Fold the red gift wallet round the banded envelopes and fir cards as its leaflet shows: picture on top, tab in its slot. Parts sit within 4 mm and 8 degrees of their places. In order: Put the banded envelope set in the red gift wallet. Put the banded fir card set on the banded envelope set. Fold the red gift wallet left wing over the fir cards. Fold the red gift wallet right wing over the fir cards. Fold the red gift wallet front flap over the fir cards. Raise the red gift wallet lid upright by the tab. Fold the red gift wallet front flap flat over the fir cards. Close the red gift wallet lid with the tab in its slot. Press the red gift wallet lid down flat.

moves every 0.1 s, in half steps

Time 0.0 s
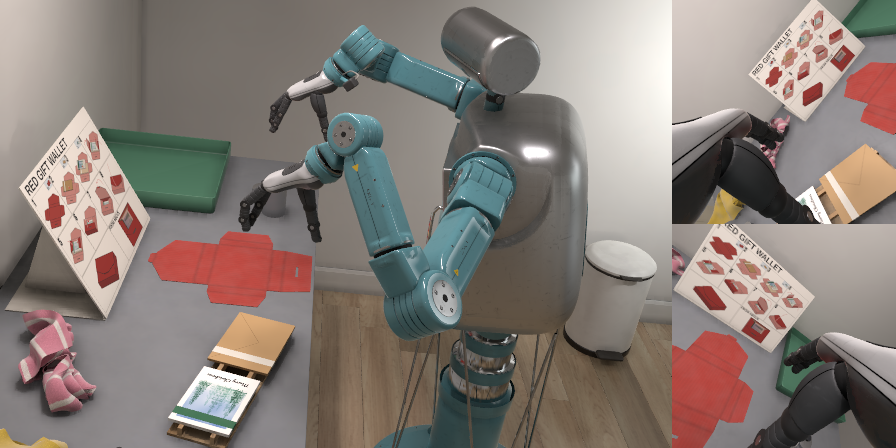C528 R503670670500600500403500524096t515488623i521606624m504606625e542645732 L499673567500600500597500476096t515512623i521394624m504394625e554676522

hold
R500494500e504484501 L500494500
R503478500e515456504 L503480500e508476496
R503460500e523430506 L503462500e515454494
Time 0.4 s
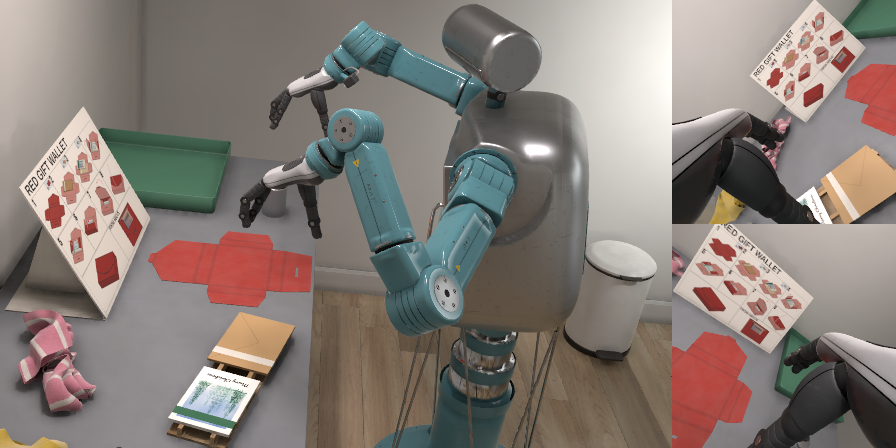C528 R503667670500600500403500524096t515488623i521606624m504606625e543641733 L499670567500600500597500476096t515512623i521394624m504394625e555674521

R504448498e526420503 L504448498e518436491
R503446500e524422502 L501444498e518428491
R499448502e523428501 L499446502e516430490
R496452502e520436501 L496454502e516436493
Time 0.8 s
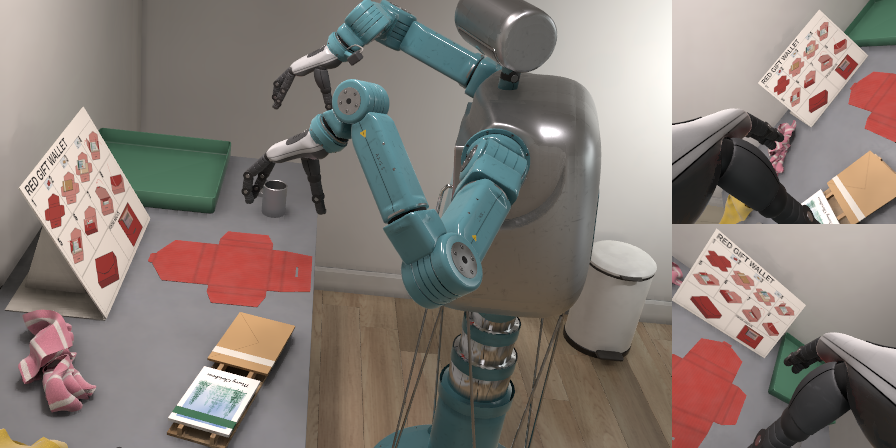C528 R504655670500600500403500524096t515488623i521606624m504606625e549625733 L499658567500600500597500476096t515512623i521394624m504394625e558659520

R497466500e516446500 L497466500e514452496
R497484500e512466502 L497484500e510474498
Re506484502
hold
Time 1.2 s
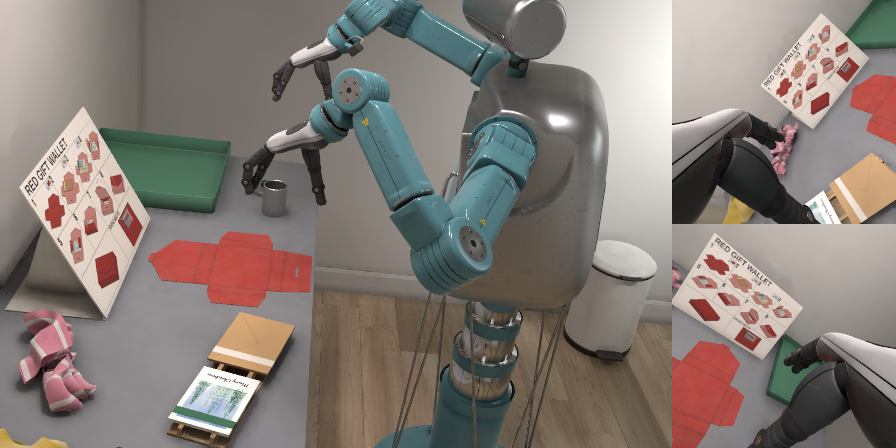C528 R503653670500600500403500524096t515488623i521606624m504606625e551617733 L499656567500600500597500476096t515512623i521394624m504394625e560652519

hold
hold
hold
R500500500 B500502501
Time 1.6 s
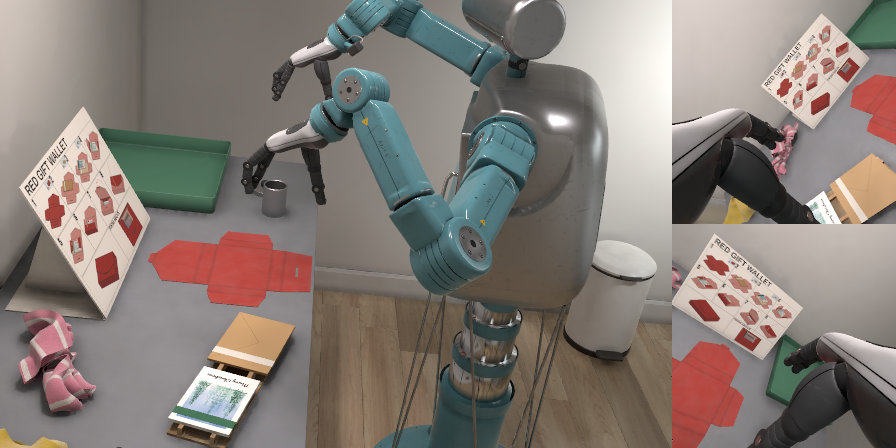C528 R503652670500600500403500524096t515488623i521606624m504606625e551617733 L499655567500600500597500476096t515512623i521394624m504394625e560652519

B498509506
B495522514
B493536522
B490547528
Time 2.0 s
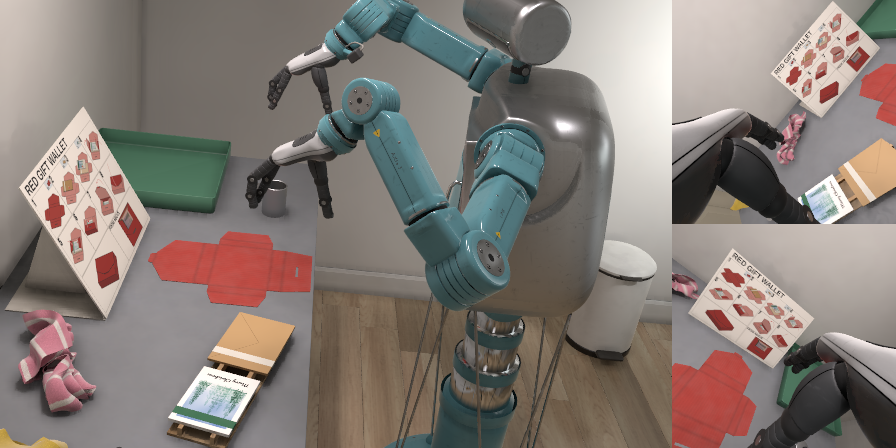C528 R502652654500600500402500519096t515488623i521606624m504606625e547617722 L502655550500600500598500481096t515512623i521394624m504394625e565652508

B488555533
B487559536
B487559536
B488555534
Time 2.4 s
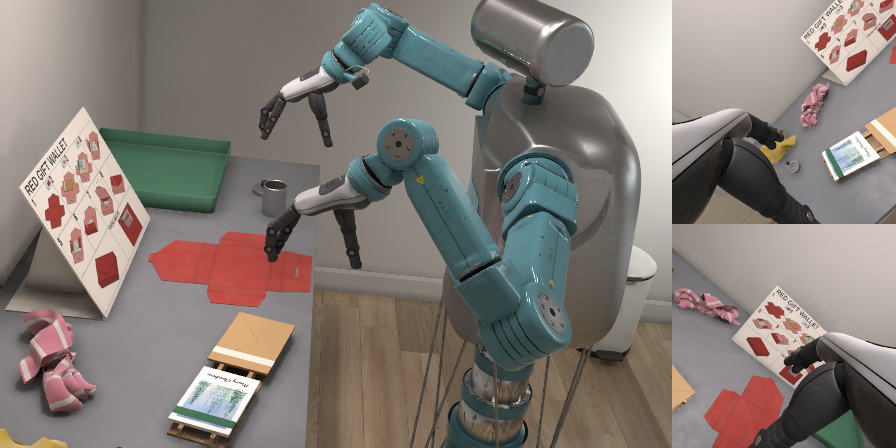C528 R501652619500600500400500509096t515488623i521606624m504606625e540617688 L511655516500600500600500491096t515512623i521394624m504394625e579652478

B490548530
B492539524
B494527516
B497513508
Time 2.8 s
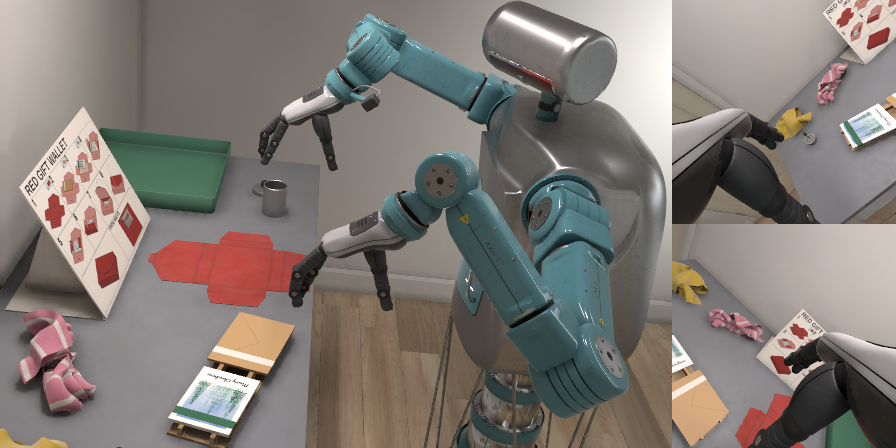C528 R503652591500600501400500502096t515488623i521606624m504606625e536617664 L522656488500600501600500498096t515512623i521394624m504394625e592652457

hold
hold
hold
hold
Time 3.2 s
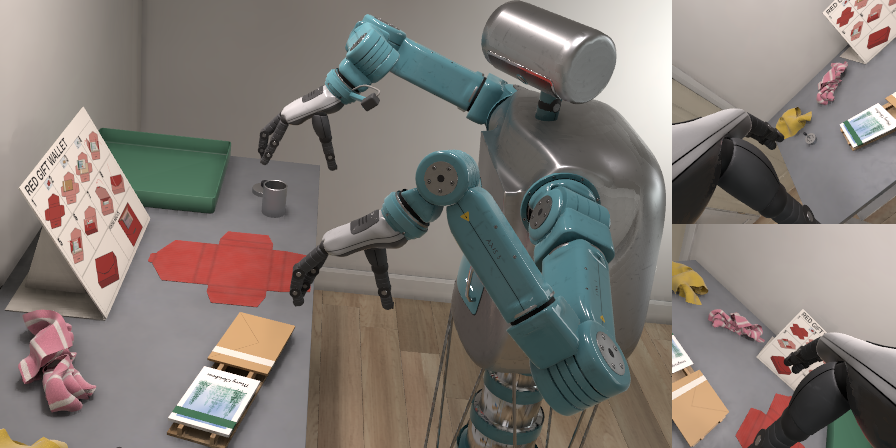C528 R503652592500600500400500502096t515488623i521606624m504606625e536617663 L521655490500600500600500498096t515512623i521394624m504394625e592652457

hold
hold
hold
hold
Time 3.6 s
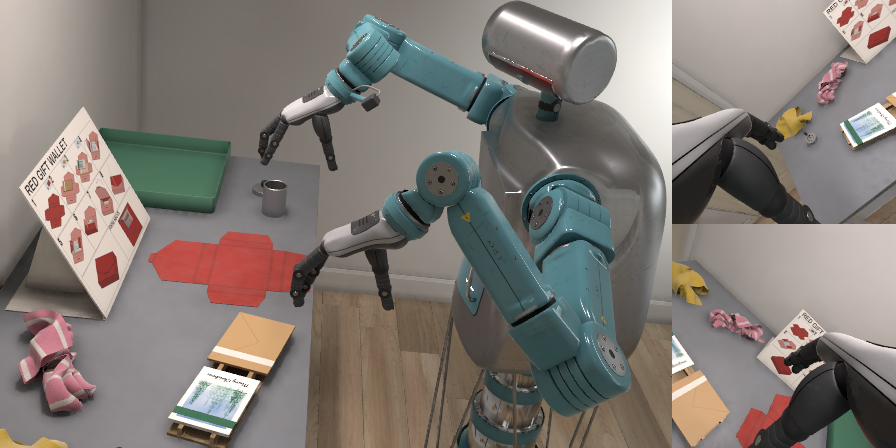C528 R503652592500600500400500502096t515488623i521606624m504606625e536617663 L522655489500600500600500498096t515512623i521394624m504394625e592652456

hold
Lt500502500i500497499m500499500
Lt500509496i500490495m500494497
Lt500516491i500484490m500490493
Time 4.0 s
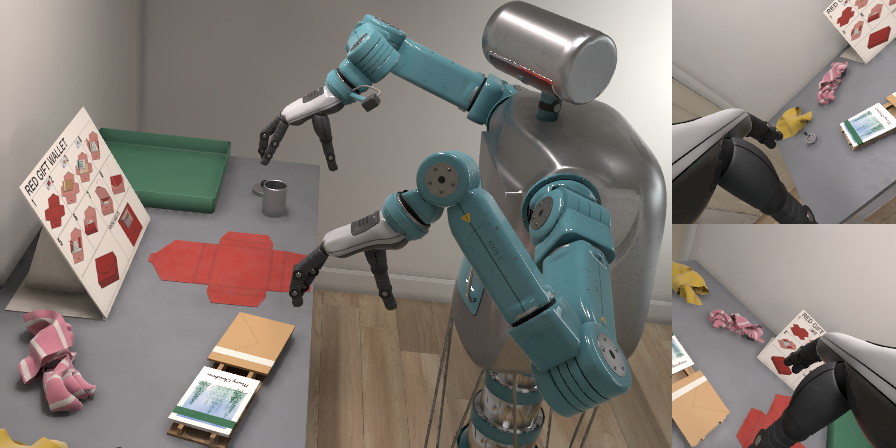C528 R503652592500600500400500502096t515488623i521606624m504606625e536617663 L522655489500600500600500498096t515517621i521389622m504391624e592652456

Lt503519487i500481487m500481487
Lt500516488i500484487m500482487
Lt500510491i500491491m500487490
Lt498504495i500496495
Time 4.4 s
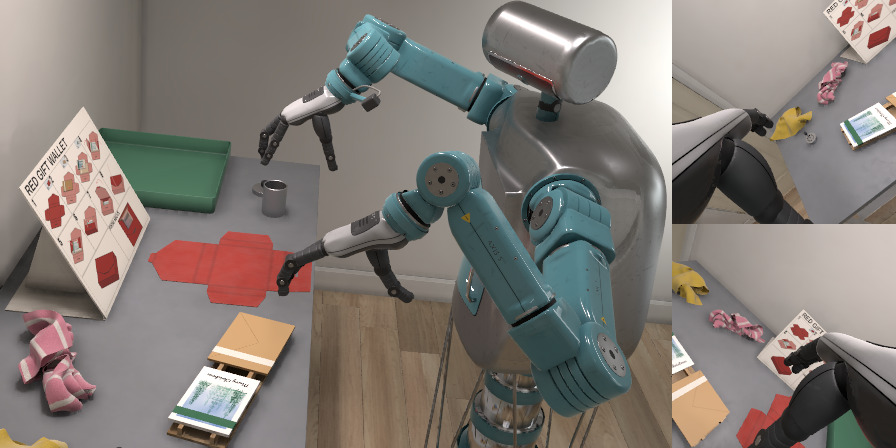C528 R503652592500600500400500502096t515488623i521606624m504606625e536617663 L522655489500600500600500498096t516536608i521372608m504371610e592652456

Lt497501498
Lt500500499m500499499
Rt500498500i500503499m500501500
Rt500492496i500510495m500506497
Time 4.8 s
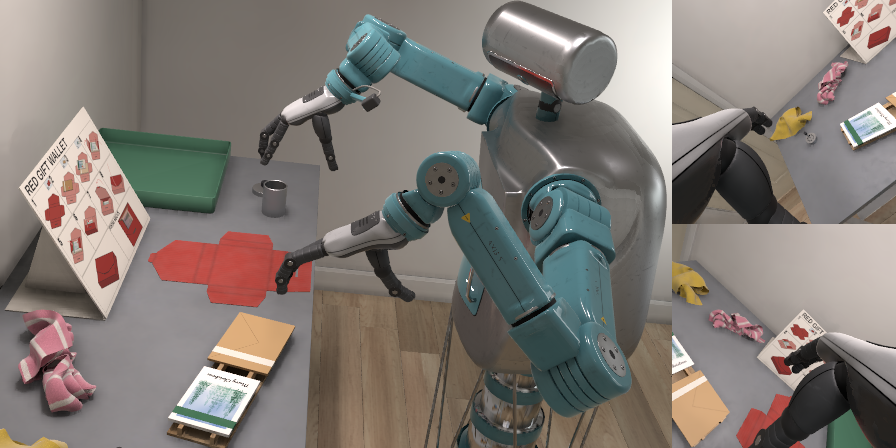C528 R503652592500600500400500502096t515487622i521607624m504607625e536617663 L522655489500600500600500498096t515536606i521371607m504370608e592652456

Rt500484491i500518489m500513492
Rt503480486i500520485m500520486
Rt502483487i500516487m500514488
Rt500490491i500510490m500511490
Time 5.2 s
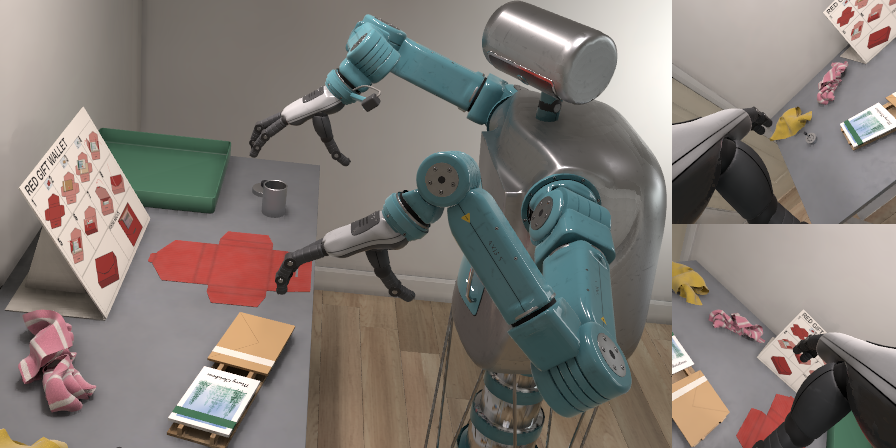C528 R503652592500600500400500502096t517466609i521627610m504625612e536617663 L522655489500600500600500498096t515536606i521370607m504370608e592652456

Rt496496496i500504495m500506495
Rt498499499
hold
hold
L494504501503500500500
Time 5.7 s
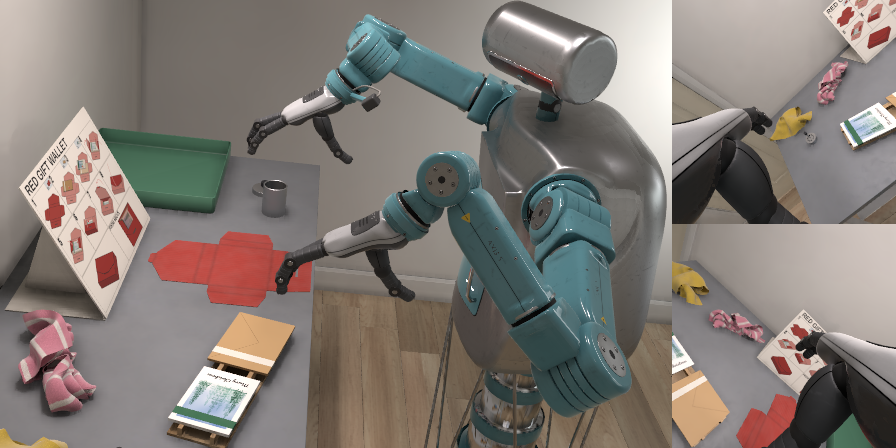C528 R503652592500600500400500502096t515464607i521629607m504630608e536617663 L521655489500600500600500498096t515536606i521370607m504370608e592652456

L486512504
L476520506506498499500e489512504
L470528508508498499500
L461536512511498499500
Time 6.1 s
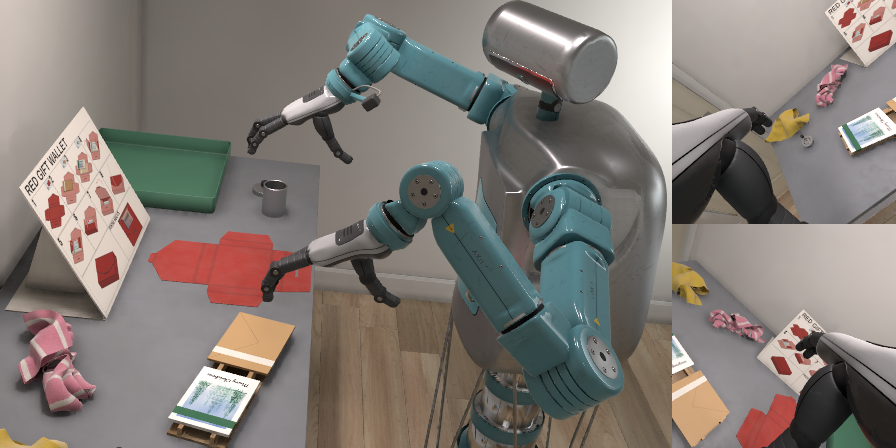C528 R503652592500600500400500502096t515464607i521629607m504630608e536617663 L516660491501600505600499499096t515536606i521370607m504370608e590654457

L455544517513498500500
L448550522513498500500
L443558528511500499500
L441564534510500501500e466528516
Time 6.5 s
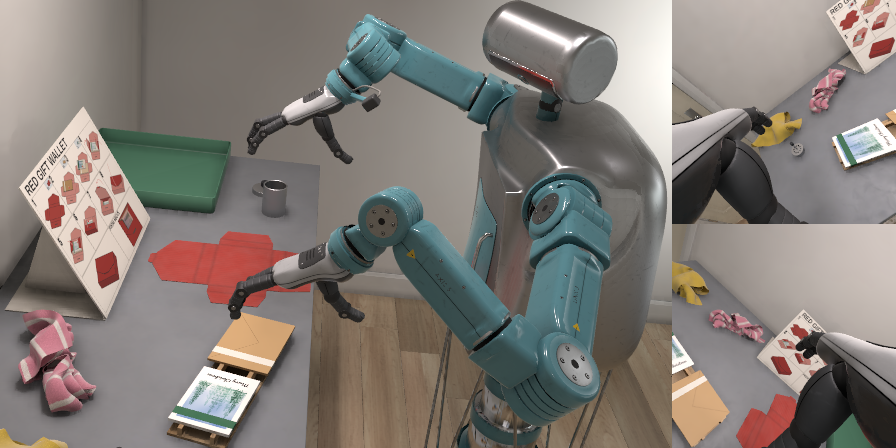C528 R503652591500600500400500502096t515464607i521629607m504630608e536617663 L505671496502599514600498500096t515536606i521370607m504370608e585659459

L440572541510500501500e469522516
L440578547508500499500e467520517
L441580552506502499500e462520520
L444584558503506503500e461518522
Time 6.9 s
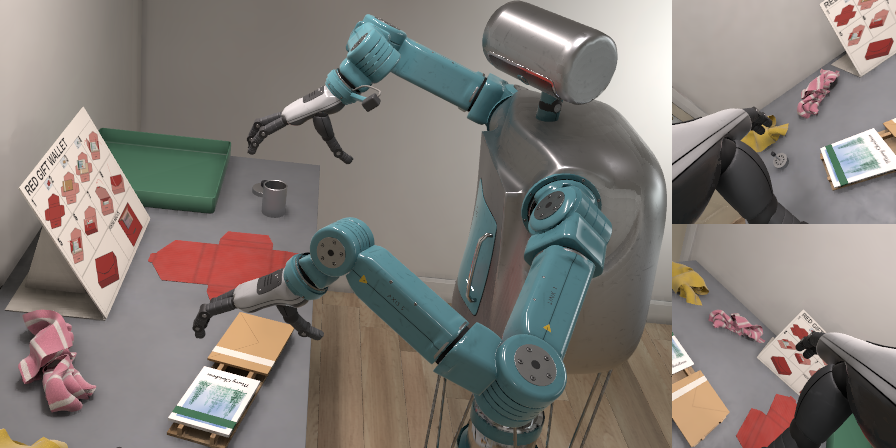C528 R503652591500600500400500502096t515464607i521629607m504630608e536617663 L493688507503598519600497499096t515536606i521370607m504370608e577664464

L450586560500508503500e462516523
L454584561497508503500e461512525
L460582560495508503500e460510526
L467580558495510503500e461504525
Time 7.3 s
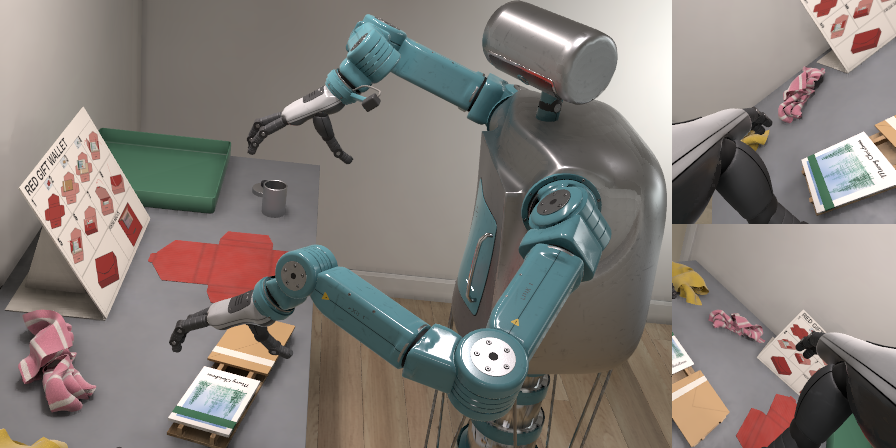C528 R503652591500600500400500502096t515464607i521629607m504630608e536617663 L484703518503599517600498493096t515536606i521370607m504370608e568666469

L472576555492512504500e462500523
L480568549491514505500e465498523
L485562543489514507500e468498523
L486554535489514507500e472496521
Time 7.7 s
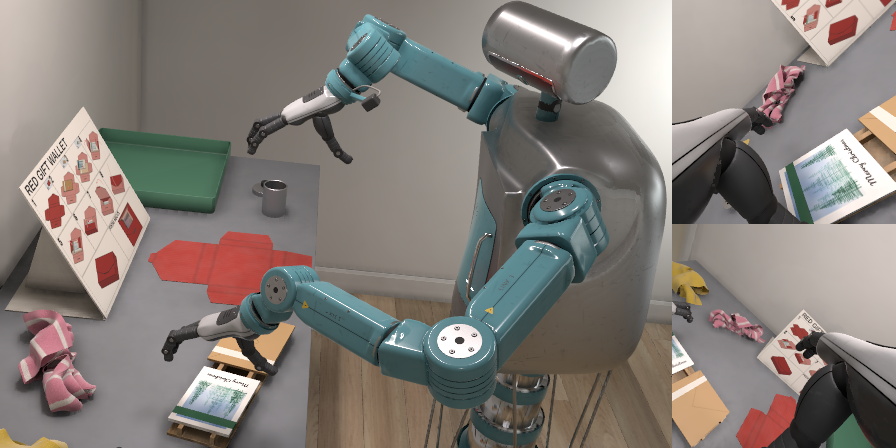C528 R503652592500600500400500502096t515464607i521629607m504630608e536617663 L479719529501600509598500482096t515536606i521370607m504370608e561666474

L488548529491512505500e473496519
L492540522491512505500e479496516
L494532516492510504500e484496513
L497524510493508502500e488496511
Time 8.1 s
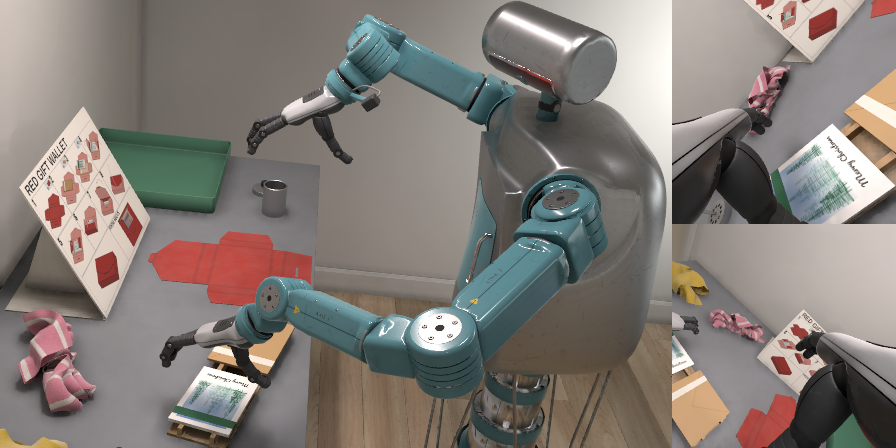C528 R503652592500600500400500502096t515464607i521629607m504630608e536617663 L478727533499600503597502475096t515536606i521370607m504370608e556665478

L499516507496506502500e491496508
L499508504
hold
L500500500
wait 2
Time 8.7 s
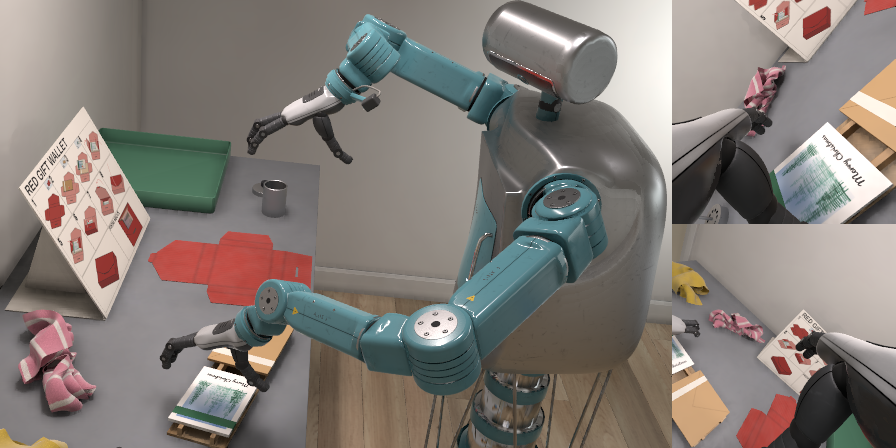C528 R503652592500600500400500502096t515464607i521629607m504630608e536617663 L477729534498600501596502472096t515536606i521370607m504370608e555665479

R486536486500504500500t500501501i500499501m500499501 L500500500499500502500t500499501i500501501m500501501
R473572470500508500500t500505504i500495504m500495504 Lt500494507i500506506m500506506
R468594463500510500500 Lt500488510i500512510m500512510
R470592467499510502500t500504504i500496504m500495504 Li500512509m500512509
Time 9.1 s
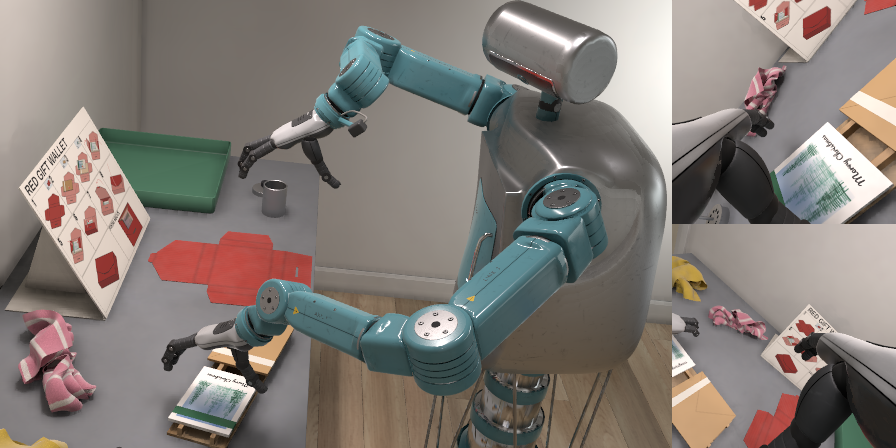C528 R499664587500600500400500506096t515467610i521626610m504627611e534623658 L477729534498600500596502472096t515531612i521376612m504375614e555665479

R473594473499510502500t500503503i500496504m500496504 L499500502t500491505i500506504m500506504
R476596475500508503500i500496504m500496504 Lt500497503i500501500m500501500
R480598478502508501500t500503502i500496503m500496503 Lt500500499i500504502m500502501
R483598480500510500500 Lt500507496i500501501
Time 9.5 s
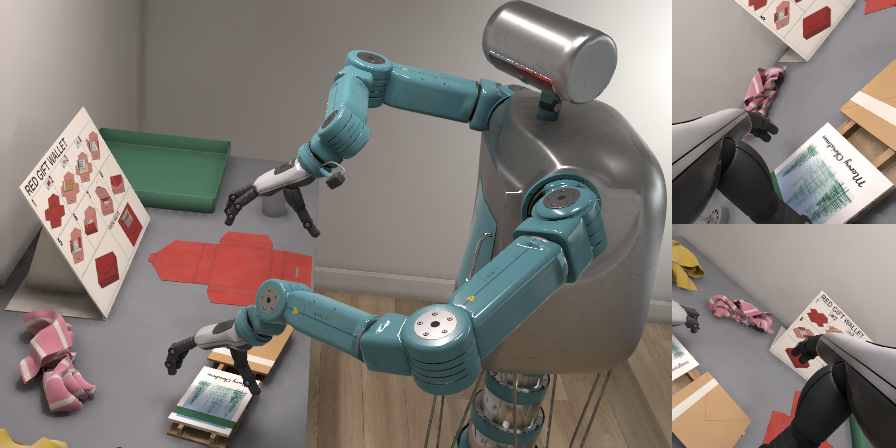C528 R493685581500600501401500513096t515471613i521621615m504622616e531633650 L477729534498600500596502472096t516523617i521383616m504382618e555665479

R486598483499510502500t500502501m500499500 Lt500501499i500502502m500502502
R489600485499510502500t500502501i500496502m500498501 Lt500496502i500499499m500499500
R491600489499508502500t500499499i500499500m500500501 Lt500486506i500507503m500504501
R492600491499508502500t500502501i500498501m500499501e506574477 Lt499500500i500500501m500501501
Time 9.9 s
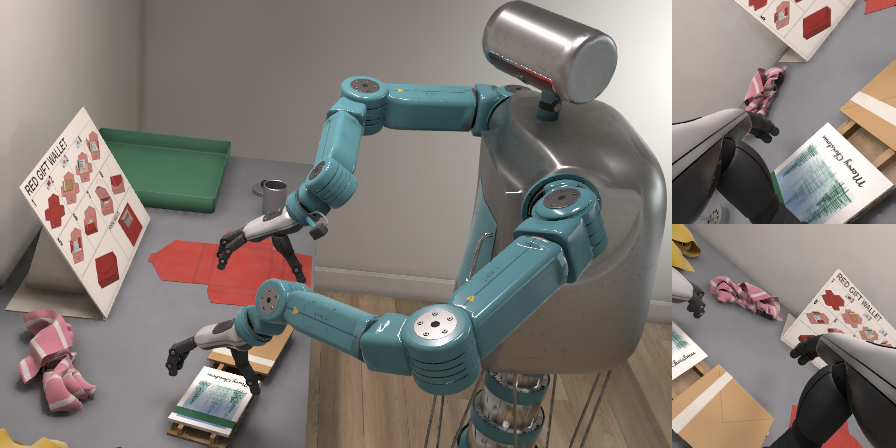C528 R491706578500600500402500520096t515473614i521618616m504620617e531644644 L477729534498600500596502472096t515520618i521385618m504384619e555665479

R495596493499508502500t500501500i500502499m500501499e512594479 Lt500500501i500498499m500501500
R497592495499510502500t500501501e521602484 Lt500493503i500503501m500503501
R497580497500508503500m500501500e524584484 Lt501501500i500499500m500499500
R500566500502506501500e520556485 Lt500503498i500499500
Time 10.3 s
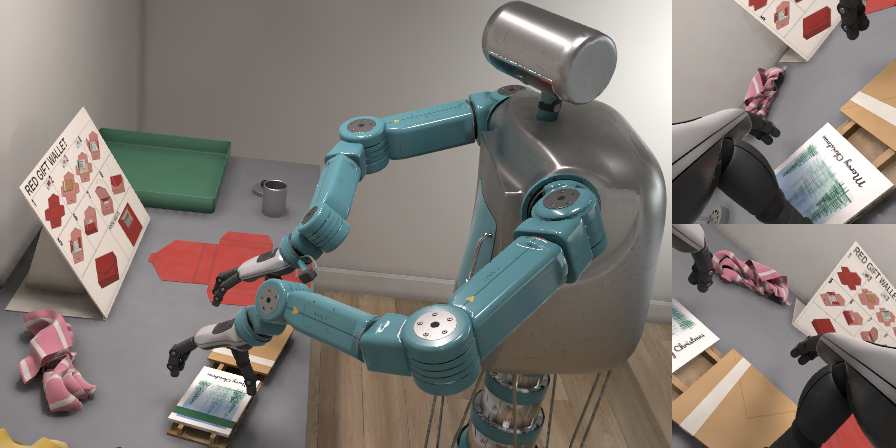C528 R490725577499600500403499526096t515474615i521620615m504621616e535663640 L477729534498600500596502472096t515516620i521387619m504386620e555665479

R500538500
hold
hold
hold
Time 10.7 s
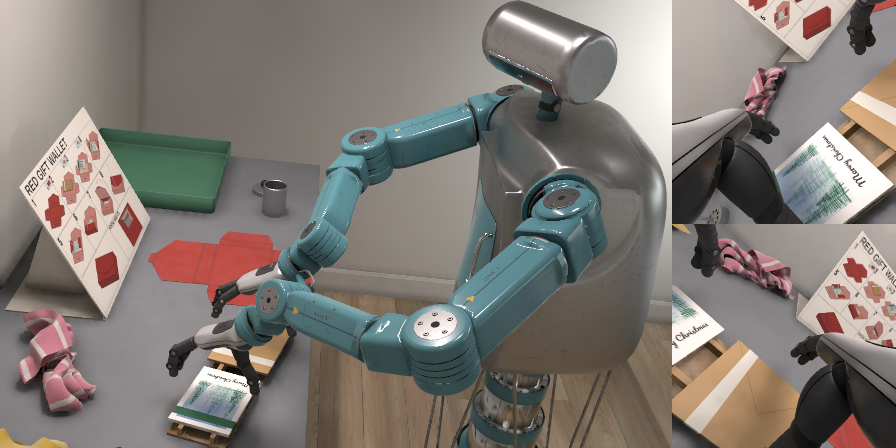C528 R490730577499600501404499527096t515473615i521620615m504621617e537667639 L477729534498600500596502472096t515522617i521385618m504384620e555665479

hold
R500518500t500503502i500498502m500496502 L500518500t500498501i500503502m500503502
R500536500t500504502i500499500m500498500 L501536498t500499500i500501500m500501500
R500544500498502499500t500505502i500497501m500497501 L501544498t500495502i500503501m500502500
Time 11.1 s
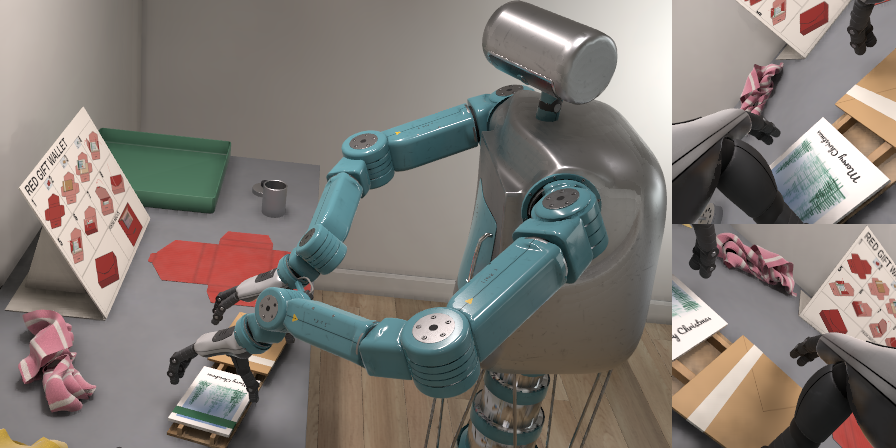C528 R490734577499600501404499527096t515476616i521618616m504618618e537668638 L477734534498600500596502472096t515521618i521386619m504386621e555667480

R498538499t500502501i500497502m500498502 L498538499t500497502i500502501m500502501
R500530500i500499501m500500501 L500530500t500499501m500501501
R500522500t500502501i500498501m500499500 L500522500t500498501i500503501m500502501
R500512500t500499500i500499501m500499500 L500512500501500498500t500501500i500500501m500501501
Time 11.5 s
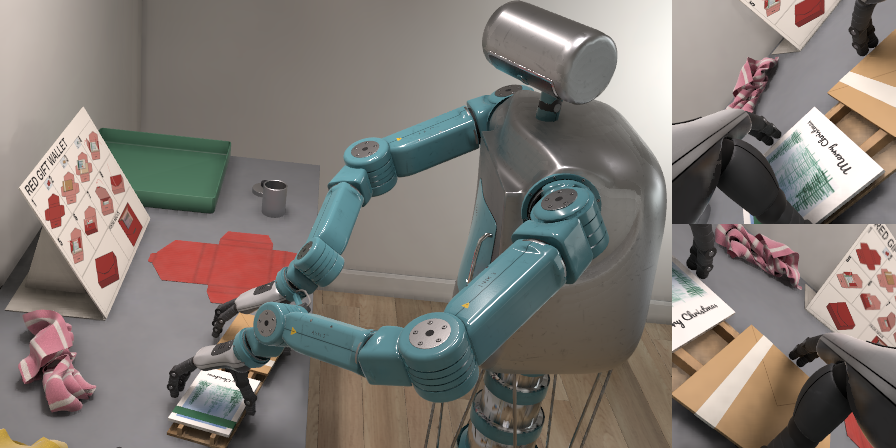C528 R490740577499600500404499528096t515479618i521616617m504617619e539671636 L477740534498600500596502472096t515518620i521389621m504388622e555670481

R500504500t500501500m500498501 Lt500499500i500499500m500501500
Rt500498499m500500501 Lt500496501i500501500m500501500
Rt500501500 Lt500499500i500502500
Rt500505502i500497501m500499500 Lt500496502i500504502m500501501
Rt500502502i500499501 L500500500t500499501i500501501m500502502
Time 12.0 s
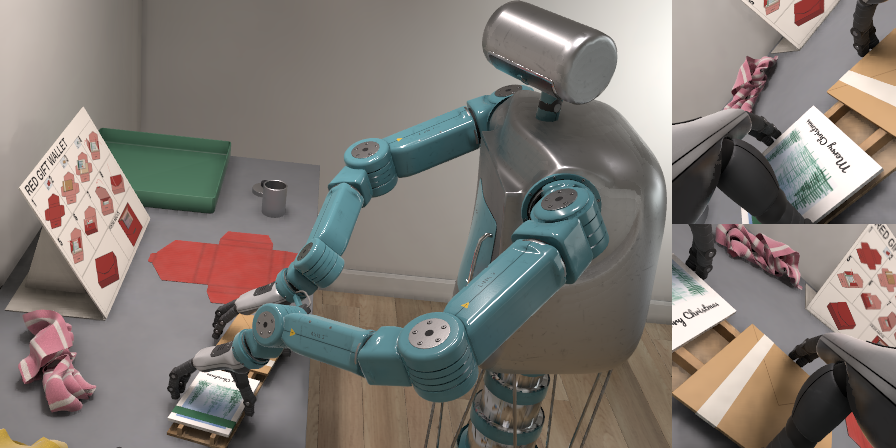C528 R490740577499600500404499528096t515480618i521615618m504616619e539672636 L477740534499600501596502472096t515516620i521390621m504389622e555670482

Rt500501501i500498501m500498501 Li500502502
Rt500502501i500497501m500498501 Lt500499500i500499500m500501500
Rt500503501i500496501 Lt500495502i500503501m500502500
Rt500498500i500501500m500501500
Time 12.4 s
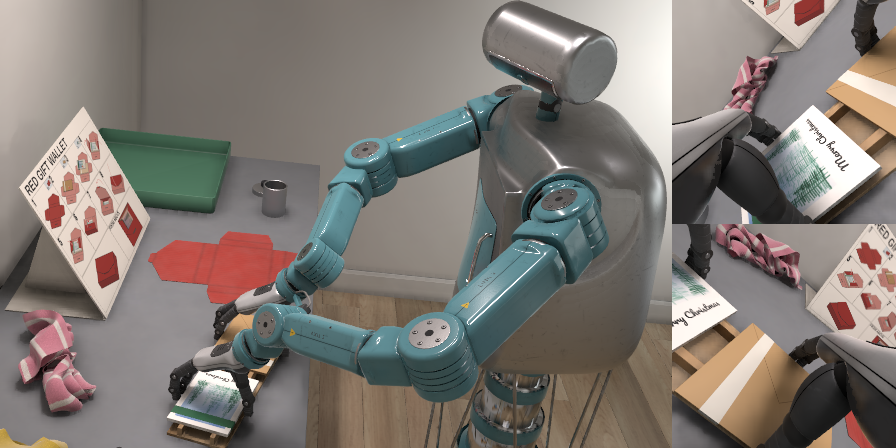C528 R490740577499600500404499528096t515482619i521612620m504614620e539672636 L477740534498600501596502472096t515513621i521392623m504391623e555670482

Rt501500500i501500500m500501500
Rt500503501i500497502m500498501
Rt500506501i500495502m500496501 Li500502501m500501501
hold
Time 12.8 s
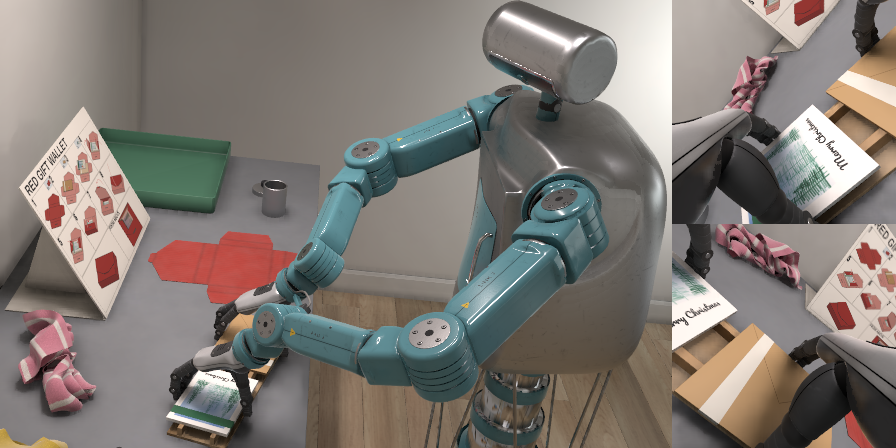C528 R490740577499600500404499528096t515484620i521611621m504612621e539672636 L477740534499600501596502472096t515512622i521392623m504392624e555670482

Lt500497501i500503501
Rt500503501m500500501 Lt500491503i500509504m500507502
Rt500502501
Lm500505501
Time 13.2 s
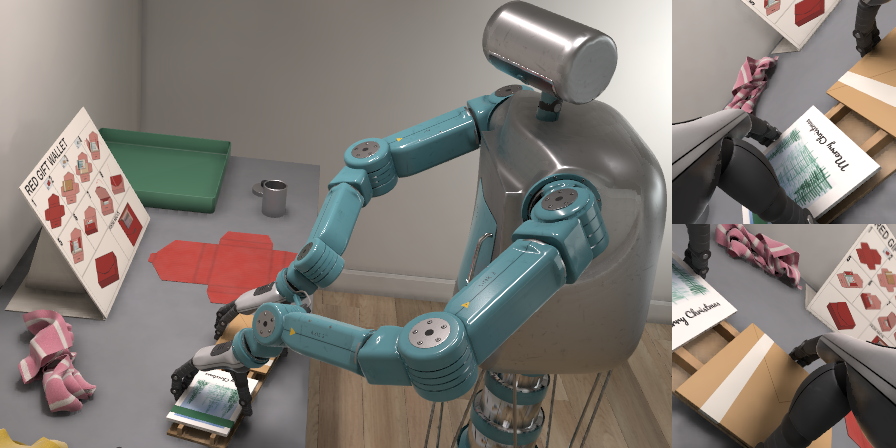C528 R490740577499600500404499528096t515485620i521611620m504612622e539672636 L477739534498600501596502472096t515513623i521393624m504395625e555670482

Ri500496502m500499500 Lt501490503m500503500
Lm500502500
Li500507502
L501502498
R500496500 L500500500
R500490500 L500494500
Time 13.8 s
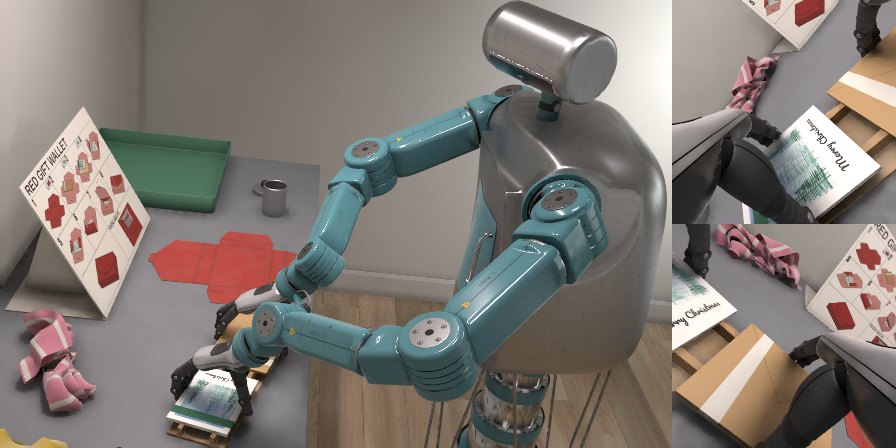C528 R490740577499600500404499528096t515485620i521612621m504611622e539671636 L477739534499600501596501472096t515513623i521393624m504395625e555670481

R500484500 L500486500
R500474500 L500474500
R500462500 L500462500
R502450510 L507448511
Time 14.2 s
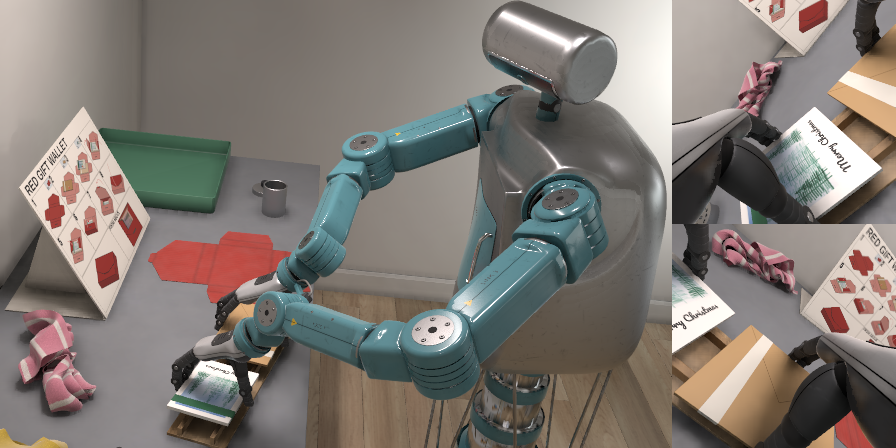C528 R490733577499600500404499528096t515485620i521611621m504611622e537669638 L477733534498600501596502472096t515513623i521393624m504395625e555668480

R508440530 L517438530e494474492
R516446555 L532446553498500499500e489480501
R521466578 L543468573
R525484589 L550486584
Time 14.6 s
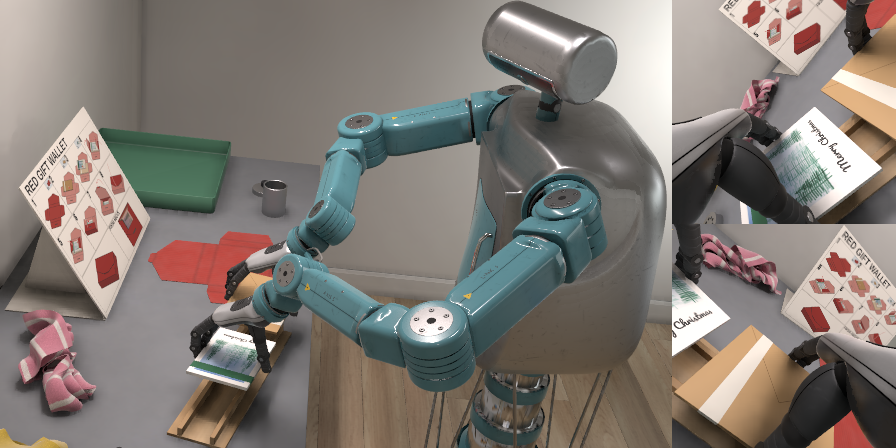C528 R493724590499600500404499528096t515485620i521611621m504611622e535664651 L485724546499600500596501472096t515513623i521393624m504395625e553665480

R528494591 L552494585
R525494583e514500587 L547496578
R521496572 L540496567
R515498551 L530498548500500497500
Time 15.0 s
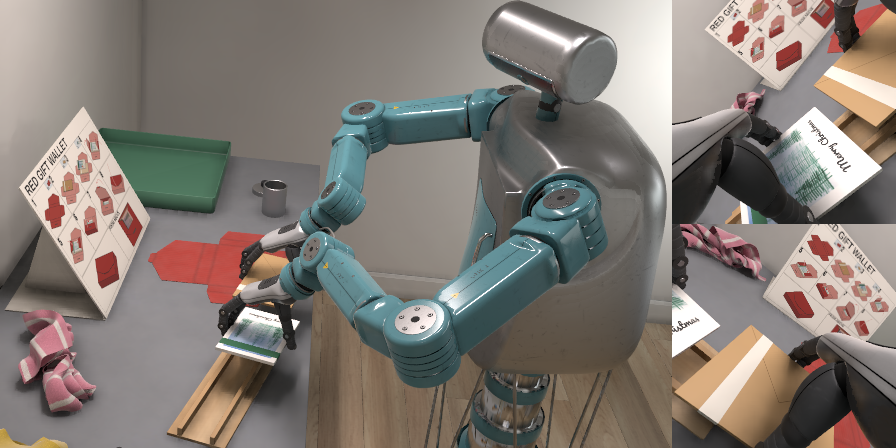C528 R498723606499600500404499528096t515485620i521611621m504611622e537663669 L494723561499600500596501473096t515513623i521393624m504395625e550669486

R508500525m500499501
hold
hold
L500500500
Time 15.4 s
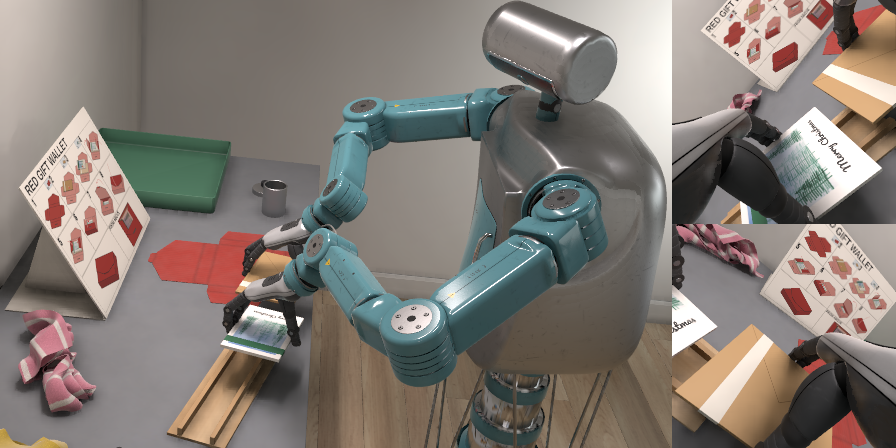C528 R499723608499600500404499528096t515485620i521611621m504611623e538663672 L495723562500600500596500473096t515513623i521393624m504395625e549669488

hold
hold
B501497502
B504488507
Lt501491503i499507503m500503501 B509476515
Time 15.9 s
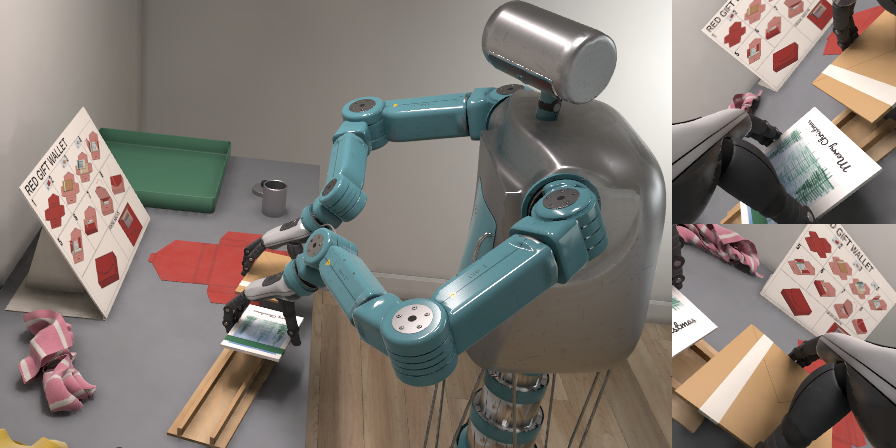C528 R498723608499600500404499527096t515485620i521611621m504611623e536663673 L495723563500600500596500473096t515513623i521393624m504395625e549669490

B514465523
B519455530
B522448534
B524444537
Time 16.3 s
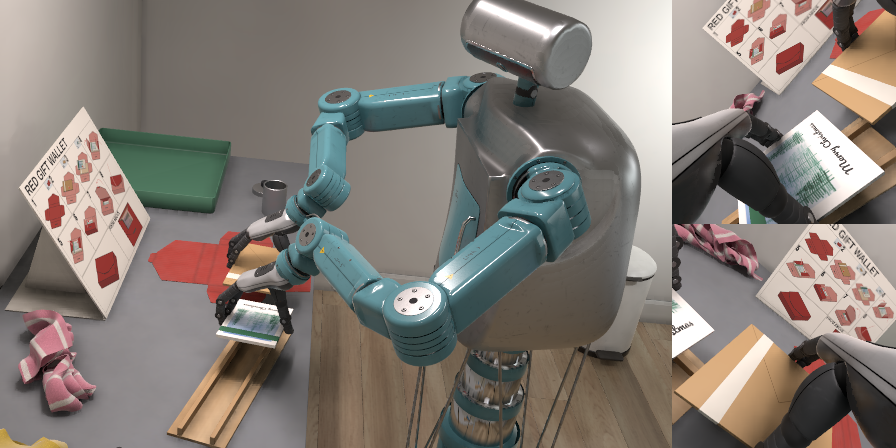C528 R489723616499600500402499519096t515485620i521611621m504611623e522663684 L490723571500600500598500482096t516514622i521394624m504396626e550669502

B524443538
B523444537
B521448535
B519455531
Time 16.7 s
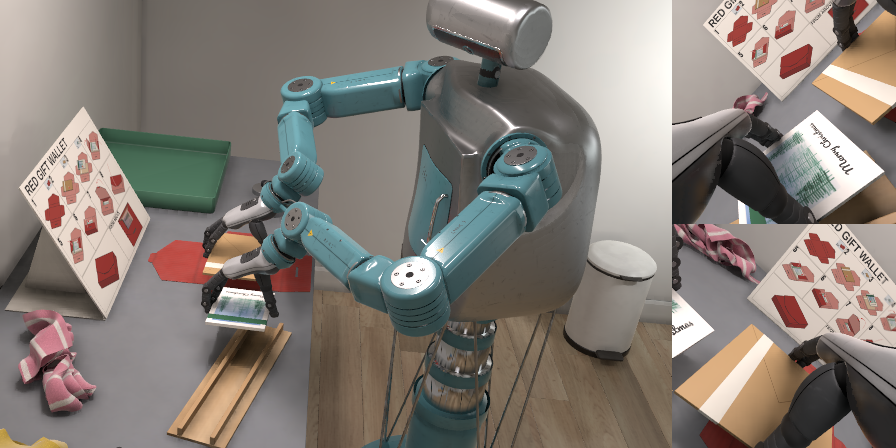C528 R477723626499600500400499508096t515485620i521611621m504611623e502663697 L482723581500600500600500493096t516514622i521394624m504396626e550669519

B515464524
Lt499489503i499506502m501502500 B511474517
B505486509
hold
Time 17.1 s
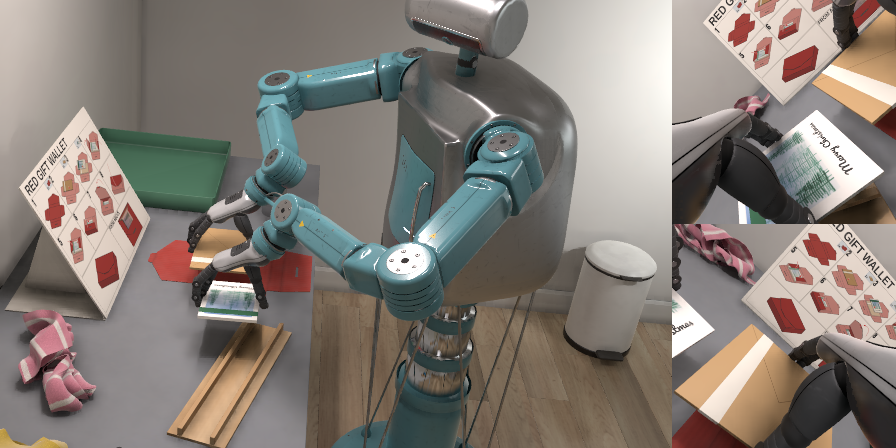C528 R470723630500600500400500502096t515485620i521611621m504611623e491663702 L478723585500600500600500498096t515514622i521394624m504396626e549669527

hold
hold
hold
hold
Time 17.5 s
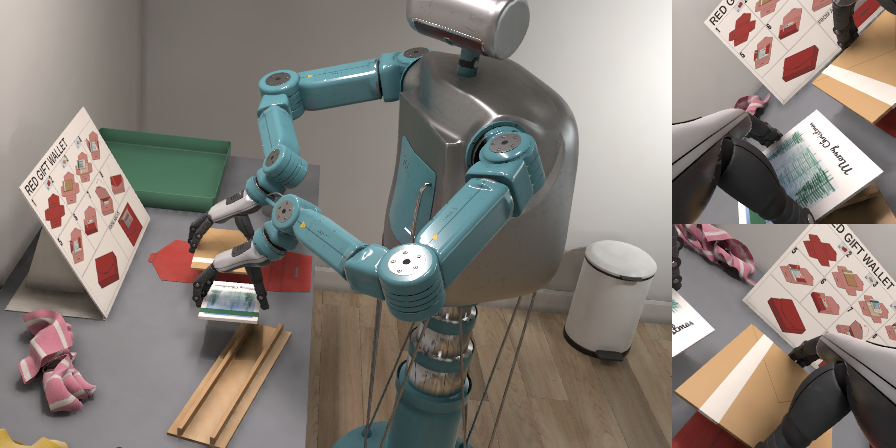C528 R471723630499600500400499502096t515485620i521611621m504611623e491663702 L479723585500600500600500498096t515514622i521394624m504396626e550669527

hold
hold
R514502540 L510500537
R529504581 L521502575
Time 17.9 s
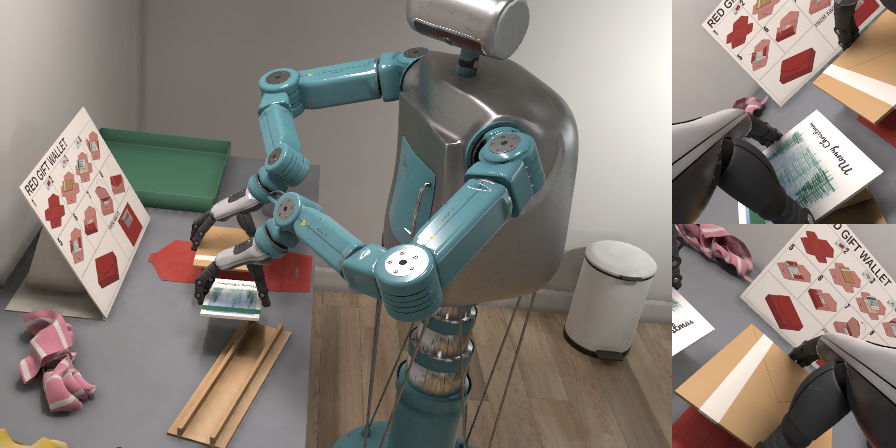C528 R472723635499600500400499502096t515485620i521611621m504611623e491663705 L480723590500600500600500498096t515514622i521394624m504396626e549670528

R533508598 L525504589t501489503i499506502m500502500
R529516590 L523506579
R525526567501498498500 L518514562
R517532548 L514518548e482514531
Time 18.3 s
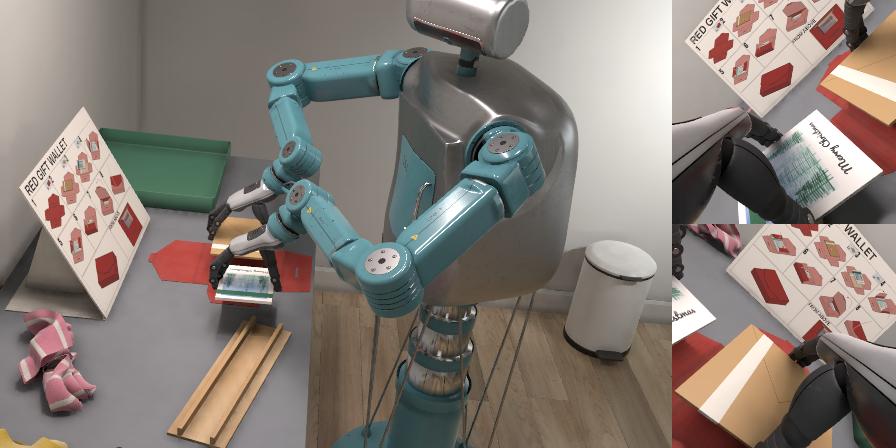C528 R478727652499600500400499501096t515485620i521611621m504611623e495663722 L484725605500600500600500498096t515513623i521394624m504396626e543676538

R508522525501500498500 L508512528
hold
hold
Rt501502501i499496502
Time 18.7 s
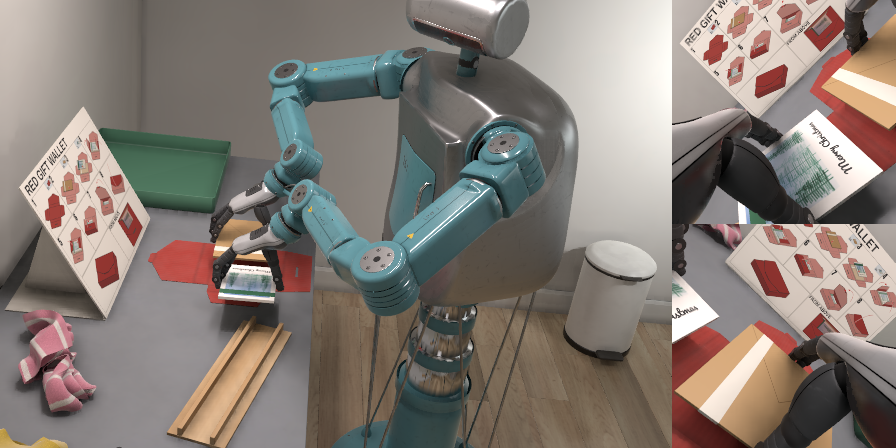C528 R479729654500600500400500502096t515485620i521611621m504611623e496664725 L485726607500600500600500498096t515513623i521394624m504396626e541676540

L500500500
R498514499503500500500
R498536499507502501500
R500550497509502502500
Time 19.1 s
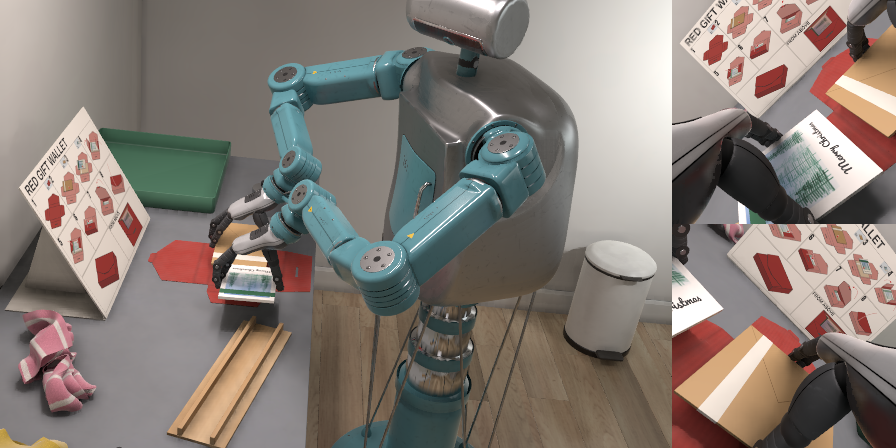C528 R478734654500600503400500502096t516484621i521612621m504611623e496665723 L485726607500600500600500498096t515513623i521394624m504396626e541676540

R501548498509502502500
R501538498507500504500 L500500500
R500530500506500502500
R500522500t499502500
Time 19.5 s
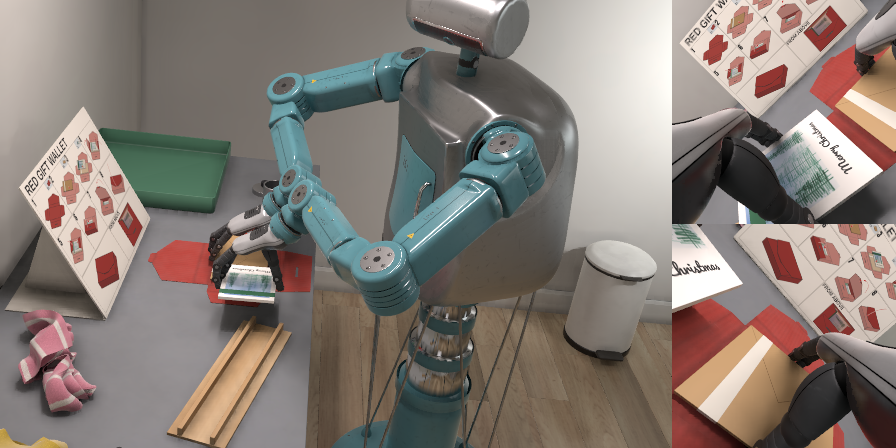C528 R478741654498600508400498503096t516484621i521612621m504611623e496670718 L485726607500600500600500498096t515513623i521394624m504396626e541676540

R500514500
Rt499501500i500498501
R500502500t501500500i500501500
Rt501499499i500501499m500501499
Rt500498499i500501499m500502499
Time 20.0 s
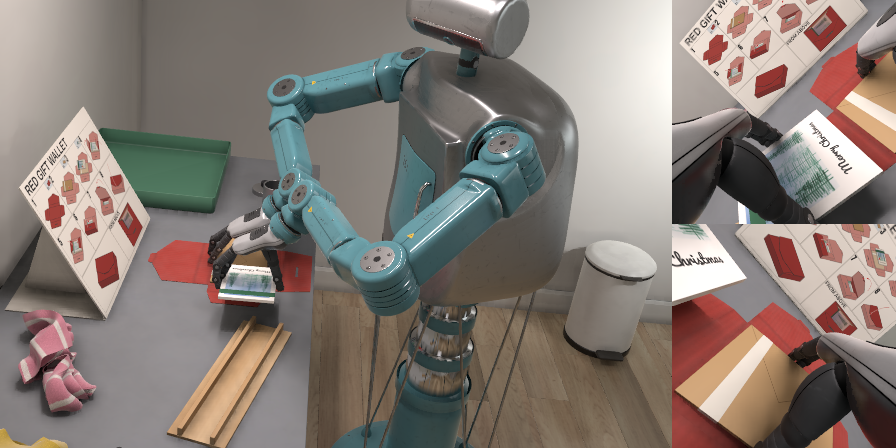C528 R478743654498600508400498503096t516484620i521614621m504611622e497671718 L485726607500600500600500498096t515513623i521394624m504396626e541676540

Rt500497498i500502498m500503498
Rt500497499i500503498m500504498
Rt500493497i500507496m500507496
Rt500493497i500505496
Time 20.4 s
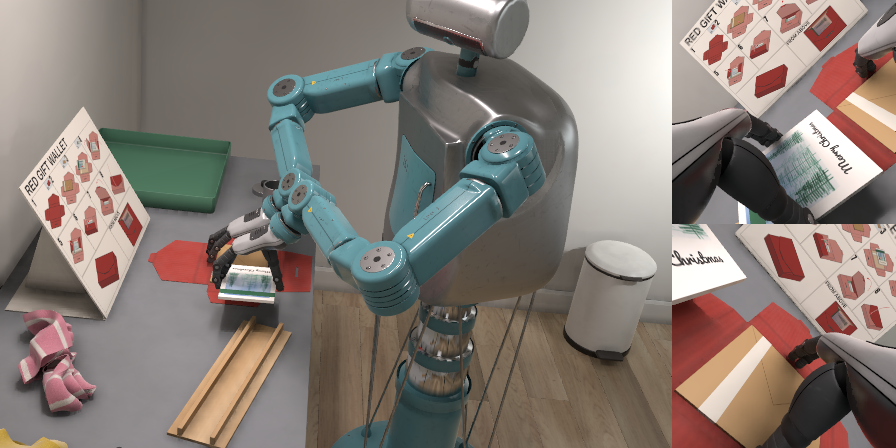C528 R478743654498600508400498503096t516480618i521617618m504616620e497671718 L485726607500600500600500498096t515513623i521394624m504396626e541676540

Rt499495497m500504497
Rt498498498i500500499
Rt499499499
hold
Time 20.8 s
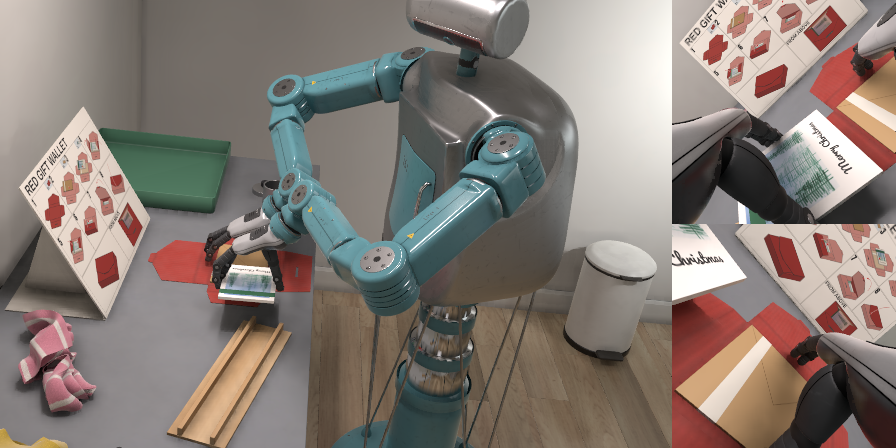C528 R478743654498600508400498503096t515474615i521619615m504620617e497671718 L485726607500600500600500498096t515513623i521394624m504396626e541676540

hold
hold
R500454500
R499408504497500500500
R495390519496500499500
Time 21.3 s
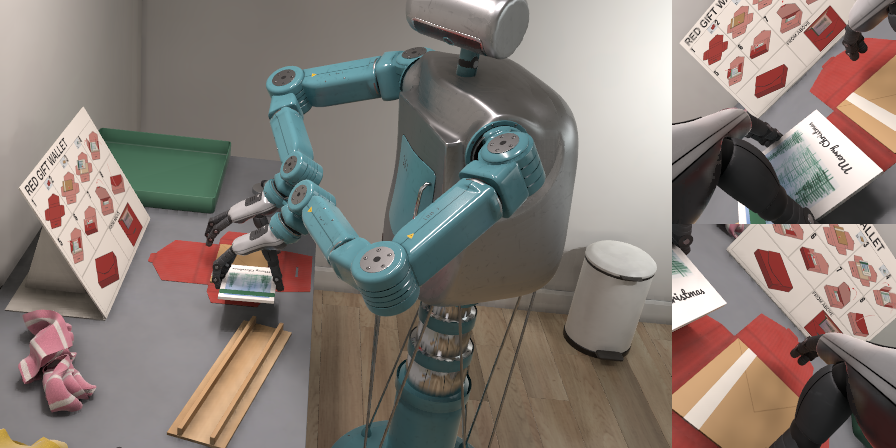C528 R478731654498600507400498503096t515474615i521619615m504620617e495666720 L485726607500600500600500498096t515513623i521394624m504396626e541676540

R491402539497500497500 Lt500489503i500505502
R484428570497500497500
R477456593496498499500 L501500506
R476476607496498499500 L496500536
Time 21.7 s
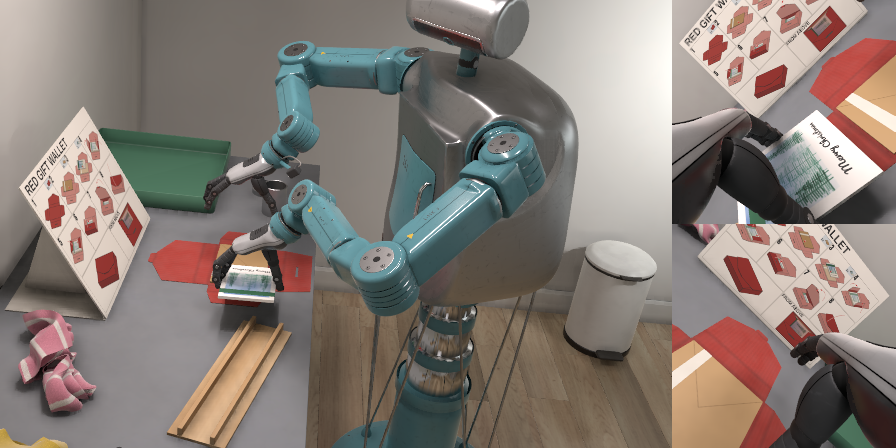C528 R475717670499600504400499502096t515474615i521619615m504620617e500655737 L485726608500600500600500498096t515513623i521393624m504396625e541677540

R474488609496500499500 L489500569
R474496609496500499500 L485502587
R474500606 L487502588
R479500594497500500500 L488502586e466504578
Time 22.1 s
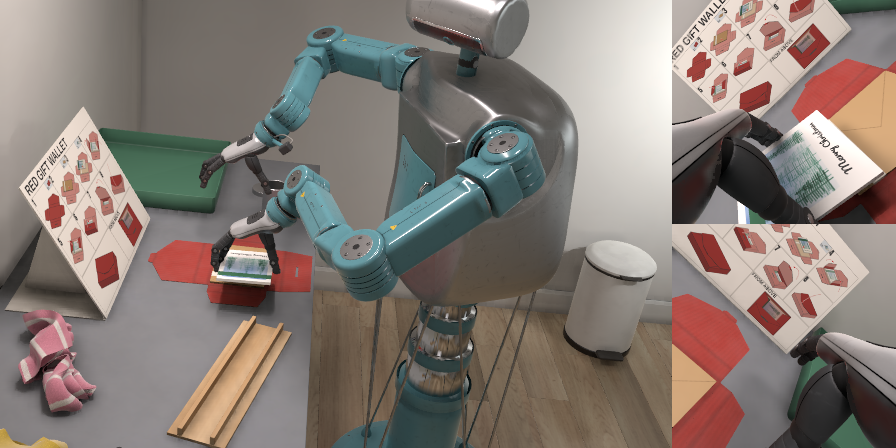C528 R469716692500600501400500502096t515474615i521619615m504620617e516650757 L482727626500600500600500498096t515513623i521393624m504396625e534680554

R483500577 L488504586e470500579
R488500545498500499500 L486506585500500500500e476502582
R496500517 L488510583e482504581
L488512576
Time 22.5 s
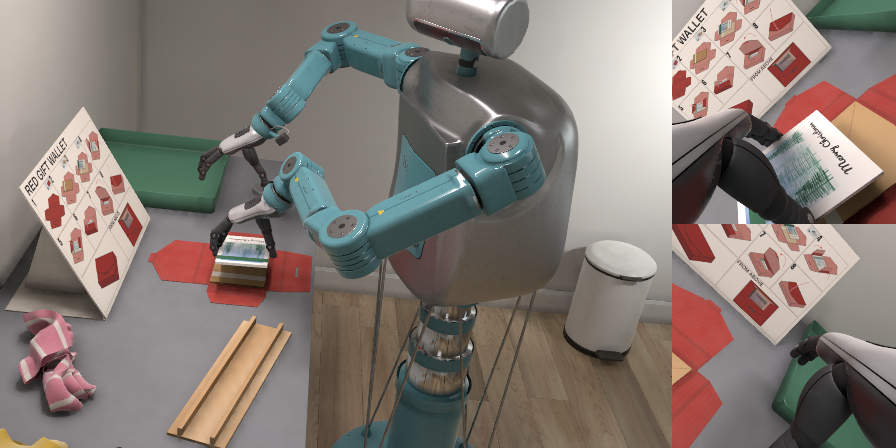C528 R468716700500600500400500501096t515474615i521619615m504620617e524647763 L480728644501600500600499498096t515513623i521393624m504396625e529680571

L490514568
L493520552
L495522535
L496516517
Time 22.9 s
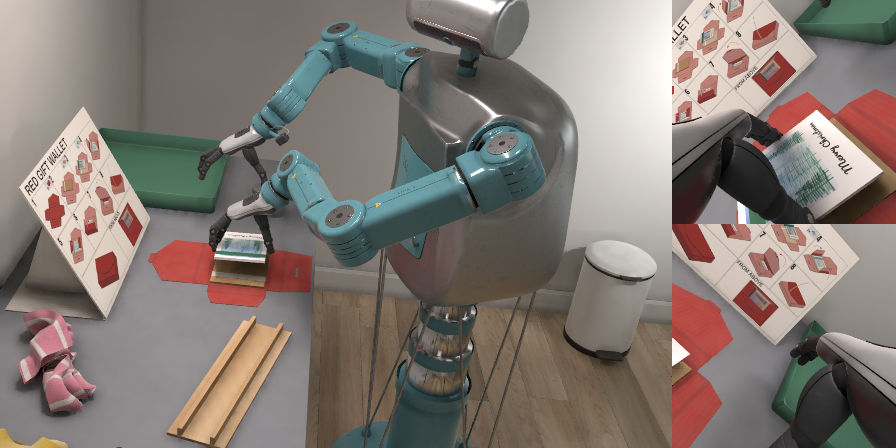C528 R468716700500600500400500502096t515474615i521619615m504620617e524647763 L478732653501600500600499498096t515513623i521393624m504396625e529681583

hold
hold
L501498498500502500500
hold
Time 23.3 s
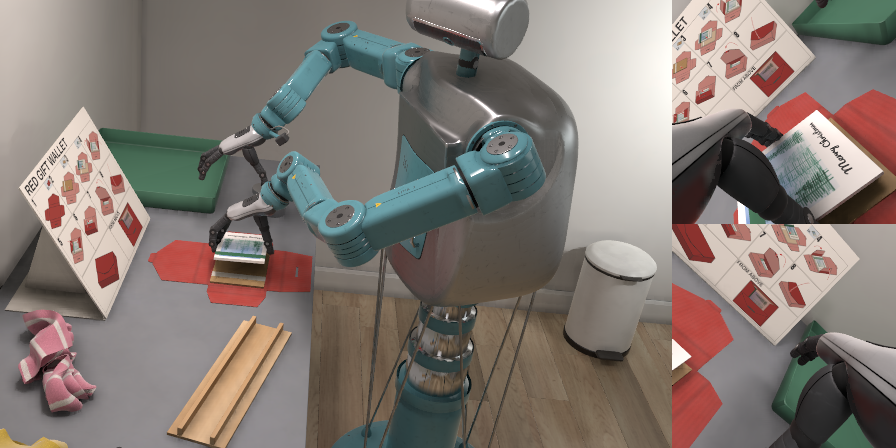C528 R468716700500600500400500502096t515474615i521619615m504620617e524647763 L478733653500600500600500498096t515513623i521393624m504396625e529681584

L500500500
L500510503
L502528504502500501500
L502538504500498503500
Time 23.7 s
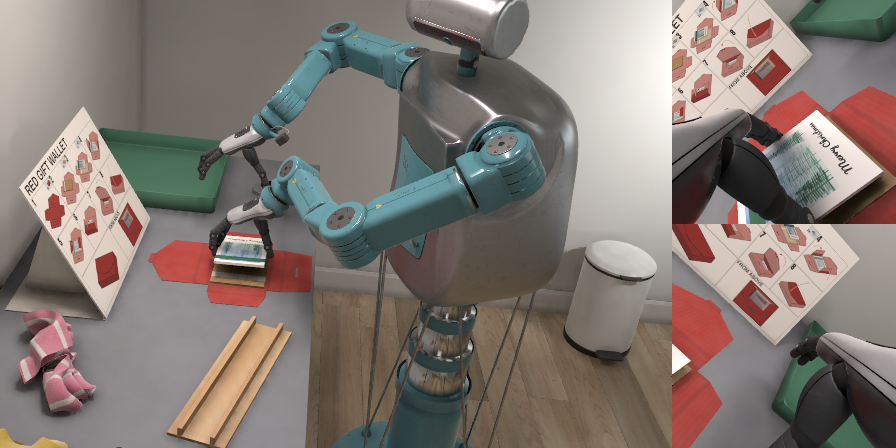C528 R468716700500600500400500502096t515474615i521619615m504620617e524647763 L478736654500600500600500498096t515513623i521393624m504396625e530682584

L502534501
L500522500
L500514500
L500508500t500495502i500503501m500501500
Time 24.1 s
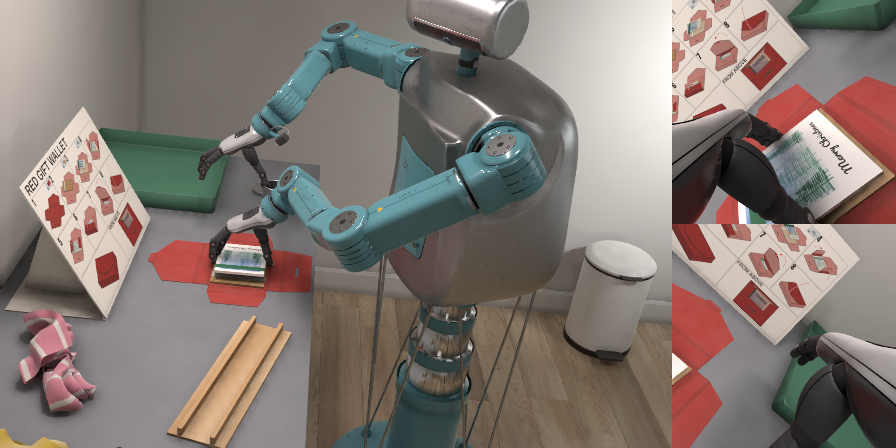C528 R468716700500600500400500502096t515474615i521619615m504620617e524647763 L478741654499600500600501498096t515513623i521393624m504396625e531685586

Lt500499500i500499500m500501500
Lt500501499m500499500
Lt500501499i500498499m500498500
Lt500502499i500498499m500497500
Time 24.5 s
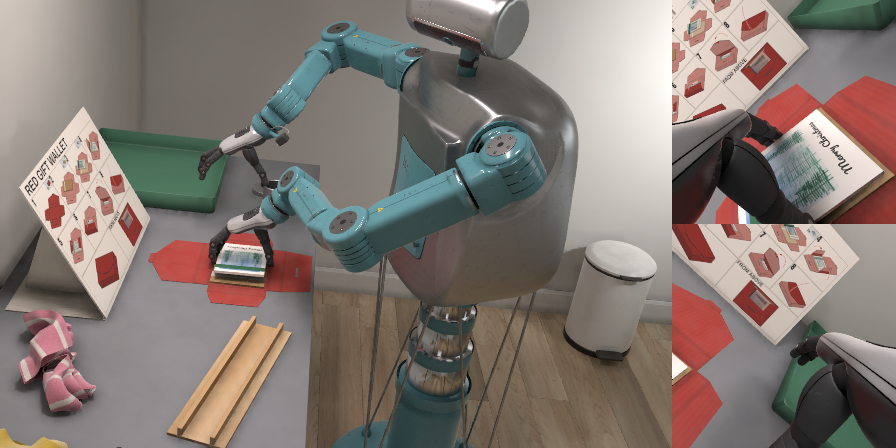C528 R468716700500600500400500502096t515474615i521619615m504620617e524647763 L478741654499600500600501498096t515515622i521392623m504395625e531685586

Lt500503499i500497498m500496499
Lt500507496i500492495m500489494
Lt500507496m500488492
Lm500492495
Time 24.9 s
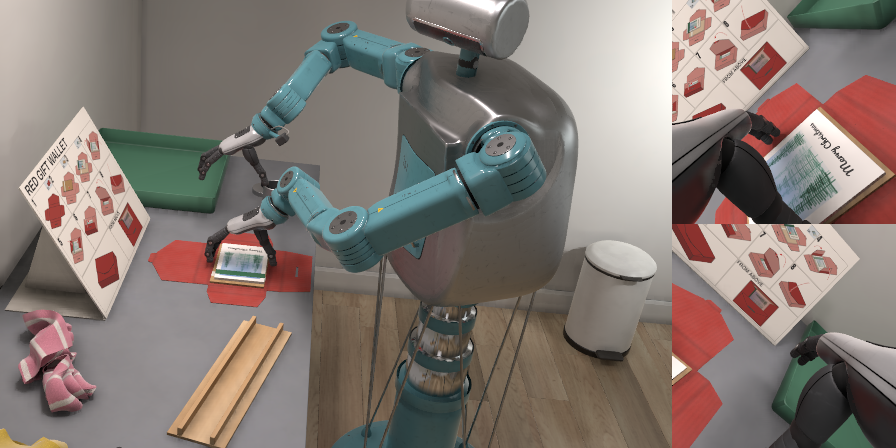C528 R468716700500600500400500502096t515474615i521619615m504620617e524647763 L478741654499600500600501498096t515522618i521384619m504384619e531685586

Lm500498499
hold
hold
hold
R526508493 L499462489e487482481
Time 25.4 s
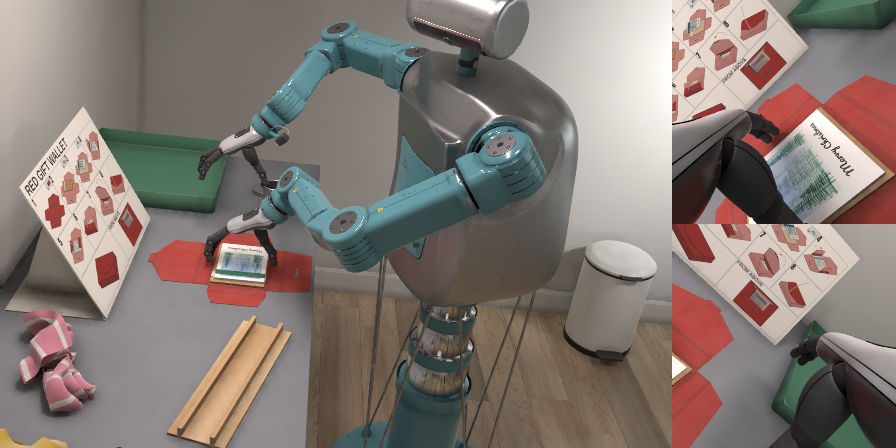C528 R468716700500600500400500502096t515474615i521619615m504620617e524647763 L478741654499600500600501498096t515523617i521383618m504383619e531685586

R551518488 L499428473e481470461
R556532486 L499434442e487474434
R541546488 L500464416e500486416
R525552489500500500500 L500486401e510494407
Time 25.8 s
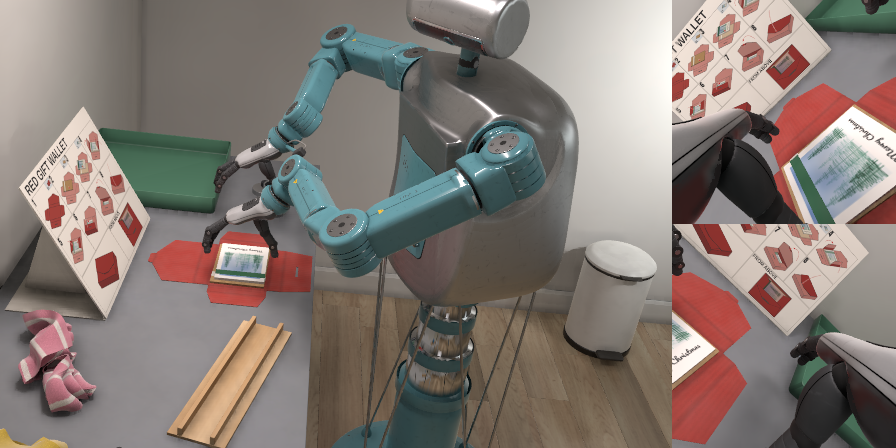C528 R478724697500600500400500502096t515474615i521619615m504620617e524650763 L478729641499600500600501498096t515523617i521383618m504383619e529680573

R511546493 L498494399e517494408
R504526495 L498498402e523492413
R501510498 L499500408500500497500e527490421
L500500419e527490434
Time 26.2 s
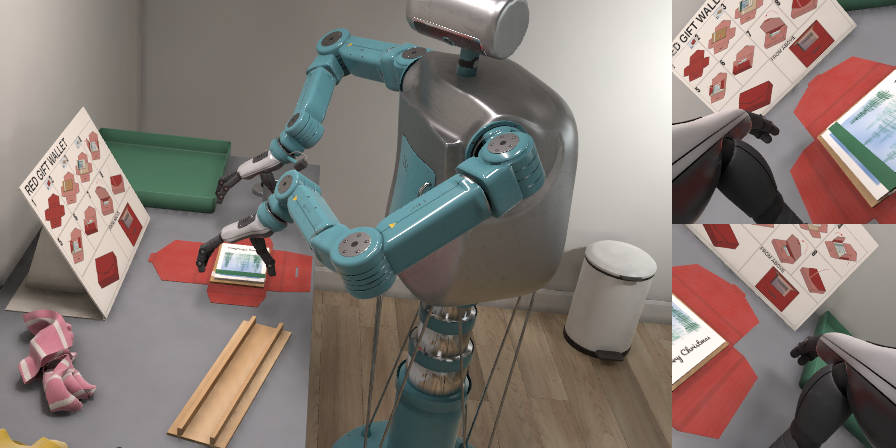C528 R479729696500600500400500502096t515474615i521619615m504620617e523652762 L478729620500600500600500498096t515523617i521383618m504383619e533679555

L500500435e524490447
L501500462
L499500486
hold
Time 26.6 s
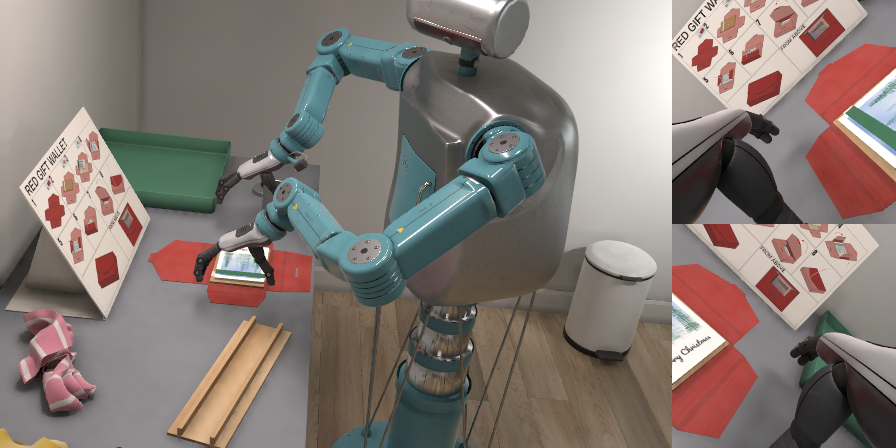C528 R479729697500600500400500502096t515474615i521619615m504620617e523652762 L478729614500600500600500498096t515523617i521383618m504383619e537677547

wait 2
Li500501500m500501500
Lt500498502i498503502m500517502
Lt500494504i496507504m500552491
Lt500490505i495509505m502566467
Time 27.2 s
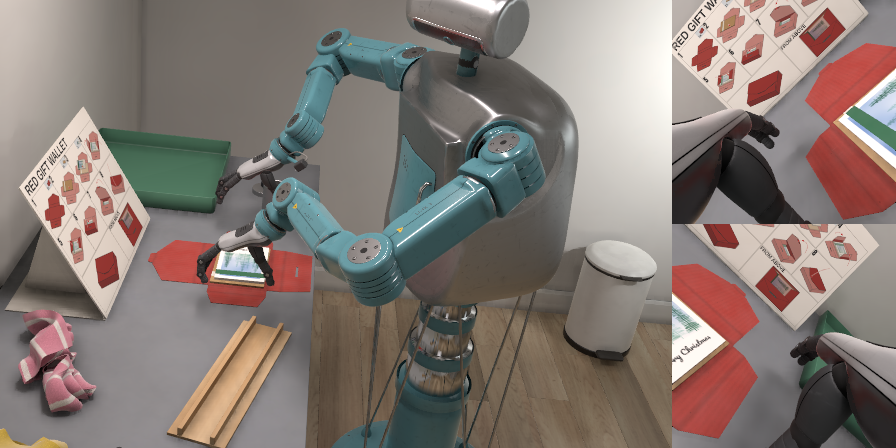C528 R479729696500600500400500502096t515474615i521619615m504620617e523652762 L478729614500600500600500498096t515521619i519386620m504406620e537677548

Lt500491504i496508504m502549458
Lm502522469
Lm501506487
Lm500502493
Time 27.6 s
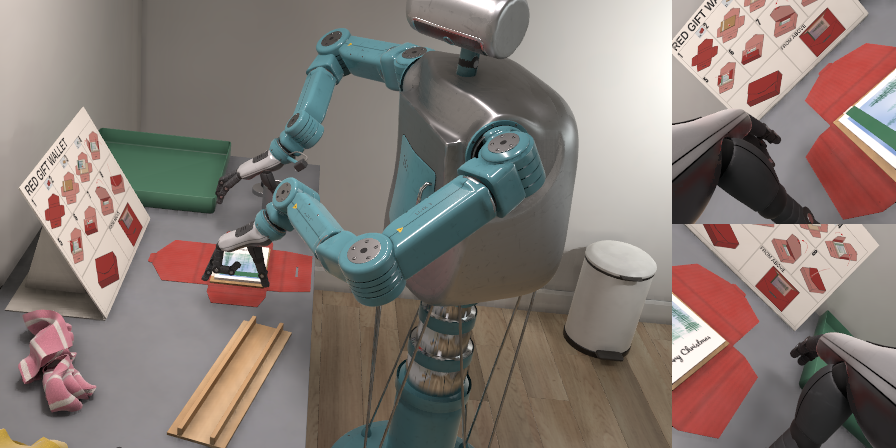C528 R479729696500600500400500502096t515474615i521619615m504620617e523652762 L478729614500600500600500498073t515512623i516394624m506455579e537677548

Lm500501495
Ri500499501m500499501
Rt500503502i498496503m500485502
Rt501507505i496492506m500447494
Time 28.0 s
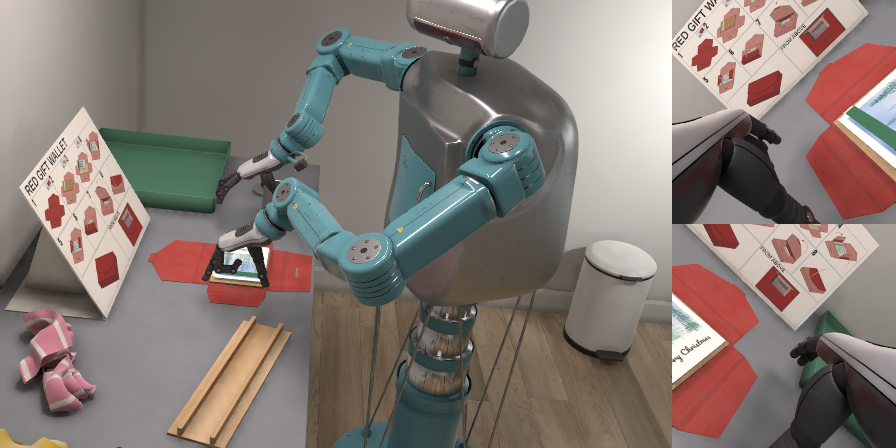C528 R479729696500600500400500502096t515475615i521618617m504616618e523652762 L478729614500600500600500498072t515512623i515394624m506456575e537677548

Rt499511507i495489507m501432471
Rt502511506i496489505m502445457
Ri498493503
Rt500504501m501494486
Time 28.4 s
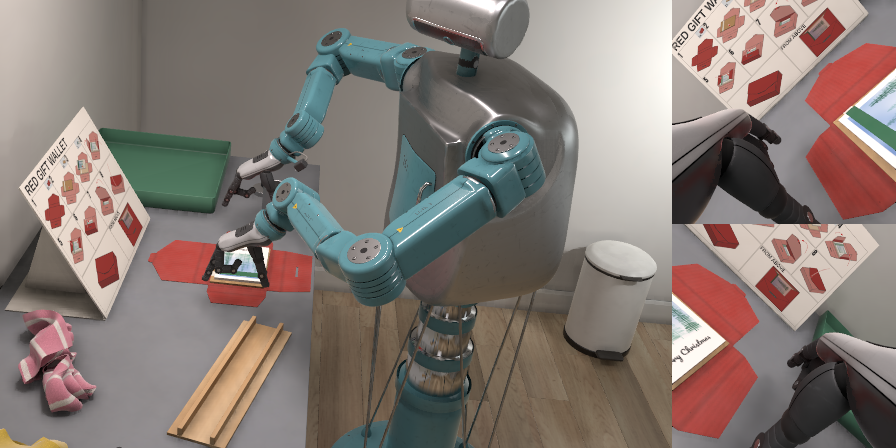C528 R479729697500600500400500502075t516486622i515606623m505545580e523652762 L478729614500600500600500498072t515512623i515394624m506456575e537677548

Rm501498494
Rt499500500
hold
R503502497497502497500
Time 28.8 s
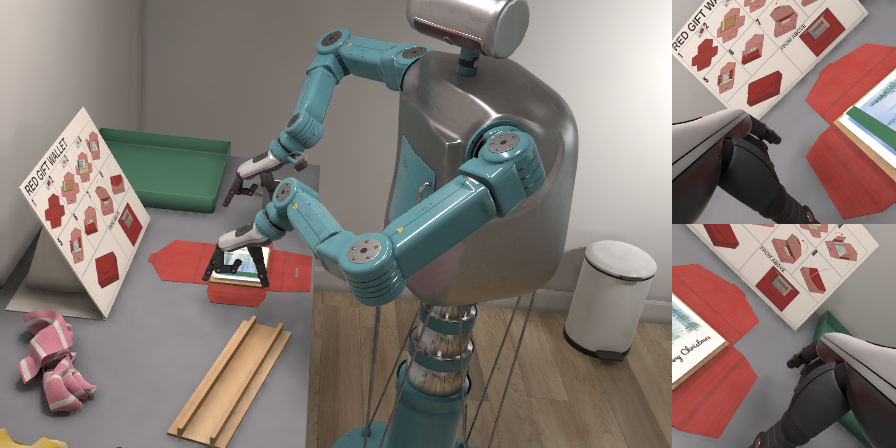C528 R479729696500600500400500502072t515487623i515606624m506543575e523652762 L478729614500600500600500498072t515512623i515394624m506456575e537677548

R509504492491506492500
R517508483482512487500
R523510475476516482500
R528510469470522477500
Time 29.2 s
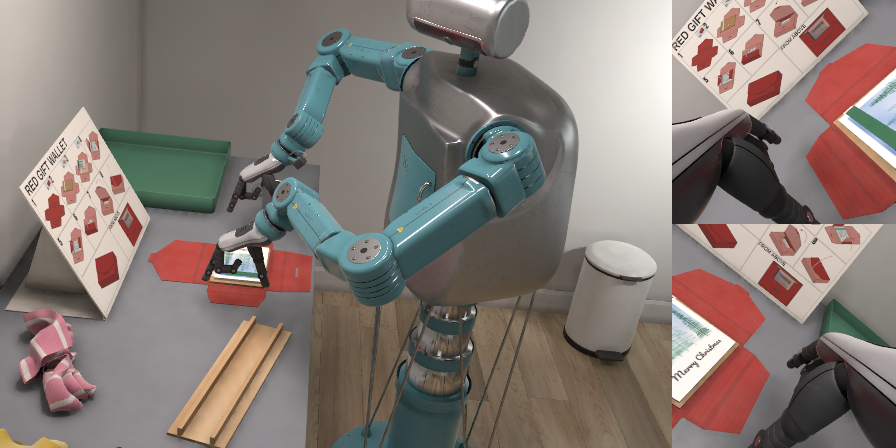C528 R482730694506599491400507507072t515487623i515606624m506543574e523653762 L478729614500600500600500498072t515512623i515394624m506456575e537677548

R534508463465528471500e496494499
R540506455460534464500
R541500448455540460500
R543494442450548453500
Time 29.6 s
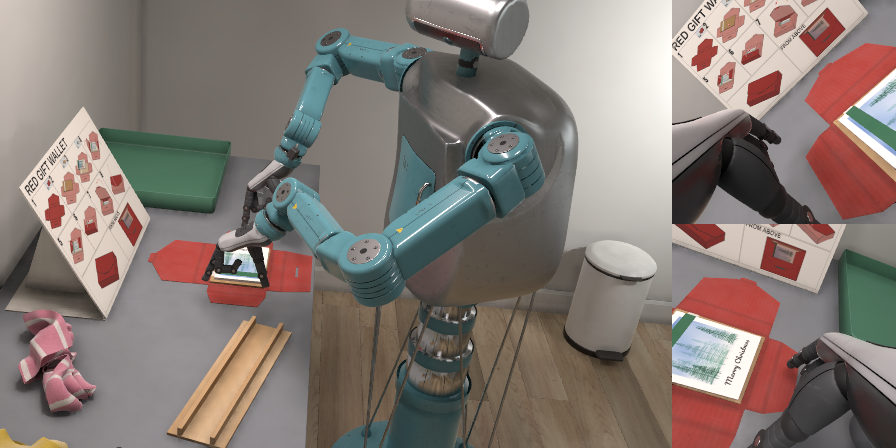C528 R491731682524587457411537525072t515487623i515606624m506543574e522652761 L478729614500600500600500498072t515512623i515394624m506456575e536678548

R541484438447556448500e498496499
R535474436446564440500e496492499
R525464435446570434500e495496496
R517456436445576428500e498500499
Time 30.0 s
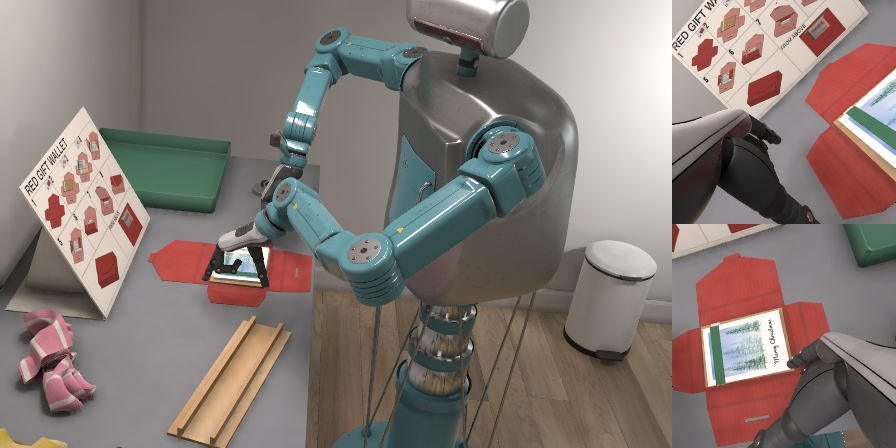C528 R499725667524551418451580535072t515487623i515606624m506543574e522652761 L478729614500600500600500498072t515512623i515394624m506456575e537678548

R504448439446582421500e498500499
R490444447447586414500e498498499
R475442455448588410500e498498499
R461446465450590404500e497498497
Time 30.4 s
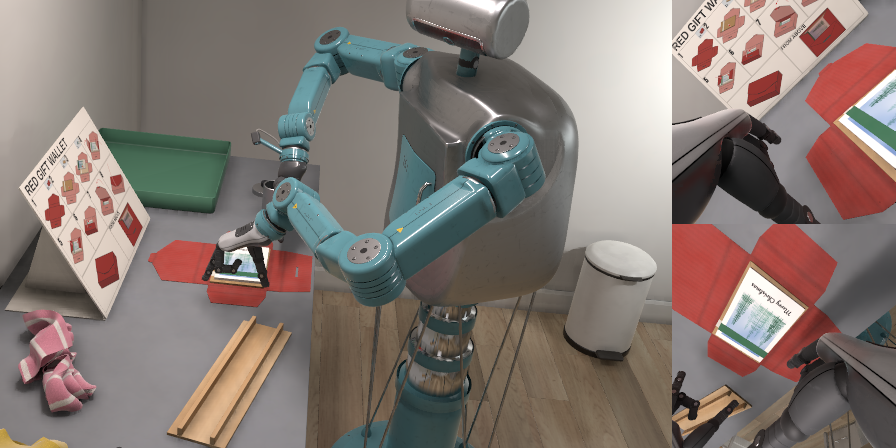C528 R495712655484511402523597507072t515487623i515606624m506543574e521652761 L478729614500600500600500498072t515512623i515394624m506456575e536678548

R450450476451592399500e497498497
R439458488451594397500e497498497
R435470500451594397500
R433482512449592395500
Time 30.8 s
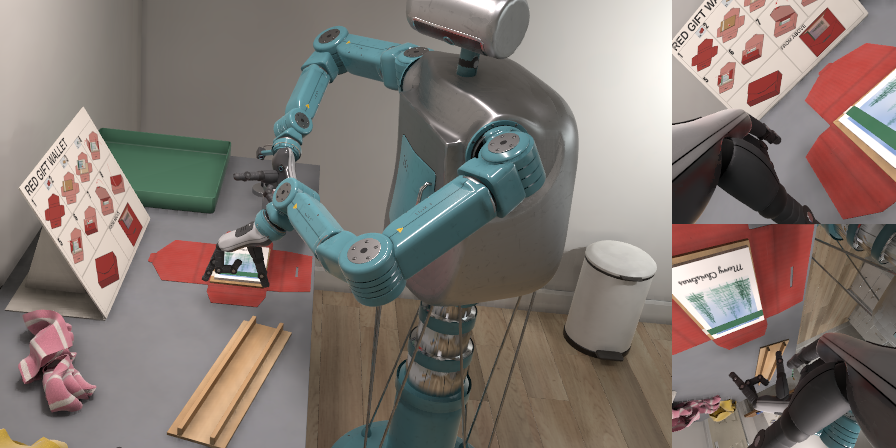C528 R481703653430513430566551444072t515487623i515606624m506543574e520651760 L478729614500600500600500498072t515512623i515394624m506456575e537677548

R435492521448592397500
R440502531450592398500
R447512539449592402500e496494499
R459526546449592408500e498500499
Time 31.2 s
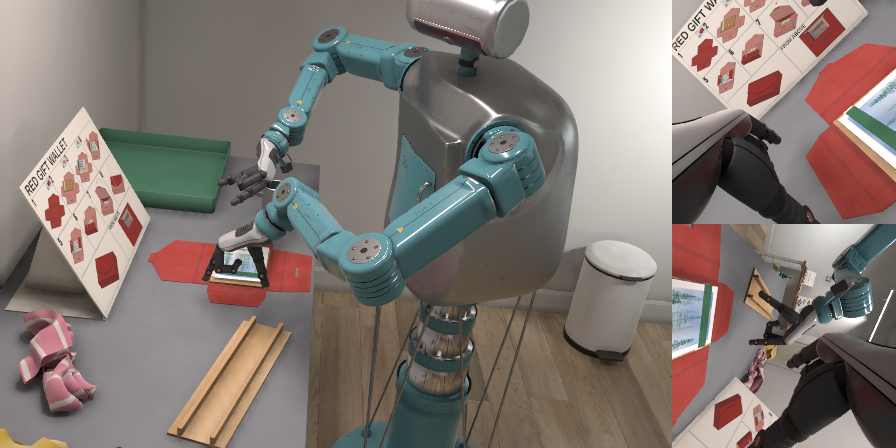C528 R469704660419548467533490406072t515487623i515606624m506543574e520651760 L478729614500600500600500498072t515512623i515394624m506456575e537678548

R472534552454592415500e498500499
R485542558459592421500e497498497
R498548561464590428500e497498497
R511548561470586436500e498498499
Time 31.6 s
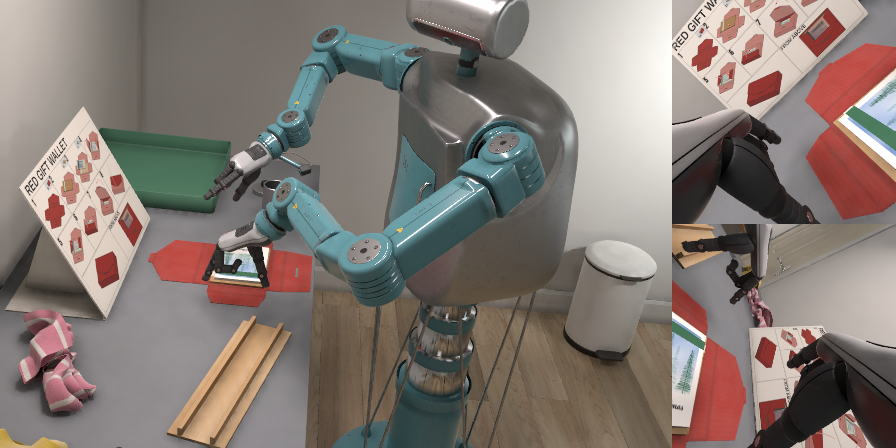C528 R465714674452587493445464425072t515487623i515606624m506543574e520650760 L478729614500600500600500498072t515512623i515394624m506456575e536678548

R521546559478580445500e497496500
R528542557486572454500e497498497
R532538553492564462500e497502497
R534532547494554469500e498500499
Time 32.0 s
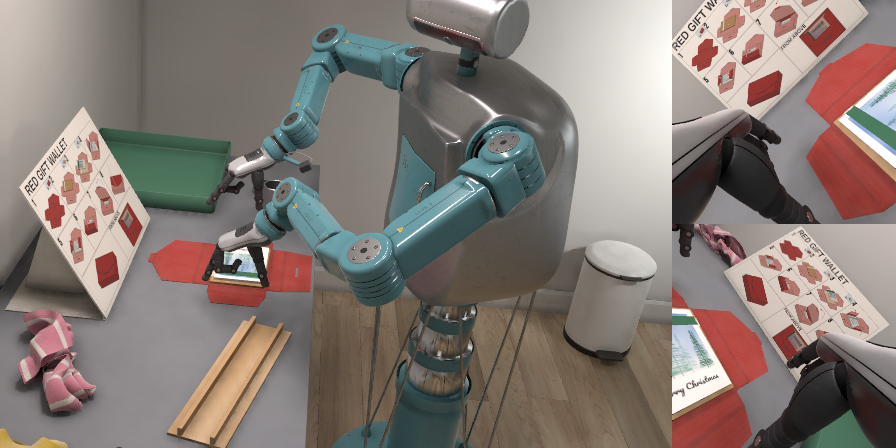C528 R470723685480598498408481465072t515487623i515606624m506543574e519650760 L478729614500600500600500498072t515512623i515394624m506456575e537677548

R532524540498546475500e497498497
R526518532501536480500e497500497
R522512524502528486500e497500497
R516508516501518490500e498500499
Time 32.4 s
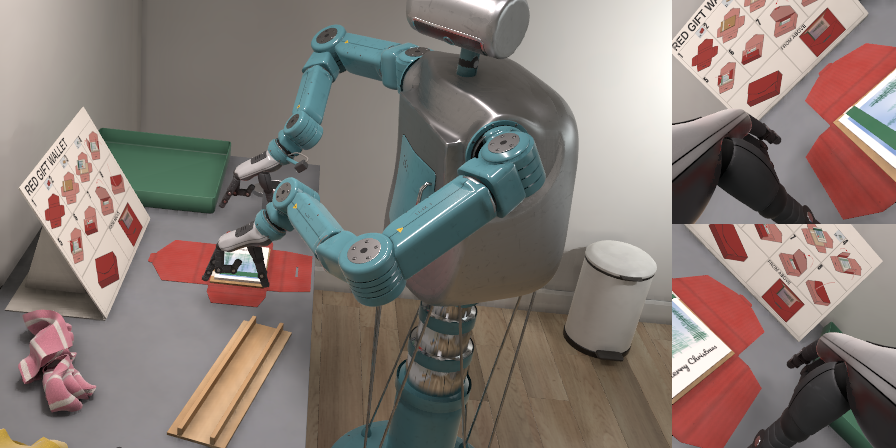C528 R478728694498600500400498498072t515487623i515606624m506543574e519650760 L478729614500600500600500498072t515512623i515394624m506456575e537677548

R506504508501508496500e498500499
Re498500499
R500500500500500500500
hold
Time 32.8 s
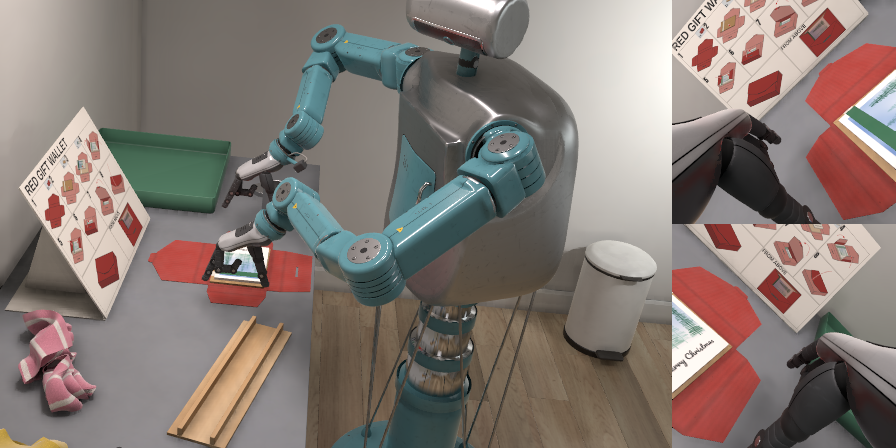C528 R479729695500600500400500502072t515487623i515606624m506543574e519650760 L478729614500600500600500498072t515512623i515394624m506456575e537677548

hold
R500508500t500502501i500498501 L500508500t500499501i500502501
R500514500t500507502i500493502 L500514500t500493502i500507502
R500518500t500511501i500489501 L501518498t500488501i500511501
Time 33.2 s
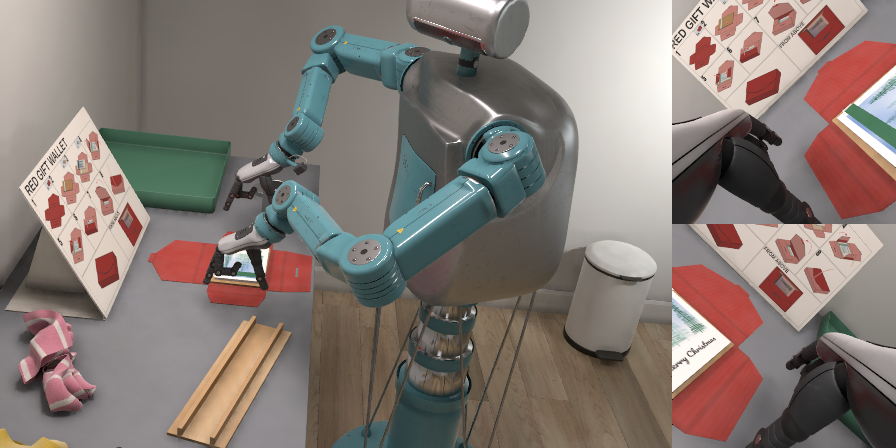C528 R479731695500600500400500501066t516491624i515601625m506543574e519651759 L478731614500600500600500498066t515509624i516399625m506456575e537678548

R500516500t500512501i500488501 L501516498t500487501i500512501
R502516501t500511498i500488495 L501516498t500490500i499512495
R502518501t500509494i500488488 L498516499i499512488
R500518500t499511487i500488483 L498518499i500512483
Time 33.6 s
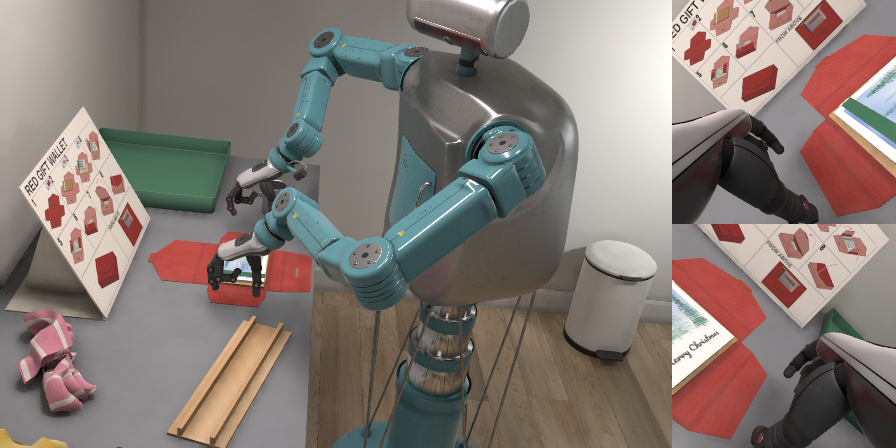C528 R479734695500600500400500501041t516507621i516583617m506543574e518652759 L478734613500600500600500498044t515496626i515417617m506456575e538680548

R500516500t500511484i501490487 L500518500t500500497i501510487
R500516500t500510488i500497494 L500516500t500496493i501503493
R500516500t500505493i500498498 L501516498t501490486i501502498
R500518500t500499500 L501518498t500489484i500501500
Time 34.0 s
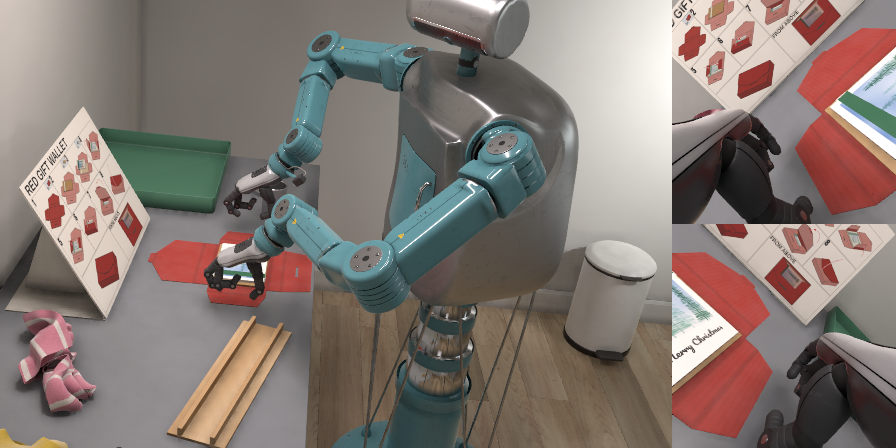C528 R479737695500600500400500501027t516517607i516577608m506543574e517654758 L478737613500600500600500498036t516490619i516423607m506456575e539681549

R500518500t500501499 L500518497t500491489i500501500
R500518500i500499500 L500516500t500498503i501506499m500500499
R500516500 L500516500t500503502i500501500
R502516501 L500518500t500502500i500501500
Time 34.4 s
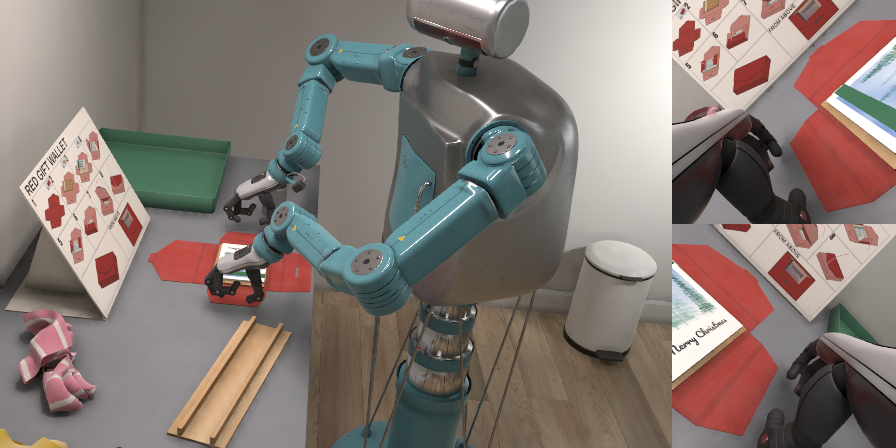C528 R479741695500600500400500501026t516518606i516575607m506543574e517655757 L478741613500600500600500498028t516485612i517427607m506456574e539683549

R500516500 L500516500t500493495i501505498m500500498
R500516500 L500516500t500500496i500498500m500500501
R500516500e491502492 L498516499t500499497m500500501
R500516500 L500516500t499503500i499497501
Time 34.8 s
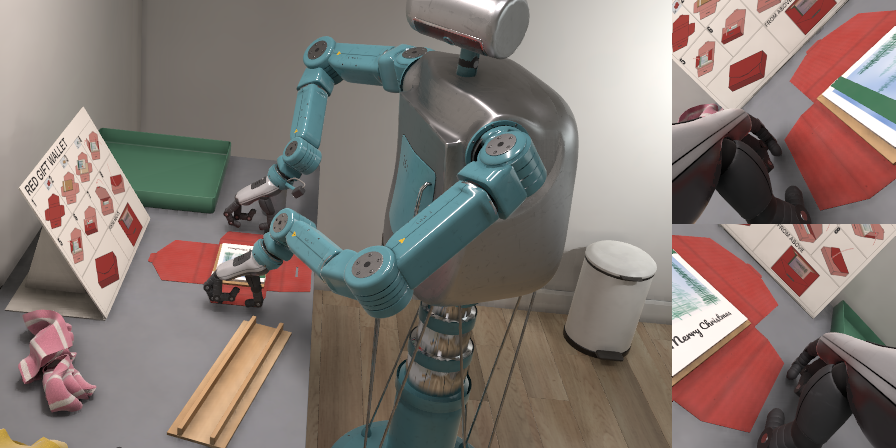C528 R479744695500600500400500501026t516519606i516575607m506543574e516657755 L478744613500600500600500498026t516483608i517426607m506456574e540684550

R498514499 L502514501t500499499i499498501e499500502
R500514500 L502514501
R500514500 L500514500i500499500
R501510498
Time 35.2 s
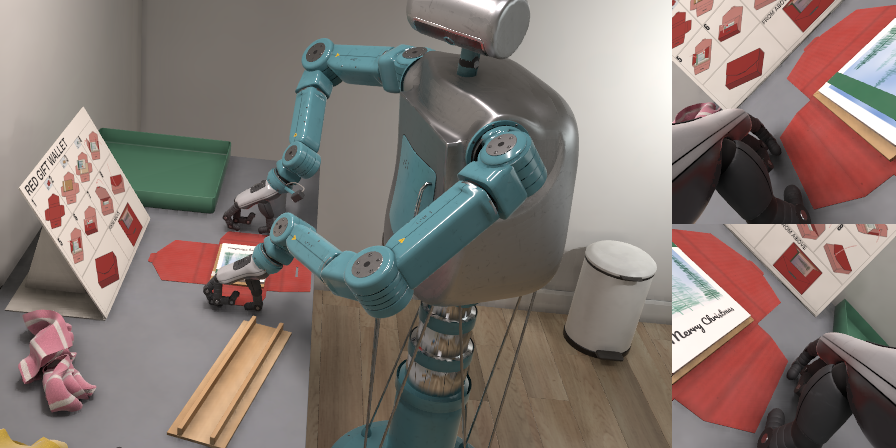C528 R479747695499600500400499502025t516519606i516575607m506543574e515658754 L478747613500600500600500498026t516482606i516425607m506456574e540685550

Rt501500500
Lt501500500
Li500500501
hold
R501508496 L500508503
R502506488t502499501i500501502 L499506510
R502504486 L501504514
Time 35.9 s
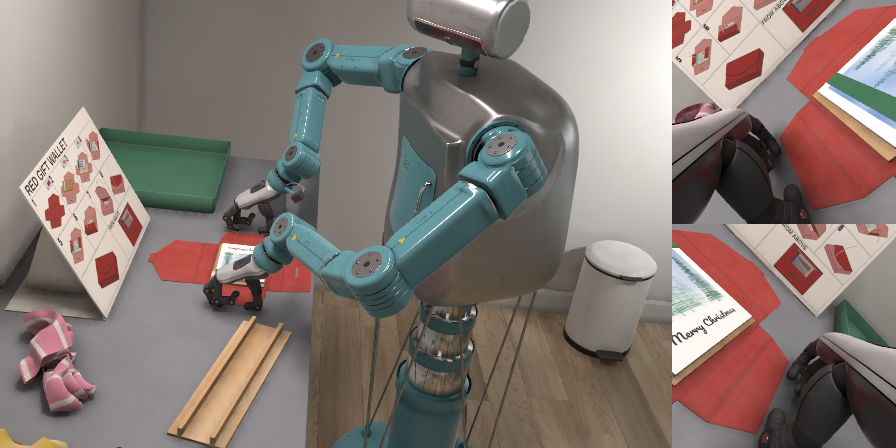C528 R479747694499600500400499501025t516519606i516575607m506543574e514658754 L478747614500600500600500498026t516481606i516425607m506456574e540685551

R501504490
R501502493 L502502507i500499502
R501500496 L502498504
R507498498501506498500 L491498505501506498500t503500501
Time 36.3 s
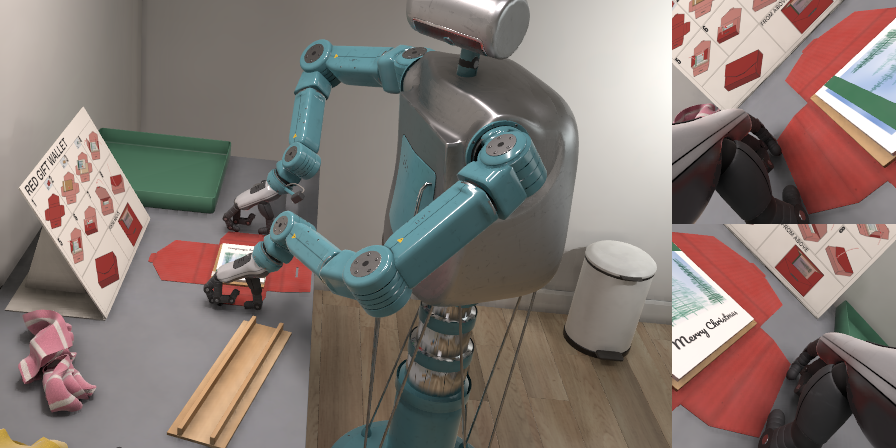C528 R479747693499600500400499502025t515518607i516575608m506543574e514658753 L478747614500600500600500499025t514481606i516425607m506456574e540685551

R517498496501518498500t504500500 L473500511501518498500
R526500493500526500500 L457500517500526500500t504500500
R529500490498528499500 L453500518500528500500
R529500490498528499500 L454500521501530498500
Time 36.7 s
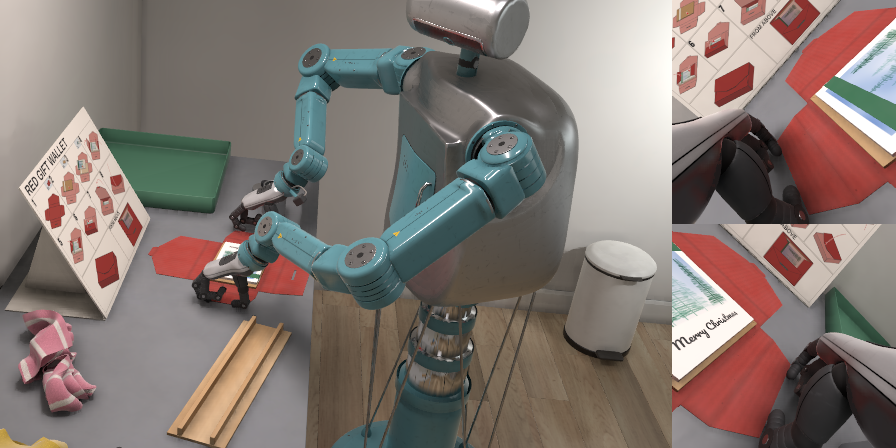C528 R484746693500600501401500517026t515519607i516576608m506543574e513661752 L470746616500600499599500483025t514481607i516426608m506456574e536682553

R529500487498530499500t505500500i499500500 L452500523501530498500t505500500i499498501
R529500487500530500500 L452500523503530500500i499498500
R529502490500530500500t502500500i500500499e485522472 L454502521502530501500t502500500
R522498492500522500500t498501500i500501500 L463498516502524501500t499500500
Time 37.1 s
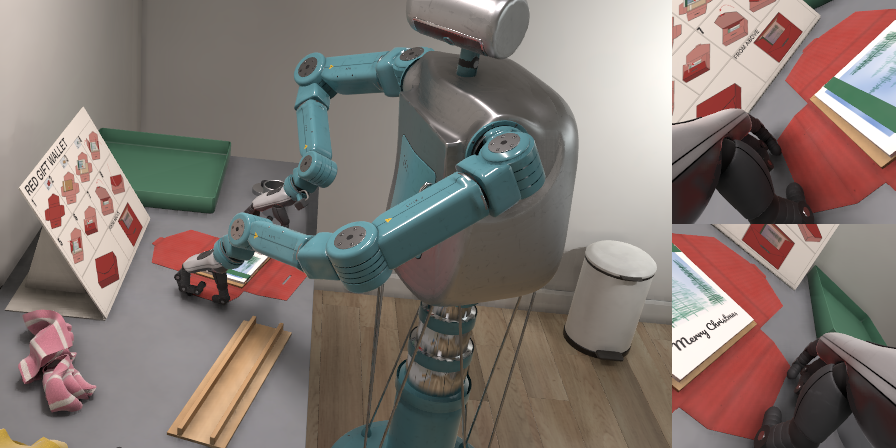C528 R489746692500600500406500535027t519518607i516577609m506543574e511665747 L461746618500600500594500465026t519481607i516425608m506456574e531678559

R511494493t498505499i501497499m500500498 L481492510t498500500i500499500
R502486494t499509498i501492498m500500497 L496484505t498500500
R498478493t500510497i502491497m500500497 L503478505e492486494
R495476488496500502500t499496501i500501500m500500502 L505476512504500498500
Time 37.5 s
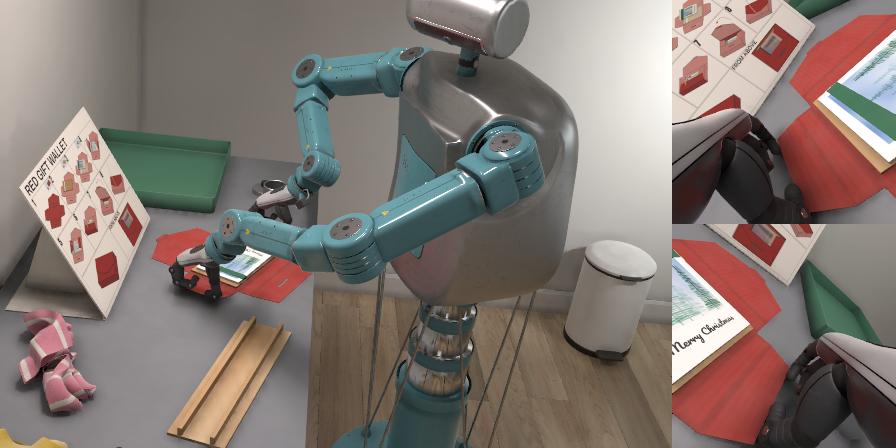C528 R491744691500600501409500542016t517526605i517571607m506543572e510665746 L458744620500600500591500458027t517481607i516423608m506456574e529675560

R491476482489500504500 L507478516509502495500i500501499
R490478478480500509500i499506501 L510482522520502491500t500497499
R488484477471500513500t500496500i499504501 L513486529529502487500t500494499i501506498m500500497
R486492476466498516500t500497500i499504501 L514492527534502484500t500492499i501507498
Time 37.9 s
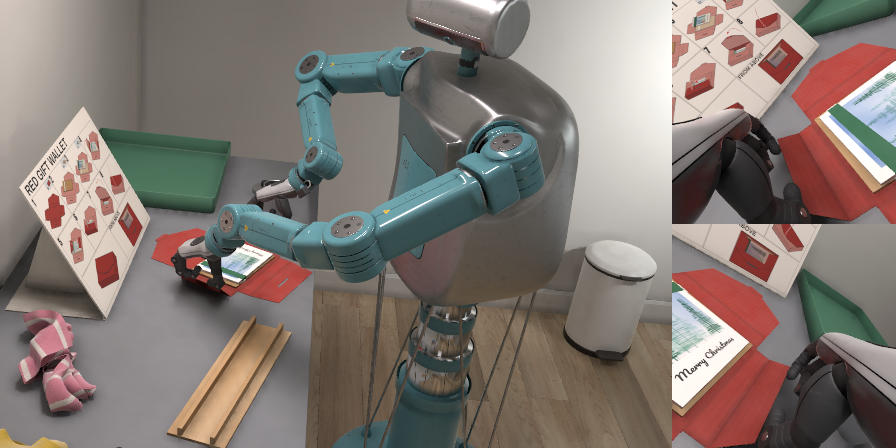C528 R490739688495599491410500543023t516521606i516575607m506543574e512664749 L459739623504599510591501459025t516480606i516423607m506456574e529674558

R486498476465498517500 L514500527535502483500t501495500i501506499m500500497
R488508474471498513500t501497501 L512510526527500486500t500498500i500503499m500500497
R489518473t501497501 L511520527514500493500t500501500m500500497
R489530473498500499500t500496501e476518470 L511530527503500500500t499507501i499496501m500500504
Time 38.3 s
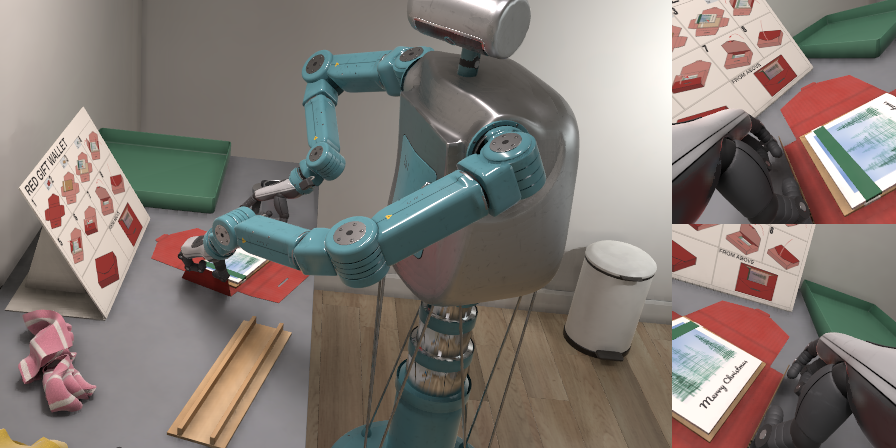C528 R487739681486594469409500542027t517519606i516577608m506543574e515665752 L463739630515594530591499458018t517476605i517429606m506456569e531677559

R486532473507500498500t499498501i500498500 L511532527495500503500t499508502
R491524480512500495500t499499500 L512526520488500505500t500507501
R496516489516500493500t499501500 L507516511484500507500t500504501i500498501
R498508496518500491500i500498500 L502506504482500509500
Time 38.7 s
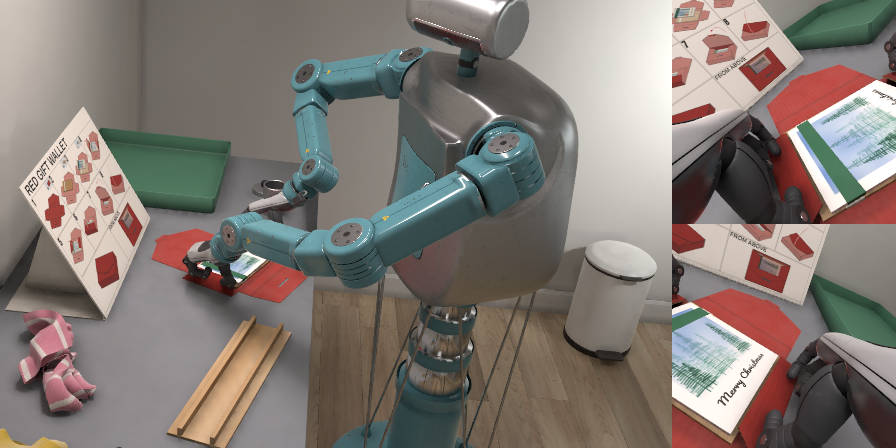C528 R485744677489597477409500542028t516517607i516576608m506543574e509668744 L464744634511597524591500458028t516484607i516425607m506456574e530679563

R500504500520500491500t500502500 L498504499481500510500t501501500i500499501
R505502509525500489500 L495502491477500512500t500499500
R509500520530500486500 L491502480470500514500t500497499e489486507
R511504525526500488500 L488506474473498511500
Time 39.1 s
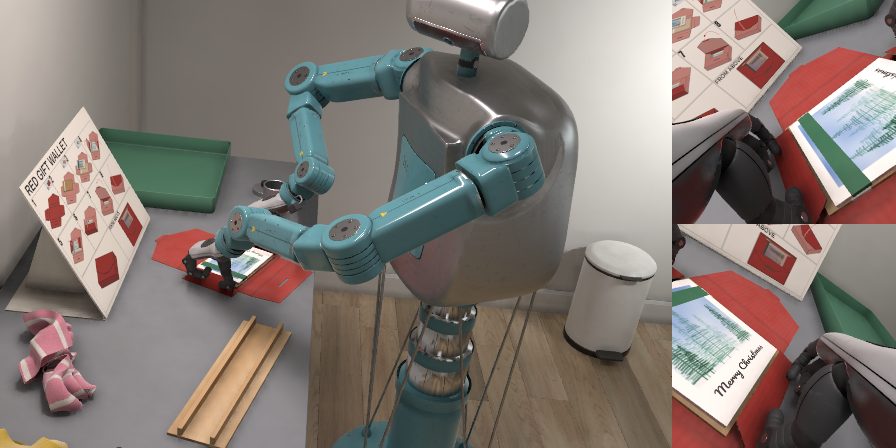C528 R486745680497600494409500542025t516519607i516574608m506543574e506669739 L463745631503600507591500458028t516483607i516425608m506456574e529677564

R509512523514500493500 L488512477485500506500
R507516516i500501500 L494514485496500502500t501499500
R503512505 L499510494
R500506497 L503508503
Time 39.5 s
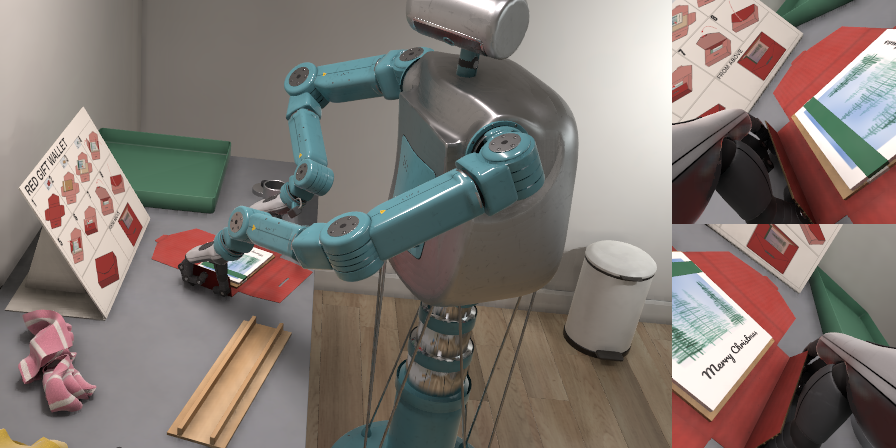C528 R487747683500600500409500542025t517519607i516575607m506543574e506669739 L461746628500600500591500458026t516481606i516425608m506456574e529677564

R497506495 L504506508
R496506492t500499500 L505506509
R496504492 L504504508
R498500493 L503500505
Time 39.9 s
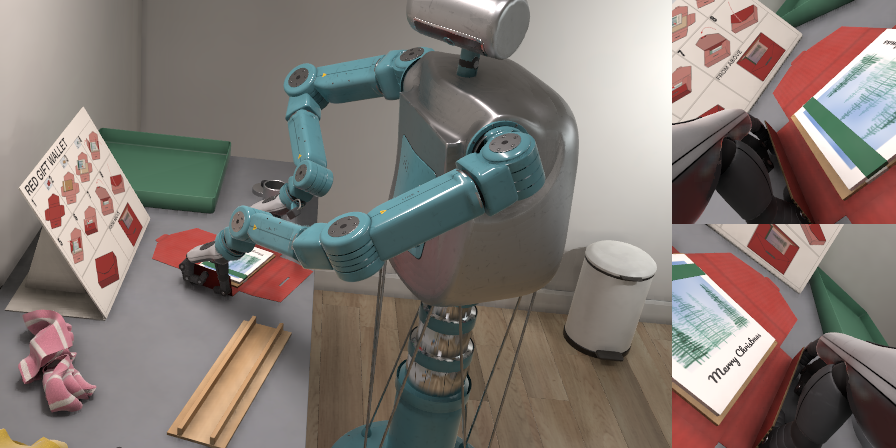C528 R487747683500600500409500543025t515519606i516575607m506543574e505669738 L462747629500600500591501458025t516481606i516425607m506456574e529677565

R498494496e494492495 L503494505t501501501
R497488495i500501501 L503488505
R496482492t502499500 L502482507t502501501
R496480489 L504482511
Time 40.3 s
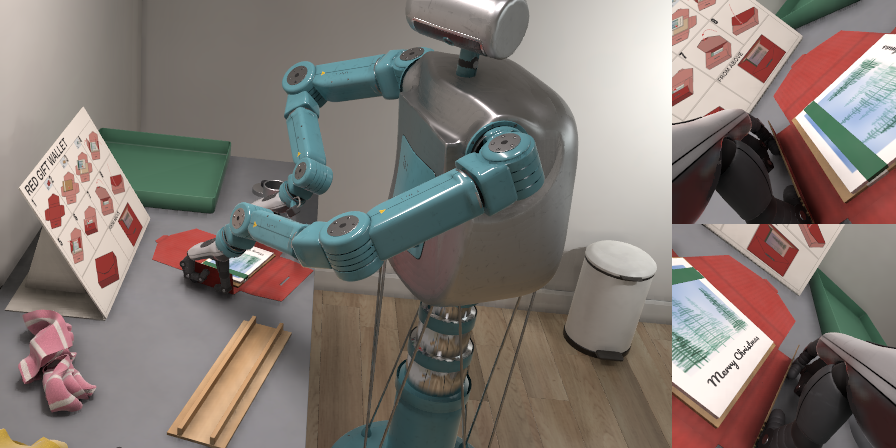C528 R487745682500600500409500542026t515518606i516575608m506543574e505668738 L462745629500600500591500458026t515482607i516424608m506456574e529676564

R495482488 L504482514t503500500
R493484484t503499500 L506484518
R493488481500500500500t504500500 L507486519t504500499
R491492480496500502500 L509492520504500498500
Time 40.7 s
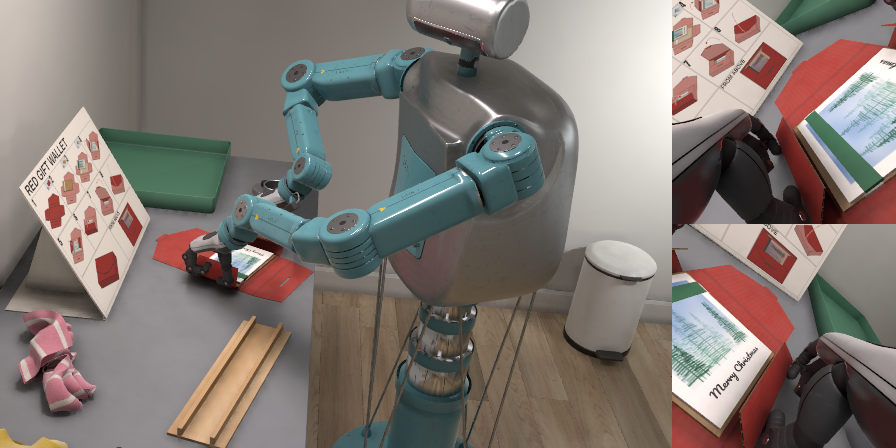C528 R486742680500600501409500542026t515518606i516576608m506543574e503667737 L463741631500600500591500458026t515482607i516424608m506456574e528675564

R490496478489500504500 L509496523511500496500
R490502478481500507500t505499501 L509502523518500491500t503500500
R490506481477500512500i500499500 L509506520523500488500t503500500
R492510485477500512500t502499501 L507510516526500488500
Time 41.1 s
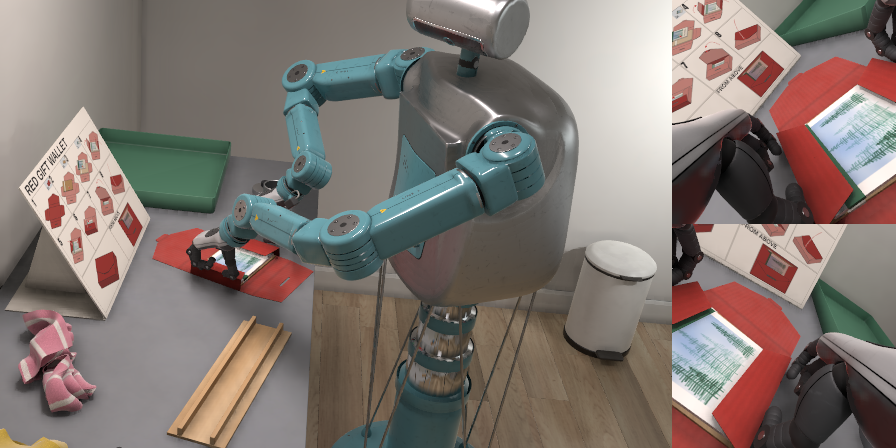C528 R484741676495599489409500542026t520518606i516576608m506543574e505668738 L465741635505599511591500458026t519482606i516424608m506456574e529676564

R495512488475500511500t499499501 L504512514525500489500
R498512493481500507500 L502512507519498493500
R500512497491500505500t497500501 L500512503t499500500
R498510499 L500510500503500500500
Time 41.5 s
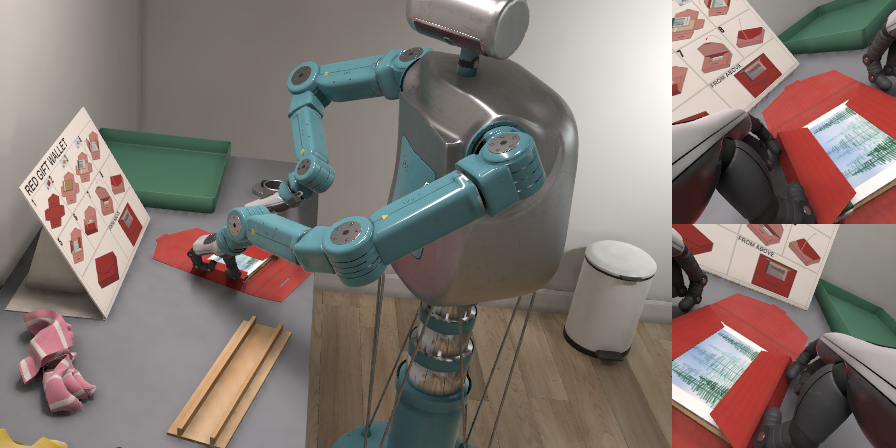C528 R483743674489597477409500542026t518518607i516575608m506543574e507669741 L466742638511597524591500458026t520481606i516424608m506456574e530679564

Rt498500500 L500508500t498500501
Lt497500501
Rt499500500 Lt497500501
Ri500501500 Lt496500501
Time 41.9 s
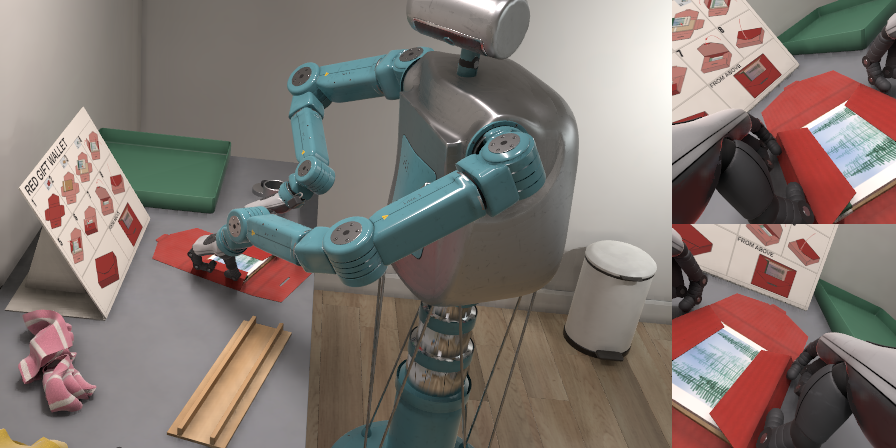C528 R483743674489597477409500542025t516518607i516575607m506543574e507669741 L466742638511596524591500458026t519481606i516424608m506456574e530679564

Lt496500501
Lt497501501
hold
Ri500501501
hold
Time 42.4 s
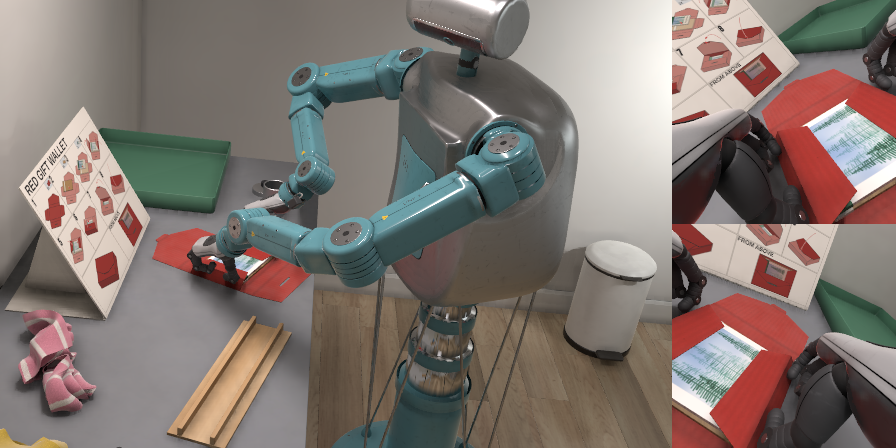C528 R483743674489597477409500542025t516519606i516575607m506543574e507670741 L466743638511597524591500458026t514482607i516425608m506456574e530679564

R493502499 L494502501
R490498499 L489498501t501500500
R490480499500502500500e493484499 L490480502500502500500
R496466499 L496466502
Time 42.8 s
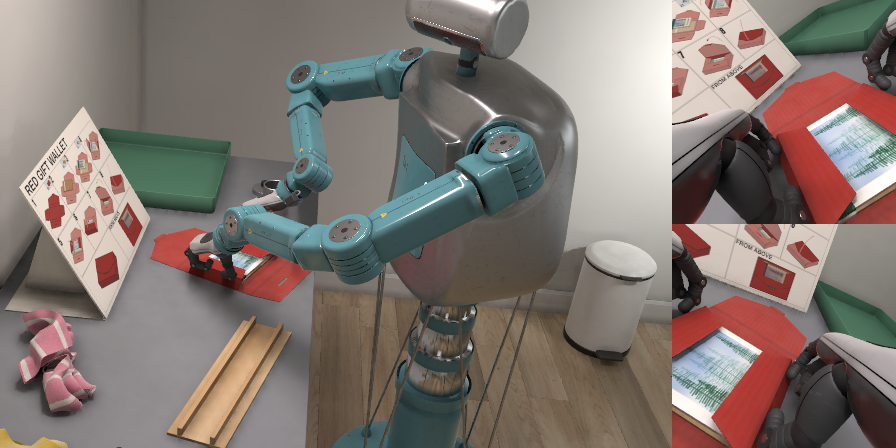C528 R481741674489597477410500543026t516519607i516576608m506543574e507668741 L464741638511596524591500458026t515482607i516425608m506456574e530678564

R499482494i500501501 L502482504500502500500t501500500i500500499
R498506493503500497500i499500500 L502506507497502500500
R502498507514500493500i500499500 L495498493485500506500e490486502
R508476525525498489500t501503500i500497500 L491476474474502512500t499502500i499498500e486470488
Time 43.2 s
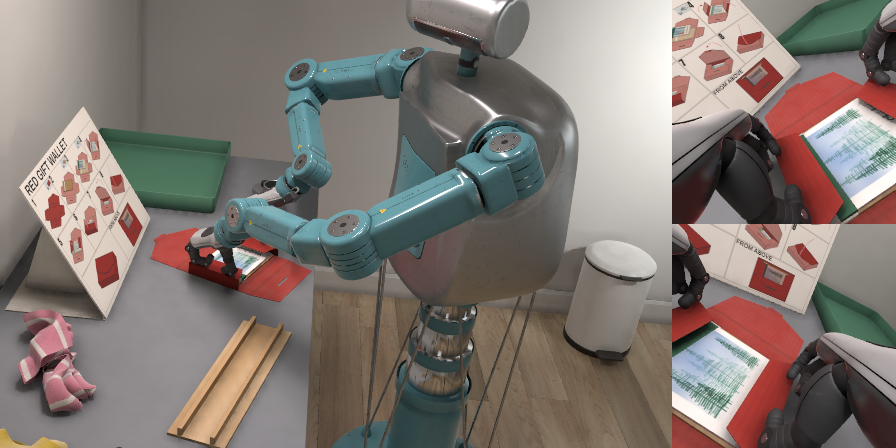C528 R482739674492598483410500543026t516519607i516575608m506543574e506667740 L464739637508598517590500457026t516482607i516425607m506456574e528676564

R494466532524486494500t501508500i501492500 L503464466481516513500t500502500e493466468
R474466531514470499500t502511500i502488500 L523466470492530506500
R459474528509462502500t501509500i501488500 L536474473497538503500
R452478523507462504500i501495500 L541478479500540503500
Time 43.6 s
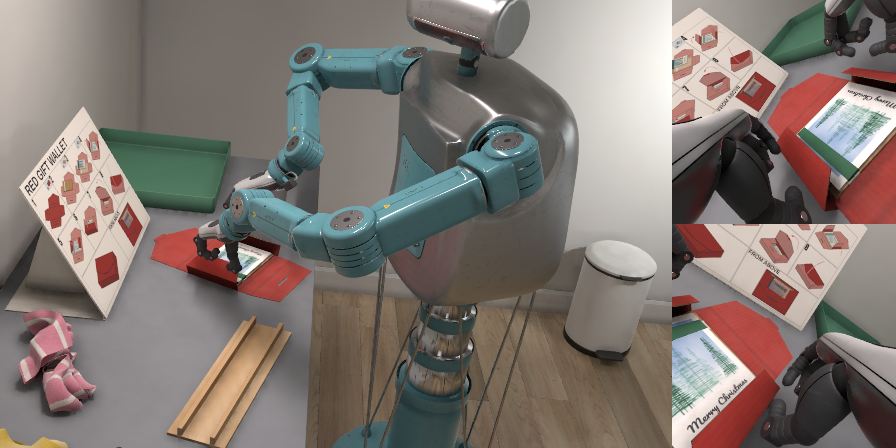C528 R476733681495600492403497523009t517529607i518563608m506543574e507659746 L469732630505599509579502439029t516483607i516423607m506456574e528670556

R449482517507462504500t500505500i500495500 L545482483500540503500
R446484515507462504500t500505500 L550486487499540502500
R444488511506462505500t500499499i501495498m500500499 L552490491499540502500
R444492508506462505500t501506495i502488494m500500497e504474511 L552492497500538503500
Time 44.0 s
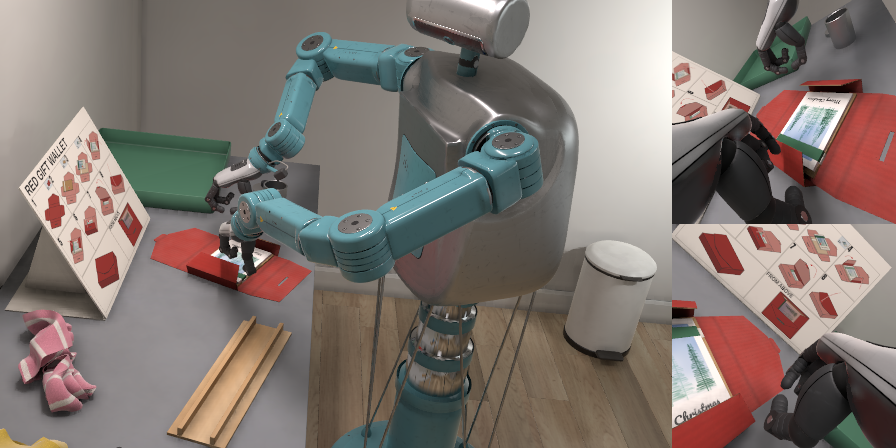C528 R466730684494600496400494499003t517533607i518559608m506543574e510653751 L478730628505600507561503421029t516483607i516423607m506456574e531667548

R444496505507460504500t500501500i500499500m499500500 L554496501500538503500
R442496501507460504500t500503499i500498500m499500500 L554500504499540502500
R443500499506462505500t500499502i499506503m500500502 L552504507499540502500
R444502498506462505500 L552506512499538502500
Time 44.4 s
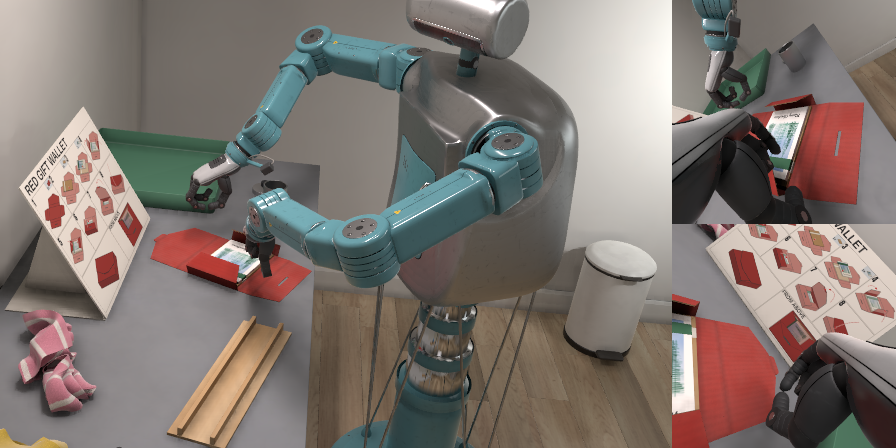C528 R453729684492600499406492467000t518536606i519557607m506543574e509649751 L490729629505600505533504406029t516483607i516423607m506456574e533668545

R443506497507462504500 L551510514499538502500e500502503
R443506494507462504500 L551512517500540503500e498504506
R445510491507462504500 L547514518500540503500
R448514490507462504500 L546516523499538502500
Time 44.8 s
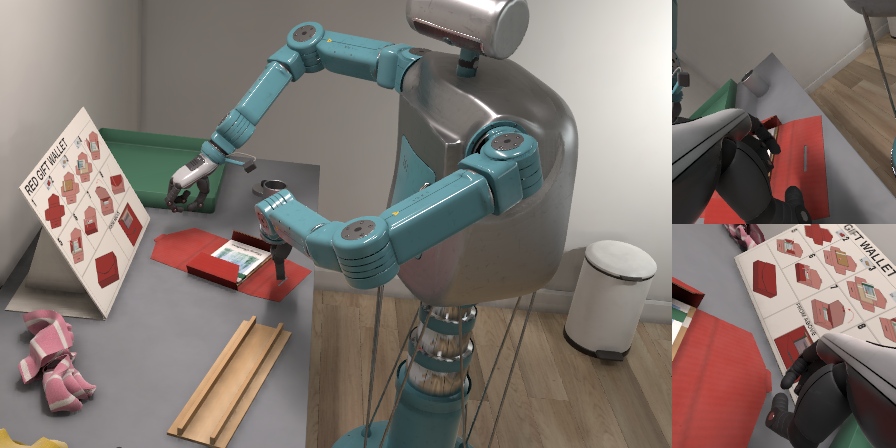C528 R441731683489599502419492442001t518535606i518559608m506543574e504646746 L501732632504600504505504400029t516483607i516423607m506456574e533669546

R452514489506464502500e464478449 L539518525499536502500
R458518488506466502500e459472434 L535520524500532503500
R461514488506474505500e468486445 L527518520500528503500
R468510492503482505500e495532488 L520514514499520502500
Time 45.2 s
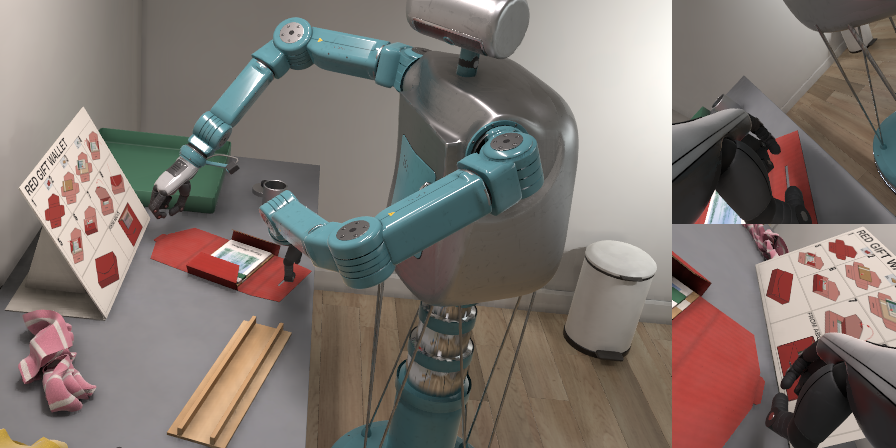C528 R432734680486599504434493425001t518535606i518559608m506543574e496642734 L507736637502600503483503402029t516483607i516423607m506456574e532672551

R481512497502484501500e509554511 L513510513500516500500
R486512501503484500500e508548506 L513510513500514500500
R485510493503484503500e502538494 L511510512499514502500
R485516490503484503500e502544491 L511514512499514502500
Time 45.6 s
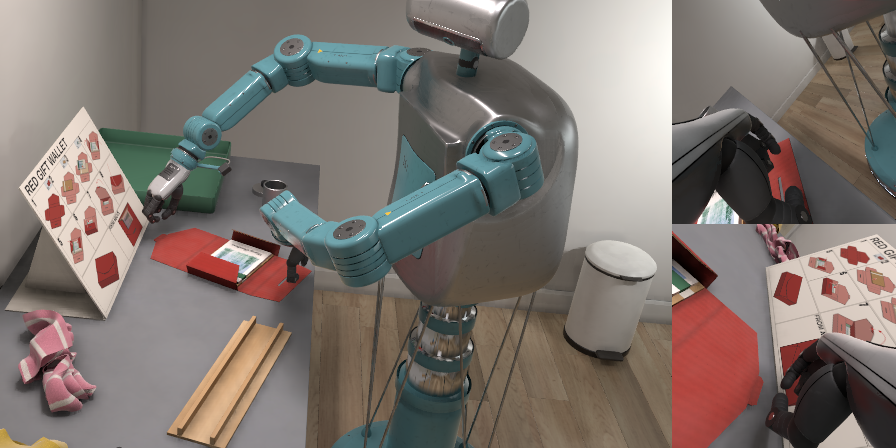C528 R428736679485599504442494418001t518535606i518559608m506543574e498652734 L510738639502600502472502404029t516483607i516423607m506456574e531673554

R481528492505476504500e504560480 L513522522500524503500
R481540495506470502500 L517530527500530503500
R488530495503476503500 L512520520499522502500
hold
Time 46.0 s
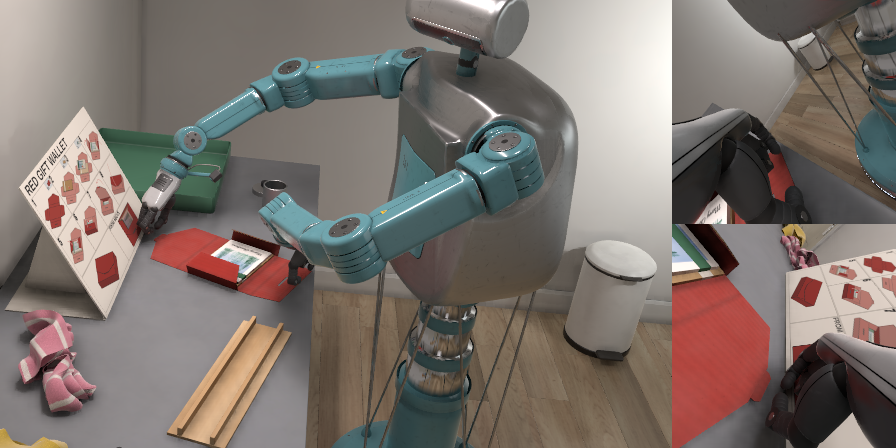C528 R425743678483598503457495410001t518535606i518559608m506543574e498663729 L512742644501600502457502410029t516483607i516423607m506456574e529676561

L501500498500502500500
hold
hold
R503510500 L500510503
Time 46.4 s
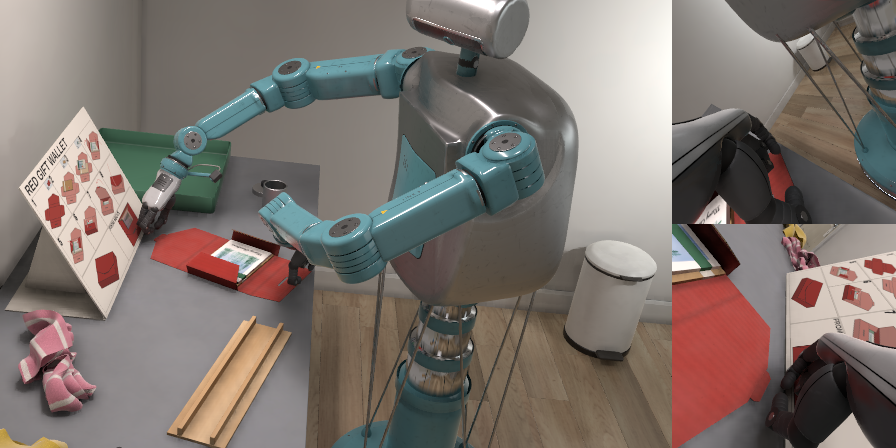C528 R425743678483598503457495410001t518535606i518559608m506543574e498664729 L512743643501600502457502410029t516483607i516423607m506456574e529676561

R506518499 L503518505
R506524499 L503524505500498500500
R504520498500498500500 L500522503
R508514496 L495514503
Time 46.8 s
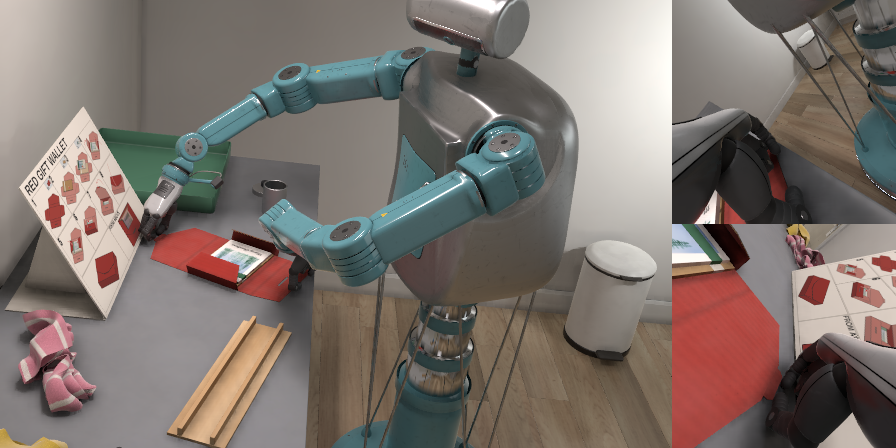C528 R426746678482598503458495410001t518535606i518559608m506543574e499666728 L513746644501600502458502409029t517483607i516423607m506456574e530678563

R511506496 L491506505
R508504496 L491506505t499500500
L493504502t498500500
R504504498 L494496501t496500500
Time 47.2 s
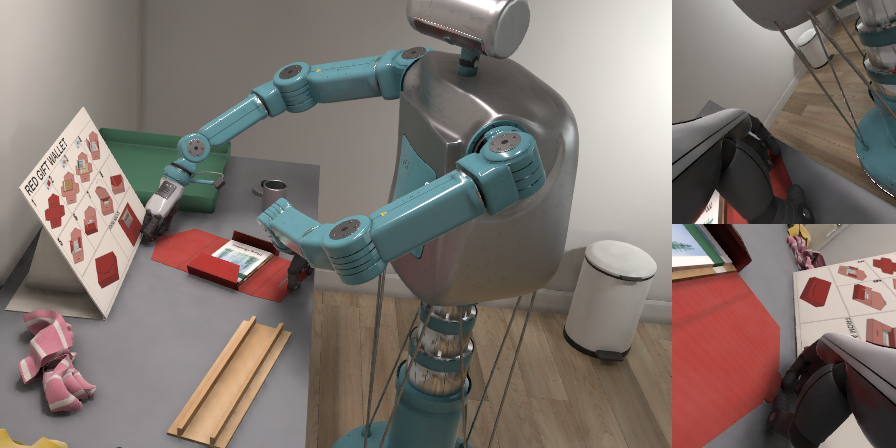C528 R427746677482598503457495410001t517535606i518559607m506543574e499666729 L512746645501600501458502409029t519483607i516423607m506456574e530678564

Rt501500501 L496488499
L493476502t495501500
L489466504502500504500
L484460507507500514500
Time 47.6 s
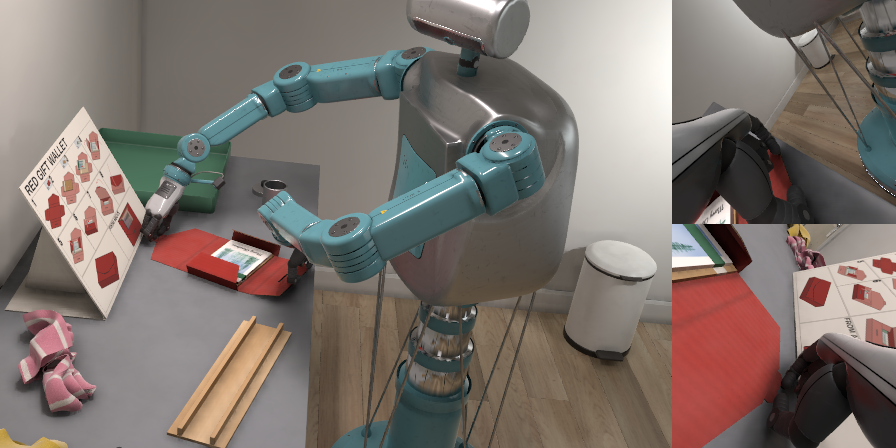C528 R427746678482598503457495410001t517536606i518559608m506543574e499666729 L511741645499600502458502409029t518484607i516423607m506456574e529677563

L477458509511500525500t494500499e494476476
Rt502499501 L470460511516500531500e495476475
L463466516517502535500e499484479
Ri500500501 L459478518517502535500t494500499
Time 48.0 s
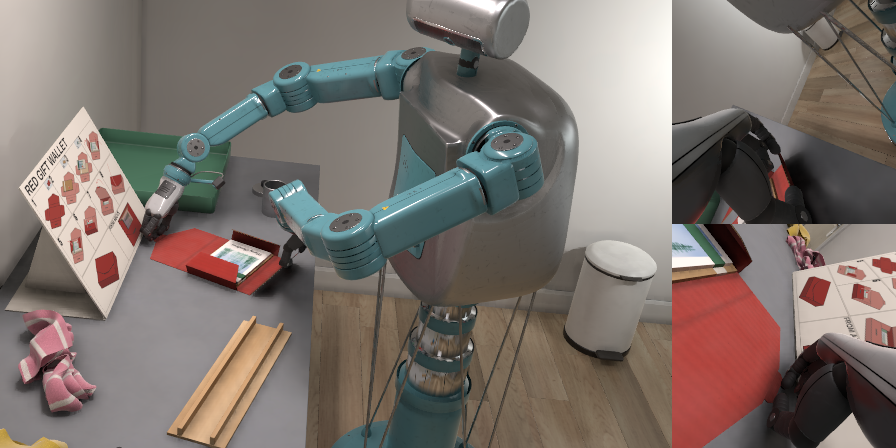C528 R427746678482598503457495410001t517536607i518559608m506543574e499666729 L505733648477597512458502409029t515483607i516423607m506456574e529672557

Rt503499500 L455492520516500534500t495500500
L454510521514500527500
L458522519510498519500t502499500i500503500
L481520510508486506500t507496500i501505500
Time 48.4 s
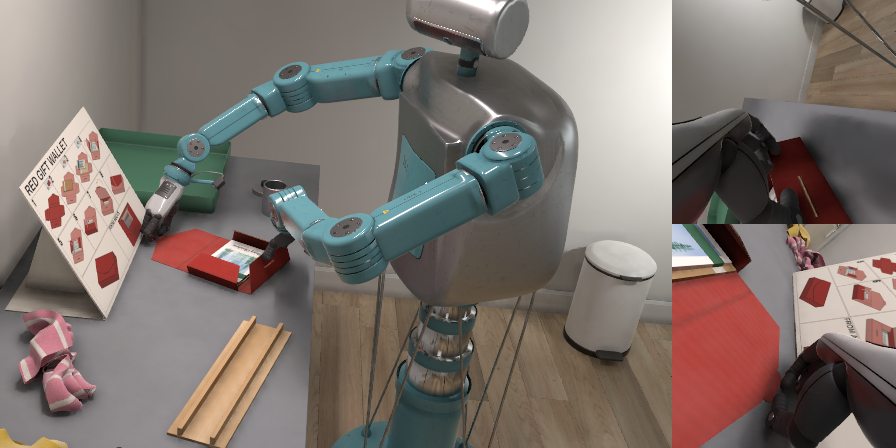C528 R427746677482598503457495410001t518535606i518558608m506543574e499666729 L496735652461590519460502409027t513482606i516424607m506456574e529674558

L501500498508472496500t505496500
R499504502 L516494490508464491500t503496500i500505500
R500498500 L519492487507462488500
R520476491500500497500i499501500 L517494486507462488500
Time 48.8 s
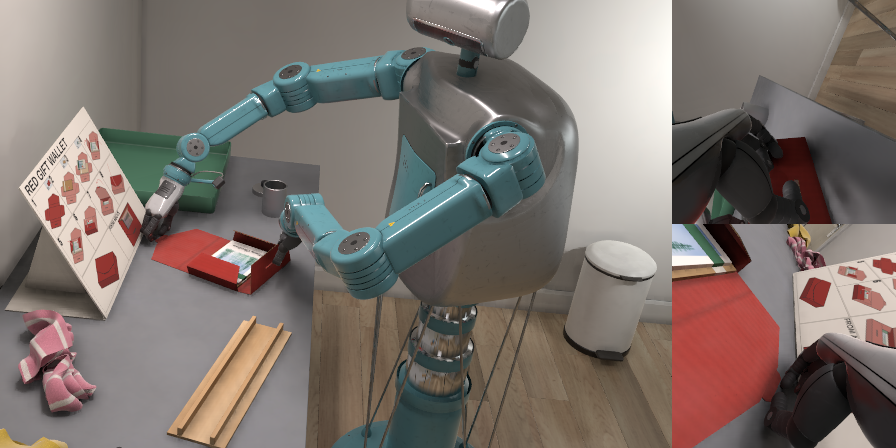C528 R428746677483598503458496410001t519535607i518559609m506543574e499666729 L499733650463592514484509402020t516478606i517430607m506456574e534678554

R546452479499500494500 L513492485506462490500t500499500
R571452468499500492500t499500500e500432537 L514492483506462490500
R583466463498500490500e499438526 L511492481506462490500t500502500i500501500
R589480459495500491500e500448518 L507494480507462488500t500498499i500504499m500500498
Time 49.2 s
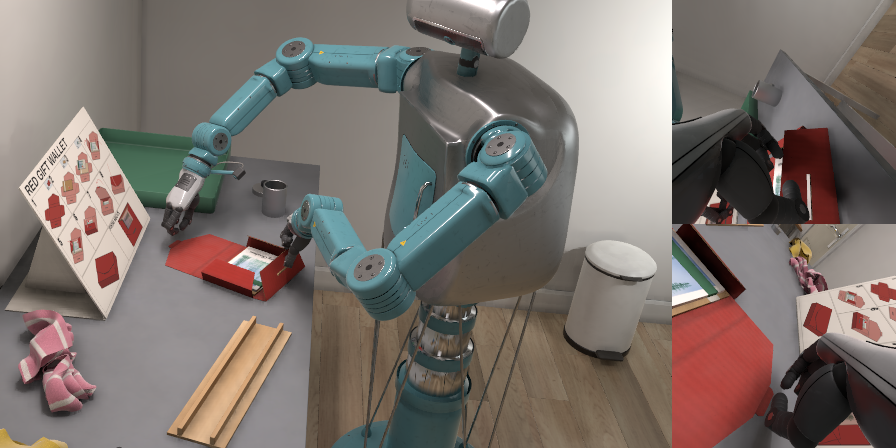C528 R440738671487599503458497409001t518535607i518559608m506543574e499654736 L501732647466594509509513401019t516477606i517430607m506456574e541686550

R589486459495500491500e500462513 L502494478506462487500t501499500i500500501m501500500
R590492458496500489500e504484511 L499496479505462488500i500498501
R590498458498500490500 L498496477505462488500m500500501
R587502461498500490500 L495496478506462490500
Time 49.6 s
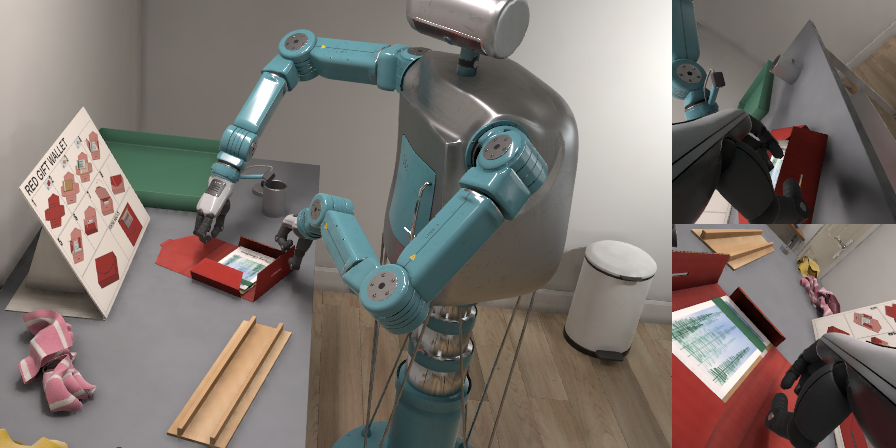C528 R462736662494600500458497409001t518535607i518559608m506543574e500650739 L502731641474596505540515410018t517476606i517430608m506456574e548692549

R580508463496500492500 L492498478506462490500
R568514468498500493500 L490498478506462490500
R556520476498500493500 L490498478505464488500
R533514486 L491498480505464488500
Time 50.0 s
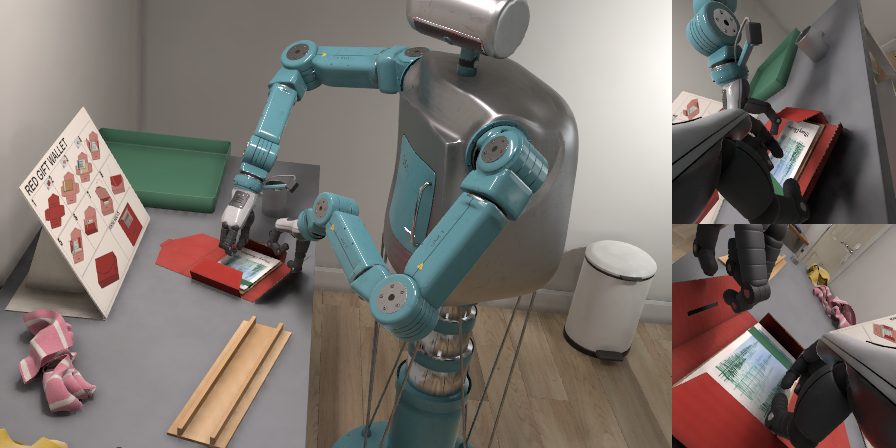C528 R474738656498600498458498409001t518535607i518559608m506543574e502656740 L500730637480598503562515423018t517476606i517429608m506456574e553696550

L488500480506462490500
L488500480506462490500
L487500478506462490500
L487500478505462488500
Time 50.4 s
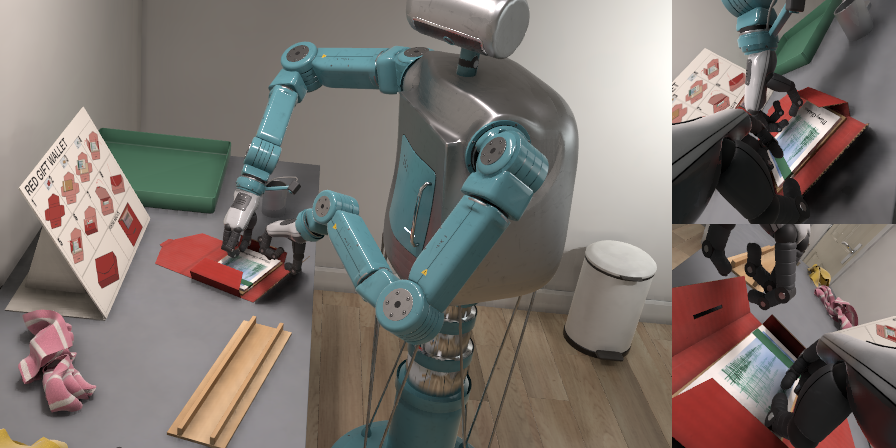C528 R476739655499600498458498409001t518535607i518559608m506543574e502657740 L497730632489599503584511446018t517476606i517429608m506456574e556700553

L488502480505466488500
L493502486502478494500
hold
L500500500
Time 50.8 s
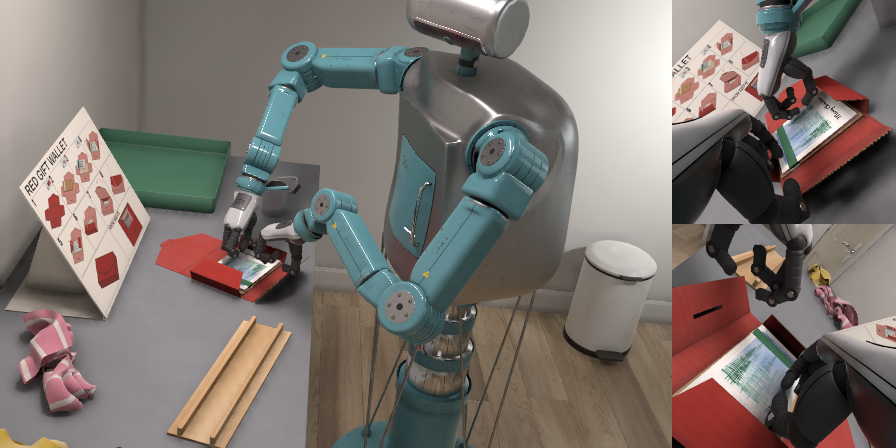C528 R476739655499600498458498409001t518535607i518559608m506543574e502657740 L496730630492600504590509458018t517476606i517429608m506456574e557702555

hold
hold
R510504485500504500500 L503500487500504500500
R520510470500506500500 L507500472500506500500e508488465
R524518465500506500500 L509500464500506500500e512486458
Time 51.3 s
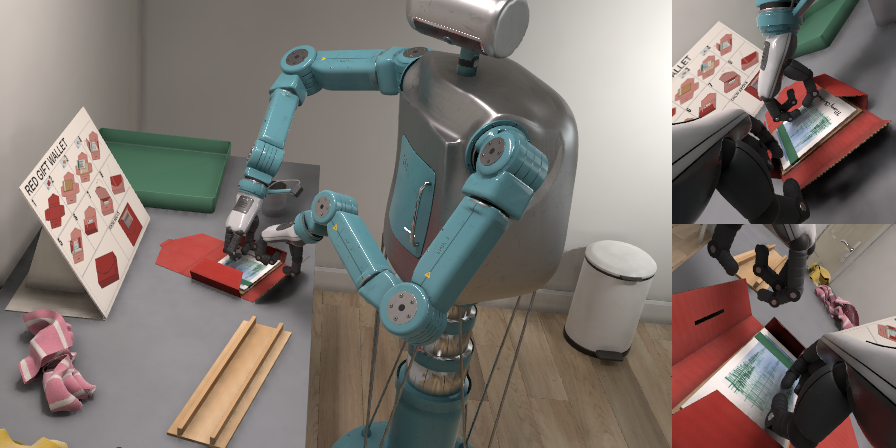C528 R477740654499600498456498410001t518535607i518559608m506543574e502660739 L497731628492600504590509457018t517476606i517429608m506456574e558700552

R519524471500506500500 L510500466500506500500
R511522483 L505500478
R504514495
L500500500
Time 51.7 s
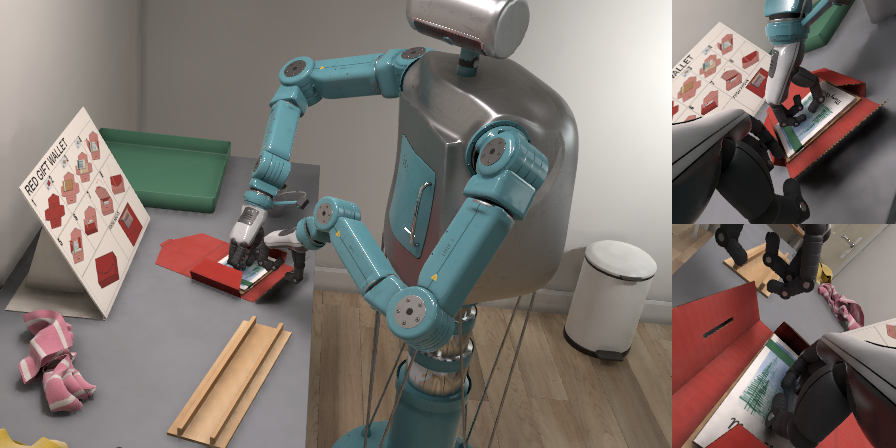C528 R480744648499600498453498412001t518535606i518559608m506543574e502665736 L498730622492600504588509454018t517476606i517429608m506456574e560699547

R500506503t499500500i500499500
R499506502
R495506503
R493506505i500500501
R493504505i500501501
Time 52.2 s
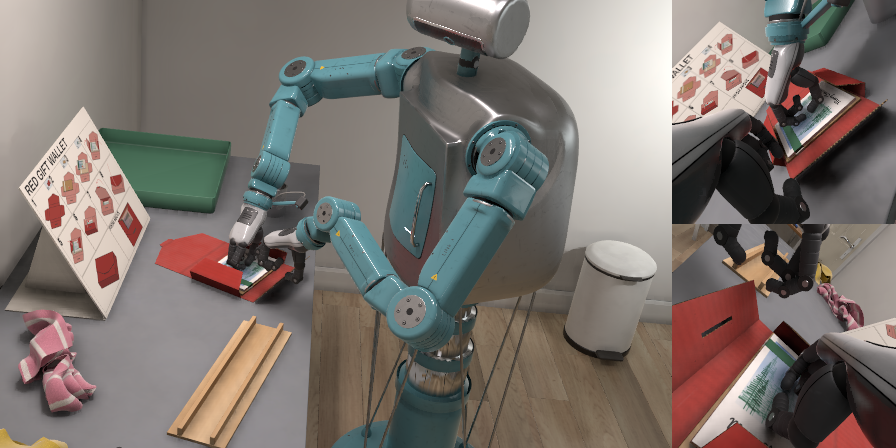C528 R480744648499600498453497412000t518535606i518558607m506543574e502665736 L498730622492600504588509454018t517476606i517429608m506456574e560699547

hold
Rt500500501
hold
Ri499502501
R497506503
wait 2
Rt499499501
R500504503i499502502
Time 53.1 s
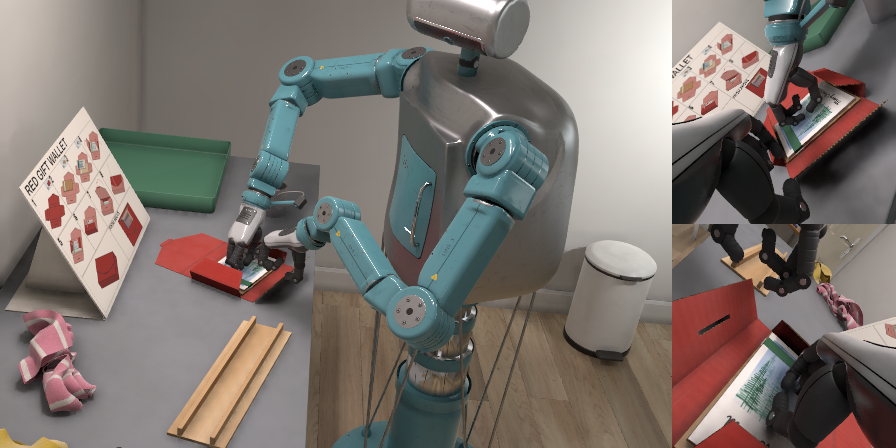C528 R479744649499600498453497412000t518536606i518559607m506543574e502665736 L498730622492600504588509454018t517476606i517429608m506456574e560699547

R502496501 L499498489
R506488499t499498502 L498496477
R522486490t500499501 L497496472
R538490480t500500499i500499499 L499496473
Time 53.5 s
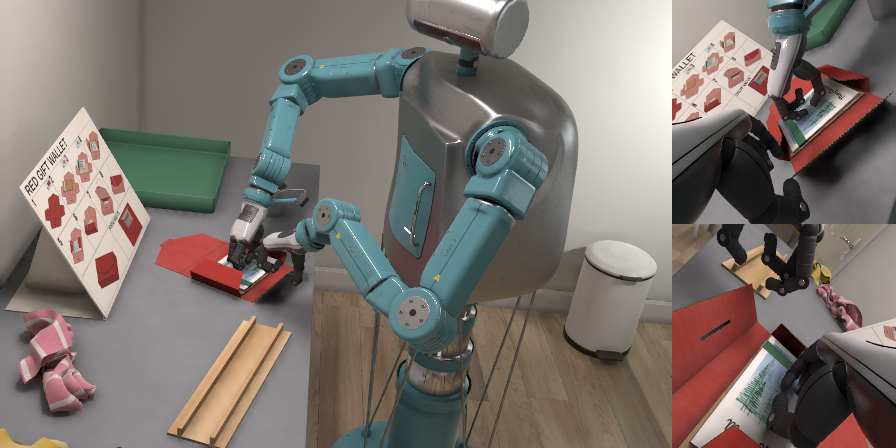C528 R481742648499600498453498412002t517534608i518560609m506543574e502664736 L498730619492600504588509454018t517476606i517429608m506456574e561698544

R546496476t501501499 L498496483
R546500476e500518487
R545512477e502524486
R538522480e503528484
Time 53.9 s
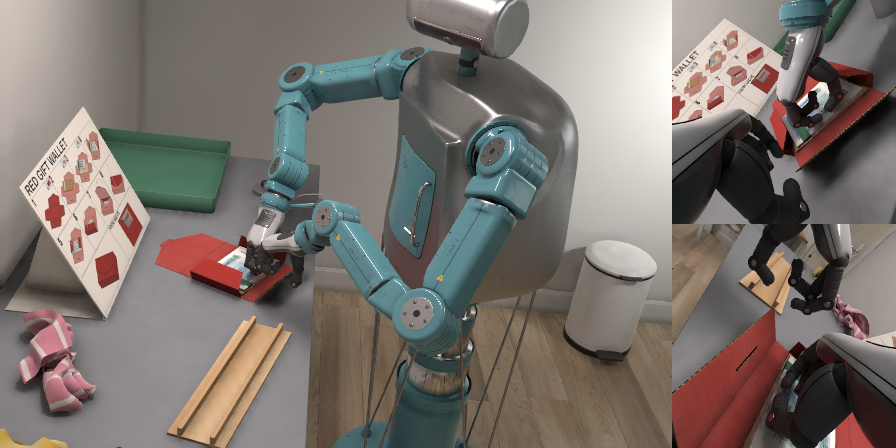C528 R491742643499600498453498412001t518535607i518559608m506543574e503669734 L498729616492600504588509454018t517476606i517429608m506456574e561697542

R522524490
R507518495
R496510502
R492504504
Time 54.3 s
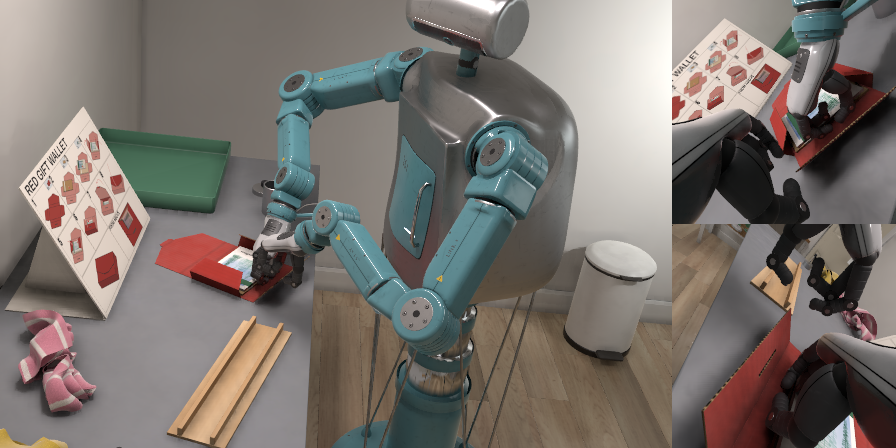C528 R493746642499600498453498412001t518535607i518559608m506543574e503672732 L498729617492600504588509454018t517476606i517429608m506456574e561697542

R491500505
R491500505
R493500505
hold
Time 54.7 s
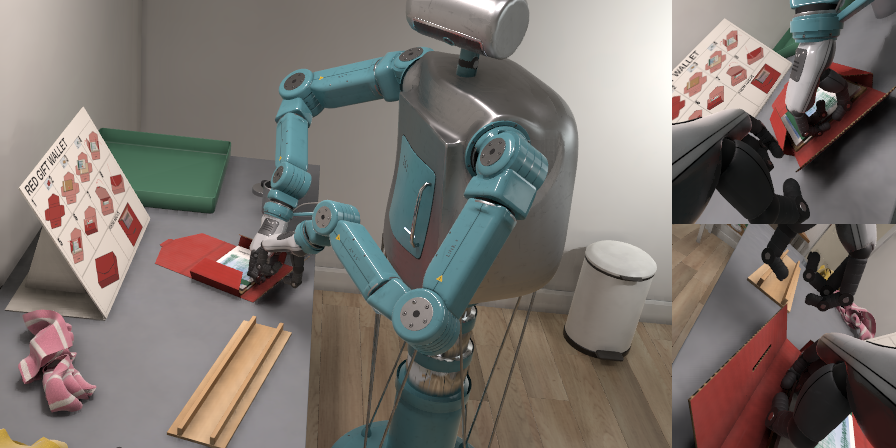C528 R491746642499600498453498412001t518535607i518559608m506543574e503671733 L498729617492600504588509454018t517476606i517429608m506456574e561697542

hold
hold
R501496498
R501492498t499499500 L502502501
R488480505 L501504511
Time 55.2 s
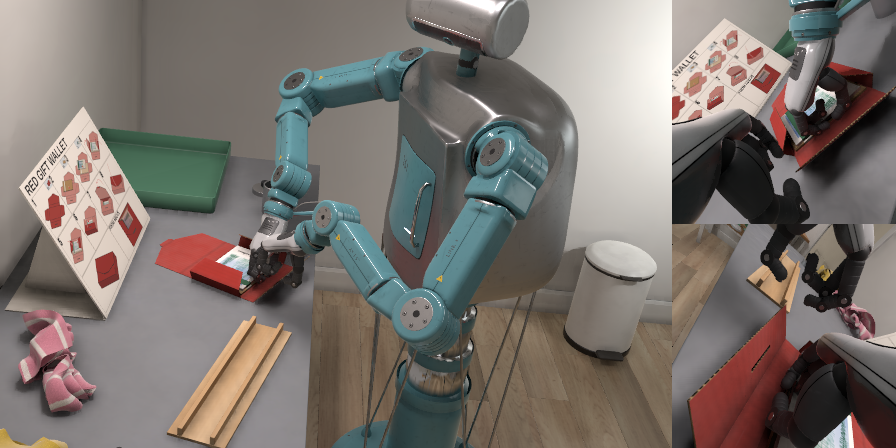C528 R491746642499600498453498412001t518535607i518559608m506543574e503671733 L498729617492600504588509454018t517476606i517429608m506456574e561697542

R470472517 L501506524
R455480525 L501506530
R449496527 L501508527
R455508523t500501500 L503516515
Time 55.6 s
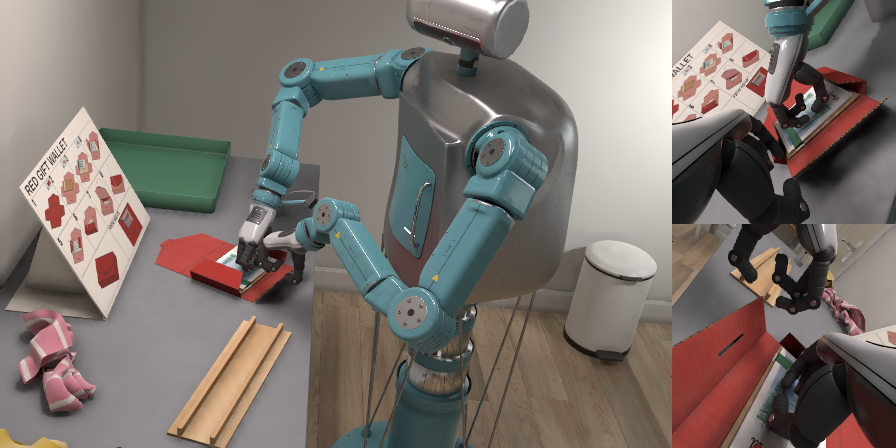C528 R483742647499600498453498412002t517535607i518559608m506543574e502665736 L498731622492600504588509454018t517476606i517429608m506456574e560699547

R466514516 L505526504
R481514510 L504530498
R495512503 L501526498t500497500i500503500
L485512508500500497500t500498500i500502499
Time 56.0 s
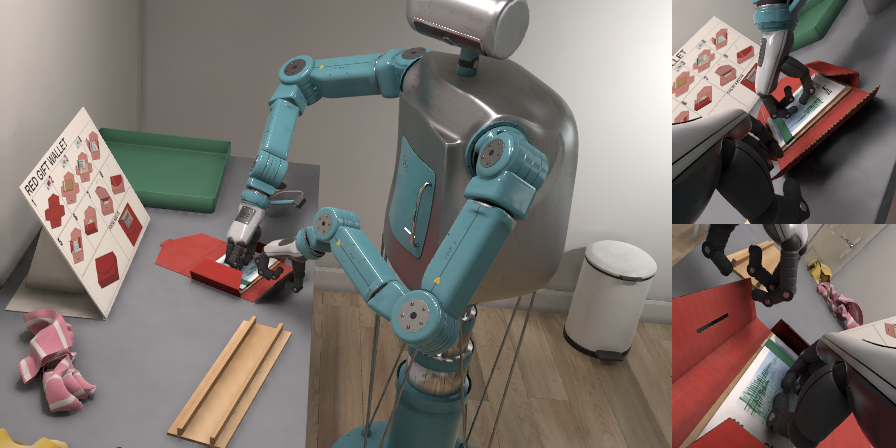C528 R479744649499600498453498412001t517536606i518559608m506543574e502664736 L499736622492600504588509454018t517476606i517429608m506456574e562701547

L467500517t500493498i501507497m500500497
Rt501499500 L461494519498500496500t500497500i500504500m500501500
L467494517498500496500i500504501m500500501
L478496510
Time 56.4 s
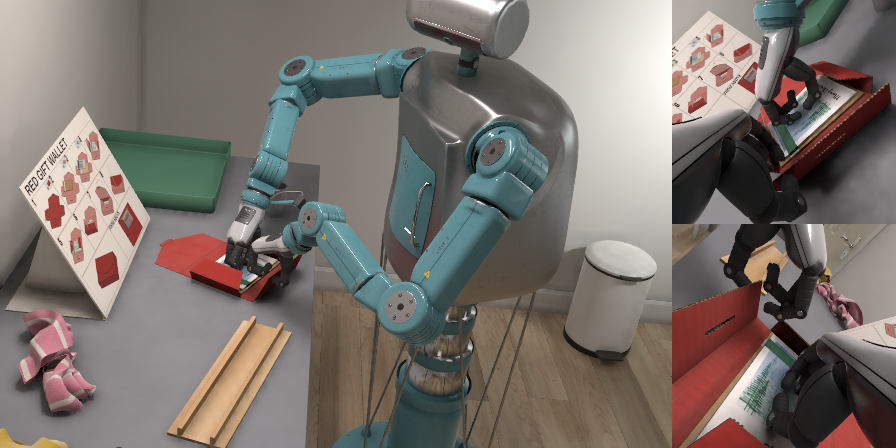C528 R479744649499600498453497412001t518535606i518559607m506543574e502664736 L492736626495600503588506454010t517471606i518435607m506457574e556700553

L492498504t500497499i501505498m500499499
Rt500499501 Lt501490495i502511494m500500497
Lt501488494i502511493
Lt501488495i502509495m500500497
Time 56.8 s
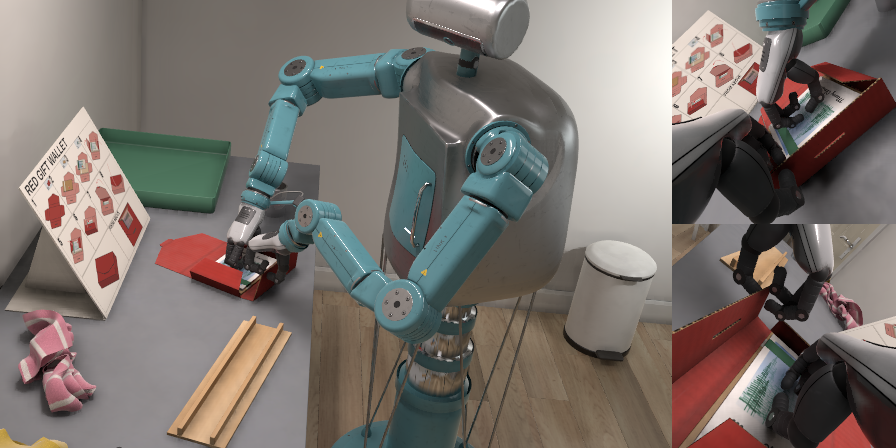C528 R479744649499600498453497412001t518535606i518558607m506543574e502664736 L491736626495600503588505454001t518466604i519443604m506456572e555700553

Li501505498m500500497
Lt501487495i501508499m500500497
Rt500499502i500501502 Lt502485493i501509499m500500497
Lt502485492i501511497m500500497
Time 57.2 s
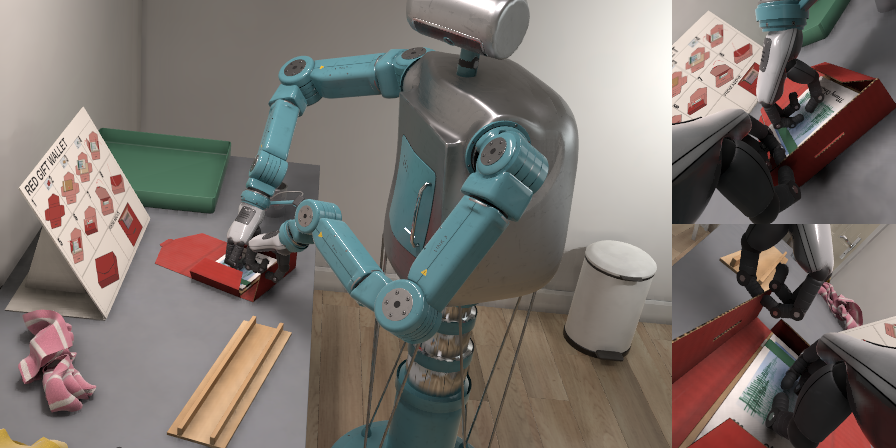C528 R479744649499600498453497412001t518535606i518558607m506543574e502664736 L491735626495600503588506454000t518462605i521448602m506456569e555700553

L497500500498500499500t502483489i501512494m500500497
L493492502498500496500t502481488i502513493m500500497
Ri499501501 L489482504495500493500i502514492m500500497
L485478506496500492500t503481487
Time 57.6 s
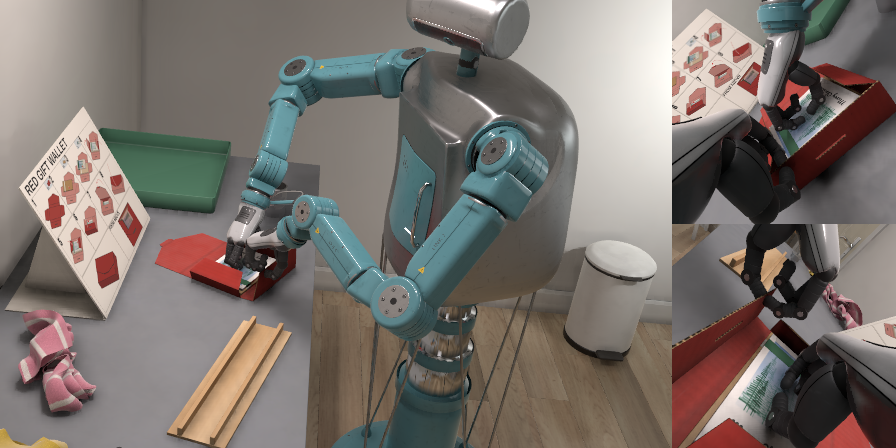C528 R479744649499600498453497412000t518535606i519558608m506543574e502664736 L491734627497600502588503454000t518462606i520449605m506456565e552699554

L482478509496500492500
L478482510496500492500
Ri499502501 L474482512494500492500
L473488514495500491500
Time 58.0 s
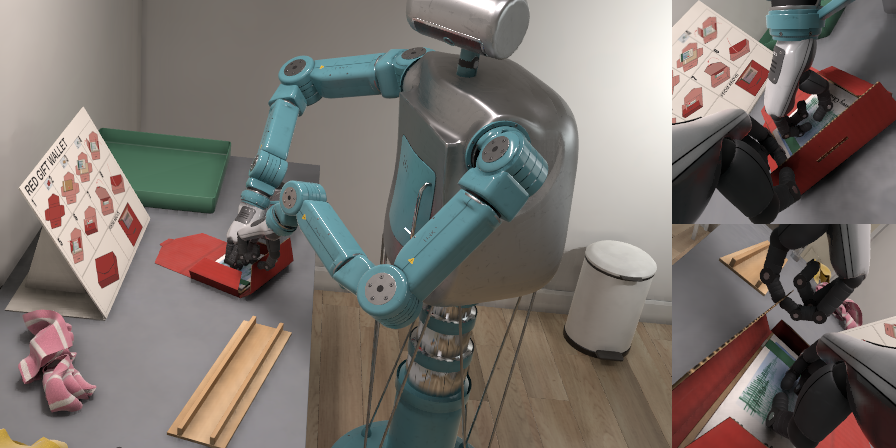C528 R478744649499600498453497412000t518536607i518559608m506543574e502664736 L487730629504600498589495454000t518462607i520450606m506456564e546696559

Rt500498501 L476494514496500492500t502484490i502511493m500499499
L485496508t501494497i501504498m500499500
L495498503t500501500i500500499m500501500
Li500499500m500501501
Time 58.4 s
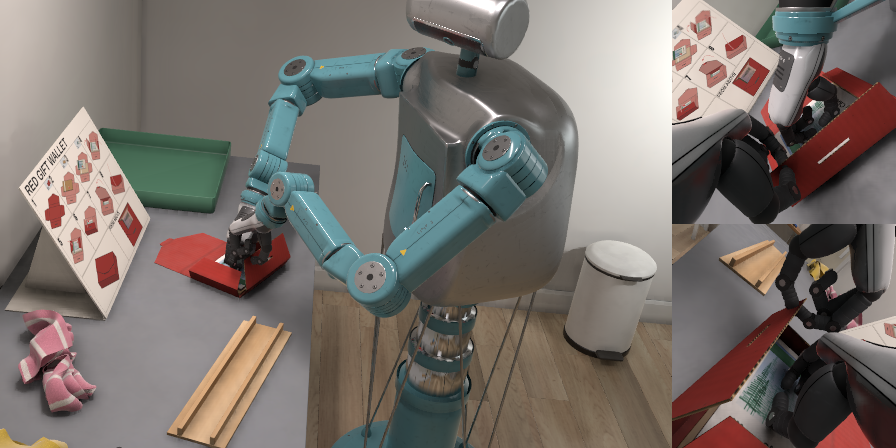C528 R478744649499600498453497412000t518536606i518559608m506543574e502664736 L484729630508600496588491454000t517463608i520449606m506455563e542694562

Lt500502499i499498499
Lt500502499i499497499
Lt500506500i499493500m500500501
Rt500497501 Lt500505500i499493502m500500505
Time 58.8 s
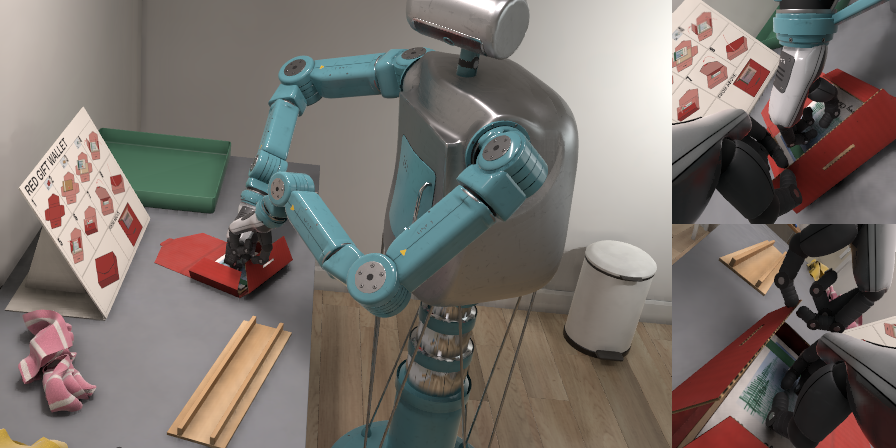C528 R478744649499600498453497412000t518536606i518559608m506543574e502664736 L483729630508600496588492454001t517467607i519445605m506456564e542694562

Lt500504500i499494502m500500504
Lt500501499m500500506
Lt500502499i499495501m500500506
L508498496504500508500t500507501i499491501e513502482
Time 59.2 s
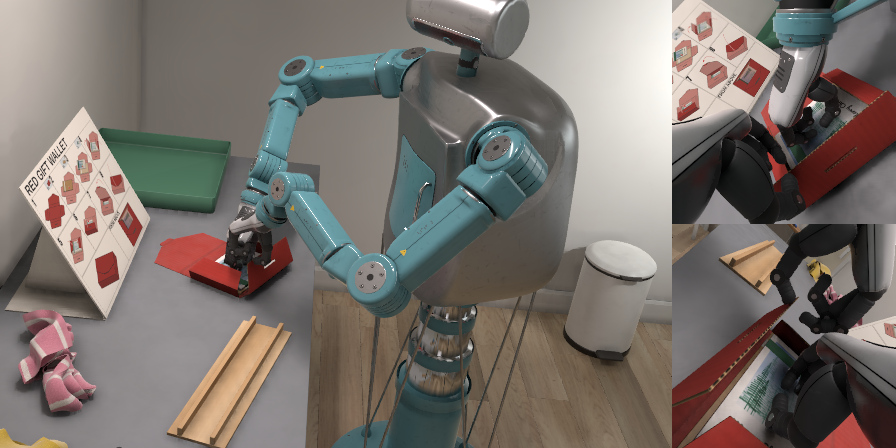C528 R478744649499600498453497412001t518535606i518559608m506543574e502664736 L483729630508600496588492454008t517471607i518439607m506457571e542694562

R502504501 L518496491509500518500t499511500i498486500
R502494501 L526490485514500524500t498510501i498487500m500500502
R496480505502500501500 L530484486515502526500t498508500m500500501
R465472517502500504500t500501500i500500501e492466506 L530484499513514522500t499503500
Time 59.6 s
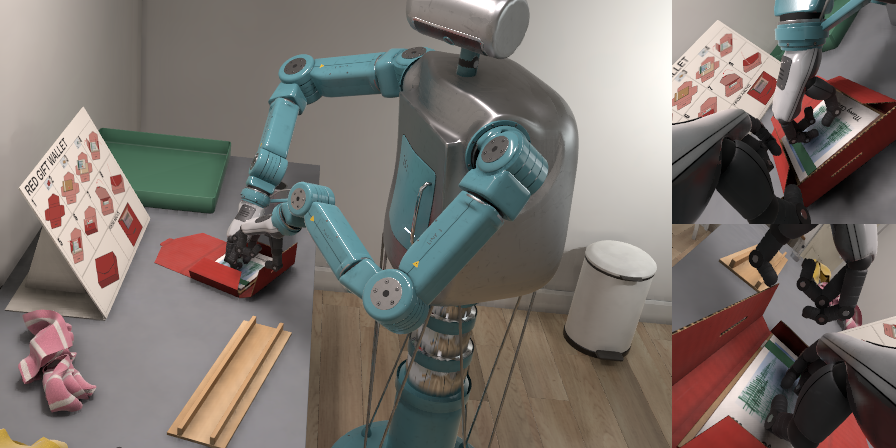C528 R478743649499600498453498412003t518533607i518560609m506543574e502663736 L487728628494600503588507454026t516481607i516425608m506456574e551697554

R429472535502500507500i500499499 L529492512510528516500t500501499
R409482544504500508500t500502499 L530500517508534512500
R406490547504500508500 L531502516509536511500
R408496548504500508500 L533502514509536511500
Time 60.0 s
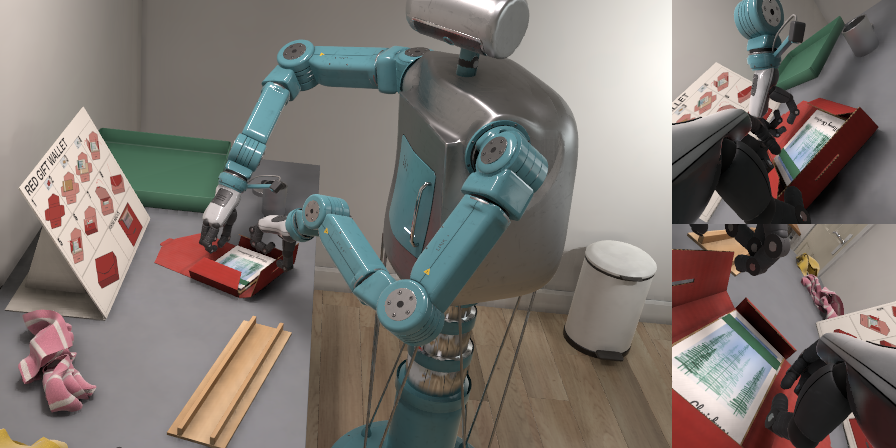C528 R461738658494600500453497412001t518535606i518559608m506543574e499654737 L494726631484598514574522436028t516483607i516423608m506456574e556697547

R407500550505500509500 L530502514511536512500
R405504548504500511500e487488481 L530504514511536512500
R405508548504500511500e493512484 L531504513509536511500
R409522547504500508500 L531508513509536511500
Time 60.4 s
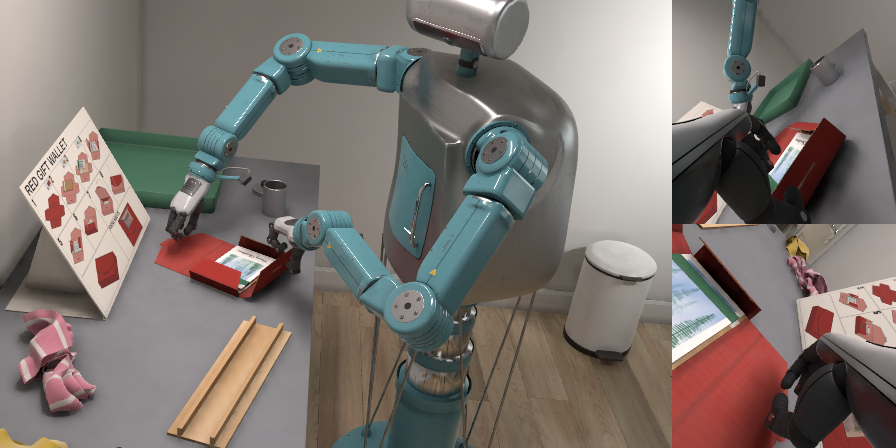C528 R441738668487599503454496412001t518535606i518559608m506543574e497652733 L500726635481595526553532421028t516483607i516423608m506456574e557693541

R417530543504500508500 L531510513509536511500
R451524527 L528514513509536511500
R483510512 L525514511509532511500
L513510506506520505500
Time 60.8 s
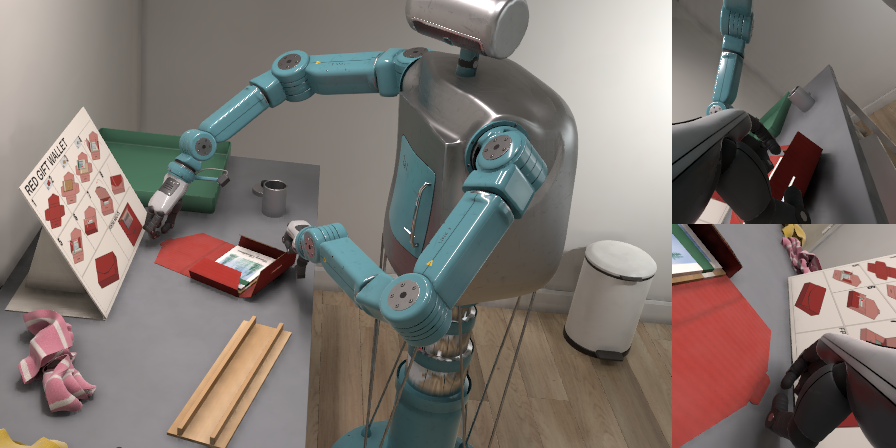C528 R430742674483599504454496411001t518535606i518559608m506543574e497660730 L506729638481591537529541414028t516483607i516423608m506456574e555687536

hold
L502502501500502500500
hold
hold
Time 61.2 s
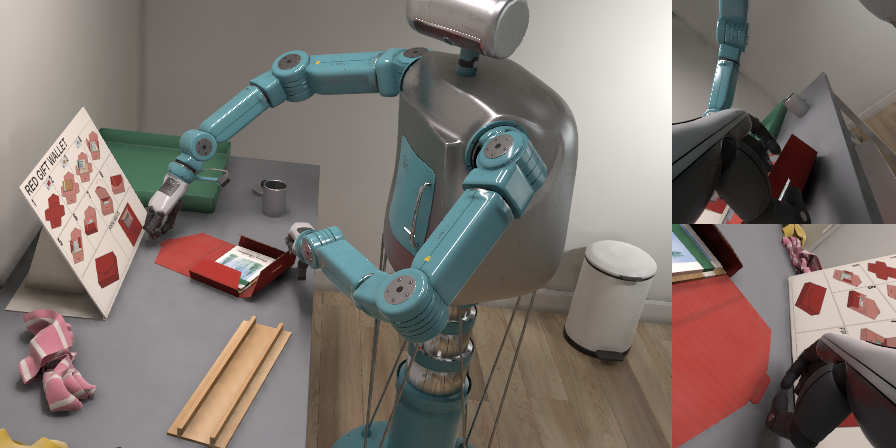C528 R430743674483598504454496411001t518535606i518559608m506543574e497660730 L507729638481590538525542413028t516483607i516423608m506456574e553685536

R502508501 L500510500503500500500e494492498
R505518504500502500500 L498520499504502501500e491490498
R505524504 L498526496504502501500
R503522503500502500500 L497526497504502501500
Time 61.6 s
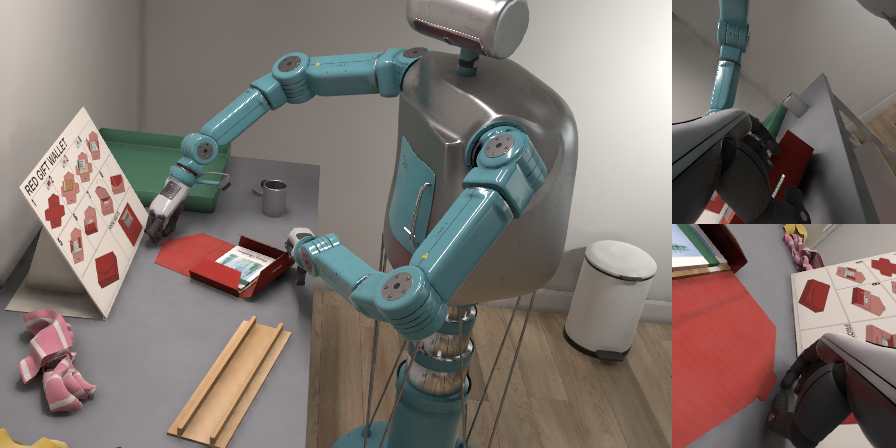C528 R431746675483598505453496412001t518535606i518559608m506543574e498662730 L507733638481589541524544414028t516483607i516423608m506456574e552684535

R505512497 L490520502504498501500
R509506495 L481512507505496504500
R508504496i500499500 L477510512505494504500
Rt501502499i501496499m500500497 L474510512503494503500
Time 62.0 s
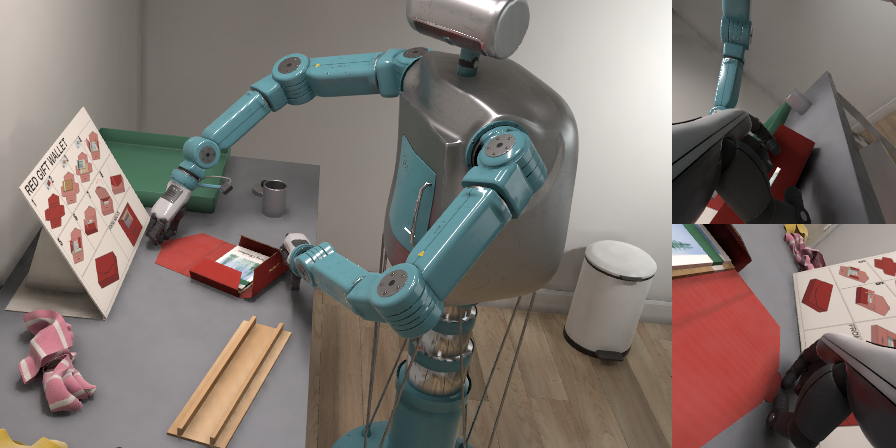C528 R432747674483598504452496412001t517535606i518559607m506543574e498662730 L503736639479588543525548416029t516483607i516422608m506456574e550684537

Rt501505497i501494497 L474510512505494504500
R503504500i501495498m500500497 L471508513506494505500
R503502500t500503499i500498499m500500497 L468510513505494504500
Rt500499502i499502502m500500497 L470510514505494504500i500500499
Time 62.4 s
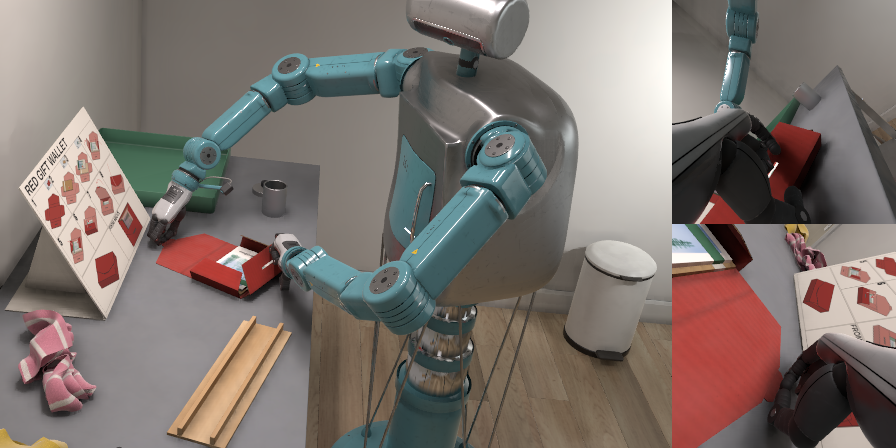C528 R432747674483598505452496412000t518539604i519554605m506543571e498662730 L497738642474585545528552419028t516483607i516423608m506456574e547685541

Rt500498502i499503502m500500497 L475516511503494505500
L480518509503496505500
Rm500501499 L482512509497502503500
Rt500498501i499502501m500500501 L483502512492506501500i500499501
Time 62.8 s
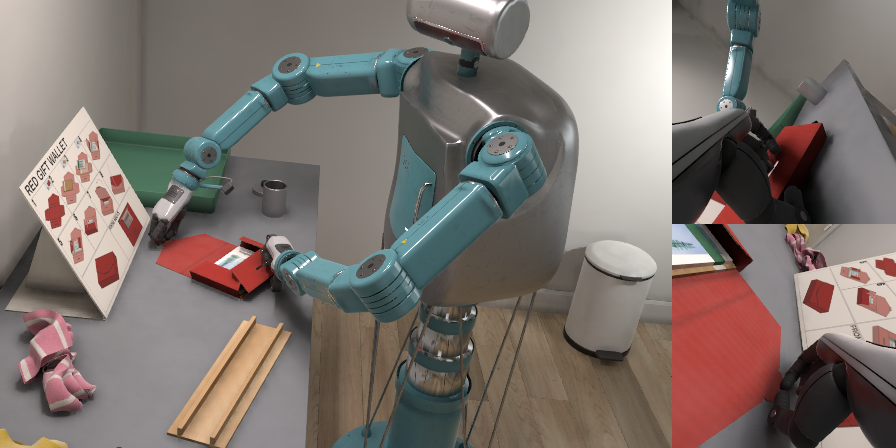C528 R432747674483598505452496412000t518538605i519556606m507543568e498661730 L493740644471584546527554420028t516483607i516423606m506456574e541682545

Rm500500502 L488498514483514502500
R500502500 L490496515477520502500
Rm500500502 L488496514473524504500
Ri500502501m500500502 L490498512469524506500i500500501
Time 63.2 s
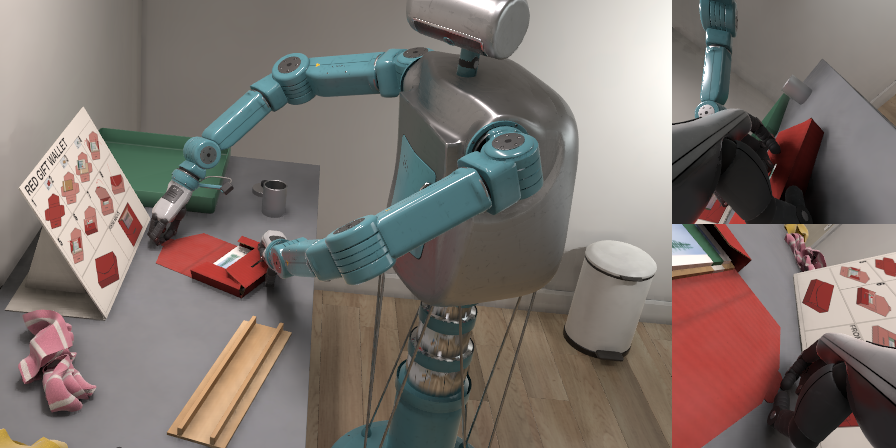C528 R432747674483598505452496412000t517537606i519557607m507543570e498661730 L491740647475589537516542411029t517484607i516422607m506456574e529668552

Rm500500502 L491502511470524508500
Rm500500502 L494504510474524509500
L495502506482516506500
R503504497500500500500 Le491478524
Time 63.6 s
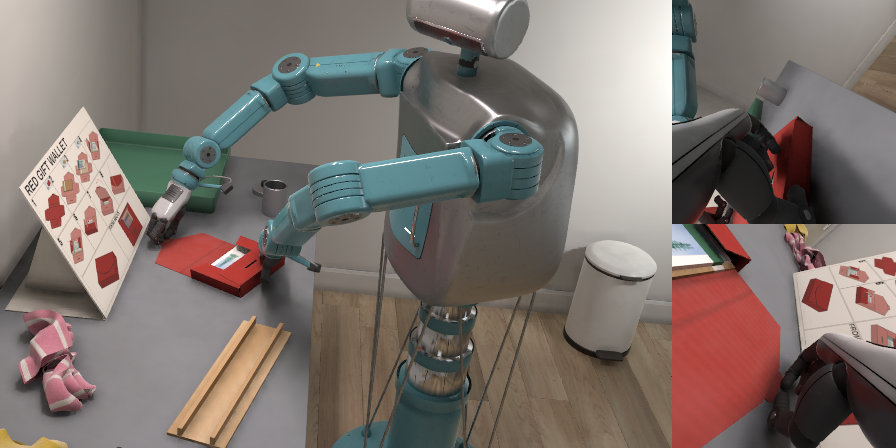C528 R432746674483598505452496412000t517537606i519558607m507543572e498661730 L490741648474593525500526403030t519485607i516422608m506456574e520652565

Rt501499500 Lt495499499
L497500500500502500500t494498499
Li500501500
Rm500500501 Lt493498499
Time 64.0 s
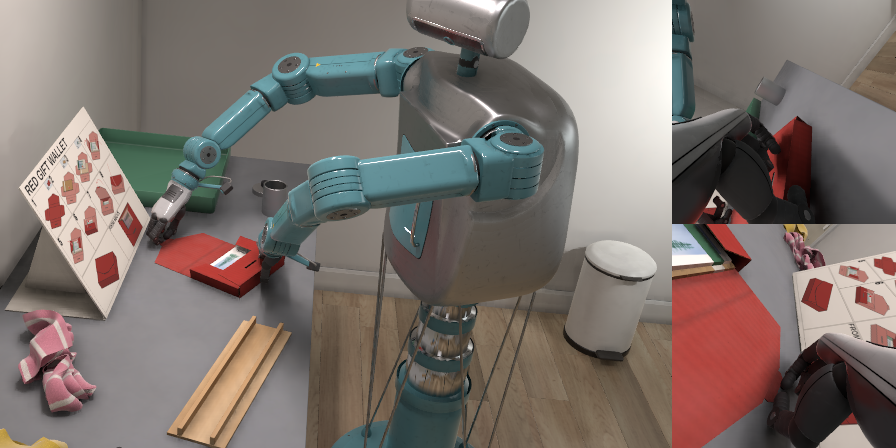C528 R431747674483598505452496412000t517536606i519558607m507543572e498661730 L490741648475594525500525403030t519484607i516422608m506456574e520651566

hold
Lt493498499
R505504497
R507504495 Lt493497498
L497500503t493497498
R507502495 Lt492497498
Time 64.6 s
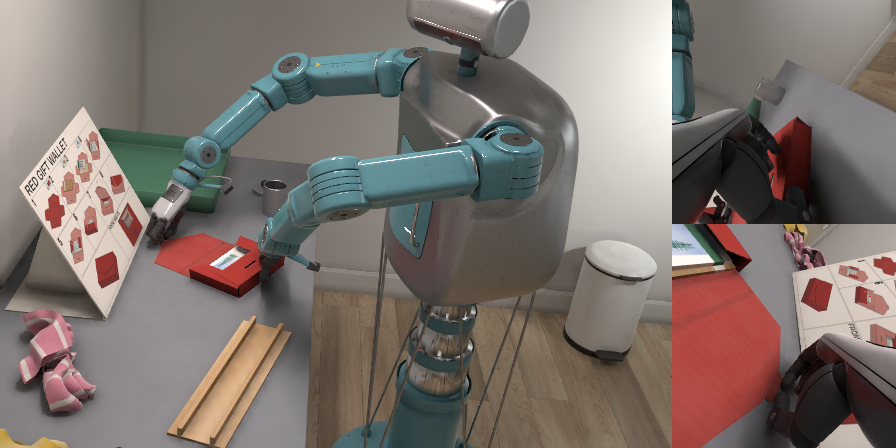C528 R431746675482598505452496412000t517536606i519558607m507543573e498661730 L490741648475594525500525403030t518484607i516422607m506456574e520652565

R507496495 Lt492497498
R508492494 Lt492496498
R509490492
R511492491
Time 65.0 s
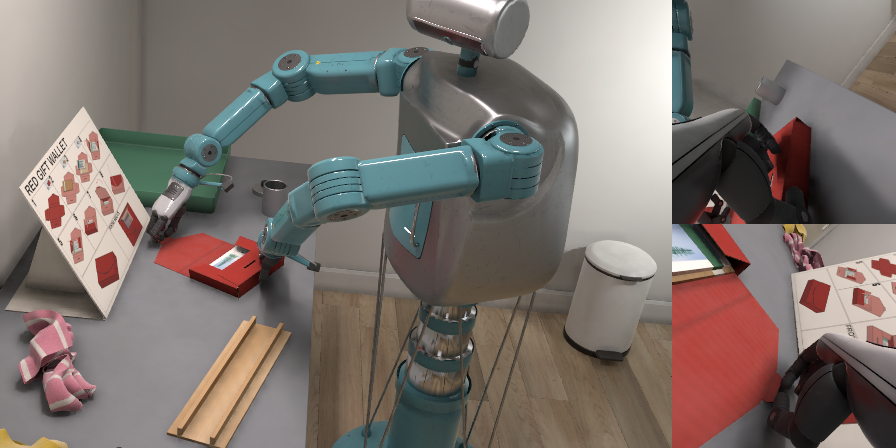C528 R432745675482598505452496413000t517536606i518558608m507543573e498660731 L490741648475594525500525403030t516484607i516422607m506456574e520652565

R511498491497498495500
R511504493495498491500 Lt494497498
R510508498496500489500
R507510498496500492500m500500499 Lt499499499
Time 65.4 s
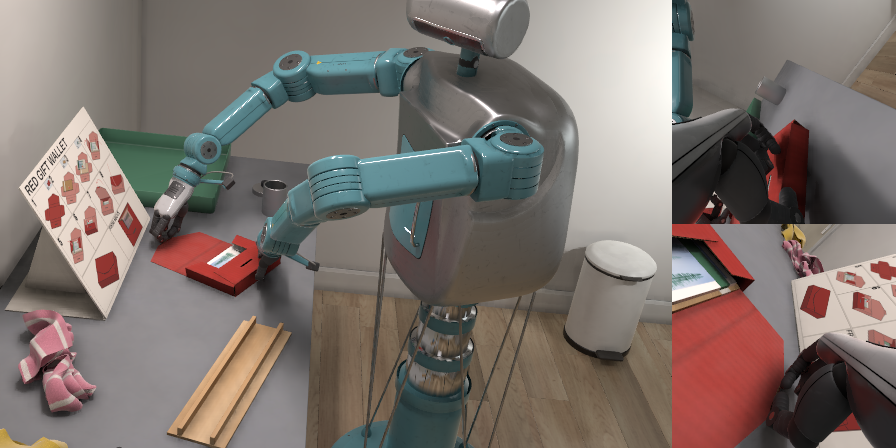C528 R434744673488599502452496412000t518536606i519558607m507543573e498661731 L490741648474593525500525403026t511481606i516423608m506456574e520651566

R507514495496500492500 Lt500500499i500501500
R505512497495500493500 Lt501501500
Lt502502500
R497500503500500500500 Lt503502501
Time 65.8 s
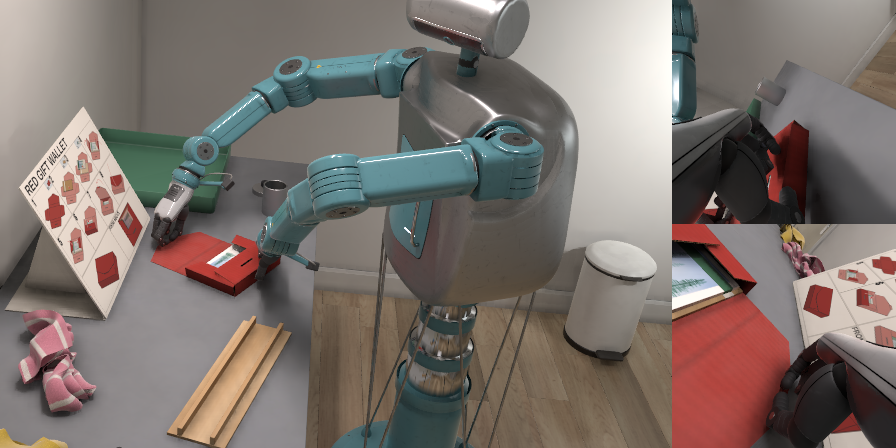C528 R435746672492600499452495412000t518536606i519558607m507543572e499663731 L490740648474593525499525403026t511481606i516423607m506456574e520651566

R492492504503500503500i500499500 Lt504502501
R486492507503500505500 Li500500501
R482498509504500508500t500499501i500501501m500500502
R485506508i499502501 Lt501501500
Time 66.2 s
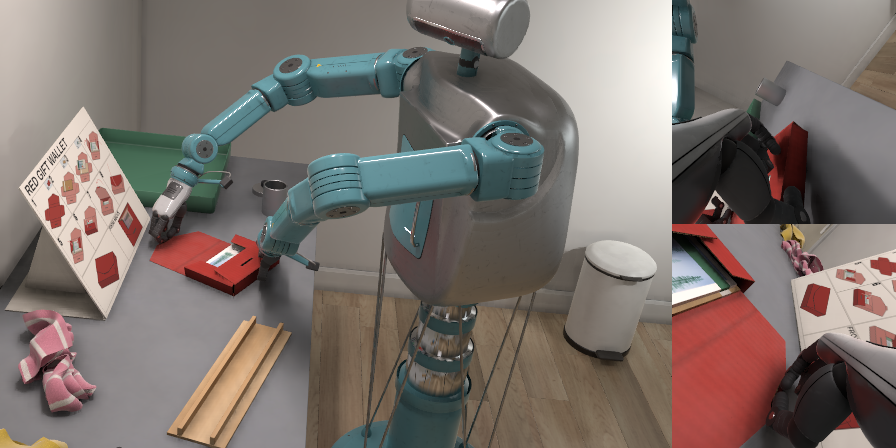C528 R433745674489599501452496412000t518536606i519557607m507543572e498662731 L490740648474593525499526403028t515483607i516423607m506456574e520651566

hold
R496502502502500501500
hold
R500500500
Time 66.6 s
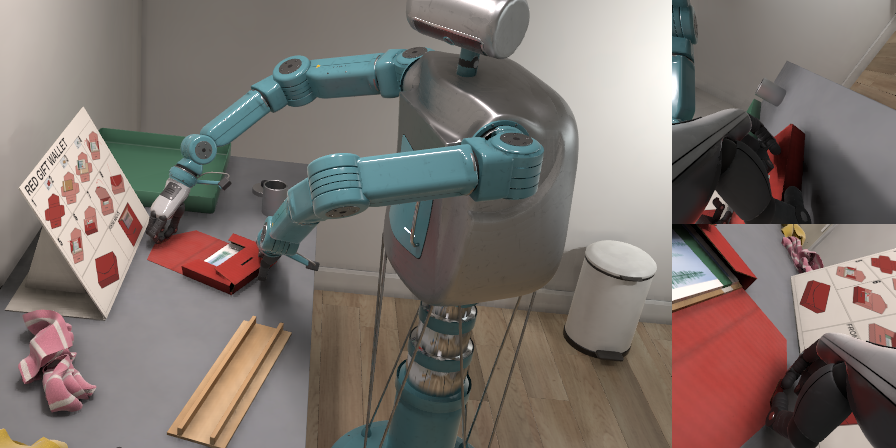C528 R432745674487599502452496412001t518536606i518559608m507543574e498663730 L490740648474593525499526403028t516483607i516423608m506456574e520651566

Li500499501
Rt499499501 L497504500
R502502501500502500500 L493504502
R503504500 L489504504e496498515
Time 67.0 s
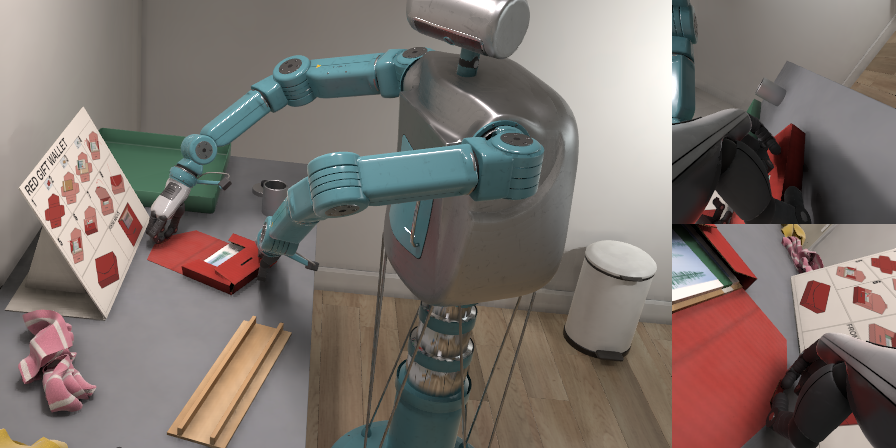C528 R432745674487599502452496412001t517535607i518559608m507543574e498663730 L490740648475593525499526403029t516483607i516423608m506456574e519650567

R500504500500502500500t500499500 L485502506e496496517
R500502500 L483502504499502502500e495494522
L483502504e496494520
R500500500 L488502505e497498516
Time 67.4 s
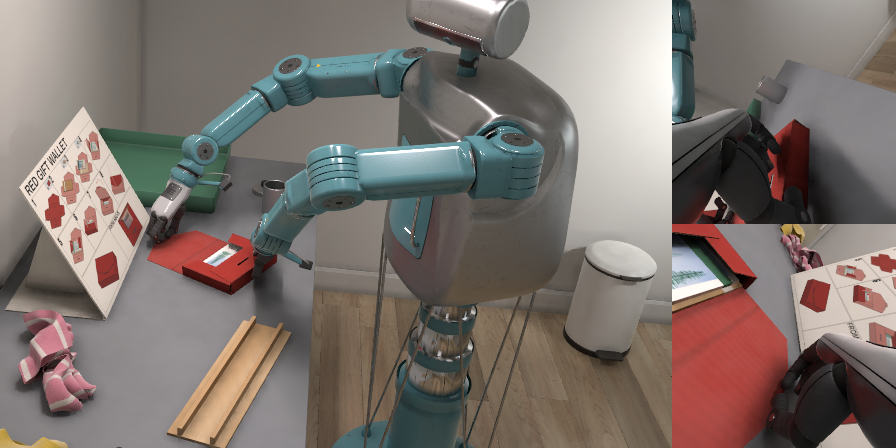C528 R432746674487599503451496413001t517535606i518559608m507543574e498662731 L486740649474593525498525403029t516483607i516423608m506456574e519649571

R500494500 L492502504e498500509
R500488500 Li499500500e499502504
R496484502t501500500
R491486505
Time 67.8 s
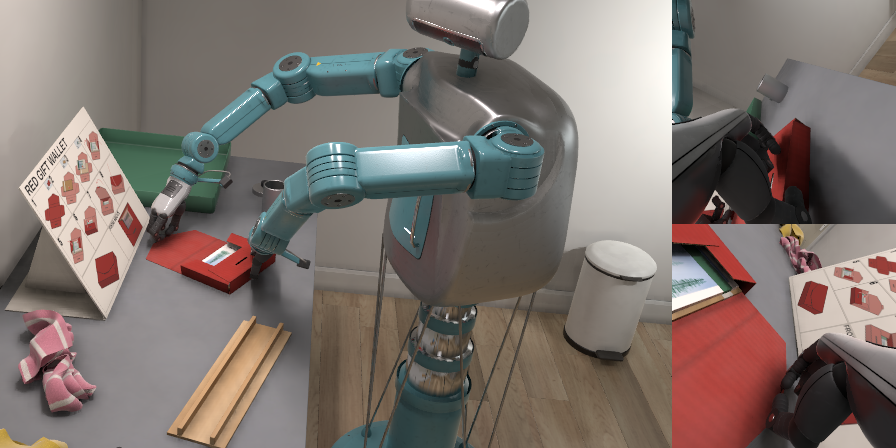C528 R432744674487599503451496413001t517535607i518559608m507543574e498661731 L485740650474593525498525403029t516484607i516423608m506456574e518649572

R482492509
R480502512 Li500500499
R481510510
R486514507
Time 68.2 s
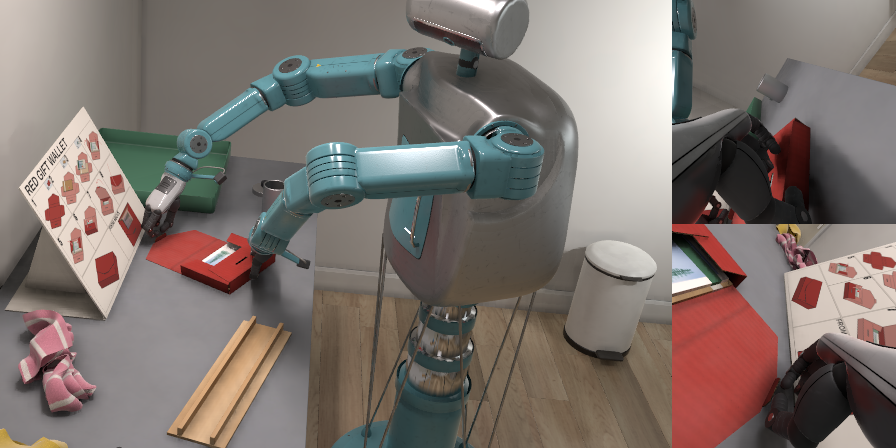C528 R429744676487599503451496413001t518535606i518559608m507543574e498663730 L485741650474593525498525403029t516484607i516422607m506456574e518649572

R492508504
hold
Li500501501
hold
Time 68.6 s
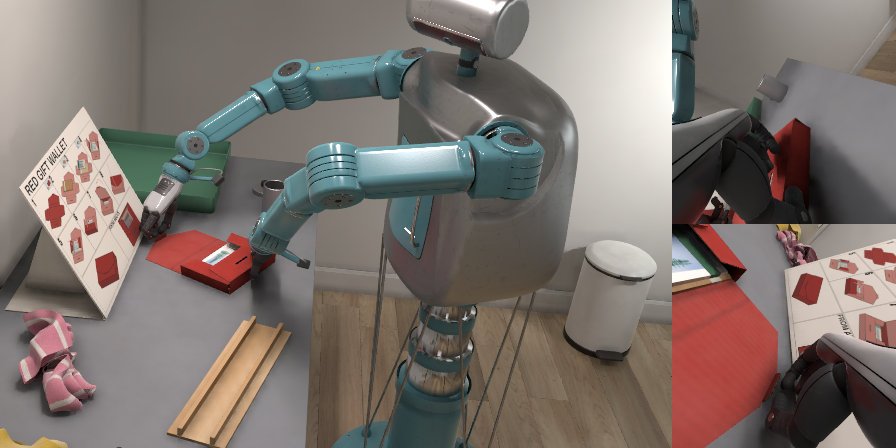C528 R428745677487599503451496413001t518535606i518559608m507543574e498664729 L485740650474593525498525403029t516484607i516422607m506456574e518649572

hold
R501508498498500499500
R505518497498500496500
R512518492497500495500
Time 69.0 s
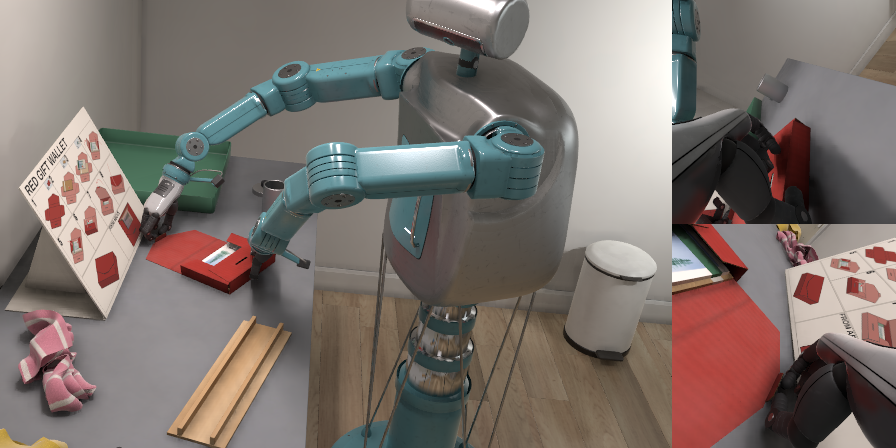C528 R428746677488599502451496413001t518535606i518559608m507543574e498666728 L485740650474593525498525403029t516484607i516423608m506456574e518649572

R516508490495500491500
R516504490495498491500t500501500e500498497
R511504493
R508498494501500498500
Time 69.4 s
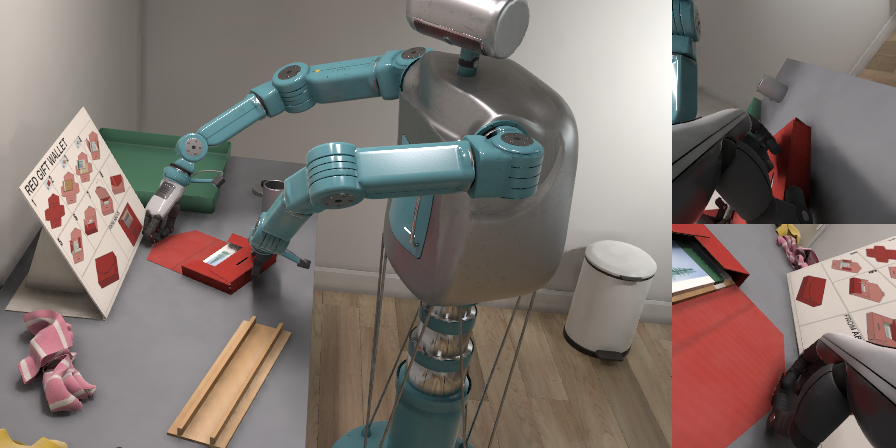C528 R430747675493600499451495413001t516535606i518559608m507543574e498666728 L486740650474593525498525403029t517484607i516423608m506456574e518649572

R507490495503500497500 Lt498499500
R508476494501498493500t502500500i500499500
R511464493496498489500 Lt497499500
R516454490
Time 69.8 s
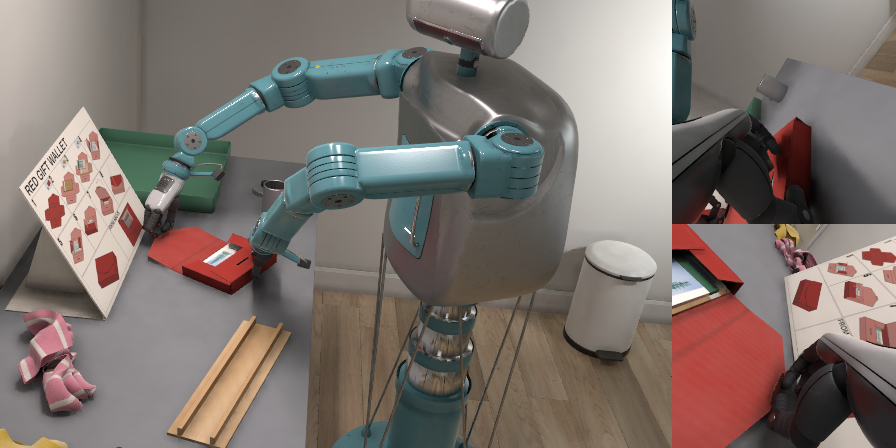C528 R431742675496600499451497413001t516535607i518559608m507543574e498663729 L486740650474593525498525403029t518484607i516423608m506456574e518649572

R523448485498500493500 Lt496499500
R531448482495498488500t503500500
R538450480490498478500t503499500i500501500
R543456476485498472500t503498500i500503500 Lt495499499
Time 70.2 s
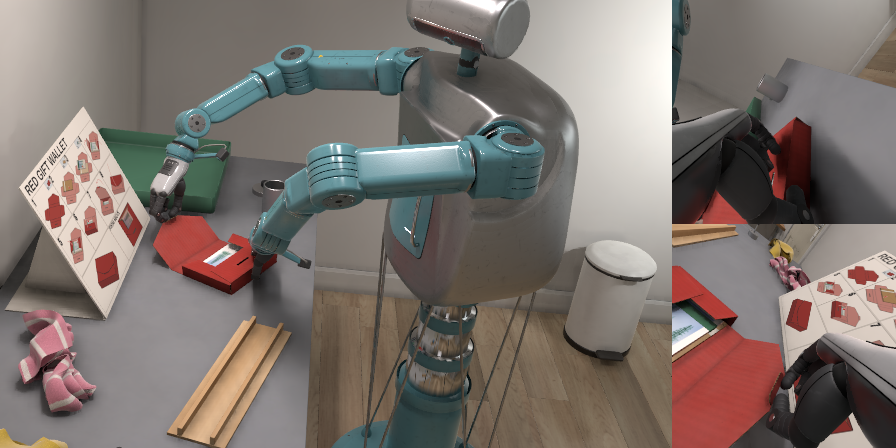C528 R436730672505600494451497413001t517535606i518559608m507543574e498657733 L486740650474593525498525403029t518484607i516423608m506456574e518649572

R546462473483498467500i500502500
R551474470481498463500t502494501i499505500e500498500
R555488468481500463500t502496501i500501500e501506498 Lt496499500
R561506468483500470500t500491501i499506500e503514503
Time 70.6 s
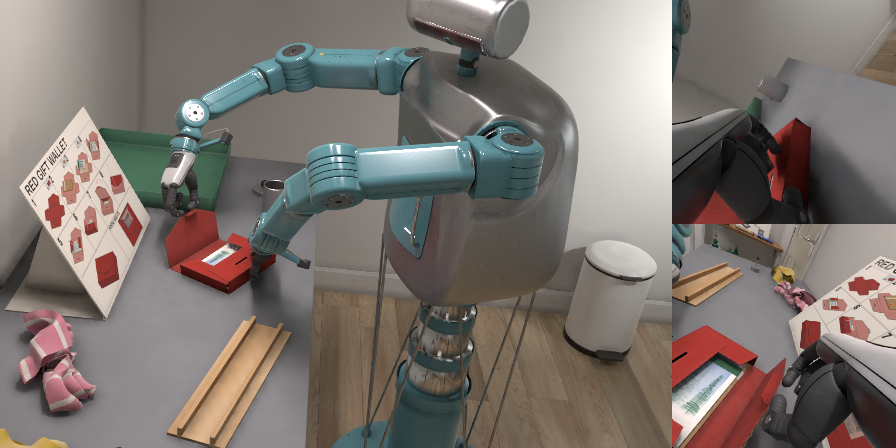C528 R447724666528594482451498413007t519531606i518563608m507543574e498656734 L485741650474593525498525403029t515483607i516423608m506456574e518649572

R564522467488498477500t499491502
R542546481t498491502
R507560495500500503500 Lt499500500
R482574509507502516500t499498500
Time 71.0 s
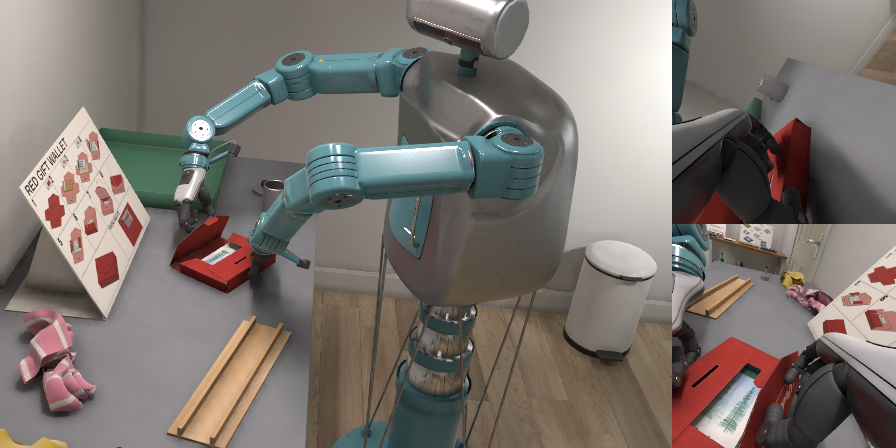C528 R455732661536591478451498413018t518522607i517567608m507543574e499661733 L485741650474593525498525403028t514483607i516423608m506456574e518649572

R474576515514502527500 Lt500500499
R480566512520500532500t499500499
R489550507520500535500t499501499i500499499e496488499 Lt501500500
R499530502520502535500t500505499i501496499m500500499e490466502
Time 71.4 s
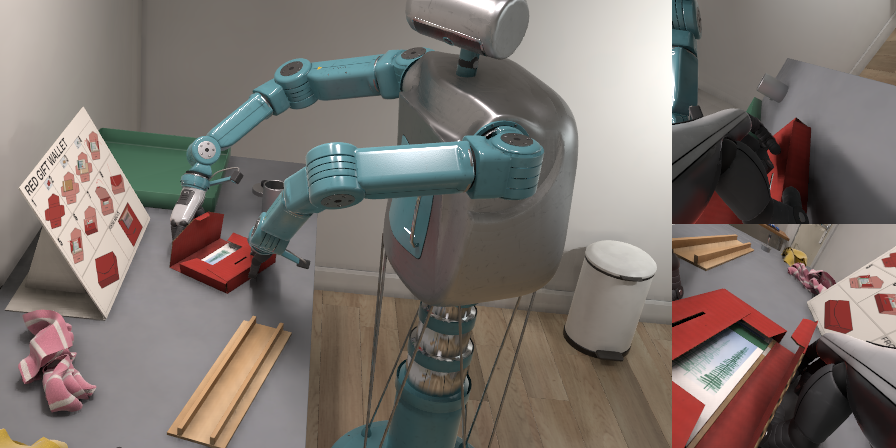C528 R450745664516598489451498413018t517522606i517567607m507543574e499664731 L485740650474593525498525403028t514483606i516423608m506456574e518649572

R505516497520502535500t500508498i501493497m500500497e481444495 Lt502501500
R514506493512500526500t501510498i502492497
R519504490t500501501i499504501m499500501
R518502491i499507502
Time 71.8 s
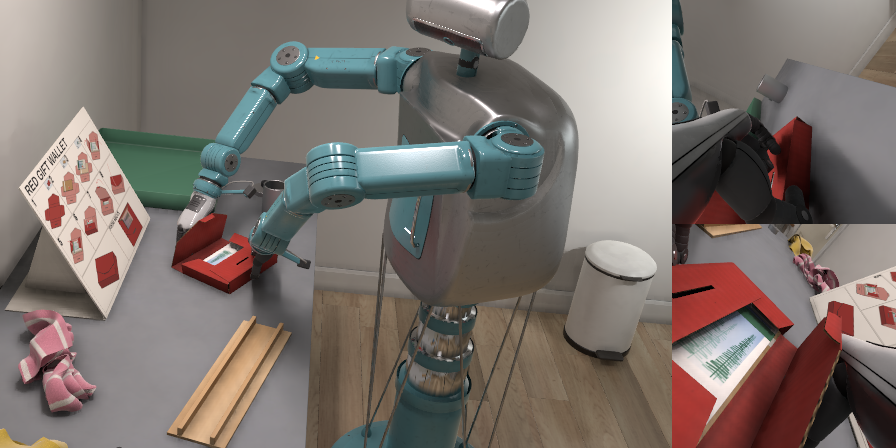C528 R450747664498600498451497413007t517530604i518562606m506543572e496654730 L486741650474593525498525403029t517484607i516423607m506456574e518649572

R515500494t500495502i498508503m500500502e502500504 L497500500500500500500i500499500
R509496495t501496502i499506502e505506507 Lt497500500
R505492497t502496502i499504502e505504509
R507488495e504498508 Lt496499500
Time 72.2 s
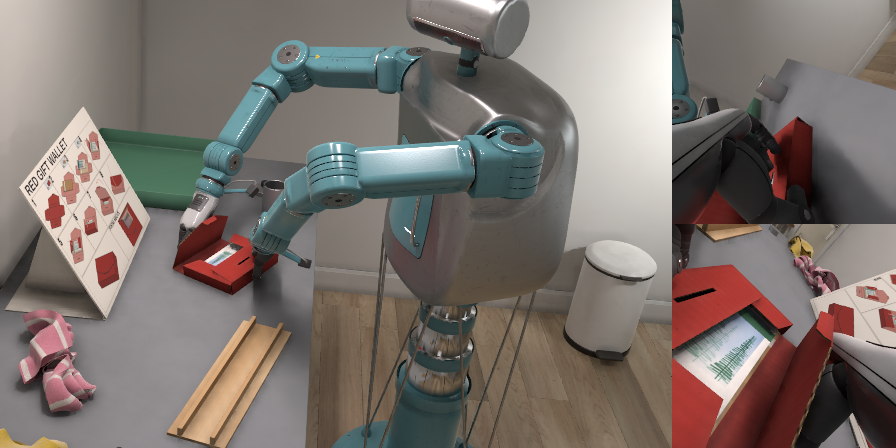C528 R452746663498600498451497413014t516527606i517569608m506543574e497654732 L486740650475594525498525403030t519484607i516423607m506456574e518649572

R509486495t503497502e502496507 L494502501t495499500
R511484493498498496500e504496508
R515484492495498491500t504498501i500501500e502498507 Lt494499499
R516486490495500488500 Lt493499499
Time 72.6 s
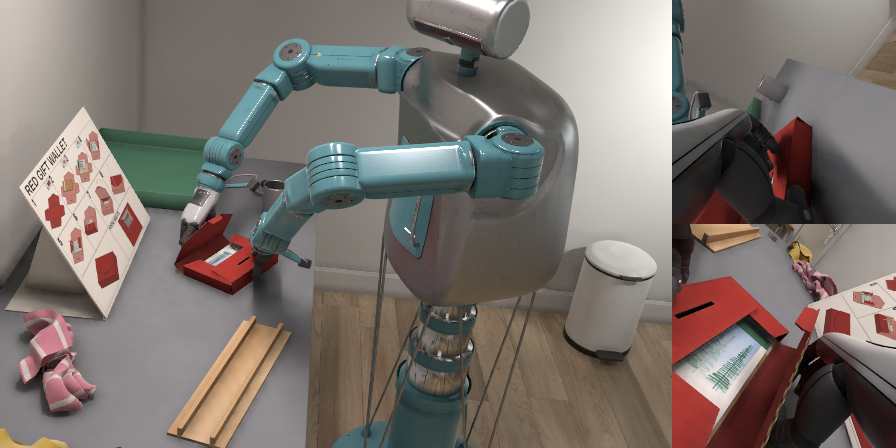C528 R453742663501600496451497413015t515526607i517570609m506543574e497654733 L486740650475594525498525403030t519484607i516422607m506456574e518649572

R519488490493500486500
R519490490493500486500t505498501i500499500 Lt493499499
R518494491495498488500
R509492495495498491500t504499500 Li500501500
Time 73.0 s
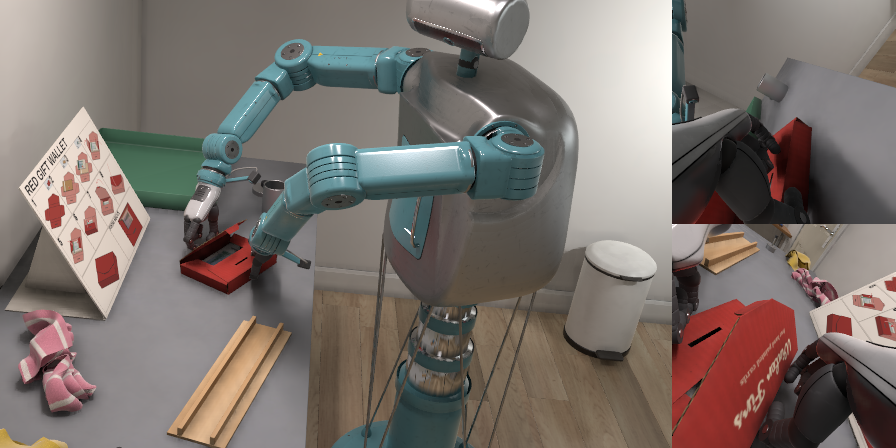C528 R456739660510599492451498413016t518524607i517569608m506543574e498655735 L486741650474593525499525403029t514484607i516422607m506456574e518649572

R503484500496500492500t502500500i500499499 Li500501501
R505480497t501502499 L500500503500502500500
R513484490 L503502500500504500500t500499500e499498507
R523492485503500505500t500503499 L503502500500506500500e499498507
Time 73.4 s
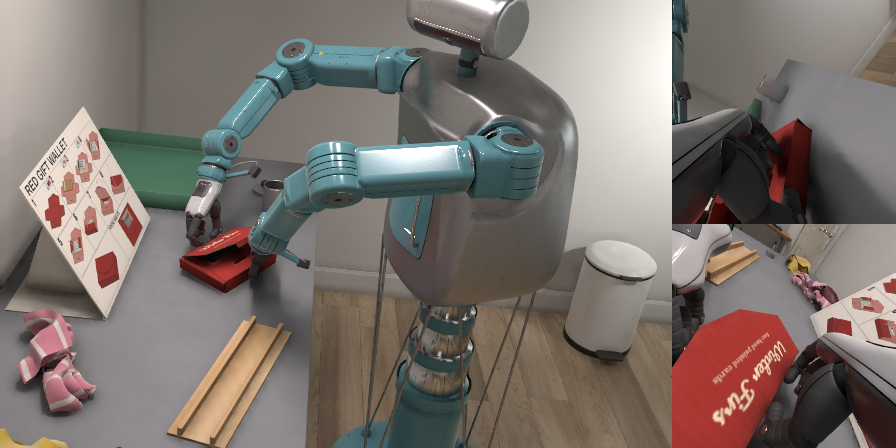C528 R458737660513599490451498413017t519524607i517568608m506543574e499654736 L486740650475593525498526403029t513483607i516423607m506456574e518649572

R533498483505500509500i500499500 L503504500498508499500t501499500e499498507
R541504482508500512500e492474494 L502504501497508500500
R542508481508500512500t502502500e495490493 L497504500499506502500
R544514479508498512500i500497500e500510497 L494506501499506502500
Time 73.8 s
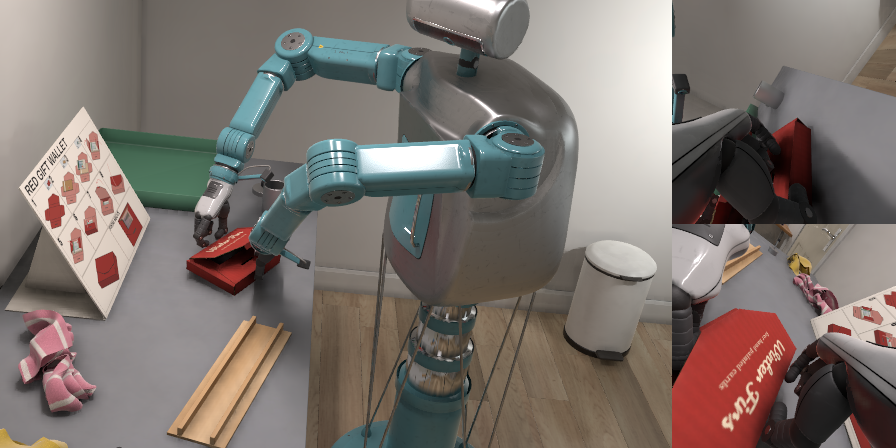C528 R462735658503600495450497413015t515526606i517570608m506543574e498648735 L488740649477594526493525403029t522484607i516423607m506456574e518648572

R539514478510496513500t504502500 L493506499502506501500e499504510
R533514483508498509500i501495500 L489506501500506503500e498506512
Rt507501500 Lt489499500e499506510
R526512488500496497500i501494499 Lt487498500
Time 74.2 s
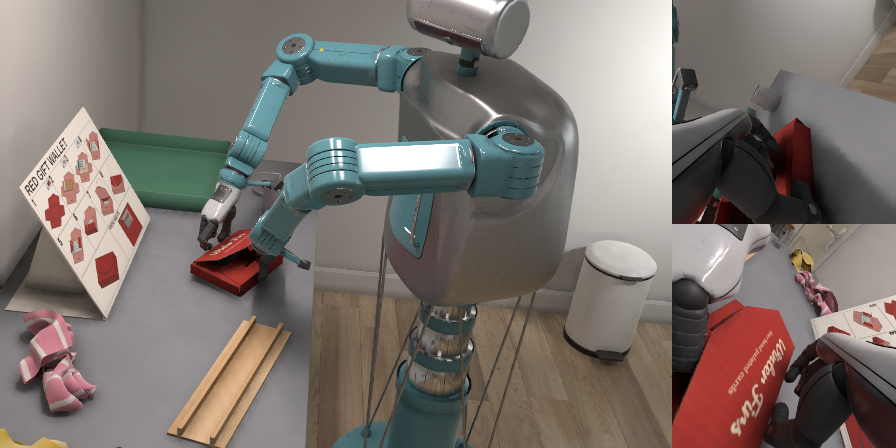C528 R463736657494600500449497414015t513527607i517570608m506543574e499652736 L489740649478594526490525404029t525484607i516423608m506456574e518647572

R526510488t508501499 Lt486498500i500499500
Rt509501499i501493498 Lt485498500
Lt483498499
Rt510502499e509528508
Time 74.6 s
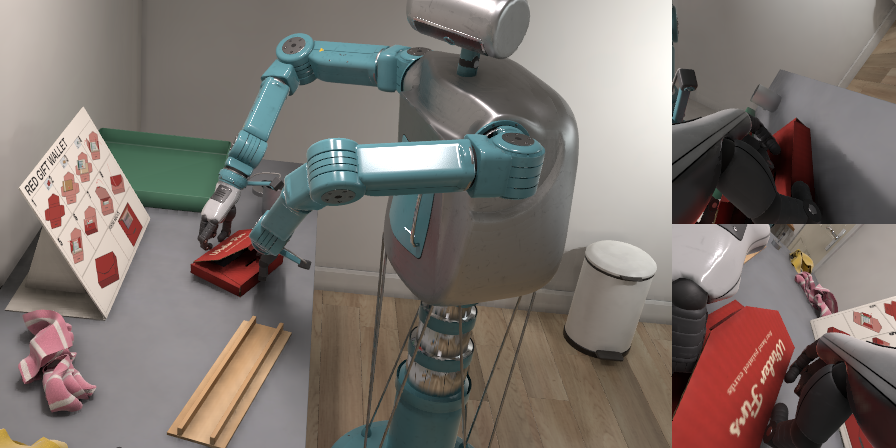C528 R463736656494600500450497414015t514526606i517569608m506543574e499651736 L489740649478594526491524403030t524484607i516423608m506456574e518647572

Ri501493498e515546510 Lt483498499
Rt511502499i501493498e520550514
R526512488500496497500i501492498e521550509
Rt512502499e522552508
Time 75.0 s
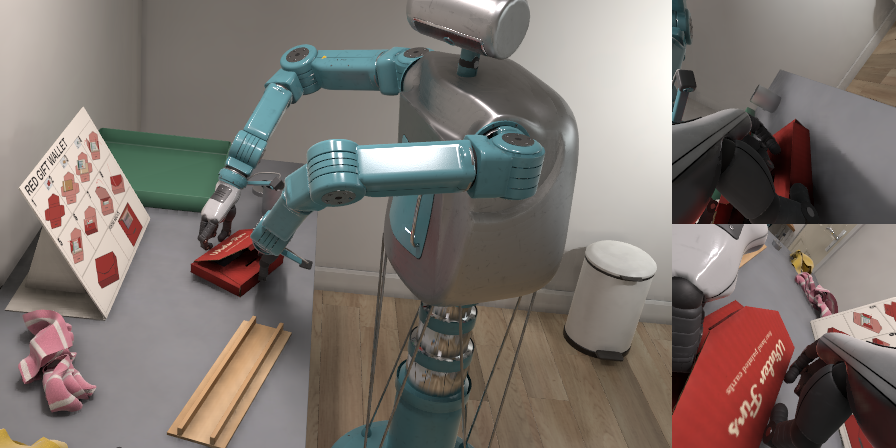C528 R463736656494600500450497414016t514525606i517569608m506543574e502659739 L490740649478594526491525403030t522484607i516422608m506456574e518648572

Re523552506 Lt484497499
Rt513502499i502492497e525552505
Re524552502
Rt513502499e526554501
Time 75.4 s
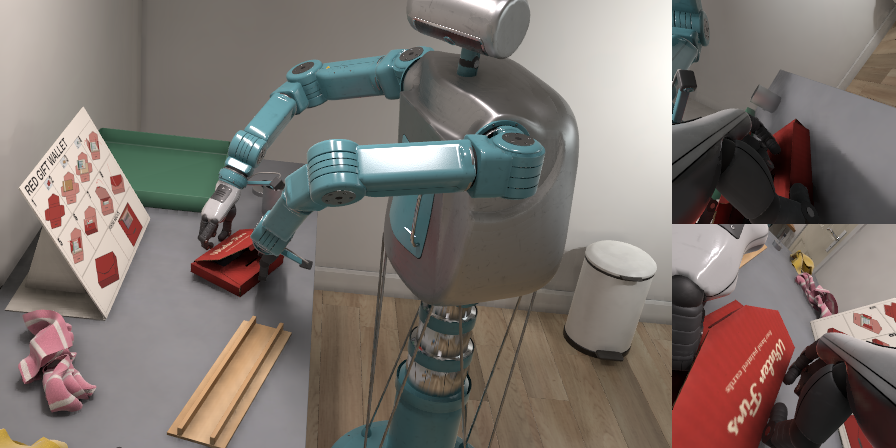C528 R463736656494600500450497413014t515525606i517566608m506543574e507668741 L490740649478594526491525403030t522484607i516422608m506456574e518648572

R522516490498496493500t513502499i501495497e523546498 L480506502502502504500
R511522496496492486500t513502499e509524495 L486504501502500504500
R500526503493492481500t513501499 L492504501
R491522505491496482500t510500500i500499500 L497504500502500501500
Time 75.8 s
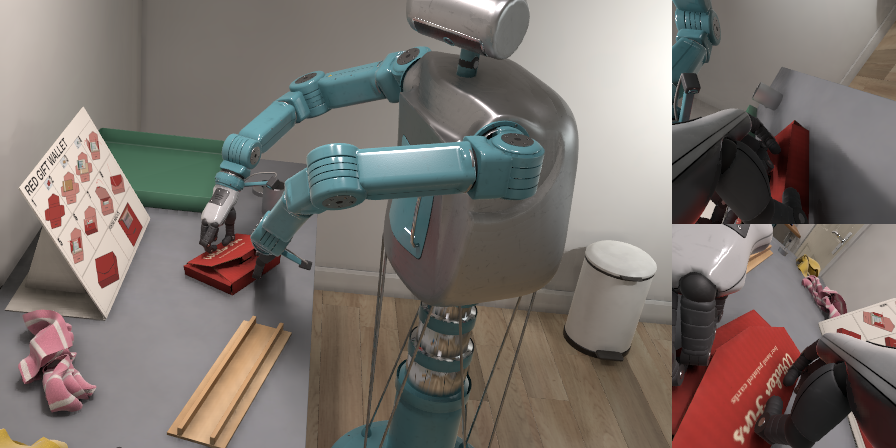C528 R464738656501600497454498411011t523527605i518563606m506543574e508673740 L489740649476594526492525403029t513483607i516422608m506456574e519649570

R473510517492500485500t503499501i499504502 L510502501500498500500i500501500e504516485
R473510517493500486500t499499502i499505502 Le506514484
R473508514493500489500t498498502i499505502 Lt507501501
R477502512495500493500t496498502 Lt509502501
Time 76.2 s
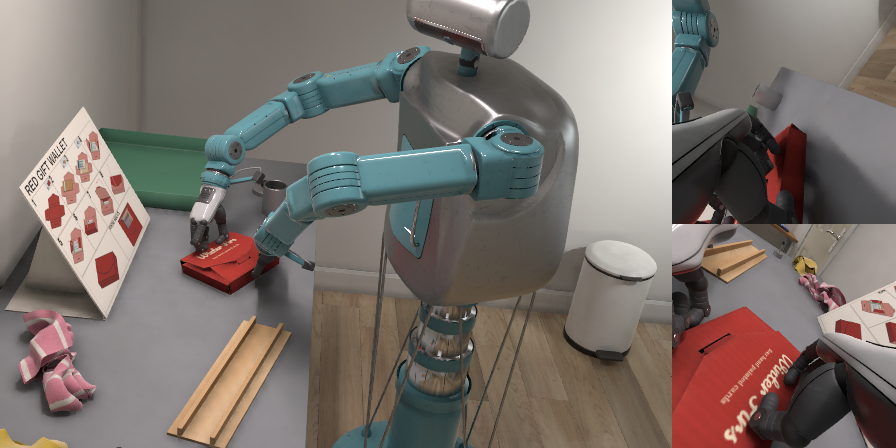C528 R459739659512599491454498411013t528527605i517566607m506543574e507673738 L490740649476594526493525403027t508482606i516423607m506456574e519651568

R484492510498500496500t495499502i499503501
R492480504t495499502 Lt504501500
R500478500t495499501
Rt495500500i500499500
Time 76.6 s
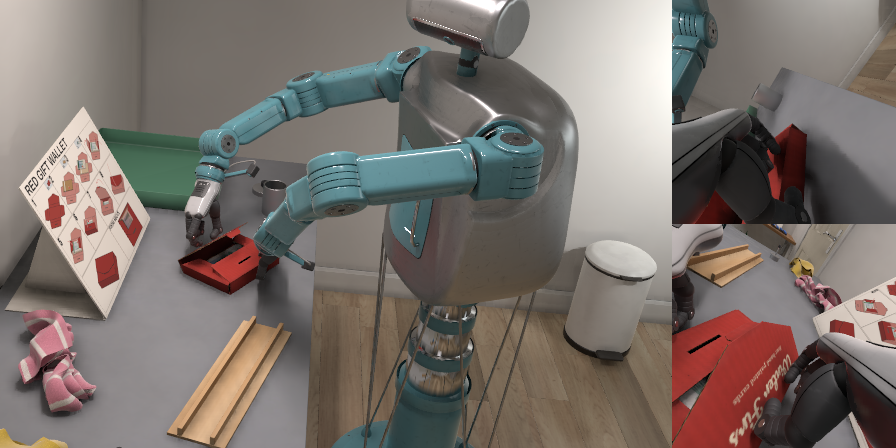C528 R458736660514599490454498411015t522526607i517569608m506543574e507672738 L490740649476594526493525403029t516484607i516423607m506456574e519651568

R500496500t494500500
Rt494501500
Rt497501500
Rt500501499
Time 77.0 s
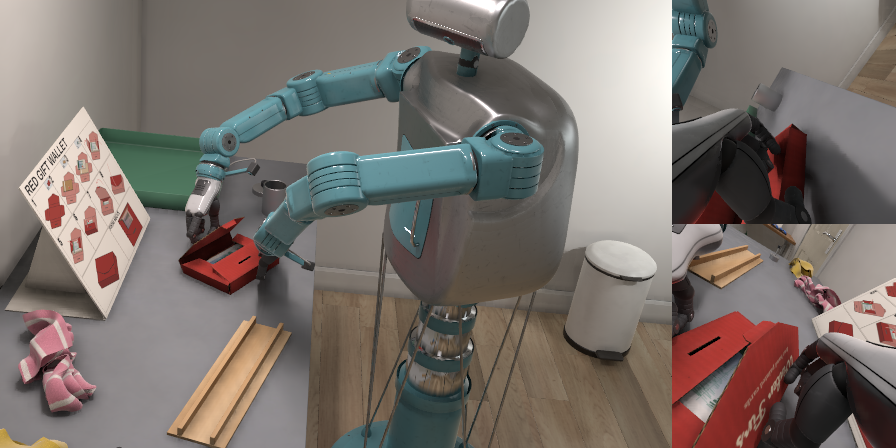C528 R458736660514599491454498411014t515526607i517568608m506543574e507672738 L490740649476594526493525403029t516484607i516423607m506456574e519651568

Rt502500499
hold
R495504506497502497500 L499498494503506500500
R488510514495506493500 L500490487506512499500
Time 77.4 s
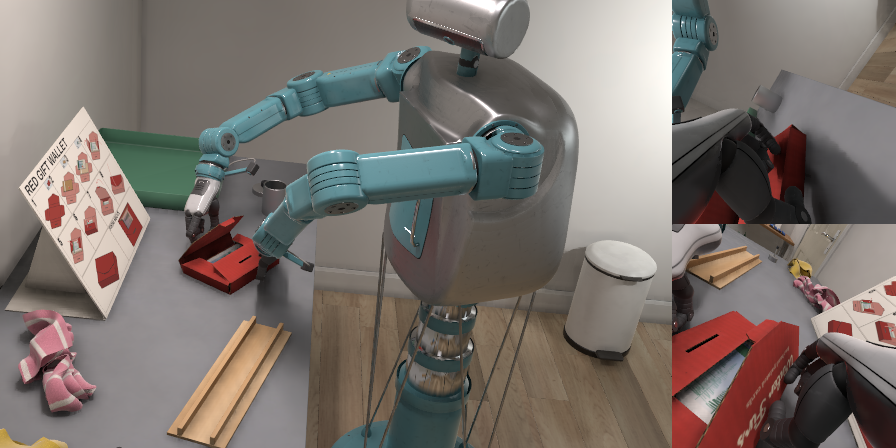C528 R457736661515598489453497412014t517526606i517568608m506543574e507672738 L490740648477593528490526404029t516484607i516423607m506456574e519650568

R485516518495508493500 L504482485500520500500e494470510
R487522515496508492500 L513476490493526502500e493456518
R493526512496508492500 L518464494486528501500i500499500e493438530
R496528507496508492500 L517450496482530500500e495422540
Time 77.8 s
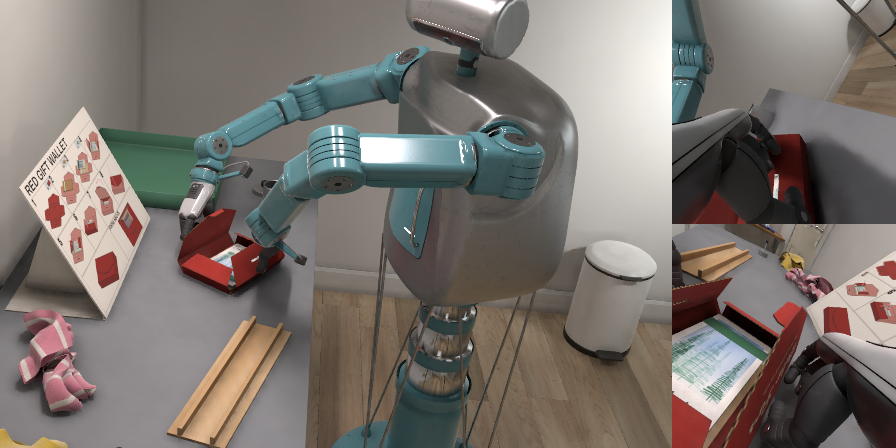C528 R455741663520597485448498415014t517526606i517568608m506543574e507674737 L493733646481595526473521406029t516484607i516423608m506456574e518641571

R500522503497506495500 L505440494479530501500t499506507i499494507e500412552
R500512500 L488432490477530496500t499510513i499489516e506418562
L463436495475530495500t499514516i499488516e507446566
L441454505475530495500t498512510i500489509e501498571
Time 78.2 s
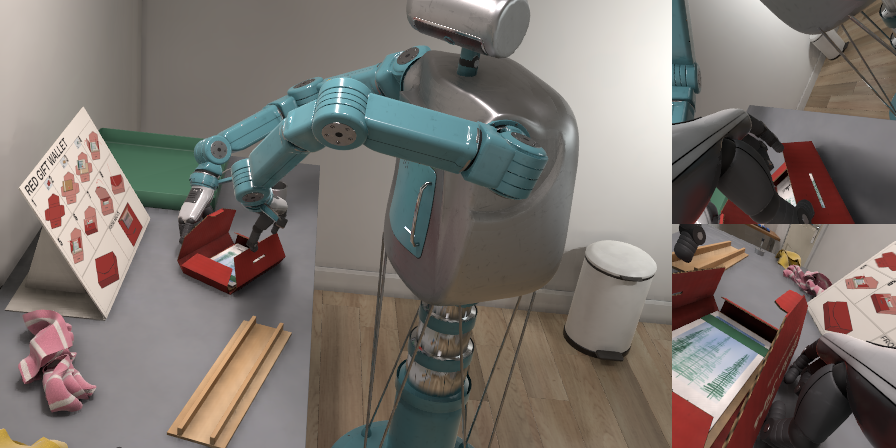C528 R455743663522596483446498416014t517526606i517568608m506543574e508676736 L488721644487598514452506412048t515496622i515409624m506456574e519626583

L447476510480522496500t501509505i500494503e499522557
L474490507t502504501e499516526
L496498502
Lt500501500
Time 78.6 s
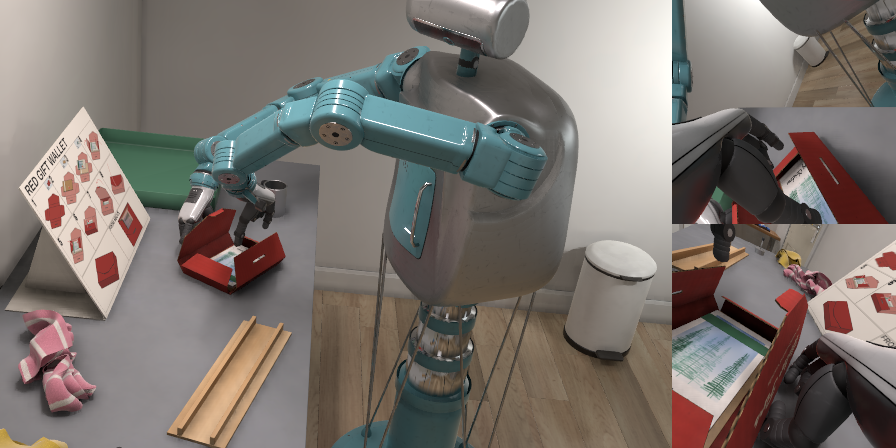C528 R455743663522596484446498416014t517526606i517568608m506543574e508676736 L483718645489599508446501416056t517502624i515405626m506456574e519629590

Lt499501500
L495506503500498500500
R501500498 L475530518498486496500e495550512
R501500496 L459558528496474492500e496594520
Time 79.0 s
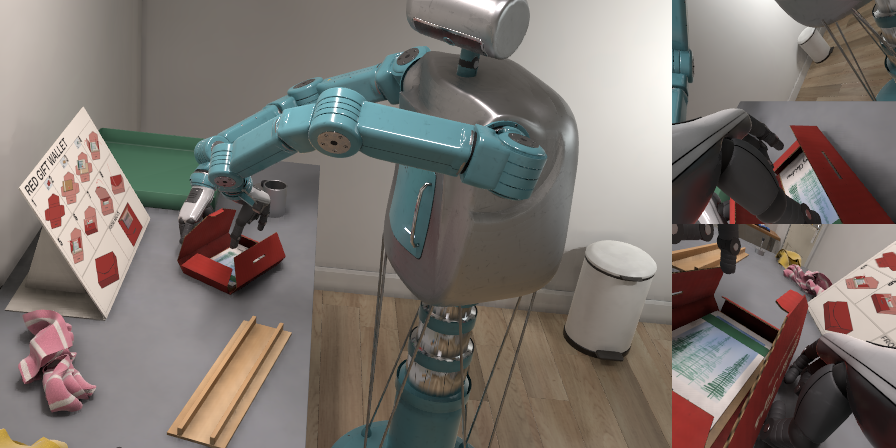C528 R455743663522596484446498416014t517526606i517568608m506543574e508676736 L480722647490599507452501412057t515503624i515405626m506456574e518633591

L465572523496470492500e497602516
L483572512498474493500e505584509
L493562502498480496500e505566504
L496548502498484496500e507548504
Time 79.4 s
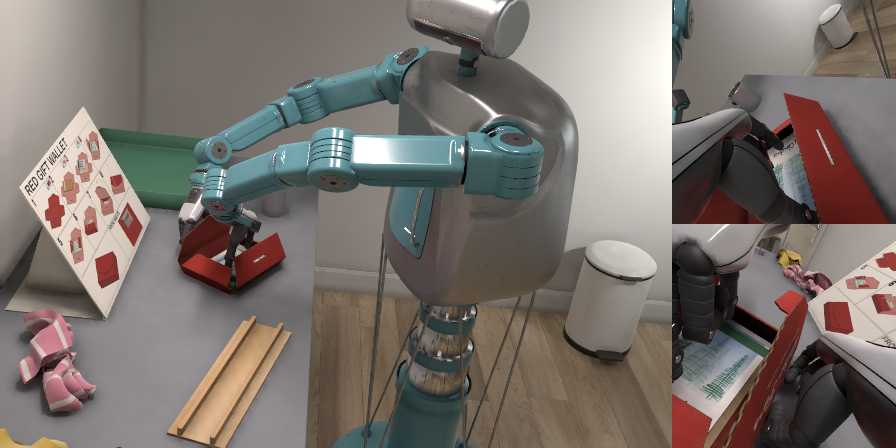C528 R455743663522596484446498416014t517526606i517568608m506543574e508676736 L476736649495600503468502405057t515503624i515405626m506456574e519651594

L497532500e506532502
L499518502e504520501
Le503508500
hold
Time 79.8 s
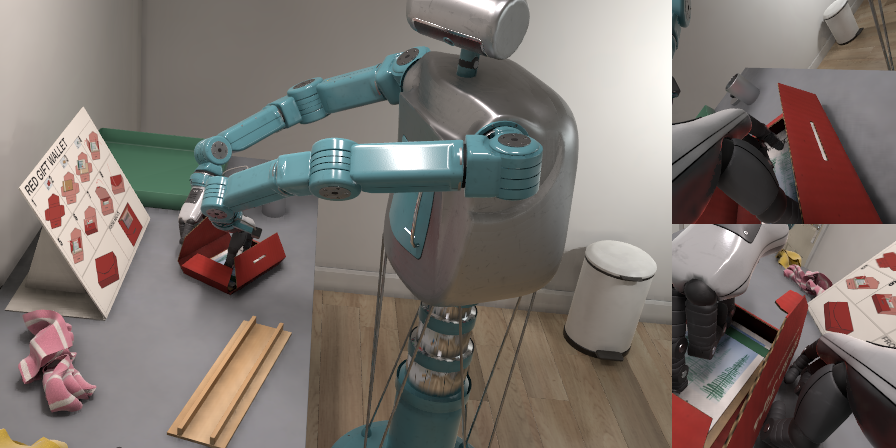C528 R455743663522596484446498416014t517526606i517568608m506543574e508676736 L476739650495600503470501405057t515503624i515405626m506456574e520656594

L497504500
L496502499
L494502501t499499500
L494502501t498499500
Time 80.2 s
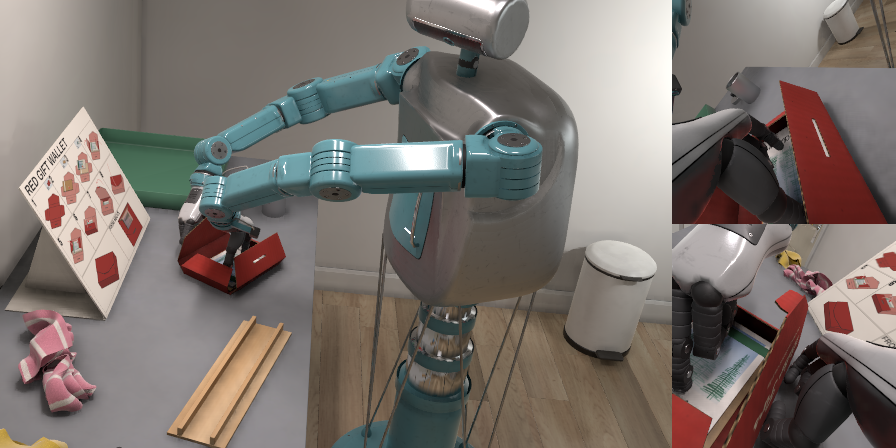C528 R455743663522596484446498416014t517526606i517568608m506543574e508676736 L475739650495600503470501405058t516503624i515405626m506456574e520657595

Le504514498
hold
hold
hold
L497502500
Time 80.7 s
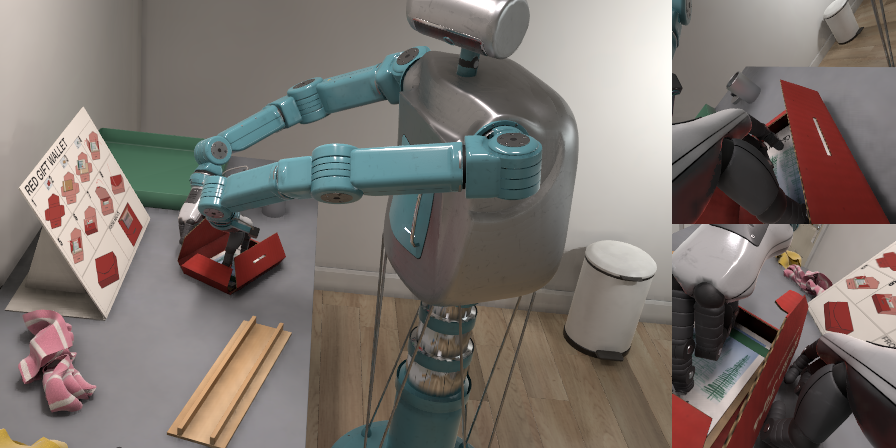C528 R455743663522596484446498416014t517526606i517568608m506543574e508676736 L475739650495600503470501405057t515503624i515405626m506456574e520658595

L496502499t498498501
L496502499
L496504499
Lt498499500
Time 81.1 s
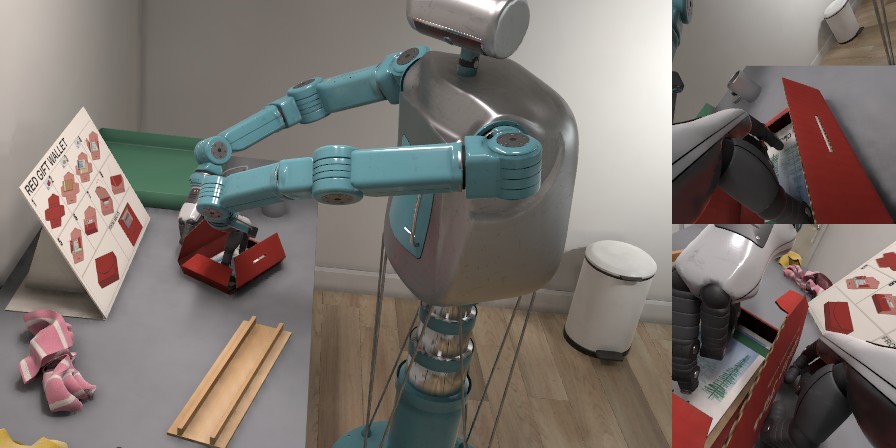C528 R455743663522596484446498416014t517526606i517568608m506543574e508676736 L474739650495600503470501404057t515502625i515405626m506456574e521660596

hold
Lt498499499
hold
hold
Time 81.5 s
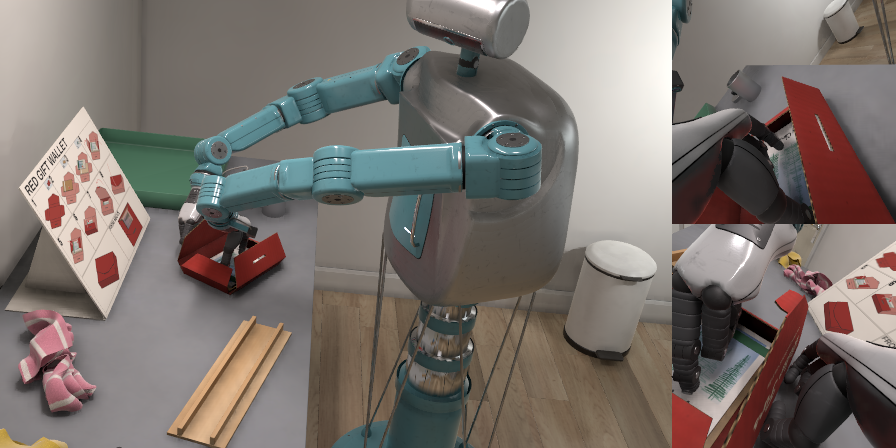C528 R455743663522596484446498416014t517526606i517568608m506543574e508676736 L474739650495600502470501404057t515502624i515405626m506456574e521660596

L506476499515500494500e492494460
L511454499525500492500e488486433
L507458498522502495500e491488448
Lt501500501e498498483
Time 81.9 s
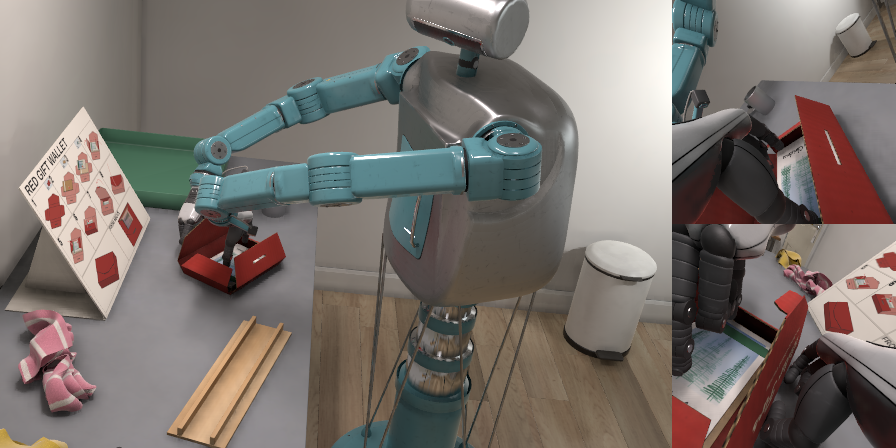C528 R455743663522596484446498416014t517526606i517568608m506543574e508676736 L476733650499599515470514406056t514502624i515405626m506456574e519658587

hold
Lt501501500
L500498500
Lt506498500i501497499m500500501
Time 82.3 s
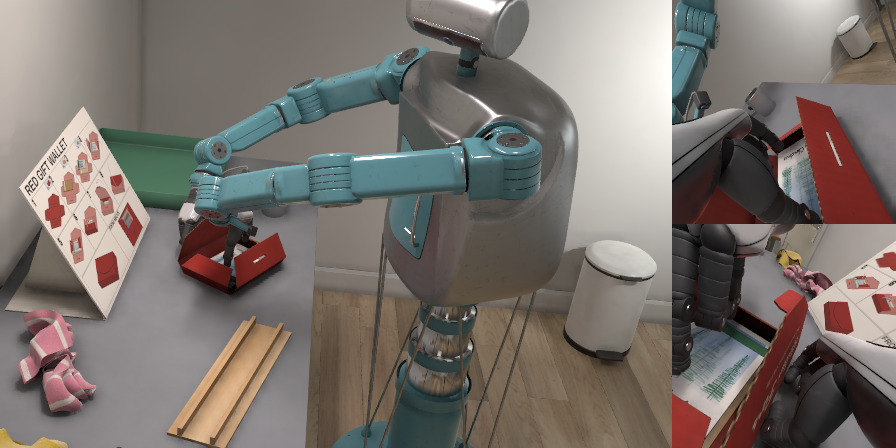C528 R455743663522596484446498416014t517526606i517568608m506543574e508676736 L476732650499599515470514406057t515502624i515405626m506456574e519658587

Lt533478500i503484495m499501515
Lt555451487i506471488m497471545
Lt551427468i508464480m497419544
Lt517419454i509469478m499398514
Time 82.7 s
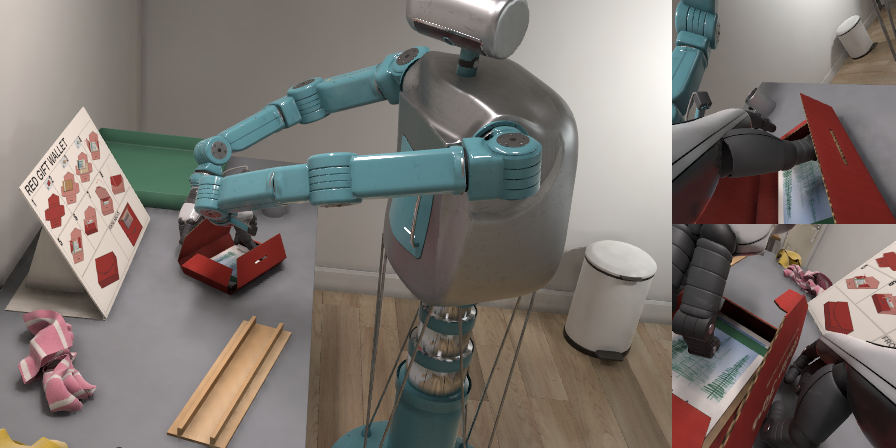C528 R455743663522596484446498416014t517526606i517568608m506543574e508676736 L476732650499599515470514406042t576445605i522371610m503406627e519658587

Lt487437461m501423486
Lt483468479i504491491
Lt490492496i500500501m500492494
Lt498508507i494522518m499519512
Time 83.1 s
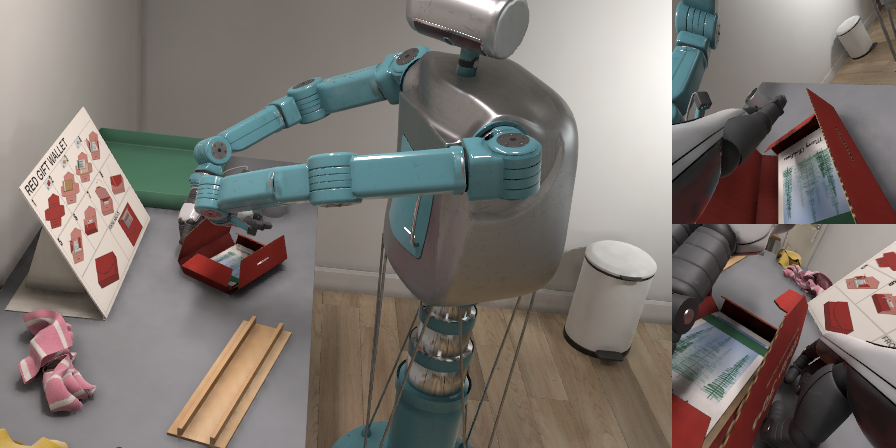C528 R455743663522596484446498416014t517526606i517568608m506543574e508676736 L476732650499599515470514406029t561400577i526359600m504353608e519658587

Lt493521513i490555529m499568515
Lt481534511i492580523m501597483
Lt469542501i497570507m503578455
Lt470536493i500539499m502536454
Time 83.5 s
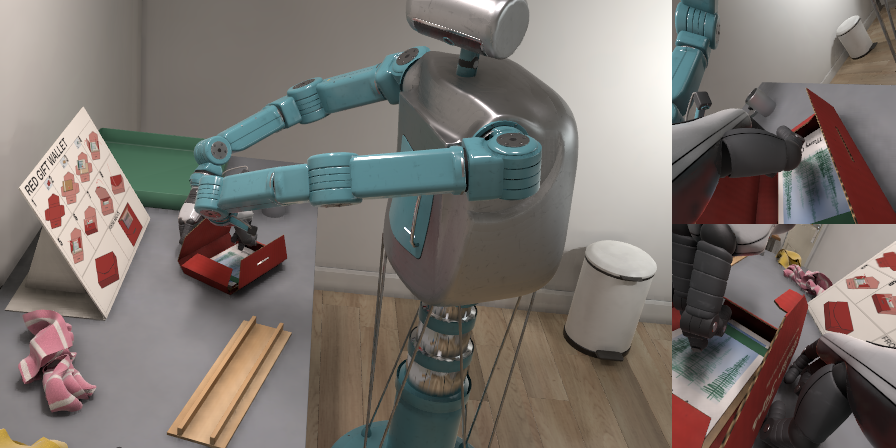C528 R455743663522596484446498416014t517526606i517568608m506543574e508676736 L476732650499599515470514406000t542431589i516434628m505449599e519658587

Lt481523493i501515497
Lt490512497i500504499m500501492
Lt498503499
L499504502504494498500t497502498i500504499m500500499
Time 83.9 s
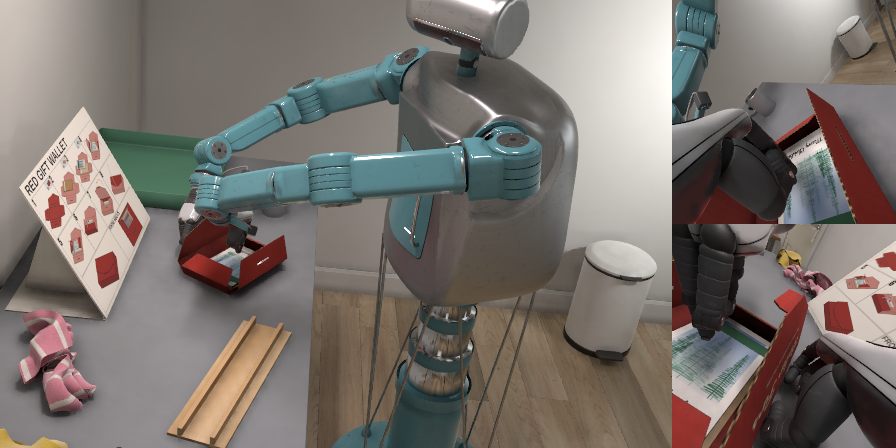C528 R455743663522596484446498416014t517526606i517568608m506543574e508676736 L476732650499599515470514406000t523455582i517449625m506457574e519658587

L497512503515486494500
L498518506522480492500e512546473
L498520506523478491500e516554472
L498520506525478489500e518552478
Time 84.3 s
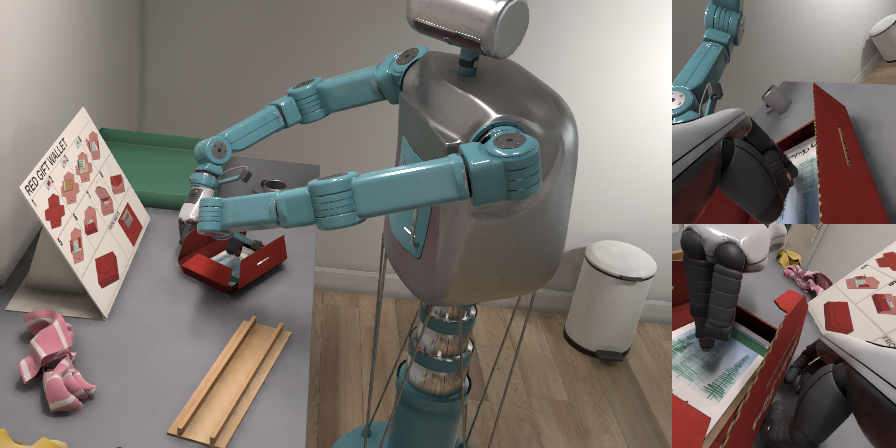C528 R455743663522596484446498416014t517526606i517568608m506543574e508676736 L475736652502595530485530406000t521455580i517452625m506457574e521665583

L496520507526478491500e521550484
L496518505521482494500e519542490
L499516502e514526499
L500510500e507512504
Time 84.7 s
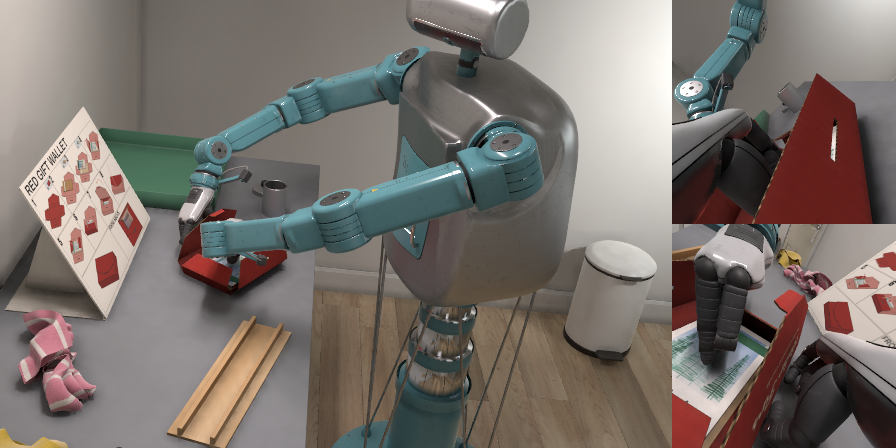C528 R455743663522596484446498416014t517526606i517568608m506543574e508676736 L475739653502591541496541409000t521455580i517452625m506457574e525674581

L502504501500500500500
L499502502
L497500500
L496500502
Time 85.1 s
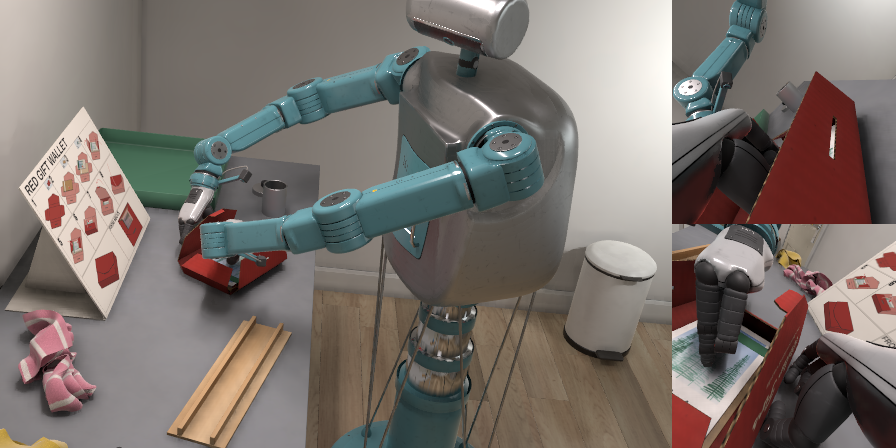C528 R455743663522596484446498416014t517526606i517568608m506543574e508676736 L475739653502591541496541409000t521455580i517452624m506457574e525675582

L496500502
L496500502
hold
hold
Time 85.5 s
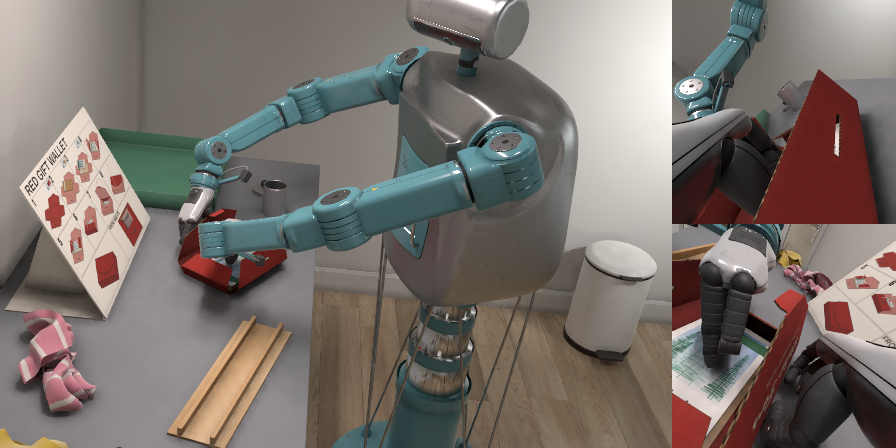C528 R455743663522596484446498416014t517526606i517568608m506543574e508676736 L474739653502591541496541409000t521455580i517452624m506457574e525675584

hold
L500502500
L500504500
hold
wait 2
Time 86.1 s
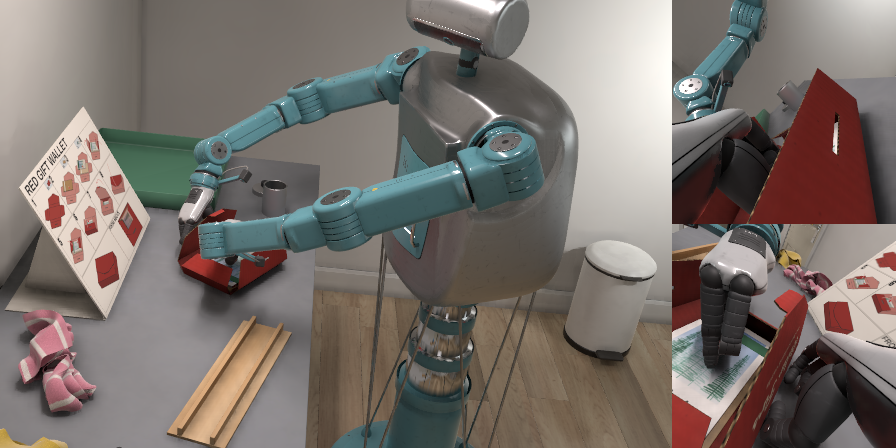C528 R455743663522596484446498416014t517526606i517568608m506543574e508676736 L474740653502591541496541409000t521455580i517452625m506457574e525675585

L497502500
L494500501
L494500501
hold
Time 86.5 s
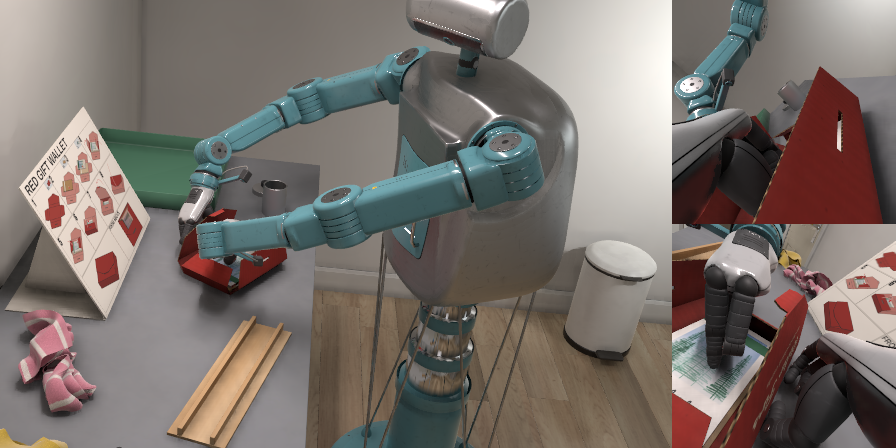C528 R455743663522596484446498416014t517526606i517568608m506543574e508676736 L473740653502591541496541409000t521455580i517452625m506457574e525675587

hold
hold
L499502502
L496500502i500499500
hold
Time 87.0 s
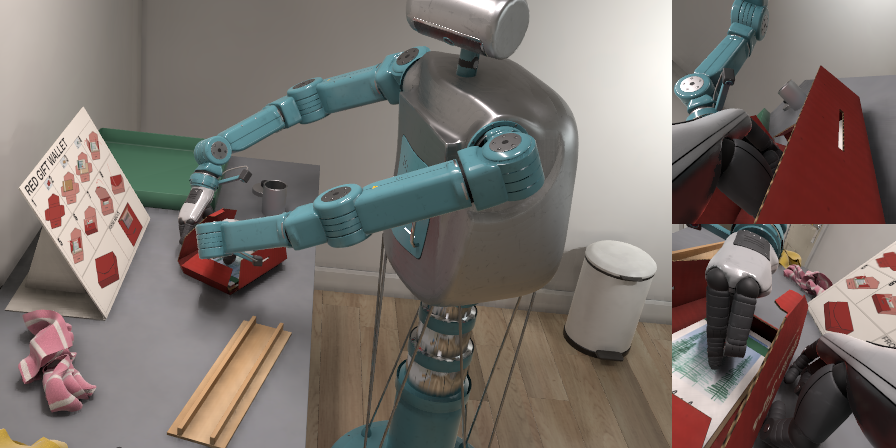C528 R455743663522596484446498416014t517526606i517568608m506543574e508676736 L473740654502591541496541409000t521456580i517453624m506457574e525675588

L500494500
L500478500
L500462497e492484447
L509448495500496500500i500498501e495478418
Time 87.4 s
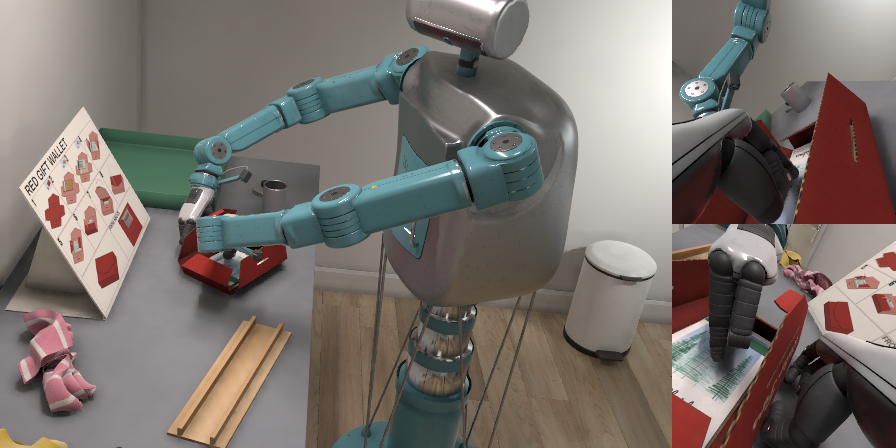C528 R455743663522596484446498416014t517526606i517568608m506543574e508676736 L472737654502591540496541409000t521456580i518454624m506457574e524673583

L519438490500492503500e497472401
L527434486502490504500e501462402
L545436477503488503500
L564440467502486501500
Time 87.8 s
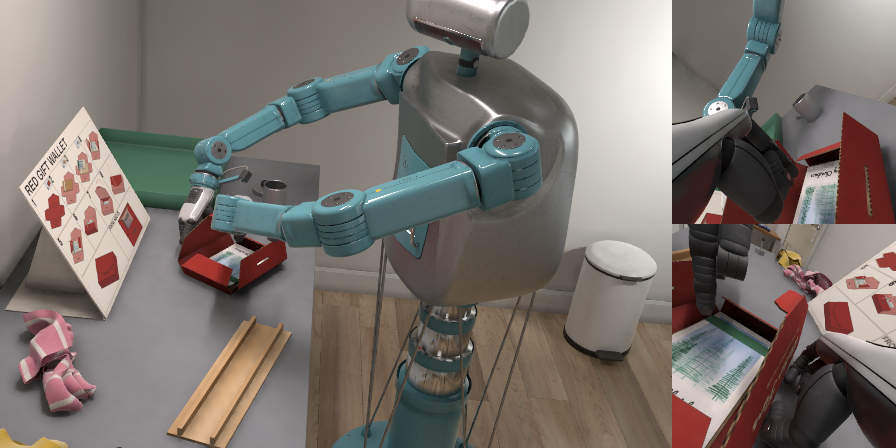C528 R455743663522596484446498416014t517526606i517568608m506543574e508676736 L478723650496591541502541409000t521456580i518452625m506457574e524665562

L580454457502486501500
L591474453503486503500
L591506453503486503500
L584534458500486503500
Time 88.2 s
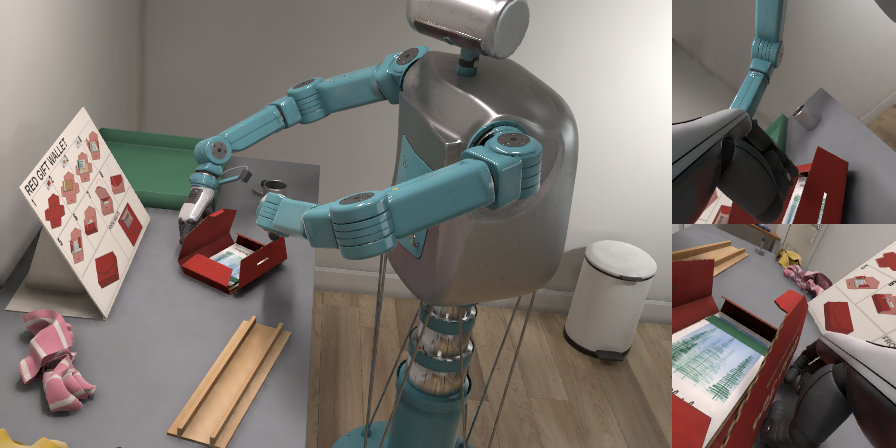C528 R455743663522596483446498416014t517526606i517568608m506543574e508676736 L495717641489591541511542410000t521456580i518452625m506457574e531655541

L564554470500488503500
L543562483502490501500
L522546492502494501500
L507520498
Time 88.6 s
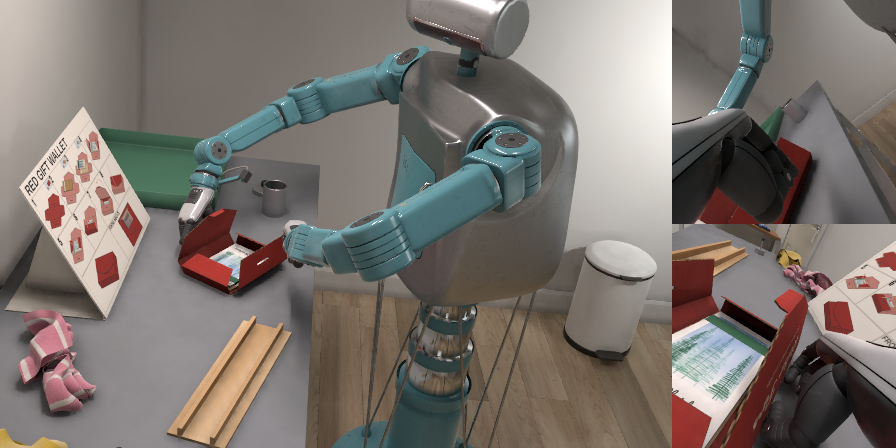C528 R455743663522596484446498416014t517526606i517568608m506543574e508676736 L504727636485590540518542411000t521456580i518452625m506457574e536660536

hold
hold
L500500500
Lt500500501i499498500
Lt500501512i498487503
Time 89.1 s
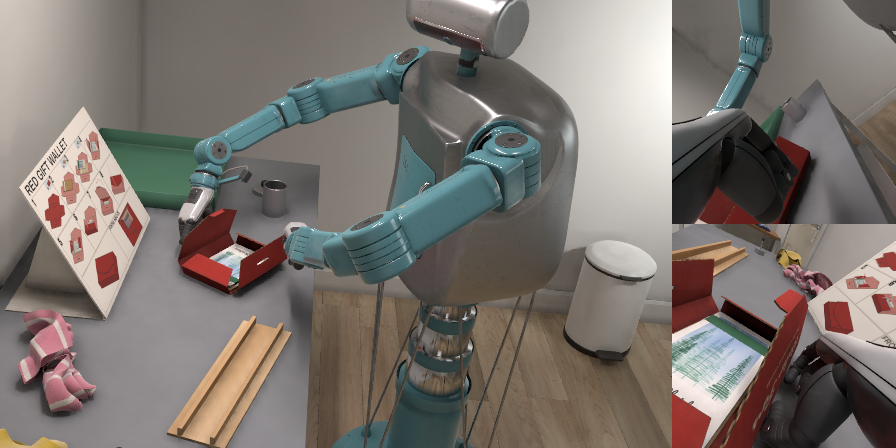C528 R455743663522596484446498416014t517526606i517568608m506543574e508676736 L505728636485590540518543411000t521456580i517452625m506457574e536661536

Lt497514535i497468504
Lt495541542i497456502
Lt495553529i499458498
Lt498539511i501468495
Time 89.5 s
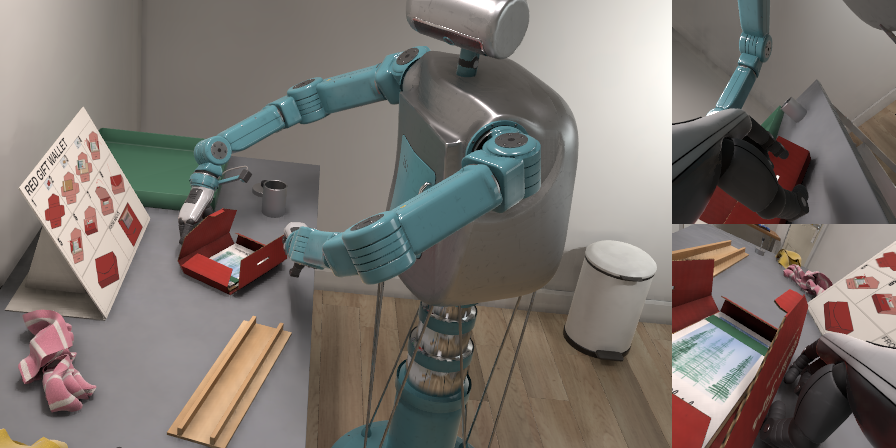C528 R455743663522596484446498416014t517526606i517568608m506543574e508676736 L505728636485590540518543411039t516489624i514413628m506456575e536661536

Lt499521499
Lt500509498
hold
hold
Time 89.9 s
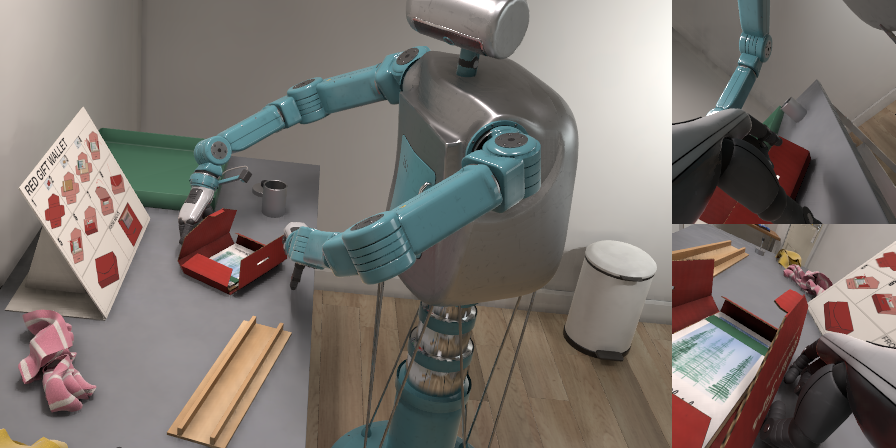C528 R455743663522596484446498416014t517526606i517568608m506543574e508676736 L505728636485590540518543411070t515512623i516397625m506456575e536661536

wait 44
L497504500t500492502i500503501
L495506503t500487502i500509501
L495506503t500485500i500512501
L495506503t499488496i499510497
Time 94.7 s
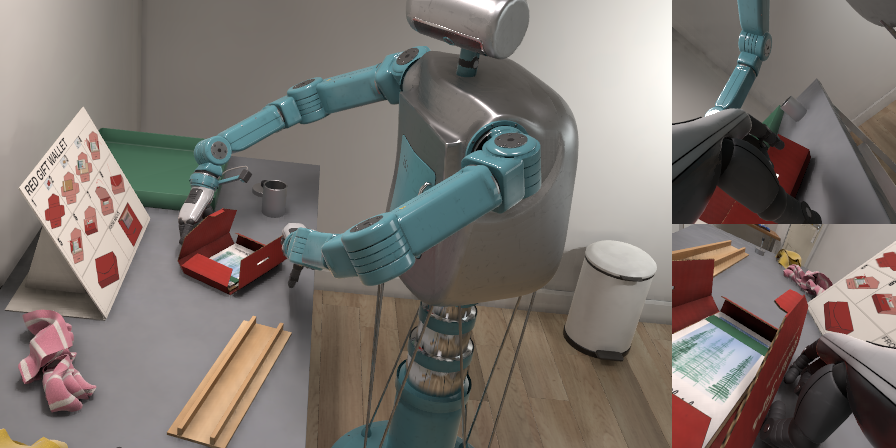C528 R455743663522596484446498416014t517526606i517568608m506543574e508676736 L504729637485590540518543411054t516500625i516406626m506456575e536662537

L495508503503500500500t499491491i499509491
L495508503t501488483i500510484
L493508502t501491486i501510485
L495506503t500495492i500503493
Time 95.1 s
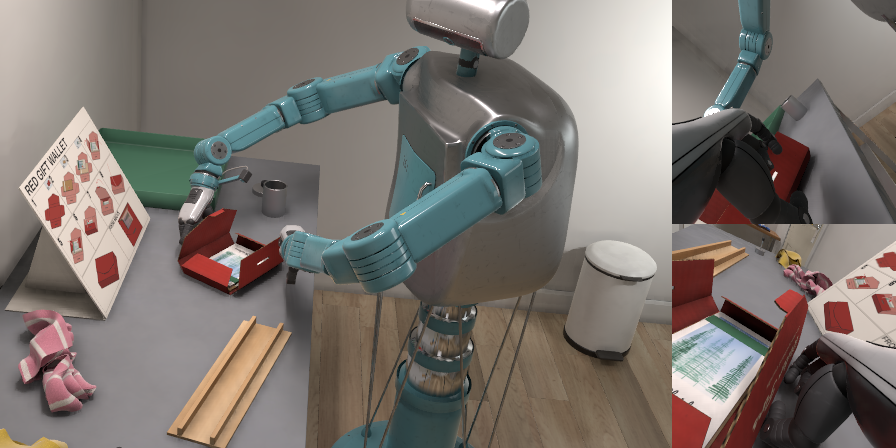C528 R455743663522596484446498416014t517526606i517568608m506543574e508676736 L503731637485590541518544412032t517486610i516421611m506456575e537665537

L495506503502498501500t499500499i500499500
L495506503t500496499i500503499m500500499
L493506502t500499499i500502498m500500499
L493506502t500497499i500502499
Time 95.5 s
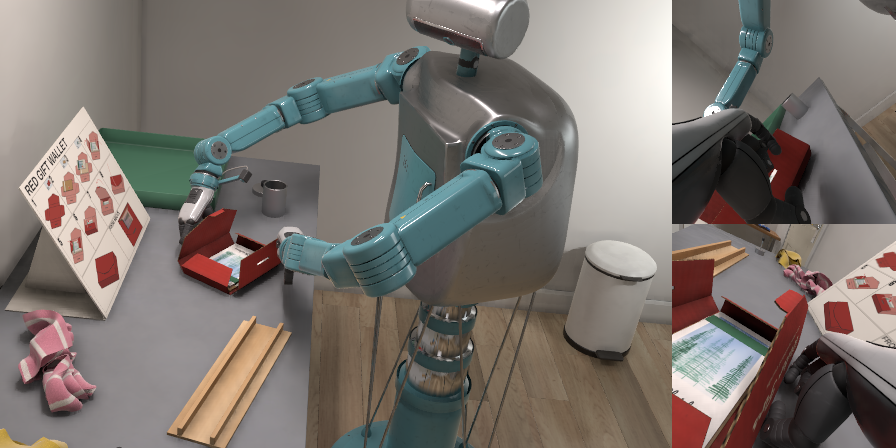C528 R455743663522596484446498416014t517526606i517568608m506543574e508676736 L501732638484589542518544412028t516483607i516423609m506456574e538667538

L495508503t501493498i501506497m500500497
L495508503503502500500t500501500i500500499m500500501
L495506503
L492508504502498501500m500500502
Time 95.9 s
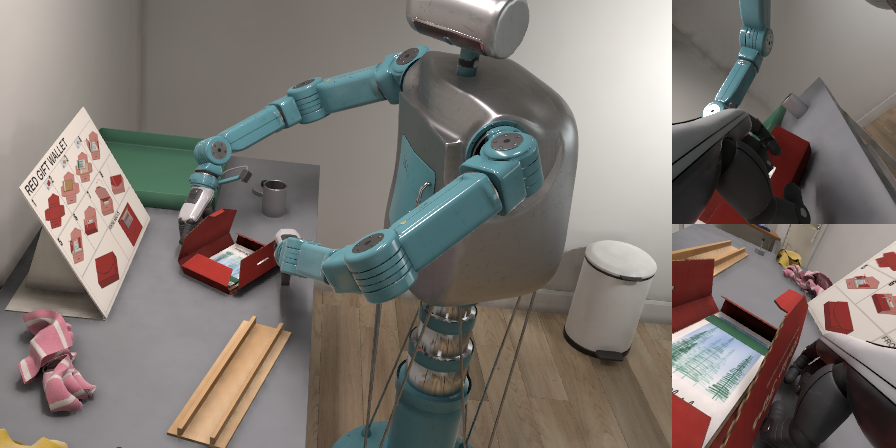C528 R455743663522596484446498416014t517526606i517568608m506543574e508676736 L500734639485589543517545413026t516482607i516425607m506457574e539671539

L485512508503494503500t500502500i500498500
L477518512506492505500
L476518514508492506500
L476514514506492505500
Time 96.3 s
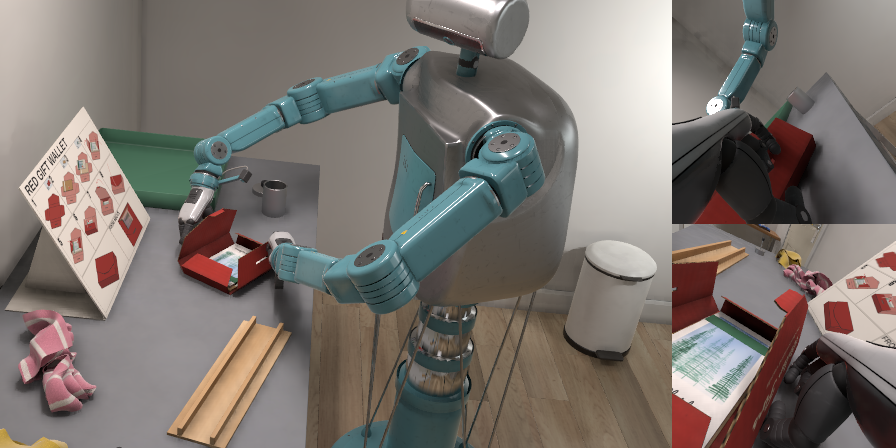C528 R455743663522596484446498416014t517526606i517568608m506543574e508676736 L496737641480587546520549415029t516483607i516423607m506456574e541678542

R503500500 L476510514507492504500
R504500498 L476512514507494504500
R504500498 L480516512503496505500
R504500498 L483518512499496504500
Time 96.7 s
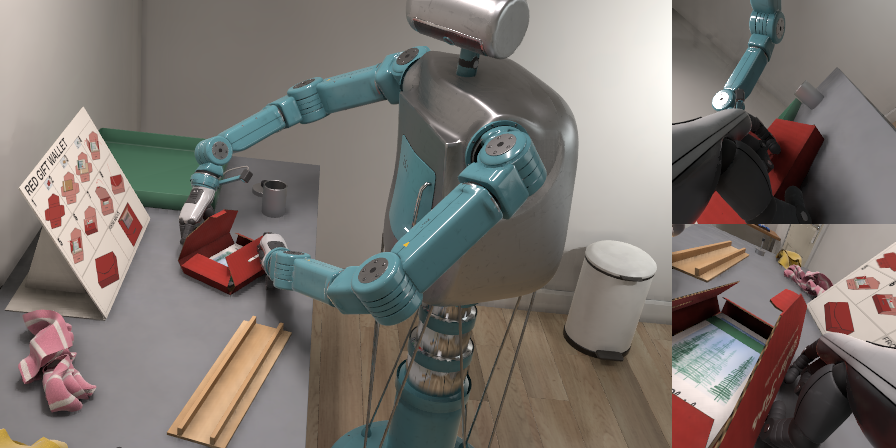C528 R456743663522596484446498416014t517526606i517568608m506543574e508676736 L491739644476584548522553418029t516483607i516423607m506456574e543685546

R504500498 L484512513495500503500
R504500498 L485502511490506502500
L488498514482514503500
L490496515475520502500i500500501
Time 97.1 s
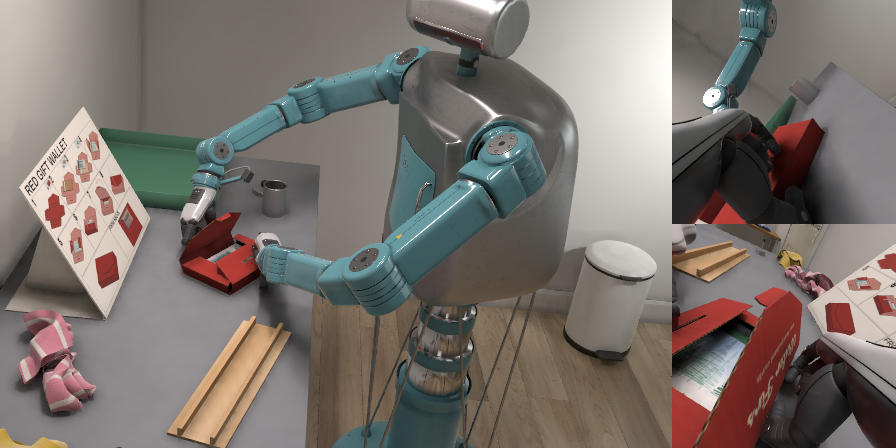C528 R456742662522596484446498416014t517526606i517568608m506543574e508676737 L488740646476587543517548414029t516483607i516423607m506456574e538681550

L493498515471524504500i499500501
L493500512471524507500
L495502509473524511500
L496504507477522512500
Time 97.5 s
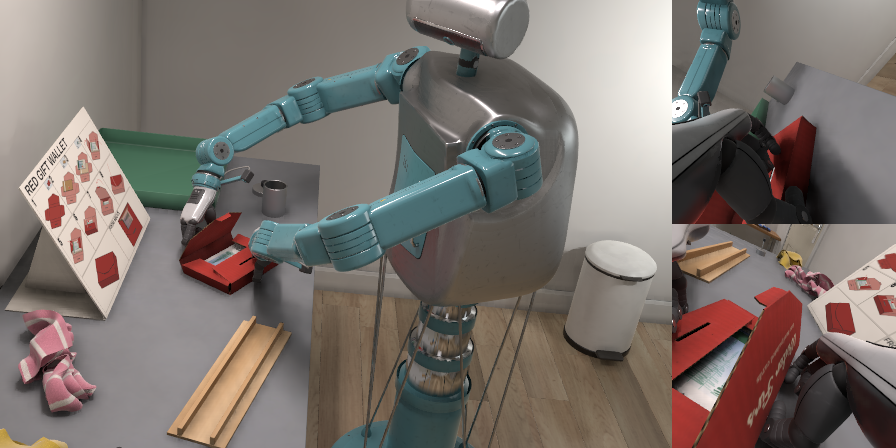C528 R456743662522596484446498416014t517526606i517568608m506543574e508676737 L487740648477593529500530404029t517484607i516423608m506456574e526667558

R495498503500500503500 L499502504486516507500i499499501
R491494505503500505500 L499502502
R492482504507502511500
R497470500507502511500e496472517 Lt498499499
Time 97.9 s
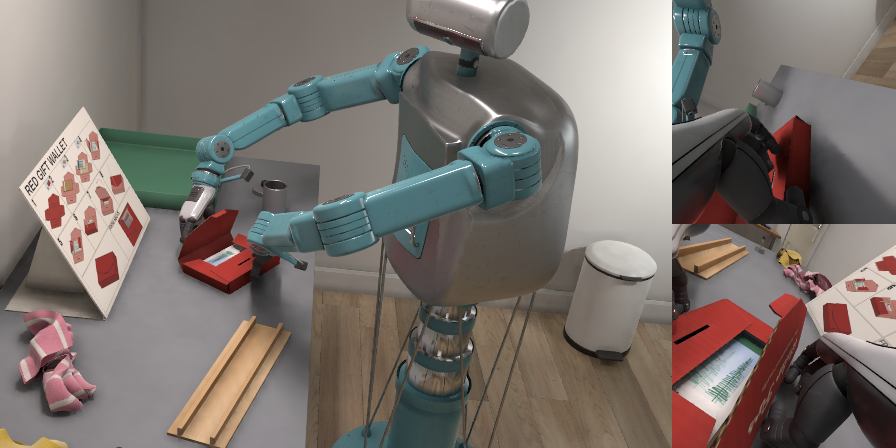C528 R455741663518597486446498416014t517526606i517568608m506543574e508674738 L486740648476594525492524403029t517484607i516422608m506456574e525665560

R504468498505500509500
R508474496503500505500
R507484495 Lt498500500
Li500501500
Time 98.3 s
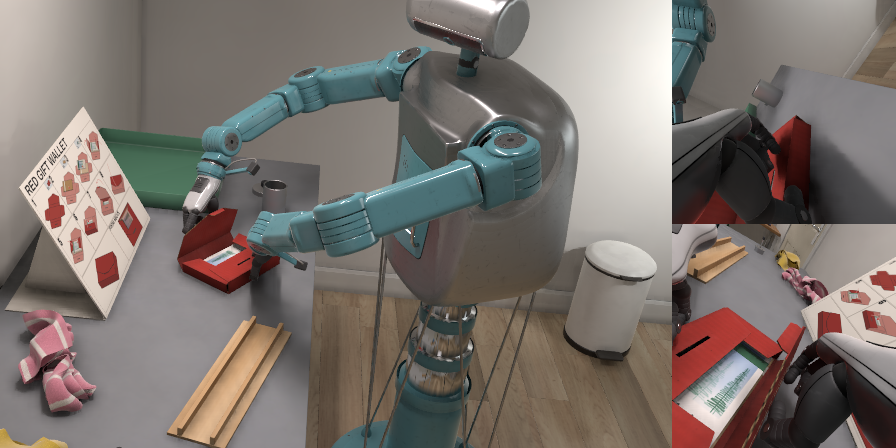C528 R456736663513598488446497416014t517526606i517568608m506543574e507670741 L486740648476594525492524403029t516483607i516422608m506456574e525665560

hold
hold
R510500501500502500500 L502502501500502500500
R520502498500504500500 L503502500500506500500
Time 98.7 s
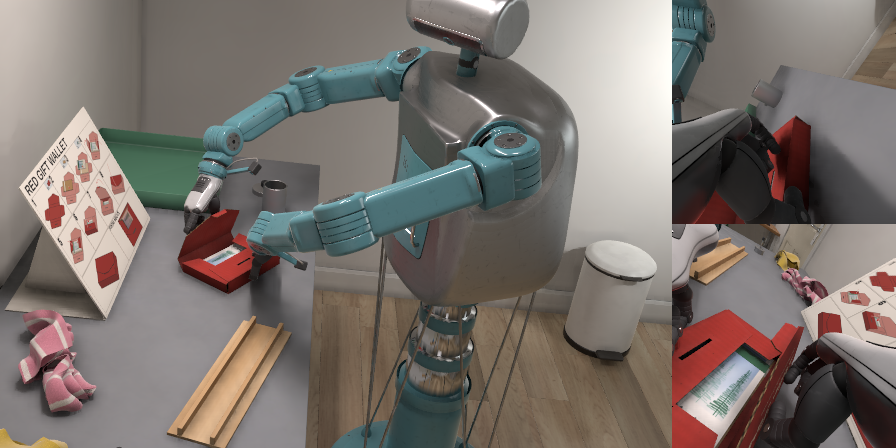C528 R457735662513598488445497417014t517526606i517568608m506543574e508670741 L487740649476594525491524403029t516484607i516422608m506456574e524665560

R524504494502504501500 L503504500500508500500i500501500
R523504488503502503500 L503504500500508500500
R528502482505500507500 L503504500500508500500
R531502479507500511500 L503504500500508500500
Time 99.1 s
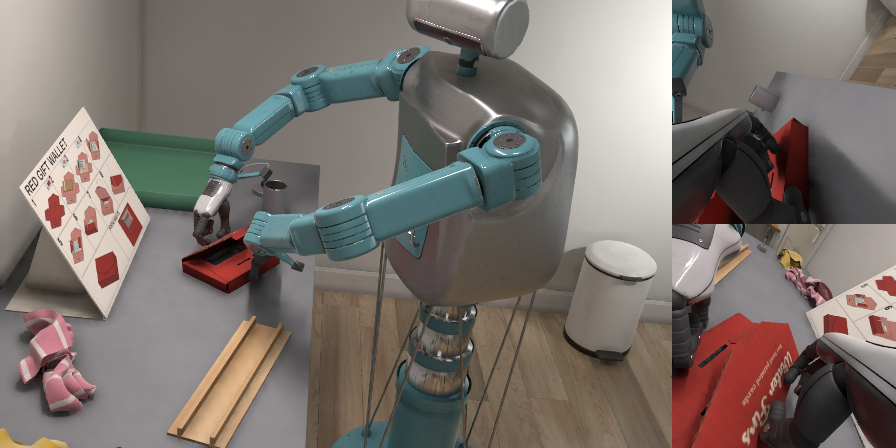C528 R463736660509599491444498417014t517526606i517568608m506543574e509670742 L487740649477594527485524404029t516484607i516422608m506456574e525666560

R529504480510500513500 L503502500498506499500i500502500
R528504482511500515500 L503504500
R523506485511500515500 L503504500
R515506489508500515500 L504504498
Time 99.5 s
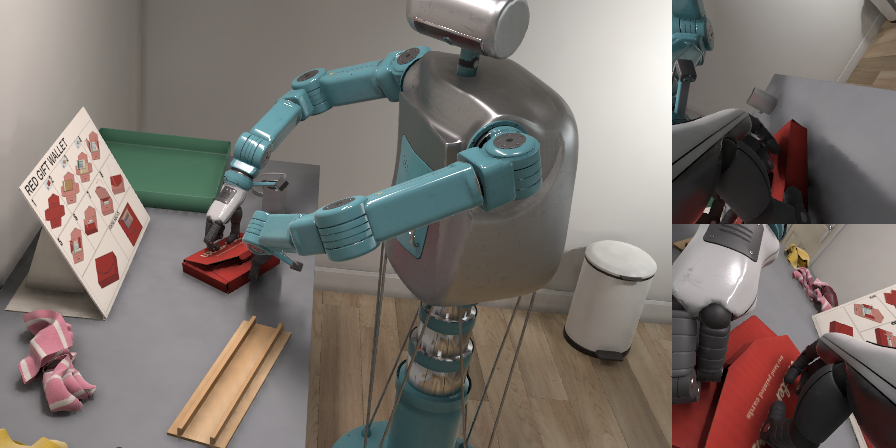C528 R467737656499600498444498417014t517526606i517568608m506543574e510672742 L487740648478594526484523404029t515484607i516423607m506456574e525667560

R508504494505500509500 Li500501500
hold
R500502500502500501500 L503504500t500499500
hold
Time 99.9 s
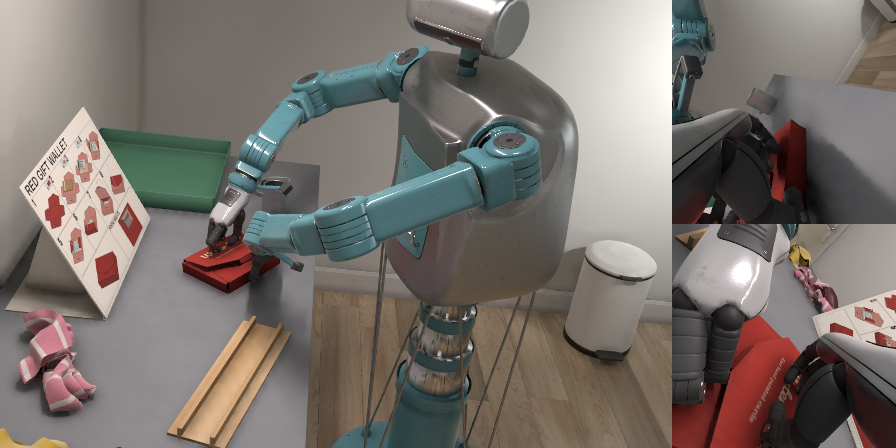C528 R468737656496600500444498417014t517526606i517567608m506543574e510673742 L488741648478594526484523404029t515483607i516423607m506456574e525666560

hold
Li500501500
Lt501500500
hold
L504502498
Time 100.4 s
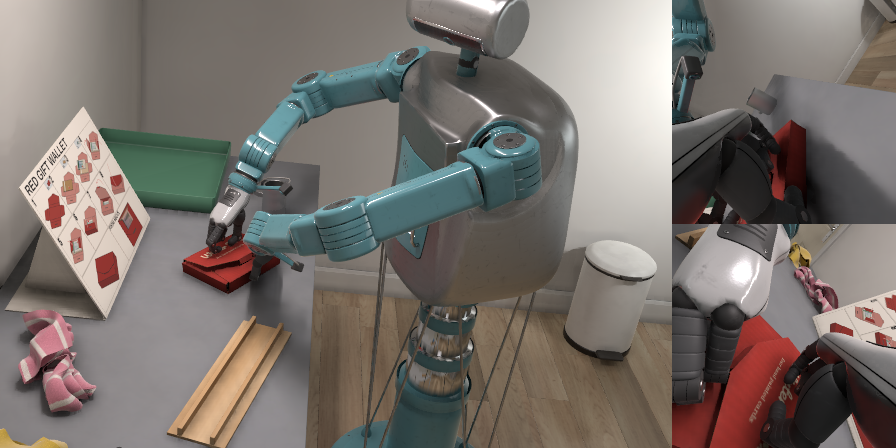C528 R468737656496600500444498417014t517526606i517567608m506543574e510673742 L488741648478594526484523404028t516483607i516423607m506456574e525666560

L505502497i500501501
Ri500500499 L507504495
hold
Li500500501
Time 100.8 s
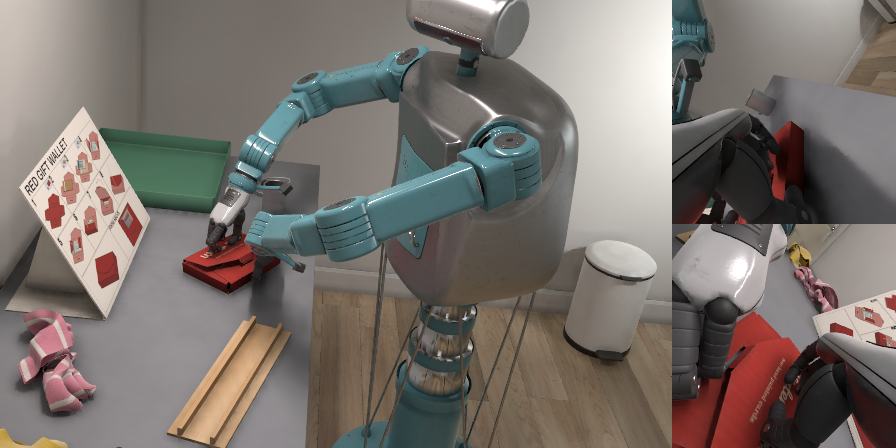C528 R468737656496600500444498417014t517526606i517567607m506543574e510673742 L489741648478594526484523404028t516483607i516423607m506456574e525666559

hold
Ri500500501
hold
hold
L500502500
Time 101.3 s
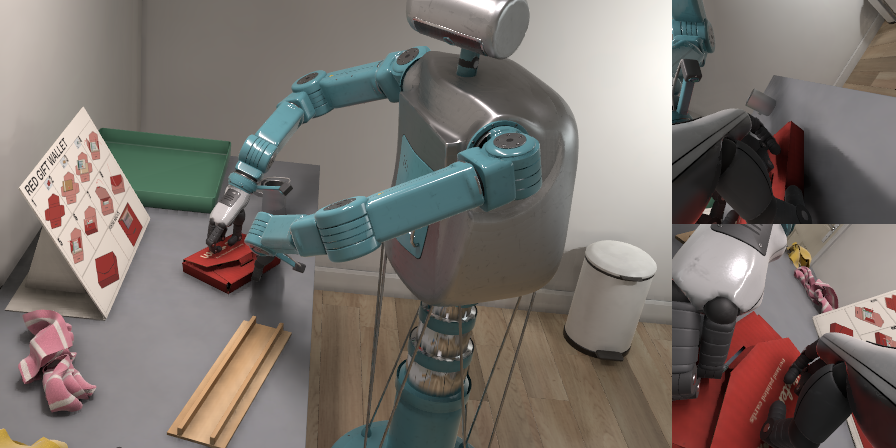C528 R468737656496600500444498417014t517526606i517567608m506543574e510673742 L489741648478594526484523404028t516483607i516423607m506456574e525666559

L499502502
hold
R500502500 L499504502
R500504500 Li500499501
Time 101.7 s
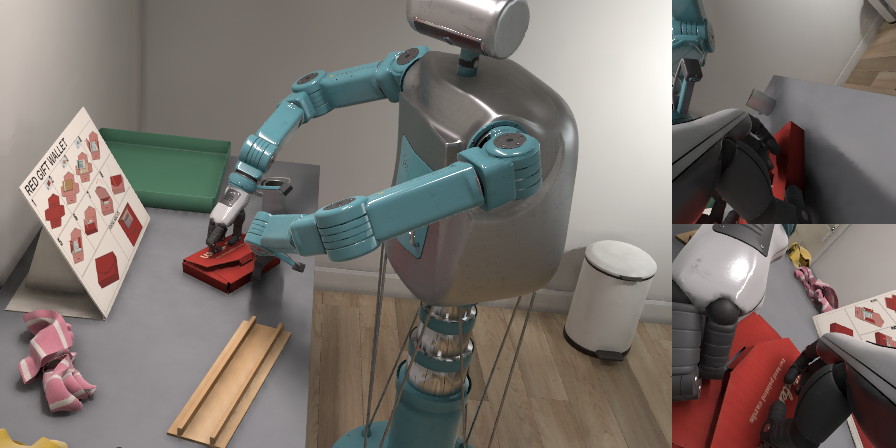C528 R468737656496600500444498417014t517526606i517567608m506543574e510673742 L489740648478594526484523404028t516483607i516423607m506456574e525666559

hold
hold
R497502500
hold
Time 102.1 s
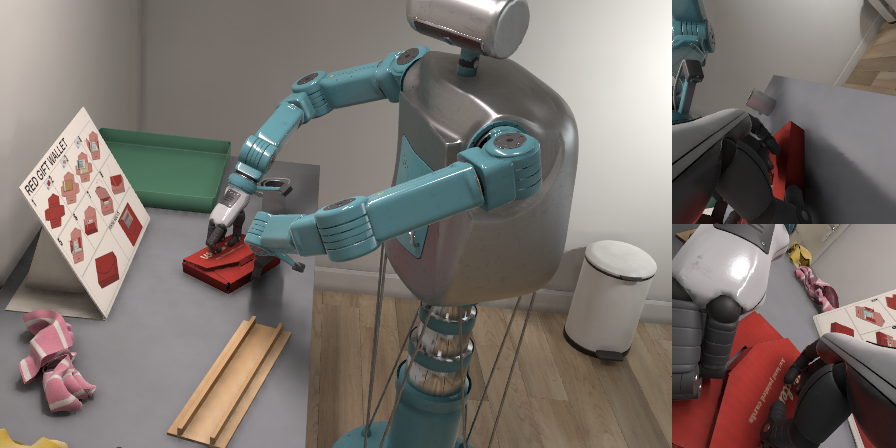C528 R468738656496600500444498417014t517526606i517567608m506543574e510674741 L488740648478594526483523404028t516483607i516423607m506456574e525666559

hold
R500500500i499501500
L499504502
L496504502
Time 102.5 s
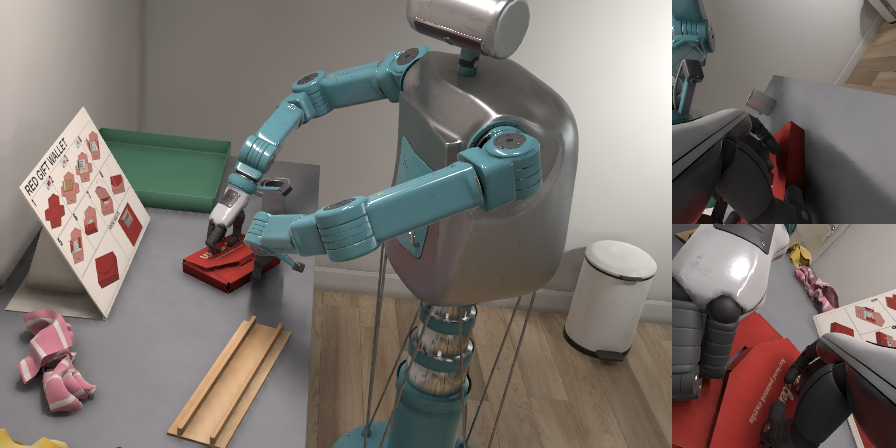C528 R468738656496600500444498417014t517526606i517568608m506543574e510674741 L488740648478594526483523404028t516483607i516423607m506456574e525666559

R500502500 L495504503
L495504503
R500504500 L496504505
hold
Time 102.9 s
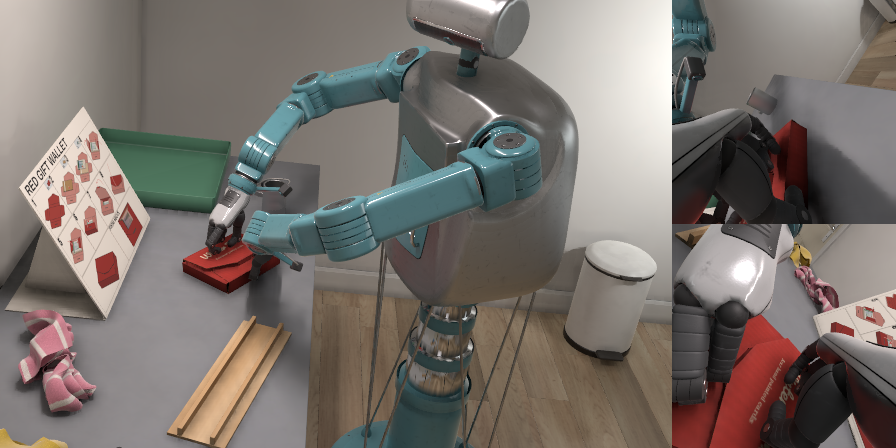C528 R468738656496600500444498417014t517526606i517568607m506543574e510674741 L487740648478594527483523404028t516483607i516423607m506456574e525667560

R500506500 L500502500503500500500
R500506500 L501502498508502499500t499500500i499499501
R500506500i500500501 L501502498511502499500
R501506498
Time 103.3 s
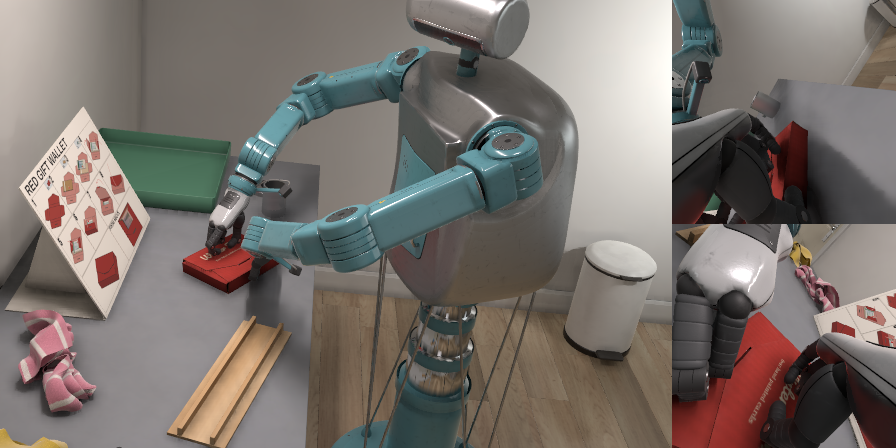C528 R468739656495600500444498417014t517526606i517568608m506543574e510674741 L488740648479592532482528406029t516483607i516422608m506456574e527670559

R500508500
L499500502i500500499
R502502501
R502492501 Li500501499
R502488501 Lt500501500
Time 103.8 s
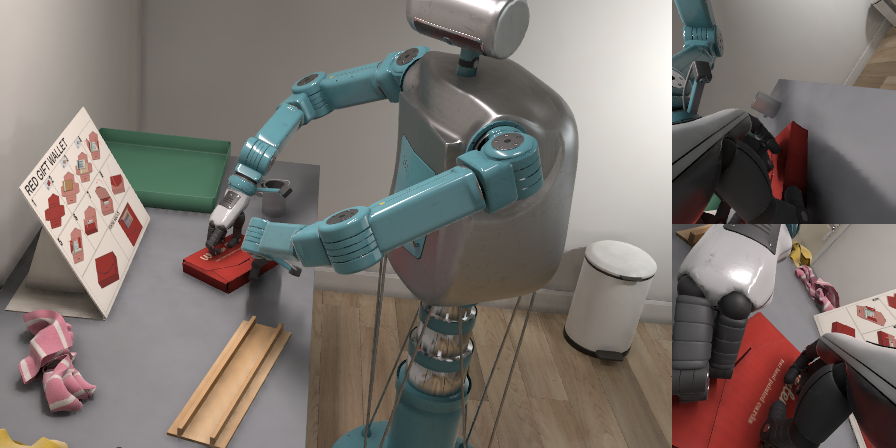C528 R468738656496600500444498417014t517526606i517568608m506543574e510674741 L487741649479592532483529406029t516483607i516422608m506456574e527671559

R500490500
Ri500500499
hold
hold
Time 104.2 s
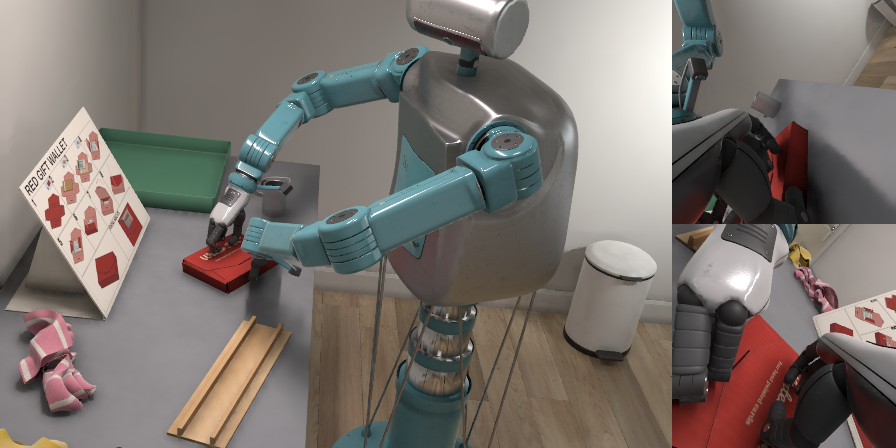C528 R468737656496600500444498417014t517526606i517568608m506543574e510674742 L487740649479592532483529406029t516484607i516423607m506456574e527671559

R518496510500514500500t499495500i499505500 L504488498t500499500e501494490
R535492521498530499500t498491500i499510500e522502524 L504474493498498499500e498480483
R542490527498536499500t498491501 L491466477495490496500
R541490529498536499500t500495501 L475466464492482491500
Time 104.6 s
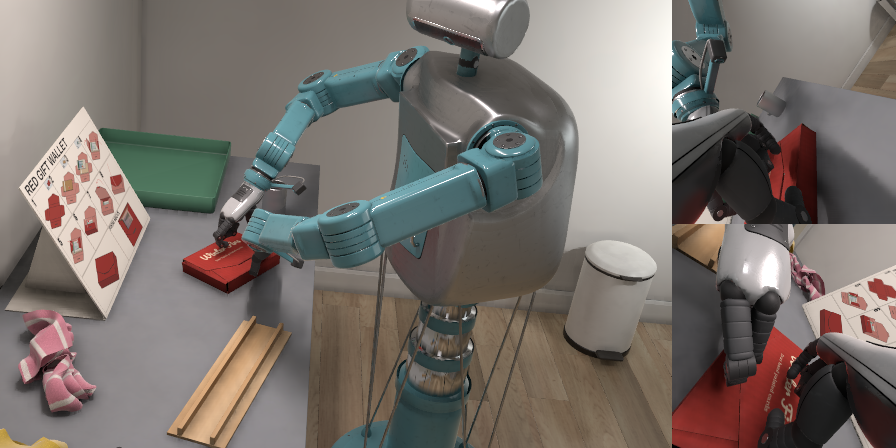C528 R475735660496600500429498430027t515518607i516577608m506543574e514674746 L486735645479593529488527404028t516483607i516423607m506456574e527667556

R540494530500536497500i500501500 L462474455490478487500
R537496534501536498500 L453484453490476487500
R537496534500536500500 L448492454489476488500
R539498535498536499500 L446498455489476488500
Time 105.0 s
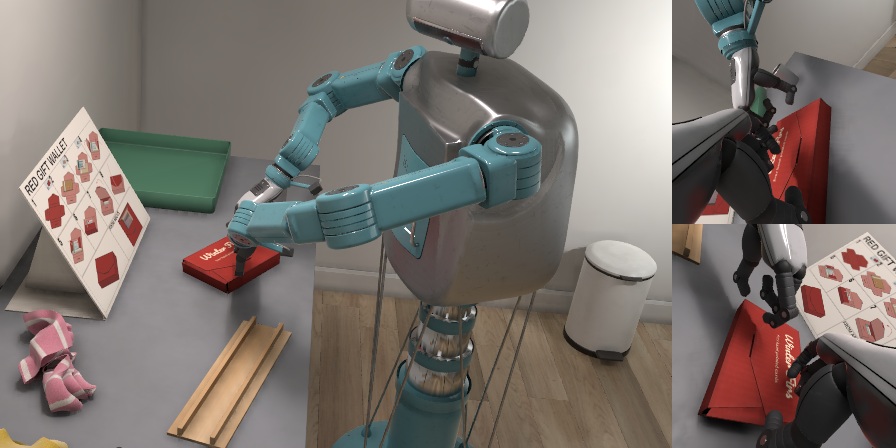C528 R483734667497600500413498451028t516517607i516577608m506543574e520676750 L477732635484597519507520402028t516483607i516423607m506456574e525658554

R537502536500536497500 L445502457490476487500
R536504535501536498500 L445506457490476487500
R536506535500536500500 L444512458489476488500
R534510534498536499500 L443518463489476488500
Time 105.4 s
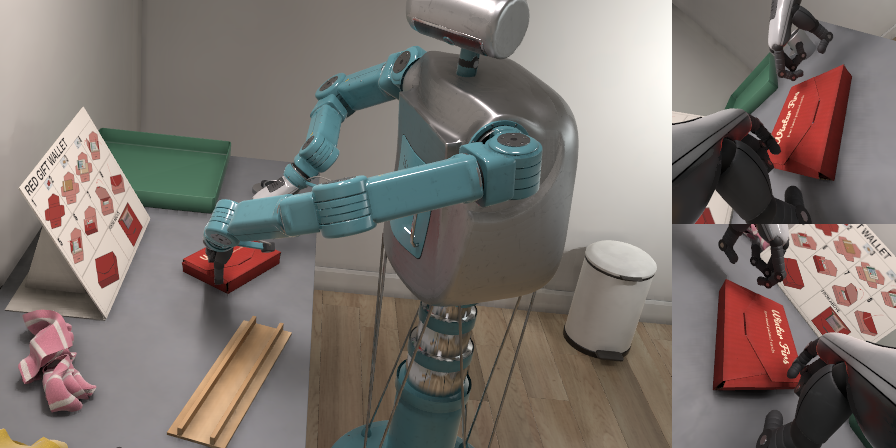C528 R491735675498600500403498476028t516517607i516577608m506543574e525678753 L465734626491599509525511404028t516483607i516423607m506456574e523656558

R531520531500536497500 L446526471489476488500
R525528526501536498500 L454536483489478488500
R512538507501536498500e504536477 L470542498491480489500
R498540490500534497500 L487540513491482492500
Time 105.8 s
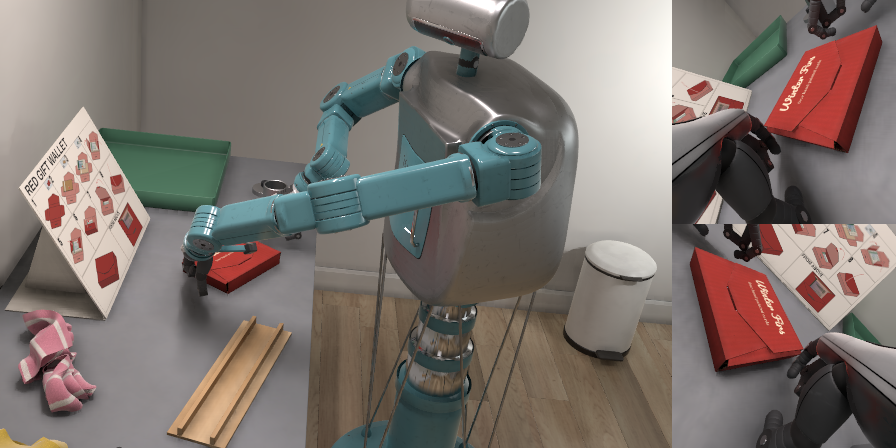C528 R495742678500600500400500502028t516517607i516577608m506543574e529683752 L458742623499600502540502408028t516483607i516423607m506456574e521660569

R490528481500520500500 L500526518
R490512484500508500500 L509510518
R492502488 L510502513
R492500491 L507502511500500500500
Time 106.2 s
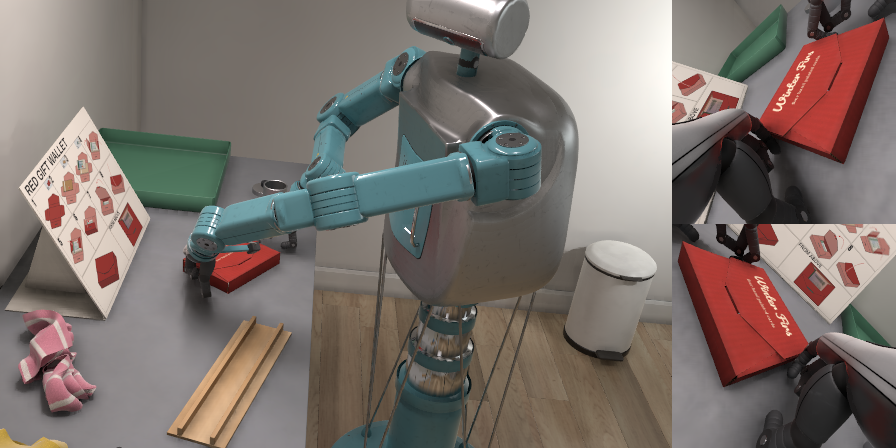C528 R493744675500600500400500509028t516517607i516577608m506543574e527688746 L459744626500600500543500410028t516483607i516423607m506456574e521661573

hold
R500500500i500501500 L502500501
R506496508 L495496493
R512486517t499498500i499503500 L488486480t500502501i500497502
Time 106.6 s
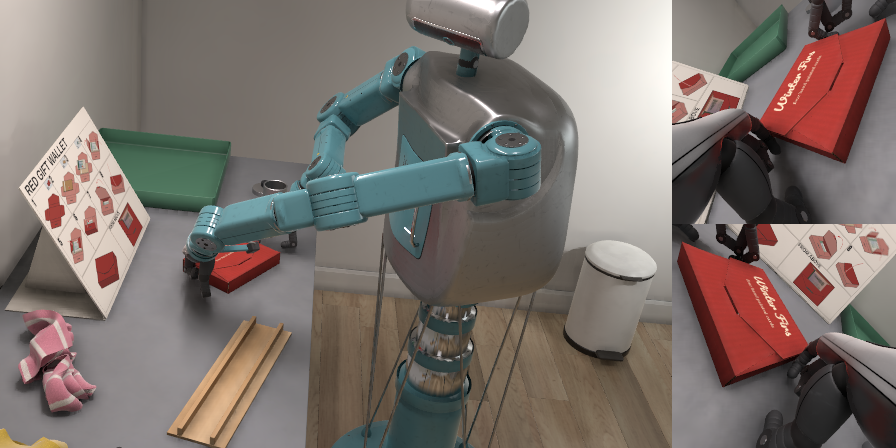C528 R493743676500600500400500508028t516517607i516577607m506543574e527688746 L458743626500600500543500410028t516483607i516423607m506456574e521661573

R504460524t499493508i499508509 L486456467t499508509i499492510
R491436521t499490514i499512517 L488426459t499511514i499487517
R470426514t497489515i500507515 L496412461t501511515i500492514
R454430506t499493509 L507414464t501506509
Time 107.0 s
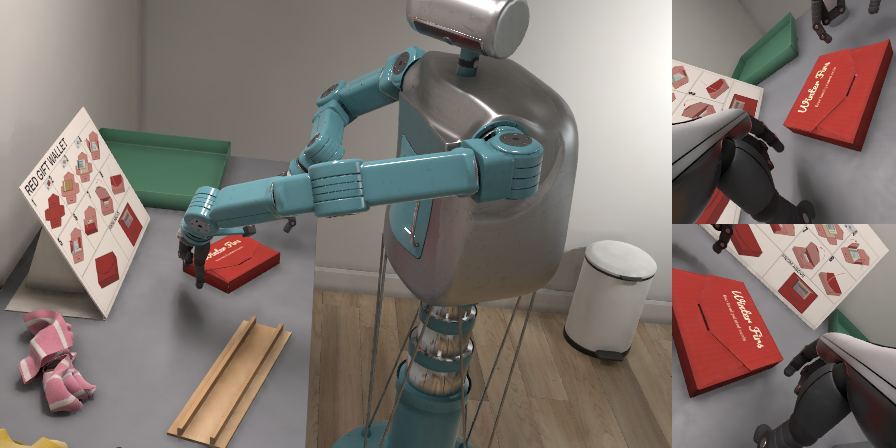C528 R490731680500600500400500508046t514505622i515589624m506543574e526682751 L456728618499600500543500410047t516495622i515410624m506456574e520651565

R444436498t503497504i500501502e464472493 L513422469i500499502
R444442495t503499501i500502501 L513436475t500500501
R448450493 L509462486t499501500
R457460493t499499500 L504486495
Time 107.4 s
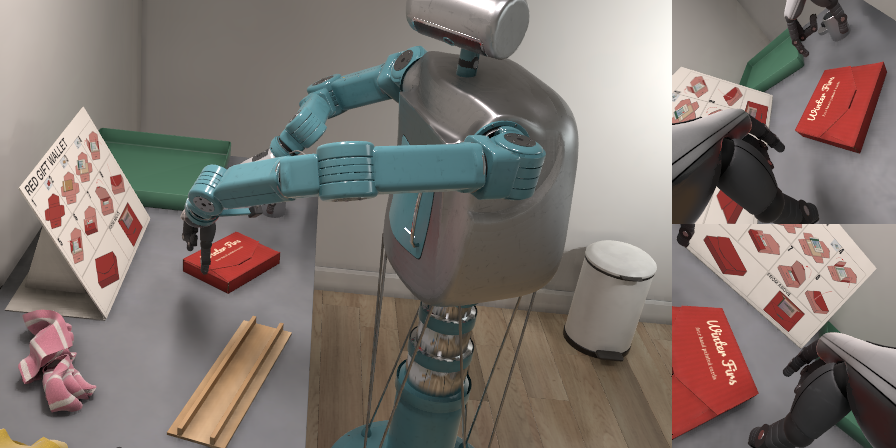C528 R479719679500600500400500508048t517503624i515591625m506543574e519677749 L459717613499600500543500410049t516496624i515409625m506456574e522640556

R473478495 Lt499501500
R490492497t499500500
hold
hold
R522518495500514500500 L515534520500494500500
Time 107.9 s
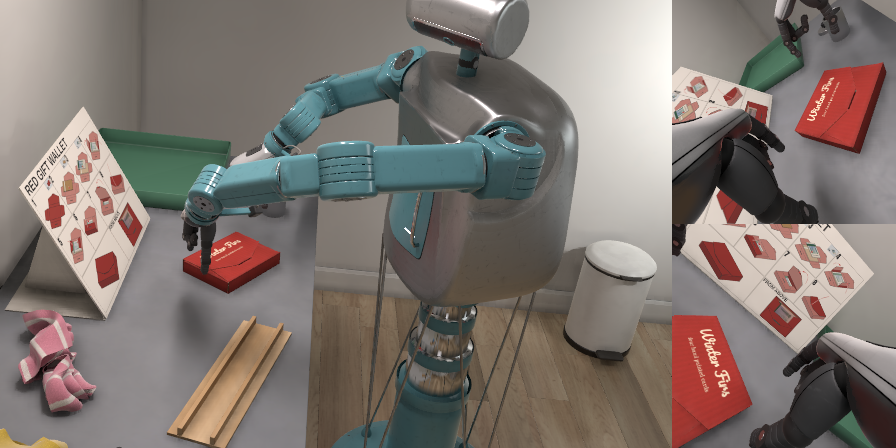C528 R476717678500600500400500508048t515503624i515590625m506543574e517676748 L459717613500600500543500410049t515497625i515409625m506456574e522639556

R542536491502530501500 L526568537502486501500
R547548487502538501500 L529582540502484501500
R543552486502538501500 L523576529502486501500
R533558486500538500500 L516568518502488501500
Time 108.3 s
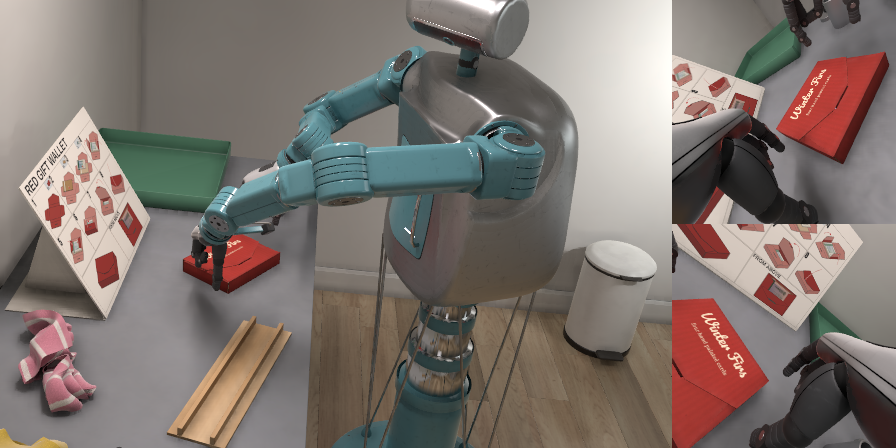C528 R485726676500600501405499532048t515503624i515590626m506543574e519686740 L464732620499600501552501414049t515497625i515409625m506456574e520644561

R524562486500538500500 L508554512500492500500
R515560489502534501500e511538459 L503532505500496500500
R505552491502528501500 L502512501
R498532490502518501500 L505502504
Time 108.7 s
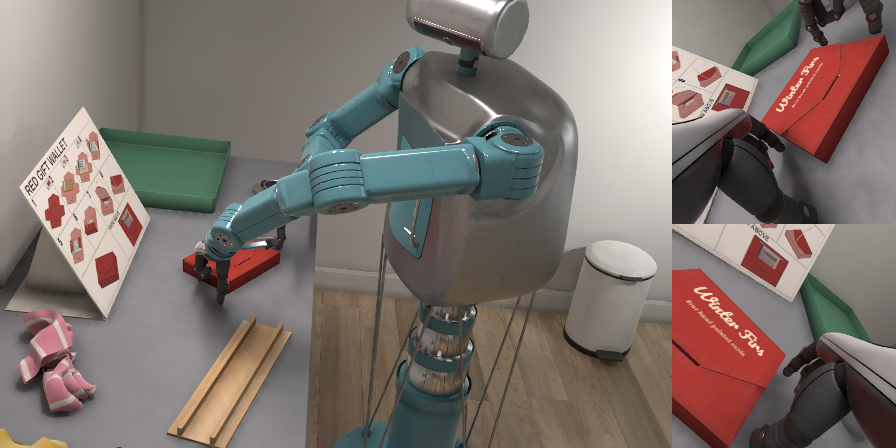C528 R488738673499600501416499554048t515503624i515590626m506543574e521695731 L465740622499600501555501417049t515497625i515409625m506456574e520648564

R494514492500506500500 L506502508
R491502498500494500500 L509500505
R489500504500488500500 L510500498
R486498507500482500500 L512500492
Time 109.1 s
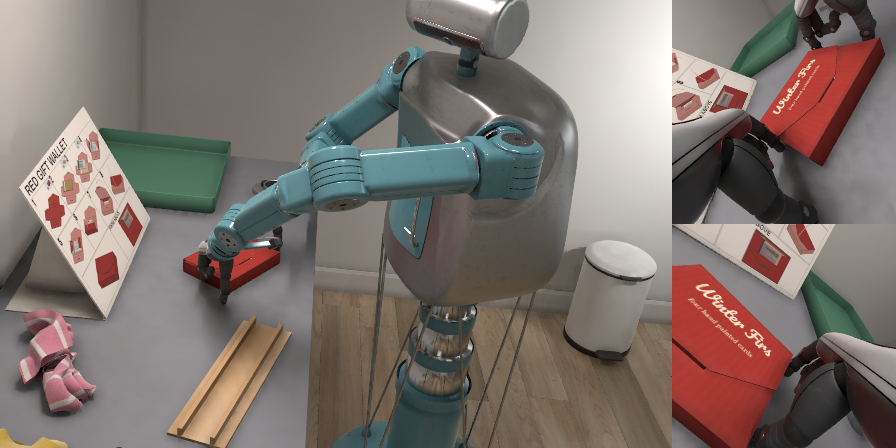C528 R487740673499600501415498553048t515503624i515590626m506543574e521695731 L467740623499600501555501417049t515497625i515409625m506456574e520646564

R485498508500478500500 L516500490
R481500510500474500500 L520500491
R480500509500472500500 L520500491
R481500507497474500500 L519500493
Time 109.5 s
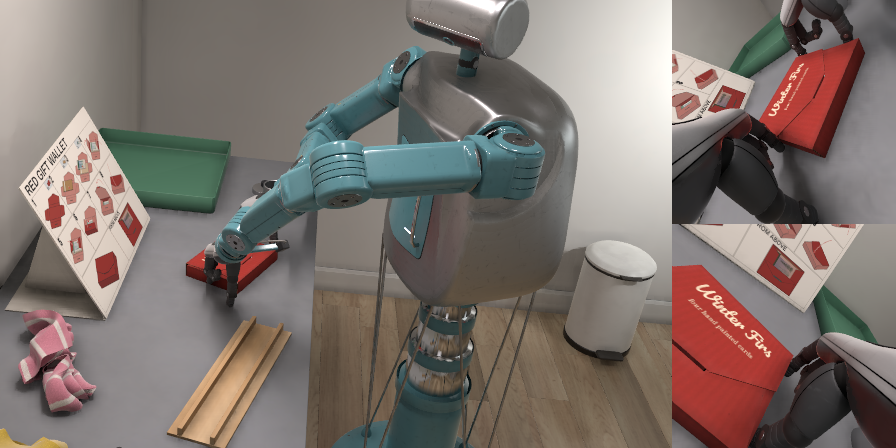C528 R483740675499600501407498537048t515503624i515590626m506543574e521691737 L471740621499600501555501417049t515497625i515409625m506456574e520644562

R484500507497480500500 L515500494
R488500505500484500500 L514500496
R491498505500488500500 L509500495
R497496510 L503496490
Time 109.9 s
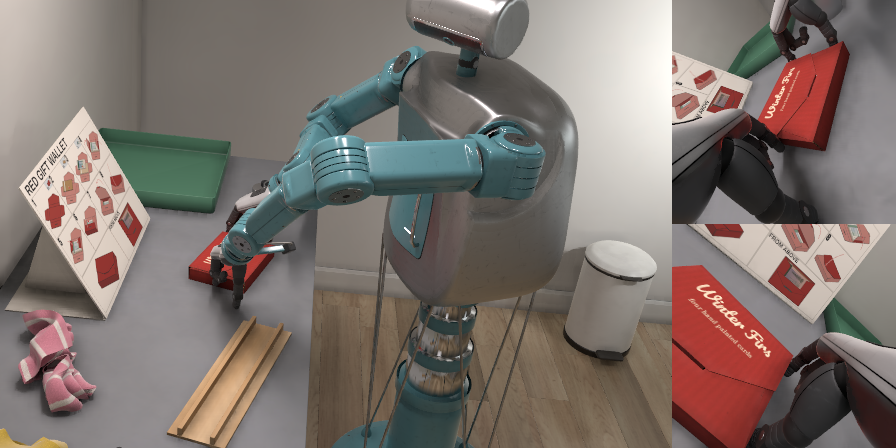C528 R480740676499600501403499526048t515503624i515590626m506543574e521688741 L473740620499600501555502417049t515497625i515409625m506456574e520641561

R503490515t500497500i500503500 L497490482t500503500i500497500
R510466522t500491500i500509500 L496464476t500509500i500492500
R512440523t500490500i500510500e495466527 L499438473t500510500i500491500
R515428523 L503428474
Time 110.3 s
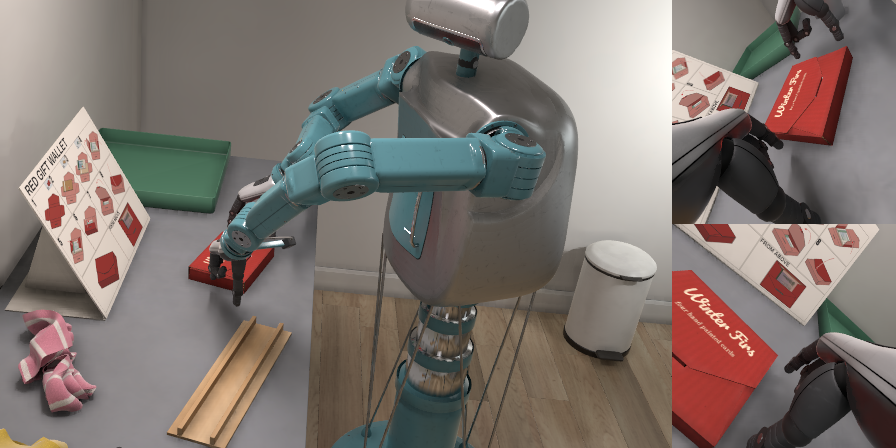C528 R481733680499600500403499525061t515495624i515599626m506543574e521683746 L473733615499600501555502417061t515505625i515401625m506456574e522636557

R519432521 L508432475
R520440517 L509440476
R517450514 L508450481
R509470508 L506472490
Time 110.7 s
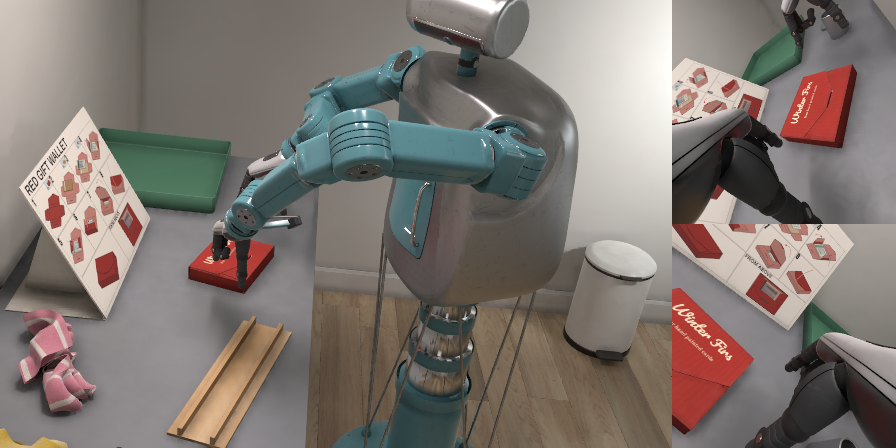C528 R485720684499600500403499525064t515493624i515600626m506543574e521677750 L475720610499600501555502417065t515508624i515399625m506456574e526625551

L501490496
hold
hold
hold
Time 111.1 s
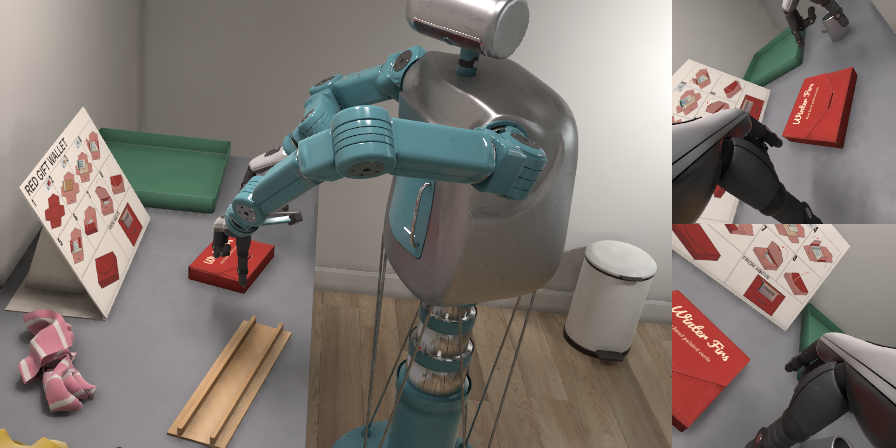C528 R486719684499600500403499525064t515493624i515600626m506543574e521677750 L475719610499600501555501417065t515508624i515399625m506456574e526624551

hold
R500500500
hold
hold
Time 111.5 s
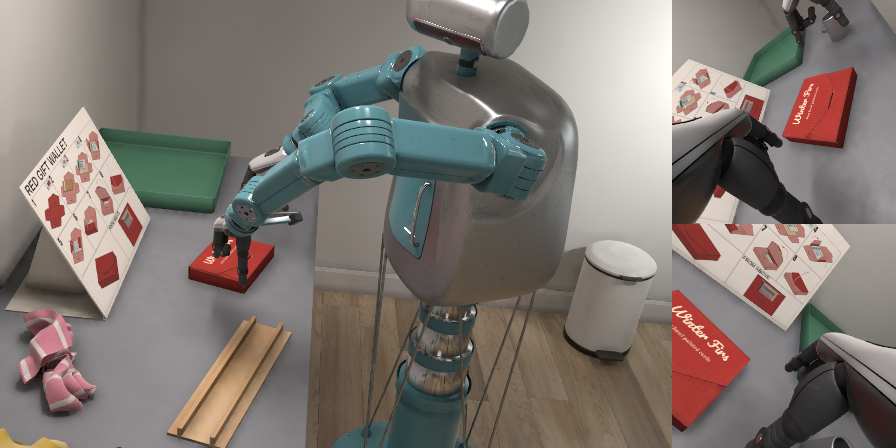C528 R486719684499600500403499525064t515493624i515600626m506543574e521677750 L475719610499600501555501417065t515508624i515399625m506456574e526624551

hold
hold
hold
hold
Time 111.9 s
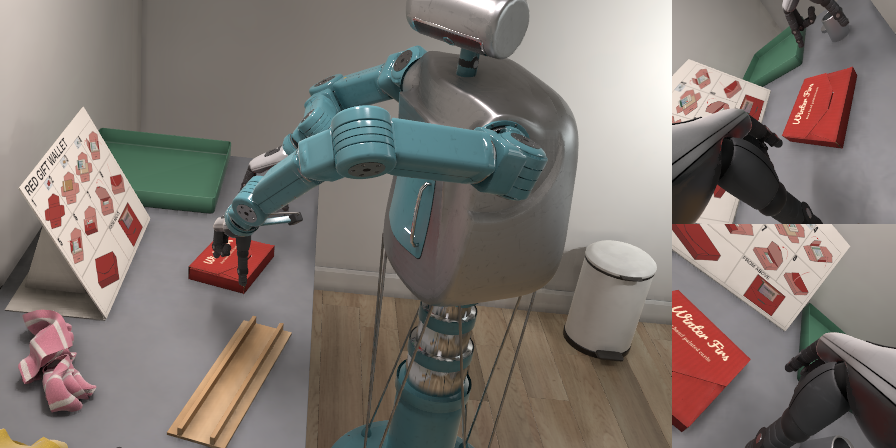C528 R486719684499600500403499525064t515493624i515600626m506543574e521677750 L475719610499600501555501417065t515508624i515399625m506456574e526624551

done
